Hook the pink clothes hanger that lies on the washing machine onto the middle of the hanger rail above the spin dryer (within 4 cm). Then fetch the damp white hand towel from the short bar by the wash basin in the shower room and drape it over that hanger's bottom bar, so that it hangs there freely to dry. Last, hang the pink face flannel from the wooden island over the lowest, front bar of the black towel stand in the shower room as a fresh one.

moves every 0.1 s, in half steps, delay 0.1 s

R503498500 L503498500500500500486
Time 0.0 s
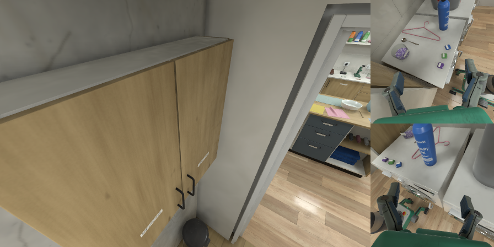C537 R602761999421561499526534591116e596671999 L499730999506565575600500491116e493696886

L515502516500494500500
L537512542498486499472
L550518561496480499500
L550520567496478499462
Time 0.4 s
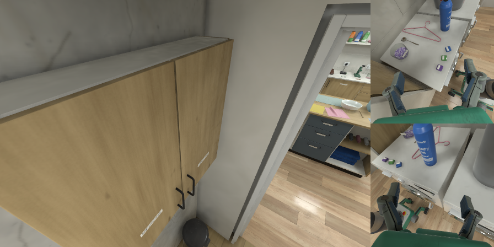C537 R602761999421561500526534591116e596671999 L503732999502566575600499498107e495690891

L543524566497478500500
L534528565498478499494e551424609
L522532568497476498500e539448616
L510538571497472498494e535464622
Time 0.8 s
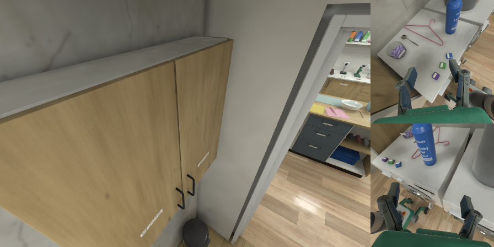C537 R603761999421561499526534591116e595671999 L512738999490568572599498515071e506669913

L505542575497470498500e528482624
L501542577497472498493
L496542576497472500500
L495542575497470500494
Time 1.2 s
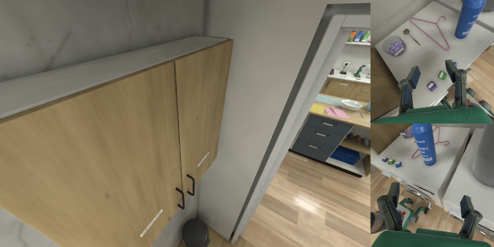C537 R603761999421561499526534591116e595671999 L512748999476571566593498536057e512665939

L497542575498470499500
L497542575497470498493
L497542575497472498500
L496542576498472499494
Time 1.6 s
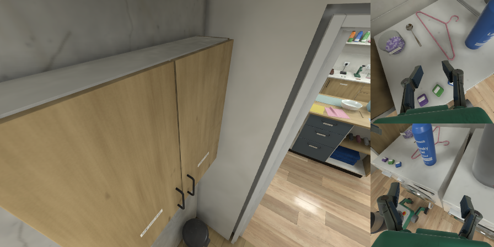C537 R603761999421561499526534591116e595671999 L511759999463574557583498556044e517670964

L495542575497470500500
L496542574496470499494
L497542575497472498500e501588587
L497542575498472499500e483612581
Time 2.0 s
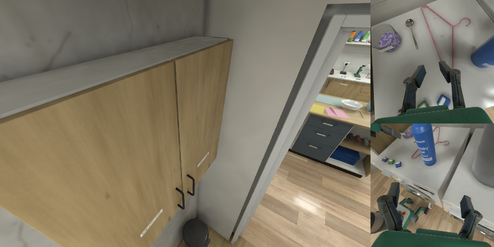C537 R603761999421561499526534591116e595671999 L511768999453576545569500572032e523681985

R498496496 L495532551498478499500e488592558
L496512519e497546528
L498496499e499514509
hold
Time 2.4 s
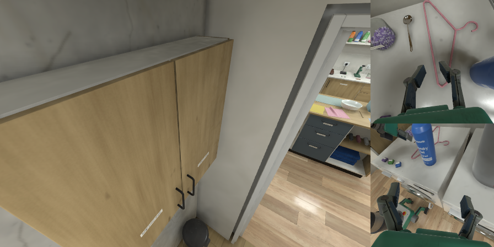C537 R602761999421561499526534591116e595671999 L510774999448577538560500580032e521698996

hold
hold
hold
L501494496
hold
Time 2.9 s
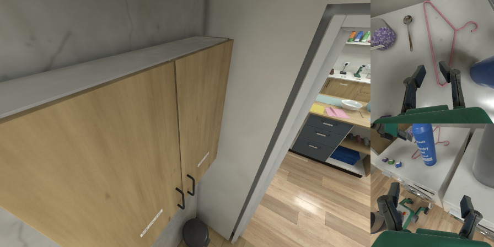C537 R602761999421561499526534591116e595671999 L510774999448577538560500580032e521698996

L501496496
hold
hold
L489516505e489532512
L479536512e477556518
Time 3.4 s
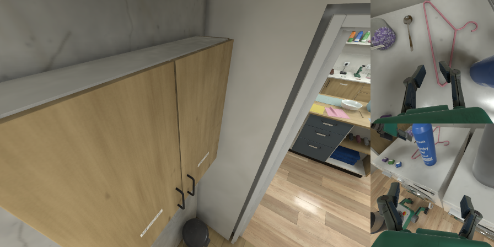C537 R602761999421561499526534591116e595671999 L510774999449577538560500580032e521698996

L475546514e473568520
L475544514e478564516
L478542513e490556517
L478540513e497550518
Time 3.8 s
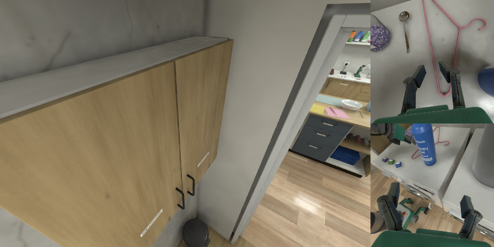C537 R602761999421561499526534591116e595671999 L505784999449577538560500580032e515710999

L482536511e499544514
L487530508e496544512
L489522505e495542511
L492518501502498501492e497536508
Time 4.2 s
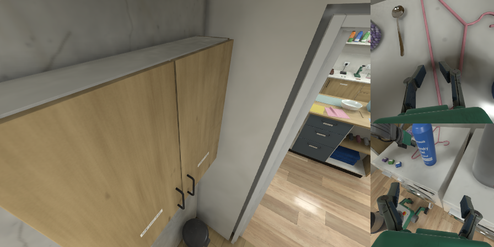C537 R602761999421561499526534591116e595671999 L501792999449577538560500580032e514719999

L494516501
L496514502
hold
L498506499500502500490
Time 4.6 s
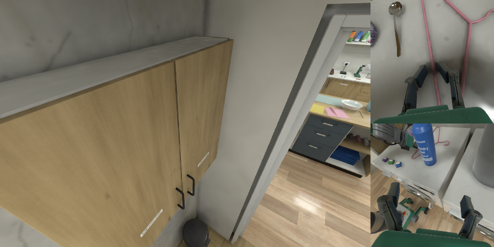C537 R603761999421561499526534591116e595671999 L499796999448576538559500581025e514723999

L498506499498502499490
L500506497498500499492
L500506497500500500492
L498506496500500500500
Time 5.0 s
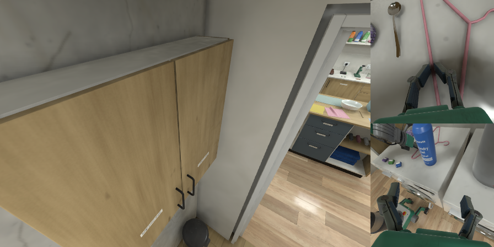C537 R603761999421561499526534591116e595671999 L499796999448576538559500580009e514724999

hold
hold
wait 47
L498480493
L496456485500500497500
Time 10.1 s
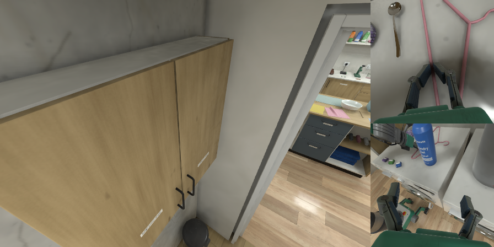C537 R603761999421561499525534591116e595671999 L499796999448576538559500580008e514724999

L494448461511500491500
L492458432523500485500
L490464416528500478500
L490468409529498477500
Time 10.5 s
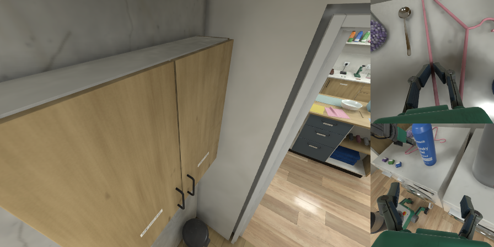C537 R603761999421561499525534591116e595671999 L498788999453576545559490580008e505714992

L491470407530498475500
L494470406530500475500
L493470411531500478500
L494470416531500478500
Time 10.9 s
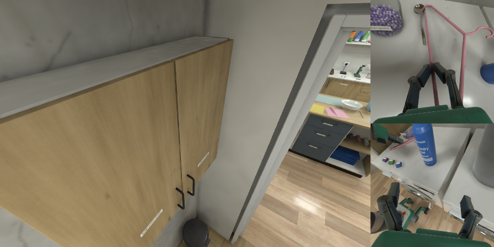C537 R602761999421561499525534591116e595671999 L496781999465571561555462575008e487707968

L496468428531498478500
L500464443531498478500
L503462458531498478500
L505460469531498478500
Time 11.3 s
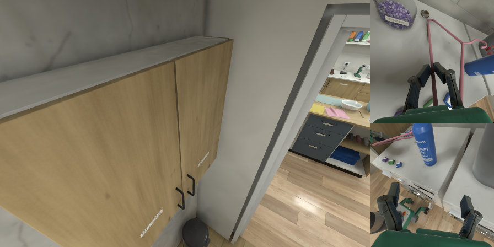C537 R602761999421561499525534591116e596671999 L495774999475559577546437563008e476714944

L506458475533498479500
L506458475533496479500
L504458474533496479500
L504458474533498479500
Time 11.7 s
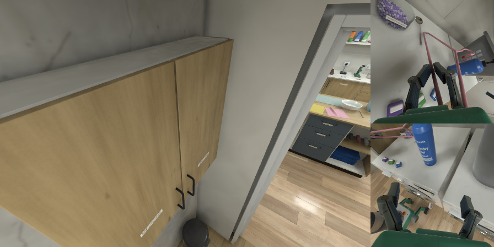C537 R602761999421561499525534591116e596671999 L496766999482543588532418547008e472725929

L506458475533498479500
Re496502499 L507458473533498479500e500576456
L507458473533498479500e505592459
L504458474533496479500e510602465
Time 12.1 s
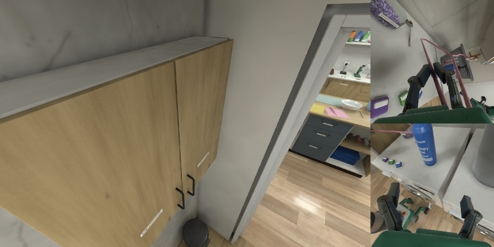C537 R602761999421561499525534591116e596671999 L497757999485524596517405526008e471739918

L506458475533496479500e516606472
L505460476531498481500e521598478
L502474484520498490500e515564489
Le507526500
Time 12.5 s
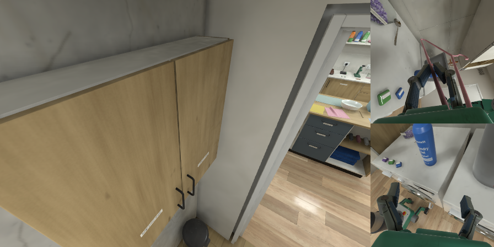C537 R602761999421561499525534591116e595671999 L498749999485504599501400504008e474760911

L503496500503500500500
hold
L502496501503498500500
L499492504508488496500e506538519
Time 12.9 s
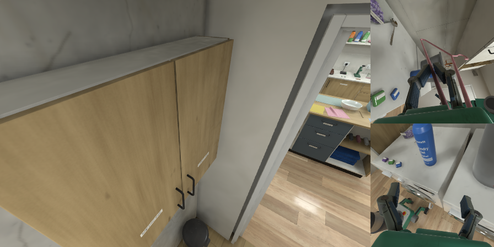C537 R602761999421561499526534591116e595671999 L498748999485501599500400501008e475763911

L496488505515480493500e519572539
L495486504518474493500e527588547
L493486502517472490500e533588554
L493484502517474490500e533574556
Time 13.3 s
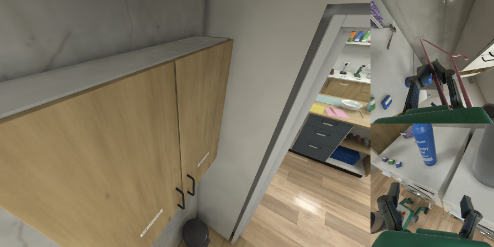C537 R602761999421561499526534591116e595671999 L497746999472493596496400492008e478775918

L494486505519474491500e530560557
L494486505519472491500
L493484502519472491500
L493484502519472491500
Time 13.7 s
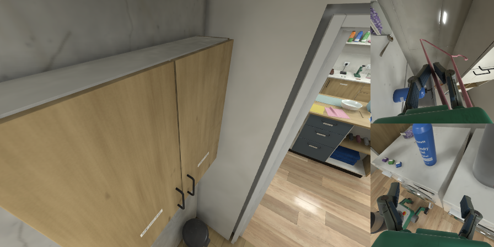C537 R602761999421561499526534591116e595671999 L495743999452484587492403478008e485789930

L493486502519474491500
L495486504519474491500e548544563
L494486501517472490500e561550569
L494486501517472490500e556540566
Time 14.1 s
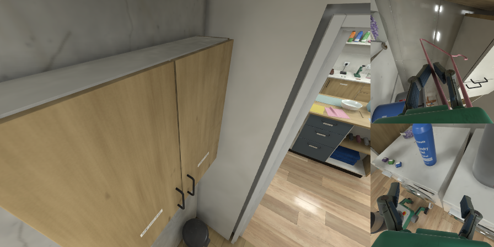C537 R602761999421561499526534591116e595671999 L493741999435477573491408463008e493798943

L494486501516476492500
L497490500511484495500
hold
hold
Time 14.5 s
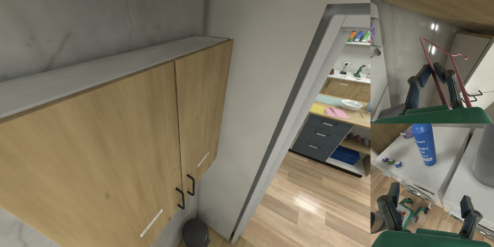C537 R602761999421561499526534591116e595671999 L492738999422475558493412452008e502803954

hold
hold
hold
B495501500
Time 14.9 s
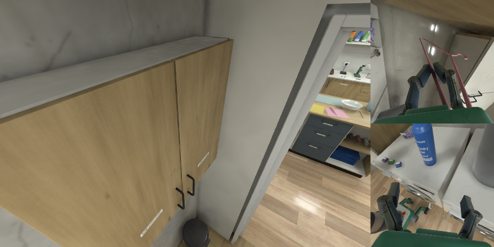C537 R602761999421561499526534591116e595671999 L492739999422475557493413452008e503803954

B486502499
B477503499
B468504499
B459506498
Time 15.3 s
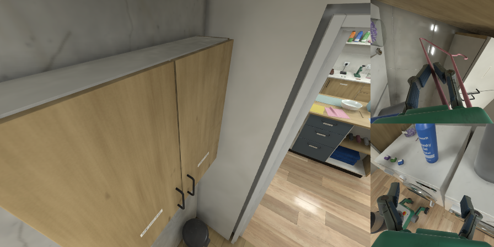C537 R608761999421561499526534590116e600671999 L497738999422474558493413452008e507803951

B452507498
B446508498
B441509497
B436509497
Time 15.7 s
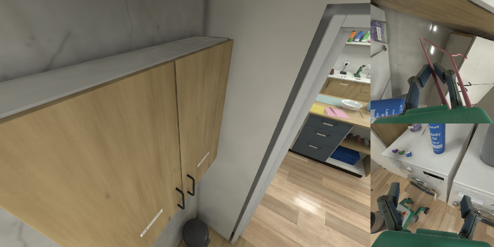C537 R625761999421561500526534590116e615671999 L514739999423475558493413452008e522803937

B434509497
B433509497
B433509497
B435509498
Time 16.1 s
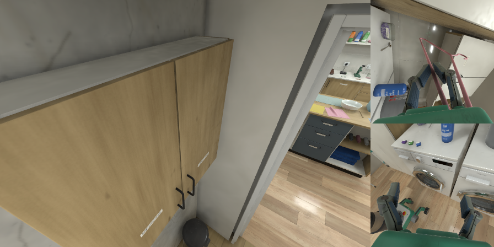C537 R648761999421561501527534590116e637671999 L536739999423475559492413452008e542803919

B439509498
B443509497
B448508497
L499498497 B455506498
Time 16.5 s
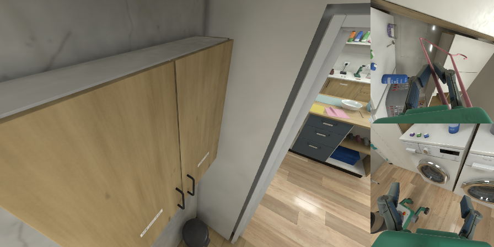C537 R668761999421561501528534590116e658671999 L556738989424475559492413452008e562803900

B464505499
B473504499
B482502499
B491501499
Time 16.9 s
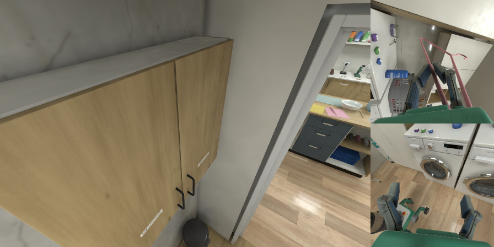C537 R680761999421561502528534590116e671671999 L567739979424475560492413452008e574803889

hold
hold
hold
hold
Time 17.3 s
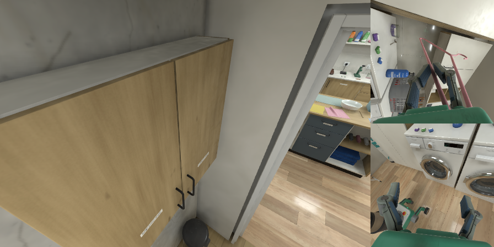C537 R681761999421561502528534590116e673671999 L568739979424475560491413452008e576803888

hold
hold
hold
R501494496 L501494496
R501486496e499490502 L502486497e500488500
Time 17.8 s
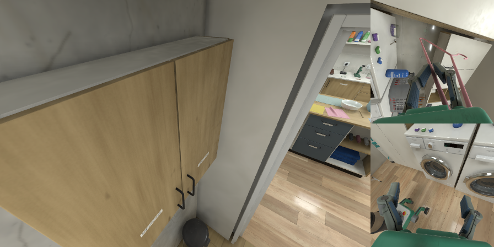C537 R681761999421561502528534590116e672671999 L568739979424475560492413452008e576803888

R501474498e498480503 L501474498e500478500
R501466498e498472503 L499466497e500468500
R501460498e497466501 L501460496e500462500
R501450496e498458496 L501450496e498456503
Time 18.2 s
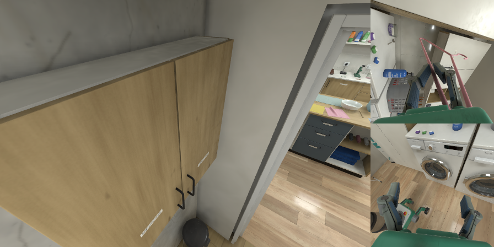C537 R681755999421561502528534590116e672667999 L568733979424475560492413452008e576799888

R501446496e500456493 L501446496e498454506
R499452497e499460497 L501452496e499458504
R501456498e497464501 L499458497e500460500
R501458498e498464503 L501458498e500460500
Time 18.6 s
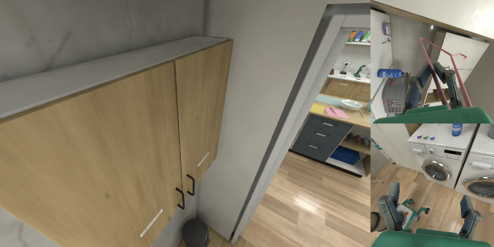C537 R681745999421561502528534590116e673657999 L568723979424475560492413452008e575789889

R499456497e499462502 L499456497e500458500
R501454496e497460501 L501456496e500458500
R501456496e498462503 L501458496e499460497
R501456496e498462503 L501458496e500458500
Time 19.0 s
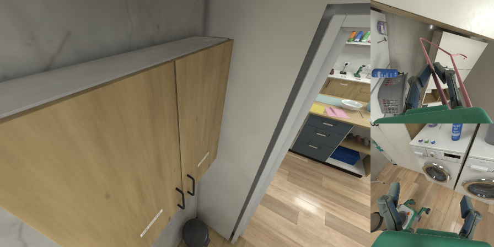C537 R681736999421561502528534590116e672648999 L568713979424475560492413452008e575780889

R501456498e499460502 L501454498e499458502
R501456498e499460502 L501456498e500458500
R501456496e499460502 L501456496e500458500
R501454496e497460501 L501456496e498458499
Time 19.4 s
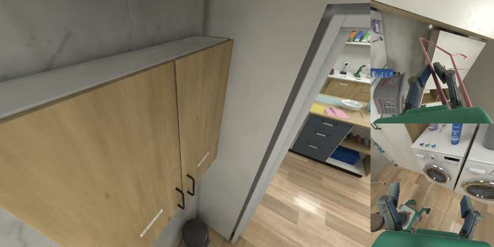C537 R681727999421561502528534590116e673639999 L568704979424475560492413452008e575771889

R501454496e497462501 L501454496e500458500
R501456498e498462503 L501456496e500458500
R501458498e498462503 L501458496e500460500
R501458496e499462502 L499458497e500460500
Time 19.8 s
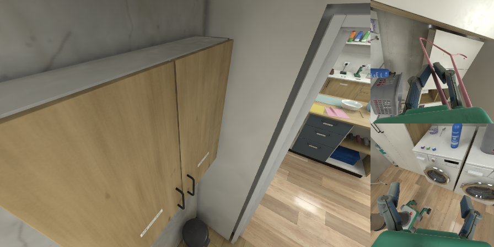C537 R681717999421561502528534590116e672630999 L568695979424475560492413452008e575762889

R501456496e497462501 L499456497e500458500
R501456496e497462501 L501456496e500458500
R499458497e498462503 L502460497e500460500
R499460497e499462504 L502460497e499460497
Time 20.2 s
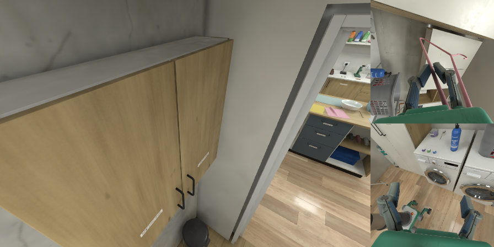C537 R681709999421561502528534590116e673621999 L568686979424475560492413452008e575753889

R502464497e499466509 L501464496e501462496
R502472497e498472511 L501472496e502470494
R501482496e495484507 L501482496e501482496
hold
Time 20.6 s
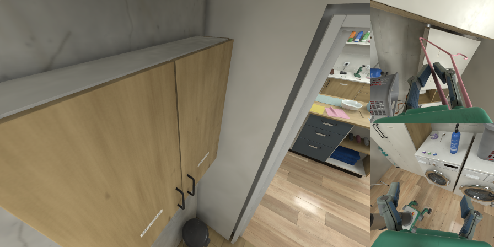C537 R681702999421561502528534590116e673613999 L568680979424475560492413452008e576745888

L501496498
hold
hold
hold
hold
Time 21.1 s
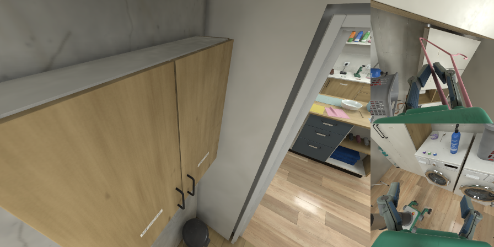C537 R681702999421561502528534590116e672613999 L568680979424475560492413452008e576745888

R499498497 L501496496
R496504495496502499500
R493514493491502499500
R490522490488502499500
R485530490486504500500
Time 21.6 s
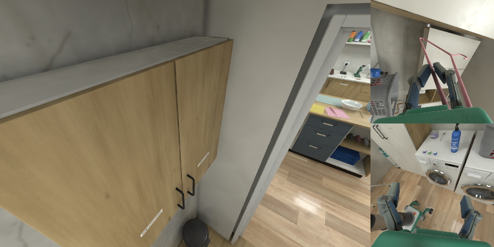C537 R680704999421562500529537588116e672614999 L568680979424475560492413452008e576745888

R485538487481506499500
R481546482477508499500
R479554478473510496500
R478562473471510497500
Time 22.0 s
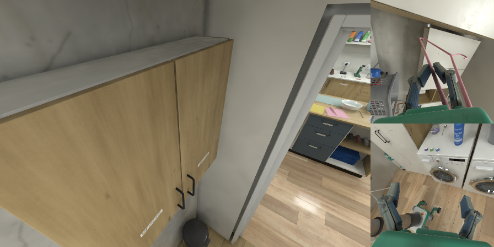C537 R676713999421562495533549581116e669619999 L568680979424475560492413452008e576745888

R478566465466512496500
R477572460462514496500
R477578453460516495500
R478580444456518494500
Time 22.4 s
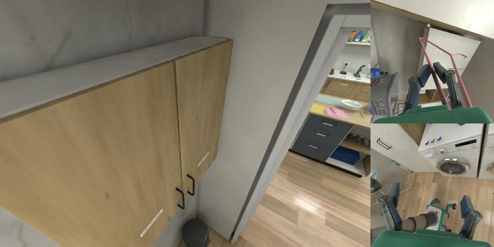C537 R670729999422561486541567562116e666629999 L568680979424475560492413452008e576745888

R479582435452522492500
R480582426449524489500
R482580417447526488500
R483578411446528487500
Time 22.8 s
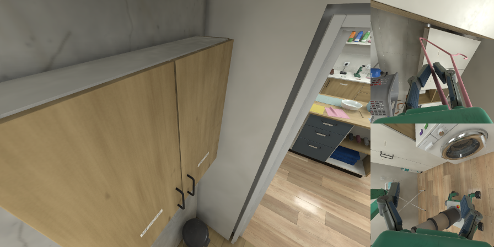C537 R665748999423559476553581527116e662645999 L568680979424475560491413452008e576745888

R485574405441530487500
R487568399438534484500
R487560394438536482500e508594527
R488552390437536479500e513592523
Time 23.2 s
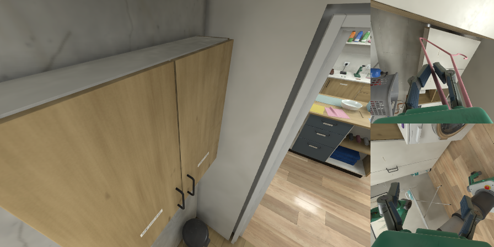C537 R661765999422554469561575477116e661666999 L568680979424475560491413452008e576745888

R488542390435538478500e518596520 Le502500501
R488534390432542475500e525596517
R486526393430544474500e531596514
R484518399430544474500e539596510
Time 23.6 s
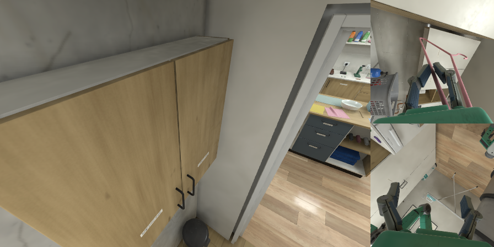C537 R658776983421551467556541428116e666688999 L568680979424475560492413452008e576745888

R481510407432546473500e544592506
R480502416430548471500e548586504
R478496427430548471500e555580501
R477492438431548470500e562574499
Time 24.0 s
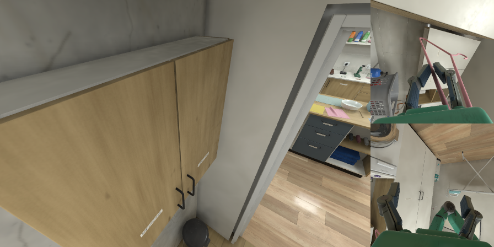C537 R654779963419551469527485405116e675710999 L568680979424475560492413452008e576745888

R476490450433550471500e566572496
R475490461433552471500e571568493
R475490473434552472500e573562492
R476492486436550473500e576554491
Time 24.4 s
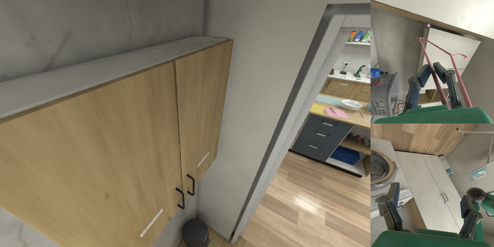C537 R648778952420554474482437424116e689727999 L568680979424475560492413452008e576745888

R479494498438550474500e577546490
R483494508440552474500e578540488
R484496516442552475500e579534487
R487500523445550477500e579528487
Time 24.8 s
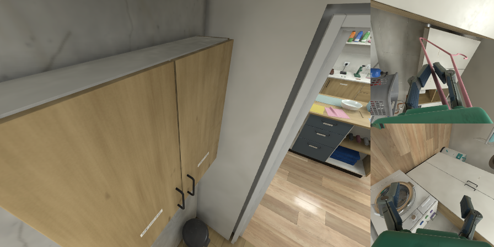C537 R643777951423560478445420474116e706738999 L568680979424475560492413452008e576745888

R491504530450548478500e577522487
R497504537453548480500e575516486
R502506540455548481500e572510486
R503506541459546482500e568506486
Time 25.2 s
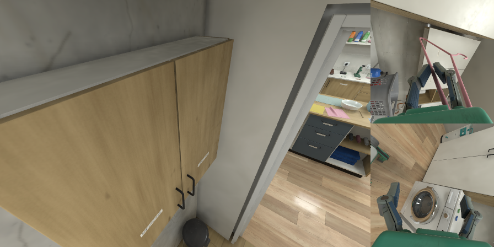C537 R641778958427565482432432529116e723744999 L568680979424475560492413452008e576745888

R507508543461544483500e565502486
R509508543464542485500e561498489
R512508542467540487500e556496490
R513506541470536487500e553494490
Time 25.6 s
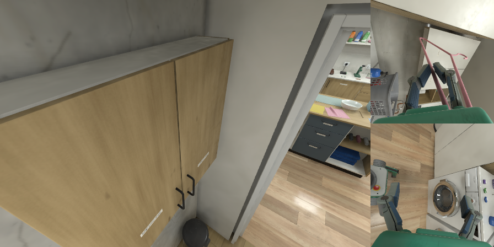C537 R642781968430570485441456568116e737744999 L568680979424475560492413452008e576745888

R515504542473534489500e549490492
R516504537477532491500e543488493
R515504535480530491500e538490494
R515502532481526492500e533490494
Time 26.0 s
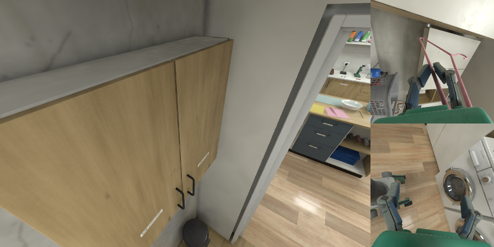C537 R645782978433573488460478589116e748742999 L568680979424475560492413452008e576745888

R514500529483524493500e529488496
R515500525486520495500e526486498
R513500521489518495500e521490497
R510500517491514496500e517492497
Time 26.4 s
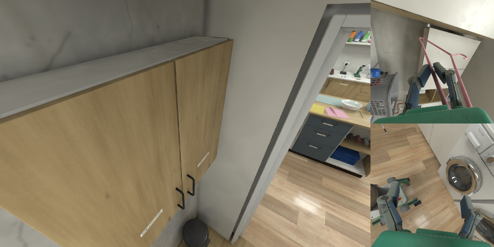C537 R649783985435575489476493597116e755739999 L568680979424475560492413452008e576745888

R508498513492512497500e513494499
R506498509496508499500e508494498
R504498505498506499500e506496499
Re501498498
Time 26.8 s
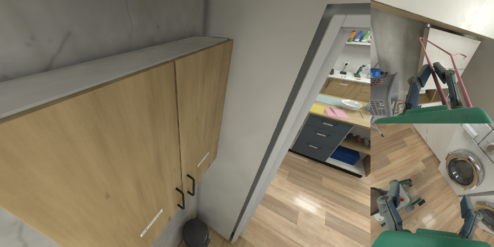C537 R650783988436576490485499599116e759738999 L568680979424475560492413452008e576745888

R499496497500500500500
hold
hold
hold
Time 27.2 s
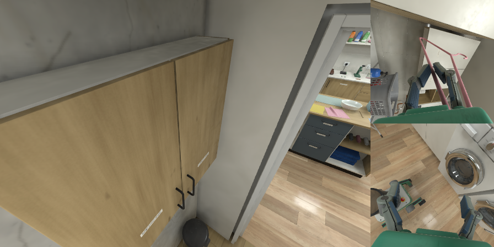C537 R650783989436576491486500599116e759738999 L568680979424475560492413452008e576745888

hold
hold
R501494496
hold
R501496496
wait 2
E505496
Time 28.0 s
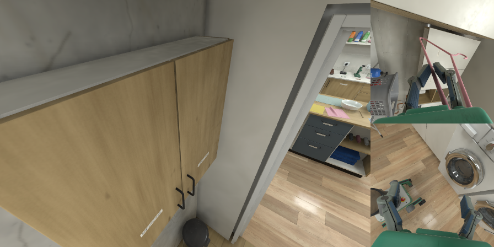C537 R651783989436577491486500599116e759738999 L568680979424475560492413452008e576745888

E525481
E557457
E590432
E614414
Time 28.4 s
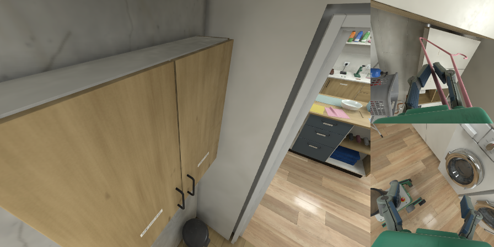C537 R651783989436576491486500599116e759738999 L568680979424475560492413452008e576745888

E623407
E615413
E591431
E556458
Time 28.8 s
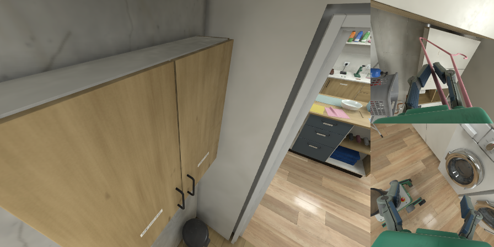C537 R651783988436576491486500599116e759738999 L568680979424475560492413452008e576745888

hold
hold
hold
hold
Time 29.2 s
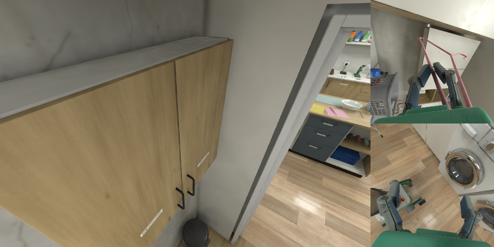C537 R651783989436576491486500599116e759738999 L568680979424475560492413452008e576745888

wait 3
B500503501
B501509504
B503516507
B504522509
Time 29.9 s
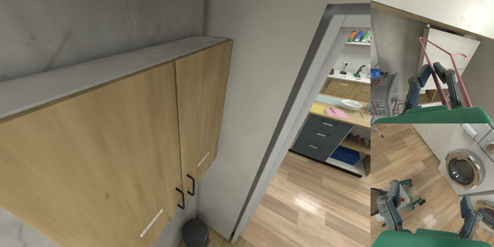C537 R650783988436576490485500599116e757738999 L567680978424475559492412452008e575745886

R494496491 B504528512
B504534514
B505539517
B506544519
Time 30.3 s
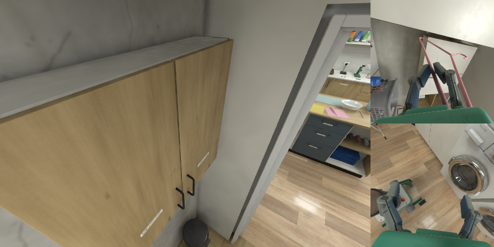C537 R638783978437576488482500598116e744739999 L556680965422475557494413452008e567745872

B507549521
B508553523
B508557525
B508561527
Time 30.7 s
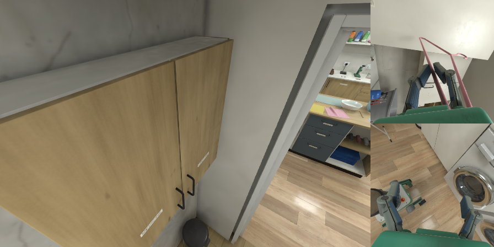C537 R619783959437576484475500597116e721739999 L538680941418475552497413452008e555745850

B508564528
B509567529
B509569530
B509570530
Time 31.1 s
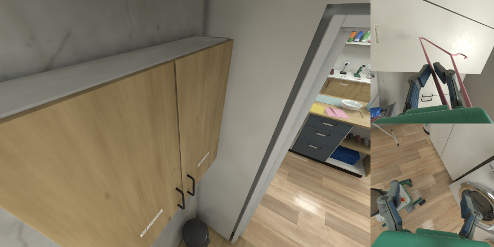C537 R596783933439576479467500595116e693739998 L517680908414475544501413451008e542745819

B509571531
B510572531
B510571531
B509571531
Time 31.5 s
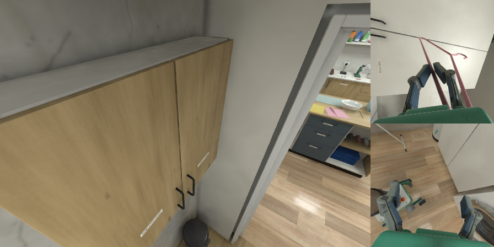C537 R573783901441577473459500591116e664738975 L497680869410475536505413452008e530745783

B509570530
B509567529
B508564528
B508562527
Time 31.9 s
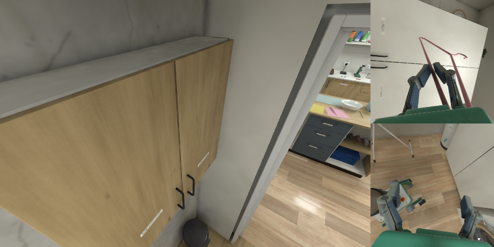C537 R554783868444577468450500587116e638738951 L480680829407475528510413452008e522745747

B508559525
B507555524
B507550522
B506545520
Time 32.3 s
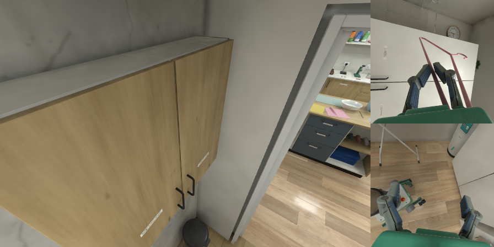C537 R540783839447577464444500583116e617737928 L470680794405475520513413453008e518745716

B506540517
B505535515
B504529513
B503523510
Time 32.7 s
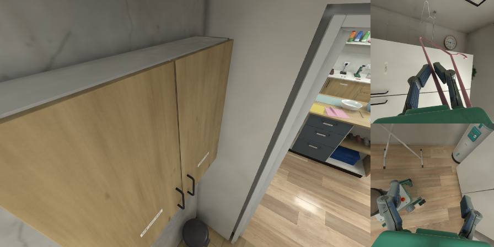C537 R531783818449577461439500579116e604738912 L464680769404475515516413454008e516745695

B503517507
B502511505
hold
hold
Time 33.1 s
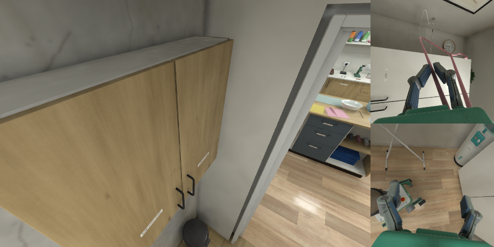C537 R528783808450577460437500578116e598737904 L462680758404475513517413454008e515745685

hold
L489492479496500499500
L471490446490500498500
L464488431490498498500
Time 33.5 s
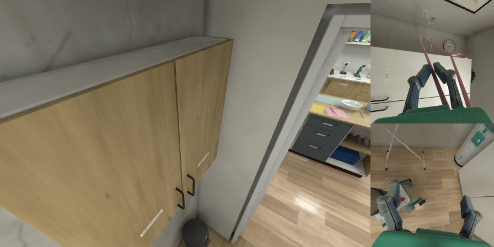C537 R528783810450576460437500578116e598737904 L461679757404475513517412456008e515744683

L465488429491498496500
L467488434491500496500
L467488439490500498500
L467488439488498498500
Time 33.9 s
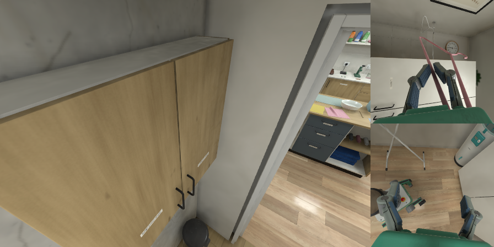C537 R528783809450577460437500578116e598738904 L452678743403479514515408463008e514739668

L467488439488498498500
L467488439490500498500
L469488441491500496500
L482492463494498498500
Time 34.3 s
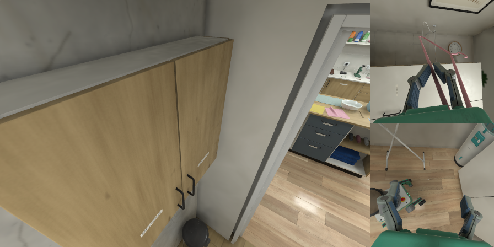C537 R528783809450576460437500578116e598738904 L445676730403482516513405471008e514733654

hold
hold
L504496501
hold
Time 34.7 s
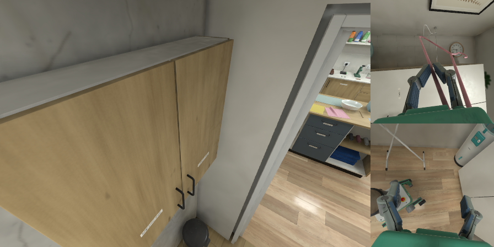C537 R528783809450577460437500578116e598738904 L442675726403483515513404474008e515731650

hold
hold
L503496497
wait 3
Le496486488
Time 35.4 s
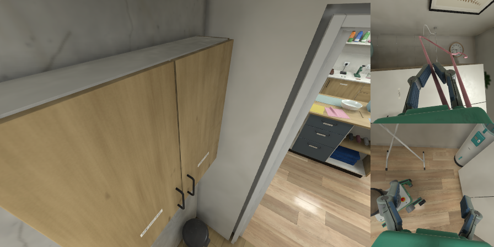C537 R528783809450577460437500578116e598738904 L442675726403483515513404474008e515731650

L504498500e491464473
Le487448465
Le485442465
L501496496e488448470
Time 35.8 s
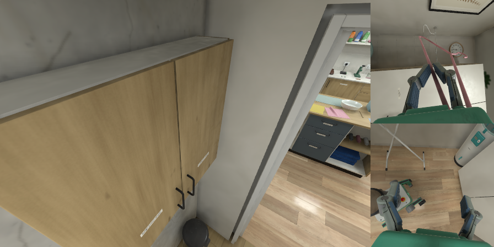C537 R528783809450576460437500578116e598737904 L442675726403483515513404474008e513724645

hold
hold
hold
hold
B502501500
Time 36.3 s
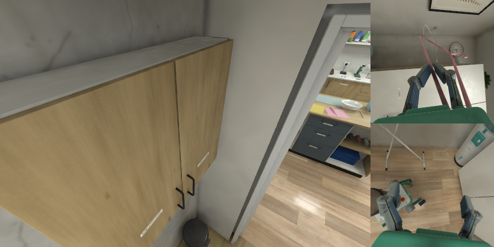C537 R528783809450577460437500578116e598738904 L442675726403483515513404474008e512718642

B509501499
B517500497
B525500496
B533500495
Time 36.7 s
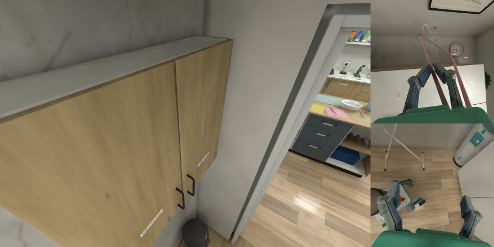C537 R524783810449576460438500578116e595738904 L437675727403483516513404474008e507718642

B541500494
B548500493
B553501492
B559501491
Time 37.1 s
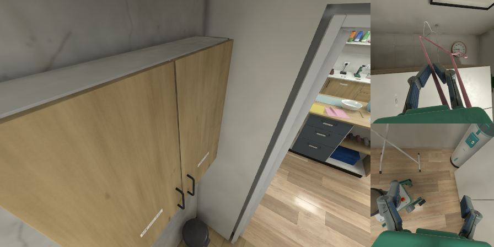C537 R506783813449576461439500579116e580738906 L418675732403483518512404473008e488718646

B563500491
B566500491
B568500490
B570500489
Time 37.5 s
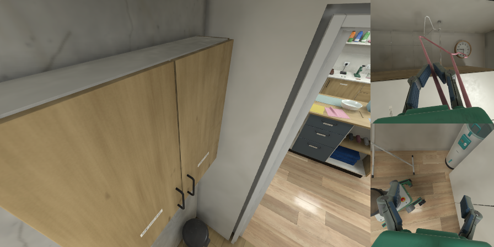C537 R479783818448577462441500581116e557738909 L389675739404483520511404473008e458718651

B570500489
B569500490
B567500490
B564500491
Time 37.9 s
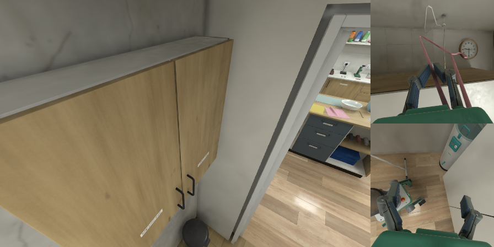C537 R450783825447577464444500583116e531738913 L357675749404483524510404473008e424718659

B560500491
B554500492
B549501493
B543501494
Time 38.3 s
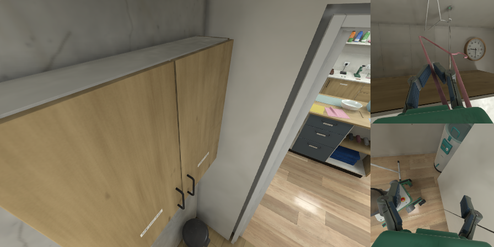C537 R427783831446577465446500584116e509738917 L332675758405483526509404473008e395718666

B535500494
B527500496
B520500497
B511500498
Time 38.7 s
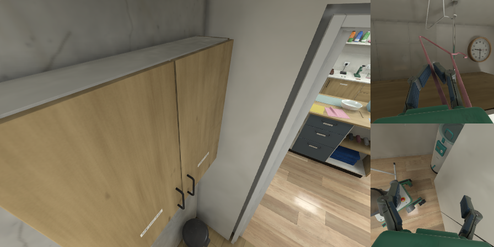C537 R413783835445577466447500585116e496737920 L317675763405483527509404472008e377718671

hold
hold
hold
hold
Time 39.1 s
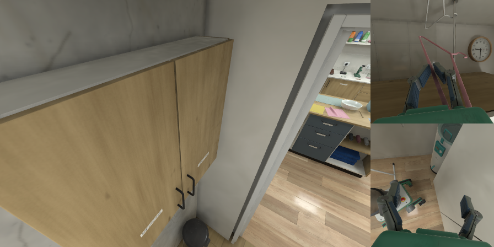C537 R412783835445576466448500585116e493737921 L316675764405483528509404472008e374718672

hold
L468498505500502500500
L438498510500504502500
L425498511501506502500
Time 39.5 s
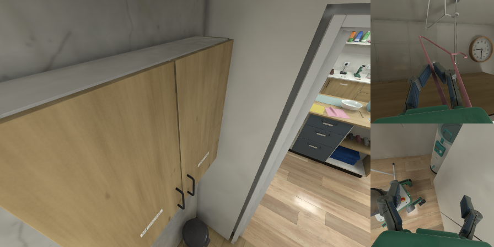C537 R412783835445576466448500585116e493738921 L311675765406483529509404472008e374717672

L425500511501506502500
L425500511500506502500
L429500512500504502500e488500526
L436500512500502502500e489502530
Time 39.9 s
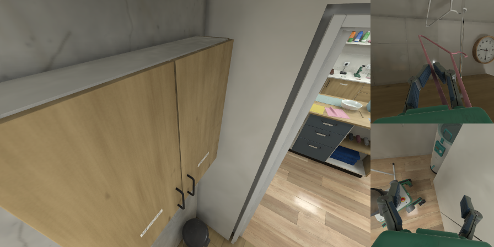C537 R412783835445577467448500585116e493738921 L294675768407482532509404472008e371716675

L438500510e488500532
L440498509e486496532
L443498507e486496534
L445498508e488496534
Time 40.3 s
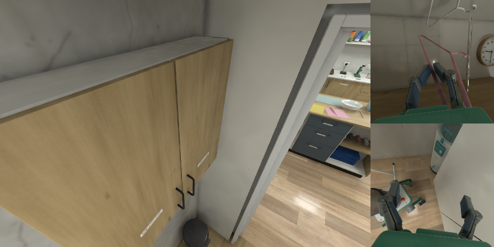C537 R412783835445577466448500585116e493738921 L280676771407481533509404472008e369715682

L447498508e487492536
L455490508e486488534
L465480508
L479470510
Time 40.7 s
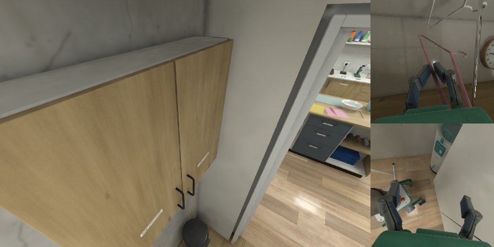C537 R412783835445577466448500585116e493738921 L268675773407481533509404472008e366713689

L492460506
L499458506
L501454506
L500454508
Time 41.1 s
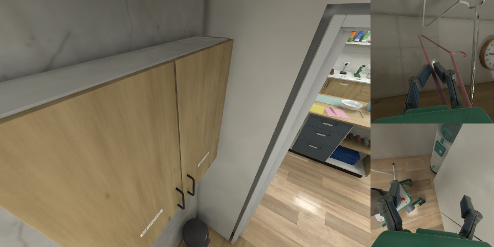C537 R412783835445576466448500585116e493738921 L266668775407481533509404472008e363708693

L500454508
L501452506
L503456505
L503472503
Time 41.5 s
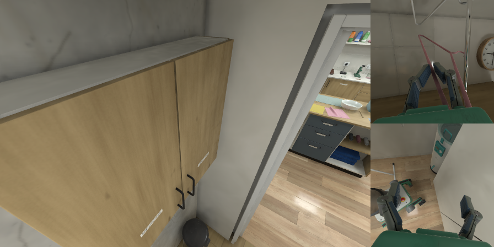C537 R412783836445577466448500585116e493738921 L265658777407481533509404472008e361702695

hold
hold
hold
L514498493
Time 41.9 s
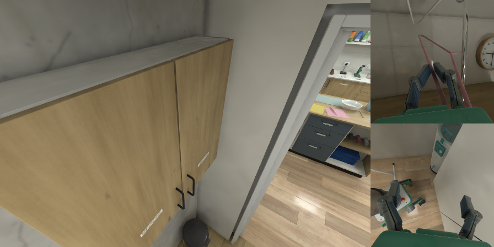C537 R412783836445577466448500585116e493738921 L265656778407481533509404472008e360700696

L525498491500502502500
L527498490
L527498488
L527498488
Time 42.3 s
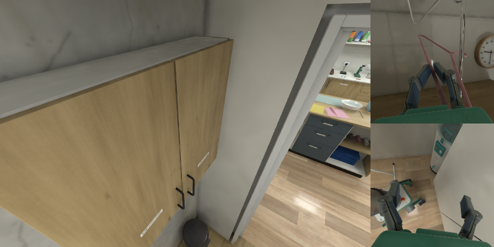C537 R412783836445576466448500585116e493738921 L270657777408481534510404472008e361701693

L527500490
L525502489500502502500
L523502491
L521506490
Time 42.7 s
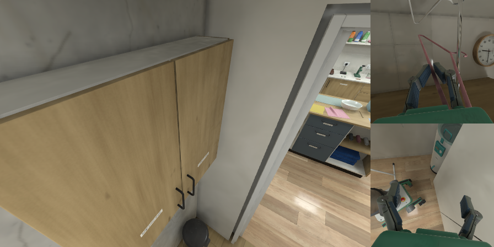C537 R412783836445576466448500585116e493738921 L275658775408481534510404473008e362703689

L516514491
L514518491
L514518491
L512516494504500501500
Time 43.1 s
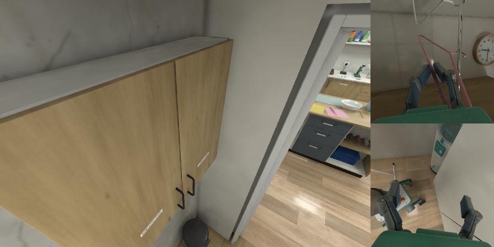C537 R412783836445577466448500585116e493738921 L278661773408480535510404473008e364706686

L506514501506500501500
L504512509508500502500
L501512515512500503500
L501508515514500503500e506536534
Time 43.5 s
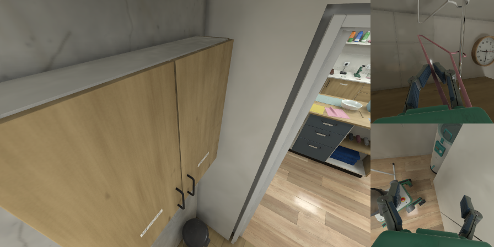C537 R412783835445577466448500585116e493738921 L279665775408478534511406468008e365710687

L499510514512500503500e509544541
L501508515512502503500e512546546
L501510513512500503500e514544544
L501504504508500502500e510528529
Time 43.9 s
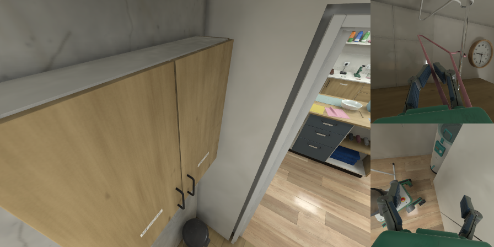C537 R412783835445577466448500585116e493738921 L278668778409474532512409459008e367719695

Le504510511
L503496497
hold
L502496499500500500525
L502496499
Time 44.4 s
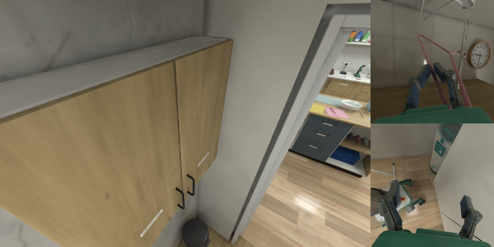C537 R412783836445576466448500585116e493737921 L278669779409473532512410457009e368723699

hold
hold
hold
hold
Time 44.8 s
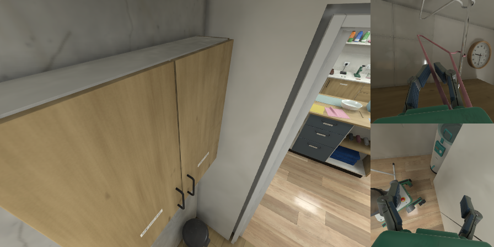C537 R412783836445576466448500585116e493737921 L278668779409473532512410457020e368722699

hold
hold
hold
hold
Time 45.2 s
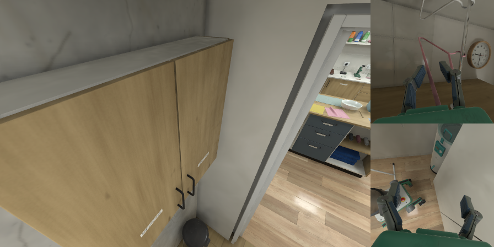C537 R412783836445576466448500585116e493737921 L278668779409473532512410457034e368723699

hold
hold
L503498495
L504502482498498501500
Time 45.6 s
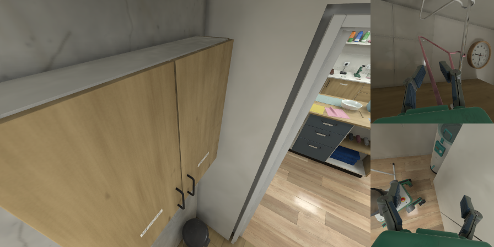C537 R412783836445576466448500585116e493737921 L278668779409473532512410457034e368723699

L505506468493496504500
L507508463489496504500
L507508463489498504500
L509506463489498504500
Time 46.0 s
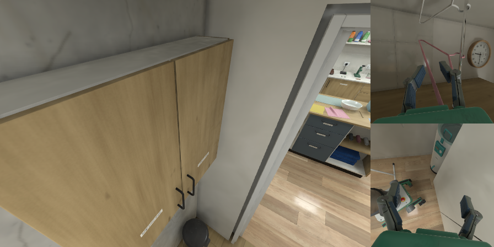C537 R412783836445576466448500585116e493737921 L279670774409473531515409462034e369723694

L513506464489496504500
L525500463484496507500
L536494461478494507500
L543486459475492509500
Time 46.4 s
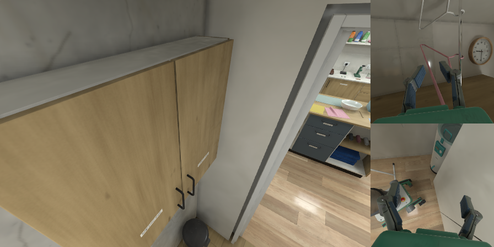C537 R412783836445576466448500585116e493737921 L282672766409473532519406472034e372723684

L548484460475492509500
L551488465474496504500
L550488469473502500503
L551492473473508494500
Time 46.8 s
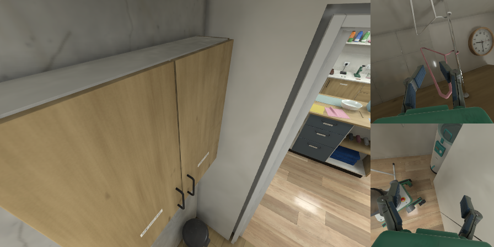C537 R412783835445576466448500585116e493737921 L292670758409474532525403492034e375718671

L554496480473514485504
L557498483472518481500
L557498483472518479500
L557498483472518479500
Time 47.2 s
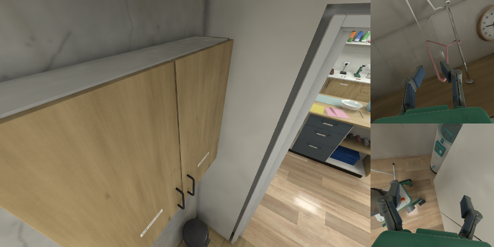C537 R412783835445577466448500585116e493737921 L303669753411490545516402511038e379704655

L555498486474516482500
L535498492484510488500
L513498499493504494503
hold
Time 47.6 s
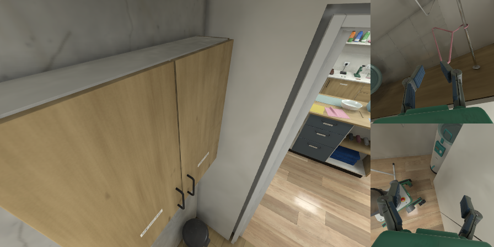C537 R412783835445576466448500585116e493737921 L314670750416509554506404526038e384692646

R502498500
hold
hold
hold
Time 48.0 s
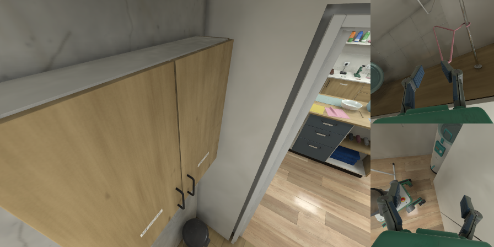C537 R412783835445577466448500585116e493737921 L314670750416511554505404527041e384692646

hold
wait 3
L501496502
L501496504
hold
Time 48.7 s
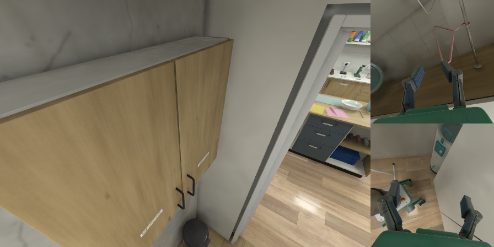C537 R412783835445577467448500585116e493737921 L314670751416511554505404527041e384692646

hold
hold
L504500501
L507518506493502503500
L512552517479506503500
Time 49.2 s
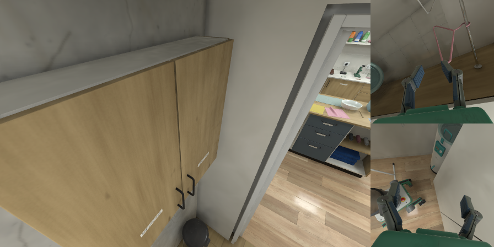C537 R412783835445577467448500585116e493737921 L314670751416511554506404528041e384692646

L522592530464510504500
L536628541451516507500e495530511
L555660548440524509500e497542512
L577684547432532511500e499542512
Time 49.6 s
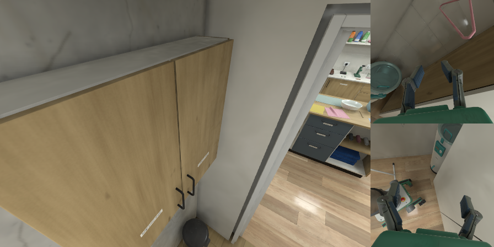C537 R412783835445577467448500585116e493737921 L319694758421524557514417555041e384696647

L601692542429542514500e503544513
L625692535429550514500e504542511
L646686526431556513500e506544512
L656666516439560515500e510544511
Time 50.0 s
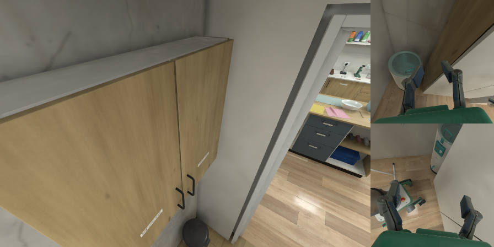C537 R412783835445577467448500585116e493738921 L343737767437548561544458579041e384706650

L663642507448560512500e510540509
L657614497457558510500e510534509
L642588492465554508500e511530507
L617564490476544507500e509524504
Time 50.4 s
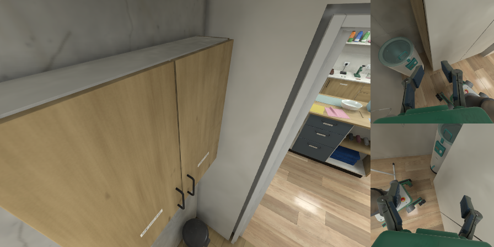C537 R412783835445577466448500585116e493737921 L377767768459566563579491561041e387715652

L586540491485532505500e505516503
L553522494489520502500e501508502
L523508497496510501500
hold
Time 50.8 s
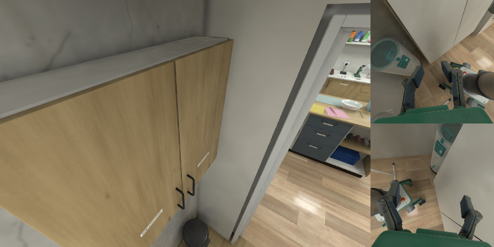C537 R412783835445577467448500585116e493738921 L394775766470572563590500543041e389720652

hold
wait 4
L500498498
hold
hold
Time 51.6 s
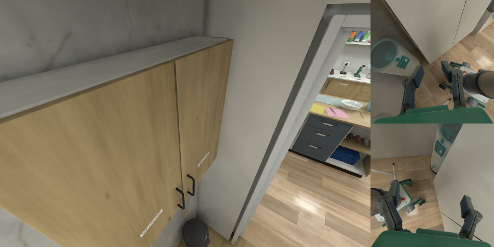C537 R412783835445577466448500585116e493738921 L393775766470572563591500542041e389720652

hold
E514506
E541517
E575532
E603544
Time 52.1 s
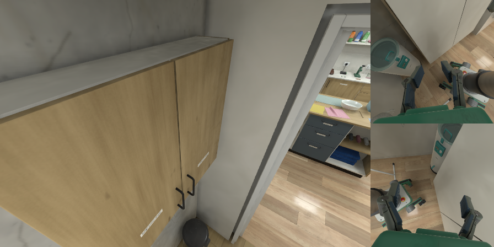C537 R412783835445577466448500585116e493738921 L393775766470572563591500542041e389720652

E617550
E614549
E593540
E560526
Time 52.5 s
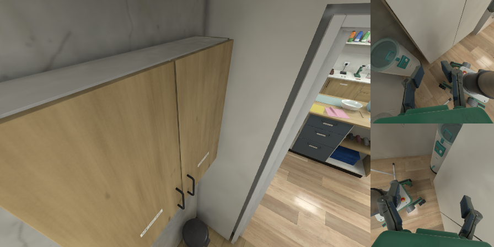C537 R412783835445577466448500585116e493738921 L393775766470572563591500542041e389720652

hold
hold
hold
hold
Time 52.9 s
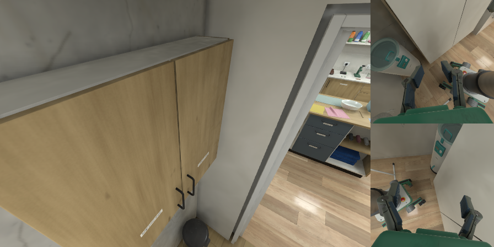C537 R412783835445577466448500585116e493738921 L393775766470572563591500542041e389720652

hold
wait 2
B496500502
B487501507
L504496499500500500500 B477503513
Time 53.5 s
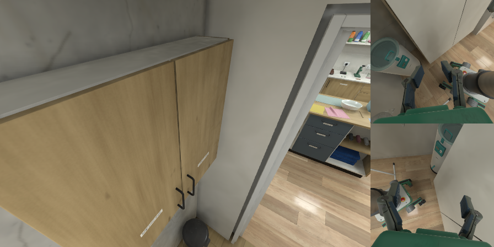C537 R413783835445577466447500585116e494738920 L394775766470572563590500543041e390720652

B467504518
B458504522
B450504526
B444505530
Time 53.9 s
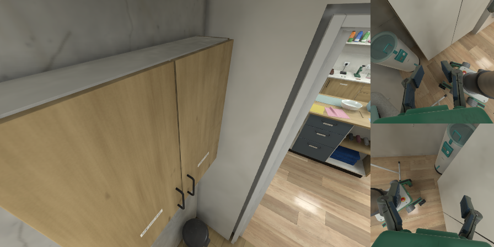C537 R425783826447577463442500582116e499738917 L410775756467572561588500548041e409719643

B439505532
B436505534
B434505536
B433505536
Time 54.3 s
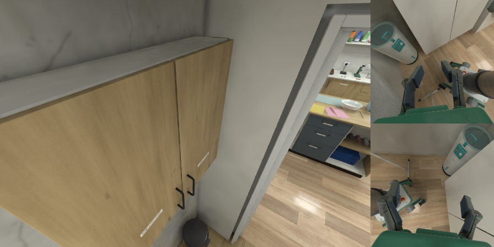C537 R446783813451577458434500575116e511738912 L439775742461572557582500557041e448719631

B434505535
B437505534
B442505531
B448505528
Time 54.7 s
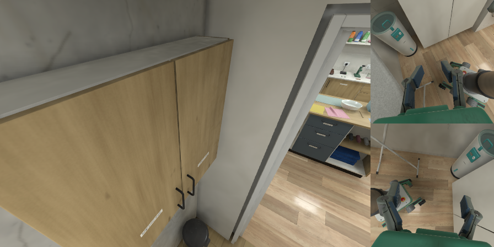C537 R471783803456577453427500568116e524738907 L471775731454572553576500565041e492719621

B454505525
B463504520
B472502515
B482501510
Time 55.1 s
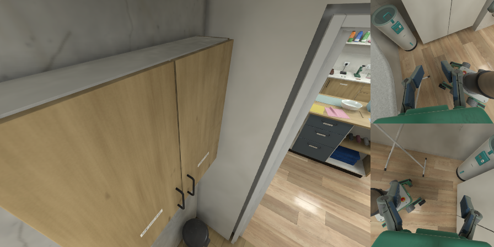C537 R487783797459576450422499563116e534738905 L492775726451572550571500570041e524719617

B491501505
L499498502 B496503504
B493507510
B486513519
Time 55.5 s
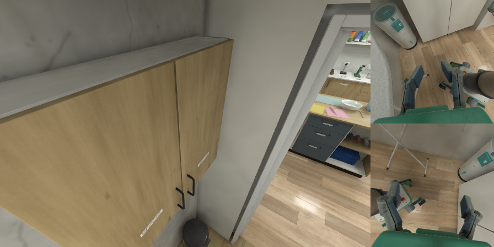C537 R490783796461577449421500561116e536738904 L497775724450572548569500572041e532719616

B479519528
B472525536
B466530543
B461533549
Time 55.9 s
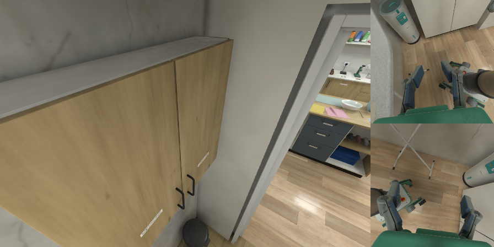C537 R499783781466576445415500553116e534738895 L512775711446572543562500578041e555719607

B456536555
B452538560
B449540564
B447542567
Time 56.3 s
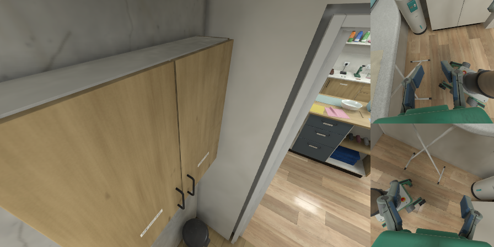C537 R519783756475577441408500538116e534738876 L545775689439572533548500588041e602719595

B446543568
B446543567
B447542566
B449541563
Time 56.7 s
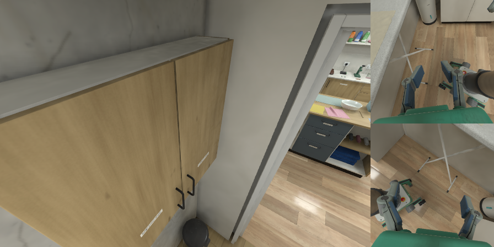C537 R548783733488577437402500518116e538738853 L587775672433572520529500596041e661719593

B452539560
B456536556
B461532550
B466528543
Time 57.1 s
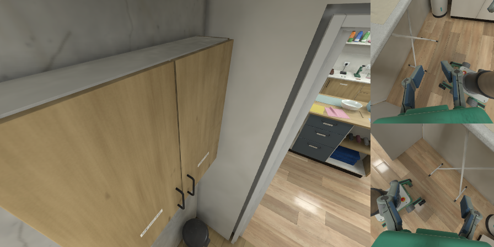C537 R577783717499577436400499500116e545737834 L626775665431572508511500599041e715719600

B472524536
B478519528
B485513520
B492507511
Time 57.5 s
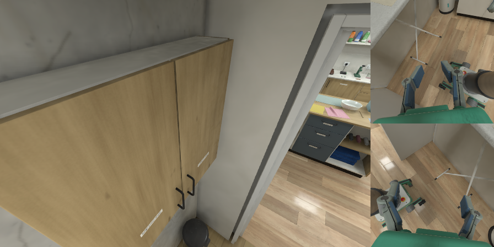C537 R594783711506577436400500490116e552737823 L648775664430572501501500600041e746720610

hold
hold
hold
hold
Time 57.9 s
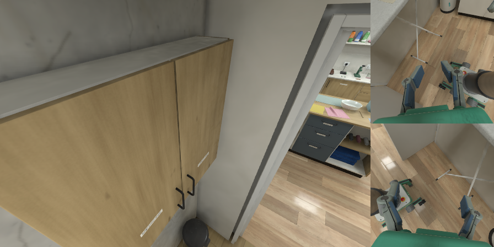C537 R595783711507577436401500489116e553737821 L650775664430572500500500600041e751720612

hold
hold
hold
hold
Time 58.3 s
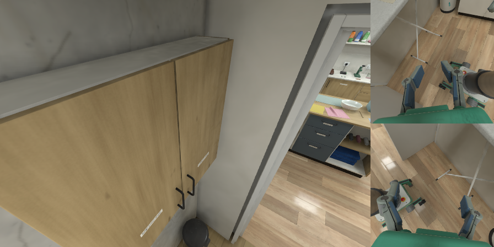C537 R596783711507577436401500489116e553738820 L650775664430572500500500600041e752719612

hold
B500500500
B499506501
B497516501
B494529502
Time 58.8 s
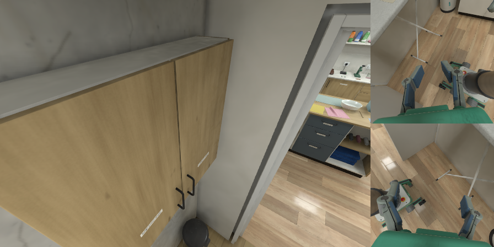C537 R596783710507576436401500489116e554738820 L651775664431572500500500600041e753719611

B492541504
B491550505
B490557505
B488560505
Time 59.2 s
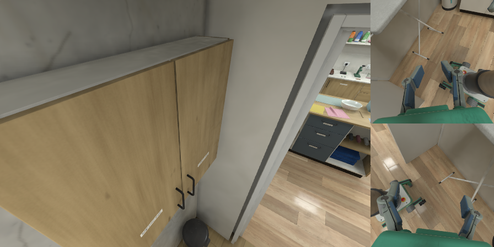C537 R614783701508576436401500488116e569739810 L669775655431572499499500600041e771718605

B488561505
B488559505
B489555505
B491548504
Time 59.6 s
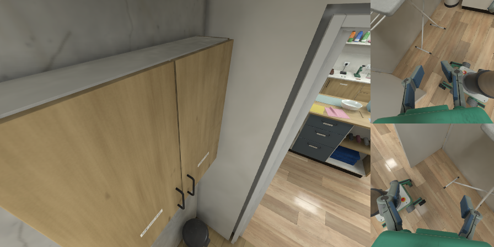C537 R640783687509577436401500486116e592738796 L696775642430572498497500600041e796719594

B492540504
B494530503
B497518502
B499508501
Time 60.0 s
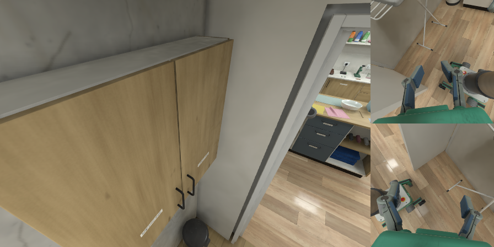C537 R656783679509577437401499485116e606737788 L712775634430571498496500600041e813720587

B500504500
B500508500
B500515500
B500522500
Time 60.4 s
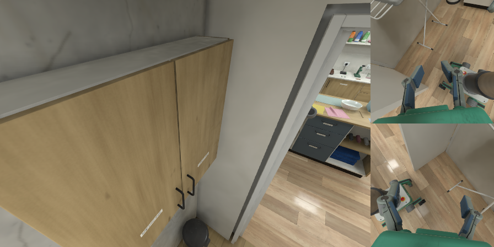C537 R655784678510576436401500485116e609736787 L712775634431572497496500600041e815720585

B500528500
B500533500
B500537500
B500541500
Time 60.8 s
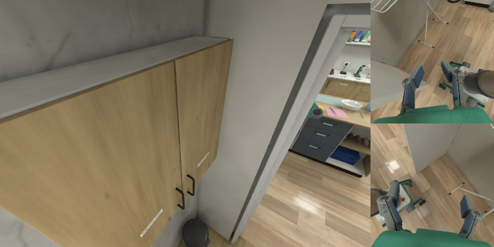C537 R667783670510576436401500485116e619739778 L724775626431572497496500600041e827719579

B500545500
B500550500
B500554500
B500558500
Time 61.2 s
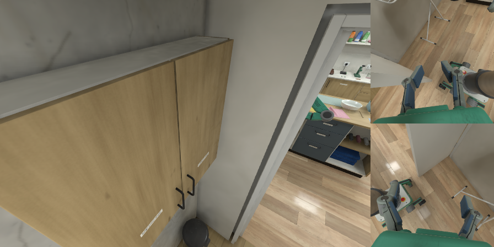C537 R684783658510576436401500485116e635738767 L740775614431572497496500600041e843719567

B500562500
B500565500
B500567501
B500570501
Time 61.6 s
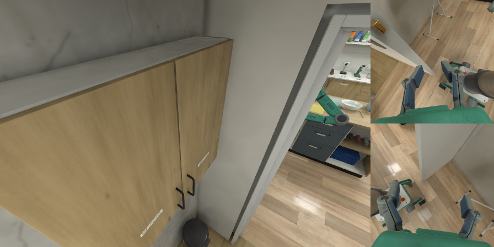C537 R707783642510576436401500485116e657738751 L763775597431572497496500600041e864719551

B500571500
B500572500
B500573500
B500573500
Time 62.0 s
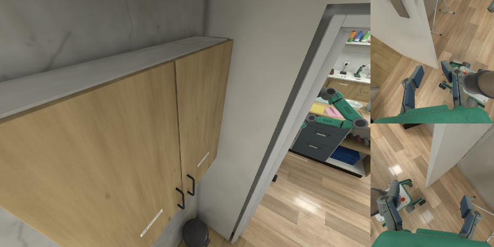C537 R732783623510576436401500485116e682738733 L789775579431572497496500600041e890719533

B500573501
B500572501
B500570500
B500569500
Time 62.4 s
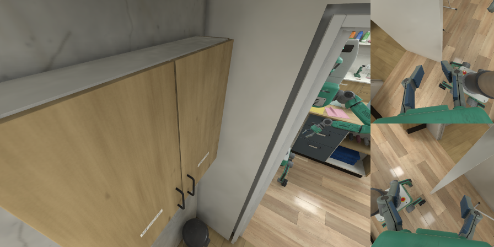C537 R759783604510577436401500485116e708738714 L815775560431572497496500600041e916719514

B500568500
B500565500
B500562500
B500559501
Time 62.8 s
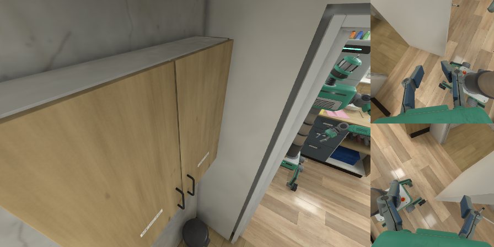C537 R783783587510577436401500485116e732738697 L839775543430572497496500600041e940719497

B500555501
B500551500
B500546500
B500541500
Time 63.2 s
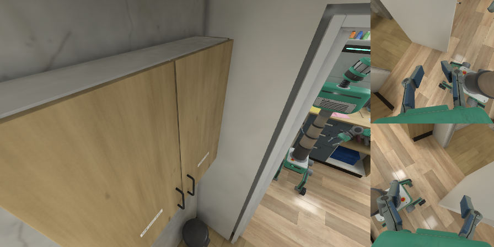C537 R802783573510577436401500485116e752738682 L859775529430572497496500600041e960719482

B500537500
B500532500
B500527500
B500521500
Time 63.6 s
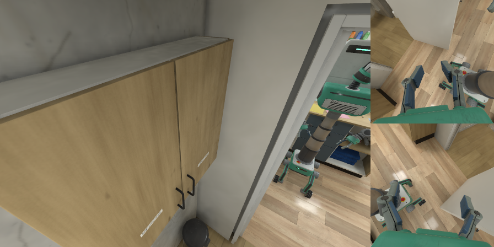C537 R815783564510577436401500485116e765737673 L871775520430572497496500600041e973720473

B500516500
B500510500
hold
B500501497
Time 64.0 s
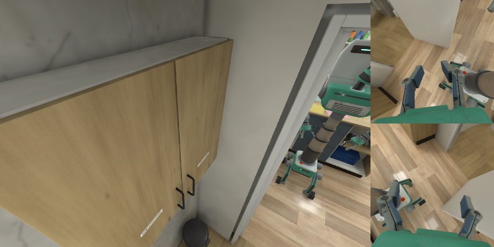C537 R820783560510577437401500485116e771737668 L876775516430572497496500600041e979720468

B500500492
B501501485
B501502478
B501503471
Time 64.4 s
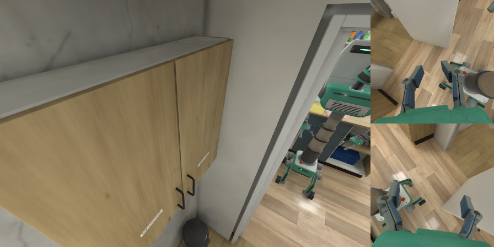C537 R818783563508577436401500488116e774737671 L873775517431572499499500600041e976720466

B502503464
B502503458
B502503453
B502504447
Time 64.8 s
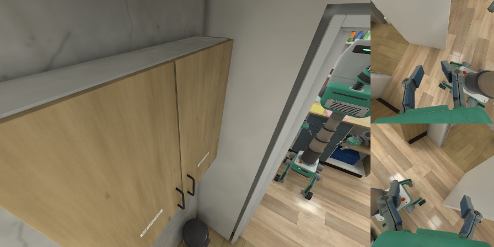C537 R816783570500577436400500499116e783738682 L866775518431572507511500599041e963719457

B503504442
B503504437
B503505433
B504506430
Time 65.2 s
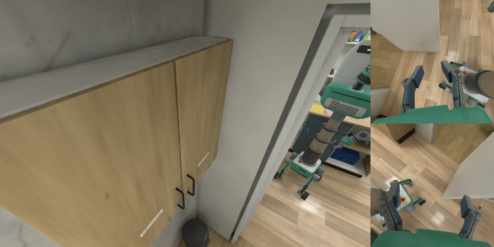C537 R814783583489577437402500518116e802738698 L853775523433572520529500596041e939719445

B504506426
B504506423
B504506421
B504506418
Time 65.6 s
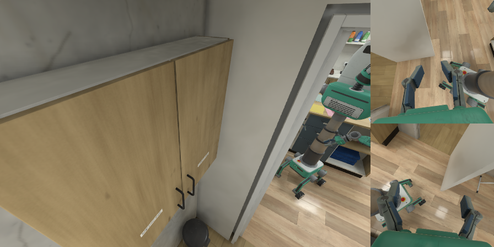C537 R815783598474577441408500540116e829738713 L839775531440572535550500587041e906719435

B504506417
B504506417
B504506416
B504506416
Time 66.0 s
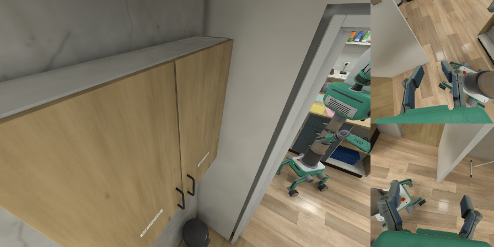C537 R820783615460577449421500562116e862737722 L827775543450572549570500571041e867719434

B504506418
B504506420
B504506422
B504506424
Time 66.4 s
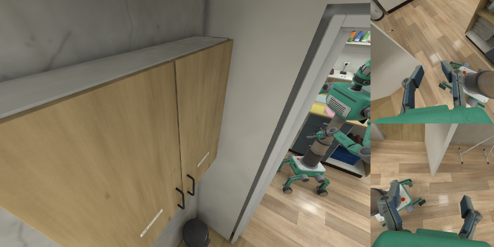C537 R829783629449577461439500579116e897737723 L818775559464572560586500552041e830719443

B503506427
B503505430
B503505435
B503505440
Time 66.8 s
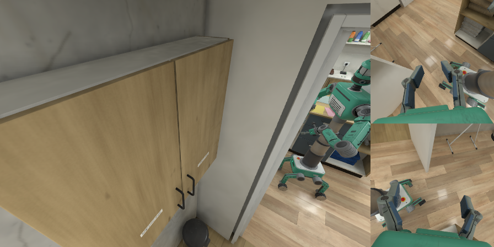C537 R840783640442577473458500591116e927738716 L813775573478572566595500532041e799719458

B503504444
B503504449
B502504455
B502503461
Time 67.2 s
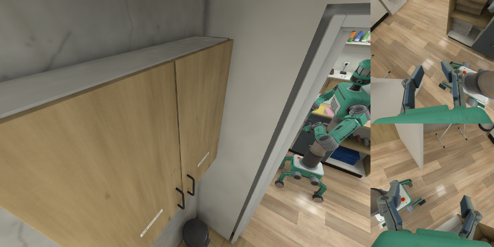C537 R849783646438576483474500596116e949738706 L812775585489572569599500515041e778719475

B501502467
B501502474
B501502481
B501501487
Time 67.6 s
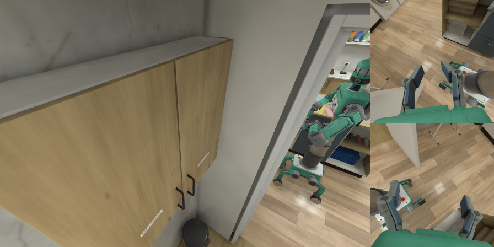C537 R855783649436576489483500599116e961738699 L812775592496572569600500506041e767719486

B500500493
hold
hold
hold
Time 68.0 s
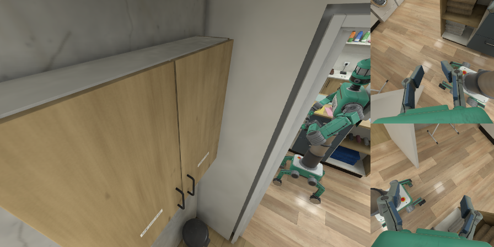C537 R857783649436577490485500599116e964738697 L813775593497572569600500504041e764719489

hold
E495500
E476503
E446507
E419512
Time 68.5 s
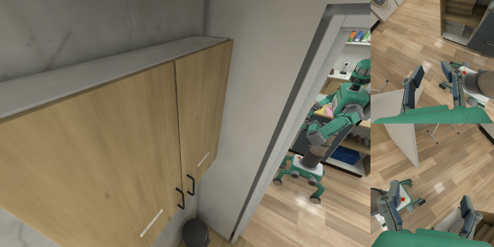C537 R856783649436577490485500599116e964738697 L813775593497572569600500504041e764719489

E406514
E416512
E444508
hold
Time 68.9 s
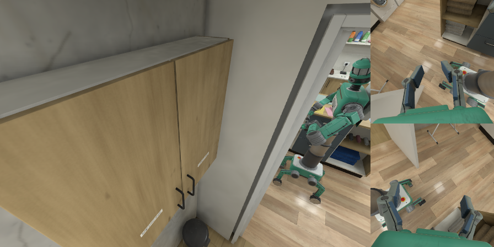C537 R856783649436577490485500599116e964738697 L813775593497572569600500504041e764719489

hold
hold
hold
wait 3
B500503500
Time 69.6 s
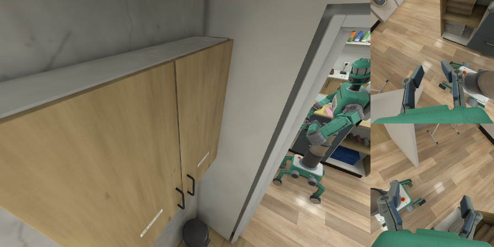C537 R856783649436577490485500599116e964738697 L813775593497572569600500504041e764719489

B500509500
B500516499
B500522499
B500529500
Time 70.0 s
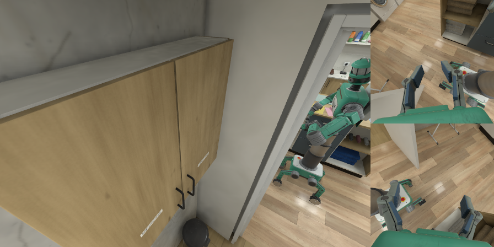C537 R855783648436576490485500599116e962738694 L811775591497572569600500504041e762719486

B500535500
B500541499
B500546499
B500550499
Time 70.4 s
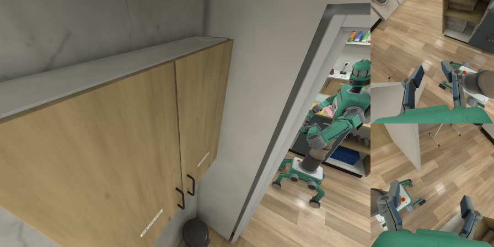C537 R846783635436576490485500599116e953739681 L802775578497572569600500504041e754719473

B500555500
B500559500
B500563499
B500566499
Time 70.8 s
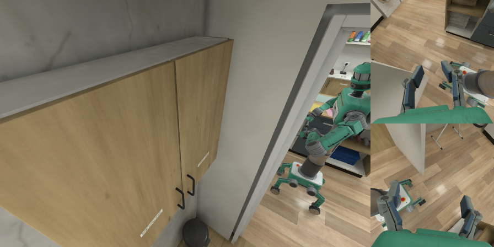C537 R832783615436576490485500599116e939738662 L788775559497572569600500504041e739719454

B500569499
B500571499
B500571499
B500572499
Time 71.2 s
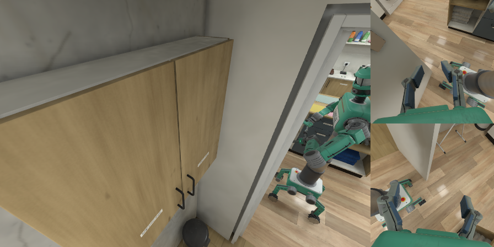C537 R815783591436576491485500599116e922738637 L770775535497572569600500504041e721719430

B500571499
B500570499
B500569499
B500567499
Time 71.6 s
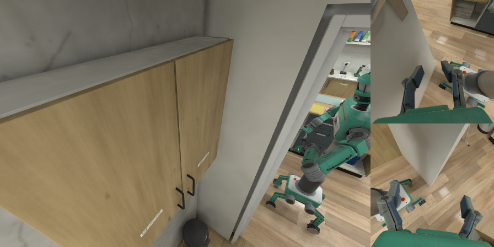C537 R796783565436577491486500599116e904738612 L752775509498572570600500503041e703719406

B500565500
B500562500
B500558499
B500553499
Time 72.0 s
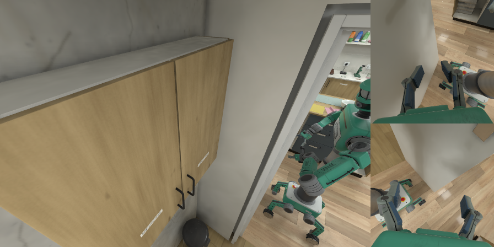C537 R779783542436577491486500599116e888738588 L735775486498572570600500503041e685719383

B500548499
B500543499
B500537500
B500531500
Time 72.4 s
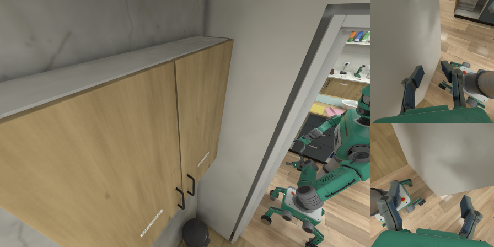C537 R766783524436577491486500599116e875737571 L722775468498572570600500503041e672720366

B500526500
B500519500
B500512500
B500505500
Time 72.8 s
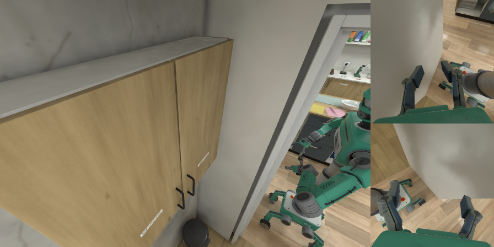C537 R759783515436577491486500599116e869737562 L715775459498572570600500503041e665720357

B500503500
B500505500
B500510500
B500515500
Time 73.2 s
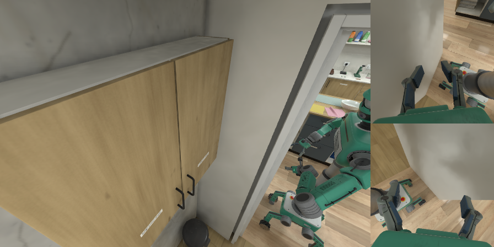C537 R759783514436576491486500599116e867737560 L714775458498572569600500503041e664720355

B500521499
B500525499
B500529500
B500532500
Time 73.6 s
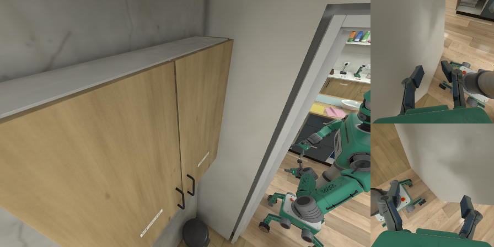C537 R754783507436576491486500599116e862738552 L709775452498572569600500503041e659719347

B500536500
B500540500
B500544500
B500548500
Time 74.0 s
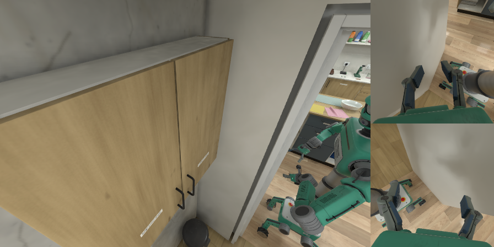C537 R744783494436576491486500599116e852738539 L699775439498572569600500503041e650719335

B500552500
B500556499
B500558499
B500561500
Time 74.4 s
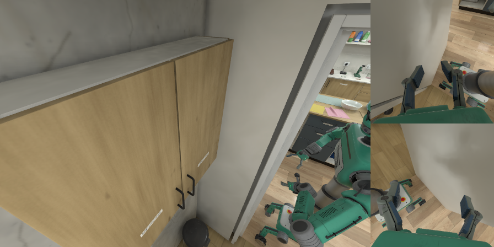C537 R731783476436576491486500599116e839738521 L686775421498572569600500503041e636719317

B500563500
B500566500
B500568500
B500570499
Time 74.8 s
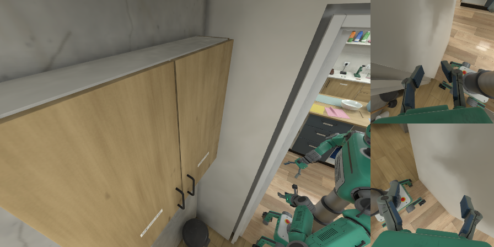C537 R714783454436576491486500599116e822738499 L669775398498572569600500503041e619719294

B500571499
B500572500
B500573500
B500574500
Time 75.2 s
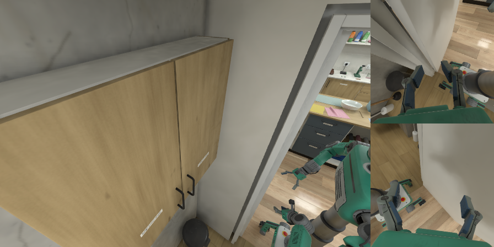C537 R696783429436576491486500599116e804738474 L651775373498572569600500502041e600719270

B500574500
B500574499
B500574499
B500574500
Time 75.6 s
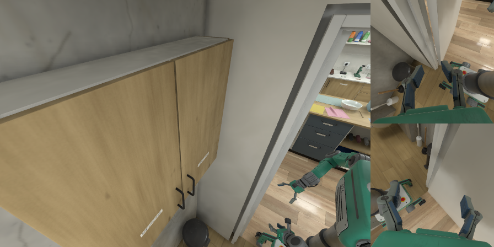C537 R676783402436577492487500599116e785738447 L631775347498572569600500502041e581719244

B500573500
B500571500
B500570500
B500568499
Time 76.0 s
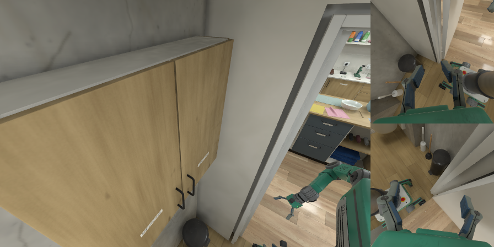C537 R657783376436577492487500599116e765738422 L612775321498572570600500502041e561719218

B500566499
B500564500
B500562500
B500560500
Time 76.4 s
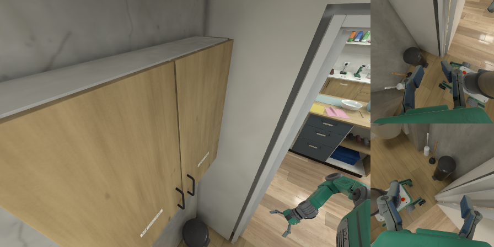C537 R639783353436577492487500599116e748738398 L594775297499572570600500502041e544719195

B500557500
B500553500
B500549499
B500545499
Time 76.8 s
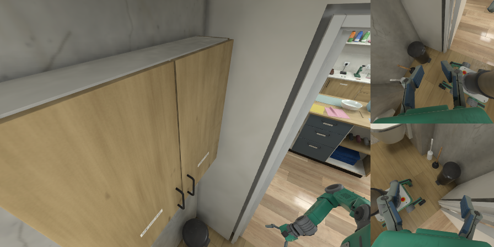C537 R624783332436577492487500599116e733738378 L578775277499572570600500502041e528719175

B500542500
B500538500
B500534500
B500530500
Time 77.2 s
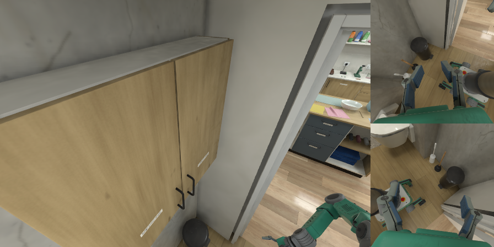C537 R613783318436577492487500599116e722737363 L567775262499572570600500502041e517719160

B500526500
B500522500
B500517500
B500512500
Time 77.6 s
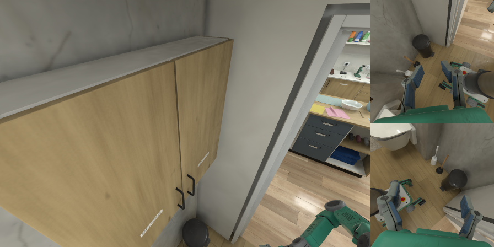C537 R605783308436577492487500599116e715737353 L560775253499572570600500502041e510720151

B500507500
B500503500
B498505500
B495514500
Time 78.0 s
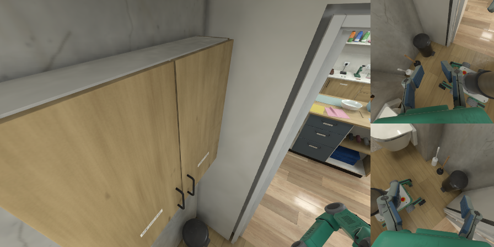C537 R603783305436577492487500599116e713737350 L558775250499572570600500502041e508720148

B492525500
B489535500
B486544500
B484551499
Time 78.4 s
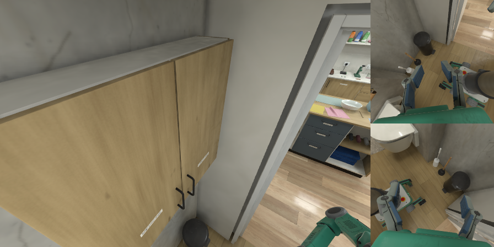C537 R601783297436576491487501599116e709738340 L556775242498572569600500502041e505719137

B483556499
B481559500
B480561500
B480561500
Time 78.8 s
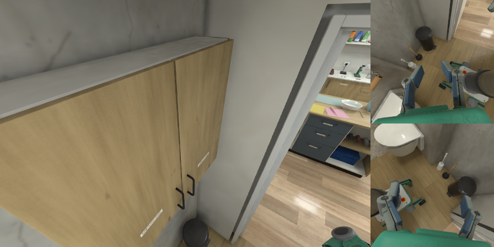C537 R591783271436577492487500599116e700739316 L546775216499572570600500502041e496719112

B480561500
B481558500
B482554500
B484548500
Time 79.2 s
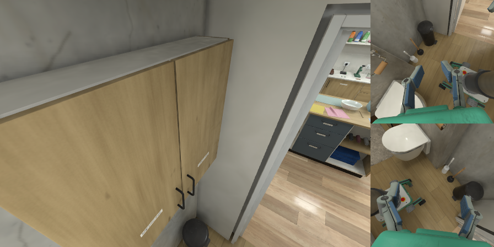C537 R583783245436577492487500599116e691738290 L537775190499572570600500502041e487719087

B487542500
B490532500
B493523500
B496512500
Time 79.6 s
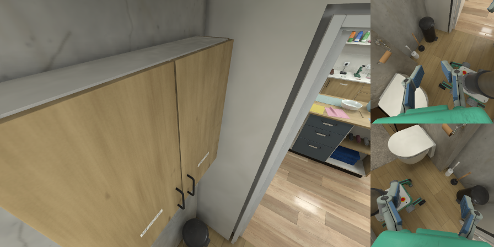C537 R576783226436577492487499599116e685737272 L530775170499572570600500502041e480720069

B499506500
B500509500
B500520500
B500533500
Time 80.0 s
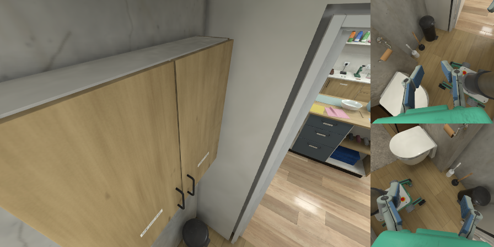C537 R575783223436576492487500599116e684736268 L529775168499572569600500502041e478720066

B500544500
B500553500
B500558500
B500561500
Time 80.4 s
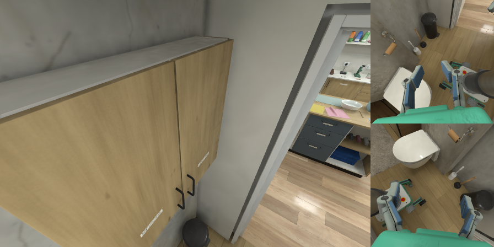C537 R564783209436576491487500599116e671739252 L519775154498572569600500502041e468718048

B500563500
B500563500
B500561500
B500557500
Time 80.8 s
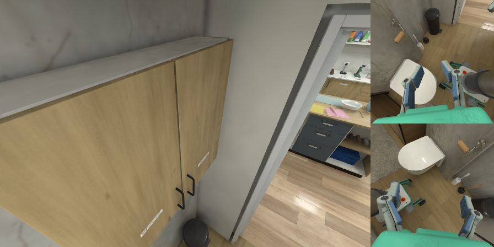C537 R546783185436577492487500599116e655738230 L501775130499572570600500502041e451719027

B500552501
B500545501
B500536500
B500525500
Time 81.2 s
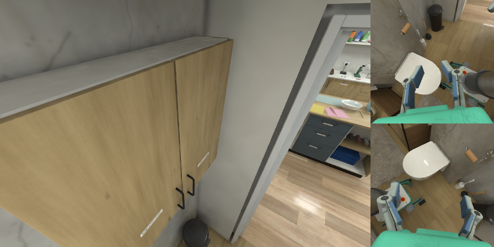C537 R532783167436577492487499599116e641738212 L487775111499572570600500502041e437719010

B500513500
hold
hold
hold
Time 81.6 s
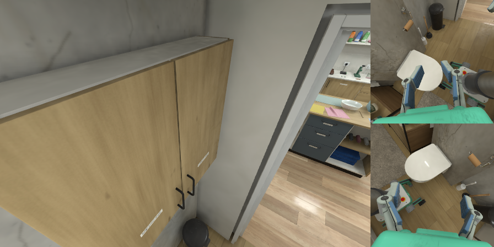C537 R528783161436577492487499599116e638736207 L482775106499572570600500502041e432720005

hold
hold
hold
hold
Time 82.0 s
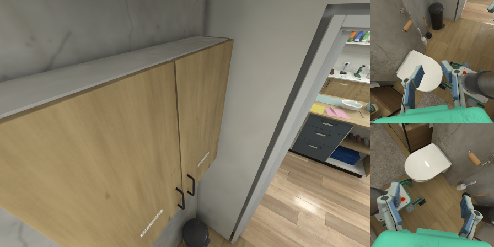C537 R529783163436576492487500599116e638737207 L484775107499572569600500502041e433719004

hold
hold
hold
R502502500 L502502500
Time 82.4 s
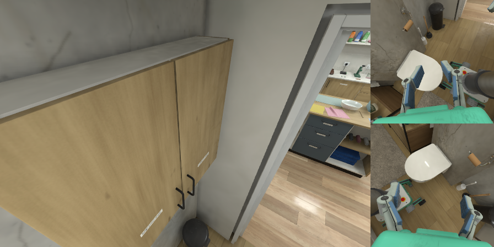C537 R528783162436577492487500599116e637738207 L483775106499572570600500502041e432719004

R502512498e498516500 L502512498e500514500
R502528498e498534500 L502528498e500530500
R502542498e500542500 L502542498e500542500
R500550500e500544498 L500550500e502546500
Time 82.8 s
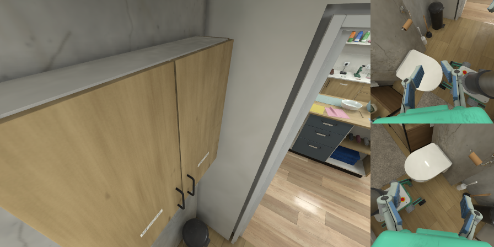C537 R529787162436577492487500599116e637741207 L483779106499572569600500502041e433723004

R502544500e500542500 L500544500e500542500
R502538500e500540502 L502538498e500540500
R502538498e498540500 L502538498e500540500
R500538498e498542500 L502538498e500540500
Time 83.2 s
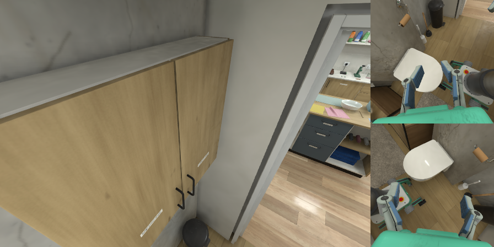C537 R529797162436577492487500599116e637750206 L483789106499572570600500502041e433732004

R500536500e498540500 L502536500e500540502
R502534500e500538502 L502534498e500538500
R502528498e498538502 L500528498e498534500
R502514498e498528504 L500514498e496522500
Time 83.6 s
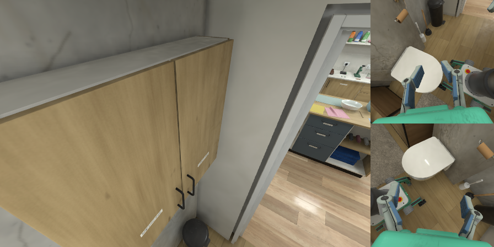C537 R528806162436577492487500599116e637759206 L483798107499572570600500502041e433741004

hold
hold
hold
hold
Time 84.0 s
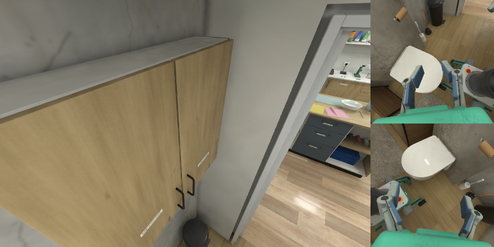C537 R529808162436577492487500599116e637763207 L483800106499572570600500502041e432744004

L458490496506490502500
L412480493510482505500
L399470484512478505500
L403460479514478505500
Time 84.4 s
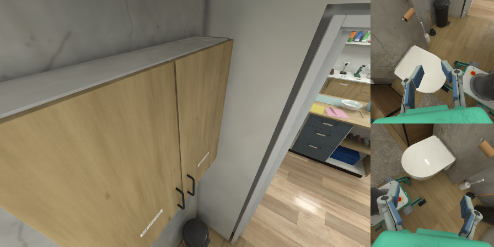C537 R529808162436576492487500599116e637763207 L474798106493569572600501509041e433740000

L409454477514478505500
L413452477514478505500
L415452475512478505500
L415452475512478505500
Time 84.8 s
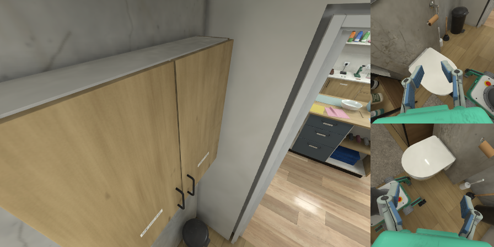C537 R529808162436576492487500599116e637763207 L453789101478561576597503525041e436730000

L413454477514478505500
L411458479514478507500
L409458481512478507500
L409460483512478505500
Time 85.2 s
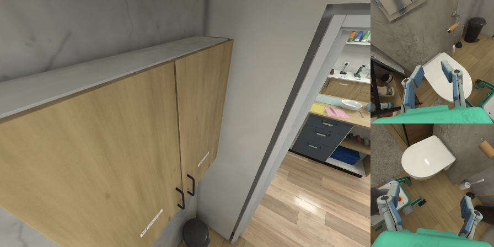C537 R529808162436577492487500599116e637763207 L433780096464553577591503541041e440722000

L411464483514478505500
L411466483514478505500
L413470485512478505500
L412474489510480507500
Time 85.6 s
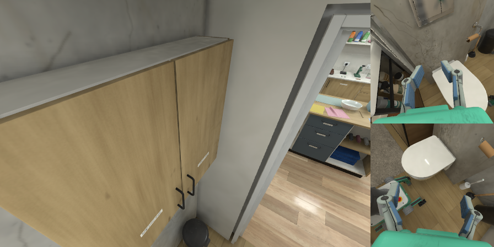C537 R528808162436577492487500599116e637763207 L413772093450545574583501556041e442718000

L414480491508484506500
L414484493506486506500e493510510
L416486495506486506500
L418492495506486506500
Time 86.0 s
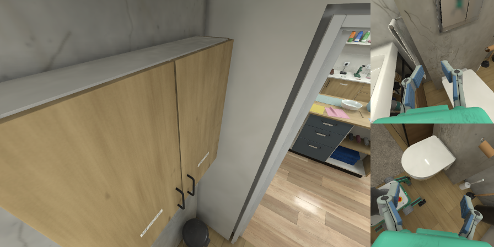C537 R528808162436577492487500599116e637763207 L393768091439538570575500566041e441718000

L416494497506486506500
L418496499506486506500
L418496499506486506500
L418494499506486506500
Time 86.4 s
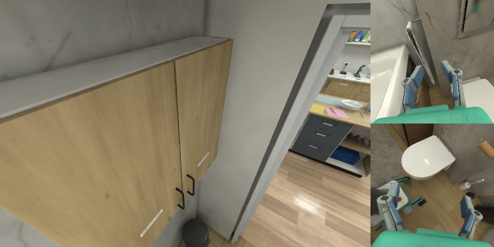C537 R528808162436577492487500599116e637762207 L374767090431532564568500573041e437721000

L418494499506488506500
L424494498504488506500
L456496498502492504500
L490496501
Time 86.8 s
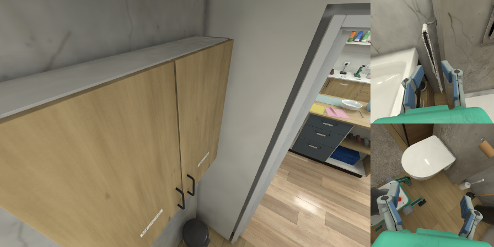C537 R528808162436577492487500599116e637762207 L355767090424527559561500579041e434725000

L504496500
hold
hold
hold
hold
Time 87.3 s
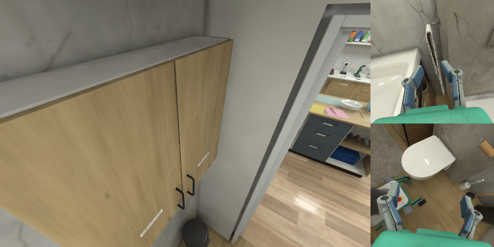C537 R528808162436577492487500599116e637762207 L353767090423526558560500580041e433725000

L506496500
hold
hold
hold
L475496521
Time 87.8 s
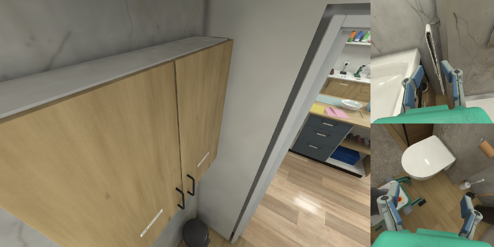C537 R528808162436577492487500599116e637762207 L354767090423526558560500580041e433725000

L448498541498500498500
L439500551
L439500549498498498500
L441498547
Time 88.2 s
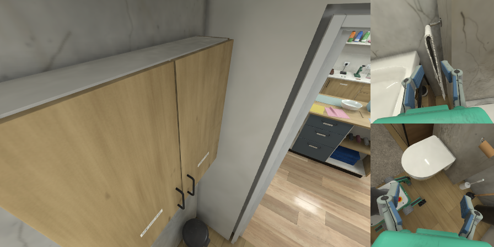C537 R528808162436577492487500599116e637762207 L343768098423528558560500580041e429727000

L443496545498500498500
L450498539
L456498536
L462496532
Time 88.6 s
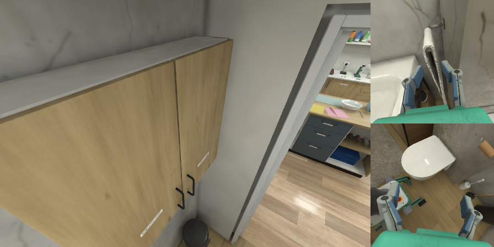C537 R528808162436577492487500599116e637762207 L330769107423529557560500580041e424727012

L464494528
L464496528
L464498528500498500496
L466496528
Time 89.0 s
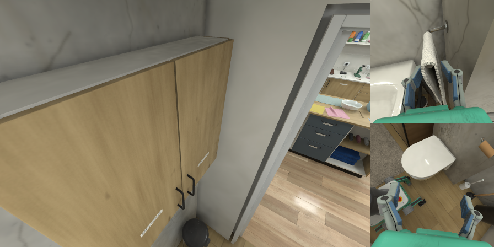C537 R528808162436577492487500599116e637762207 L321769114423529557560500580041e422728025

L471496524
L485496513
L498494504
hold
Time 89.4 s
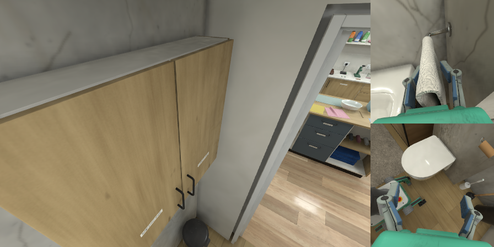C537 R528808162436577492487500599116e637762207 L316769118423529557559500580037e422728038

L504496498500500500463
hold
hold
hold
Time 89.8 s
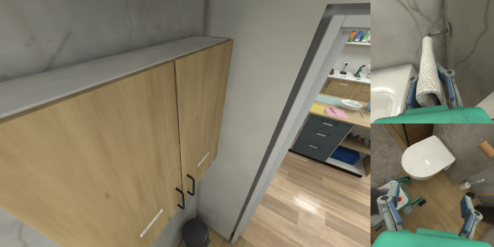C537 R528808162436577492487500599116e638762207 L316769118423529557559500580005e422728038

hold
hold
hold
hold
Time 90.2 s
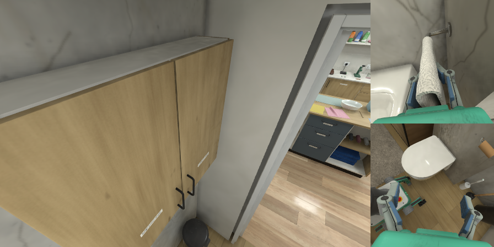C537 R528808162436577492487500599116e638762207 L316769118423529557559500581005e422728038

hold
hold
hold
hold
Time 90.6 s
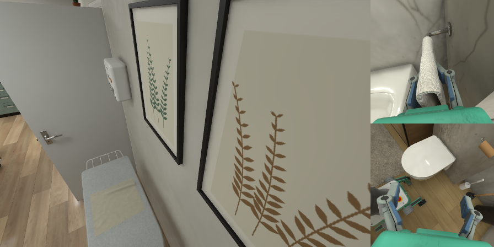C534 R528779829562577484476500403116e410733828 L742740791551529419415500447005e673698905

L499494503
hold
hold
L497496503
hold
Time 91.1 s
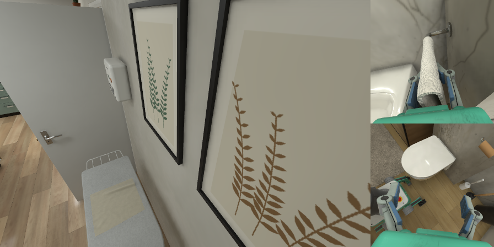C534 R528779829562577484476500403116e410733828 L742739792551529419415500447005e673698905

hold
hold
hold
L483496525
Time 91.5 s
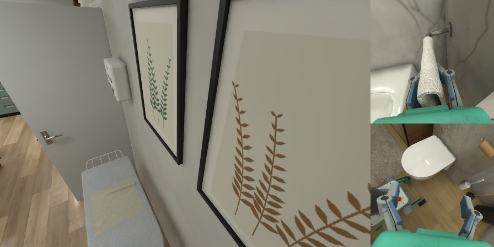C534 R528779829562577484476500403116e410733828 L742740792551529419415500447005e673698906

L469494546
L466492558
L466494556
L465496552499502498500
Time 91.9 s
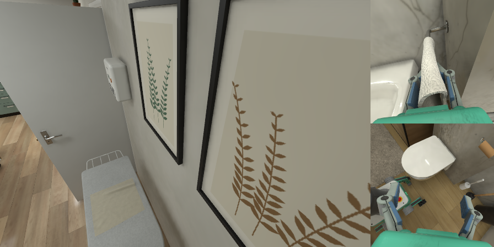C534 R528779830562577484476500403116e410733828 L737739801551529419415500447005e678698918

L465494552
L465494552
L465494552
L465494552
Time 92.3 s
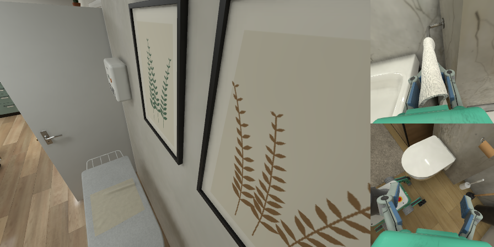C534 R528779830562577484476500403116e410733828 L729739813551529419415500447005e681698934

L465494552
L462494551
L458494550500502500500
L449492549500506500500
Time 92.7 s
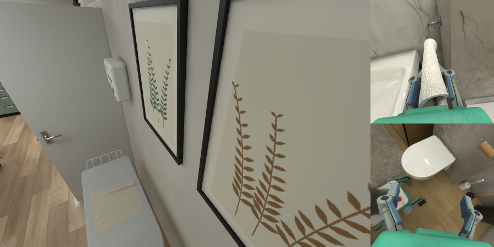C534 R528779830562577484476500403116e410733828 L722739824551529419415500447005e682697946

L435490545500512500500
L421488541497516499500
L414486539497520499500e491496556
L410486539497522499500e491492554
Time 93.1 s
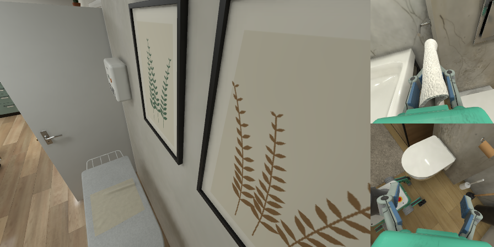C534 R528779830562577484476500403116e410733828 L707737834543528414411500455005e681694959

L407486537497522499500
L407486537498522501500
L406488535498522501500
L407490531497522499500
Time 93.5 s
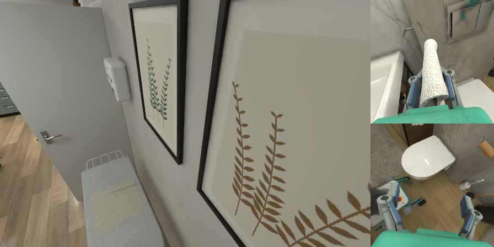C534 R528779830562577484476500403116e410733828 L688735842530527408405500469005e679691970

L405492530497522499500
L404492528498522501500
L403496524500524500500
L403496520500524500500
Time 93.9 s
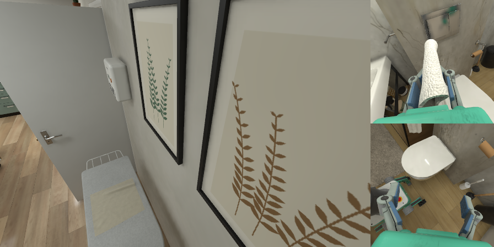C534 R528779830562577484476500403116e410733828 L667734849515526405401500484005e677688976

L402498516500526500500
L401500514500526500500
L401500512500526500500
L400500510500526500500
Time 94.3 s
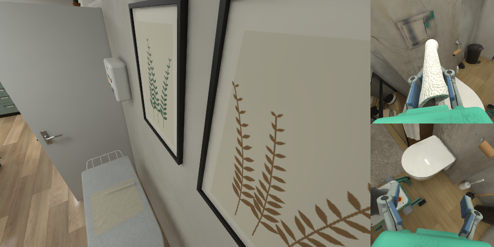C534 R528779830562577484476500403116e410733828 L646734852497526403400500503005e677688978

L399502508500526500500
L405506504500524500500
L408512501500524500500e503538470
L411516498500526500500
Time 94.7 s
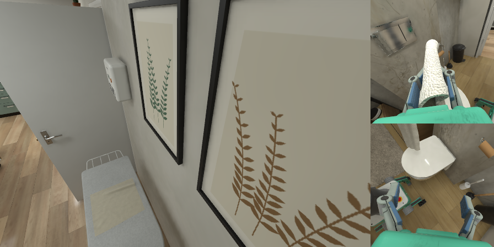C534 R528779830562577484476500403116e410733828 L625736854480526405402500521005e678692974

L413518497500526500500
L408518497500526500500
L406516498500526500500
L403514501500524500500
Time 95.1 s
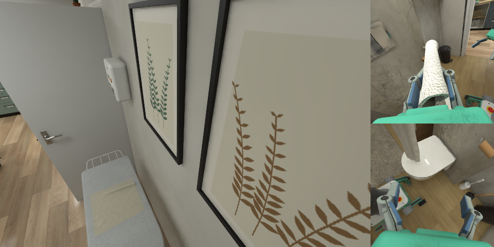C534 R528779829562577484476500403116e410733828 L605740853462525411408500539005e678701964

L408512501500522500500
L442506503500516500500
hold
L499496503
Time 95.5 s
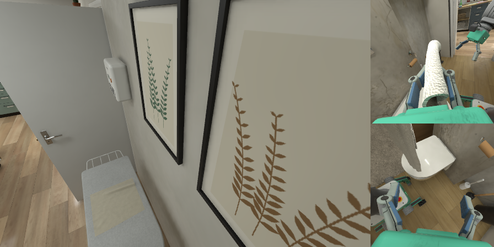C534 R528779829562577484476500403116e411733828 L590743853451525417414500551005e678708953

hold
hold
hold
L500498500
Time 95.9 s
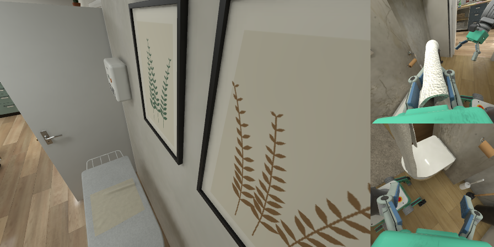C534 R528779829562577484476500403116e410733828 L590743853451525417414500551005e678708953

hold
L501498502
hold
hold
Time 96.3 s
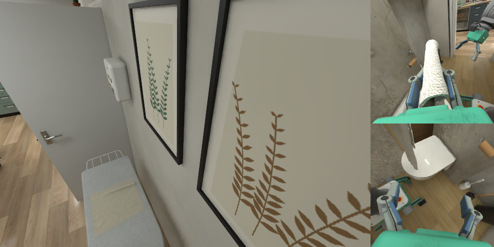C534 R528779829562577484476500403116e410733828 L591743853451525417414500551005e678708953

hold
hold
hold
hold
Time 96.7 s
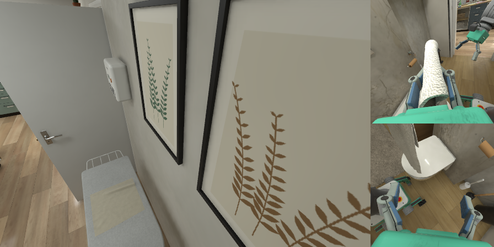C534 R528779829562577484476500403116e410733828 L591743853451525417414500551005e678708953

hold
E494500
E477499
E451498
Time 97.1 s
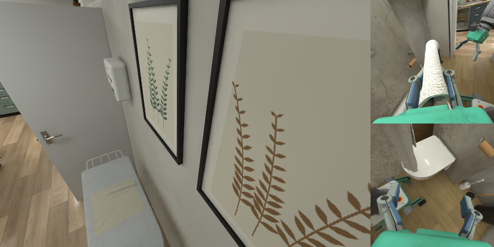C534 R528779829562577484476500403116e410733828 L591743853451525417414500551005e678708953

E421497
E393496
E369495
E350494
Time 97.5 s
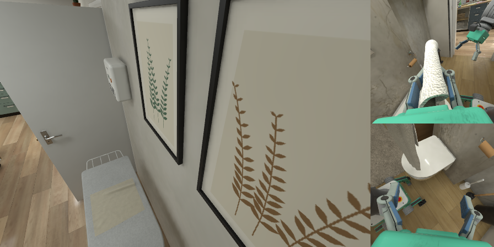C534 R528779829562577484476500403116e410733828 L591743853451525417414500551005e678708953

E339493
E335493
E339493
E350494
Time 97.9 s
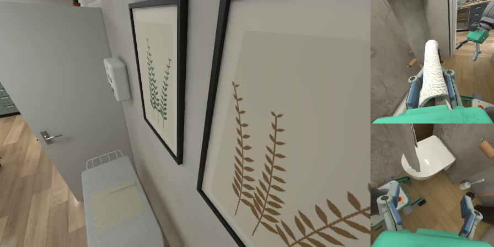C534 R528779829562577484476500403116e410733828 L591743853451525417414500551005e678708953

E368495
E392496
E421497
E453498
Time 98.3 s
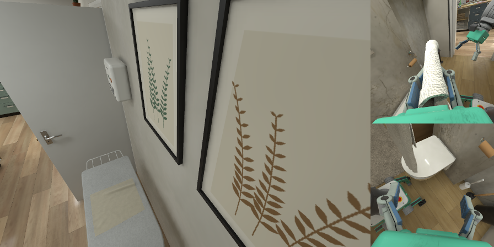C534 R528779829562577484476500403116e410733828 L591743853451525417414500551005e678708953

hold
hold
hold
hold
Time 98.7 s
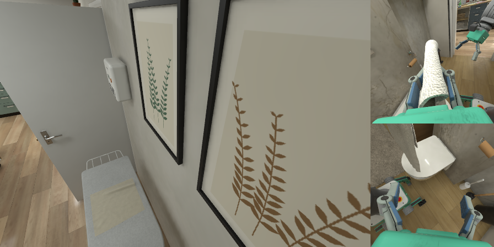C534 R528779829562577484476500403116e410733828 L591743853451525417414500551005e678708953

hold
hold
hold
hold
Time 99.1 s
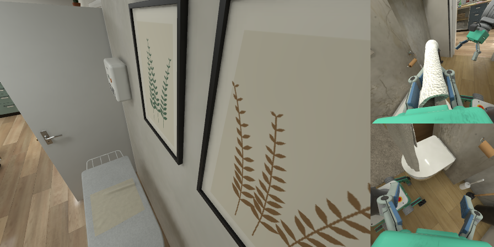C534 R528779829562577484476500403116e410733828 L591743853451525417414500551005e678708953

R498494501 L498494501
R498482501e500486500 L498482501e499486498
R501466502e503470501 L498466501e499470498
R501454502e502458499 L499454503e502456499
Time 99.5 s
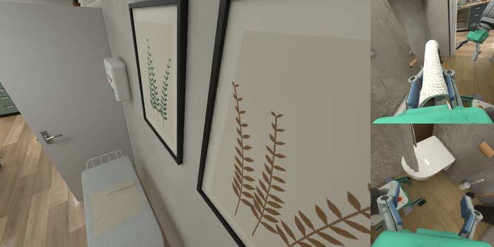C534 R528776829562577484476500403116e410732828 L591740853451525417414500551005e678707953

R499446503e502456495 L499446503e503450496
R498450501e501458497 L498450501e503456496
R498456501e502460499 L498454501e501458497
R498460501e500460500 L499460503e500462500
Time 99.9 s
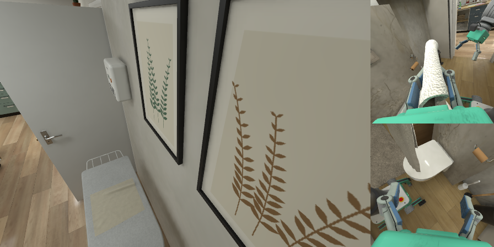C534 R528766829562577484476500403116e411723827 L591730853451525417414500551005e678697952

R499460503e500460500 L499460503e500462500
R499460503e500460500 L498458501e500462500
R498460501e500460500 L498458501e499460498
R498466501e501462502 L499466503e498464501
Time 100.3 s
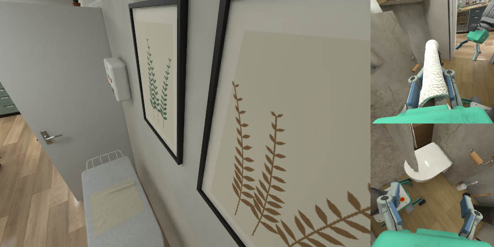C534 R528757829562577484476500403116e411714827 L591721853451525417414500551005e678688953

R498480501e500474504 L499480503e496478502
Le498492501
hold
hold
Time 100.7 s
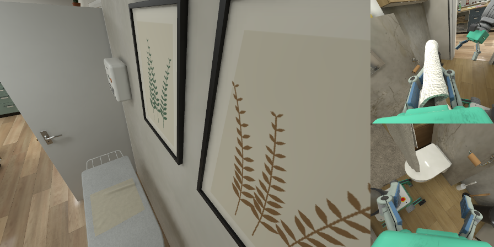C534 R528754829562577484476500403116e410708828 L591718853451525417414500551005e678683953

hold
hold
hold
B500499500
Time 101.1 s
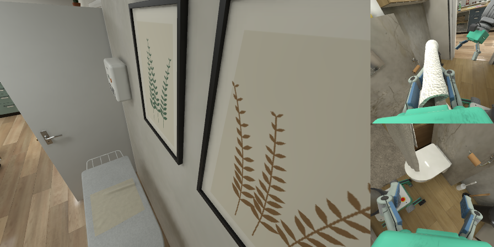C534 R528754829562577484476500403116e410708828 L591718853451525417414500551005e678683953

B500492500
B501480500
R495498498 B502468501
B502457501
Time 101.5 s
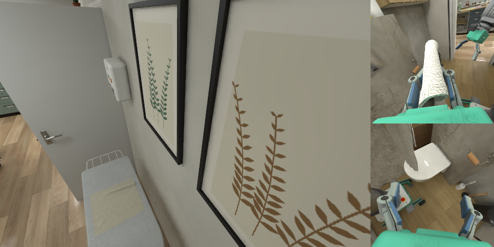C534 R525753827562577484476499403116e407708826 L588718851451525417414500551005e675683951

B502448501
B502442501
L492494498 B503438501
B503437501
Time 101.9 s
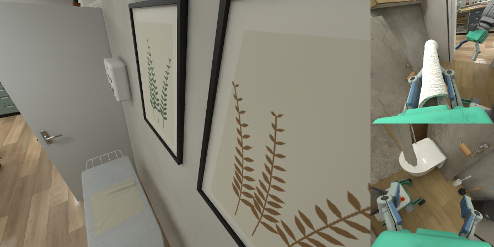C534 R504754813562577484476500403116e388707813 L566718837451526417414500551005e657683937

B503438501
B502440500
B502444500
B502451501
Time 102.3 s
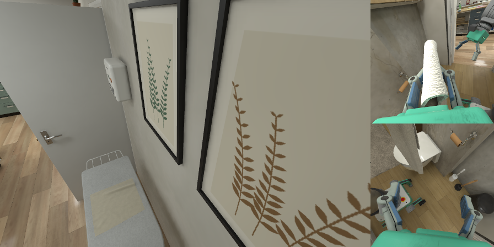C534 R481754798563577485476500403116e366708797 L544718821451526417414500551005e633683923

B502459501
B502469500
B501480500
B500491500
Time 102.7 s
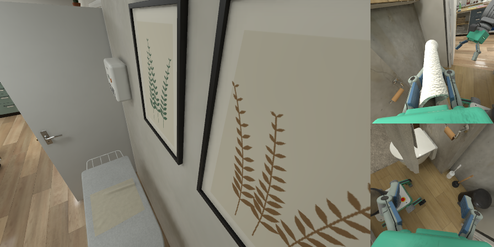C534 R467754788563576485476500403116e352709787 L529718811452526416414500550005e618683914

B502494500
B505486500
B508474500
B511463500
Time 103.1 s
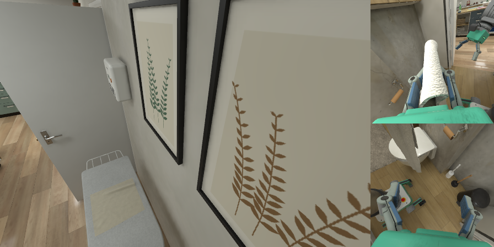C534 R467753786562577484476499403116e349709784 L529718810451525416413500550005e615683912

B515454501
B517447501
B518443500
B519440500
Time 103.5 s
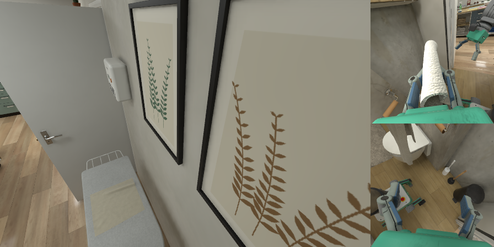C534 R451754768562577485476500403116e334707768 L513718792451525416414500550005e602683893

B520439500
B520440501
B520441501
B518444500
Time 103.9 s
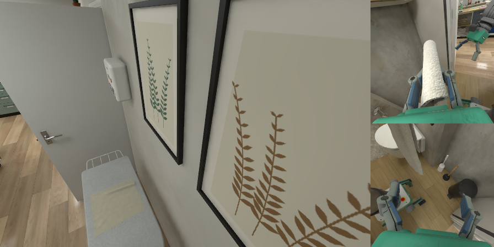C534 R432754746563576485477500403116e317708746 L494718770452526416413500550005e583683873

B516450500
B514458500
B511466500
B507476500
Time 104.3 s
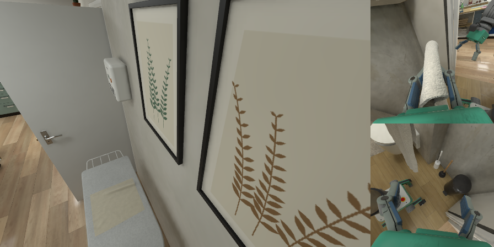C534 R417754729563576485477500403116e302708728 L479718753452526416413500550005e568683856

B504487500
B501495500
B500496500
B500491500
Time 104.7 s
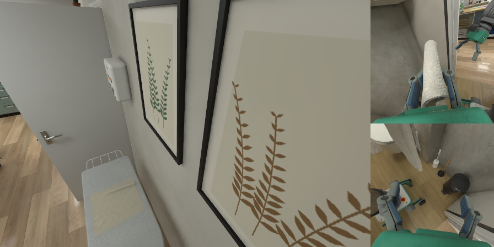C534 R415754725563576485477500403116e298710723 L477718749452526416413500550005e563683852

B500484500
B500477500
B500472500
B500467500
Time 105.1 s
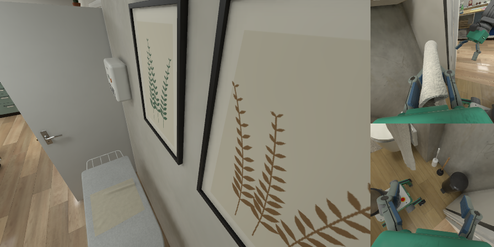C534 R410753722562577484476499403116e292708720 L472718746451525416413500550005e558683847

B500463501
B500459501
B500455500
B500451500
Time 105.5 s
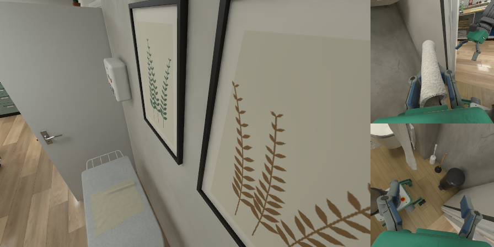C534 R394754712562577485477500403116e278707711 L456718737452525416413500550005e544683838

B500447500
B500442500
B500439500
B500436501
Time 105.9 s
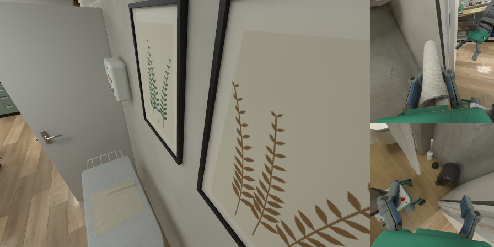C534 R374754700562577485477500403116e258708698 L436718724452525416413500550005e524683826

B500433501
B500431500
B500429500
B500428500
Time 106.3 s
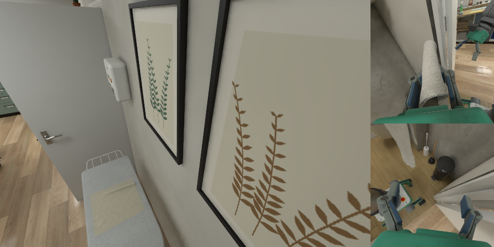C534 R348754684562577485477500403116e233708683 L410718708452525416413500550005e500683811

B500428500
B500427501
B500427501
B500427500
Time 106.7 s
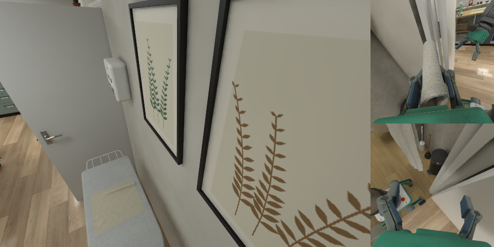C534 R321754667563577485477500403116e207708666 L383718691452525416413500550005e472683794

B500428500
B500429500
B500431500
B500433501
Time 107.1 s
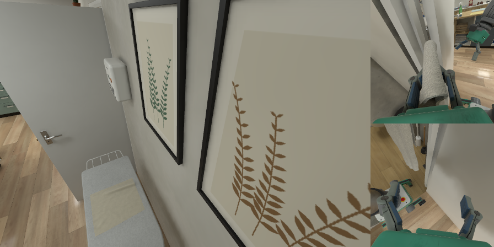C534 R294754650563577485477500403116e180708649 L356718674452525416413500550005e445683778

B500436501
B500438500
B500441500
B500445500
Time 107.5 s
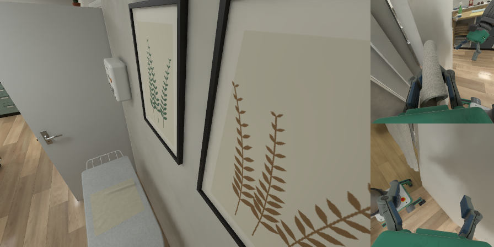C534 R270754635563576485477500403116e156708633 L332718659452525416413500550005e421683762

B500449500
B500454500
B500458501
B500463501
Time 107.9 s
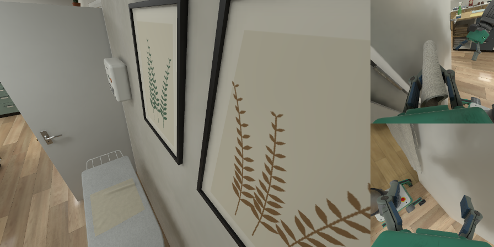C534 R252754623563576485477500403116e136708621 L313718647452526416413500549005e402683750

B500467500
B500472500
B500478500
B500484500
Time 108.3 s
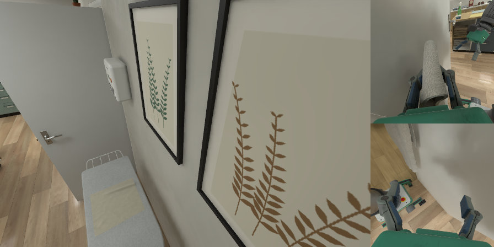C534 R240754616563576485477500403116e124709613 L302718640452526416413500549005e389683743

B500489500
B500494500
B500497500
B500495500
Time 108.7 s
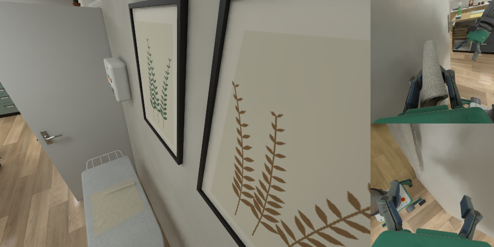C534 R237754613563576485477500403116e120709610 L299718638452526416413500549005e385683740

B500490500
B500484500
B500478500
B500472500
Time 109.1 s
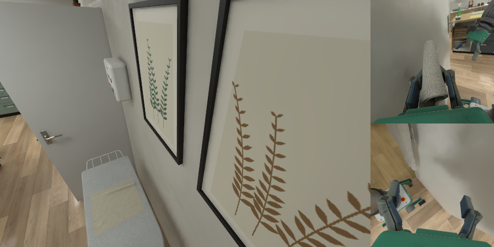C534 R234753611562577485477499403116e116708608 L296718636452525416413500549005e381683738

B500468500
B500464500
B500460500
B500456500
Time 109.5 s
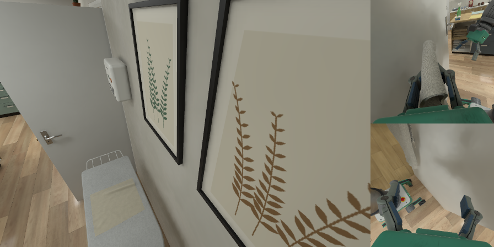C534 R220754603563577485477500403116e104707600 L282718627452525416413500549005e370683729

B500452500
B500447500
B500443500
B500440500
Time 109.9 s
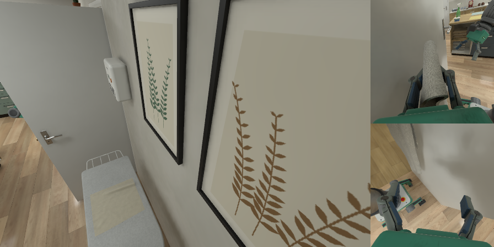C534 R202754591562577485477500403116e086708589 L264718616452525416413500549005e352683718

B500437500
B500434500
B500432499
B500430499
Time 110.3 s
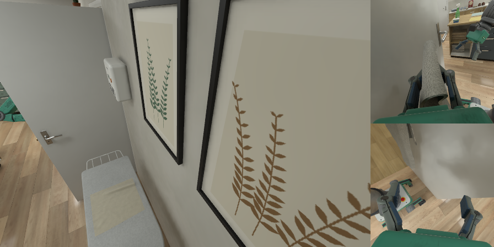C534 R178754576563577485477500403116e063708574 L240718600452525416413500549005e328683703

B500429500
B500427500
B500427500
B500427500
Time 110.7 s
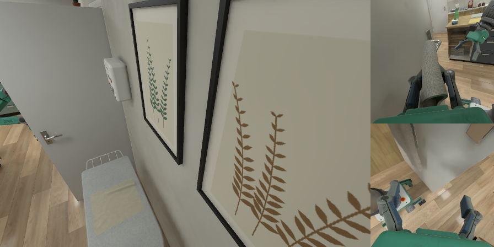C534 R151754559563577485477500403116e036708558 L213718583452525416413500550005e302683686

B500427500
B500427500
B500428500
B500429500
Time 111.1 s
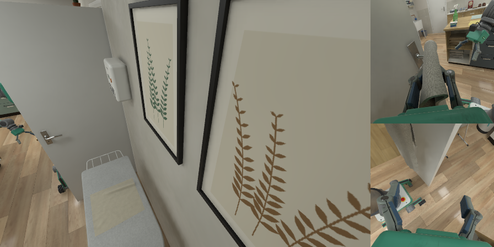C534 R124754542563577485477500403116e009708540 L186718566452525416413500550005e275683670

B500431500
B500433500
B500435500
B500437500
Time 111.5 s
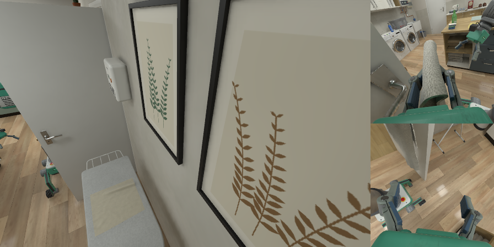C534 R098754525563576485477500403116e000708524 L160718550452525416413500549005e249683653

B500441500
B500444499
B500448499
B500452500
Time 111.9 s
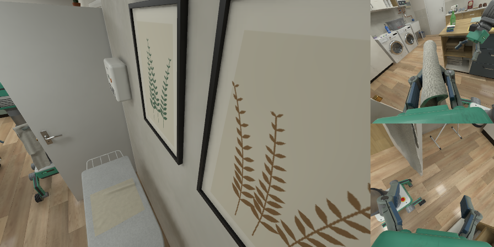C534 R075754511563576485477500403116e000708510 L137718536452526416413500550005e226683639

B500456500
B500460500
B500465500
B500470500
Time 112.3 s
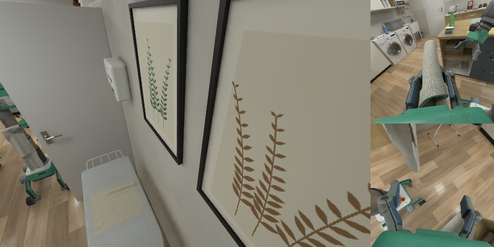C534 R060754501563576485477500403116e000709499 L122718526452526416413500550005e209683629

B500475500
B500480500
B500485500
B500490500
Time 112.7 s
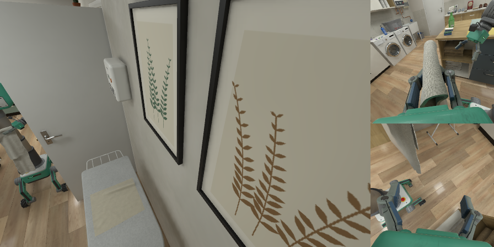C534 R051754496563576485477500403116e000709493 L113718520452526416413500550005e200683623

hold
B500499503
B500500508
B500499515
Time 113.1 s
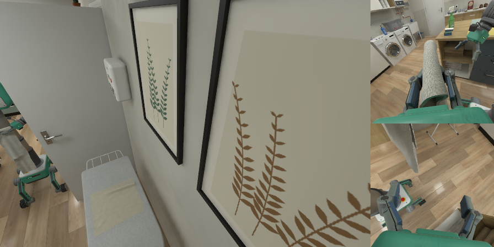C534 R050754495563576486478500403116e000709491 L112718520453525416413500549005e197683622

B499499522
B499499528
B499498534
B500498541
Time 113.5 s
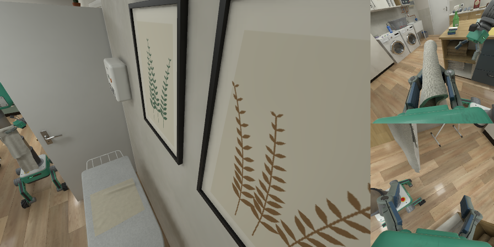C534 R056754495564577490485500401116e000708484 L115718525459525412410500543005e194683631

B499498547
B499498552
B499497557
B499497562
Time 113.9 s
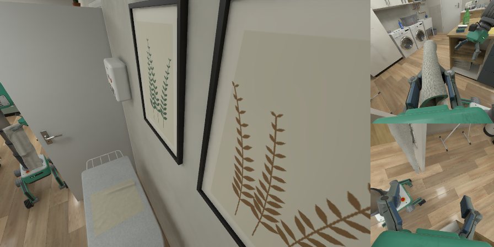C534 R066754497564577500500500400116e000708469 L121718535472525407404500529005e184683650

B499497566
B499497570
B498496574
B498496577
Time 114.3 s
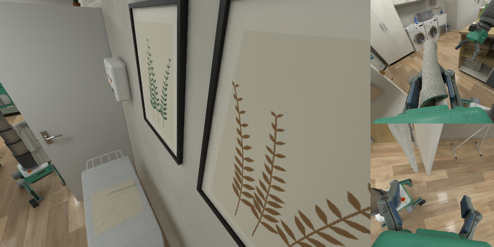C534 R081754502563577513520500402116e000708451 L127718550492525404400500509005e165683675

B499496580
B499496581
L500498500500498500500 B498496582
B498496583
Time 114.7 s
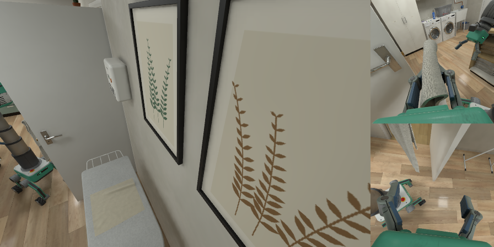C534 R096754512558577528544500410116e003708436 L129718570516525405401500484005e136683700

B499496584
B499496583
B498496582
B498496580
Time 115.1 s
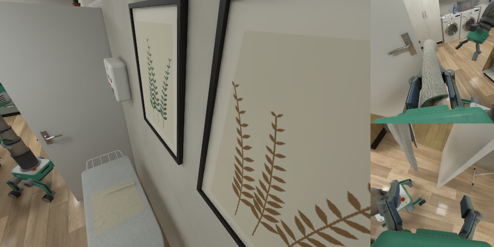C534 R109754525549577542565500424116e038708429 L126718590540525412409500459005e099683717

B499496578
B499496576
B498496573
B498496570
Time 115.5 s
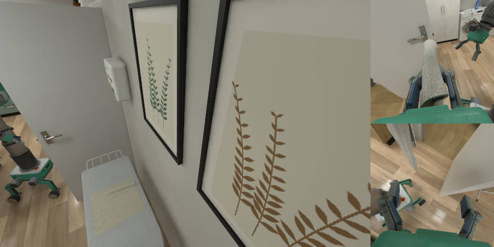C534 R118754541538577552581500442116e072708430 L119718607560525424421500438005e062683725

B499497566
B499497561
B499497555
B499498550
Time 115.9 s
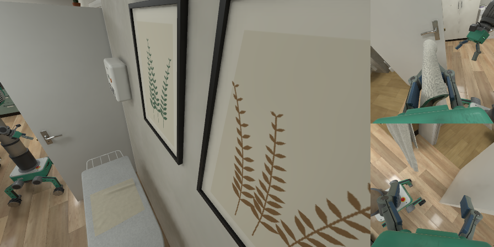C534 R122754554527577559591500459116e100708437 L110718620573525437435500424005e030683724

B499498545
B499498539
B500498533
B500499526
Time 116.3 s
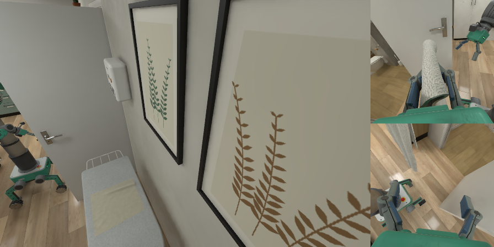C534 R123754564519577562596500471116e118708445 L102718627581525447445500416005e009683720

B500499519
B500499513
B500500507
hold
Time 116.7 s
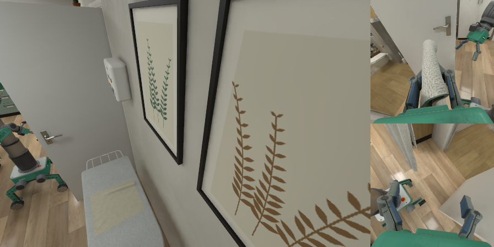C534 R123754568515577562597500476116e126708450 L099718630584525452450500413005e000683717

hold
hold
hold
hold
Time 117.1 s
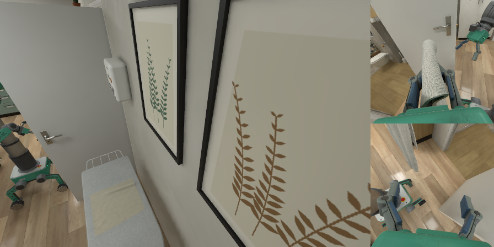C534 R123754568515577563597500476116e126708451 L099718630584525452450500413005e000683717

hold
hold
hold
hold
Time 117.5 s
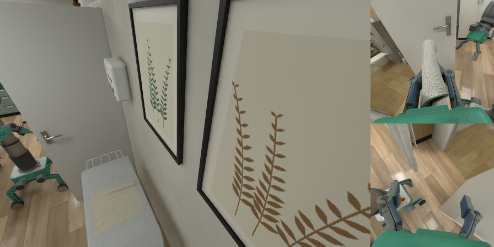C534 R123754568515577563597500476116e126708450 L099718630584525452450500413005e000683717

hold
hold
hold
hold
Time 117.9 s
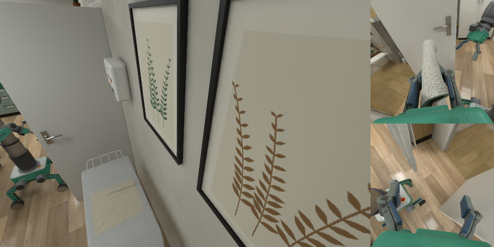C534 R123754568515577563597500476116e126708450 L099718630584525452450500413005e000683717

hold
hold
hold
hold
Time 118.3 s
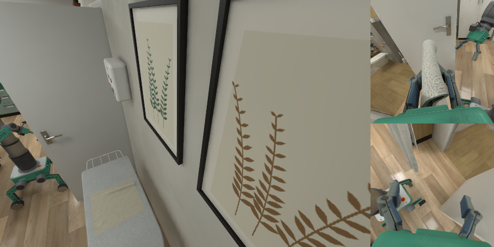C534 R123754568515577563597500476116e126708450 L099718630584525452450500413005e000683717

hold
hold
hold
hold
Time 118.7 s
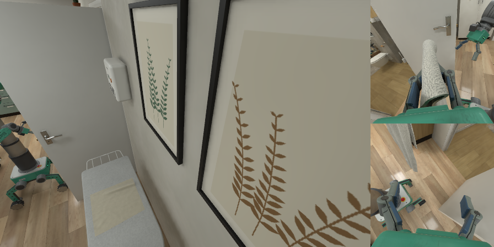C534 R123754568515577563597500476116e126708450 L099718630584525452450500413005e000683717

hold
hold
hold
hold
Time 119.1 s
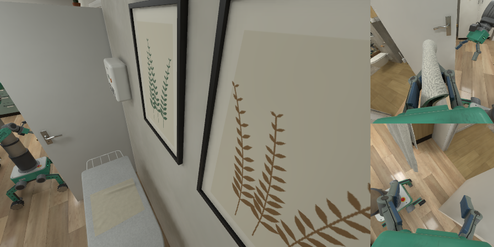C534 R123754568515577563597500476116e126708450 L099718630584525452450500413005e000683717

hold
E503499
E519496
E545491
E577485
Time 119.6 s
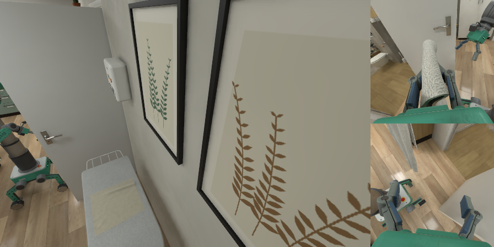C534 R123754568515577563597500476116e126708450 L099718630584525452450500413005e000683717

E607479
E631474
E648470
E654469
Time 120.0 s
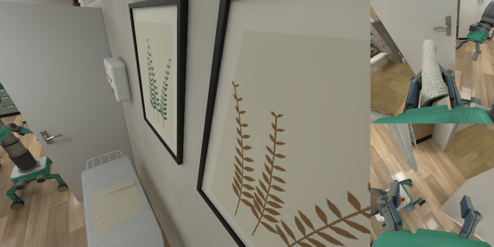C534 R123754568515577563597500476116e126708450 L099718630584525452450500413005e000683717

E651470
E638472
E616477
E586483
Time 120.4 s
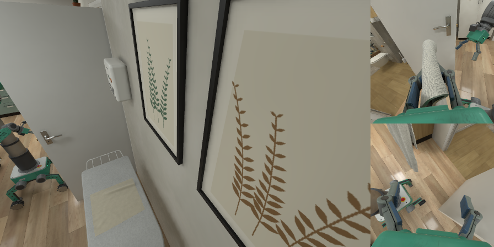C534 R123754568515577563597500476116e126708450 L099718630584525452450500413005e000683717

E552490
hold
hold
hold
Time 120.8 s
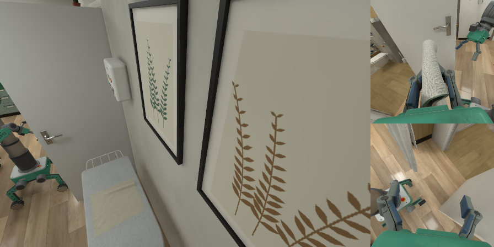C534 R123754568515577563597500476116e126708450 L099718630584525452450500413005e000683717

hold
hold
hold
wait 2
B499494500
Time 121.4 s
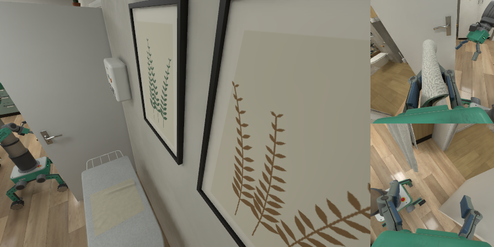C534 R123754568515577563597500476116e126708450 L099718630584525452450500413005e000683717

B498484500
B496471500
B494459500
B492450499
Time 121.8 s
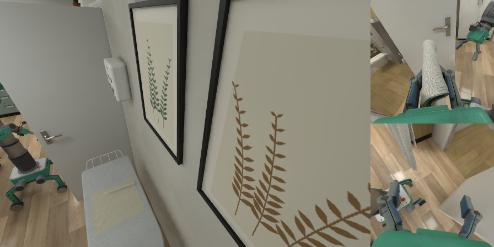C534 R125753564516577562597499476116e129708444 L101718627584525451450500413005e002683711

B492443499
B491440499
B491438499
B491439499
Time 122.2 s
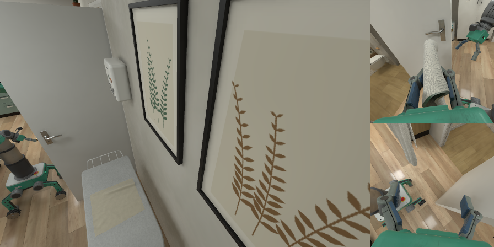C534 R136754539515577562597500476116e138707420 L112718601584526451450500414005e014683688

B491443499
B492449499
B493456499
B495466499
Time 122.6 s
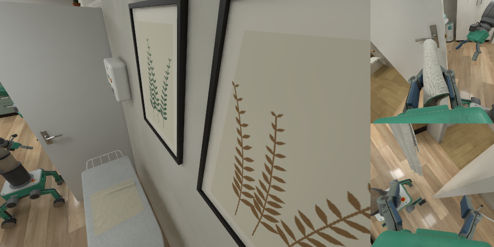C534 R146754515515576563597500476116e148708398 L123718577583526451450500414005e022683665

B497477499
B498489500
B499496500
B500494500
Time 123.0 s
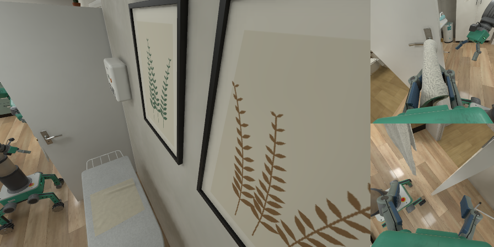C534 R151754504515576563597500476116e151709388 L127718566583526451449500414005e025683655

B501486500
B500479500
B500472500
B500466500
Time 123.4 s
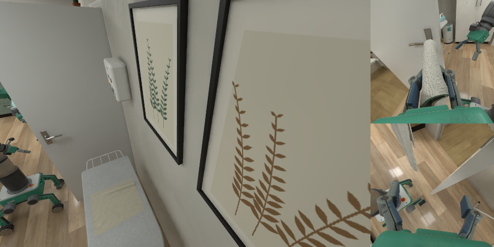C534 R152753503516577562597499476116e154708383 L128718565583525451449499414005e029683651

B500462500
B500458500
B500453500
B500449500
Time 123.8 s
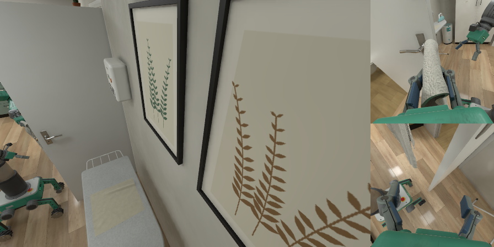C534 R162754487516577562597500476116e163707368 L138718549583525451449500414005e039683636

B500445500
B500440500
B500436500
B500433500
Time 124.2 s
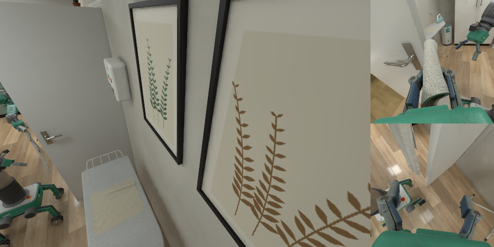C534 R174754466516577562597500476116e176708348 L150718529583525451449500414005e051683616

B500432500
B500430500
B500428500
B500427500
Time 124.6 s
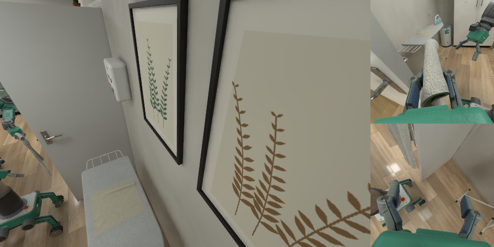C534 R190754440516577562597500476116e191708322 L166718503583525451449500414005e067683590

B500428500
B500428500
B500429500
B500431501
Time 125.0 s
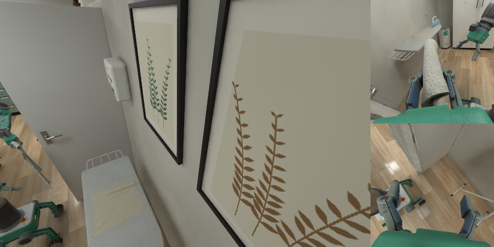C534 R206754413516577562597500476116e208708295 L183718475583525451449500414005e083683563

B500433501
B500435500
B500438500
B500442500
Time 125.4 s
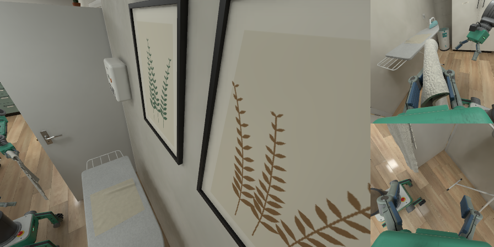C534 R222754387516576562597500476116e224708270 L199718450583526451449500414005e098683537

B500446500
B500450500
B500455500
B500460500
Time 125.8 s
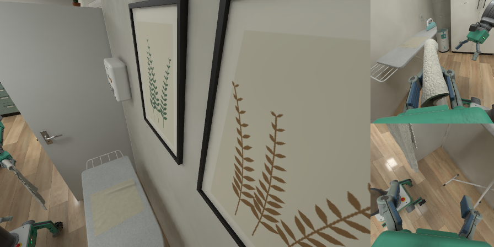C534 R235754366516576563597500476116e237708249 L212718429583526451449500414005e111683516

B500466500
B500471500
B500477500
B500483500
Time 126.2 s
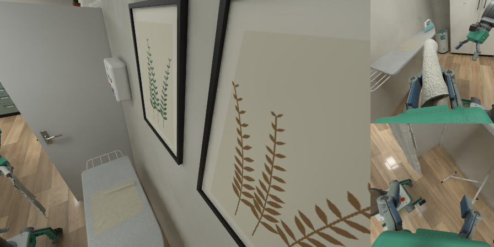C534 R243754353516576563597500476116e245709236 L220718415583526451449500414005e119683503

B500490500
B500495499
B502497495
B506494488
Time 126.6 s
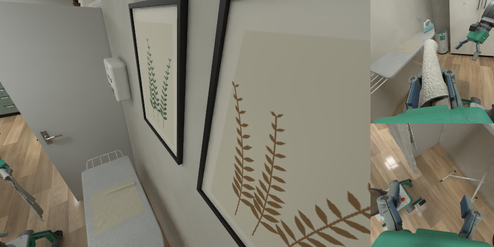C534 R246754349516576563597500476116e247709232 L222718411583526451449500414005e121683498

B510488478
B513482468
B517477458
B520472450
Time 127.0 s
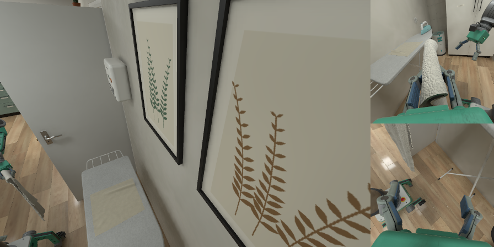C534 R250753343520577561595499469116e245708224 L231718407580525446444500417005e137683499

B523468443
B525465436
B527463430
B529461426
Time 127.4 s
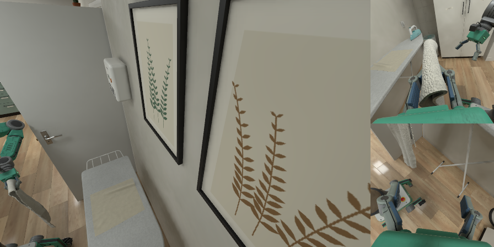C534 R264754320530577557589500454116e238707204 L256718386570525433431500428005e180683494

B530459423
B530457421
B530456421
B531456421
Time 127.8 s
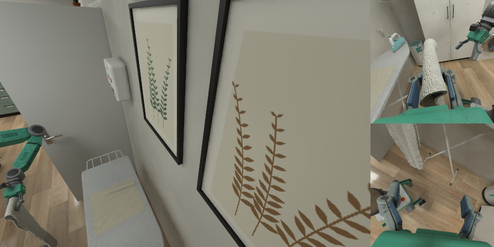C534 R275754288542577548575500434116e222708182 L282718355552525419416500446005e233683477

B530457423
B528460427
B527462431
B525466436
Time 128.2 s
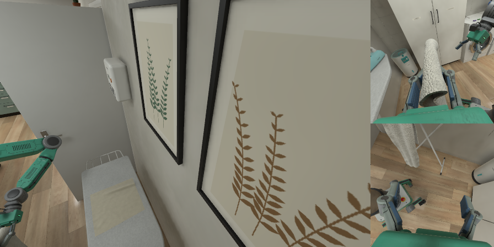C534 R278754254552577537558500419116e202708163 L301718316532526409406500467005e281683448

B522469443
B520474451
B517478459
B513483468
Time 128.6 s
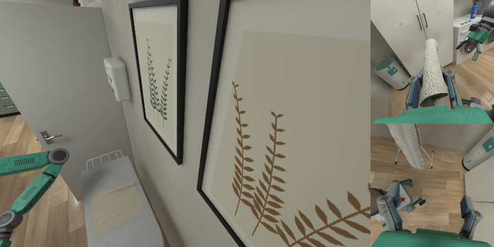C534 R275754228558576528543500410116e184708152 L308718285515526405401500484005e312683419

B509488478
B505494488
B503498495
B508499497
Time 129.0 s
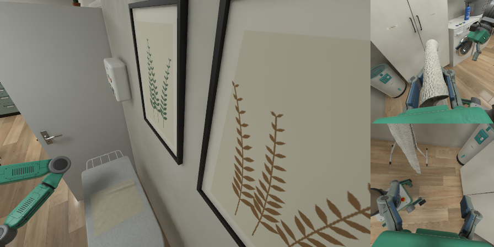C534 R272754217560576523536500407116e177709149 L309718272508526404400500491005e323683406

B518498495
B528496492
B538495489
L500498494500502500500 B547493486
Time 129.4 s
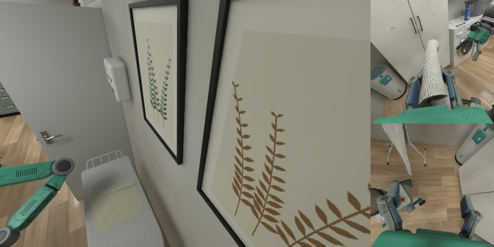C534 R277753214561576522534499406116e181708146 L315718269507525403400500493005e332683400

B554492484
B559492482
B563492481
B566491480
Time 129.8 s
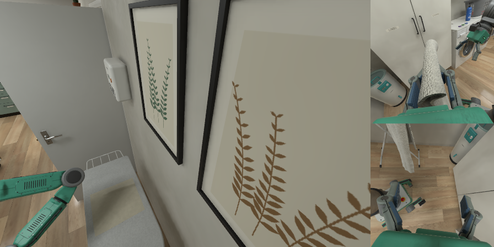C534 R293754199562577519530500404116e194708136 L334718251502525403400500498005e357683382

B566490480
B565491480
B563491480
B559492482
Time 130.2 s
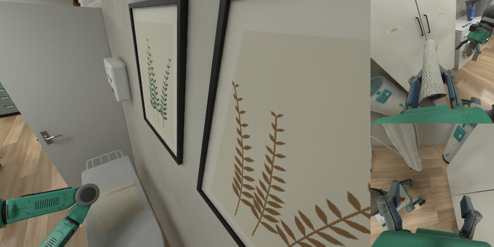C534 R313754179562577515524500403116e209708123 L357718229496525403400500505005e387683358

B552493484
B545494486
B537495489
B528496491
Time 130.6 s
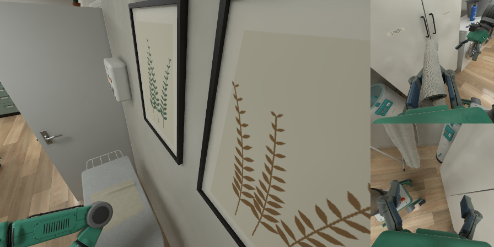C534 R328754162563577512519500402116e221708111 L374718210491525404400500510005e411683338

B518497494
hold
hold
hold
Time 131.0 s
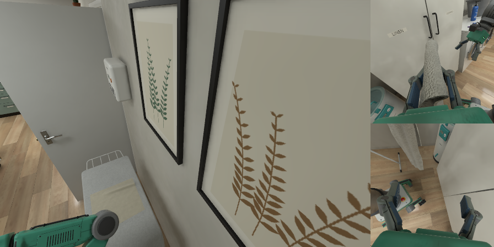C534 R333754155563577511517500401116e225708107 L380718202489525404401500512005e419683330

hold
hold
hold
hold
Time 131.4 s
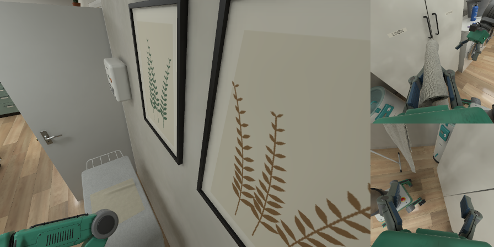C534 R332754156563577511517500401116e225708107 L380718203489525404401500511005e419683330

hold
hold
hold
hold
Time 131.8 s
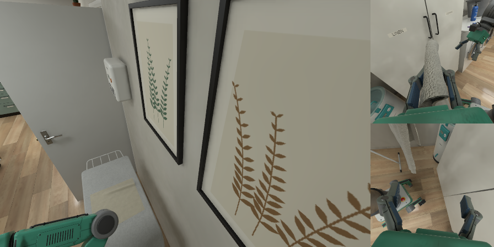C534 R332754156563577511517500401116e225708107 L380718203489525404401500511005e419683330

hold
hold
hold
hold
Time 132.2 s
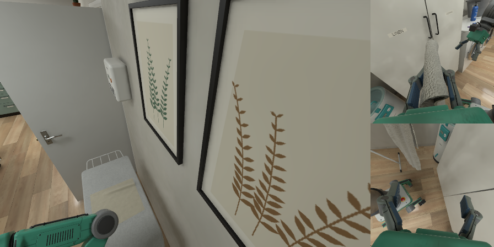C534 R332754156563577511517500401116e225708107 L380718203489525404401500511005e419683330

hold
hold
hold
hold
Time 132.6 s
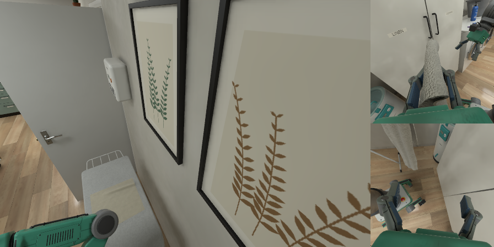C534 R332754156563577511517500401116e225708107 L380718203489525404401500511005e419683330

hold
hold
hold
hold
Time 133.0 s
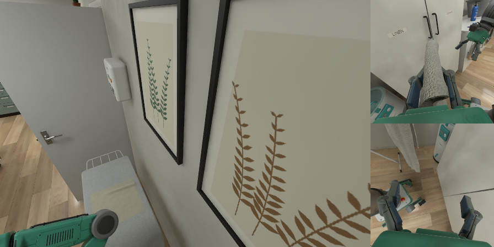C534 R332754156563577511517500401116e225708107 L380718203489525404401500511005e419683330

hold
hold
hold
hold
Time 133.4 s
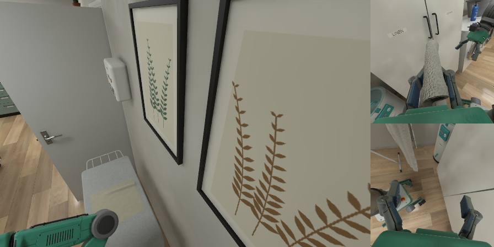C534 R332754156563577511517500401116e225708107 L380718203489525404401500511005e419683330

hold
hold
hold
hold
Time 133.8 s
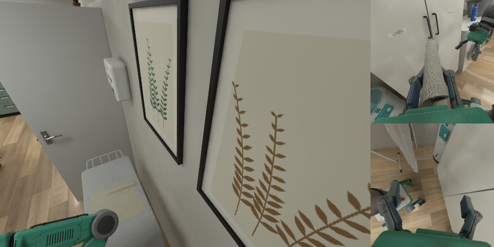C534 R332754156563577511517500401116e225708107 L380718203489525404401500511005e419683330

hold
hold
hold
hold
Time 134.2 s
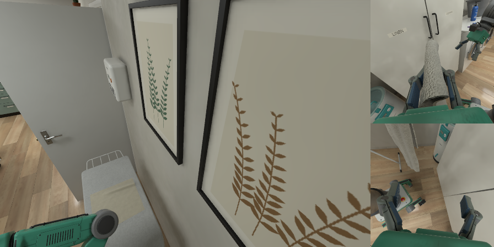C534 R332754156563577511517500401116e225708107 L380718203489525404401500511005e419683330

hold
hold
hold
hold
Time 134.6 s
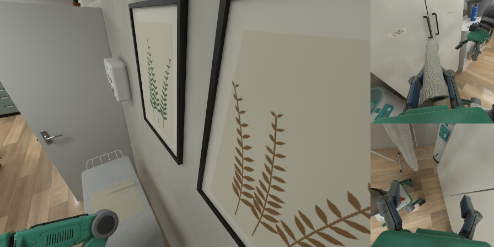C534 R332754156563577511517500401116e225708107 L380718203489525404401500511005e419683330

hold
hold
hold
hold
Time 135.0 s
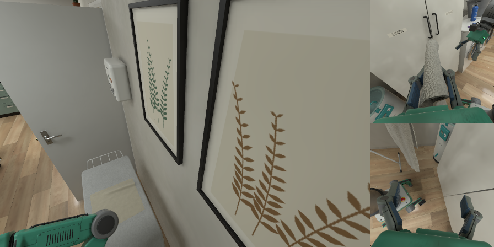C534 R332754156563577511517500401116e225708107 L380718203489525404401500511005e419683330

hold
hold
hold
hold
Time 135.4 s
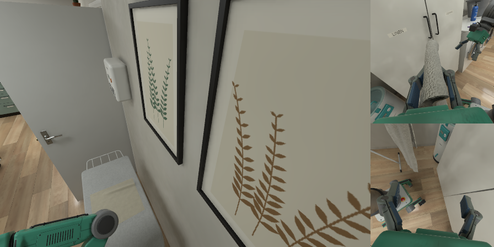C534 R332754156563577511517500401116e225708107 L380718203489525404401500511005e419683330

hold
hold
B501501500
B506504500
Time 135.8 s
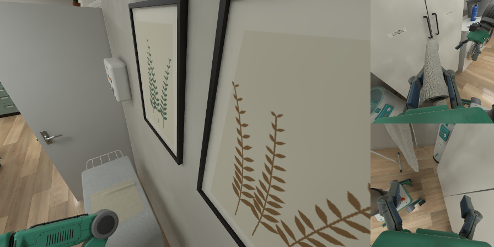C534 R332754156563577511517500401116e225708107 L380718203489525404401500511005e419683330

B515512500
B525520500
B535528500
B542533501
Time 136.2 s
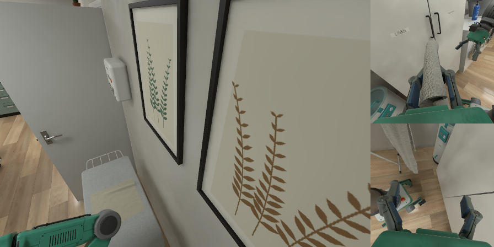C534 R339754155564576511517500401116e233709107 L386717202489526404401501511005e426683330

B547536501
B548537500
B547536500
B544533500
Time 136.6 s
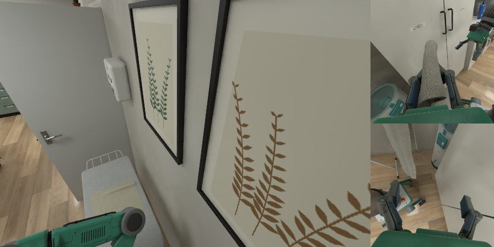C534 R366754158563577511517500401116e259709109 L413718205489525404401500511005e451683333

B538528500
B530523501
B520515501
B510507500
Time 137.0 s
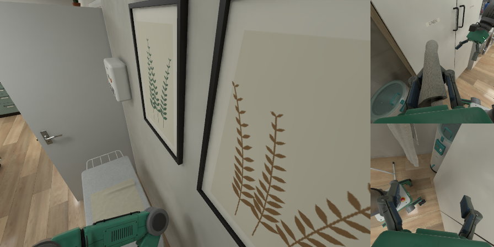C534 R387754160563577511517500402116e279708110 L435718207489525404401500511005e472683333

hold
hold
hold
hold
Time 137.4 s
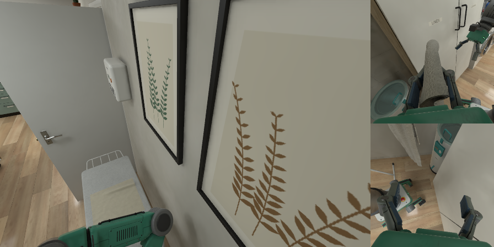C534 R389754159563577511517500402116e282707109 L436718206489525404401500511005e476683332

hold
hold
hold
hold
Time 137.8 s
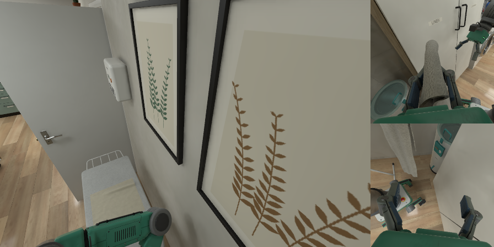C534 R389754159563577511517500402116e283708110 L437718206489525404401500511005e475683333

hold
hold
hold
hold
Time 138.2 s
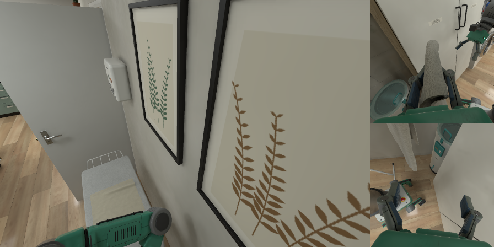C534 R389754159563577511517500402116e283708110 L437718206489525404401500511005e475683333

hold
hold
hold
hold
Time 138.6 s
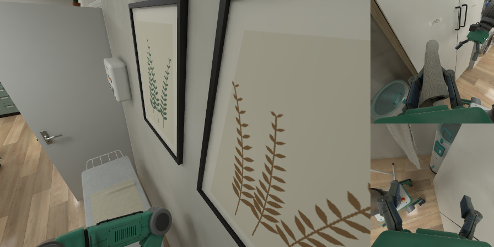C534 R389754159563577511517500402116e283708110 L437718206489525404401500511005e475683333

hold
hold
hold
hold
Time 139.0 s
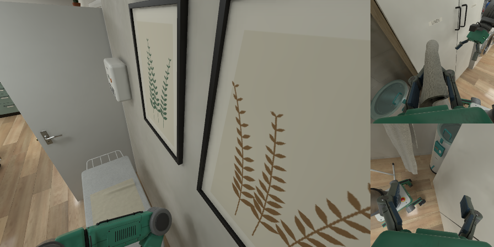C534 R389754159563577511517500402116e282708110 L437718206489525404401500511005e475683333

hold
hold
hold
hold
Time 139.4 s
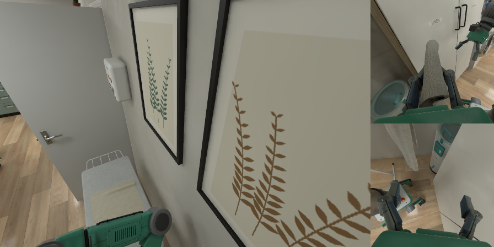C534 R389754159563577511517500402116e282708110 L437718206489525404401500511005e475683333

hold
hold
hold
hold
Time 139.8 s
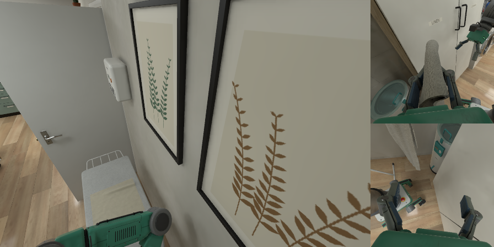C534 R389754159563577511517500402116e282708110 L437718206489525404401500511005e475683333

hold
hold
hold
hold
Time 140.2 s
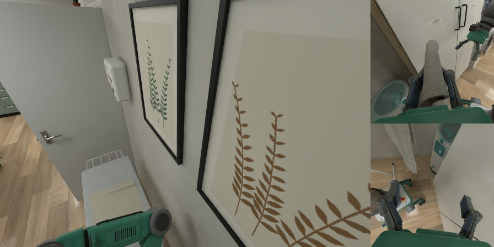C534 R389754159563577511517500402116e282708110 L437718206489525404401500511005e475683333

hold
hold
hold
hold
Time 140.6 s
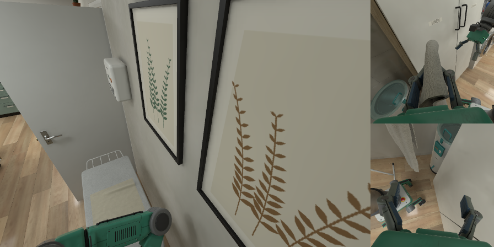C534 R389754159563577511517500402116e282708110 L437718206489525404401500511005e475683333

hold
hold
hold
hold
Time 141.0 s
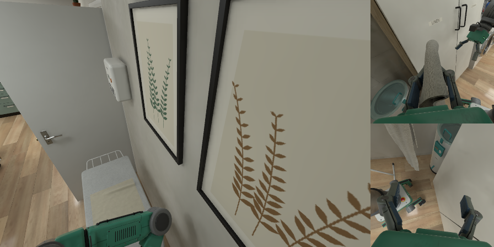C534 R389754159563577511517500402116e282708110 L437718206489525404401500511005e475683333

hold
hold
hold
hold
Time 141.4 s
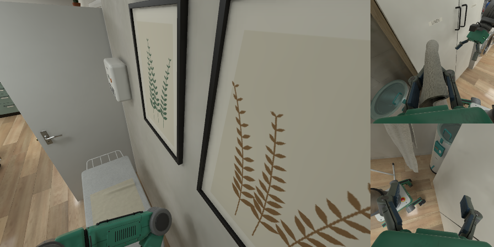C534 R389754159563577511517500402116e282708110 L437718206489525404401500511005e475683333

hold
hold
hold
hold
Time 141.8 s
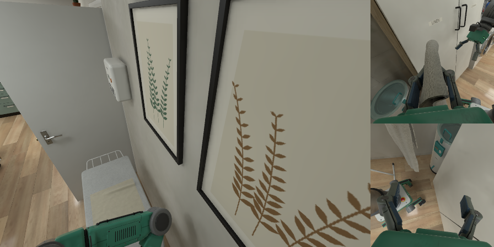C534 R389754159563577511517500402116e282708110 L437718206489525404401500511005e475683333

hold
hold
hold
hold
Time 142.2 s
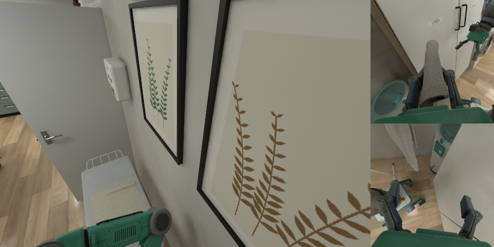C534 R389754159563577511517500402116e282708110 L437718206489525404401500511005e475683333

hold
R515492500501502496495e515504494 L533470492498492500500
R531486500500504492491e527508491 L567440481496484499500
R535480499499504490500e526512497 L579426478496482499500
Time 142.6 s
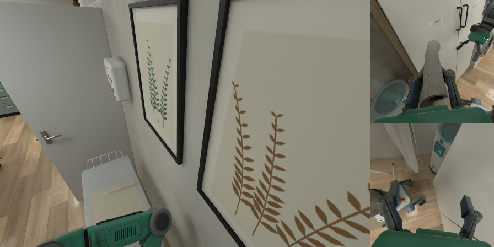C534 R391753159564576511517500401116e284709109 L440716205492524403400500508005e476682333

R533476500499504490486 L579424480496480499500
R532474502501506489500 L574420483496480499500
R530474503501506489496 L570414484496480499500
R532476502499504490500 L564410486496480499500
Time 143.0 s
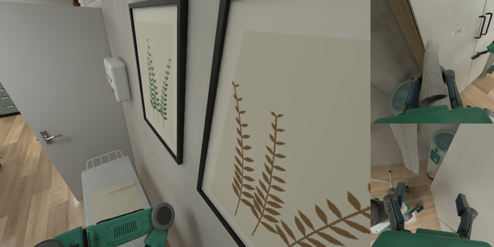C534 R399749159570571509513499401102e289712110 L457699200505522403400501495005e480672332

R533478500499504490495 L559410487496480499500
R533478500499506490500 L553408489496480499500
R532478502501506489495 L545402491496480499500
R532476502501504487500 L531400494496484499500
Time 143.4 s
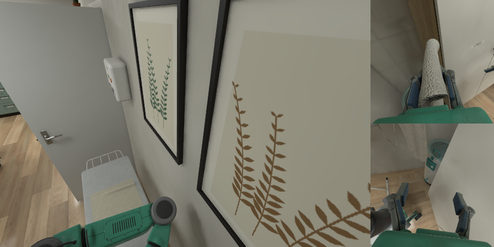C534 R406744159576565506509498400093e293716112 L471680197519519404402500480005e483661331

R531476500499504488496 L521398495496488499500
R531478500499504490500e521522519 L514398497496492499500
R533478500499506490495 L509396496498494499500
R531478500501506489500 L508396492498494499500e505452486
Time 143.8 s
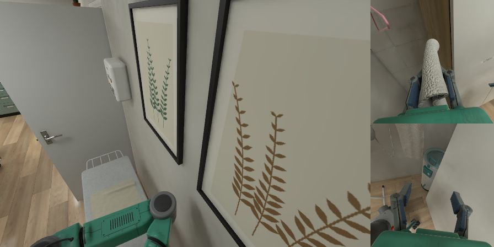C534 R414740159581559503506498400084e298721115 L477659196528516405404500471005e484650329

R531478500501504489496 L510396489496492499500e505454480
R531478500499504490500 L509394487495492497500e504452476
R533478500499504490495 L509392487497494497500
R533478500501504489500 L509394487496494499500
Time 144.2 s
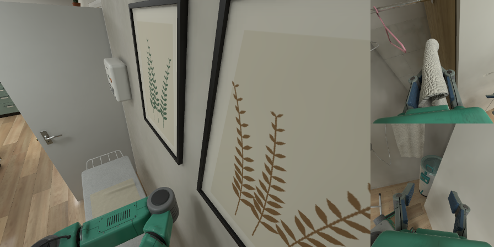C534 R421736159585552500502498400075e303725119 L480636194533513407406500467005e485639325

R531476500501506489496 L511394487496494499500
R531476500499506490500 L511392487495494497500
R531476500499504490495 L509394487497494497500
R531478500499504490500 L509394487498494499500e494452469
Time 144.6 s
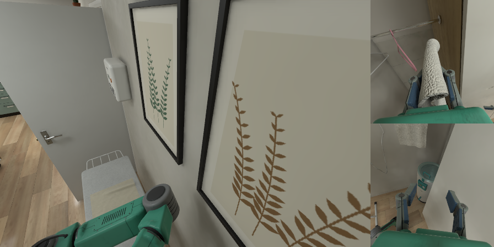C534 R429731159589546497498498400066e309728122 L483613191537511408407500463005e484626320

R531478500501506489496 L509394485496494499500e494454467
R531476500501506487500 L509394487496494499500e492454467
R531476500499504488495 L509394487495492497500e489454466
R532474502499504490500 L509396487e486454462
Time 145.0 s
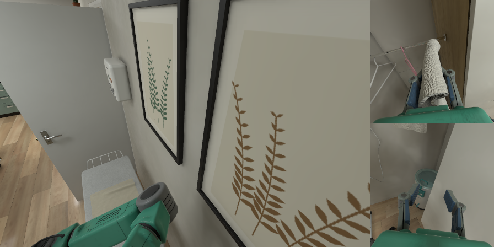C534 R437727159592539494494499400056e315731126 L486590188540509409409500459005e482616314

R533472502501504489495 L511400485496494499500e486456460
R534468504501504489500 L515410480496494499500e489460457
R537462507499506490500 L519426470495494497500
R539456509497508486500 L527442462495498497500
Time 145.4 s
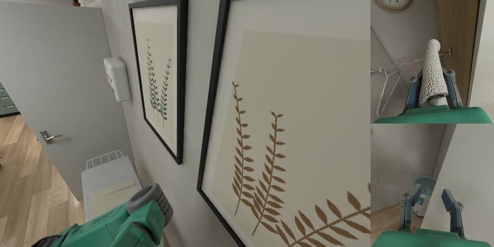C534 R445721160595531491491500400046e322733130 L489569184544506410410500456005e479606306

R540454510496508484500 L534458456495500497500
R540450512496510483500e547514546 L539470451495502497500
R543442514495510479500e551514553 L540478446495502497500
R543438516492512477500 L539480444495502497500
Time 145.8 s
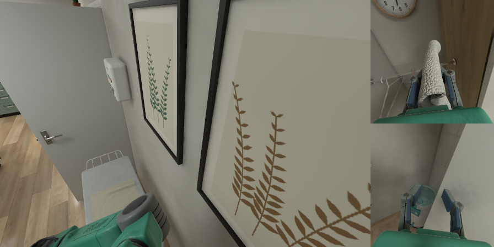C534 R454711162597520484484498401046e332736138 L497560174544503410410500456005e478602295

R546432517492512477500 L539480444495502497500
R546430519493512479500 L539480444495502497500
R546428519493512479500 L539480444495502497500
R547428521493512479500 L539480444495502497500
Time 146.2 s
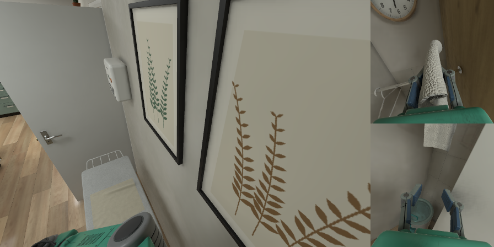C534 R465697166597503475475496403046e345737149 L507556162542500409409500458005e477601282

R546428519493512479500 L538478445495502497500
R544428520493512479500e562480548 L535480450496502499500
R544428520493510479500e565470529 L528484458498502499500
R545428522492510477500e578454488 L512488476
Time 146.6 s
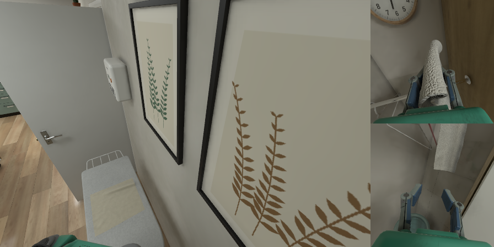C534 R477682170593487466465495406046e360733159 L517553150540498408408500460005e474602266

R546428519492512477500e582444475
R546428519493512479500e584434474
R545428522493510479500e584424474
R544428520493510479500e576424489
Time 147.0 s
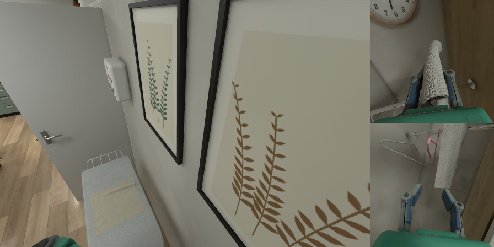C534 R488667174586470459456496410046e377721156 L519551147539497408408500461005e473602261

R546428519493512479500e574420500
R546428519493512481500e573410504
R541432516493510481500e562414509
R521456511e535446510
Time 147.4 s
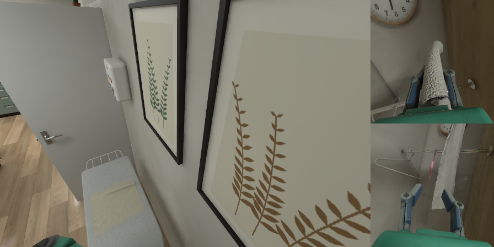C534 R499652179576454454448499415046e393703155 L519552147539497408408500461005e472602261

R503484503500502498500
R494496500500500500500 L491496498
R493498498
hold
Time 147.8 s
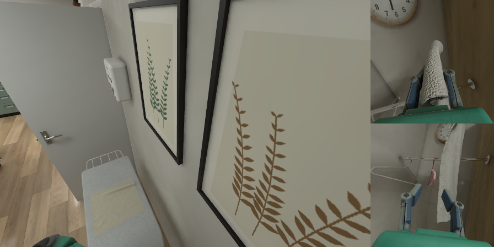C534 R503647181573450453445500416046e398697157 L519551147539497408408500461005e473602261

hold
R496496499 L492496500
R495496497 L489496499
hold
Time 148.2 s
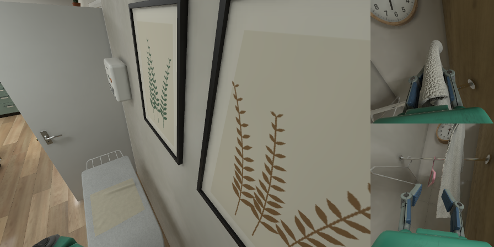C534 R502647180573450453446500416046e397697156 L519551147539497408408500461005e472602261

L492498500
hold
hold
hold
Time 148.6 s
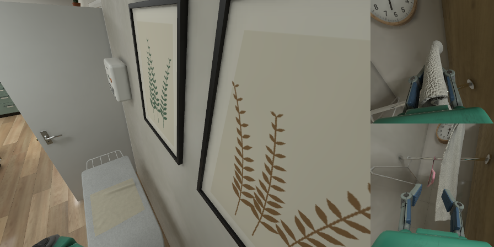C534 R502647180573450453446500416046e397697156 L518551147539497408408500461005e472602261

hold
hold
hold
R508484490502500500493e513476493
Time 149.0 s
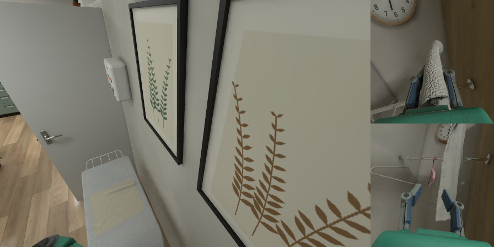C534 R502647180573450453446500416046e397697156 L519551147539497408408500461005e472602261

R522472480502498501487e521458484
R528466474502498501500e520458491
R527466475502500501484e518462497
R524470479502500501500e517458496
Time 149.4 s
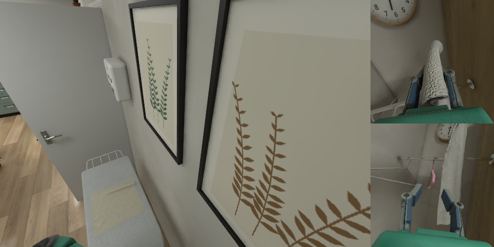C534 R507643177573451453446501416037e400691154 L519551147539497408408500461005e472602261

R520474482502500501494e516454492
R516478483
R513484486
hold
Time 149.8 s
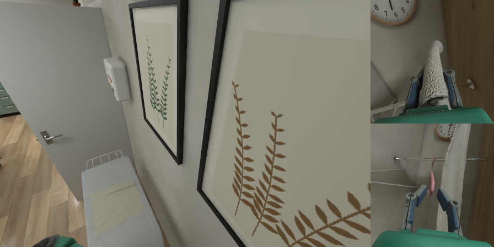C534 R513637173574452452446501416024e404683152 L519551147539497408408500461005e472602261

R498494499
R496496499500498500476
hold
hold
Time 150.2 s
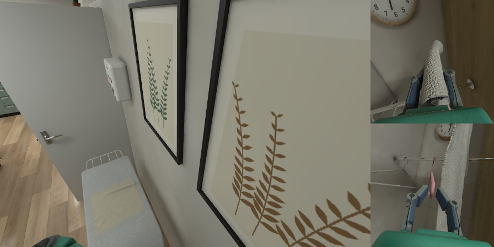C534 R514637172574452452447501415011e404681152 L519551147539497408408500461005e472602261

hold
hold
hold
hold
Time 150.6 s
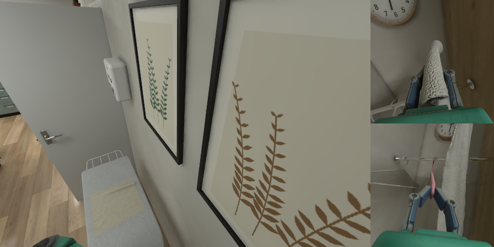C534 R514637172574452453447501415008e404682152 L519551147539497408408500461005e472602261

hold
hold
hold
R494496501
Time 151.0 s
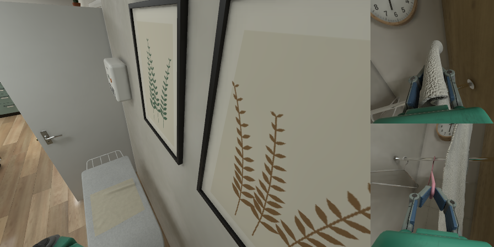C534 R514637172574452453447501415008e404682152 L519551147539497408408500461005e472602261

hold
hold
hold
hold
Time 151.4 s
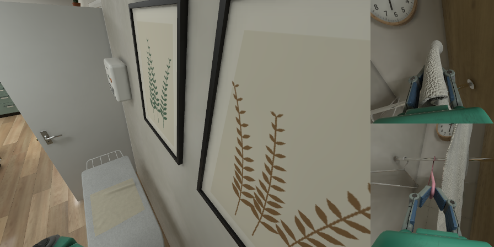C534 R514637172574452453447501415008e404682152 L519551147539497408408500461005e472602261

hold
hold
hold
hold
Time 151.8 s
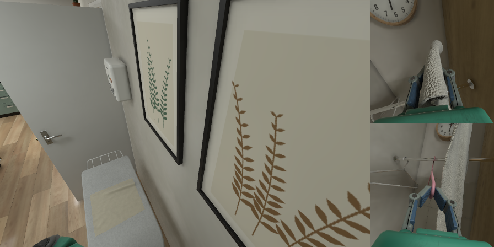C534 R514637172574452453447501415008e404682152 L519551147539497408408500461005e472602261

hold
hold
R491494496493506504500 L501498504
R488492493486512510500 L508498508
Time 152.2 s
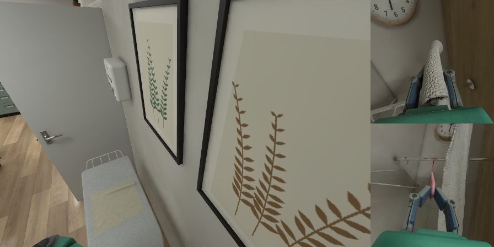C534 R514637172574452453447501415008e404682152 L519551147539497408408500461005e472602261

R488492493484512510500 L513498511
R490492492484512510500 L513496511
R488490493482514511500 L509496510
R486490495485514512500 L504496507
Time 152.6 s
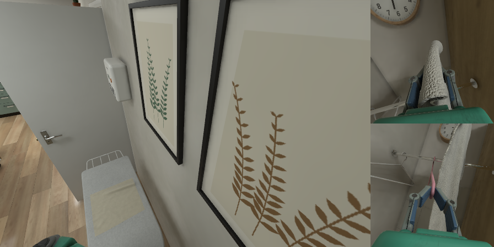C534 R513636171574453451440488421008e404681150 L522551149539497408408500461005e473603262

R485488498487512514500 L499496504
R485486500487512514500
R485484500487512514500
R485482500487512516500 L494498500
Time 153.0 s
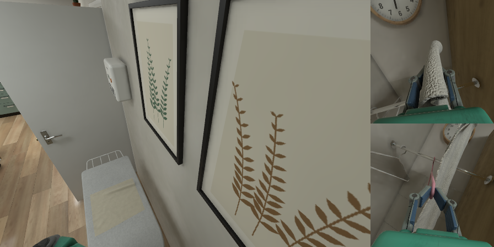C534 R510634170574455449435472430008e404679148 L524551150539497408408500461005e473603262

R484480502487512516500
R484480502487512516500e503492505
R484480504487512516500
R485478506490512517500
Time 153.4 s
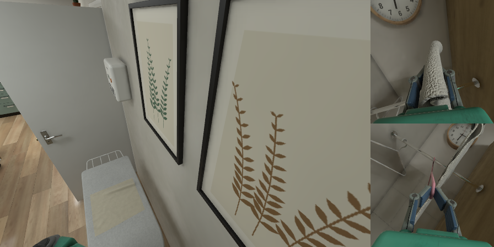C534 R508631170574459447433458439008e404677148 L524551150539497408408500461005e473603262

R485476508490512517500
R485474508490512517500
R485474508490512517500
R485472508490512517500
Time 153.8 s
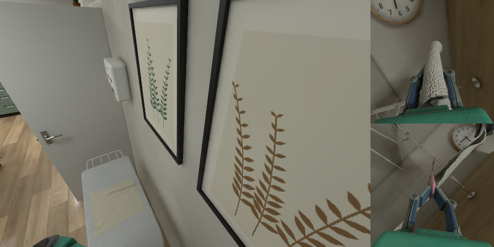C534 R506627172574464443434444449008e406673149 L524551150539497408408500461005e474603262

R485472508492510517500e510464506
R486470510492510518500e512452507
R488470511493512520500e509452512
R489470513493512520500
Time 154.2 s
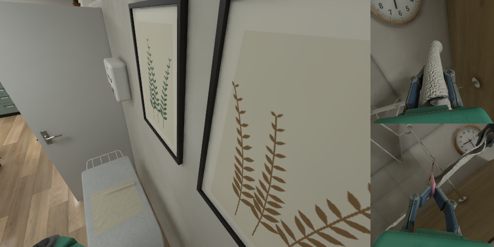C534 R504621174574471439439432459008e407666150 L524551150539497408408500461005e473603262

R489470513492510518500e509458518
R488470511492510517500e505454511
R491480504495506512500e504464507
hold
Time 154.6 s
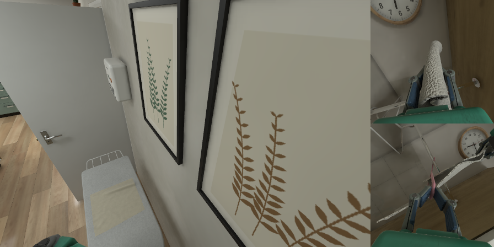C534 R502615177572477434446422468008e409656153 L524552150539497408408500461005e473603262

R495496497
hold
hold
hold
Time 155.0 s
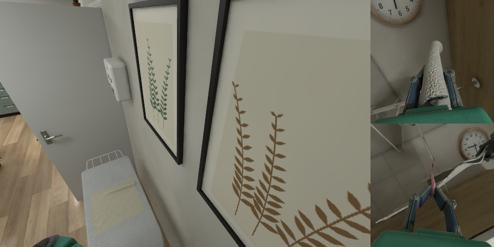C534 R502615177572478434448420469008e409654153 L524551150539497408408500461005e473603262

hold
hold
hold
hold
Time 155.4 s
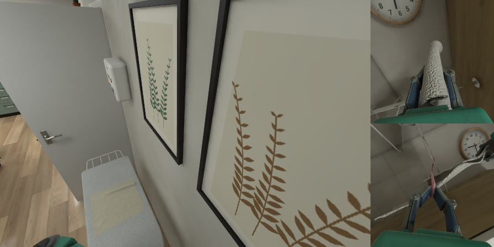C534 R502615177572478434448421469008e409654153 L524551150539497408408500461005e473603262

hold
hold
hold
hold
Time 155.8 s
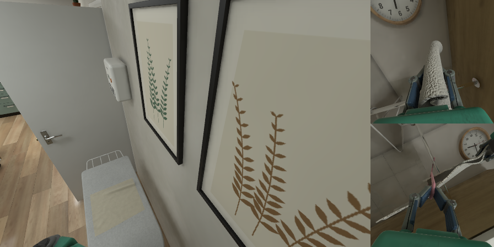C534 R502615177572478434448421469008e409654153 L524551150539497408408500461005e473603262

hold
hold
hold
L492518500502500501500
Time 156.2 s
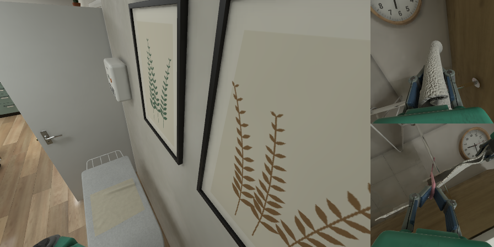C534 R502615177572478434448421469008e409654153 L524551150539497408408500461005e473603262

L489538499506498500500
L492548500508498500500
L492548500511500501500
L491548498511500503500
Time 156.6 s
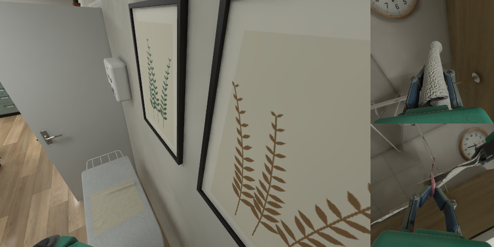C534 R502615177572478434448421469008e409654153 L523558150540500408408501460005e476605265

L489546499509498504500
L489546499509498502500
L489544499511498501500
L489546497511498501500
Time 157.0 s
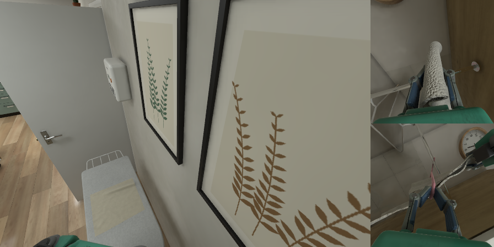C534 R502615177572478434448421469008e409654153 L523570150541508409409502459005e478607269

L488546495511500501500
L486546493513500501500
L485548491516500500500
L483548490518500497500e505514488
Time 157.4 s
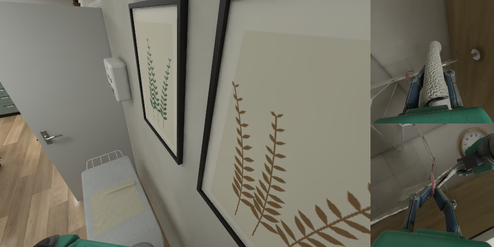C534 R502615177572479434448421469008e409654153 L521580149541516410409504459005e480609271

L481548488518500497500
L484548487518500497500
L487546489519502495500
L489546490521502493500
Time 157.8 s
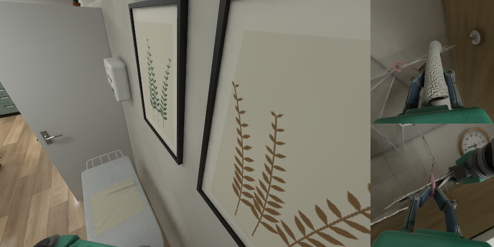C534 R502615177572478434448421469008e409654153 L519592146542527413409511460005e480610270

L492544492523502492500
L496540491522504490500
L498534486520506491500
L505528480516506492500
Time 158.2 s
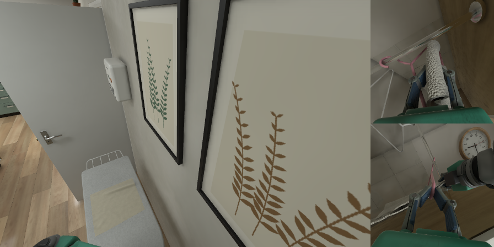C534 R502615177572478434448421469008e409654153 L518602144541538417409522465005e480611267

L509520477513506493500
L511516477513506493500
L511514477513508493500
L512514474513508493500
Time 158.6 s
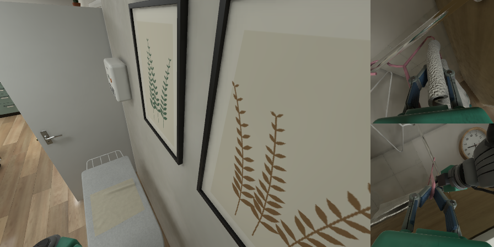C534 R502615177572478434448421469008e409654153 L521608140540545420409531472005e478612260

L511514477511506493500
L505506486507504496500
L497500497
R494496501
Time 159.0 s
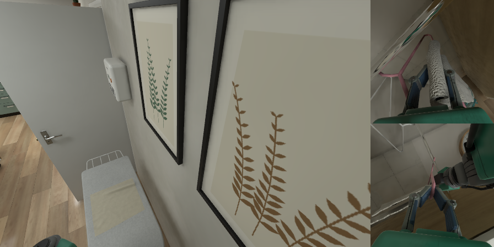C534 R502615177572479434448421469008e409654153 L524611135538550422409536479005e475614252

hold
hold
hold
hold
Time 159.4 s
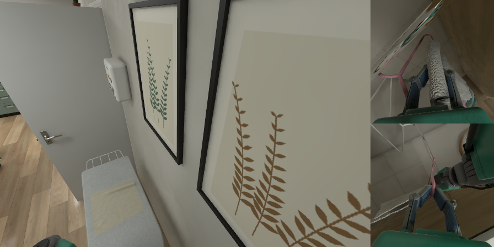C534 R502615177572479434448421469008e409654153 L524611135538550422409536480005e475614252

hold
hold
hold
L496498499498500499517
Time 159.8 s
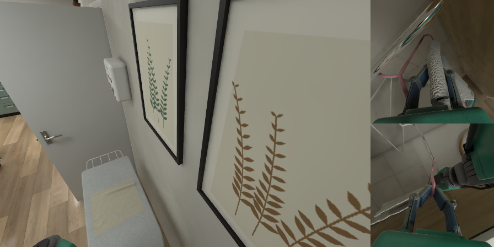C534 R502615177572479434448421469008e409654153 L524611135538550422409536480005e475614252

hold
L496498499500500500500
hold
hold
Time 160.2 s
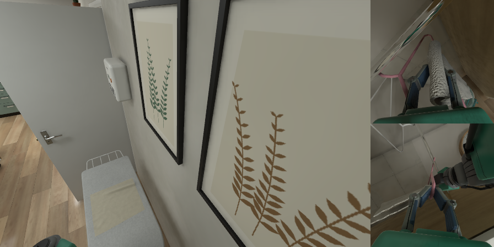C534 R502615177572479434448421469008e409654153 L524611135538550422409536479020e475614252

hold
hold
hold
hold
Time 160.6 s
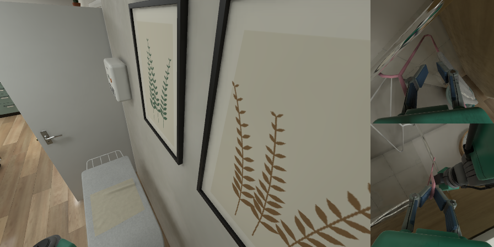C534 R502615177572479434448421469008e409654153 L524611135538550422409536479022e475614252

hold
hold
hold
hold
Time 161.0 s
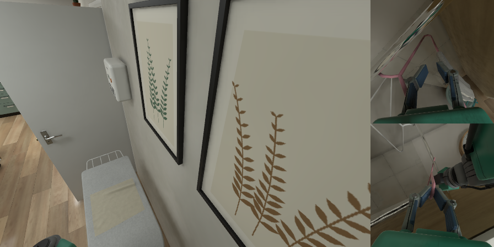C534 R502615177572479434448421469008e409654153 L524611135538550422409536479022e475614252

hold
L493494504
L490486511
L488476518
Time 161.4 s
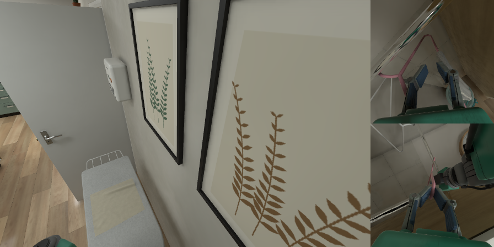C534 R502615177572479434448421469008e409654153 L524611135538550422409536479022e475614252

L483468523
L482466525
L482466527
L482464527
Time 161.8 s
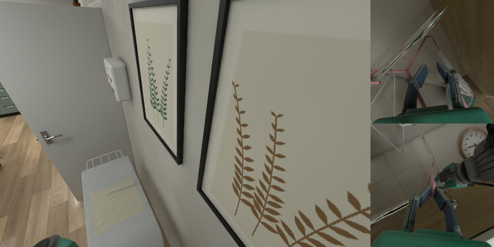C534 R502615177572479434448421469008e409654153 L522606140538550422409536479022e476611257

L482466527
L481466532498500500500
L478466543497500503500
L478466557495498505500
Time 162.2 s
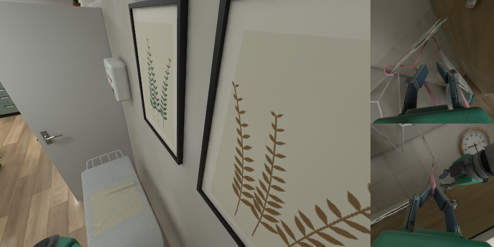C534 R502615177572479434448421469008e409654153 L519599146538549422409536479022e477607263

L476466568493498506500
L476466574491498506500
L474466575492496508500
L474468575492496508500
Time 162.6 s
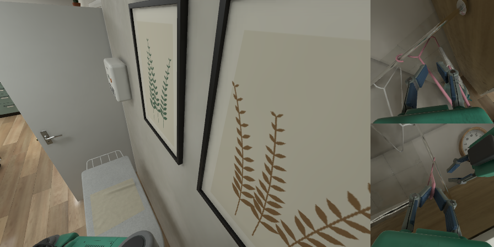C534 R502615177572479434448421469008e409654153 L514592161538546420408531475022e479605278

L474468575492498508500
L474466575492498508500
L475466572492496508500
L475466572492496508500e502512555
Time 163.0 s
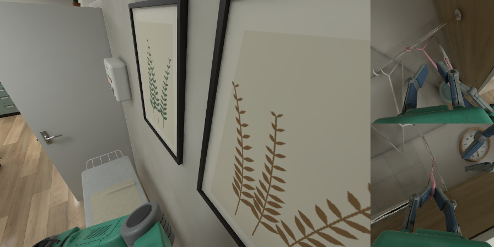C534 R502615177572479434448421469008e409654153 L510585178537543418407524471022e480605294

L474466575492498508500
L477472564494498508500
L486484533
L493494504
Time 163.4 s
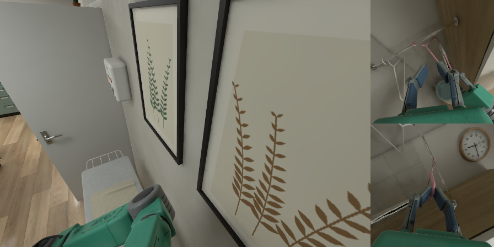C534 R502615177572478434448421469008e409654153 L505579194537540416407516467022e479607307

hold
hold
hold
hold
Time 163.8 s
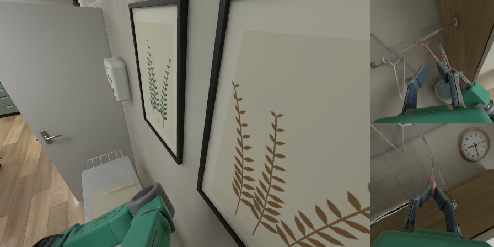C534 R502615177572478434448421469008e409654153 L505579194536540416407516467022e479606307

L496496501
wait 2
L496496499
hold
R496498499
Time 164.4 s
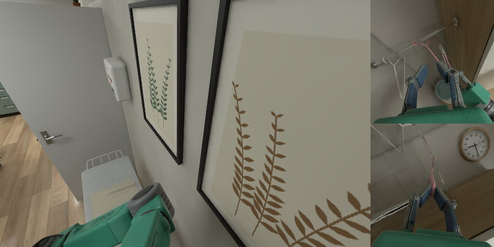C534 R502615177572478434448421469008e409654153 L505578194537540416407516467022e479606307

R499508496502498493500
R502520491506494484500
R503526489507490480500
R503528489509490479500
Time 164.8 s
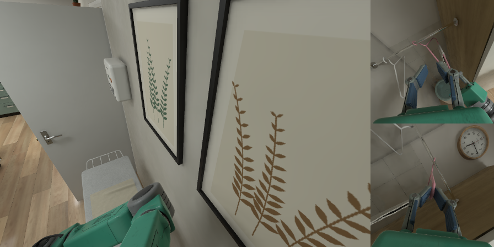C534 R503618176572475436443426465008e409657152 L505578195537540416407516467022e479606307

R503526489509490479500 L496496499
R506524490509490479500
R506522492510490481500
R506522492510490481500
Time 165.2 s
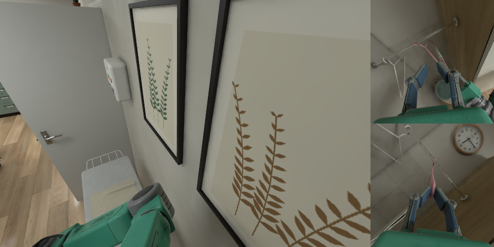C534 R505624174573467439435439455008e407663149 L505578194537540416407516467022e479606307

R508522492510490481500
R509520494510490481500
R509518496512490481500
R509516496512488482500
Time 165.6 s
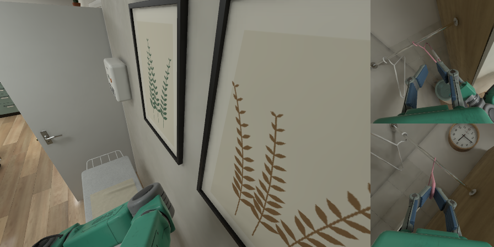C534 R508630173572461443431453445008e407668148 L505578194537540416407516467022e479606307

R510516498512488482500
R508514498512488482500
R508512500512488482500
R508510500513488484500
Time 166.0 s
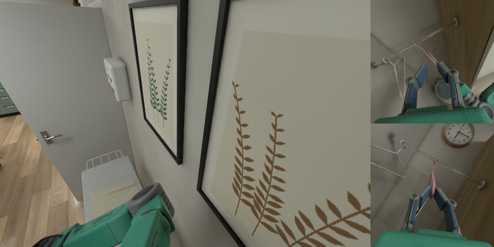C534 R511634172571456445431469435008e406671149 L505578195537540416407516467022e479606307

R508510500513490484500e502512524
R506508500511490487500
R505506503512492489500
R505504503512492489500
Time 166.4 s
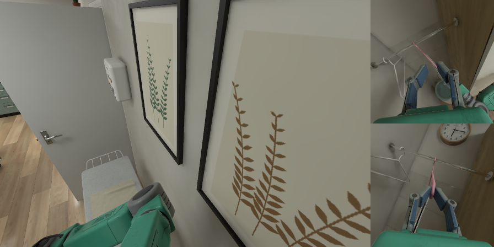C534 R514636173570453447433483428008e406674152 L505578195537540416407516467022e479606307

R505502503510490489500
R503502503510490489500
R503502503512492489500
R503502503510492489500
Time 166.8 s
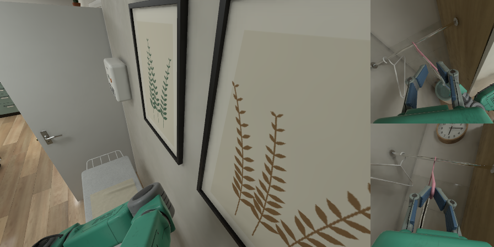C534 R516638174570451448437494422008e407674155 L505578194537540416407516467022e479606307

R500500502507494494500
hold
hold
hold
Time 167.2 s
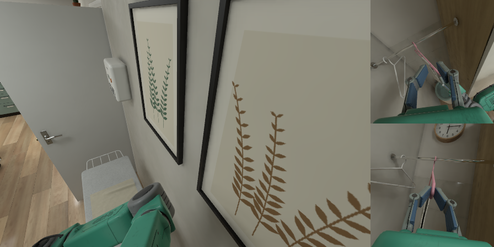C534 R517638174569450448440500420008e407674156 L505578195537540416407516467022e479606307

hold
hold
R496496499500500500532
hold
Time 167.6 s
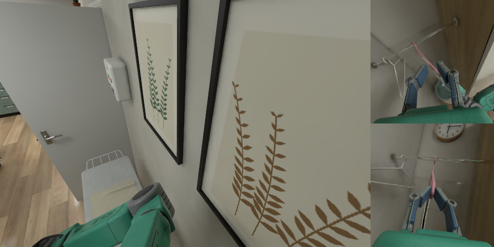C534 R517638174569450448440500420008e407674156 L505578195537540416407516467022e479606307

R494496500
R492498500
R482506509
R468516519
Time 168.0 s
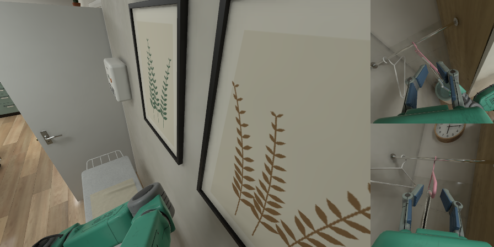C534 R516639174569450448440500420040e407674156 L505578195537540416407516467022e479606307

R459524525
R456524528
R454526530e491532506
R454526530e490534509
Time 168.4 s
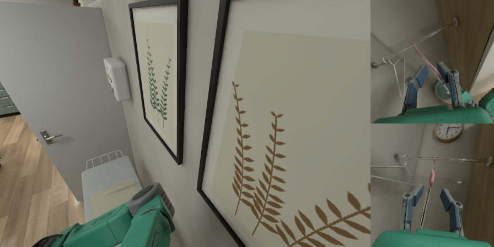C534 R508644180570450448440500420040e405680154 L505578194536540416407516467022e479606307

R454528530
R457524527
R473512515
R489502505
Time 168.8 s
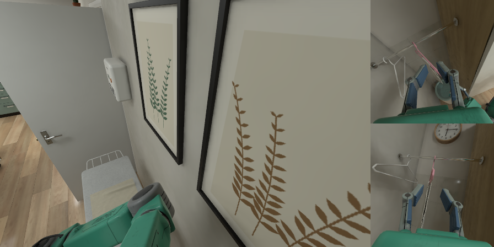C534 R499651187570451448440499420040e402687154 L505578195536540416407516467022e479606307

hold
hold
hold
hold
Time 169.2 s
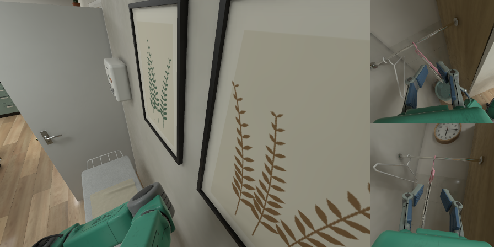C534 R499651187569450448440500420040e402687154 L505578195537540416407516467022e479606307

hold
B499500500
B494501500
B485501500
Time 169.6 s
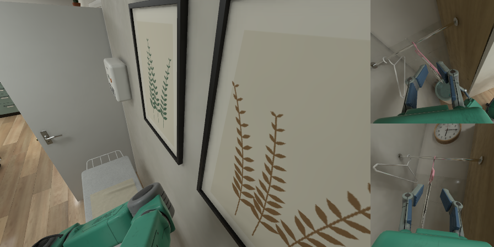C534 R499651187569450448440500420040e402687154 L505578195536540416407516467022e479606307

B476501500
B468501500
B459501499
B452501499
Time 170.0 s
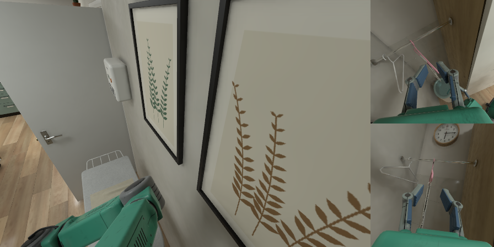C534 R490651194569450448440500420040e394687160 L496578202536540416407516467022e471606313

B446501500
B440501500
B436501499
B434502499
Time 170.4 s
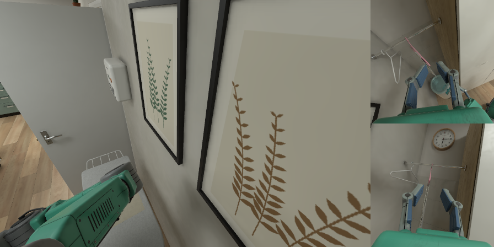C534 R469651208569450448440500420040e375687174 L476578216536540416407516467022e452606327

B432502500
B431502500
B432502500
B435502499
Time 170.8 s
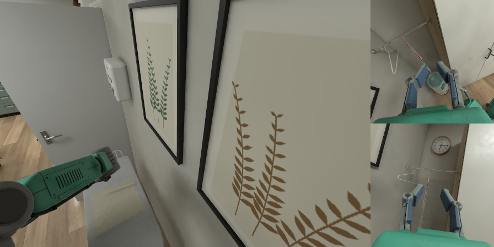C534 R445651226569450448440500420040e351687191 L451578234536540416407516467022e428606344

B439501499
B443501500
B448501500
B456501500
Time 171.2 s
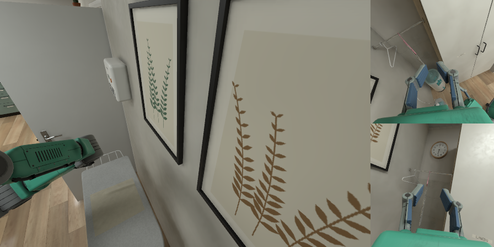C534 R423651241569450448440500420040e329687207 L430578249536540416407516467022e406606360

B464501500
B472501500
B480501500
B490501500
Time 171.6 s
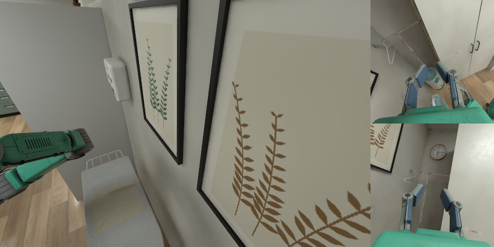C534 R411651250569450448440500420040e315687217 L417578258536540416407516467022e393606369

hold
hold
hold
hold
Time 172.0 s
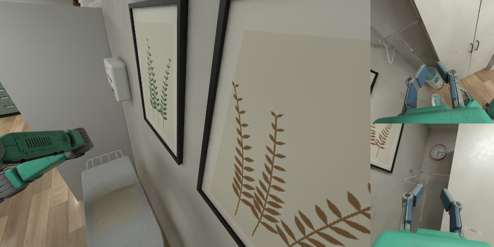C534 R411651251569451448439500420040e313687219 L417579258536540416407515467022e391606371

hold
hold
hold
hold
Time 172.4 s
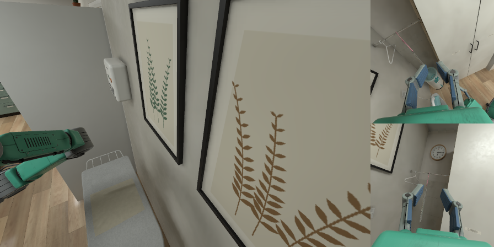C534 R410651251569450448440500420040e313687219 L416578259536540416407516467022e391606371

R472524489504494509500 L481532507501500502500
R446550477507488519500 L467564515502500506500
R439560471508486523500 L461576516503502505500
R441560472508486523500 L463576516503502505500
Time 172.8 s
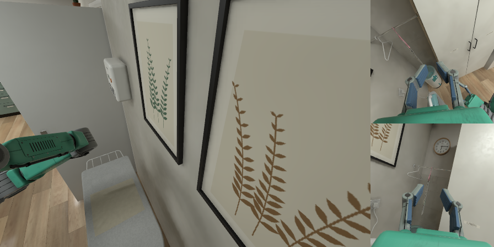C534 R404658248577459450445497417040e309692212 L413588261535542416406513467022e392609376

R443562472508486523500 L465578517504502507500
R443562471507488521500 L465576517504502507500
R442562474508488523500e444538453 L465578517504502507500
R442560474508486523500 L465576517504502507500
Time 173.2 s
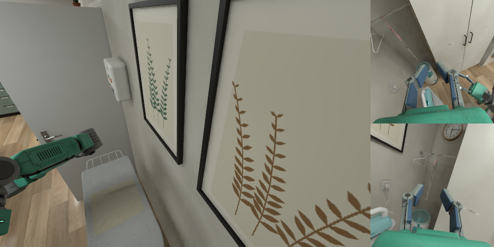C534 R392672242587476457454494411040e298701198 L406606265532545417406510469022e392616384

R441560472508486523500 L465576517504500507500
R441562472508488523500 L465578515504500507500e502538524
R442562474510488522500 L465576515503502505500
R443562473510486522500 L465576517503502505500
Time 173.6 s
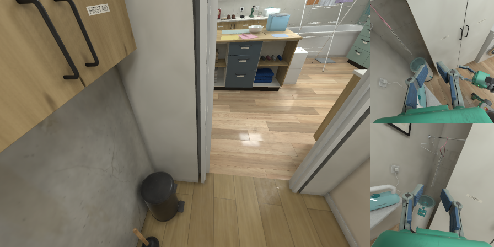C540 R191563690413494451451492587040e214585795 L202500655418549530538506592022e300501580

R516560560512486479500 L536576515503502492500
R517560563512486479500 L535576517503502492500
R517560563512486479500 L533578519503500492500
R518560561512486479500 L534578521502502494503
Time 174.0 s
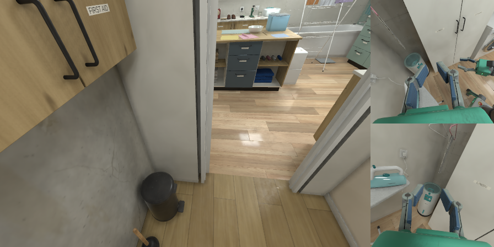C540 R194577704420513442441494580040e215586813 L210518657421552532539502592022e305507577

R521560561512488479500 L529576521499504494500
R522560559512488479500e518490579 L522572521499506494505
R525558559512486479500 L508570516497506493500
R527556558512486479500 L495570514496506495500
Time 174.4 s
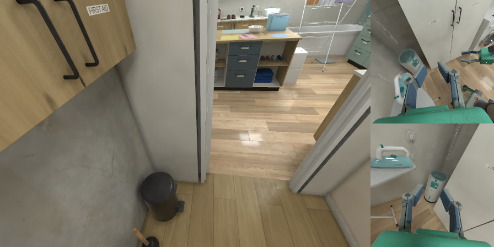C540 R199591717429530436432497573040e219584832 L215535661424555535542500591027e307513576

R533554557514486480500 L491572516496506495500e474526502
R535554559514488483500 L495576518496506495500e472532502
R539554556515490486500 L498582520496506495500
R542552554516490487500 L502586521496504495504
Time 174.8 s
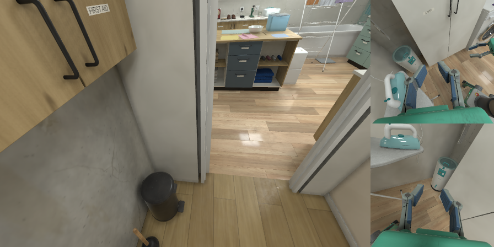C540 R206603729441546434425499566040e223579847 L213552664428559537546501589027e303518576

R547550555518488485500 L507590522496504495500
R549550556519488487500 L513592526499506494505
R550550555519490487500 L519596528499506494500
R551550553518490485500 L525596530496506495500e475558507
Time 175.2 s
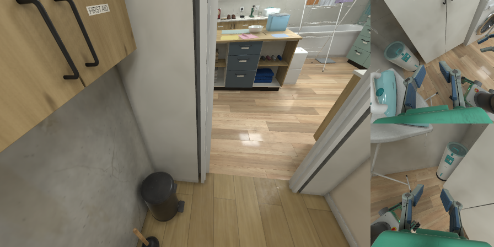C540 R216615741451560436420498560040e227574857 L215573669432562539549500587032e296526577

R551550553516488487500 L533594530496506495500e478560511
R551550553516490487500 L539592532496506495503
R549546549516490487500 L546590532496506495500
R542540542515490489500e516492519 L549586532498504496500
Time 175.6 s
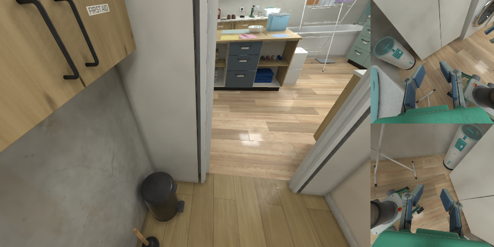C540 R227627752463572441415500553040e232570865 L222595676436566540554501584035e291538579

R524522524e511496512 L554580531498504496500
R509506509 L559574531496506495503
R502498501 L560566530496506495500
L559562527496506495500
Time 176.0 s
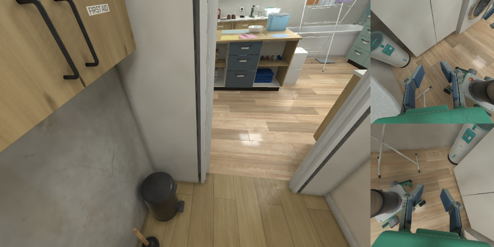C540 R231631757468576444413500550040e234569868 L234612683440569541557501582038e290551582

L562554527496506495500
L557546523498506496500
L536526515500504497500
L514506505
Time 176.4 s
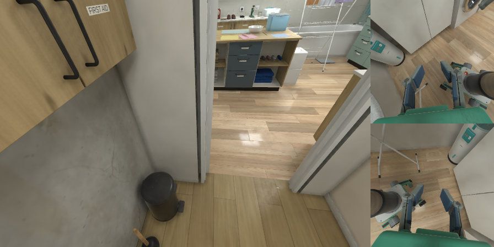C540 R231631757468576444414500550040e234569868 L246624688444572542560500580038e291561585

hold
hold
L500498500
hold
R501498498
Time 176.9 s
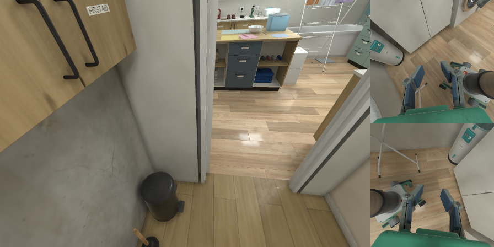C540 R231631757468576444414500550040e234569868 L246624688444572542560500580038e291562586

hold
R501498498
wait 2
E498501
E483509
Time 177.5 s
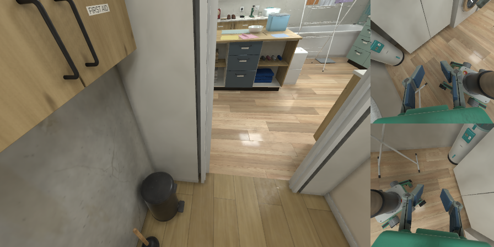C540 R231631756468576444414500550040e234569867 L246624688444572542560500580038e291562586

E456524
E423543
E392561
E370574
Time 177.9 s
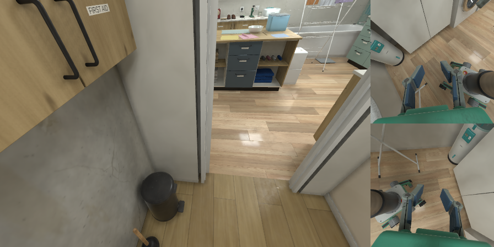C540 R231631756468576444414500550040e234569867 L246624688444572542560500580038e291562586

E361579
E365577
E382567
E411550
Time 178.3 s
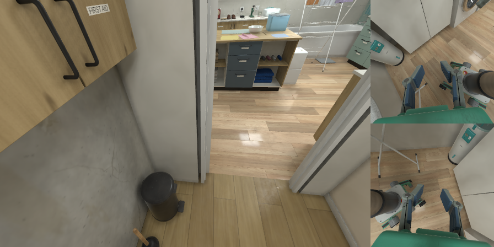C540 R231631756468576444414500550040e234569867 L246624688444572542560500580038e291562586

E447530
hold
hold
hold
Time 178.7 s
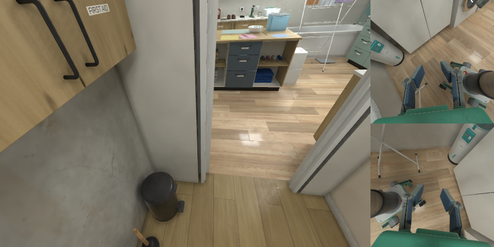C540 R231631756468576444414500550040e234569867 L246624688444572542560500580038e291562586

hold
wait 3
B500499497
B499497492
B498495487
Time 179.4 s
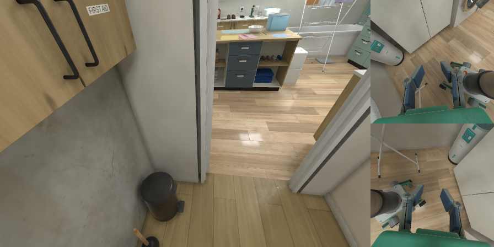C540 R231631757467576444414500551040e234569868 L246624689445572542561500579038e290562586

B497493482
R500498504500500500500 B496490476
R500498504 B495488470
B494487465
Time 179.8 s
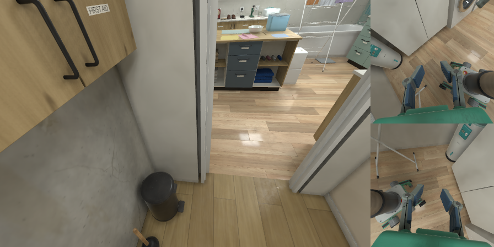C540 R233631764465577446417500555040e242569875 L244624695447572545565500576038e283562590

B494485460
B493483455
B492482451
B491481446
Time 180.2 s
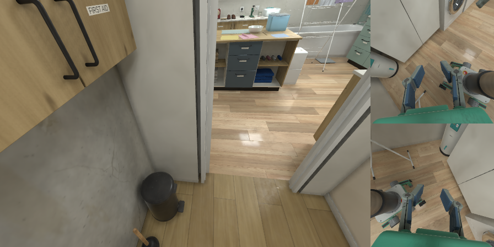C540 R238631780458577451424500565040e261569889 L240624710453572551574500568038e266562602

B490479441
B490477438
B489475435
B488474431
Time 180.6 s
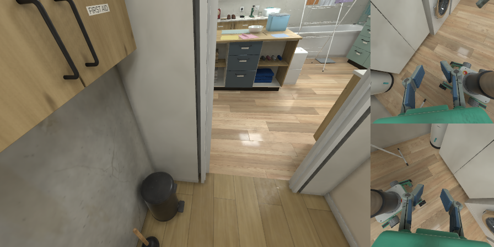C540 R249631802450577459436500577040e290569905 L239624733463572559584500554038e245562621

B488473427
B487472425
B486471423
B486471420
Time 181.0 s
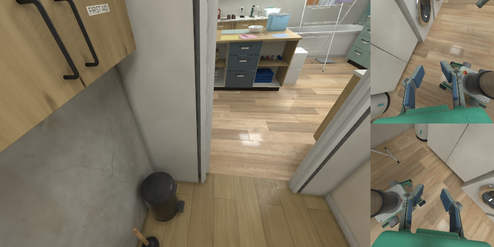C540 R268631826443577471455500589040e331569918 L243624761477572566594500534038e225562651

B486471418
B486470417
B485469416
B485469416
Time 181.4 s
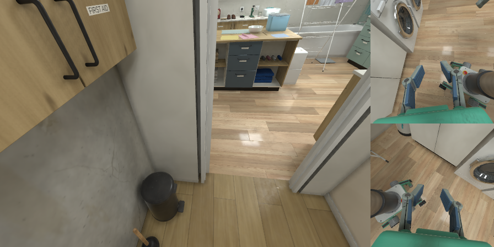C540 R295631848437577486479500598040e379569921 L255624791494572569600500509038e210562688

B485469415
B485469415
B485469415
B486469416
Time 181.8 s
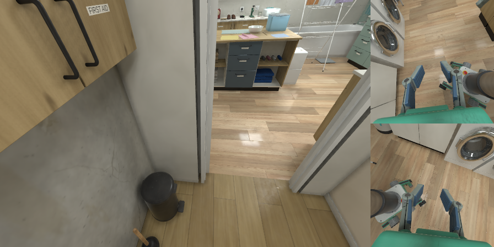C540 R328631863436576503505500600040e428569911 L275624818512572569599500483038e205562730

B486470418
B486470419
B486471421
B487472423
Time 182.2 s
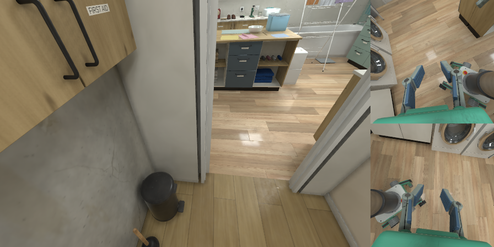C540 R363631868438576519530500596040e472569890 L300624839529572563591500459038e210562772

B487473426
L499498496 B488473429
B488474432
B489476435
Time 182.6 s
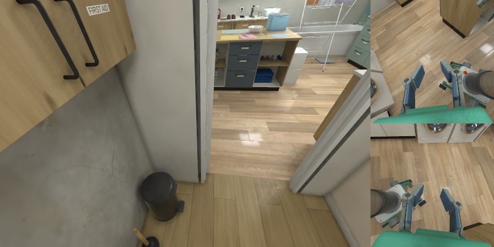C540 R395631866444576532551500586040e506569862 L327624851542572555579500439038e224562806

B490478439
B491479443
B491481447
B492482452
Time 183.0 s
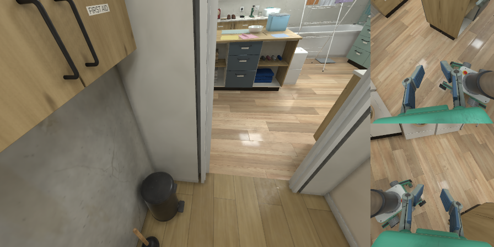C540 R420631858451576542566500575040e528569833 L351624856552572546567500425038e241562832

B493484457
B494486461
B495488467
B496489472
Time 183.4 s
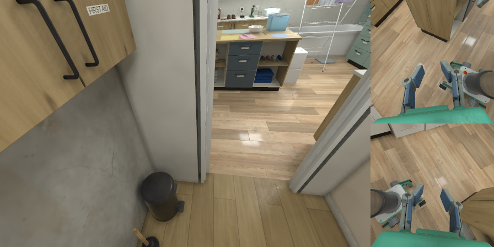C540 R437631849458576549576500565040e541569810 L368624857558572539556500417038e256562848

B496491477
B497494483
B498496489
B499498494
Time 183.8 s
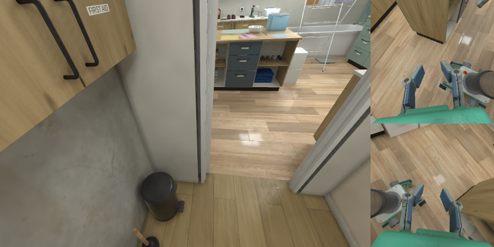C540 R446631844461576552580500560040e546569798 L377624856560572535550500413038e265562856

hold
hold
hold
hold
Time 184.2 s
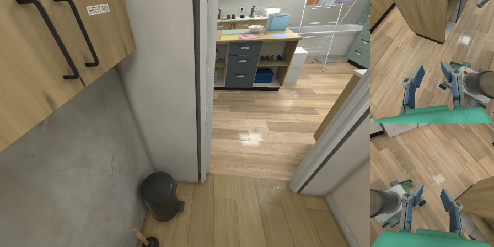C540 R447631843462576552581500559040e547569796 L378624856561572534549500413038e266562857

hold
E509504
E532516
E563531
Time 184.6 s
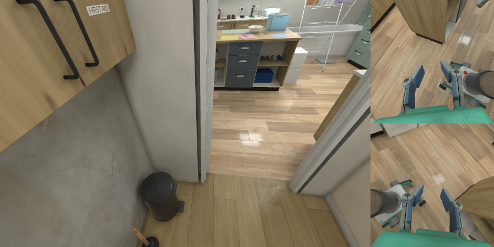C540 R447631843462576552581500559040e547569796 L378624856561572534549500413038e266562857

E587544
E593547
E578539
hold
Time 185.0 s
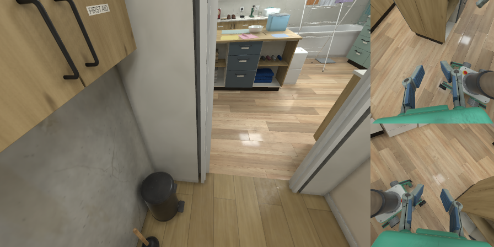C540 R447631843462576552581500559040e547569796 L378624856561572534549500413038e266562857

hold
hold
hold
hold
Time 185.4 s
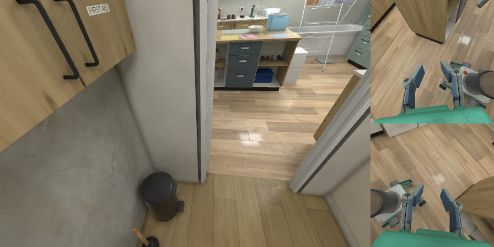C540 R447631843462576552581500559040e547569796 L378624856561572534549500413038e266562857

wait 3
B500497500
B500493500
B500488500
B501484500
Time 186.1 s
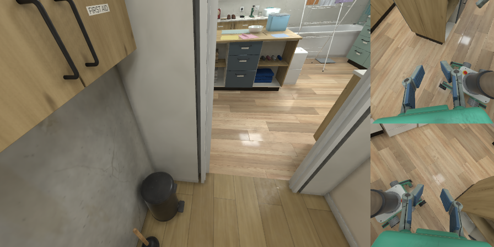C540 R447631843462577552581500559040e548569795 L379624856561572534549500413038e268562856

B501480500
B500476500
B500472500
B501468500
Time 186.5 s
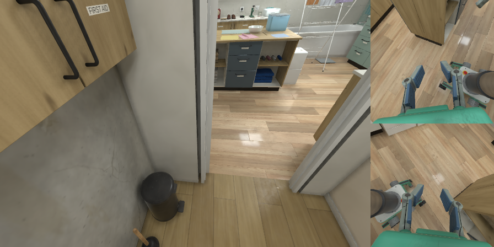C540 R456631842462577552581500559040e557569794 L388624855561572534549500413038e277563856

B501464500
B501460500
B501457500
B501453500
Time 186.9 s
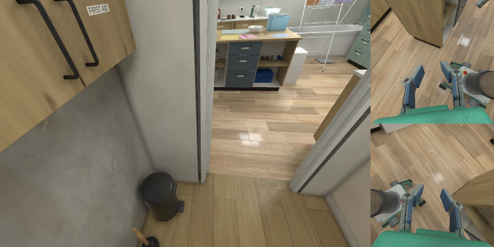C540 R472631840462577552581500559040e573569792 L403624853561572534549500413038e292563854

B502450500
B502447500
B501444500
B501441500
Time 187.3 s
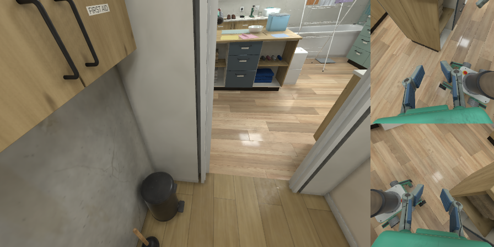C540 R493631837462577552581500559040e594569789 L425624851561572534549500413038e314562851

B502438499
B502436499
B502434500
B502432500
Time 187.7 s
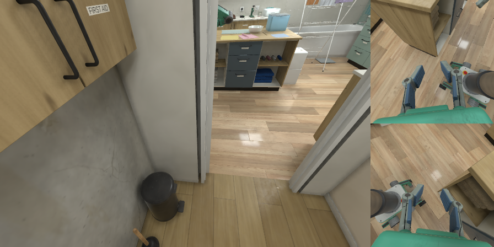C540 R520631834462577552581500559040e621569786 L452624847561572534548500413038e341562848

B502430500
B501429500
B502428500
B502427500
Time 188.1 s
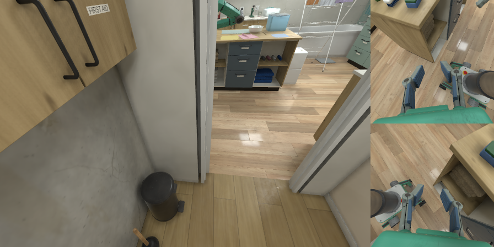C540 R551631830462577552581500559040e651569782 L482624843561572534549500413038e371562844

B502426500
B502425500
B502425500
B502426500
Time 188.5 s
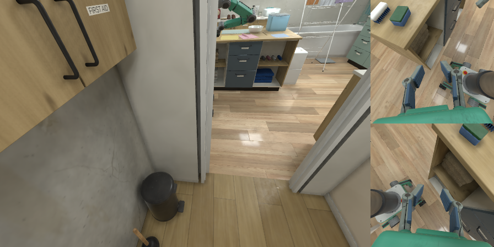C540 R583631826462577552581500559040e684569778 L515624839561572534549500413038e403562839

B502426500
B502427500
B502427500
B502428500
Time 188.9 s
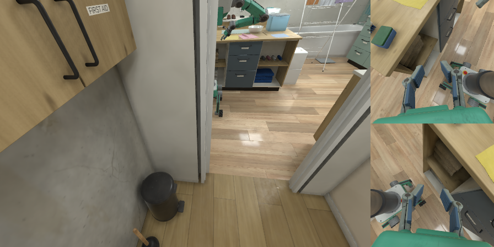C540 R616631821462576552581500559040e716569774 L548624835561572534549500413038e436562835

B502430500
B501432500
B501433500
B502435500
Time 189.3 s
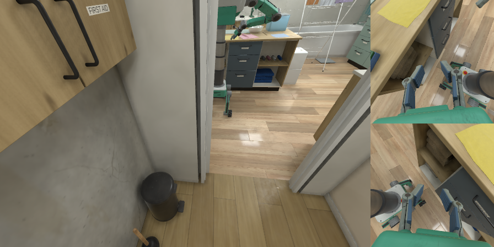C540 R647631817462576552581500559040e747569770 L579624831561572534549500413038e467562831

B502437500
B501440500
B501442500
B502445500
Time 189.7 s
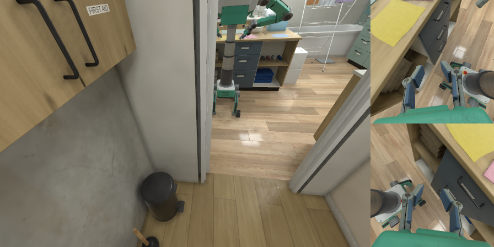C540 R675631814462576552581500559040e775569766 L607624827561572534549500413038e494562827

B502448500
B501452500
B501455499
B501459499
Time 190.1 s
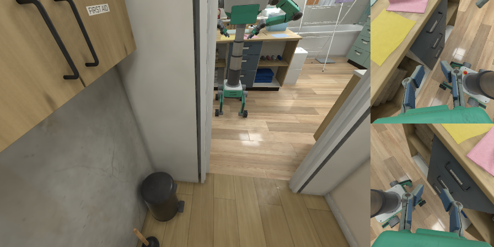C540 R698631811462576552581500559040e798569763 L630624824561572534549500413038e517562825

B501462500
B501466500
B501470500
B501474500
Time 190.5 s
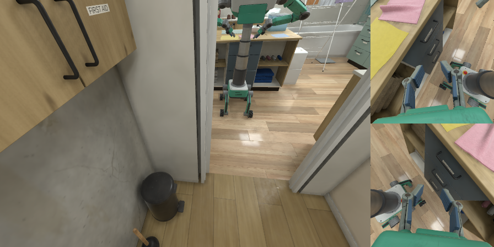C540 R715631808462576552581500559040e814569761 L647624822561572534548500413038e534562822

B500478500
B500483500
B500487500
B501491500
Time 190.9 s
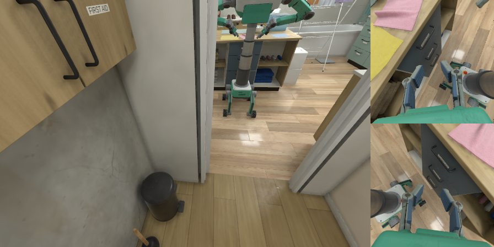C540 R725631807462576552581500559040e824569760 L657624821561572534548500413038e544562821

B500495500
hold
hold
hold
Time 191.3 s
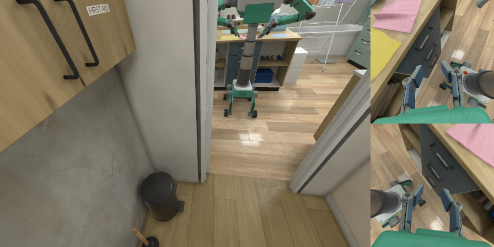C540 R727631807462576552581500559040e827569759 L659624820561572534548500413038e546562821

hold
hold
hold
hold
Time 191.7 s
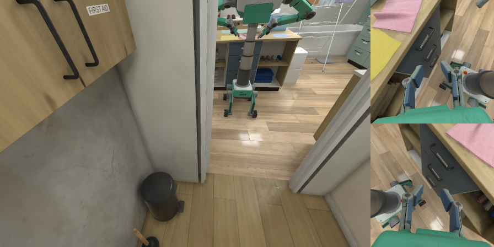C540 R727631807462576552581500559040e827569759 L659624820561572534548500412038e546562821

hold
R504492526500516500500
R507488553502530499500
R509488563502534499500
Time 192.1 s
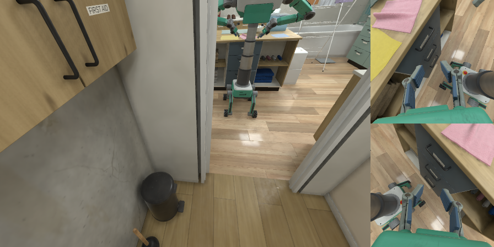C540 R728630811466576555585500552040e826570760 L659624820561572534548500413038e547562821

R509486563502536499503
R508486561500536500503
R508486561500536500500e468528534
R508486561502536499500
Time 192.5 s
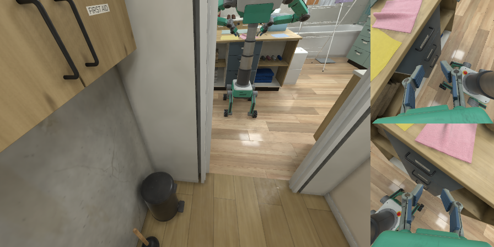C540 R730628825482576562596500528043e821574768 L659624820561572534548500413038e547562821

R510486560502536499500
R510486560502536499500
R508486561502536499500
R508486561502536499500
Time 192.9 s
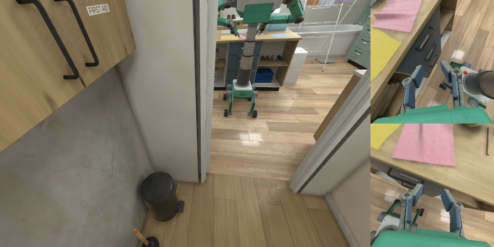C540 R732626839500576565600500501043e813579776 L659624820561572534548500413038e547562821

R509486558502536499500
R509486558502536499500e452518538
R510486560502536499503
R510488560502536499500
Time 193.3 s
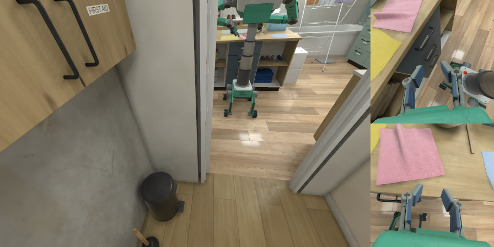C540 R734624853518575563596500473043e804583785 L658624820561572534548500413038e547562821

R510486560502536499500
R509486558502534499500
R510486554502532499500
R506490532502520499500
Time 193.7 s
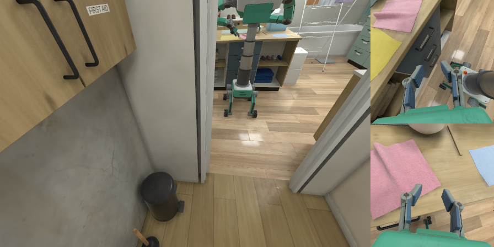C540 R736621867534575557586500449046e793584794 L658624820561572534548500413038e547562821

hold
hold
R502496495500500500500
R501498497
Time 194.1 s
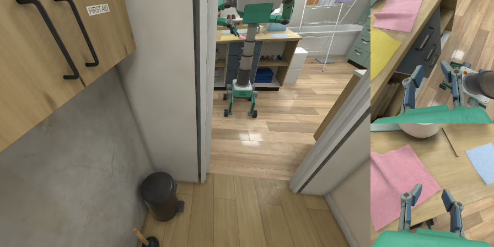C540 R737621869538574555582500443046e789584797 L658624820561572534548500412038e547562821

R503502501
R510520509
R517538517
R520546520
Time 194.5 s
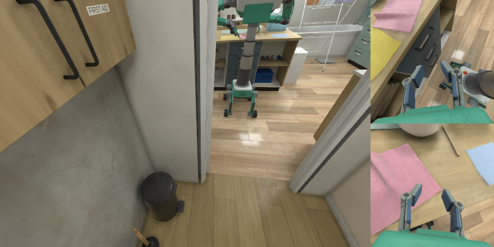C540 R738624871538574555582499443046e789584797 L658624820561572534548500413038e547562821

R521546522e498512490
R520546520
R518544519501498502500
R515536516
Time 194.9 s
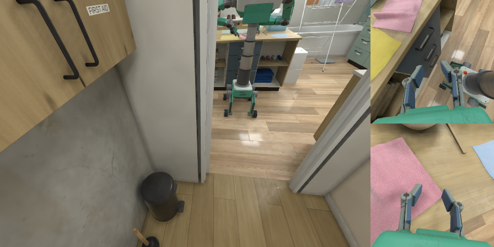C540 R742635876538575555582499443046e789586795 L658624820561572534548500413038e547562821

R512528510
R508522505
R505518502502500499496
R504512500
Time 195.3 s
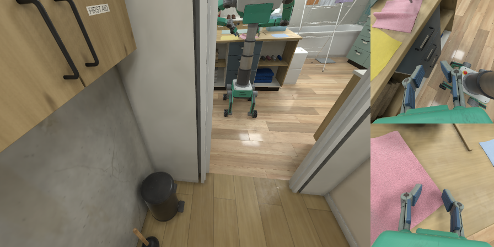C540 R744642879538574555583500444046e788587795 L658624820561572534548500413038e547562821

R503508501500498500488
hold
R504504499500496500490
hold
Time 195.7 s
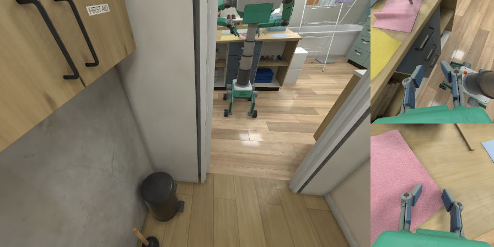C540 R744643880537574556583500445046e787588795 L658624820561572534548500412038e547562821

R503504497498496501500
R503504497498496501500
R501504497498496501490
R501504497498496501490
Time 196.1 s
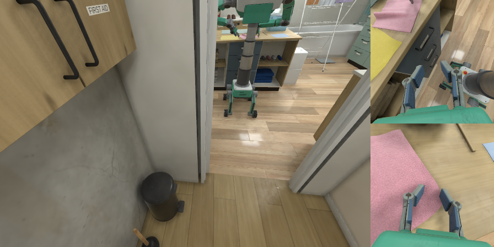C540 R744643880535574557585500447036e789587794 L658624820561572534548500413038e547562821

R503504497500496500490
R503504497500496500490
R501504497498498501490
R501504497498498501490
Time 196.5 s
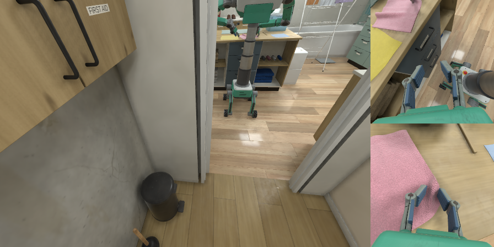C540 R744643880534574558586500449022e790587794 L658624820561572534548500413038e547562821

R503504497500500500491
R502504495500500500491
R502504495498500501495
hold
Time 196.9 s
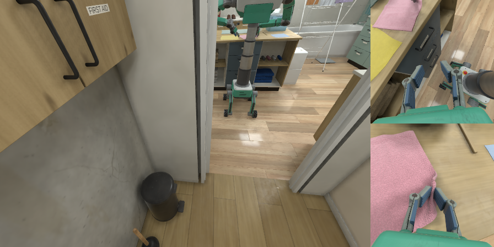C540 R744643880534574558586500450006e790587794 L658624820561572534548500412038e547562821

hold
R493480503
R483456511
R478440515e487488522
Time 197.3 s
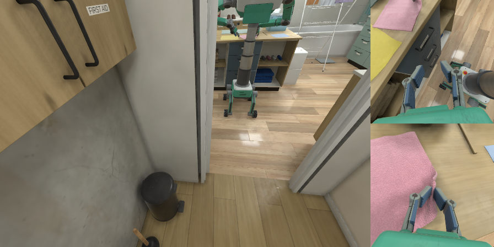C540 R743641880534574558586500450006e789587794 L658624820561572534548500412038e547562821

R477440513e486488520
R477436513
R479430517
R476426516
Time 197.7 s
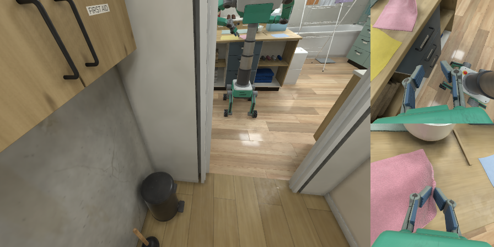C540 R738627884533575558586500450006e787583799 L658624820561572534548500412038e547562821

R476420516
R476418516
R478418515
R486420508e484474525
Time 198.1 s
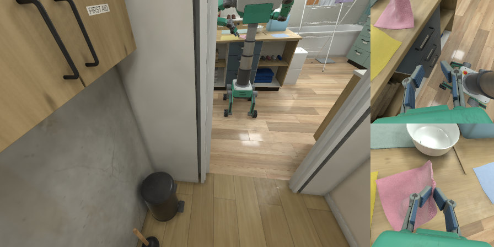C540 R732610888533575558586500450006e784577806 L658624820561572534548500413038e547562821

R492426501e490478519
R503432490502500499500
R512436480
R522442468503502497500
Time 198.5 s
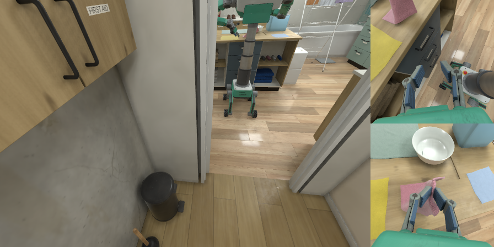C540 R731595888533574558587500450006e783571810 L658624820561572534548500412038e547562821

R530448461505502496500
R540452453505502496500
R547456444505504496500
R552460440506504498500
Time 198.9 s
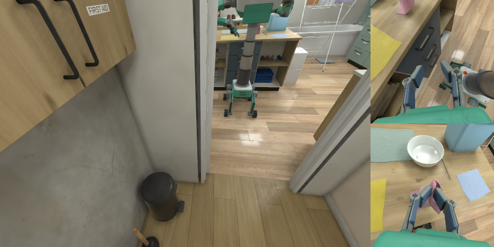C540 R738584879536571561586500449006e790568808 L658624820561572534548500412038e547562821

R551462438506502498500
R551462438505502496500e562454476
R553462437503504497500e569426478
R553460437503504497500e569416474
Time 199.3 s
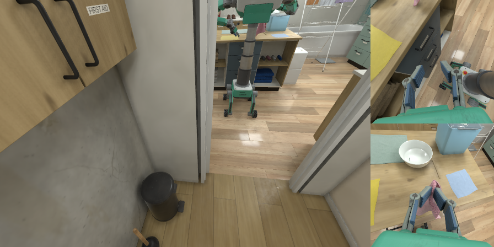C540 R749576866538567563585500448006e803562802 L658624820561572534548500412038e547562821

R553460437503504497500e565412469
R553460437503504497500e560414462
R552460440503502497500e555420453
R551462453503502497500e550426451
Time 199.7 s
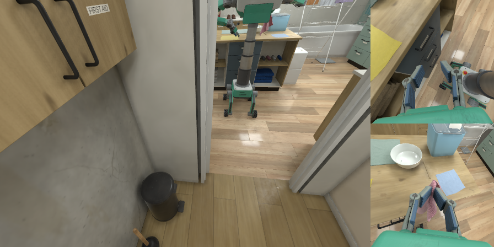C540 R760567852541564565584500446006e817544795 L658624820561572534548500412038e546562821

R547464467504504499500e537432456
R530478482e523460470
hold
R499496498
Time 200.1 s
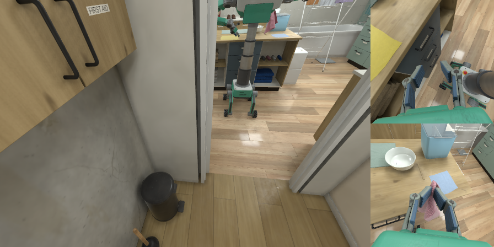C540 R768562846543562566584500445006e826531785 L659624820561572534548500413038e547562821

hold
hold
hold
hold
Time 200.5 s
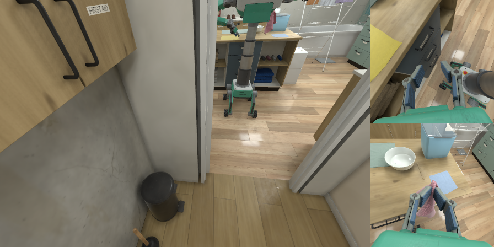C540 R768562846543562565584500445006e825530785 L659624820561572534548500412038e547562821

hold
R529504493502506499500
R561510485502514499500
R578512479500516500500
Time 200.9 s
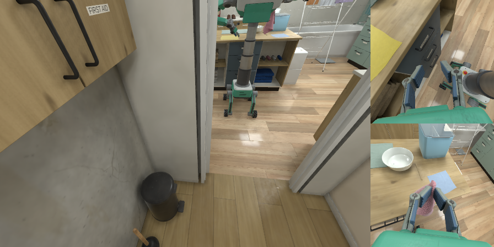C540 R773563846545562564582500442006e827531783 L658624821561572534548500412038e547562821

R579510476500516500500
R582512473500516500500
R585514470499516498500
R587514465501516497500
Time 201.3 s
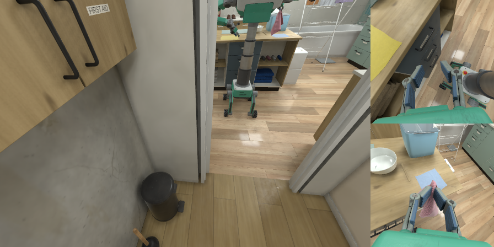C540 R791566841553562558574500433006e834530768 L659624820561572534548500412038e547562821

R587512458502516499500
R588514449500518500500
R588514445500518500500
R588512439500516500500
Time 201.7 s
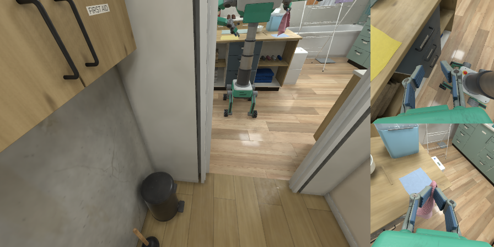C540 R810570832560562551565500424006e839530748 L659624820561572534548500412038e547562821

R586512433500516500500
R580510429501516497500
R576510424499516498500
R570508420500516500500e481480405 Le503500501
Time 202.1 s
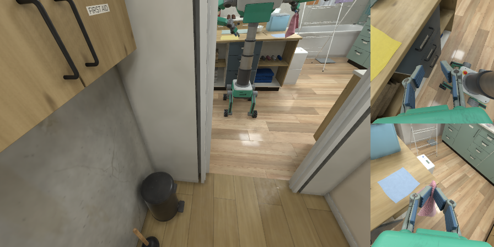C540 R830574817566561544556500417006e838528724 L659624820561572534548500412038e547562821

R567506417500516500500
R560506415499516498500
R553506415501518497500
R546506414502518499500
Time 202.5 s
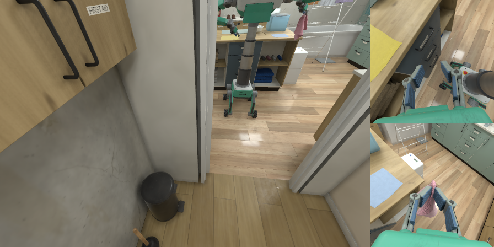C540 R844576799571561536545500411006e833524703 L659624820561572534548500412038e547561821

R543504415500518500500e464478433
R536502416499520498500
R533500417499520498500
R534502421501520497500
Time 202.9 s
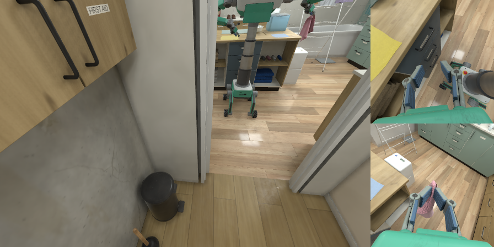C540 R854578780575560526532500405006e824520688 L659624820561572534548500412038e547561821

R538504426501520497500
R548506430499520498500e475488467
R556510434499518498500e478488476
R561512436499518498500e482494481
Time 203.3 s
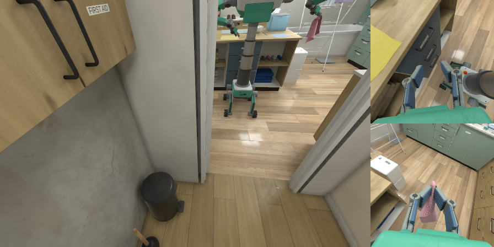C540 R864580764579559514518499402006e817518678 L659624820561572534548500413038e547561821

R561510436499520498500e486502486
R560508434501520497500e489498487
R556510440501516497500
R534504461500510500500
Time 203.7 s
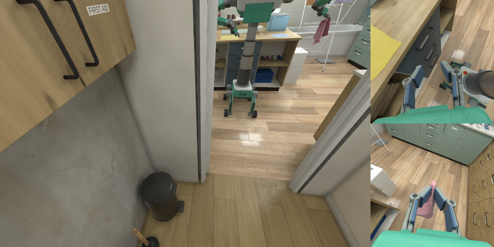C540 R878583751581558503504500400006e813517674 L659624820561572534548500412038e547561821

R510498486500504500500
hold
hold
R496496500
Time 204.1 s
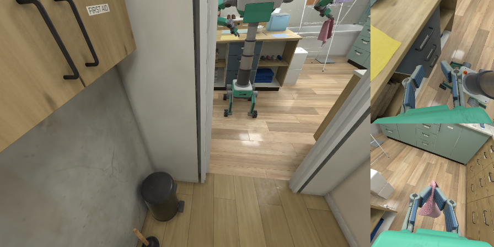C540 R881584747581558501502500400006e812517673 L659624820561572534548500412038e547561820

hold
R496496500
hold
hold
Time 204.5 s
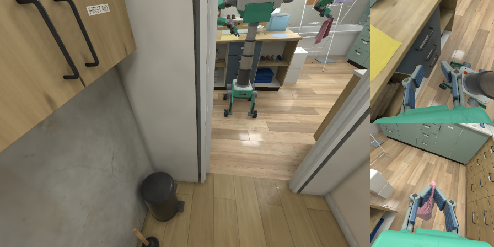C540 R881584748581558501502500400006e812517673 L659624820561572534548500412038e547561820

hold
hold
E496498
E477488
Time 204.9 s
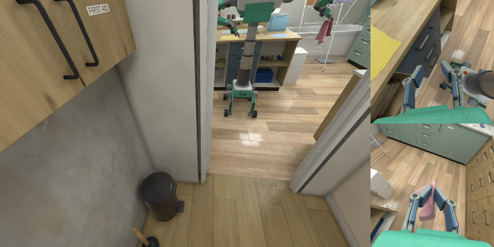C540 R881584748581558501502500400006e813517673 L659624820561572534548500413038e547561820

E447471
E413452
E384436
E365426
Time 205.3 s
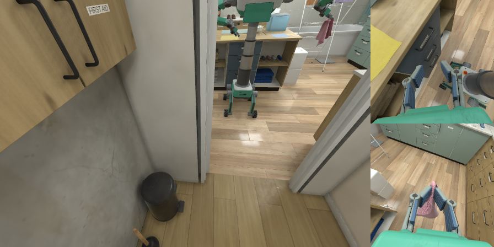C540 R881584748581558501502500400006e813517673 L659624820561572534548500413038e547561820

E357422
E362425
E380434
E408450
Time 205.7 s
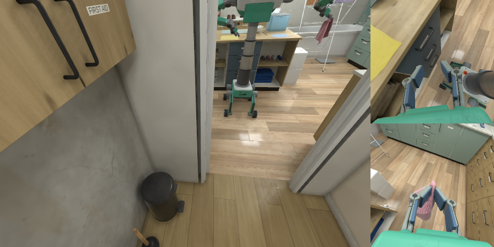C540 R881584748581558501502500400006e813517673 L659624820561572534548500412038e547561821

E444469
hold
hold
hold
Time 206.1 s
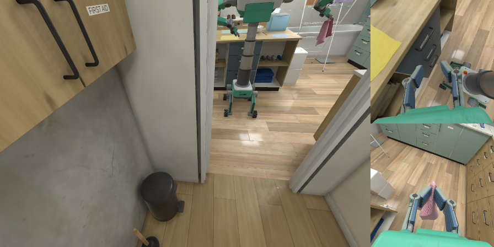C540 R881584748581558501502500400006e813517673 L659624820561572534548500412038e547561821

hold
hold
hold
hold
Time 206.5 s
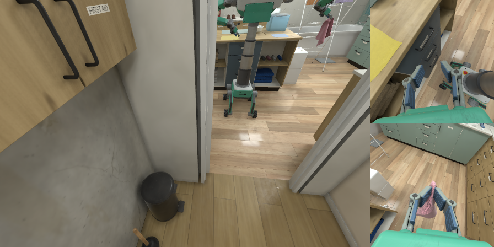C540 R881584748581558501502500400006e813517673 L659624820561572534548500412038e547561821

hold
B500500498
B500500494
B499500488
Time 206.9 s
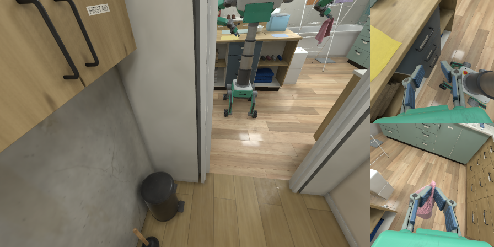C540 R881584747581558501501500400006e812517673 L659624820561572534548500412038e547561821

B499500480
B499499473
B498499467
B497499461
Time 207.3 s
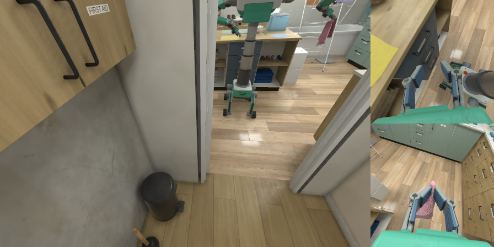C540 R881583732581558495495500400006e808517665 L664624821563572529542500409038e552561828

B497499455
B497499449
B497500444
B497500439
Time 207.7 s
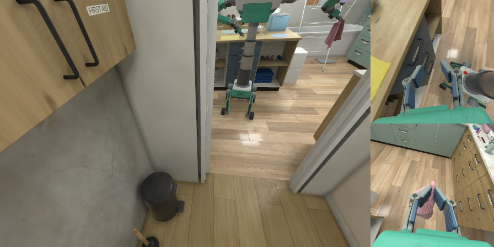C540 R877584701580558484480500402006e797517647 L676624820567572520528500404038e564561842

B497499435
B496499431
B496499427
B496499423
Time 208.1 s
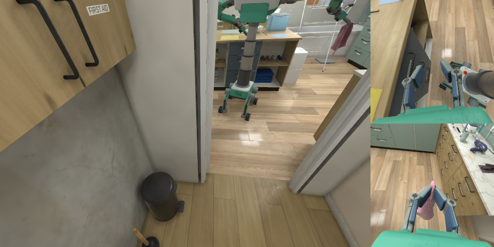C540 R864584660575558468461500408006e775517623 L691624817569572506508500400038e586561861

B496498421
B495498419
B495499418
B495499417
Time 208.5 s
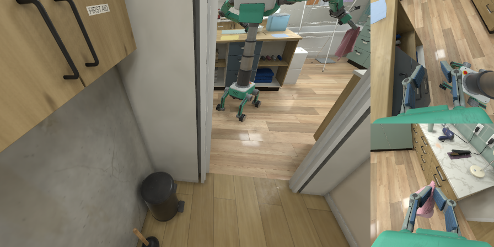C540 R839584614565558451439500420006e743517601 L709624809569572489484500401038e617561877

B495499417
B495499417
B496499418
B496499419
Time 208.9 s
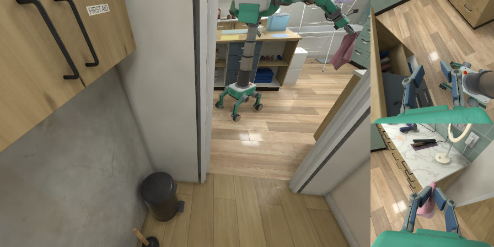C540 R800584575550558436421500438006e705517586 L725624796564572472459500409038e653561886

B496499421
B496499423
B496499427
B496499430
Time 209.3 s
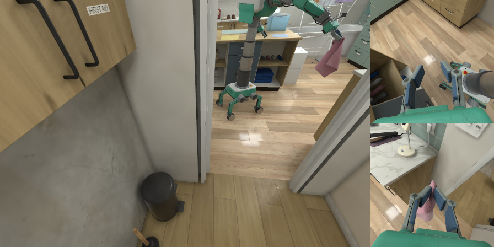C540 R757584548533558426409500459006e666517582 L736624781555572457439500421038e688561885

B496499434
B496499439
B497499444
B497499448
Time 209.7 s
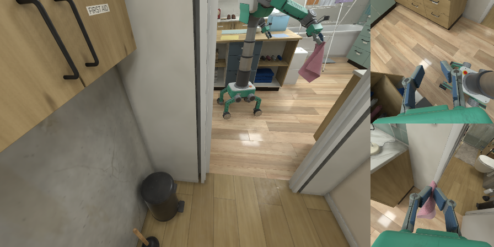C540 R717584535518558421403500478006e634517586 L742624767546572447424500435038e716561878

B497499454
B498499461
B499500466
B499500473
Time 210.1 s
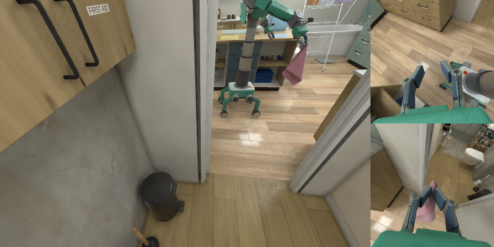C540 R689584530507558419400500491006e612517592 L745624757538572442416500445038e735561870

B499500480
B499500486
B499500493
hold
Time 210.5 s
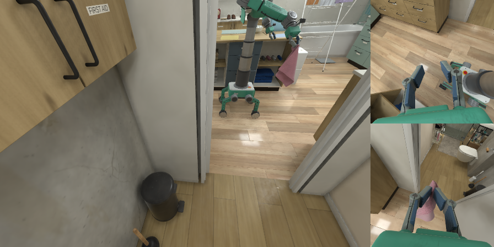C540 R677584529503558419400500497006e602517596 L746624753535572440413500450038e744561865

hold
hold
hold
hold
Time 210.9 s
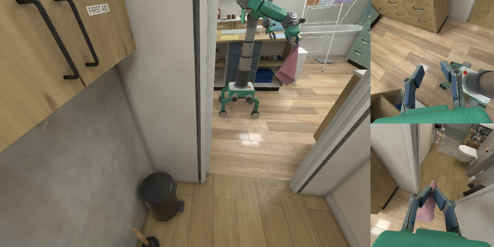C540 R677584529502558419400500497006e601517596 L746624752535572440413500450038e744561865

hold
hold
hold
hold
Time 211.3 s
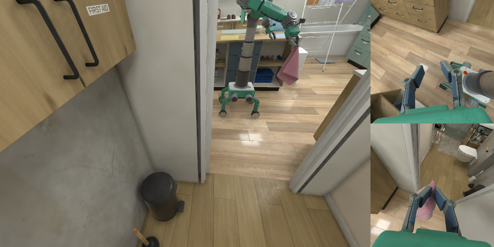C540 R677584529502558419400500497006e601517596 L746624752535572440413500450038e744561865

hold
hold
hold
E506504
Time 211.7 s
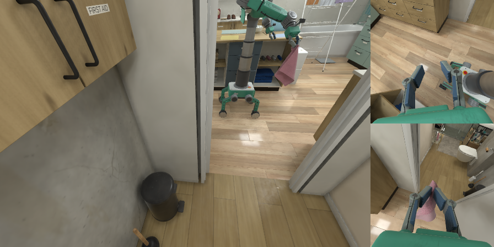C540 R677584529502558419400500497006e601517596 L746624752535572440413500450038e744561865

E525516
E547531
E557537
E545529
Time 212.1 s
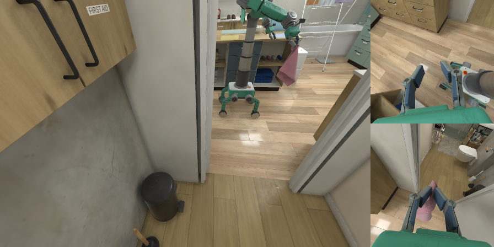C540 R677584529502558419400500497006e601517596 L746624752535572440413500450038e744561865

hold
hold
hold
hold
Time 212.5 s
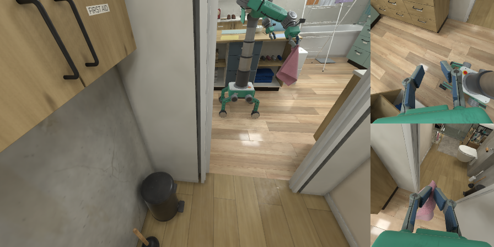C540 R677584529502558419400500497006e601517596 L746624752535572440413500450038e744561865

hold
hold
hold
hold
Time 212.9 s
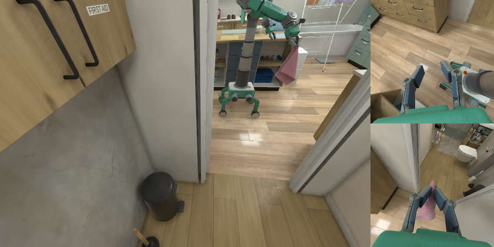C540 R677584529502558419400500497006e601517596 L746624752535572440413500450038e744561865

B500499499
B500496499
B500491500
B499485500
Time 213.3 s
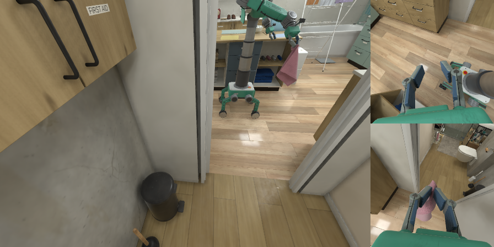C540 R676583529502558419400500497006e601517596 L746624752535572440413500450038e744561864

B499480500
B499475500
B499471500
B499466500
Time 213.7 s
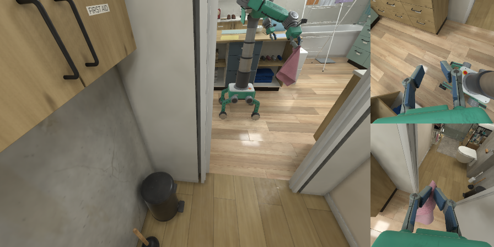C540 R674583520502558419400500497006e600517588 L744624743535572439413500450038e743561855

B499462500
B499458500
B499454500
B499449500
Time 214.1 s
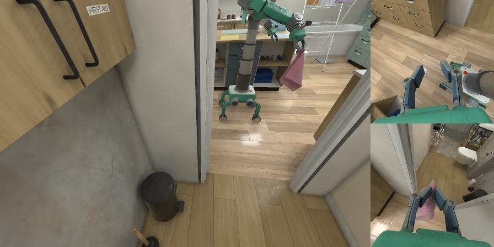C540 R672583502502558419400500497006e597517571 L741624725535572439413500450038e740561839

B498445500
B498442500
B498439500
B498437499
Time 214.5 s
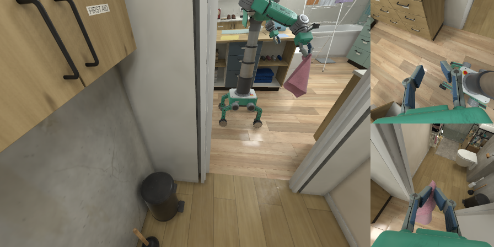C540 R667583478502558419400500497006e593517548 L737624701535572439413500450038e736561816

B498435499
B498432500
B498430500
B498429500
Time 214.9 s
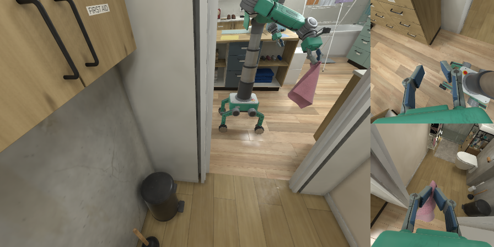C540 R662583449502558419400500497006e588517519 L732624672535572439413500450038e731561787

B498428500
B498427500
B498426499
B498426499
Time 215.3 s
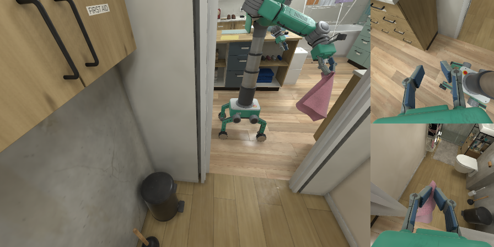C540 R656583417502558419400500497006e582517488 L726624640535572440413500450038e726561756

B498427500
B498427500
B497428500
B497429500
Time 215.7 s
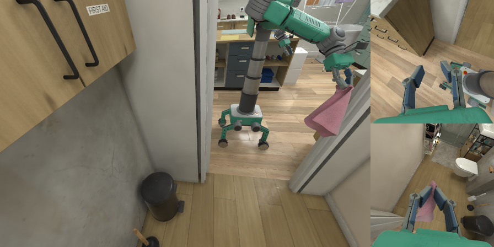C540 R651584385502558419400500497006e576517456 L721624608535572440413500451038e721561724

B498432500
B499434499
B498436499
B498438500
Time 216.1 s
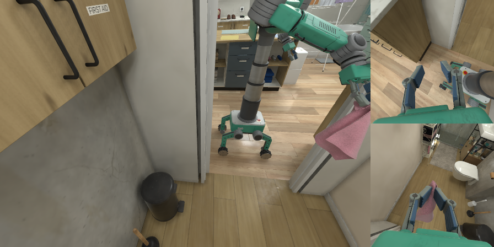C540 R645584355502558419400500497006e571517426 L716624578534572440413500451038e715561694

B498442500
B498445500
B499448500
B499452500
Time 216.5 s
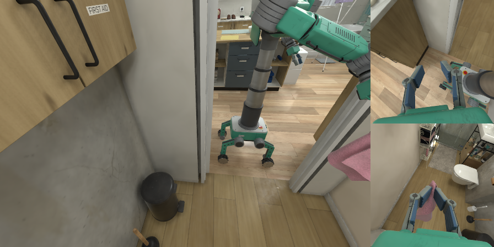C540 R640584330502558419400500497006e566517401 L711624553534572440413500451038e710561668

B499457500
B499461500
B499465500
B499469500
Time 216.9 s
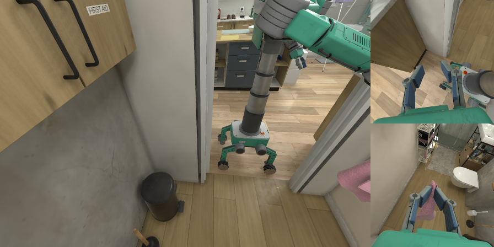C540 R637584311502558419400500497006e563517381 L708624534534572440413500451038e707561649

B499474500
B499479499
B499485499
B500490500
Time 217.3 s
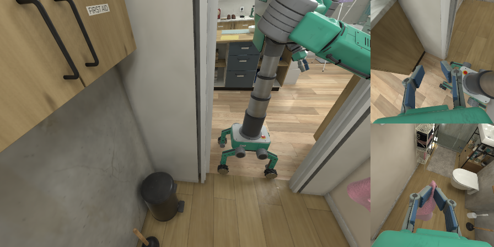C540 R635584301502558419400500498006e560517370 L706624524534572440413500451038e705561638

B500495500
B500497500
B500495500
B500489500
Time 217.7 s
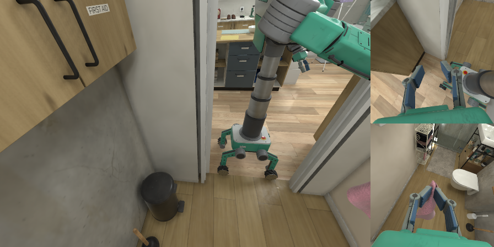C540 R635583299502558419400500497006e560517367 L706624522534572439413500451038e704561635

B500483500
B500477500
B500472501
B500467501
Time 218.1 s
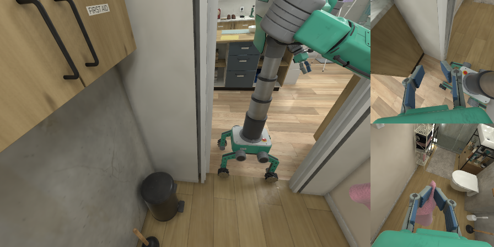C540 R634583292502558418400500497006e559517360 L705624515534572439413500451038e704561627

B500463500
B501458500
B501453500
B500449500
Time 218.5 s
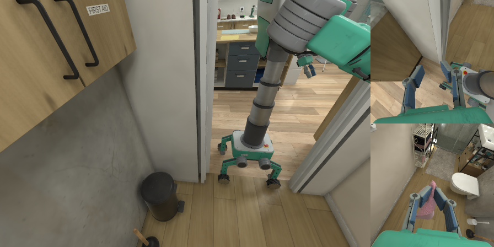C540 R632583274502558419400500497006e557517344 L702624497534572439413500451038e702561610

B500445500
B500442500
B500438500
B501435500
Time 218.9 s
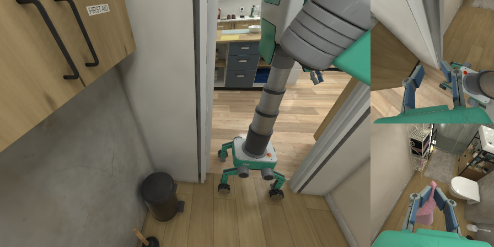C540 R628583250502558419400500497006e554517320 L698624472534572439413500451038e698561587

B501433501
B500431501
B500429500
B501428500
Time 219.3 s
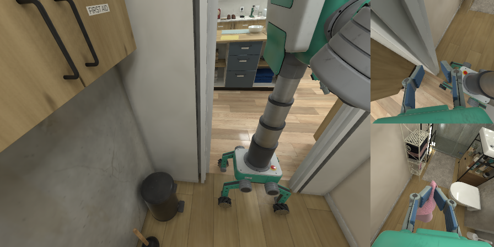C540 R624583220502558419400500497006e550517291 L694624443534572439413500451038e694561558

B501427500
B500427500
B500427500
B501428501
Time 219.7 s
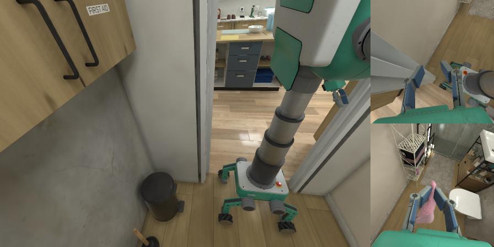C540 R620584187502558419400500497006e545517259 L690624410534572440413500451038e689561526

B501429501
B500430500
B500432500
B501434500
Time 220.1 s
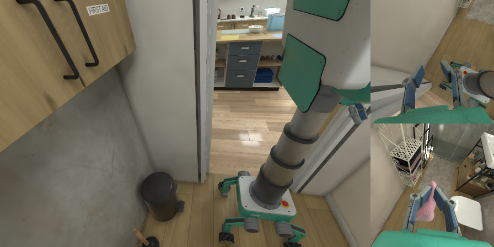C540 R616584156502558419400500497006e541517228 L686624379535572440413500450038e685561495

B501437500
B500440500
B500443500
B500447500
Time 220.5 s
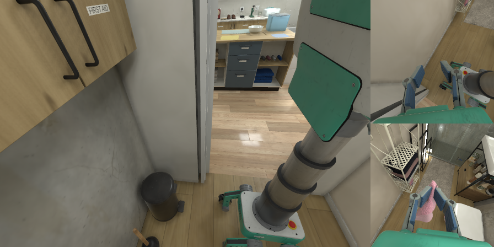C540 R612584129502558419400500497006e537517200 L682624352535572440413500450038e681561468

B500452501
B500456501
B501461500
B501466500
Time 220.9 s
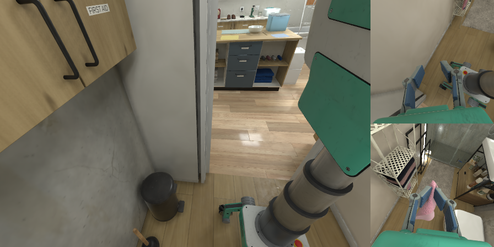C540 R609584108502558419400500497006e534517178 L679624332535572440413500450038e677561447

B500471500
B500476500
B500481500
B500487500
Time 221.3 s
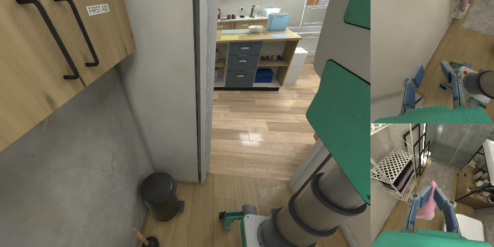C540 R608584096502558419400500497006e533517165 L677624320535572440413500450038e676561434

B500493500
B501496500
B503491500
B507481499
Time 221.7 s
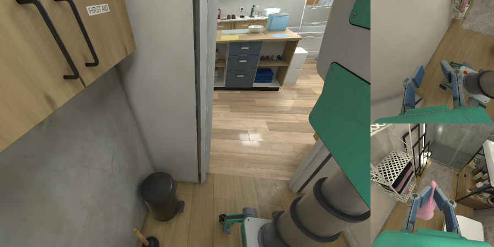C540 R608583094502558419400500497006e532517161 L677624317535572440413500450038e675561430

B511469498
B515458498
B518449498
B520444498
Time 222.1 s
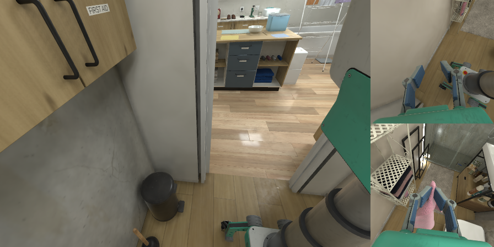C540 R610582080502558418400500497006e535517148 L681624302534571439413500451038e679561415

B521442498
B521442497
B521443497
B520447498
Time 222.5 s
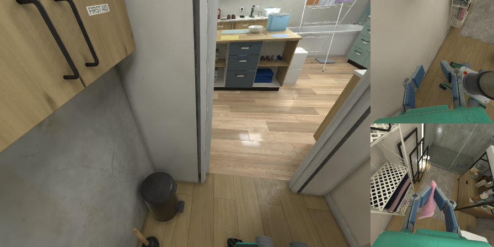C540 R613584050501559419400500498006e539517122 L686624272534572439413500452038e686561388

B518452498
B515460498
B511468498
B507480499
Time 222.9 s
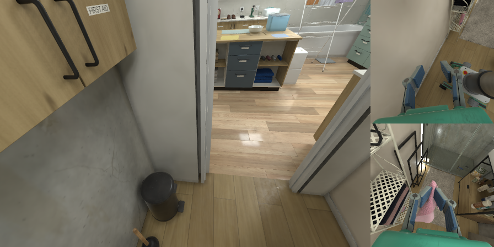C540 R617584029501559419400500499006e542517101 L690624251533572439412500452038e690561366

B503491500
hold
hold
hold
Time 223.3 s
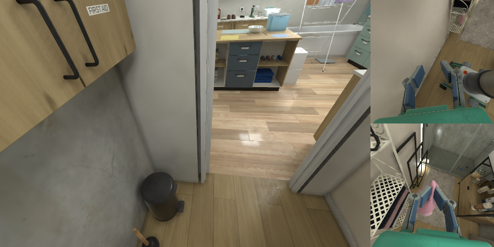C540 R617583026501558419400500499006e543517095 L691624248534572439412500452038e690560362

hold
hold
hold
hold
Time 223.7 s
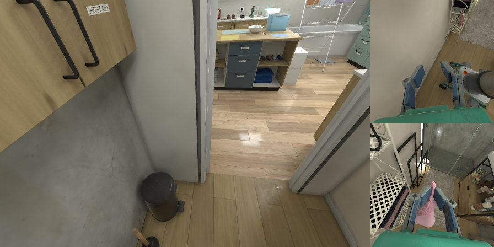C540 R617583027501558419400500499006e543517095 L691624248533572439412500452038e691561361

hold
hold
R499494504 L499498504
hold
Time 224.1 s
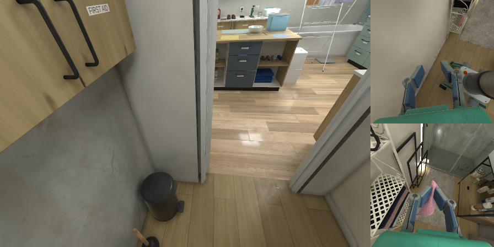C540 R617584026501558419400500499006e543517095 L691624248534572439412500452038e692561360

hold
hold
hold
hold
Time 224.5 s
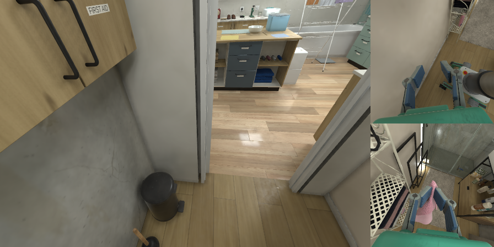C540 R617584026501558419400500499006e543517095 L691624248534572439412500452038e692561360

hold
hold
hold
hold
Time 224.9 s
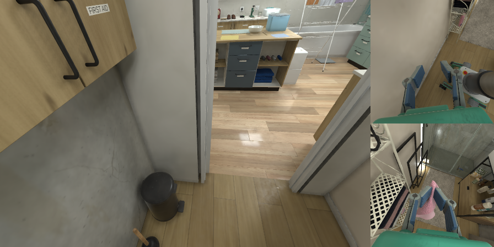C540 R617584026501558419400500499006e543517095 L691624248533572439412500452038e692561360

hold
hold
hold
hold
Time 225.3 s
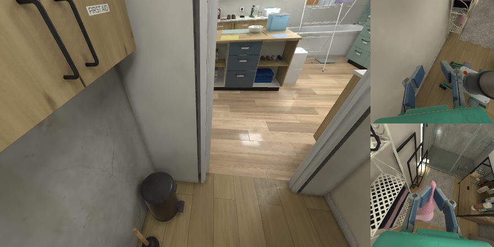C540 R617584026501558419400500499006e543517095 L691624248533572439412500452038e692561360

hold
hold
hold
hold
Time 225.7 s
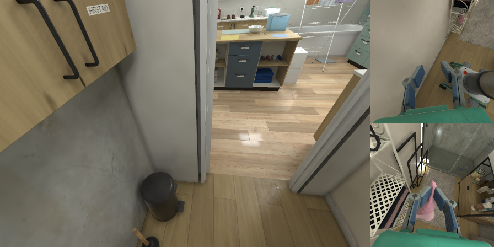C540 R617584026501558419400500499006e543517095 L691624248533572439412500452038e692561360

hold
hold
hold
hold
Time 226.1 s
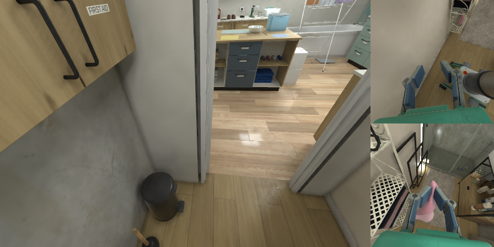C540 R617584026501558419400500499006e543517095 L691624248533572439412500452038e692561360

hold
hold
hold
hold
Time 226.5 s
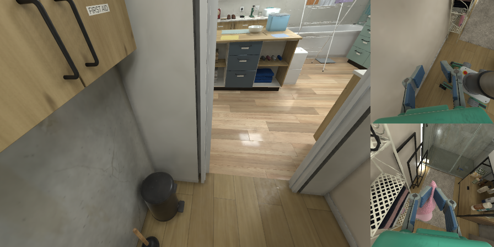C540 R617584026501558419400500499006e543517095 L691624248533572439412500452038e692561360

hold
hold
hold
hold
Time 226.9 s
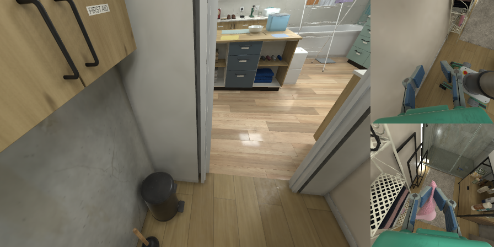C540 R617584026501558419400500499006e543517095 L691624248533572439412500452038e692561360

hold
hold
hold
hold
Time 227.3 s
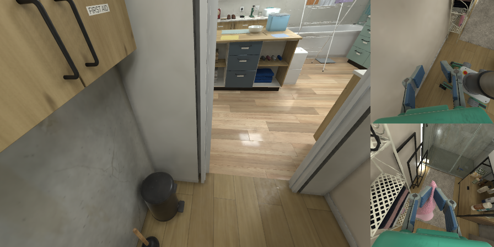C540 R617584026501558419400500499006e543517095 L691624248533572439412500452038e692561360

hold
hold
hold
hold
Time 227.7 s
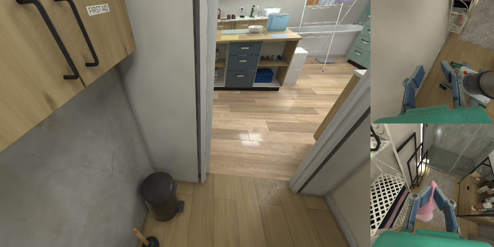C540 R617584026501558419400500499006e543517095 L691624248533572439412500452038e692561360

hold
hold
hold
hold
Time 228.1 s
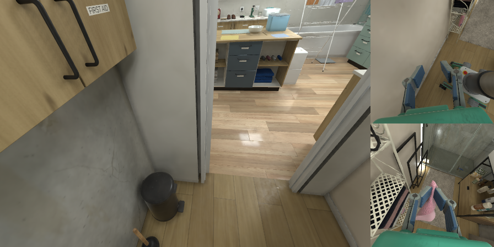C540 R617584026501558419400500499006e543517095 L691624248533572439412500452038e692561360

hold
hold
hold
hold
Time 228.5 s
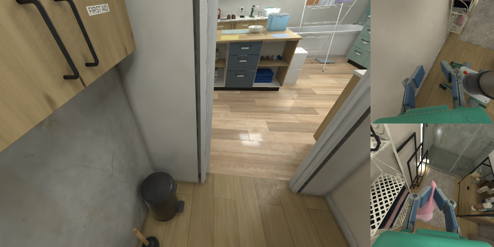C540 R617584026501558419400500499006e543517095 L691624248533572439412500452038e692561360

hold
hold
hold
hold
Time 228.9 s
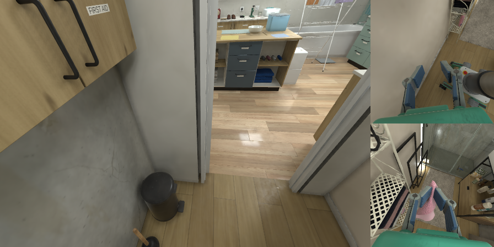C540 R617584026501558419400500499006e543517095 L691624248533572439412500452038e692561360

hold
hold
hold
hold
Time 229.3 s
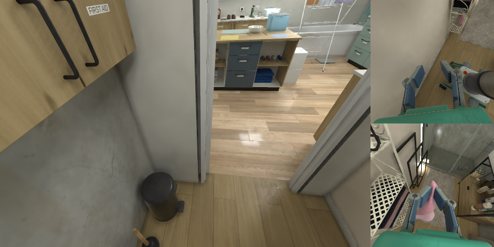C540 R617584026501558419400500499006e543517095 L691624248533572439412500452038e692561360

hold
hold
hold
hold
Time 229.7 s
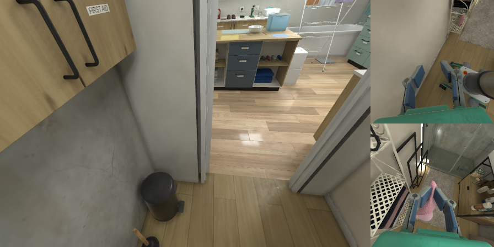C540 R617584026501558419400500499006e543517095 L691624248533572439412500452038e692561360

hold
hold
hold
hold
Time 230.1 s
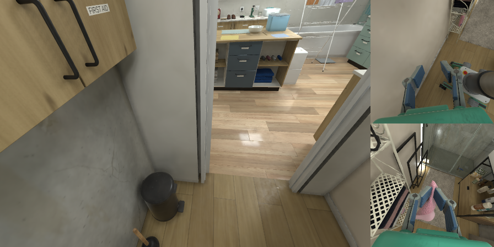C540 R617584026501558419400500499006e543517095 L691624248533572439412500452038e692561360

hold
hold
hold
hold
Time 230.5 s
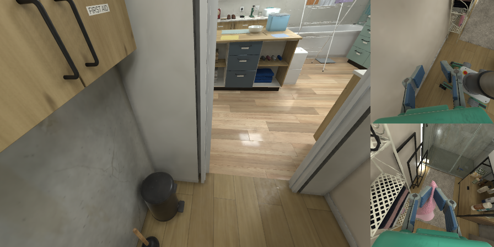C540 R617584026501558419400500499006e543517095 L691624248533572439412500452038e692561360

hold
hold
hold
hold
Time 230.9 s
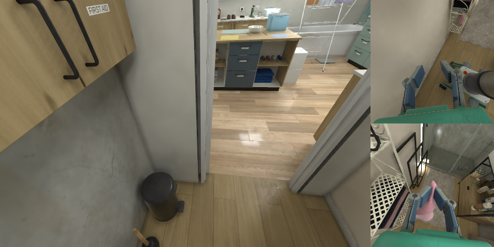C540 R617584026501558419400500499006e543517095 L691624248533572439412500452038e692561360

hold
hold
B500498500
B500493500
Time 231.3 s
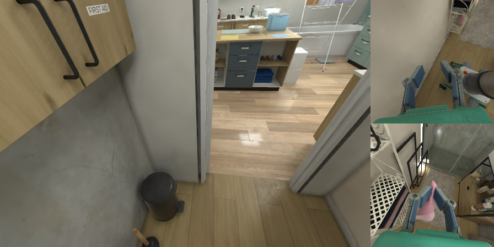C540 R617584026501558419400500499006e543517095 L691624248533572439412500452038e692561360

B500484500
B500473501
B500464501
B499456501
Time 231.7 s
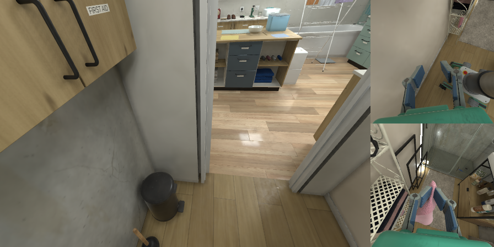C540 R616582020501558418400499499006e542517088 L690625241533571438412500452038e691561353

R496508488 B499448502
B500442502
B500438502
B499436502
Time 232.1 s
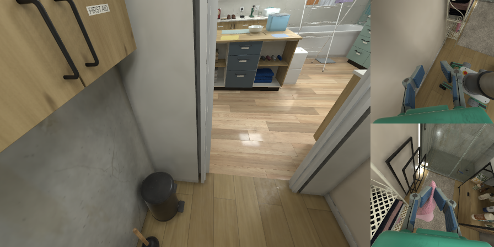C540 R613584000501558419400500498006e539517066 L685624216534572439412500452038e687562331

B499434502
B500433502
B500434502
B499437501
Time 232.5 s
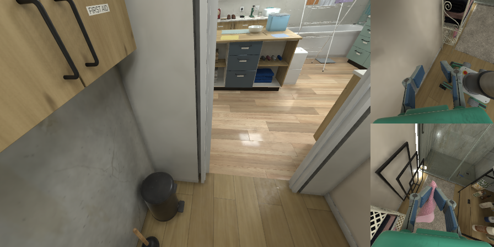C540 R609583000502558419400500497006e535517037 L680624188534572439413500451038e681561303

B499441501
B500447502
B500454501
B499462501
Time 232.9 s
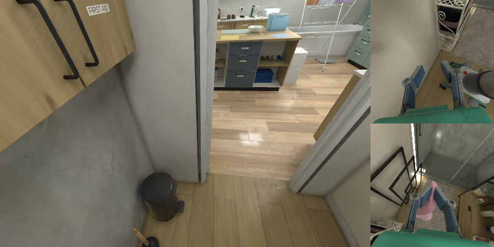C540 R606584000502559419400500497006e532517011 L676624163535572440413501451038e676561278

B500472501
B500481501
B500491500
hold
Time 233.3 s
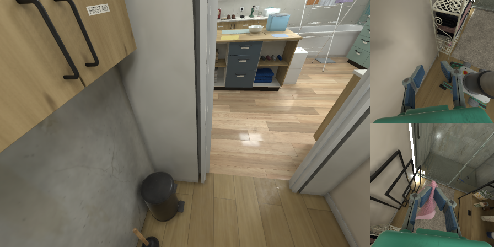C540 R605584000502558419400500497006e530517000 L675624152535572440413500450038e673561267

hold
hold
hold
hold
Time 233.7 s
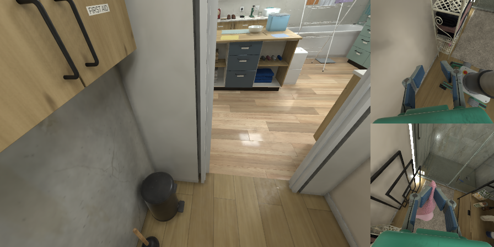C540 R605583000502558418400500497006e530517000 L675624154535572439413500450038e673561266

hold
hold
hold
hold
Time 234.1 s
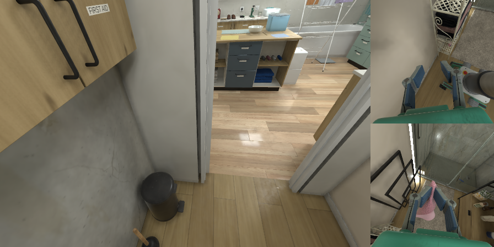C540 R605584000502558419400500497006e530517000 L675624152535572440413500450038e674561265

hold
hold
hold
R497500501 L497502501
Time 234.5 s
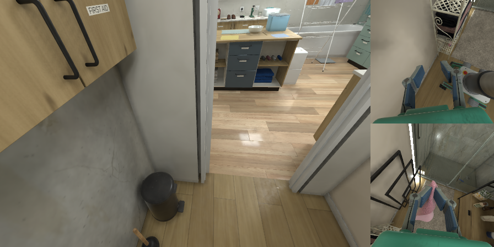C540 R605584000502558419400500497006e530517000 L675624153535572440413500450038e673561265

R497508501e501512498 L497508501e501512496
R499514502e500520500 L499516502e503520499
R499520504e500526500 L499522502e503526499
R499524504e500530500 L499526502e503530499
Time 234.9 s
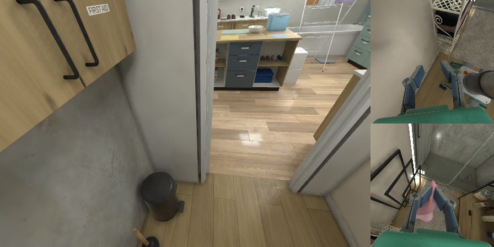C540 R605587000502558419400500497006e530519000 L675627153535572440413500450038e674563265

R497530503e500536500 L499532502e501536498
R497538501e501540498 L497538503e501540498
R499544502e503542497 L497544503e501544498
R499548504e503546497 L499550502e499548496
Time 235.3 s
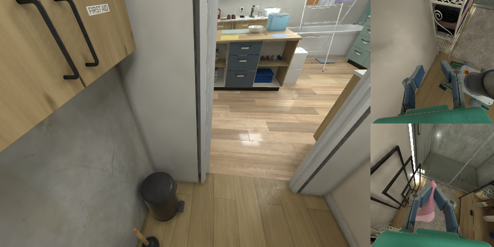C540 R605595000502558419400500497006e530527000 L675636153535572440413500450038e673571265

R499540504e501542498 L499544502e501544498
R499536502e500540500 L497538501e501542498
R497536501e500540500 L497536503e501540498
R497536503e500540500 L499536504e501540498
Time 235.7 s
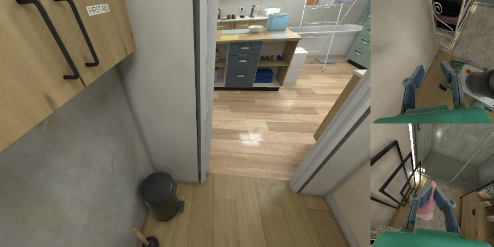C540 R605605000502558419400500497006e531536000 L675646153535572440413500450038e673581265

R499536504e500540500 L499538502e503542499
R499540502e501544498 L499542502e501544498
R499538502e500542500 L499540502e501542498
R499534502e500540500 L497536501e501540498
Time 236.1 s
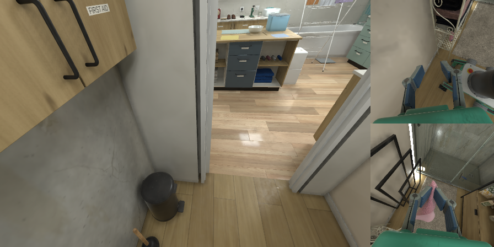C540 R605615000502558419400500497006e531546000 L675655153535572440413500450038e673590265

R497532503e500538500 L497534501e503538499
R497532503e500536500 L499534502e503538499
R499536502e500540500 L499538504e501542498
R499540502e501544498 L499542504e501544498
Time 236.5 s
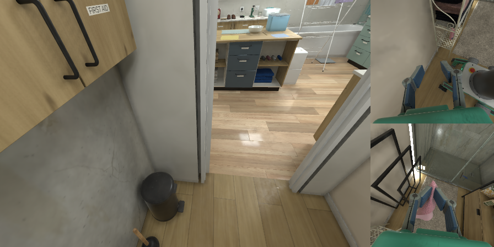C540 R605623000502558419400500497006e530554000 L675664153535572440413500450038e673599264

R499540502e500544500 L497542501e501544498
R497536503e500540500 L499538502e501542498
R497538503e500542500 L499540502e501542498
R499538502e500542500 L499538502e501542498
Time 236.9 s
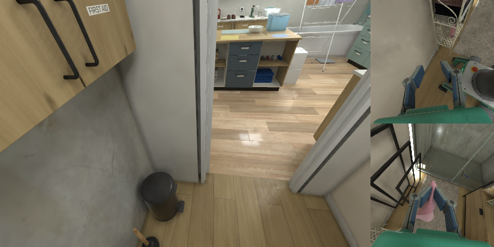C540 R605632000502558419400500497006e531564000 L675673153535572440413500450038e673608265

R499536502e500542500 L497538501e501542498
R499534502e500540500 L499536502e501540498
R497534501e500538500 L499536502e503540499
R499538502e500540500 L499540502e503542499
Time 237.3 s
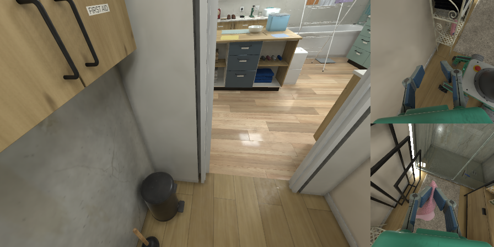C540 R605641000502558419400500497006e530573000 L675682153535572440413500450038e673617265

R499540504e500544500 L497542501e501544498
R499538504e500542500 L497538501e501542498
R497536501e500540500 L499538502e501542498
R499538502e500542500 L499540502e501542498
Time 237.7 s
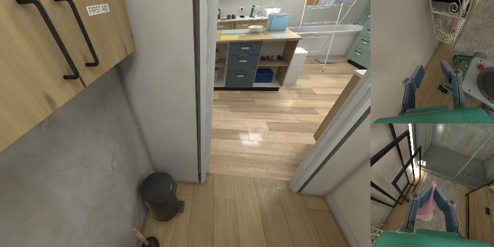C540 R605651000502558419400500497006e530582000 L675691153535572440413500450038e673626264

R499536502e500540500 L499538502e501540498
R499534502e500538500 L499536502e501540498
R497534501e500540500 L499538502e501542498
R497538501e500542500 L499540502e501542498
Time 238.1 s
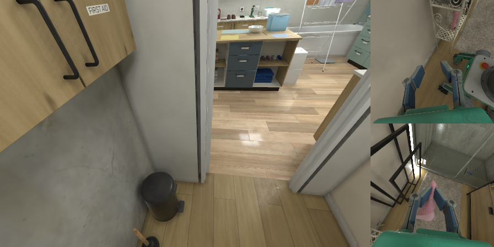C540 R605660000502558419400500497006e531591000 L675700153535572440413500450038e673635265

R499536502e500540500 L497538501e501540498
R499534502e500538500 L497534501e501538498
R499534502e500538500 L499534502e501538498
R499536502e500538500 L499538502e501540498
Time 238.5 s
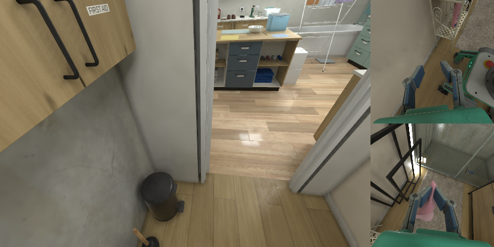C540 R605668000502558419400500497006e530600000 L675709153535572440413500450038e673644264

R499536502e500538500 L499538502e501540498
R499534502e500538500 L499536502e501540498
R499532502e500540500 L499536502e503540499
R497530501e497540501 L499532502e503540499
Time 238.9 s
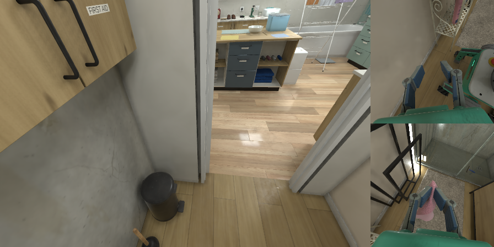C540 R605677000502558419400500497006e531608000 L675718153535572440413500450038e673653265

R497526503e497536503 L497526501e502536501
R499520504e499528502 L499520502e503528499
R499512502e500518500 L500514500e503518499
R498506499 L500508500
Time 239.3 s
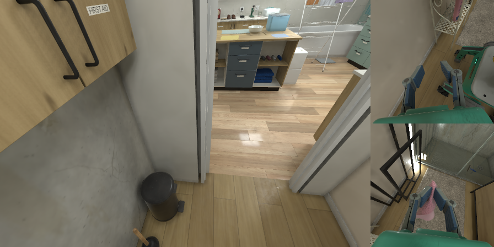C540 R605683000502558419400500497006e530616000 L675723153535572440413500450038e674660265

hold
R499498502
hold
hold
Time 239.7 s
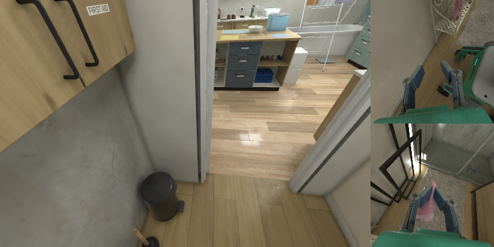C540 R605684000502558419400500497006e530617000 L675724153535572440413500450038e674661265

hold
hold
hold
hold
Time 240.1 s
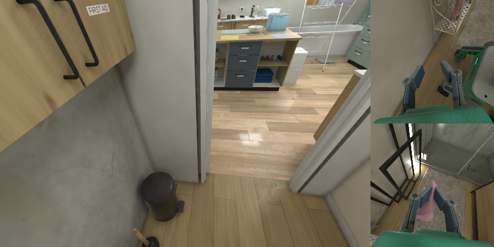C540 R605684000502558419400500497006e530617000 L675724153535572440413500450038e674661265

hold
hold
hold
hold
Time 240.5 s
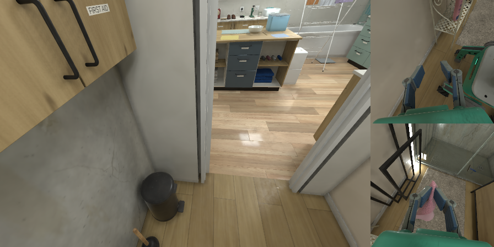C540 R605684000502558419400500497006e530617000 L675724153535572440413500450038e674661265

hold
hold
hold
hold
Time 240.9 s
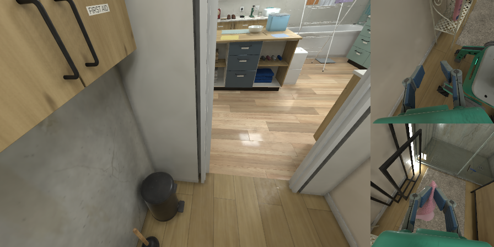C540 R605684000502558419400500497006e530617000 L675724153535572440413500450038e674661265

R515466476492498499500
R533438450485496499500
R540428442484496498500
R540426442482494498500
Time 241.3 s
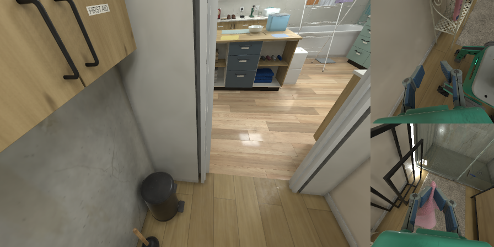C540 R610676000504553415400500495006e532617000 L675724153535572440413500450038e674661265

R538426443482494498500e524498481
R538426443482494498500e526496480
R538426443482494498500e526502480
R538426443482496498500e530504477
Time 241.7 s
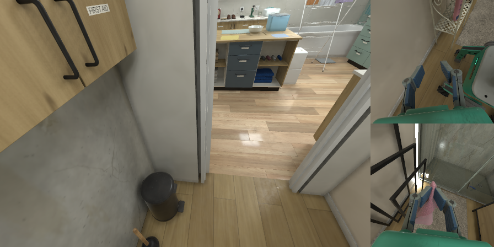C540 R619660000509541409400500491006e537617000 L675724153535572440413500450038e674661265

R538428443484494498500e532502477
R538426442482494498500
R538426443482494498500
R539428446482494498500
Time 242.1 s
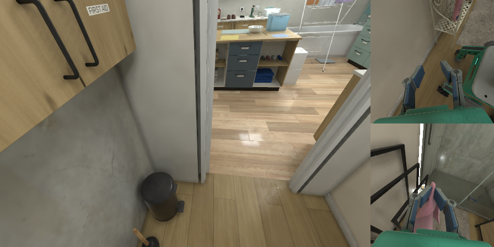C540 R627645000513530405401500487006e544618000 L675724153535572440413500450038e674661265

R538436448482494498500
R539446450482494498500
R540458453488496498500
R541470457492496499500
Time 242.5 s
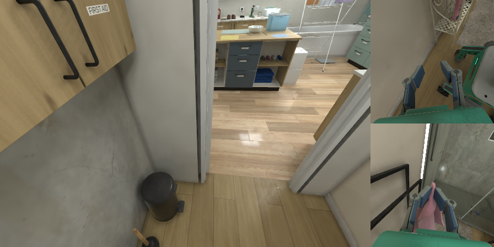C540 R636633000517518403401500483006e553620000 L675724153535572440413500450038e674661265

R542482462494496498500
R541490464496496499500
R543496464496496499500
R543496464496496499500
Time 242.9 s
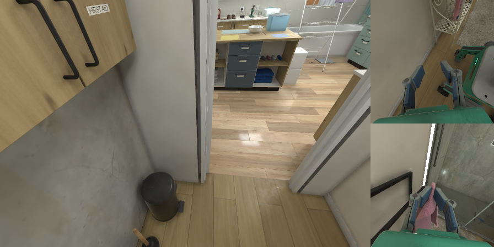C540 R646630000519515403402500480006e564623000 L675724153535572440413500450038e674661265

R543496464496496501500
R542496466496496501500
R542496466494496498500
R543496464494494498500
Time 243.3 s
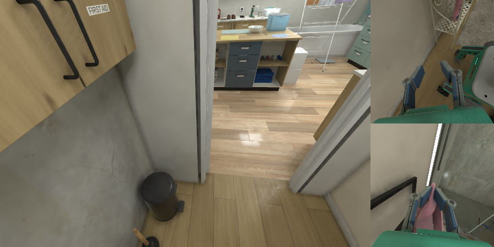C540 R655630000522512403402500478006e576625000 L675724153535572440413500450038e674661265

R543496464
R539496468496496499500
R530496477
R516498486498498499500
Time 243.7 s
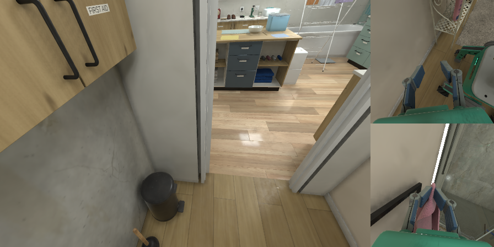C540 R665630000525509404403500475006e590627000 L675724153535572440413500450038e674661265

R506508496
R501522503
R499536504502500501500
R497542503504500501500
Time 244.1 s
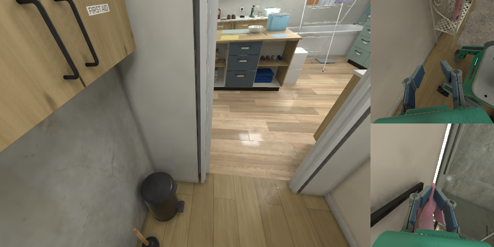C540 R666634000525509404403500474006e595628000 L675724153535572440413500450038e674661265

R497544501504500501500
R497546501504500501500
R499546504504500501500
R499544504504498501500
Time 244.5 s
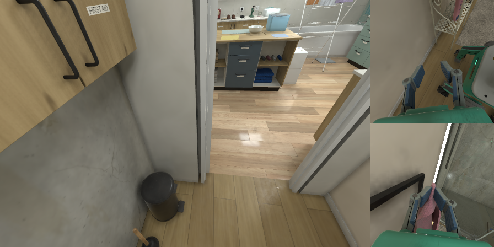C540 R666645000525512404403500475006e595629000 L675724153535572440413500450038e673661265

R499544504504498501500
R499544504504500499500
R499544504504500499500
R497544503504500501500
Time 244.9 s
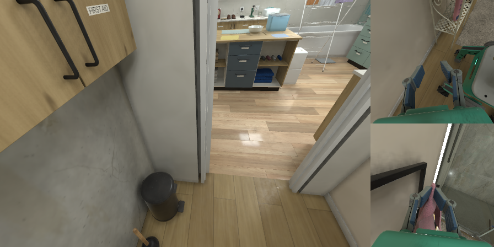C540 R666656000526515405403500474006e597631000 L675724153535572440413500450038e673661265

R495544502504500501500
R493542502504500501500
R492542504506500502500
R490542505506500502500
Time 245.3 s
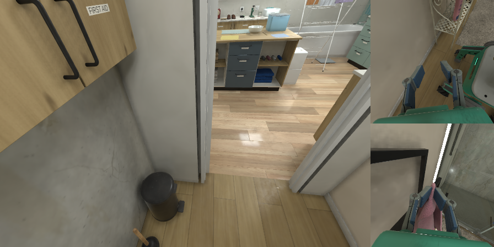C540 R665667000526518405403500474006e599634000 L675724153535572440413500450038e673661265

R488544504506500502500
R485542505506500502500e508522501
R487542506506500502500
R486542503506500500500
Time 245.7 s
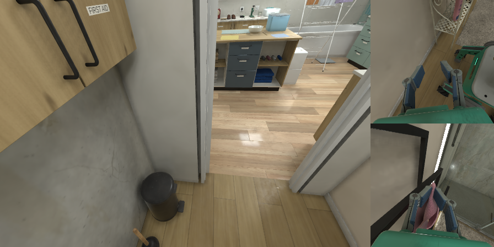C540 R663677000525523406403500474006e600636000 L675724153535572440413500450038e673661265

R488540504506500500500
R488538504506502502500
R490538505
R492538505504500501500
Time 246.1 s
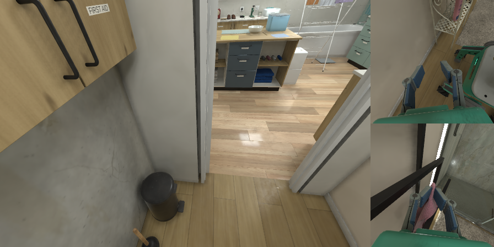C540 R661687000525527407403500475006e602640000 L675724153535572440413500450038e673661265

R492534504504502501500
R494534504504502501500
R494536504504502501500
R492532504504502501500
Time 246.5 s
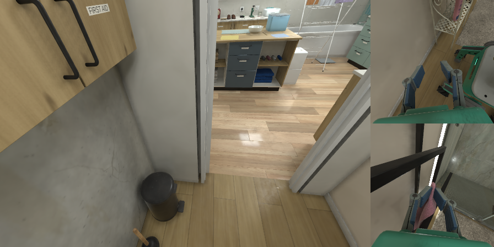C540 R659697000523529407403500475006e606644000 L675724153535572440413500450038e673661265

R494516504
hold
R497494503
hold
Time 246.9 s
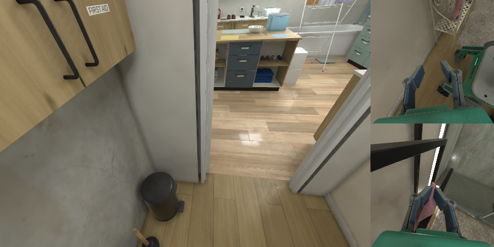C540 R659701000523531408403500476006e608648000 L675724153535572440413500450038e673661265

hold
hold
hold
hold
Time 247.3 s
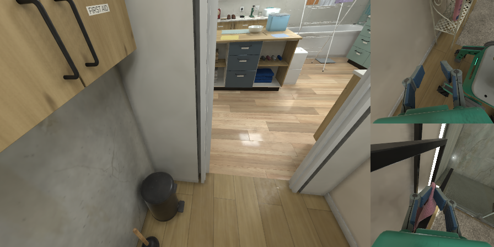C540 R659701000522531408403500476006e609648000 L675724153535572440413500450038e673661265

R497492501
hold
hold
hold
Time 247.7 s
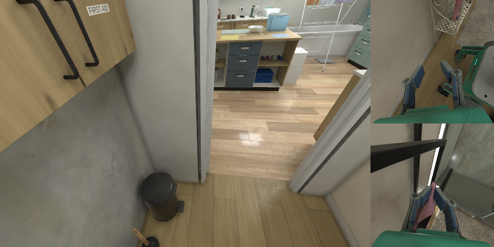C540 R659700000522531408403500476006e609648000 L675724153535572440413500450038e673661265

hold
hold
hold
hold
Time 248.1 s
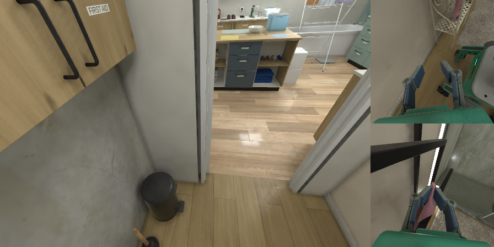C540 R659700000522531408403500476006e609648000 L675724153535572440413500450038e673661265

R483496507502498501500
R467498509
R456496510503500499500
R461498509
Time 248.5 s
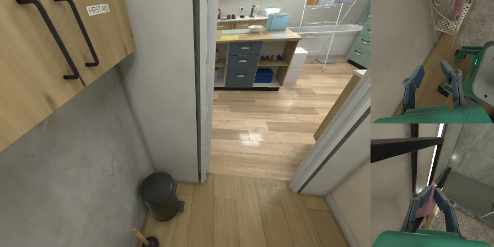C540 R654701000523532408403500476006e604645000 L675724153535572440413500450038e673661265

R459498508502500501500
R459498508504500501500
R461500509
R461500509502500501500
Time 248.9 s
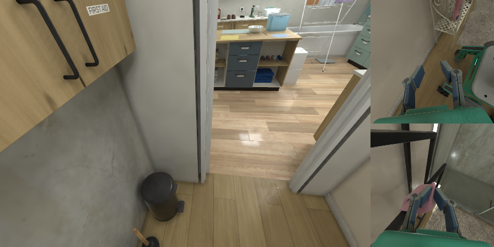C540 R645701000523534409403500476006e596640000 L675724153535572440413500450038e673661265

R461502507502502501500
R459502507504502501500
R461504507504502501500
R459502507
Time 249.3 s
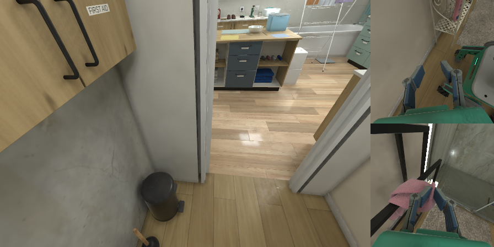C540 R637703000522536409403500477006e590637000 L675724153535572440413500450038e673661265

R463506508502502501500
R466508507502504501500
R472514507
R477518504502502501500
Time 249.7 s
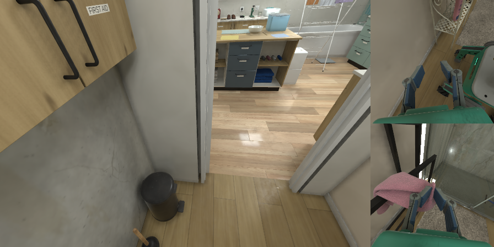C540 R630706000520537409402500479006e587634000 L675724153535572440413500450038e673661265

R484524503504504499500
R490530503
R492534504504504501500
R493534502
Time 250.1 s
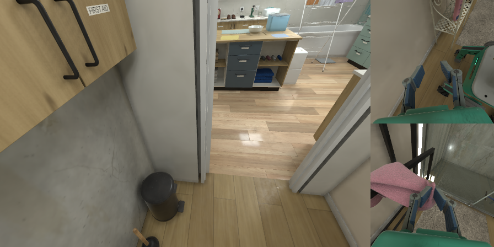C540 R626712000518539410402501481006e588637000 L675724153535572440413500450038e673661265

R499532504502502501500
R503532503504502501500
R506528502
R510528502504500501500
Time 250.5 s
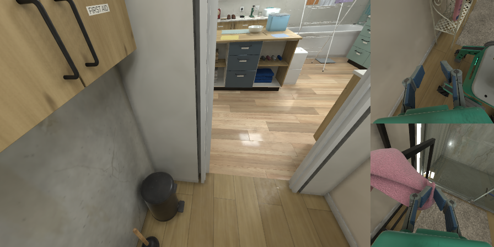C540 R627721000516542411402500482006e593644000 L675724153535572440413500450038e673661265

R513528500
R513526500504500499500
R513526500
R510524502502500501500
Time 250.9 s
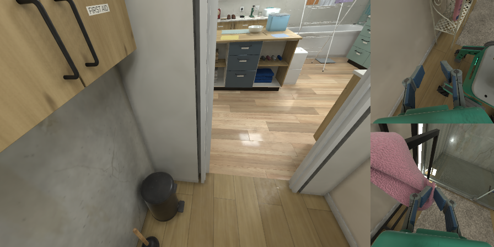C540 R629728000516544412402501482006e599652000 L675724153535572440413500450038e673661265

R508514503
R501500503
hold
hold
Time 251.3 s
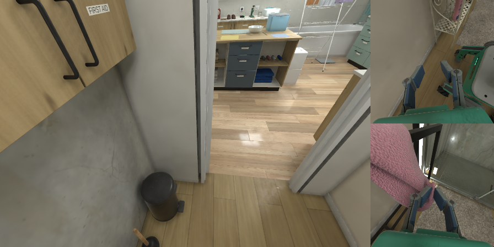C540 R631731000516545412402500482006e604660000 L675724153535572440413500450038e673661265

hold
hold
hold
hold
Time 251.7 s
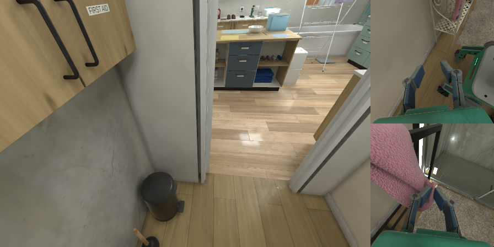C540 R631731000516545412402500482006e604660000 L675724153535572440413500450038e673661265

hold
hold
hold
hold
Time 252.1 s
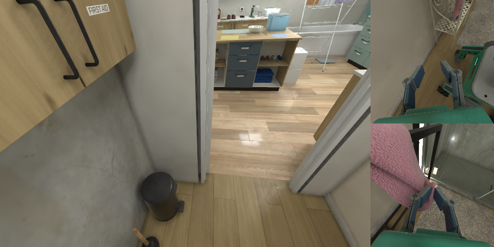C540 R631731000516545412402500482006e604660000 L675724153535572440413500450038e673661265

hold
R499494504500500500523
hold
hold
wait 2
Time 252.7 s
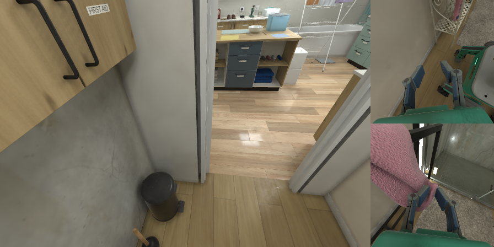C540 R631731000516545412402500482026e603659000 L675724153535572440413500450038e673661265

hold
hold
hold
hold
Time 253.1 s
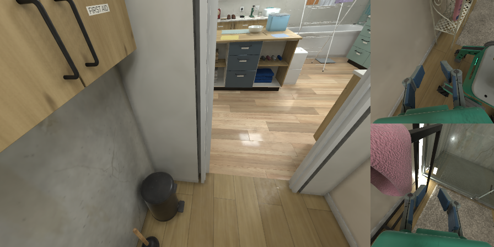C540 R631731000516545412402500482029e603659000 L675724153535572440413500450038e673661265

hold
hold
R491488512
R483478524
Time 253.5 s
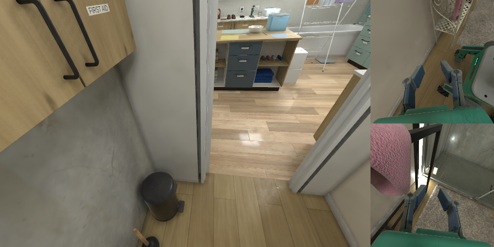C540 R631731000516545412402500482029e603659000 L675724153535572440413500450038e673661265

R477468528
R478468530
R479468535
R479464539
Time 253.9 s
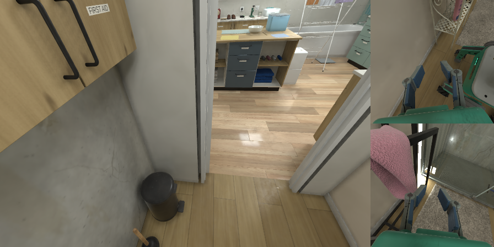C540 R626726000516545412402500482029e593645000 L675724153535572440413500450038e673661265

R484460550500496500500
R489456560500492500500
R489452564500492500500
R491452567500492500500e459436508
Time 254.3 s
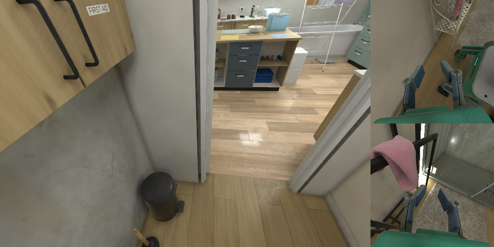C540 R623718000519545413402500479029e582630000 L675724153535572440413500450038e673661265

R491452567500490500500
R491452567500490500500
R491452567498492499500
R493454567498492499500
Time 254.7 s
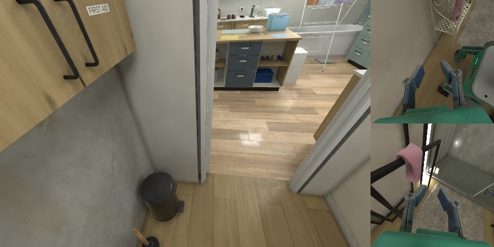C540 R621708000524545414404500473029e572616000 L675724153535572440413500450038e673661265

R493454566500490500500e470450519
R489454564500490500500e475446521
R494466547e482466515
R497484520
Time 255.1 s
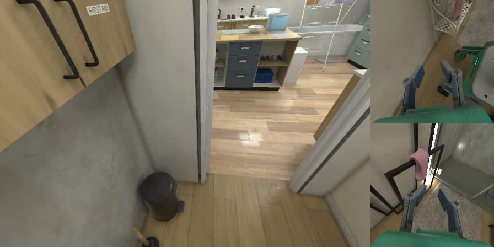C540 R619698000529544415406500467029e564604000 L675724153535572440413500450038e674661265

hold
hold
hold
hold
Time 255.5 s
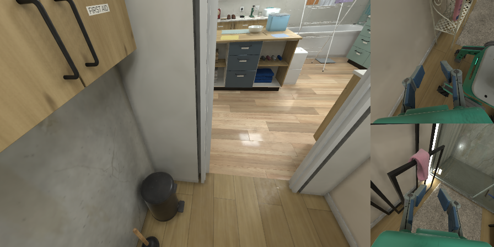C540 R619698000530544415406500467029e563603000 L675724153535572440413500450038e674661265

R500496500
R500498500
R500498500
hold
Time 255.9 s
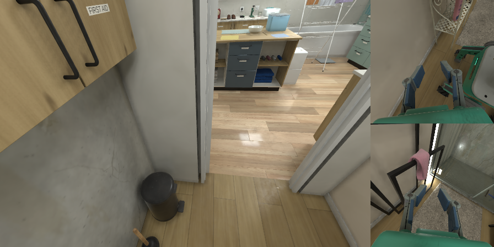C540 R619698000530544415406500467029e563603000 L675724153535572440413500450038e674661265

hold
hold
hold
hold
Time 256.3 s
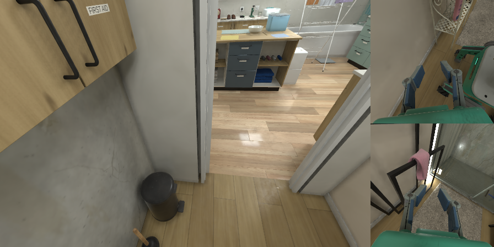C540 R619698000530544415406500467029e563603000 L675724153535572440413500450038e674661265

hold
hold
hold
hold
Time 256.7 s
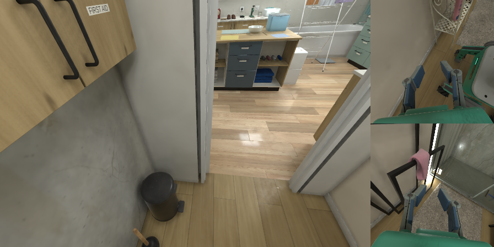C540 R619698000530544415406500467029e563603000 L675724153535572440413500450038e674661265

done
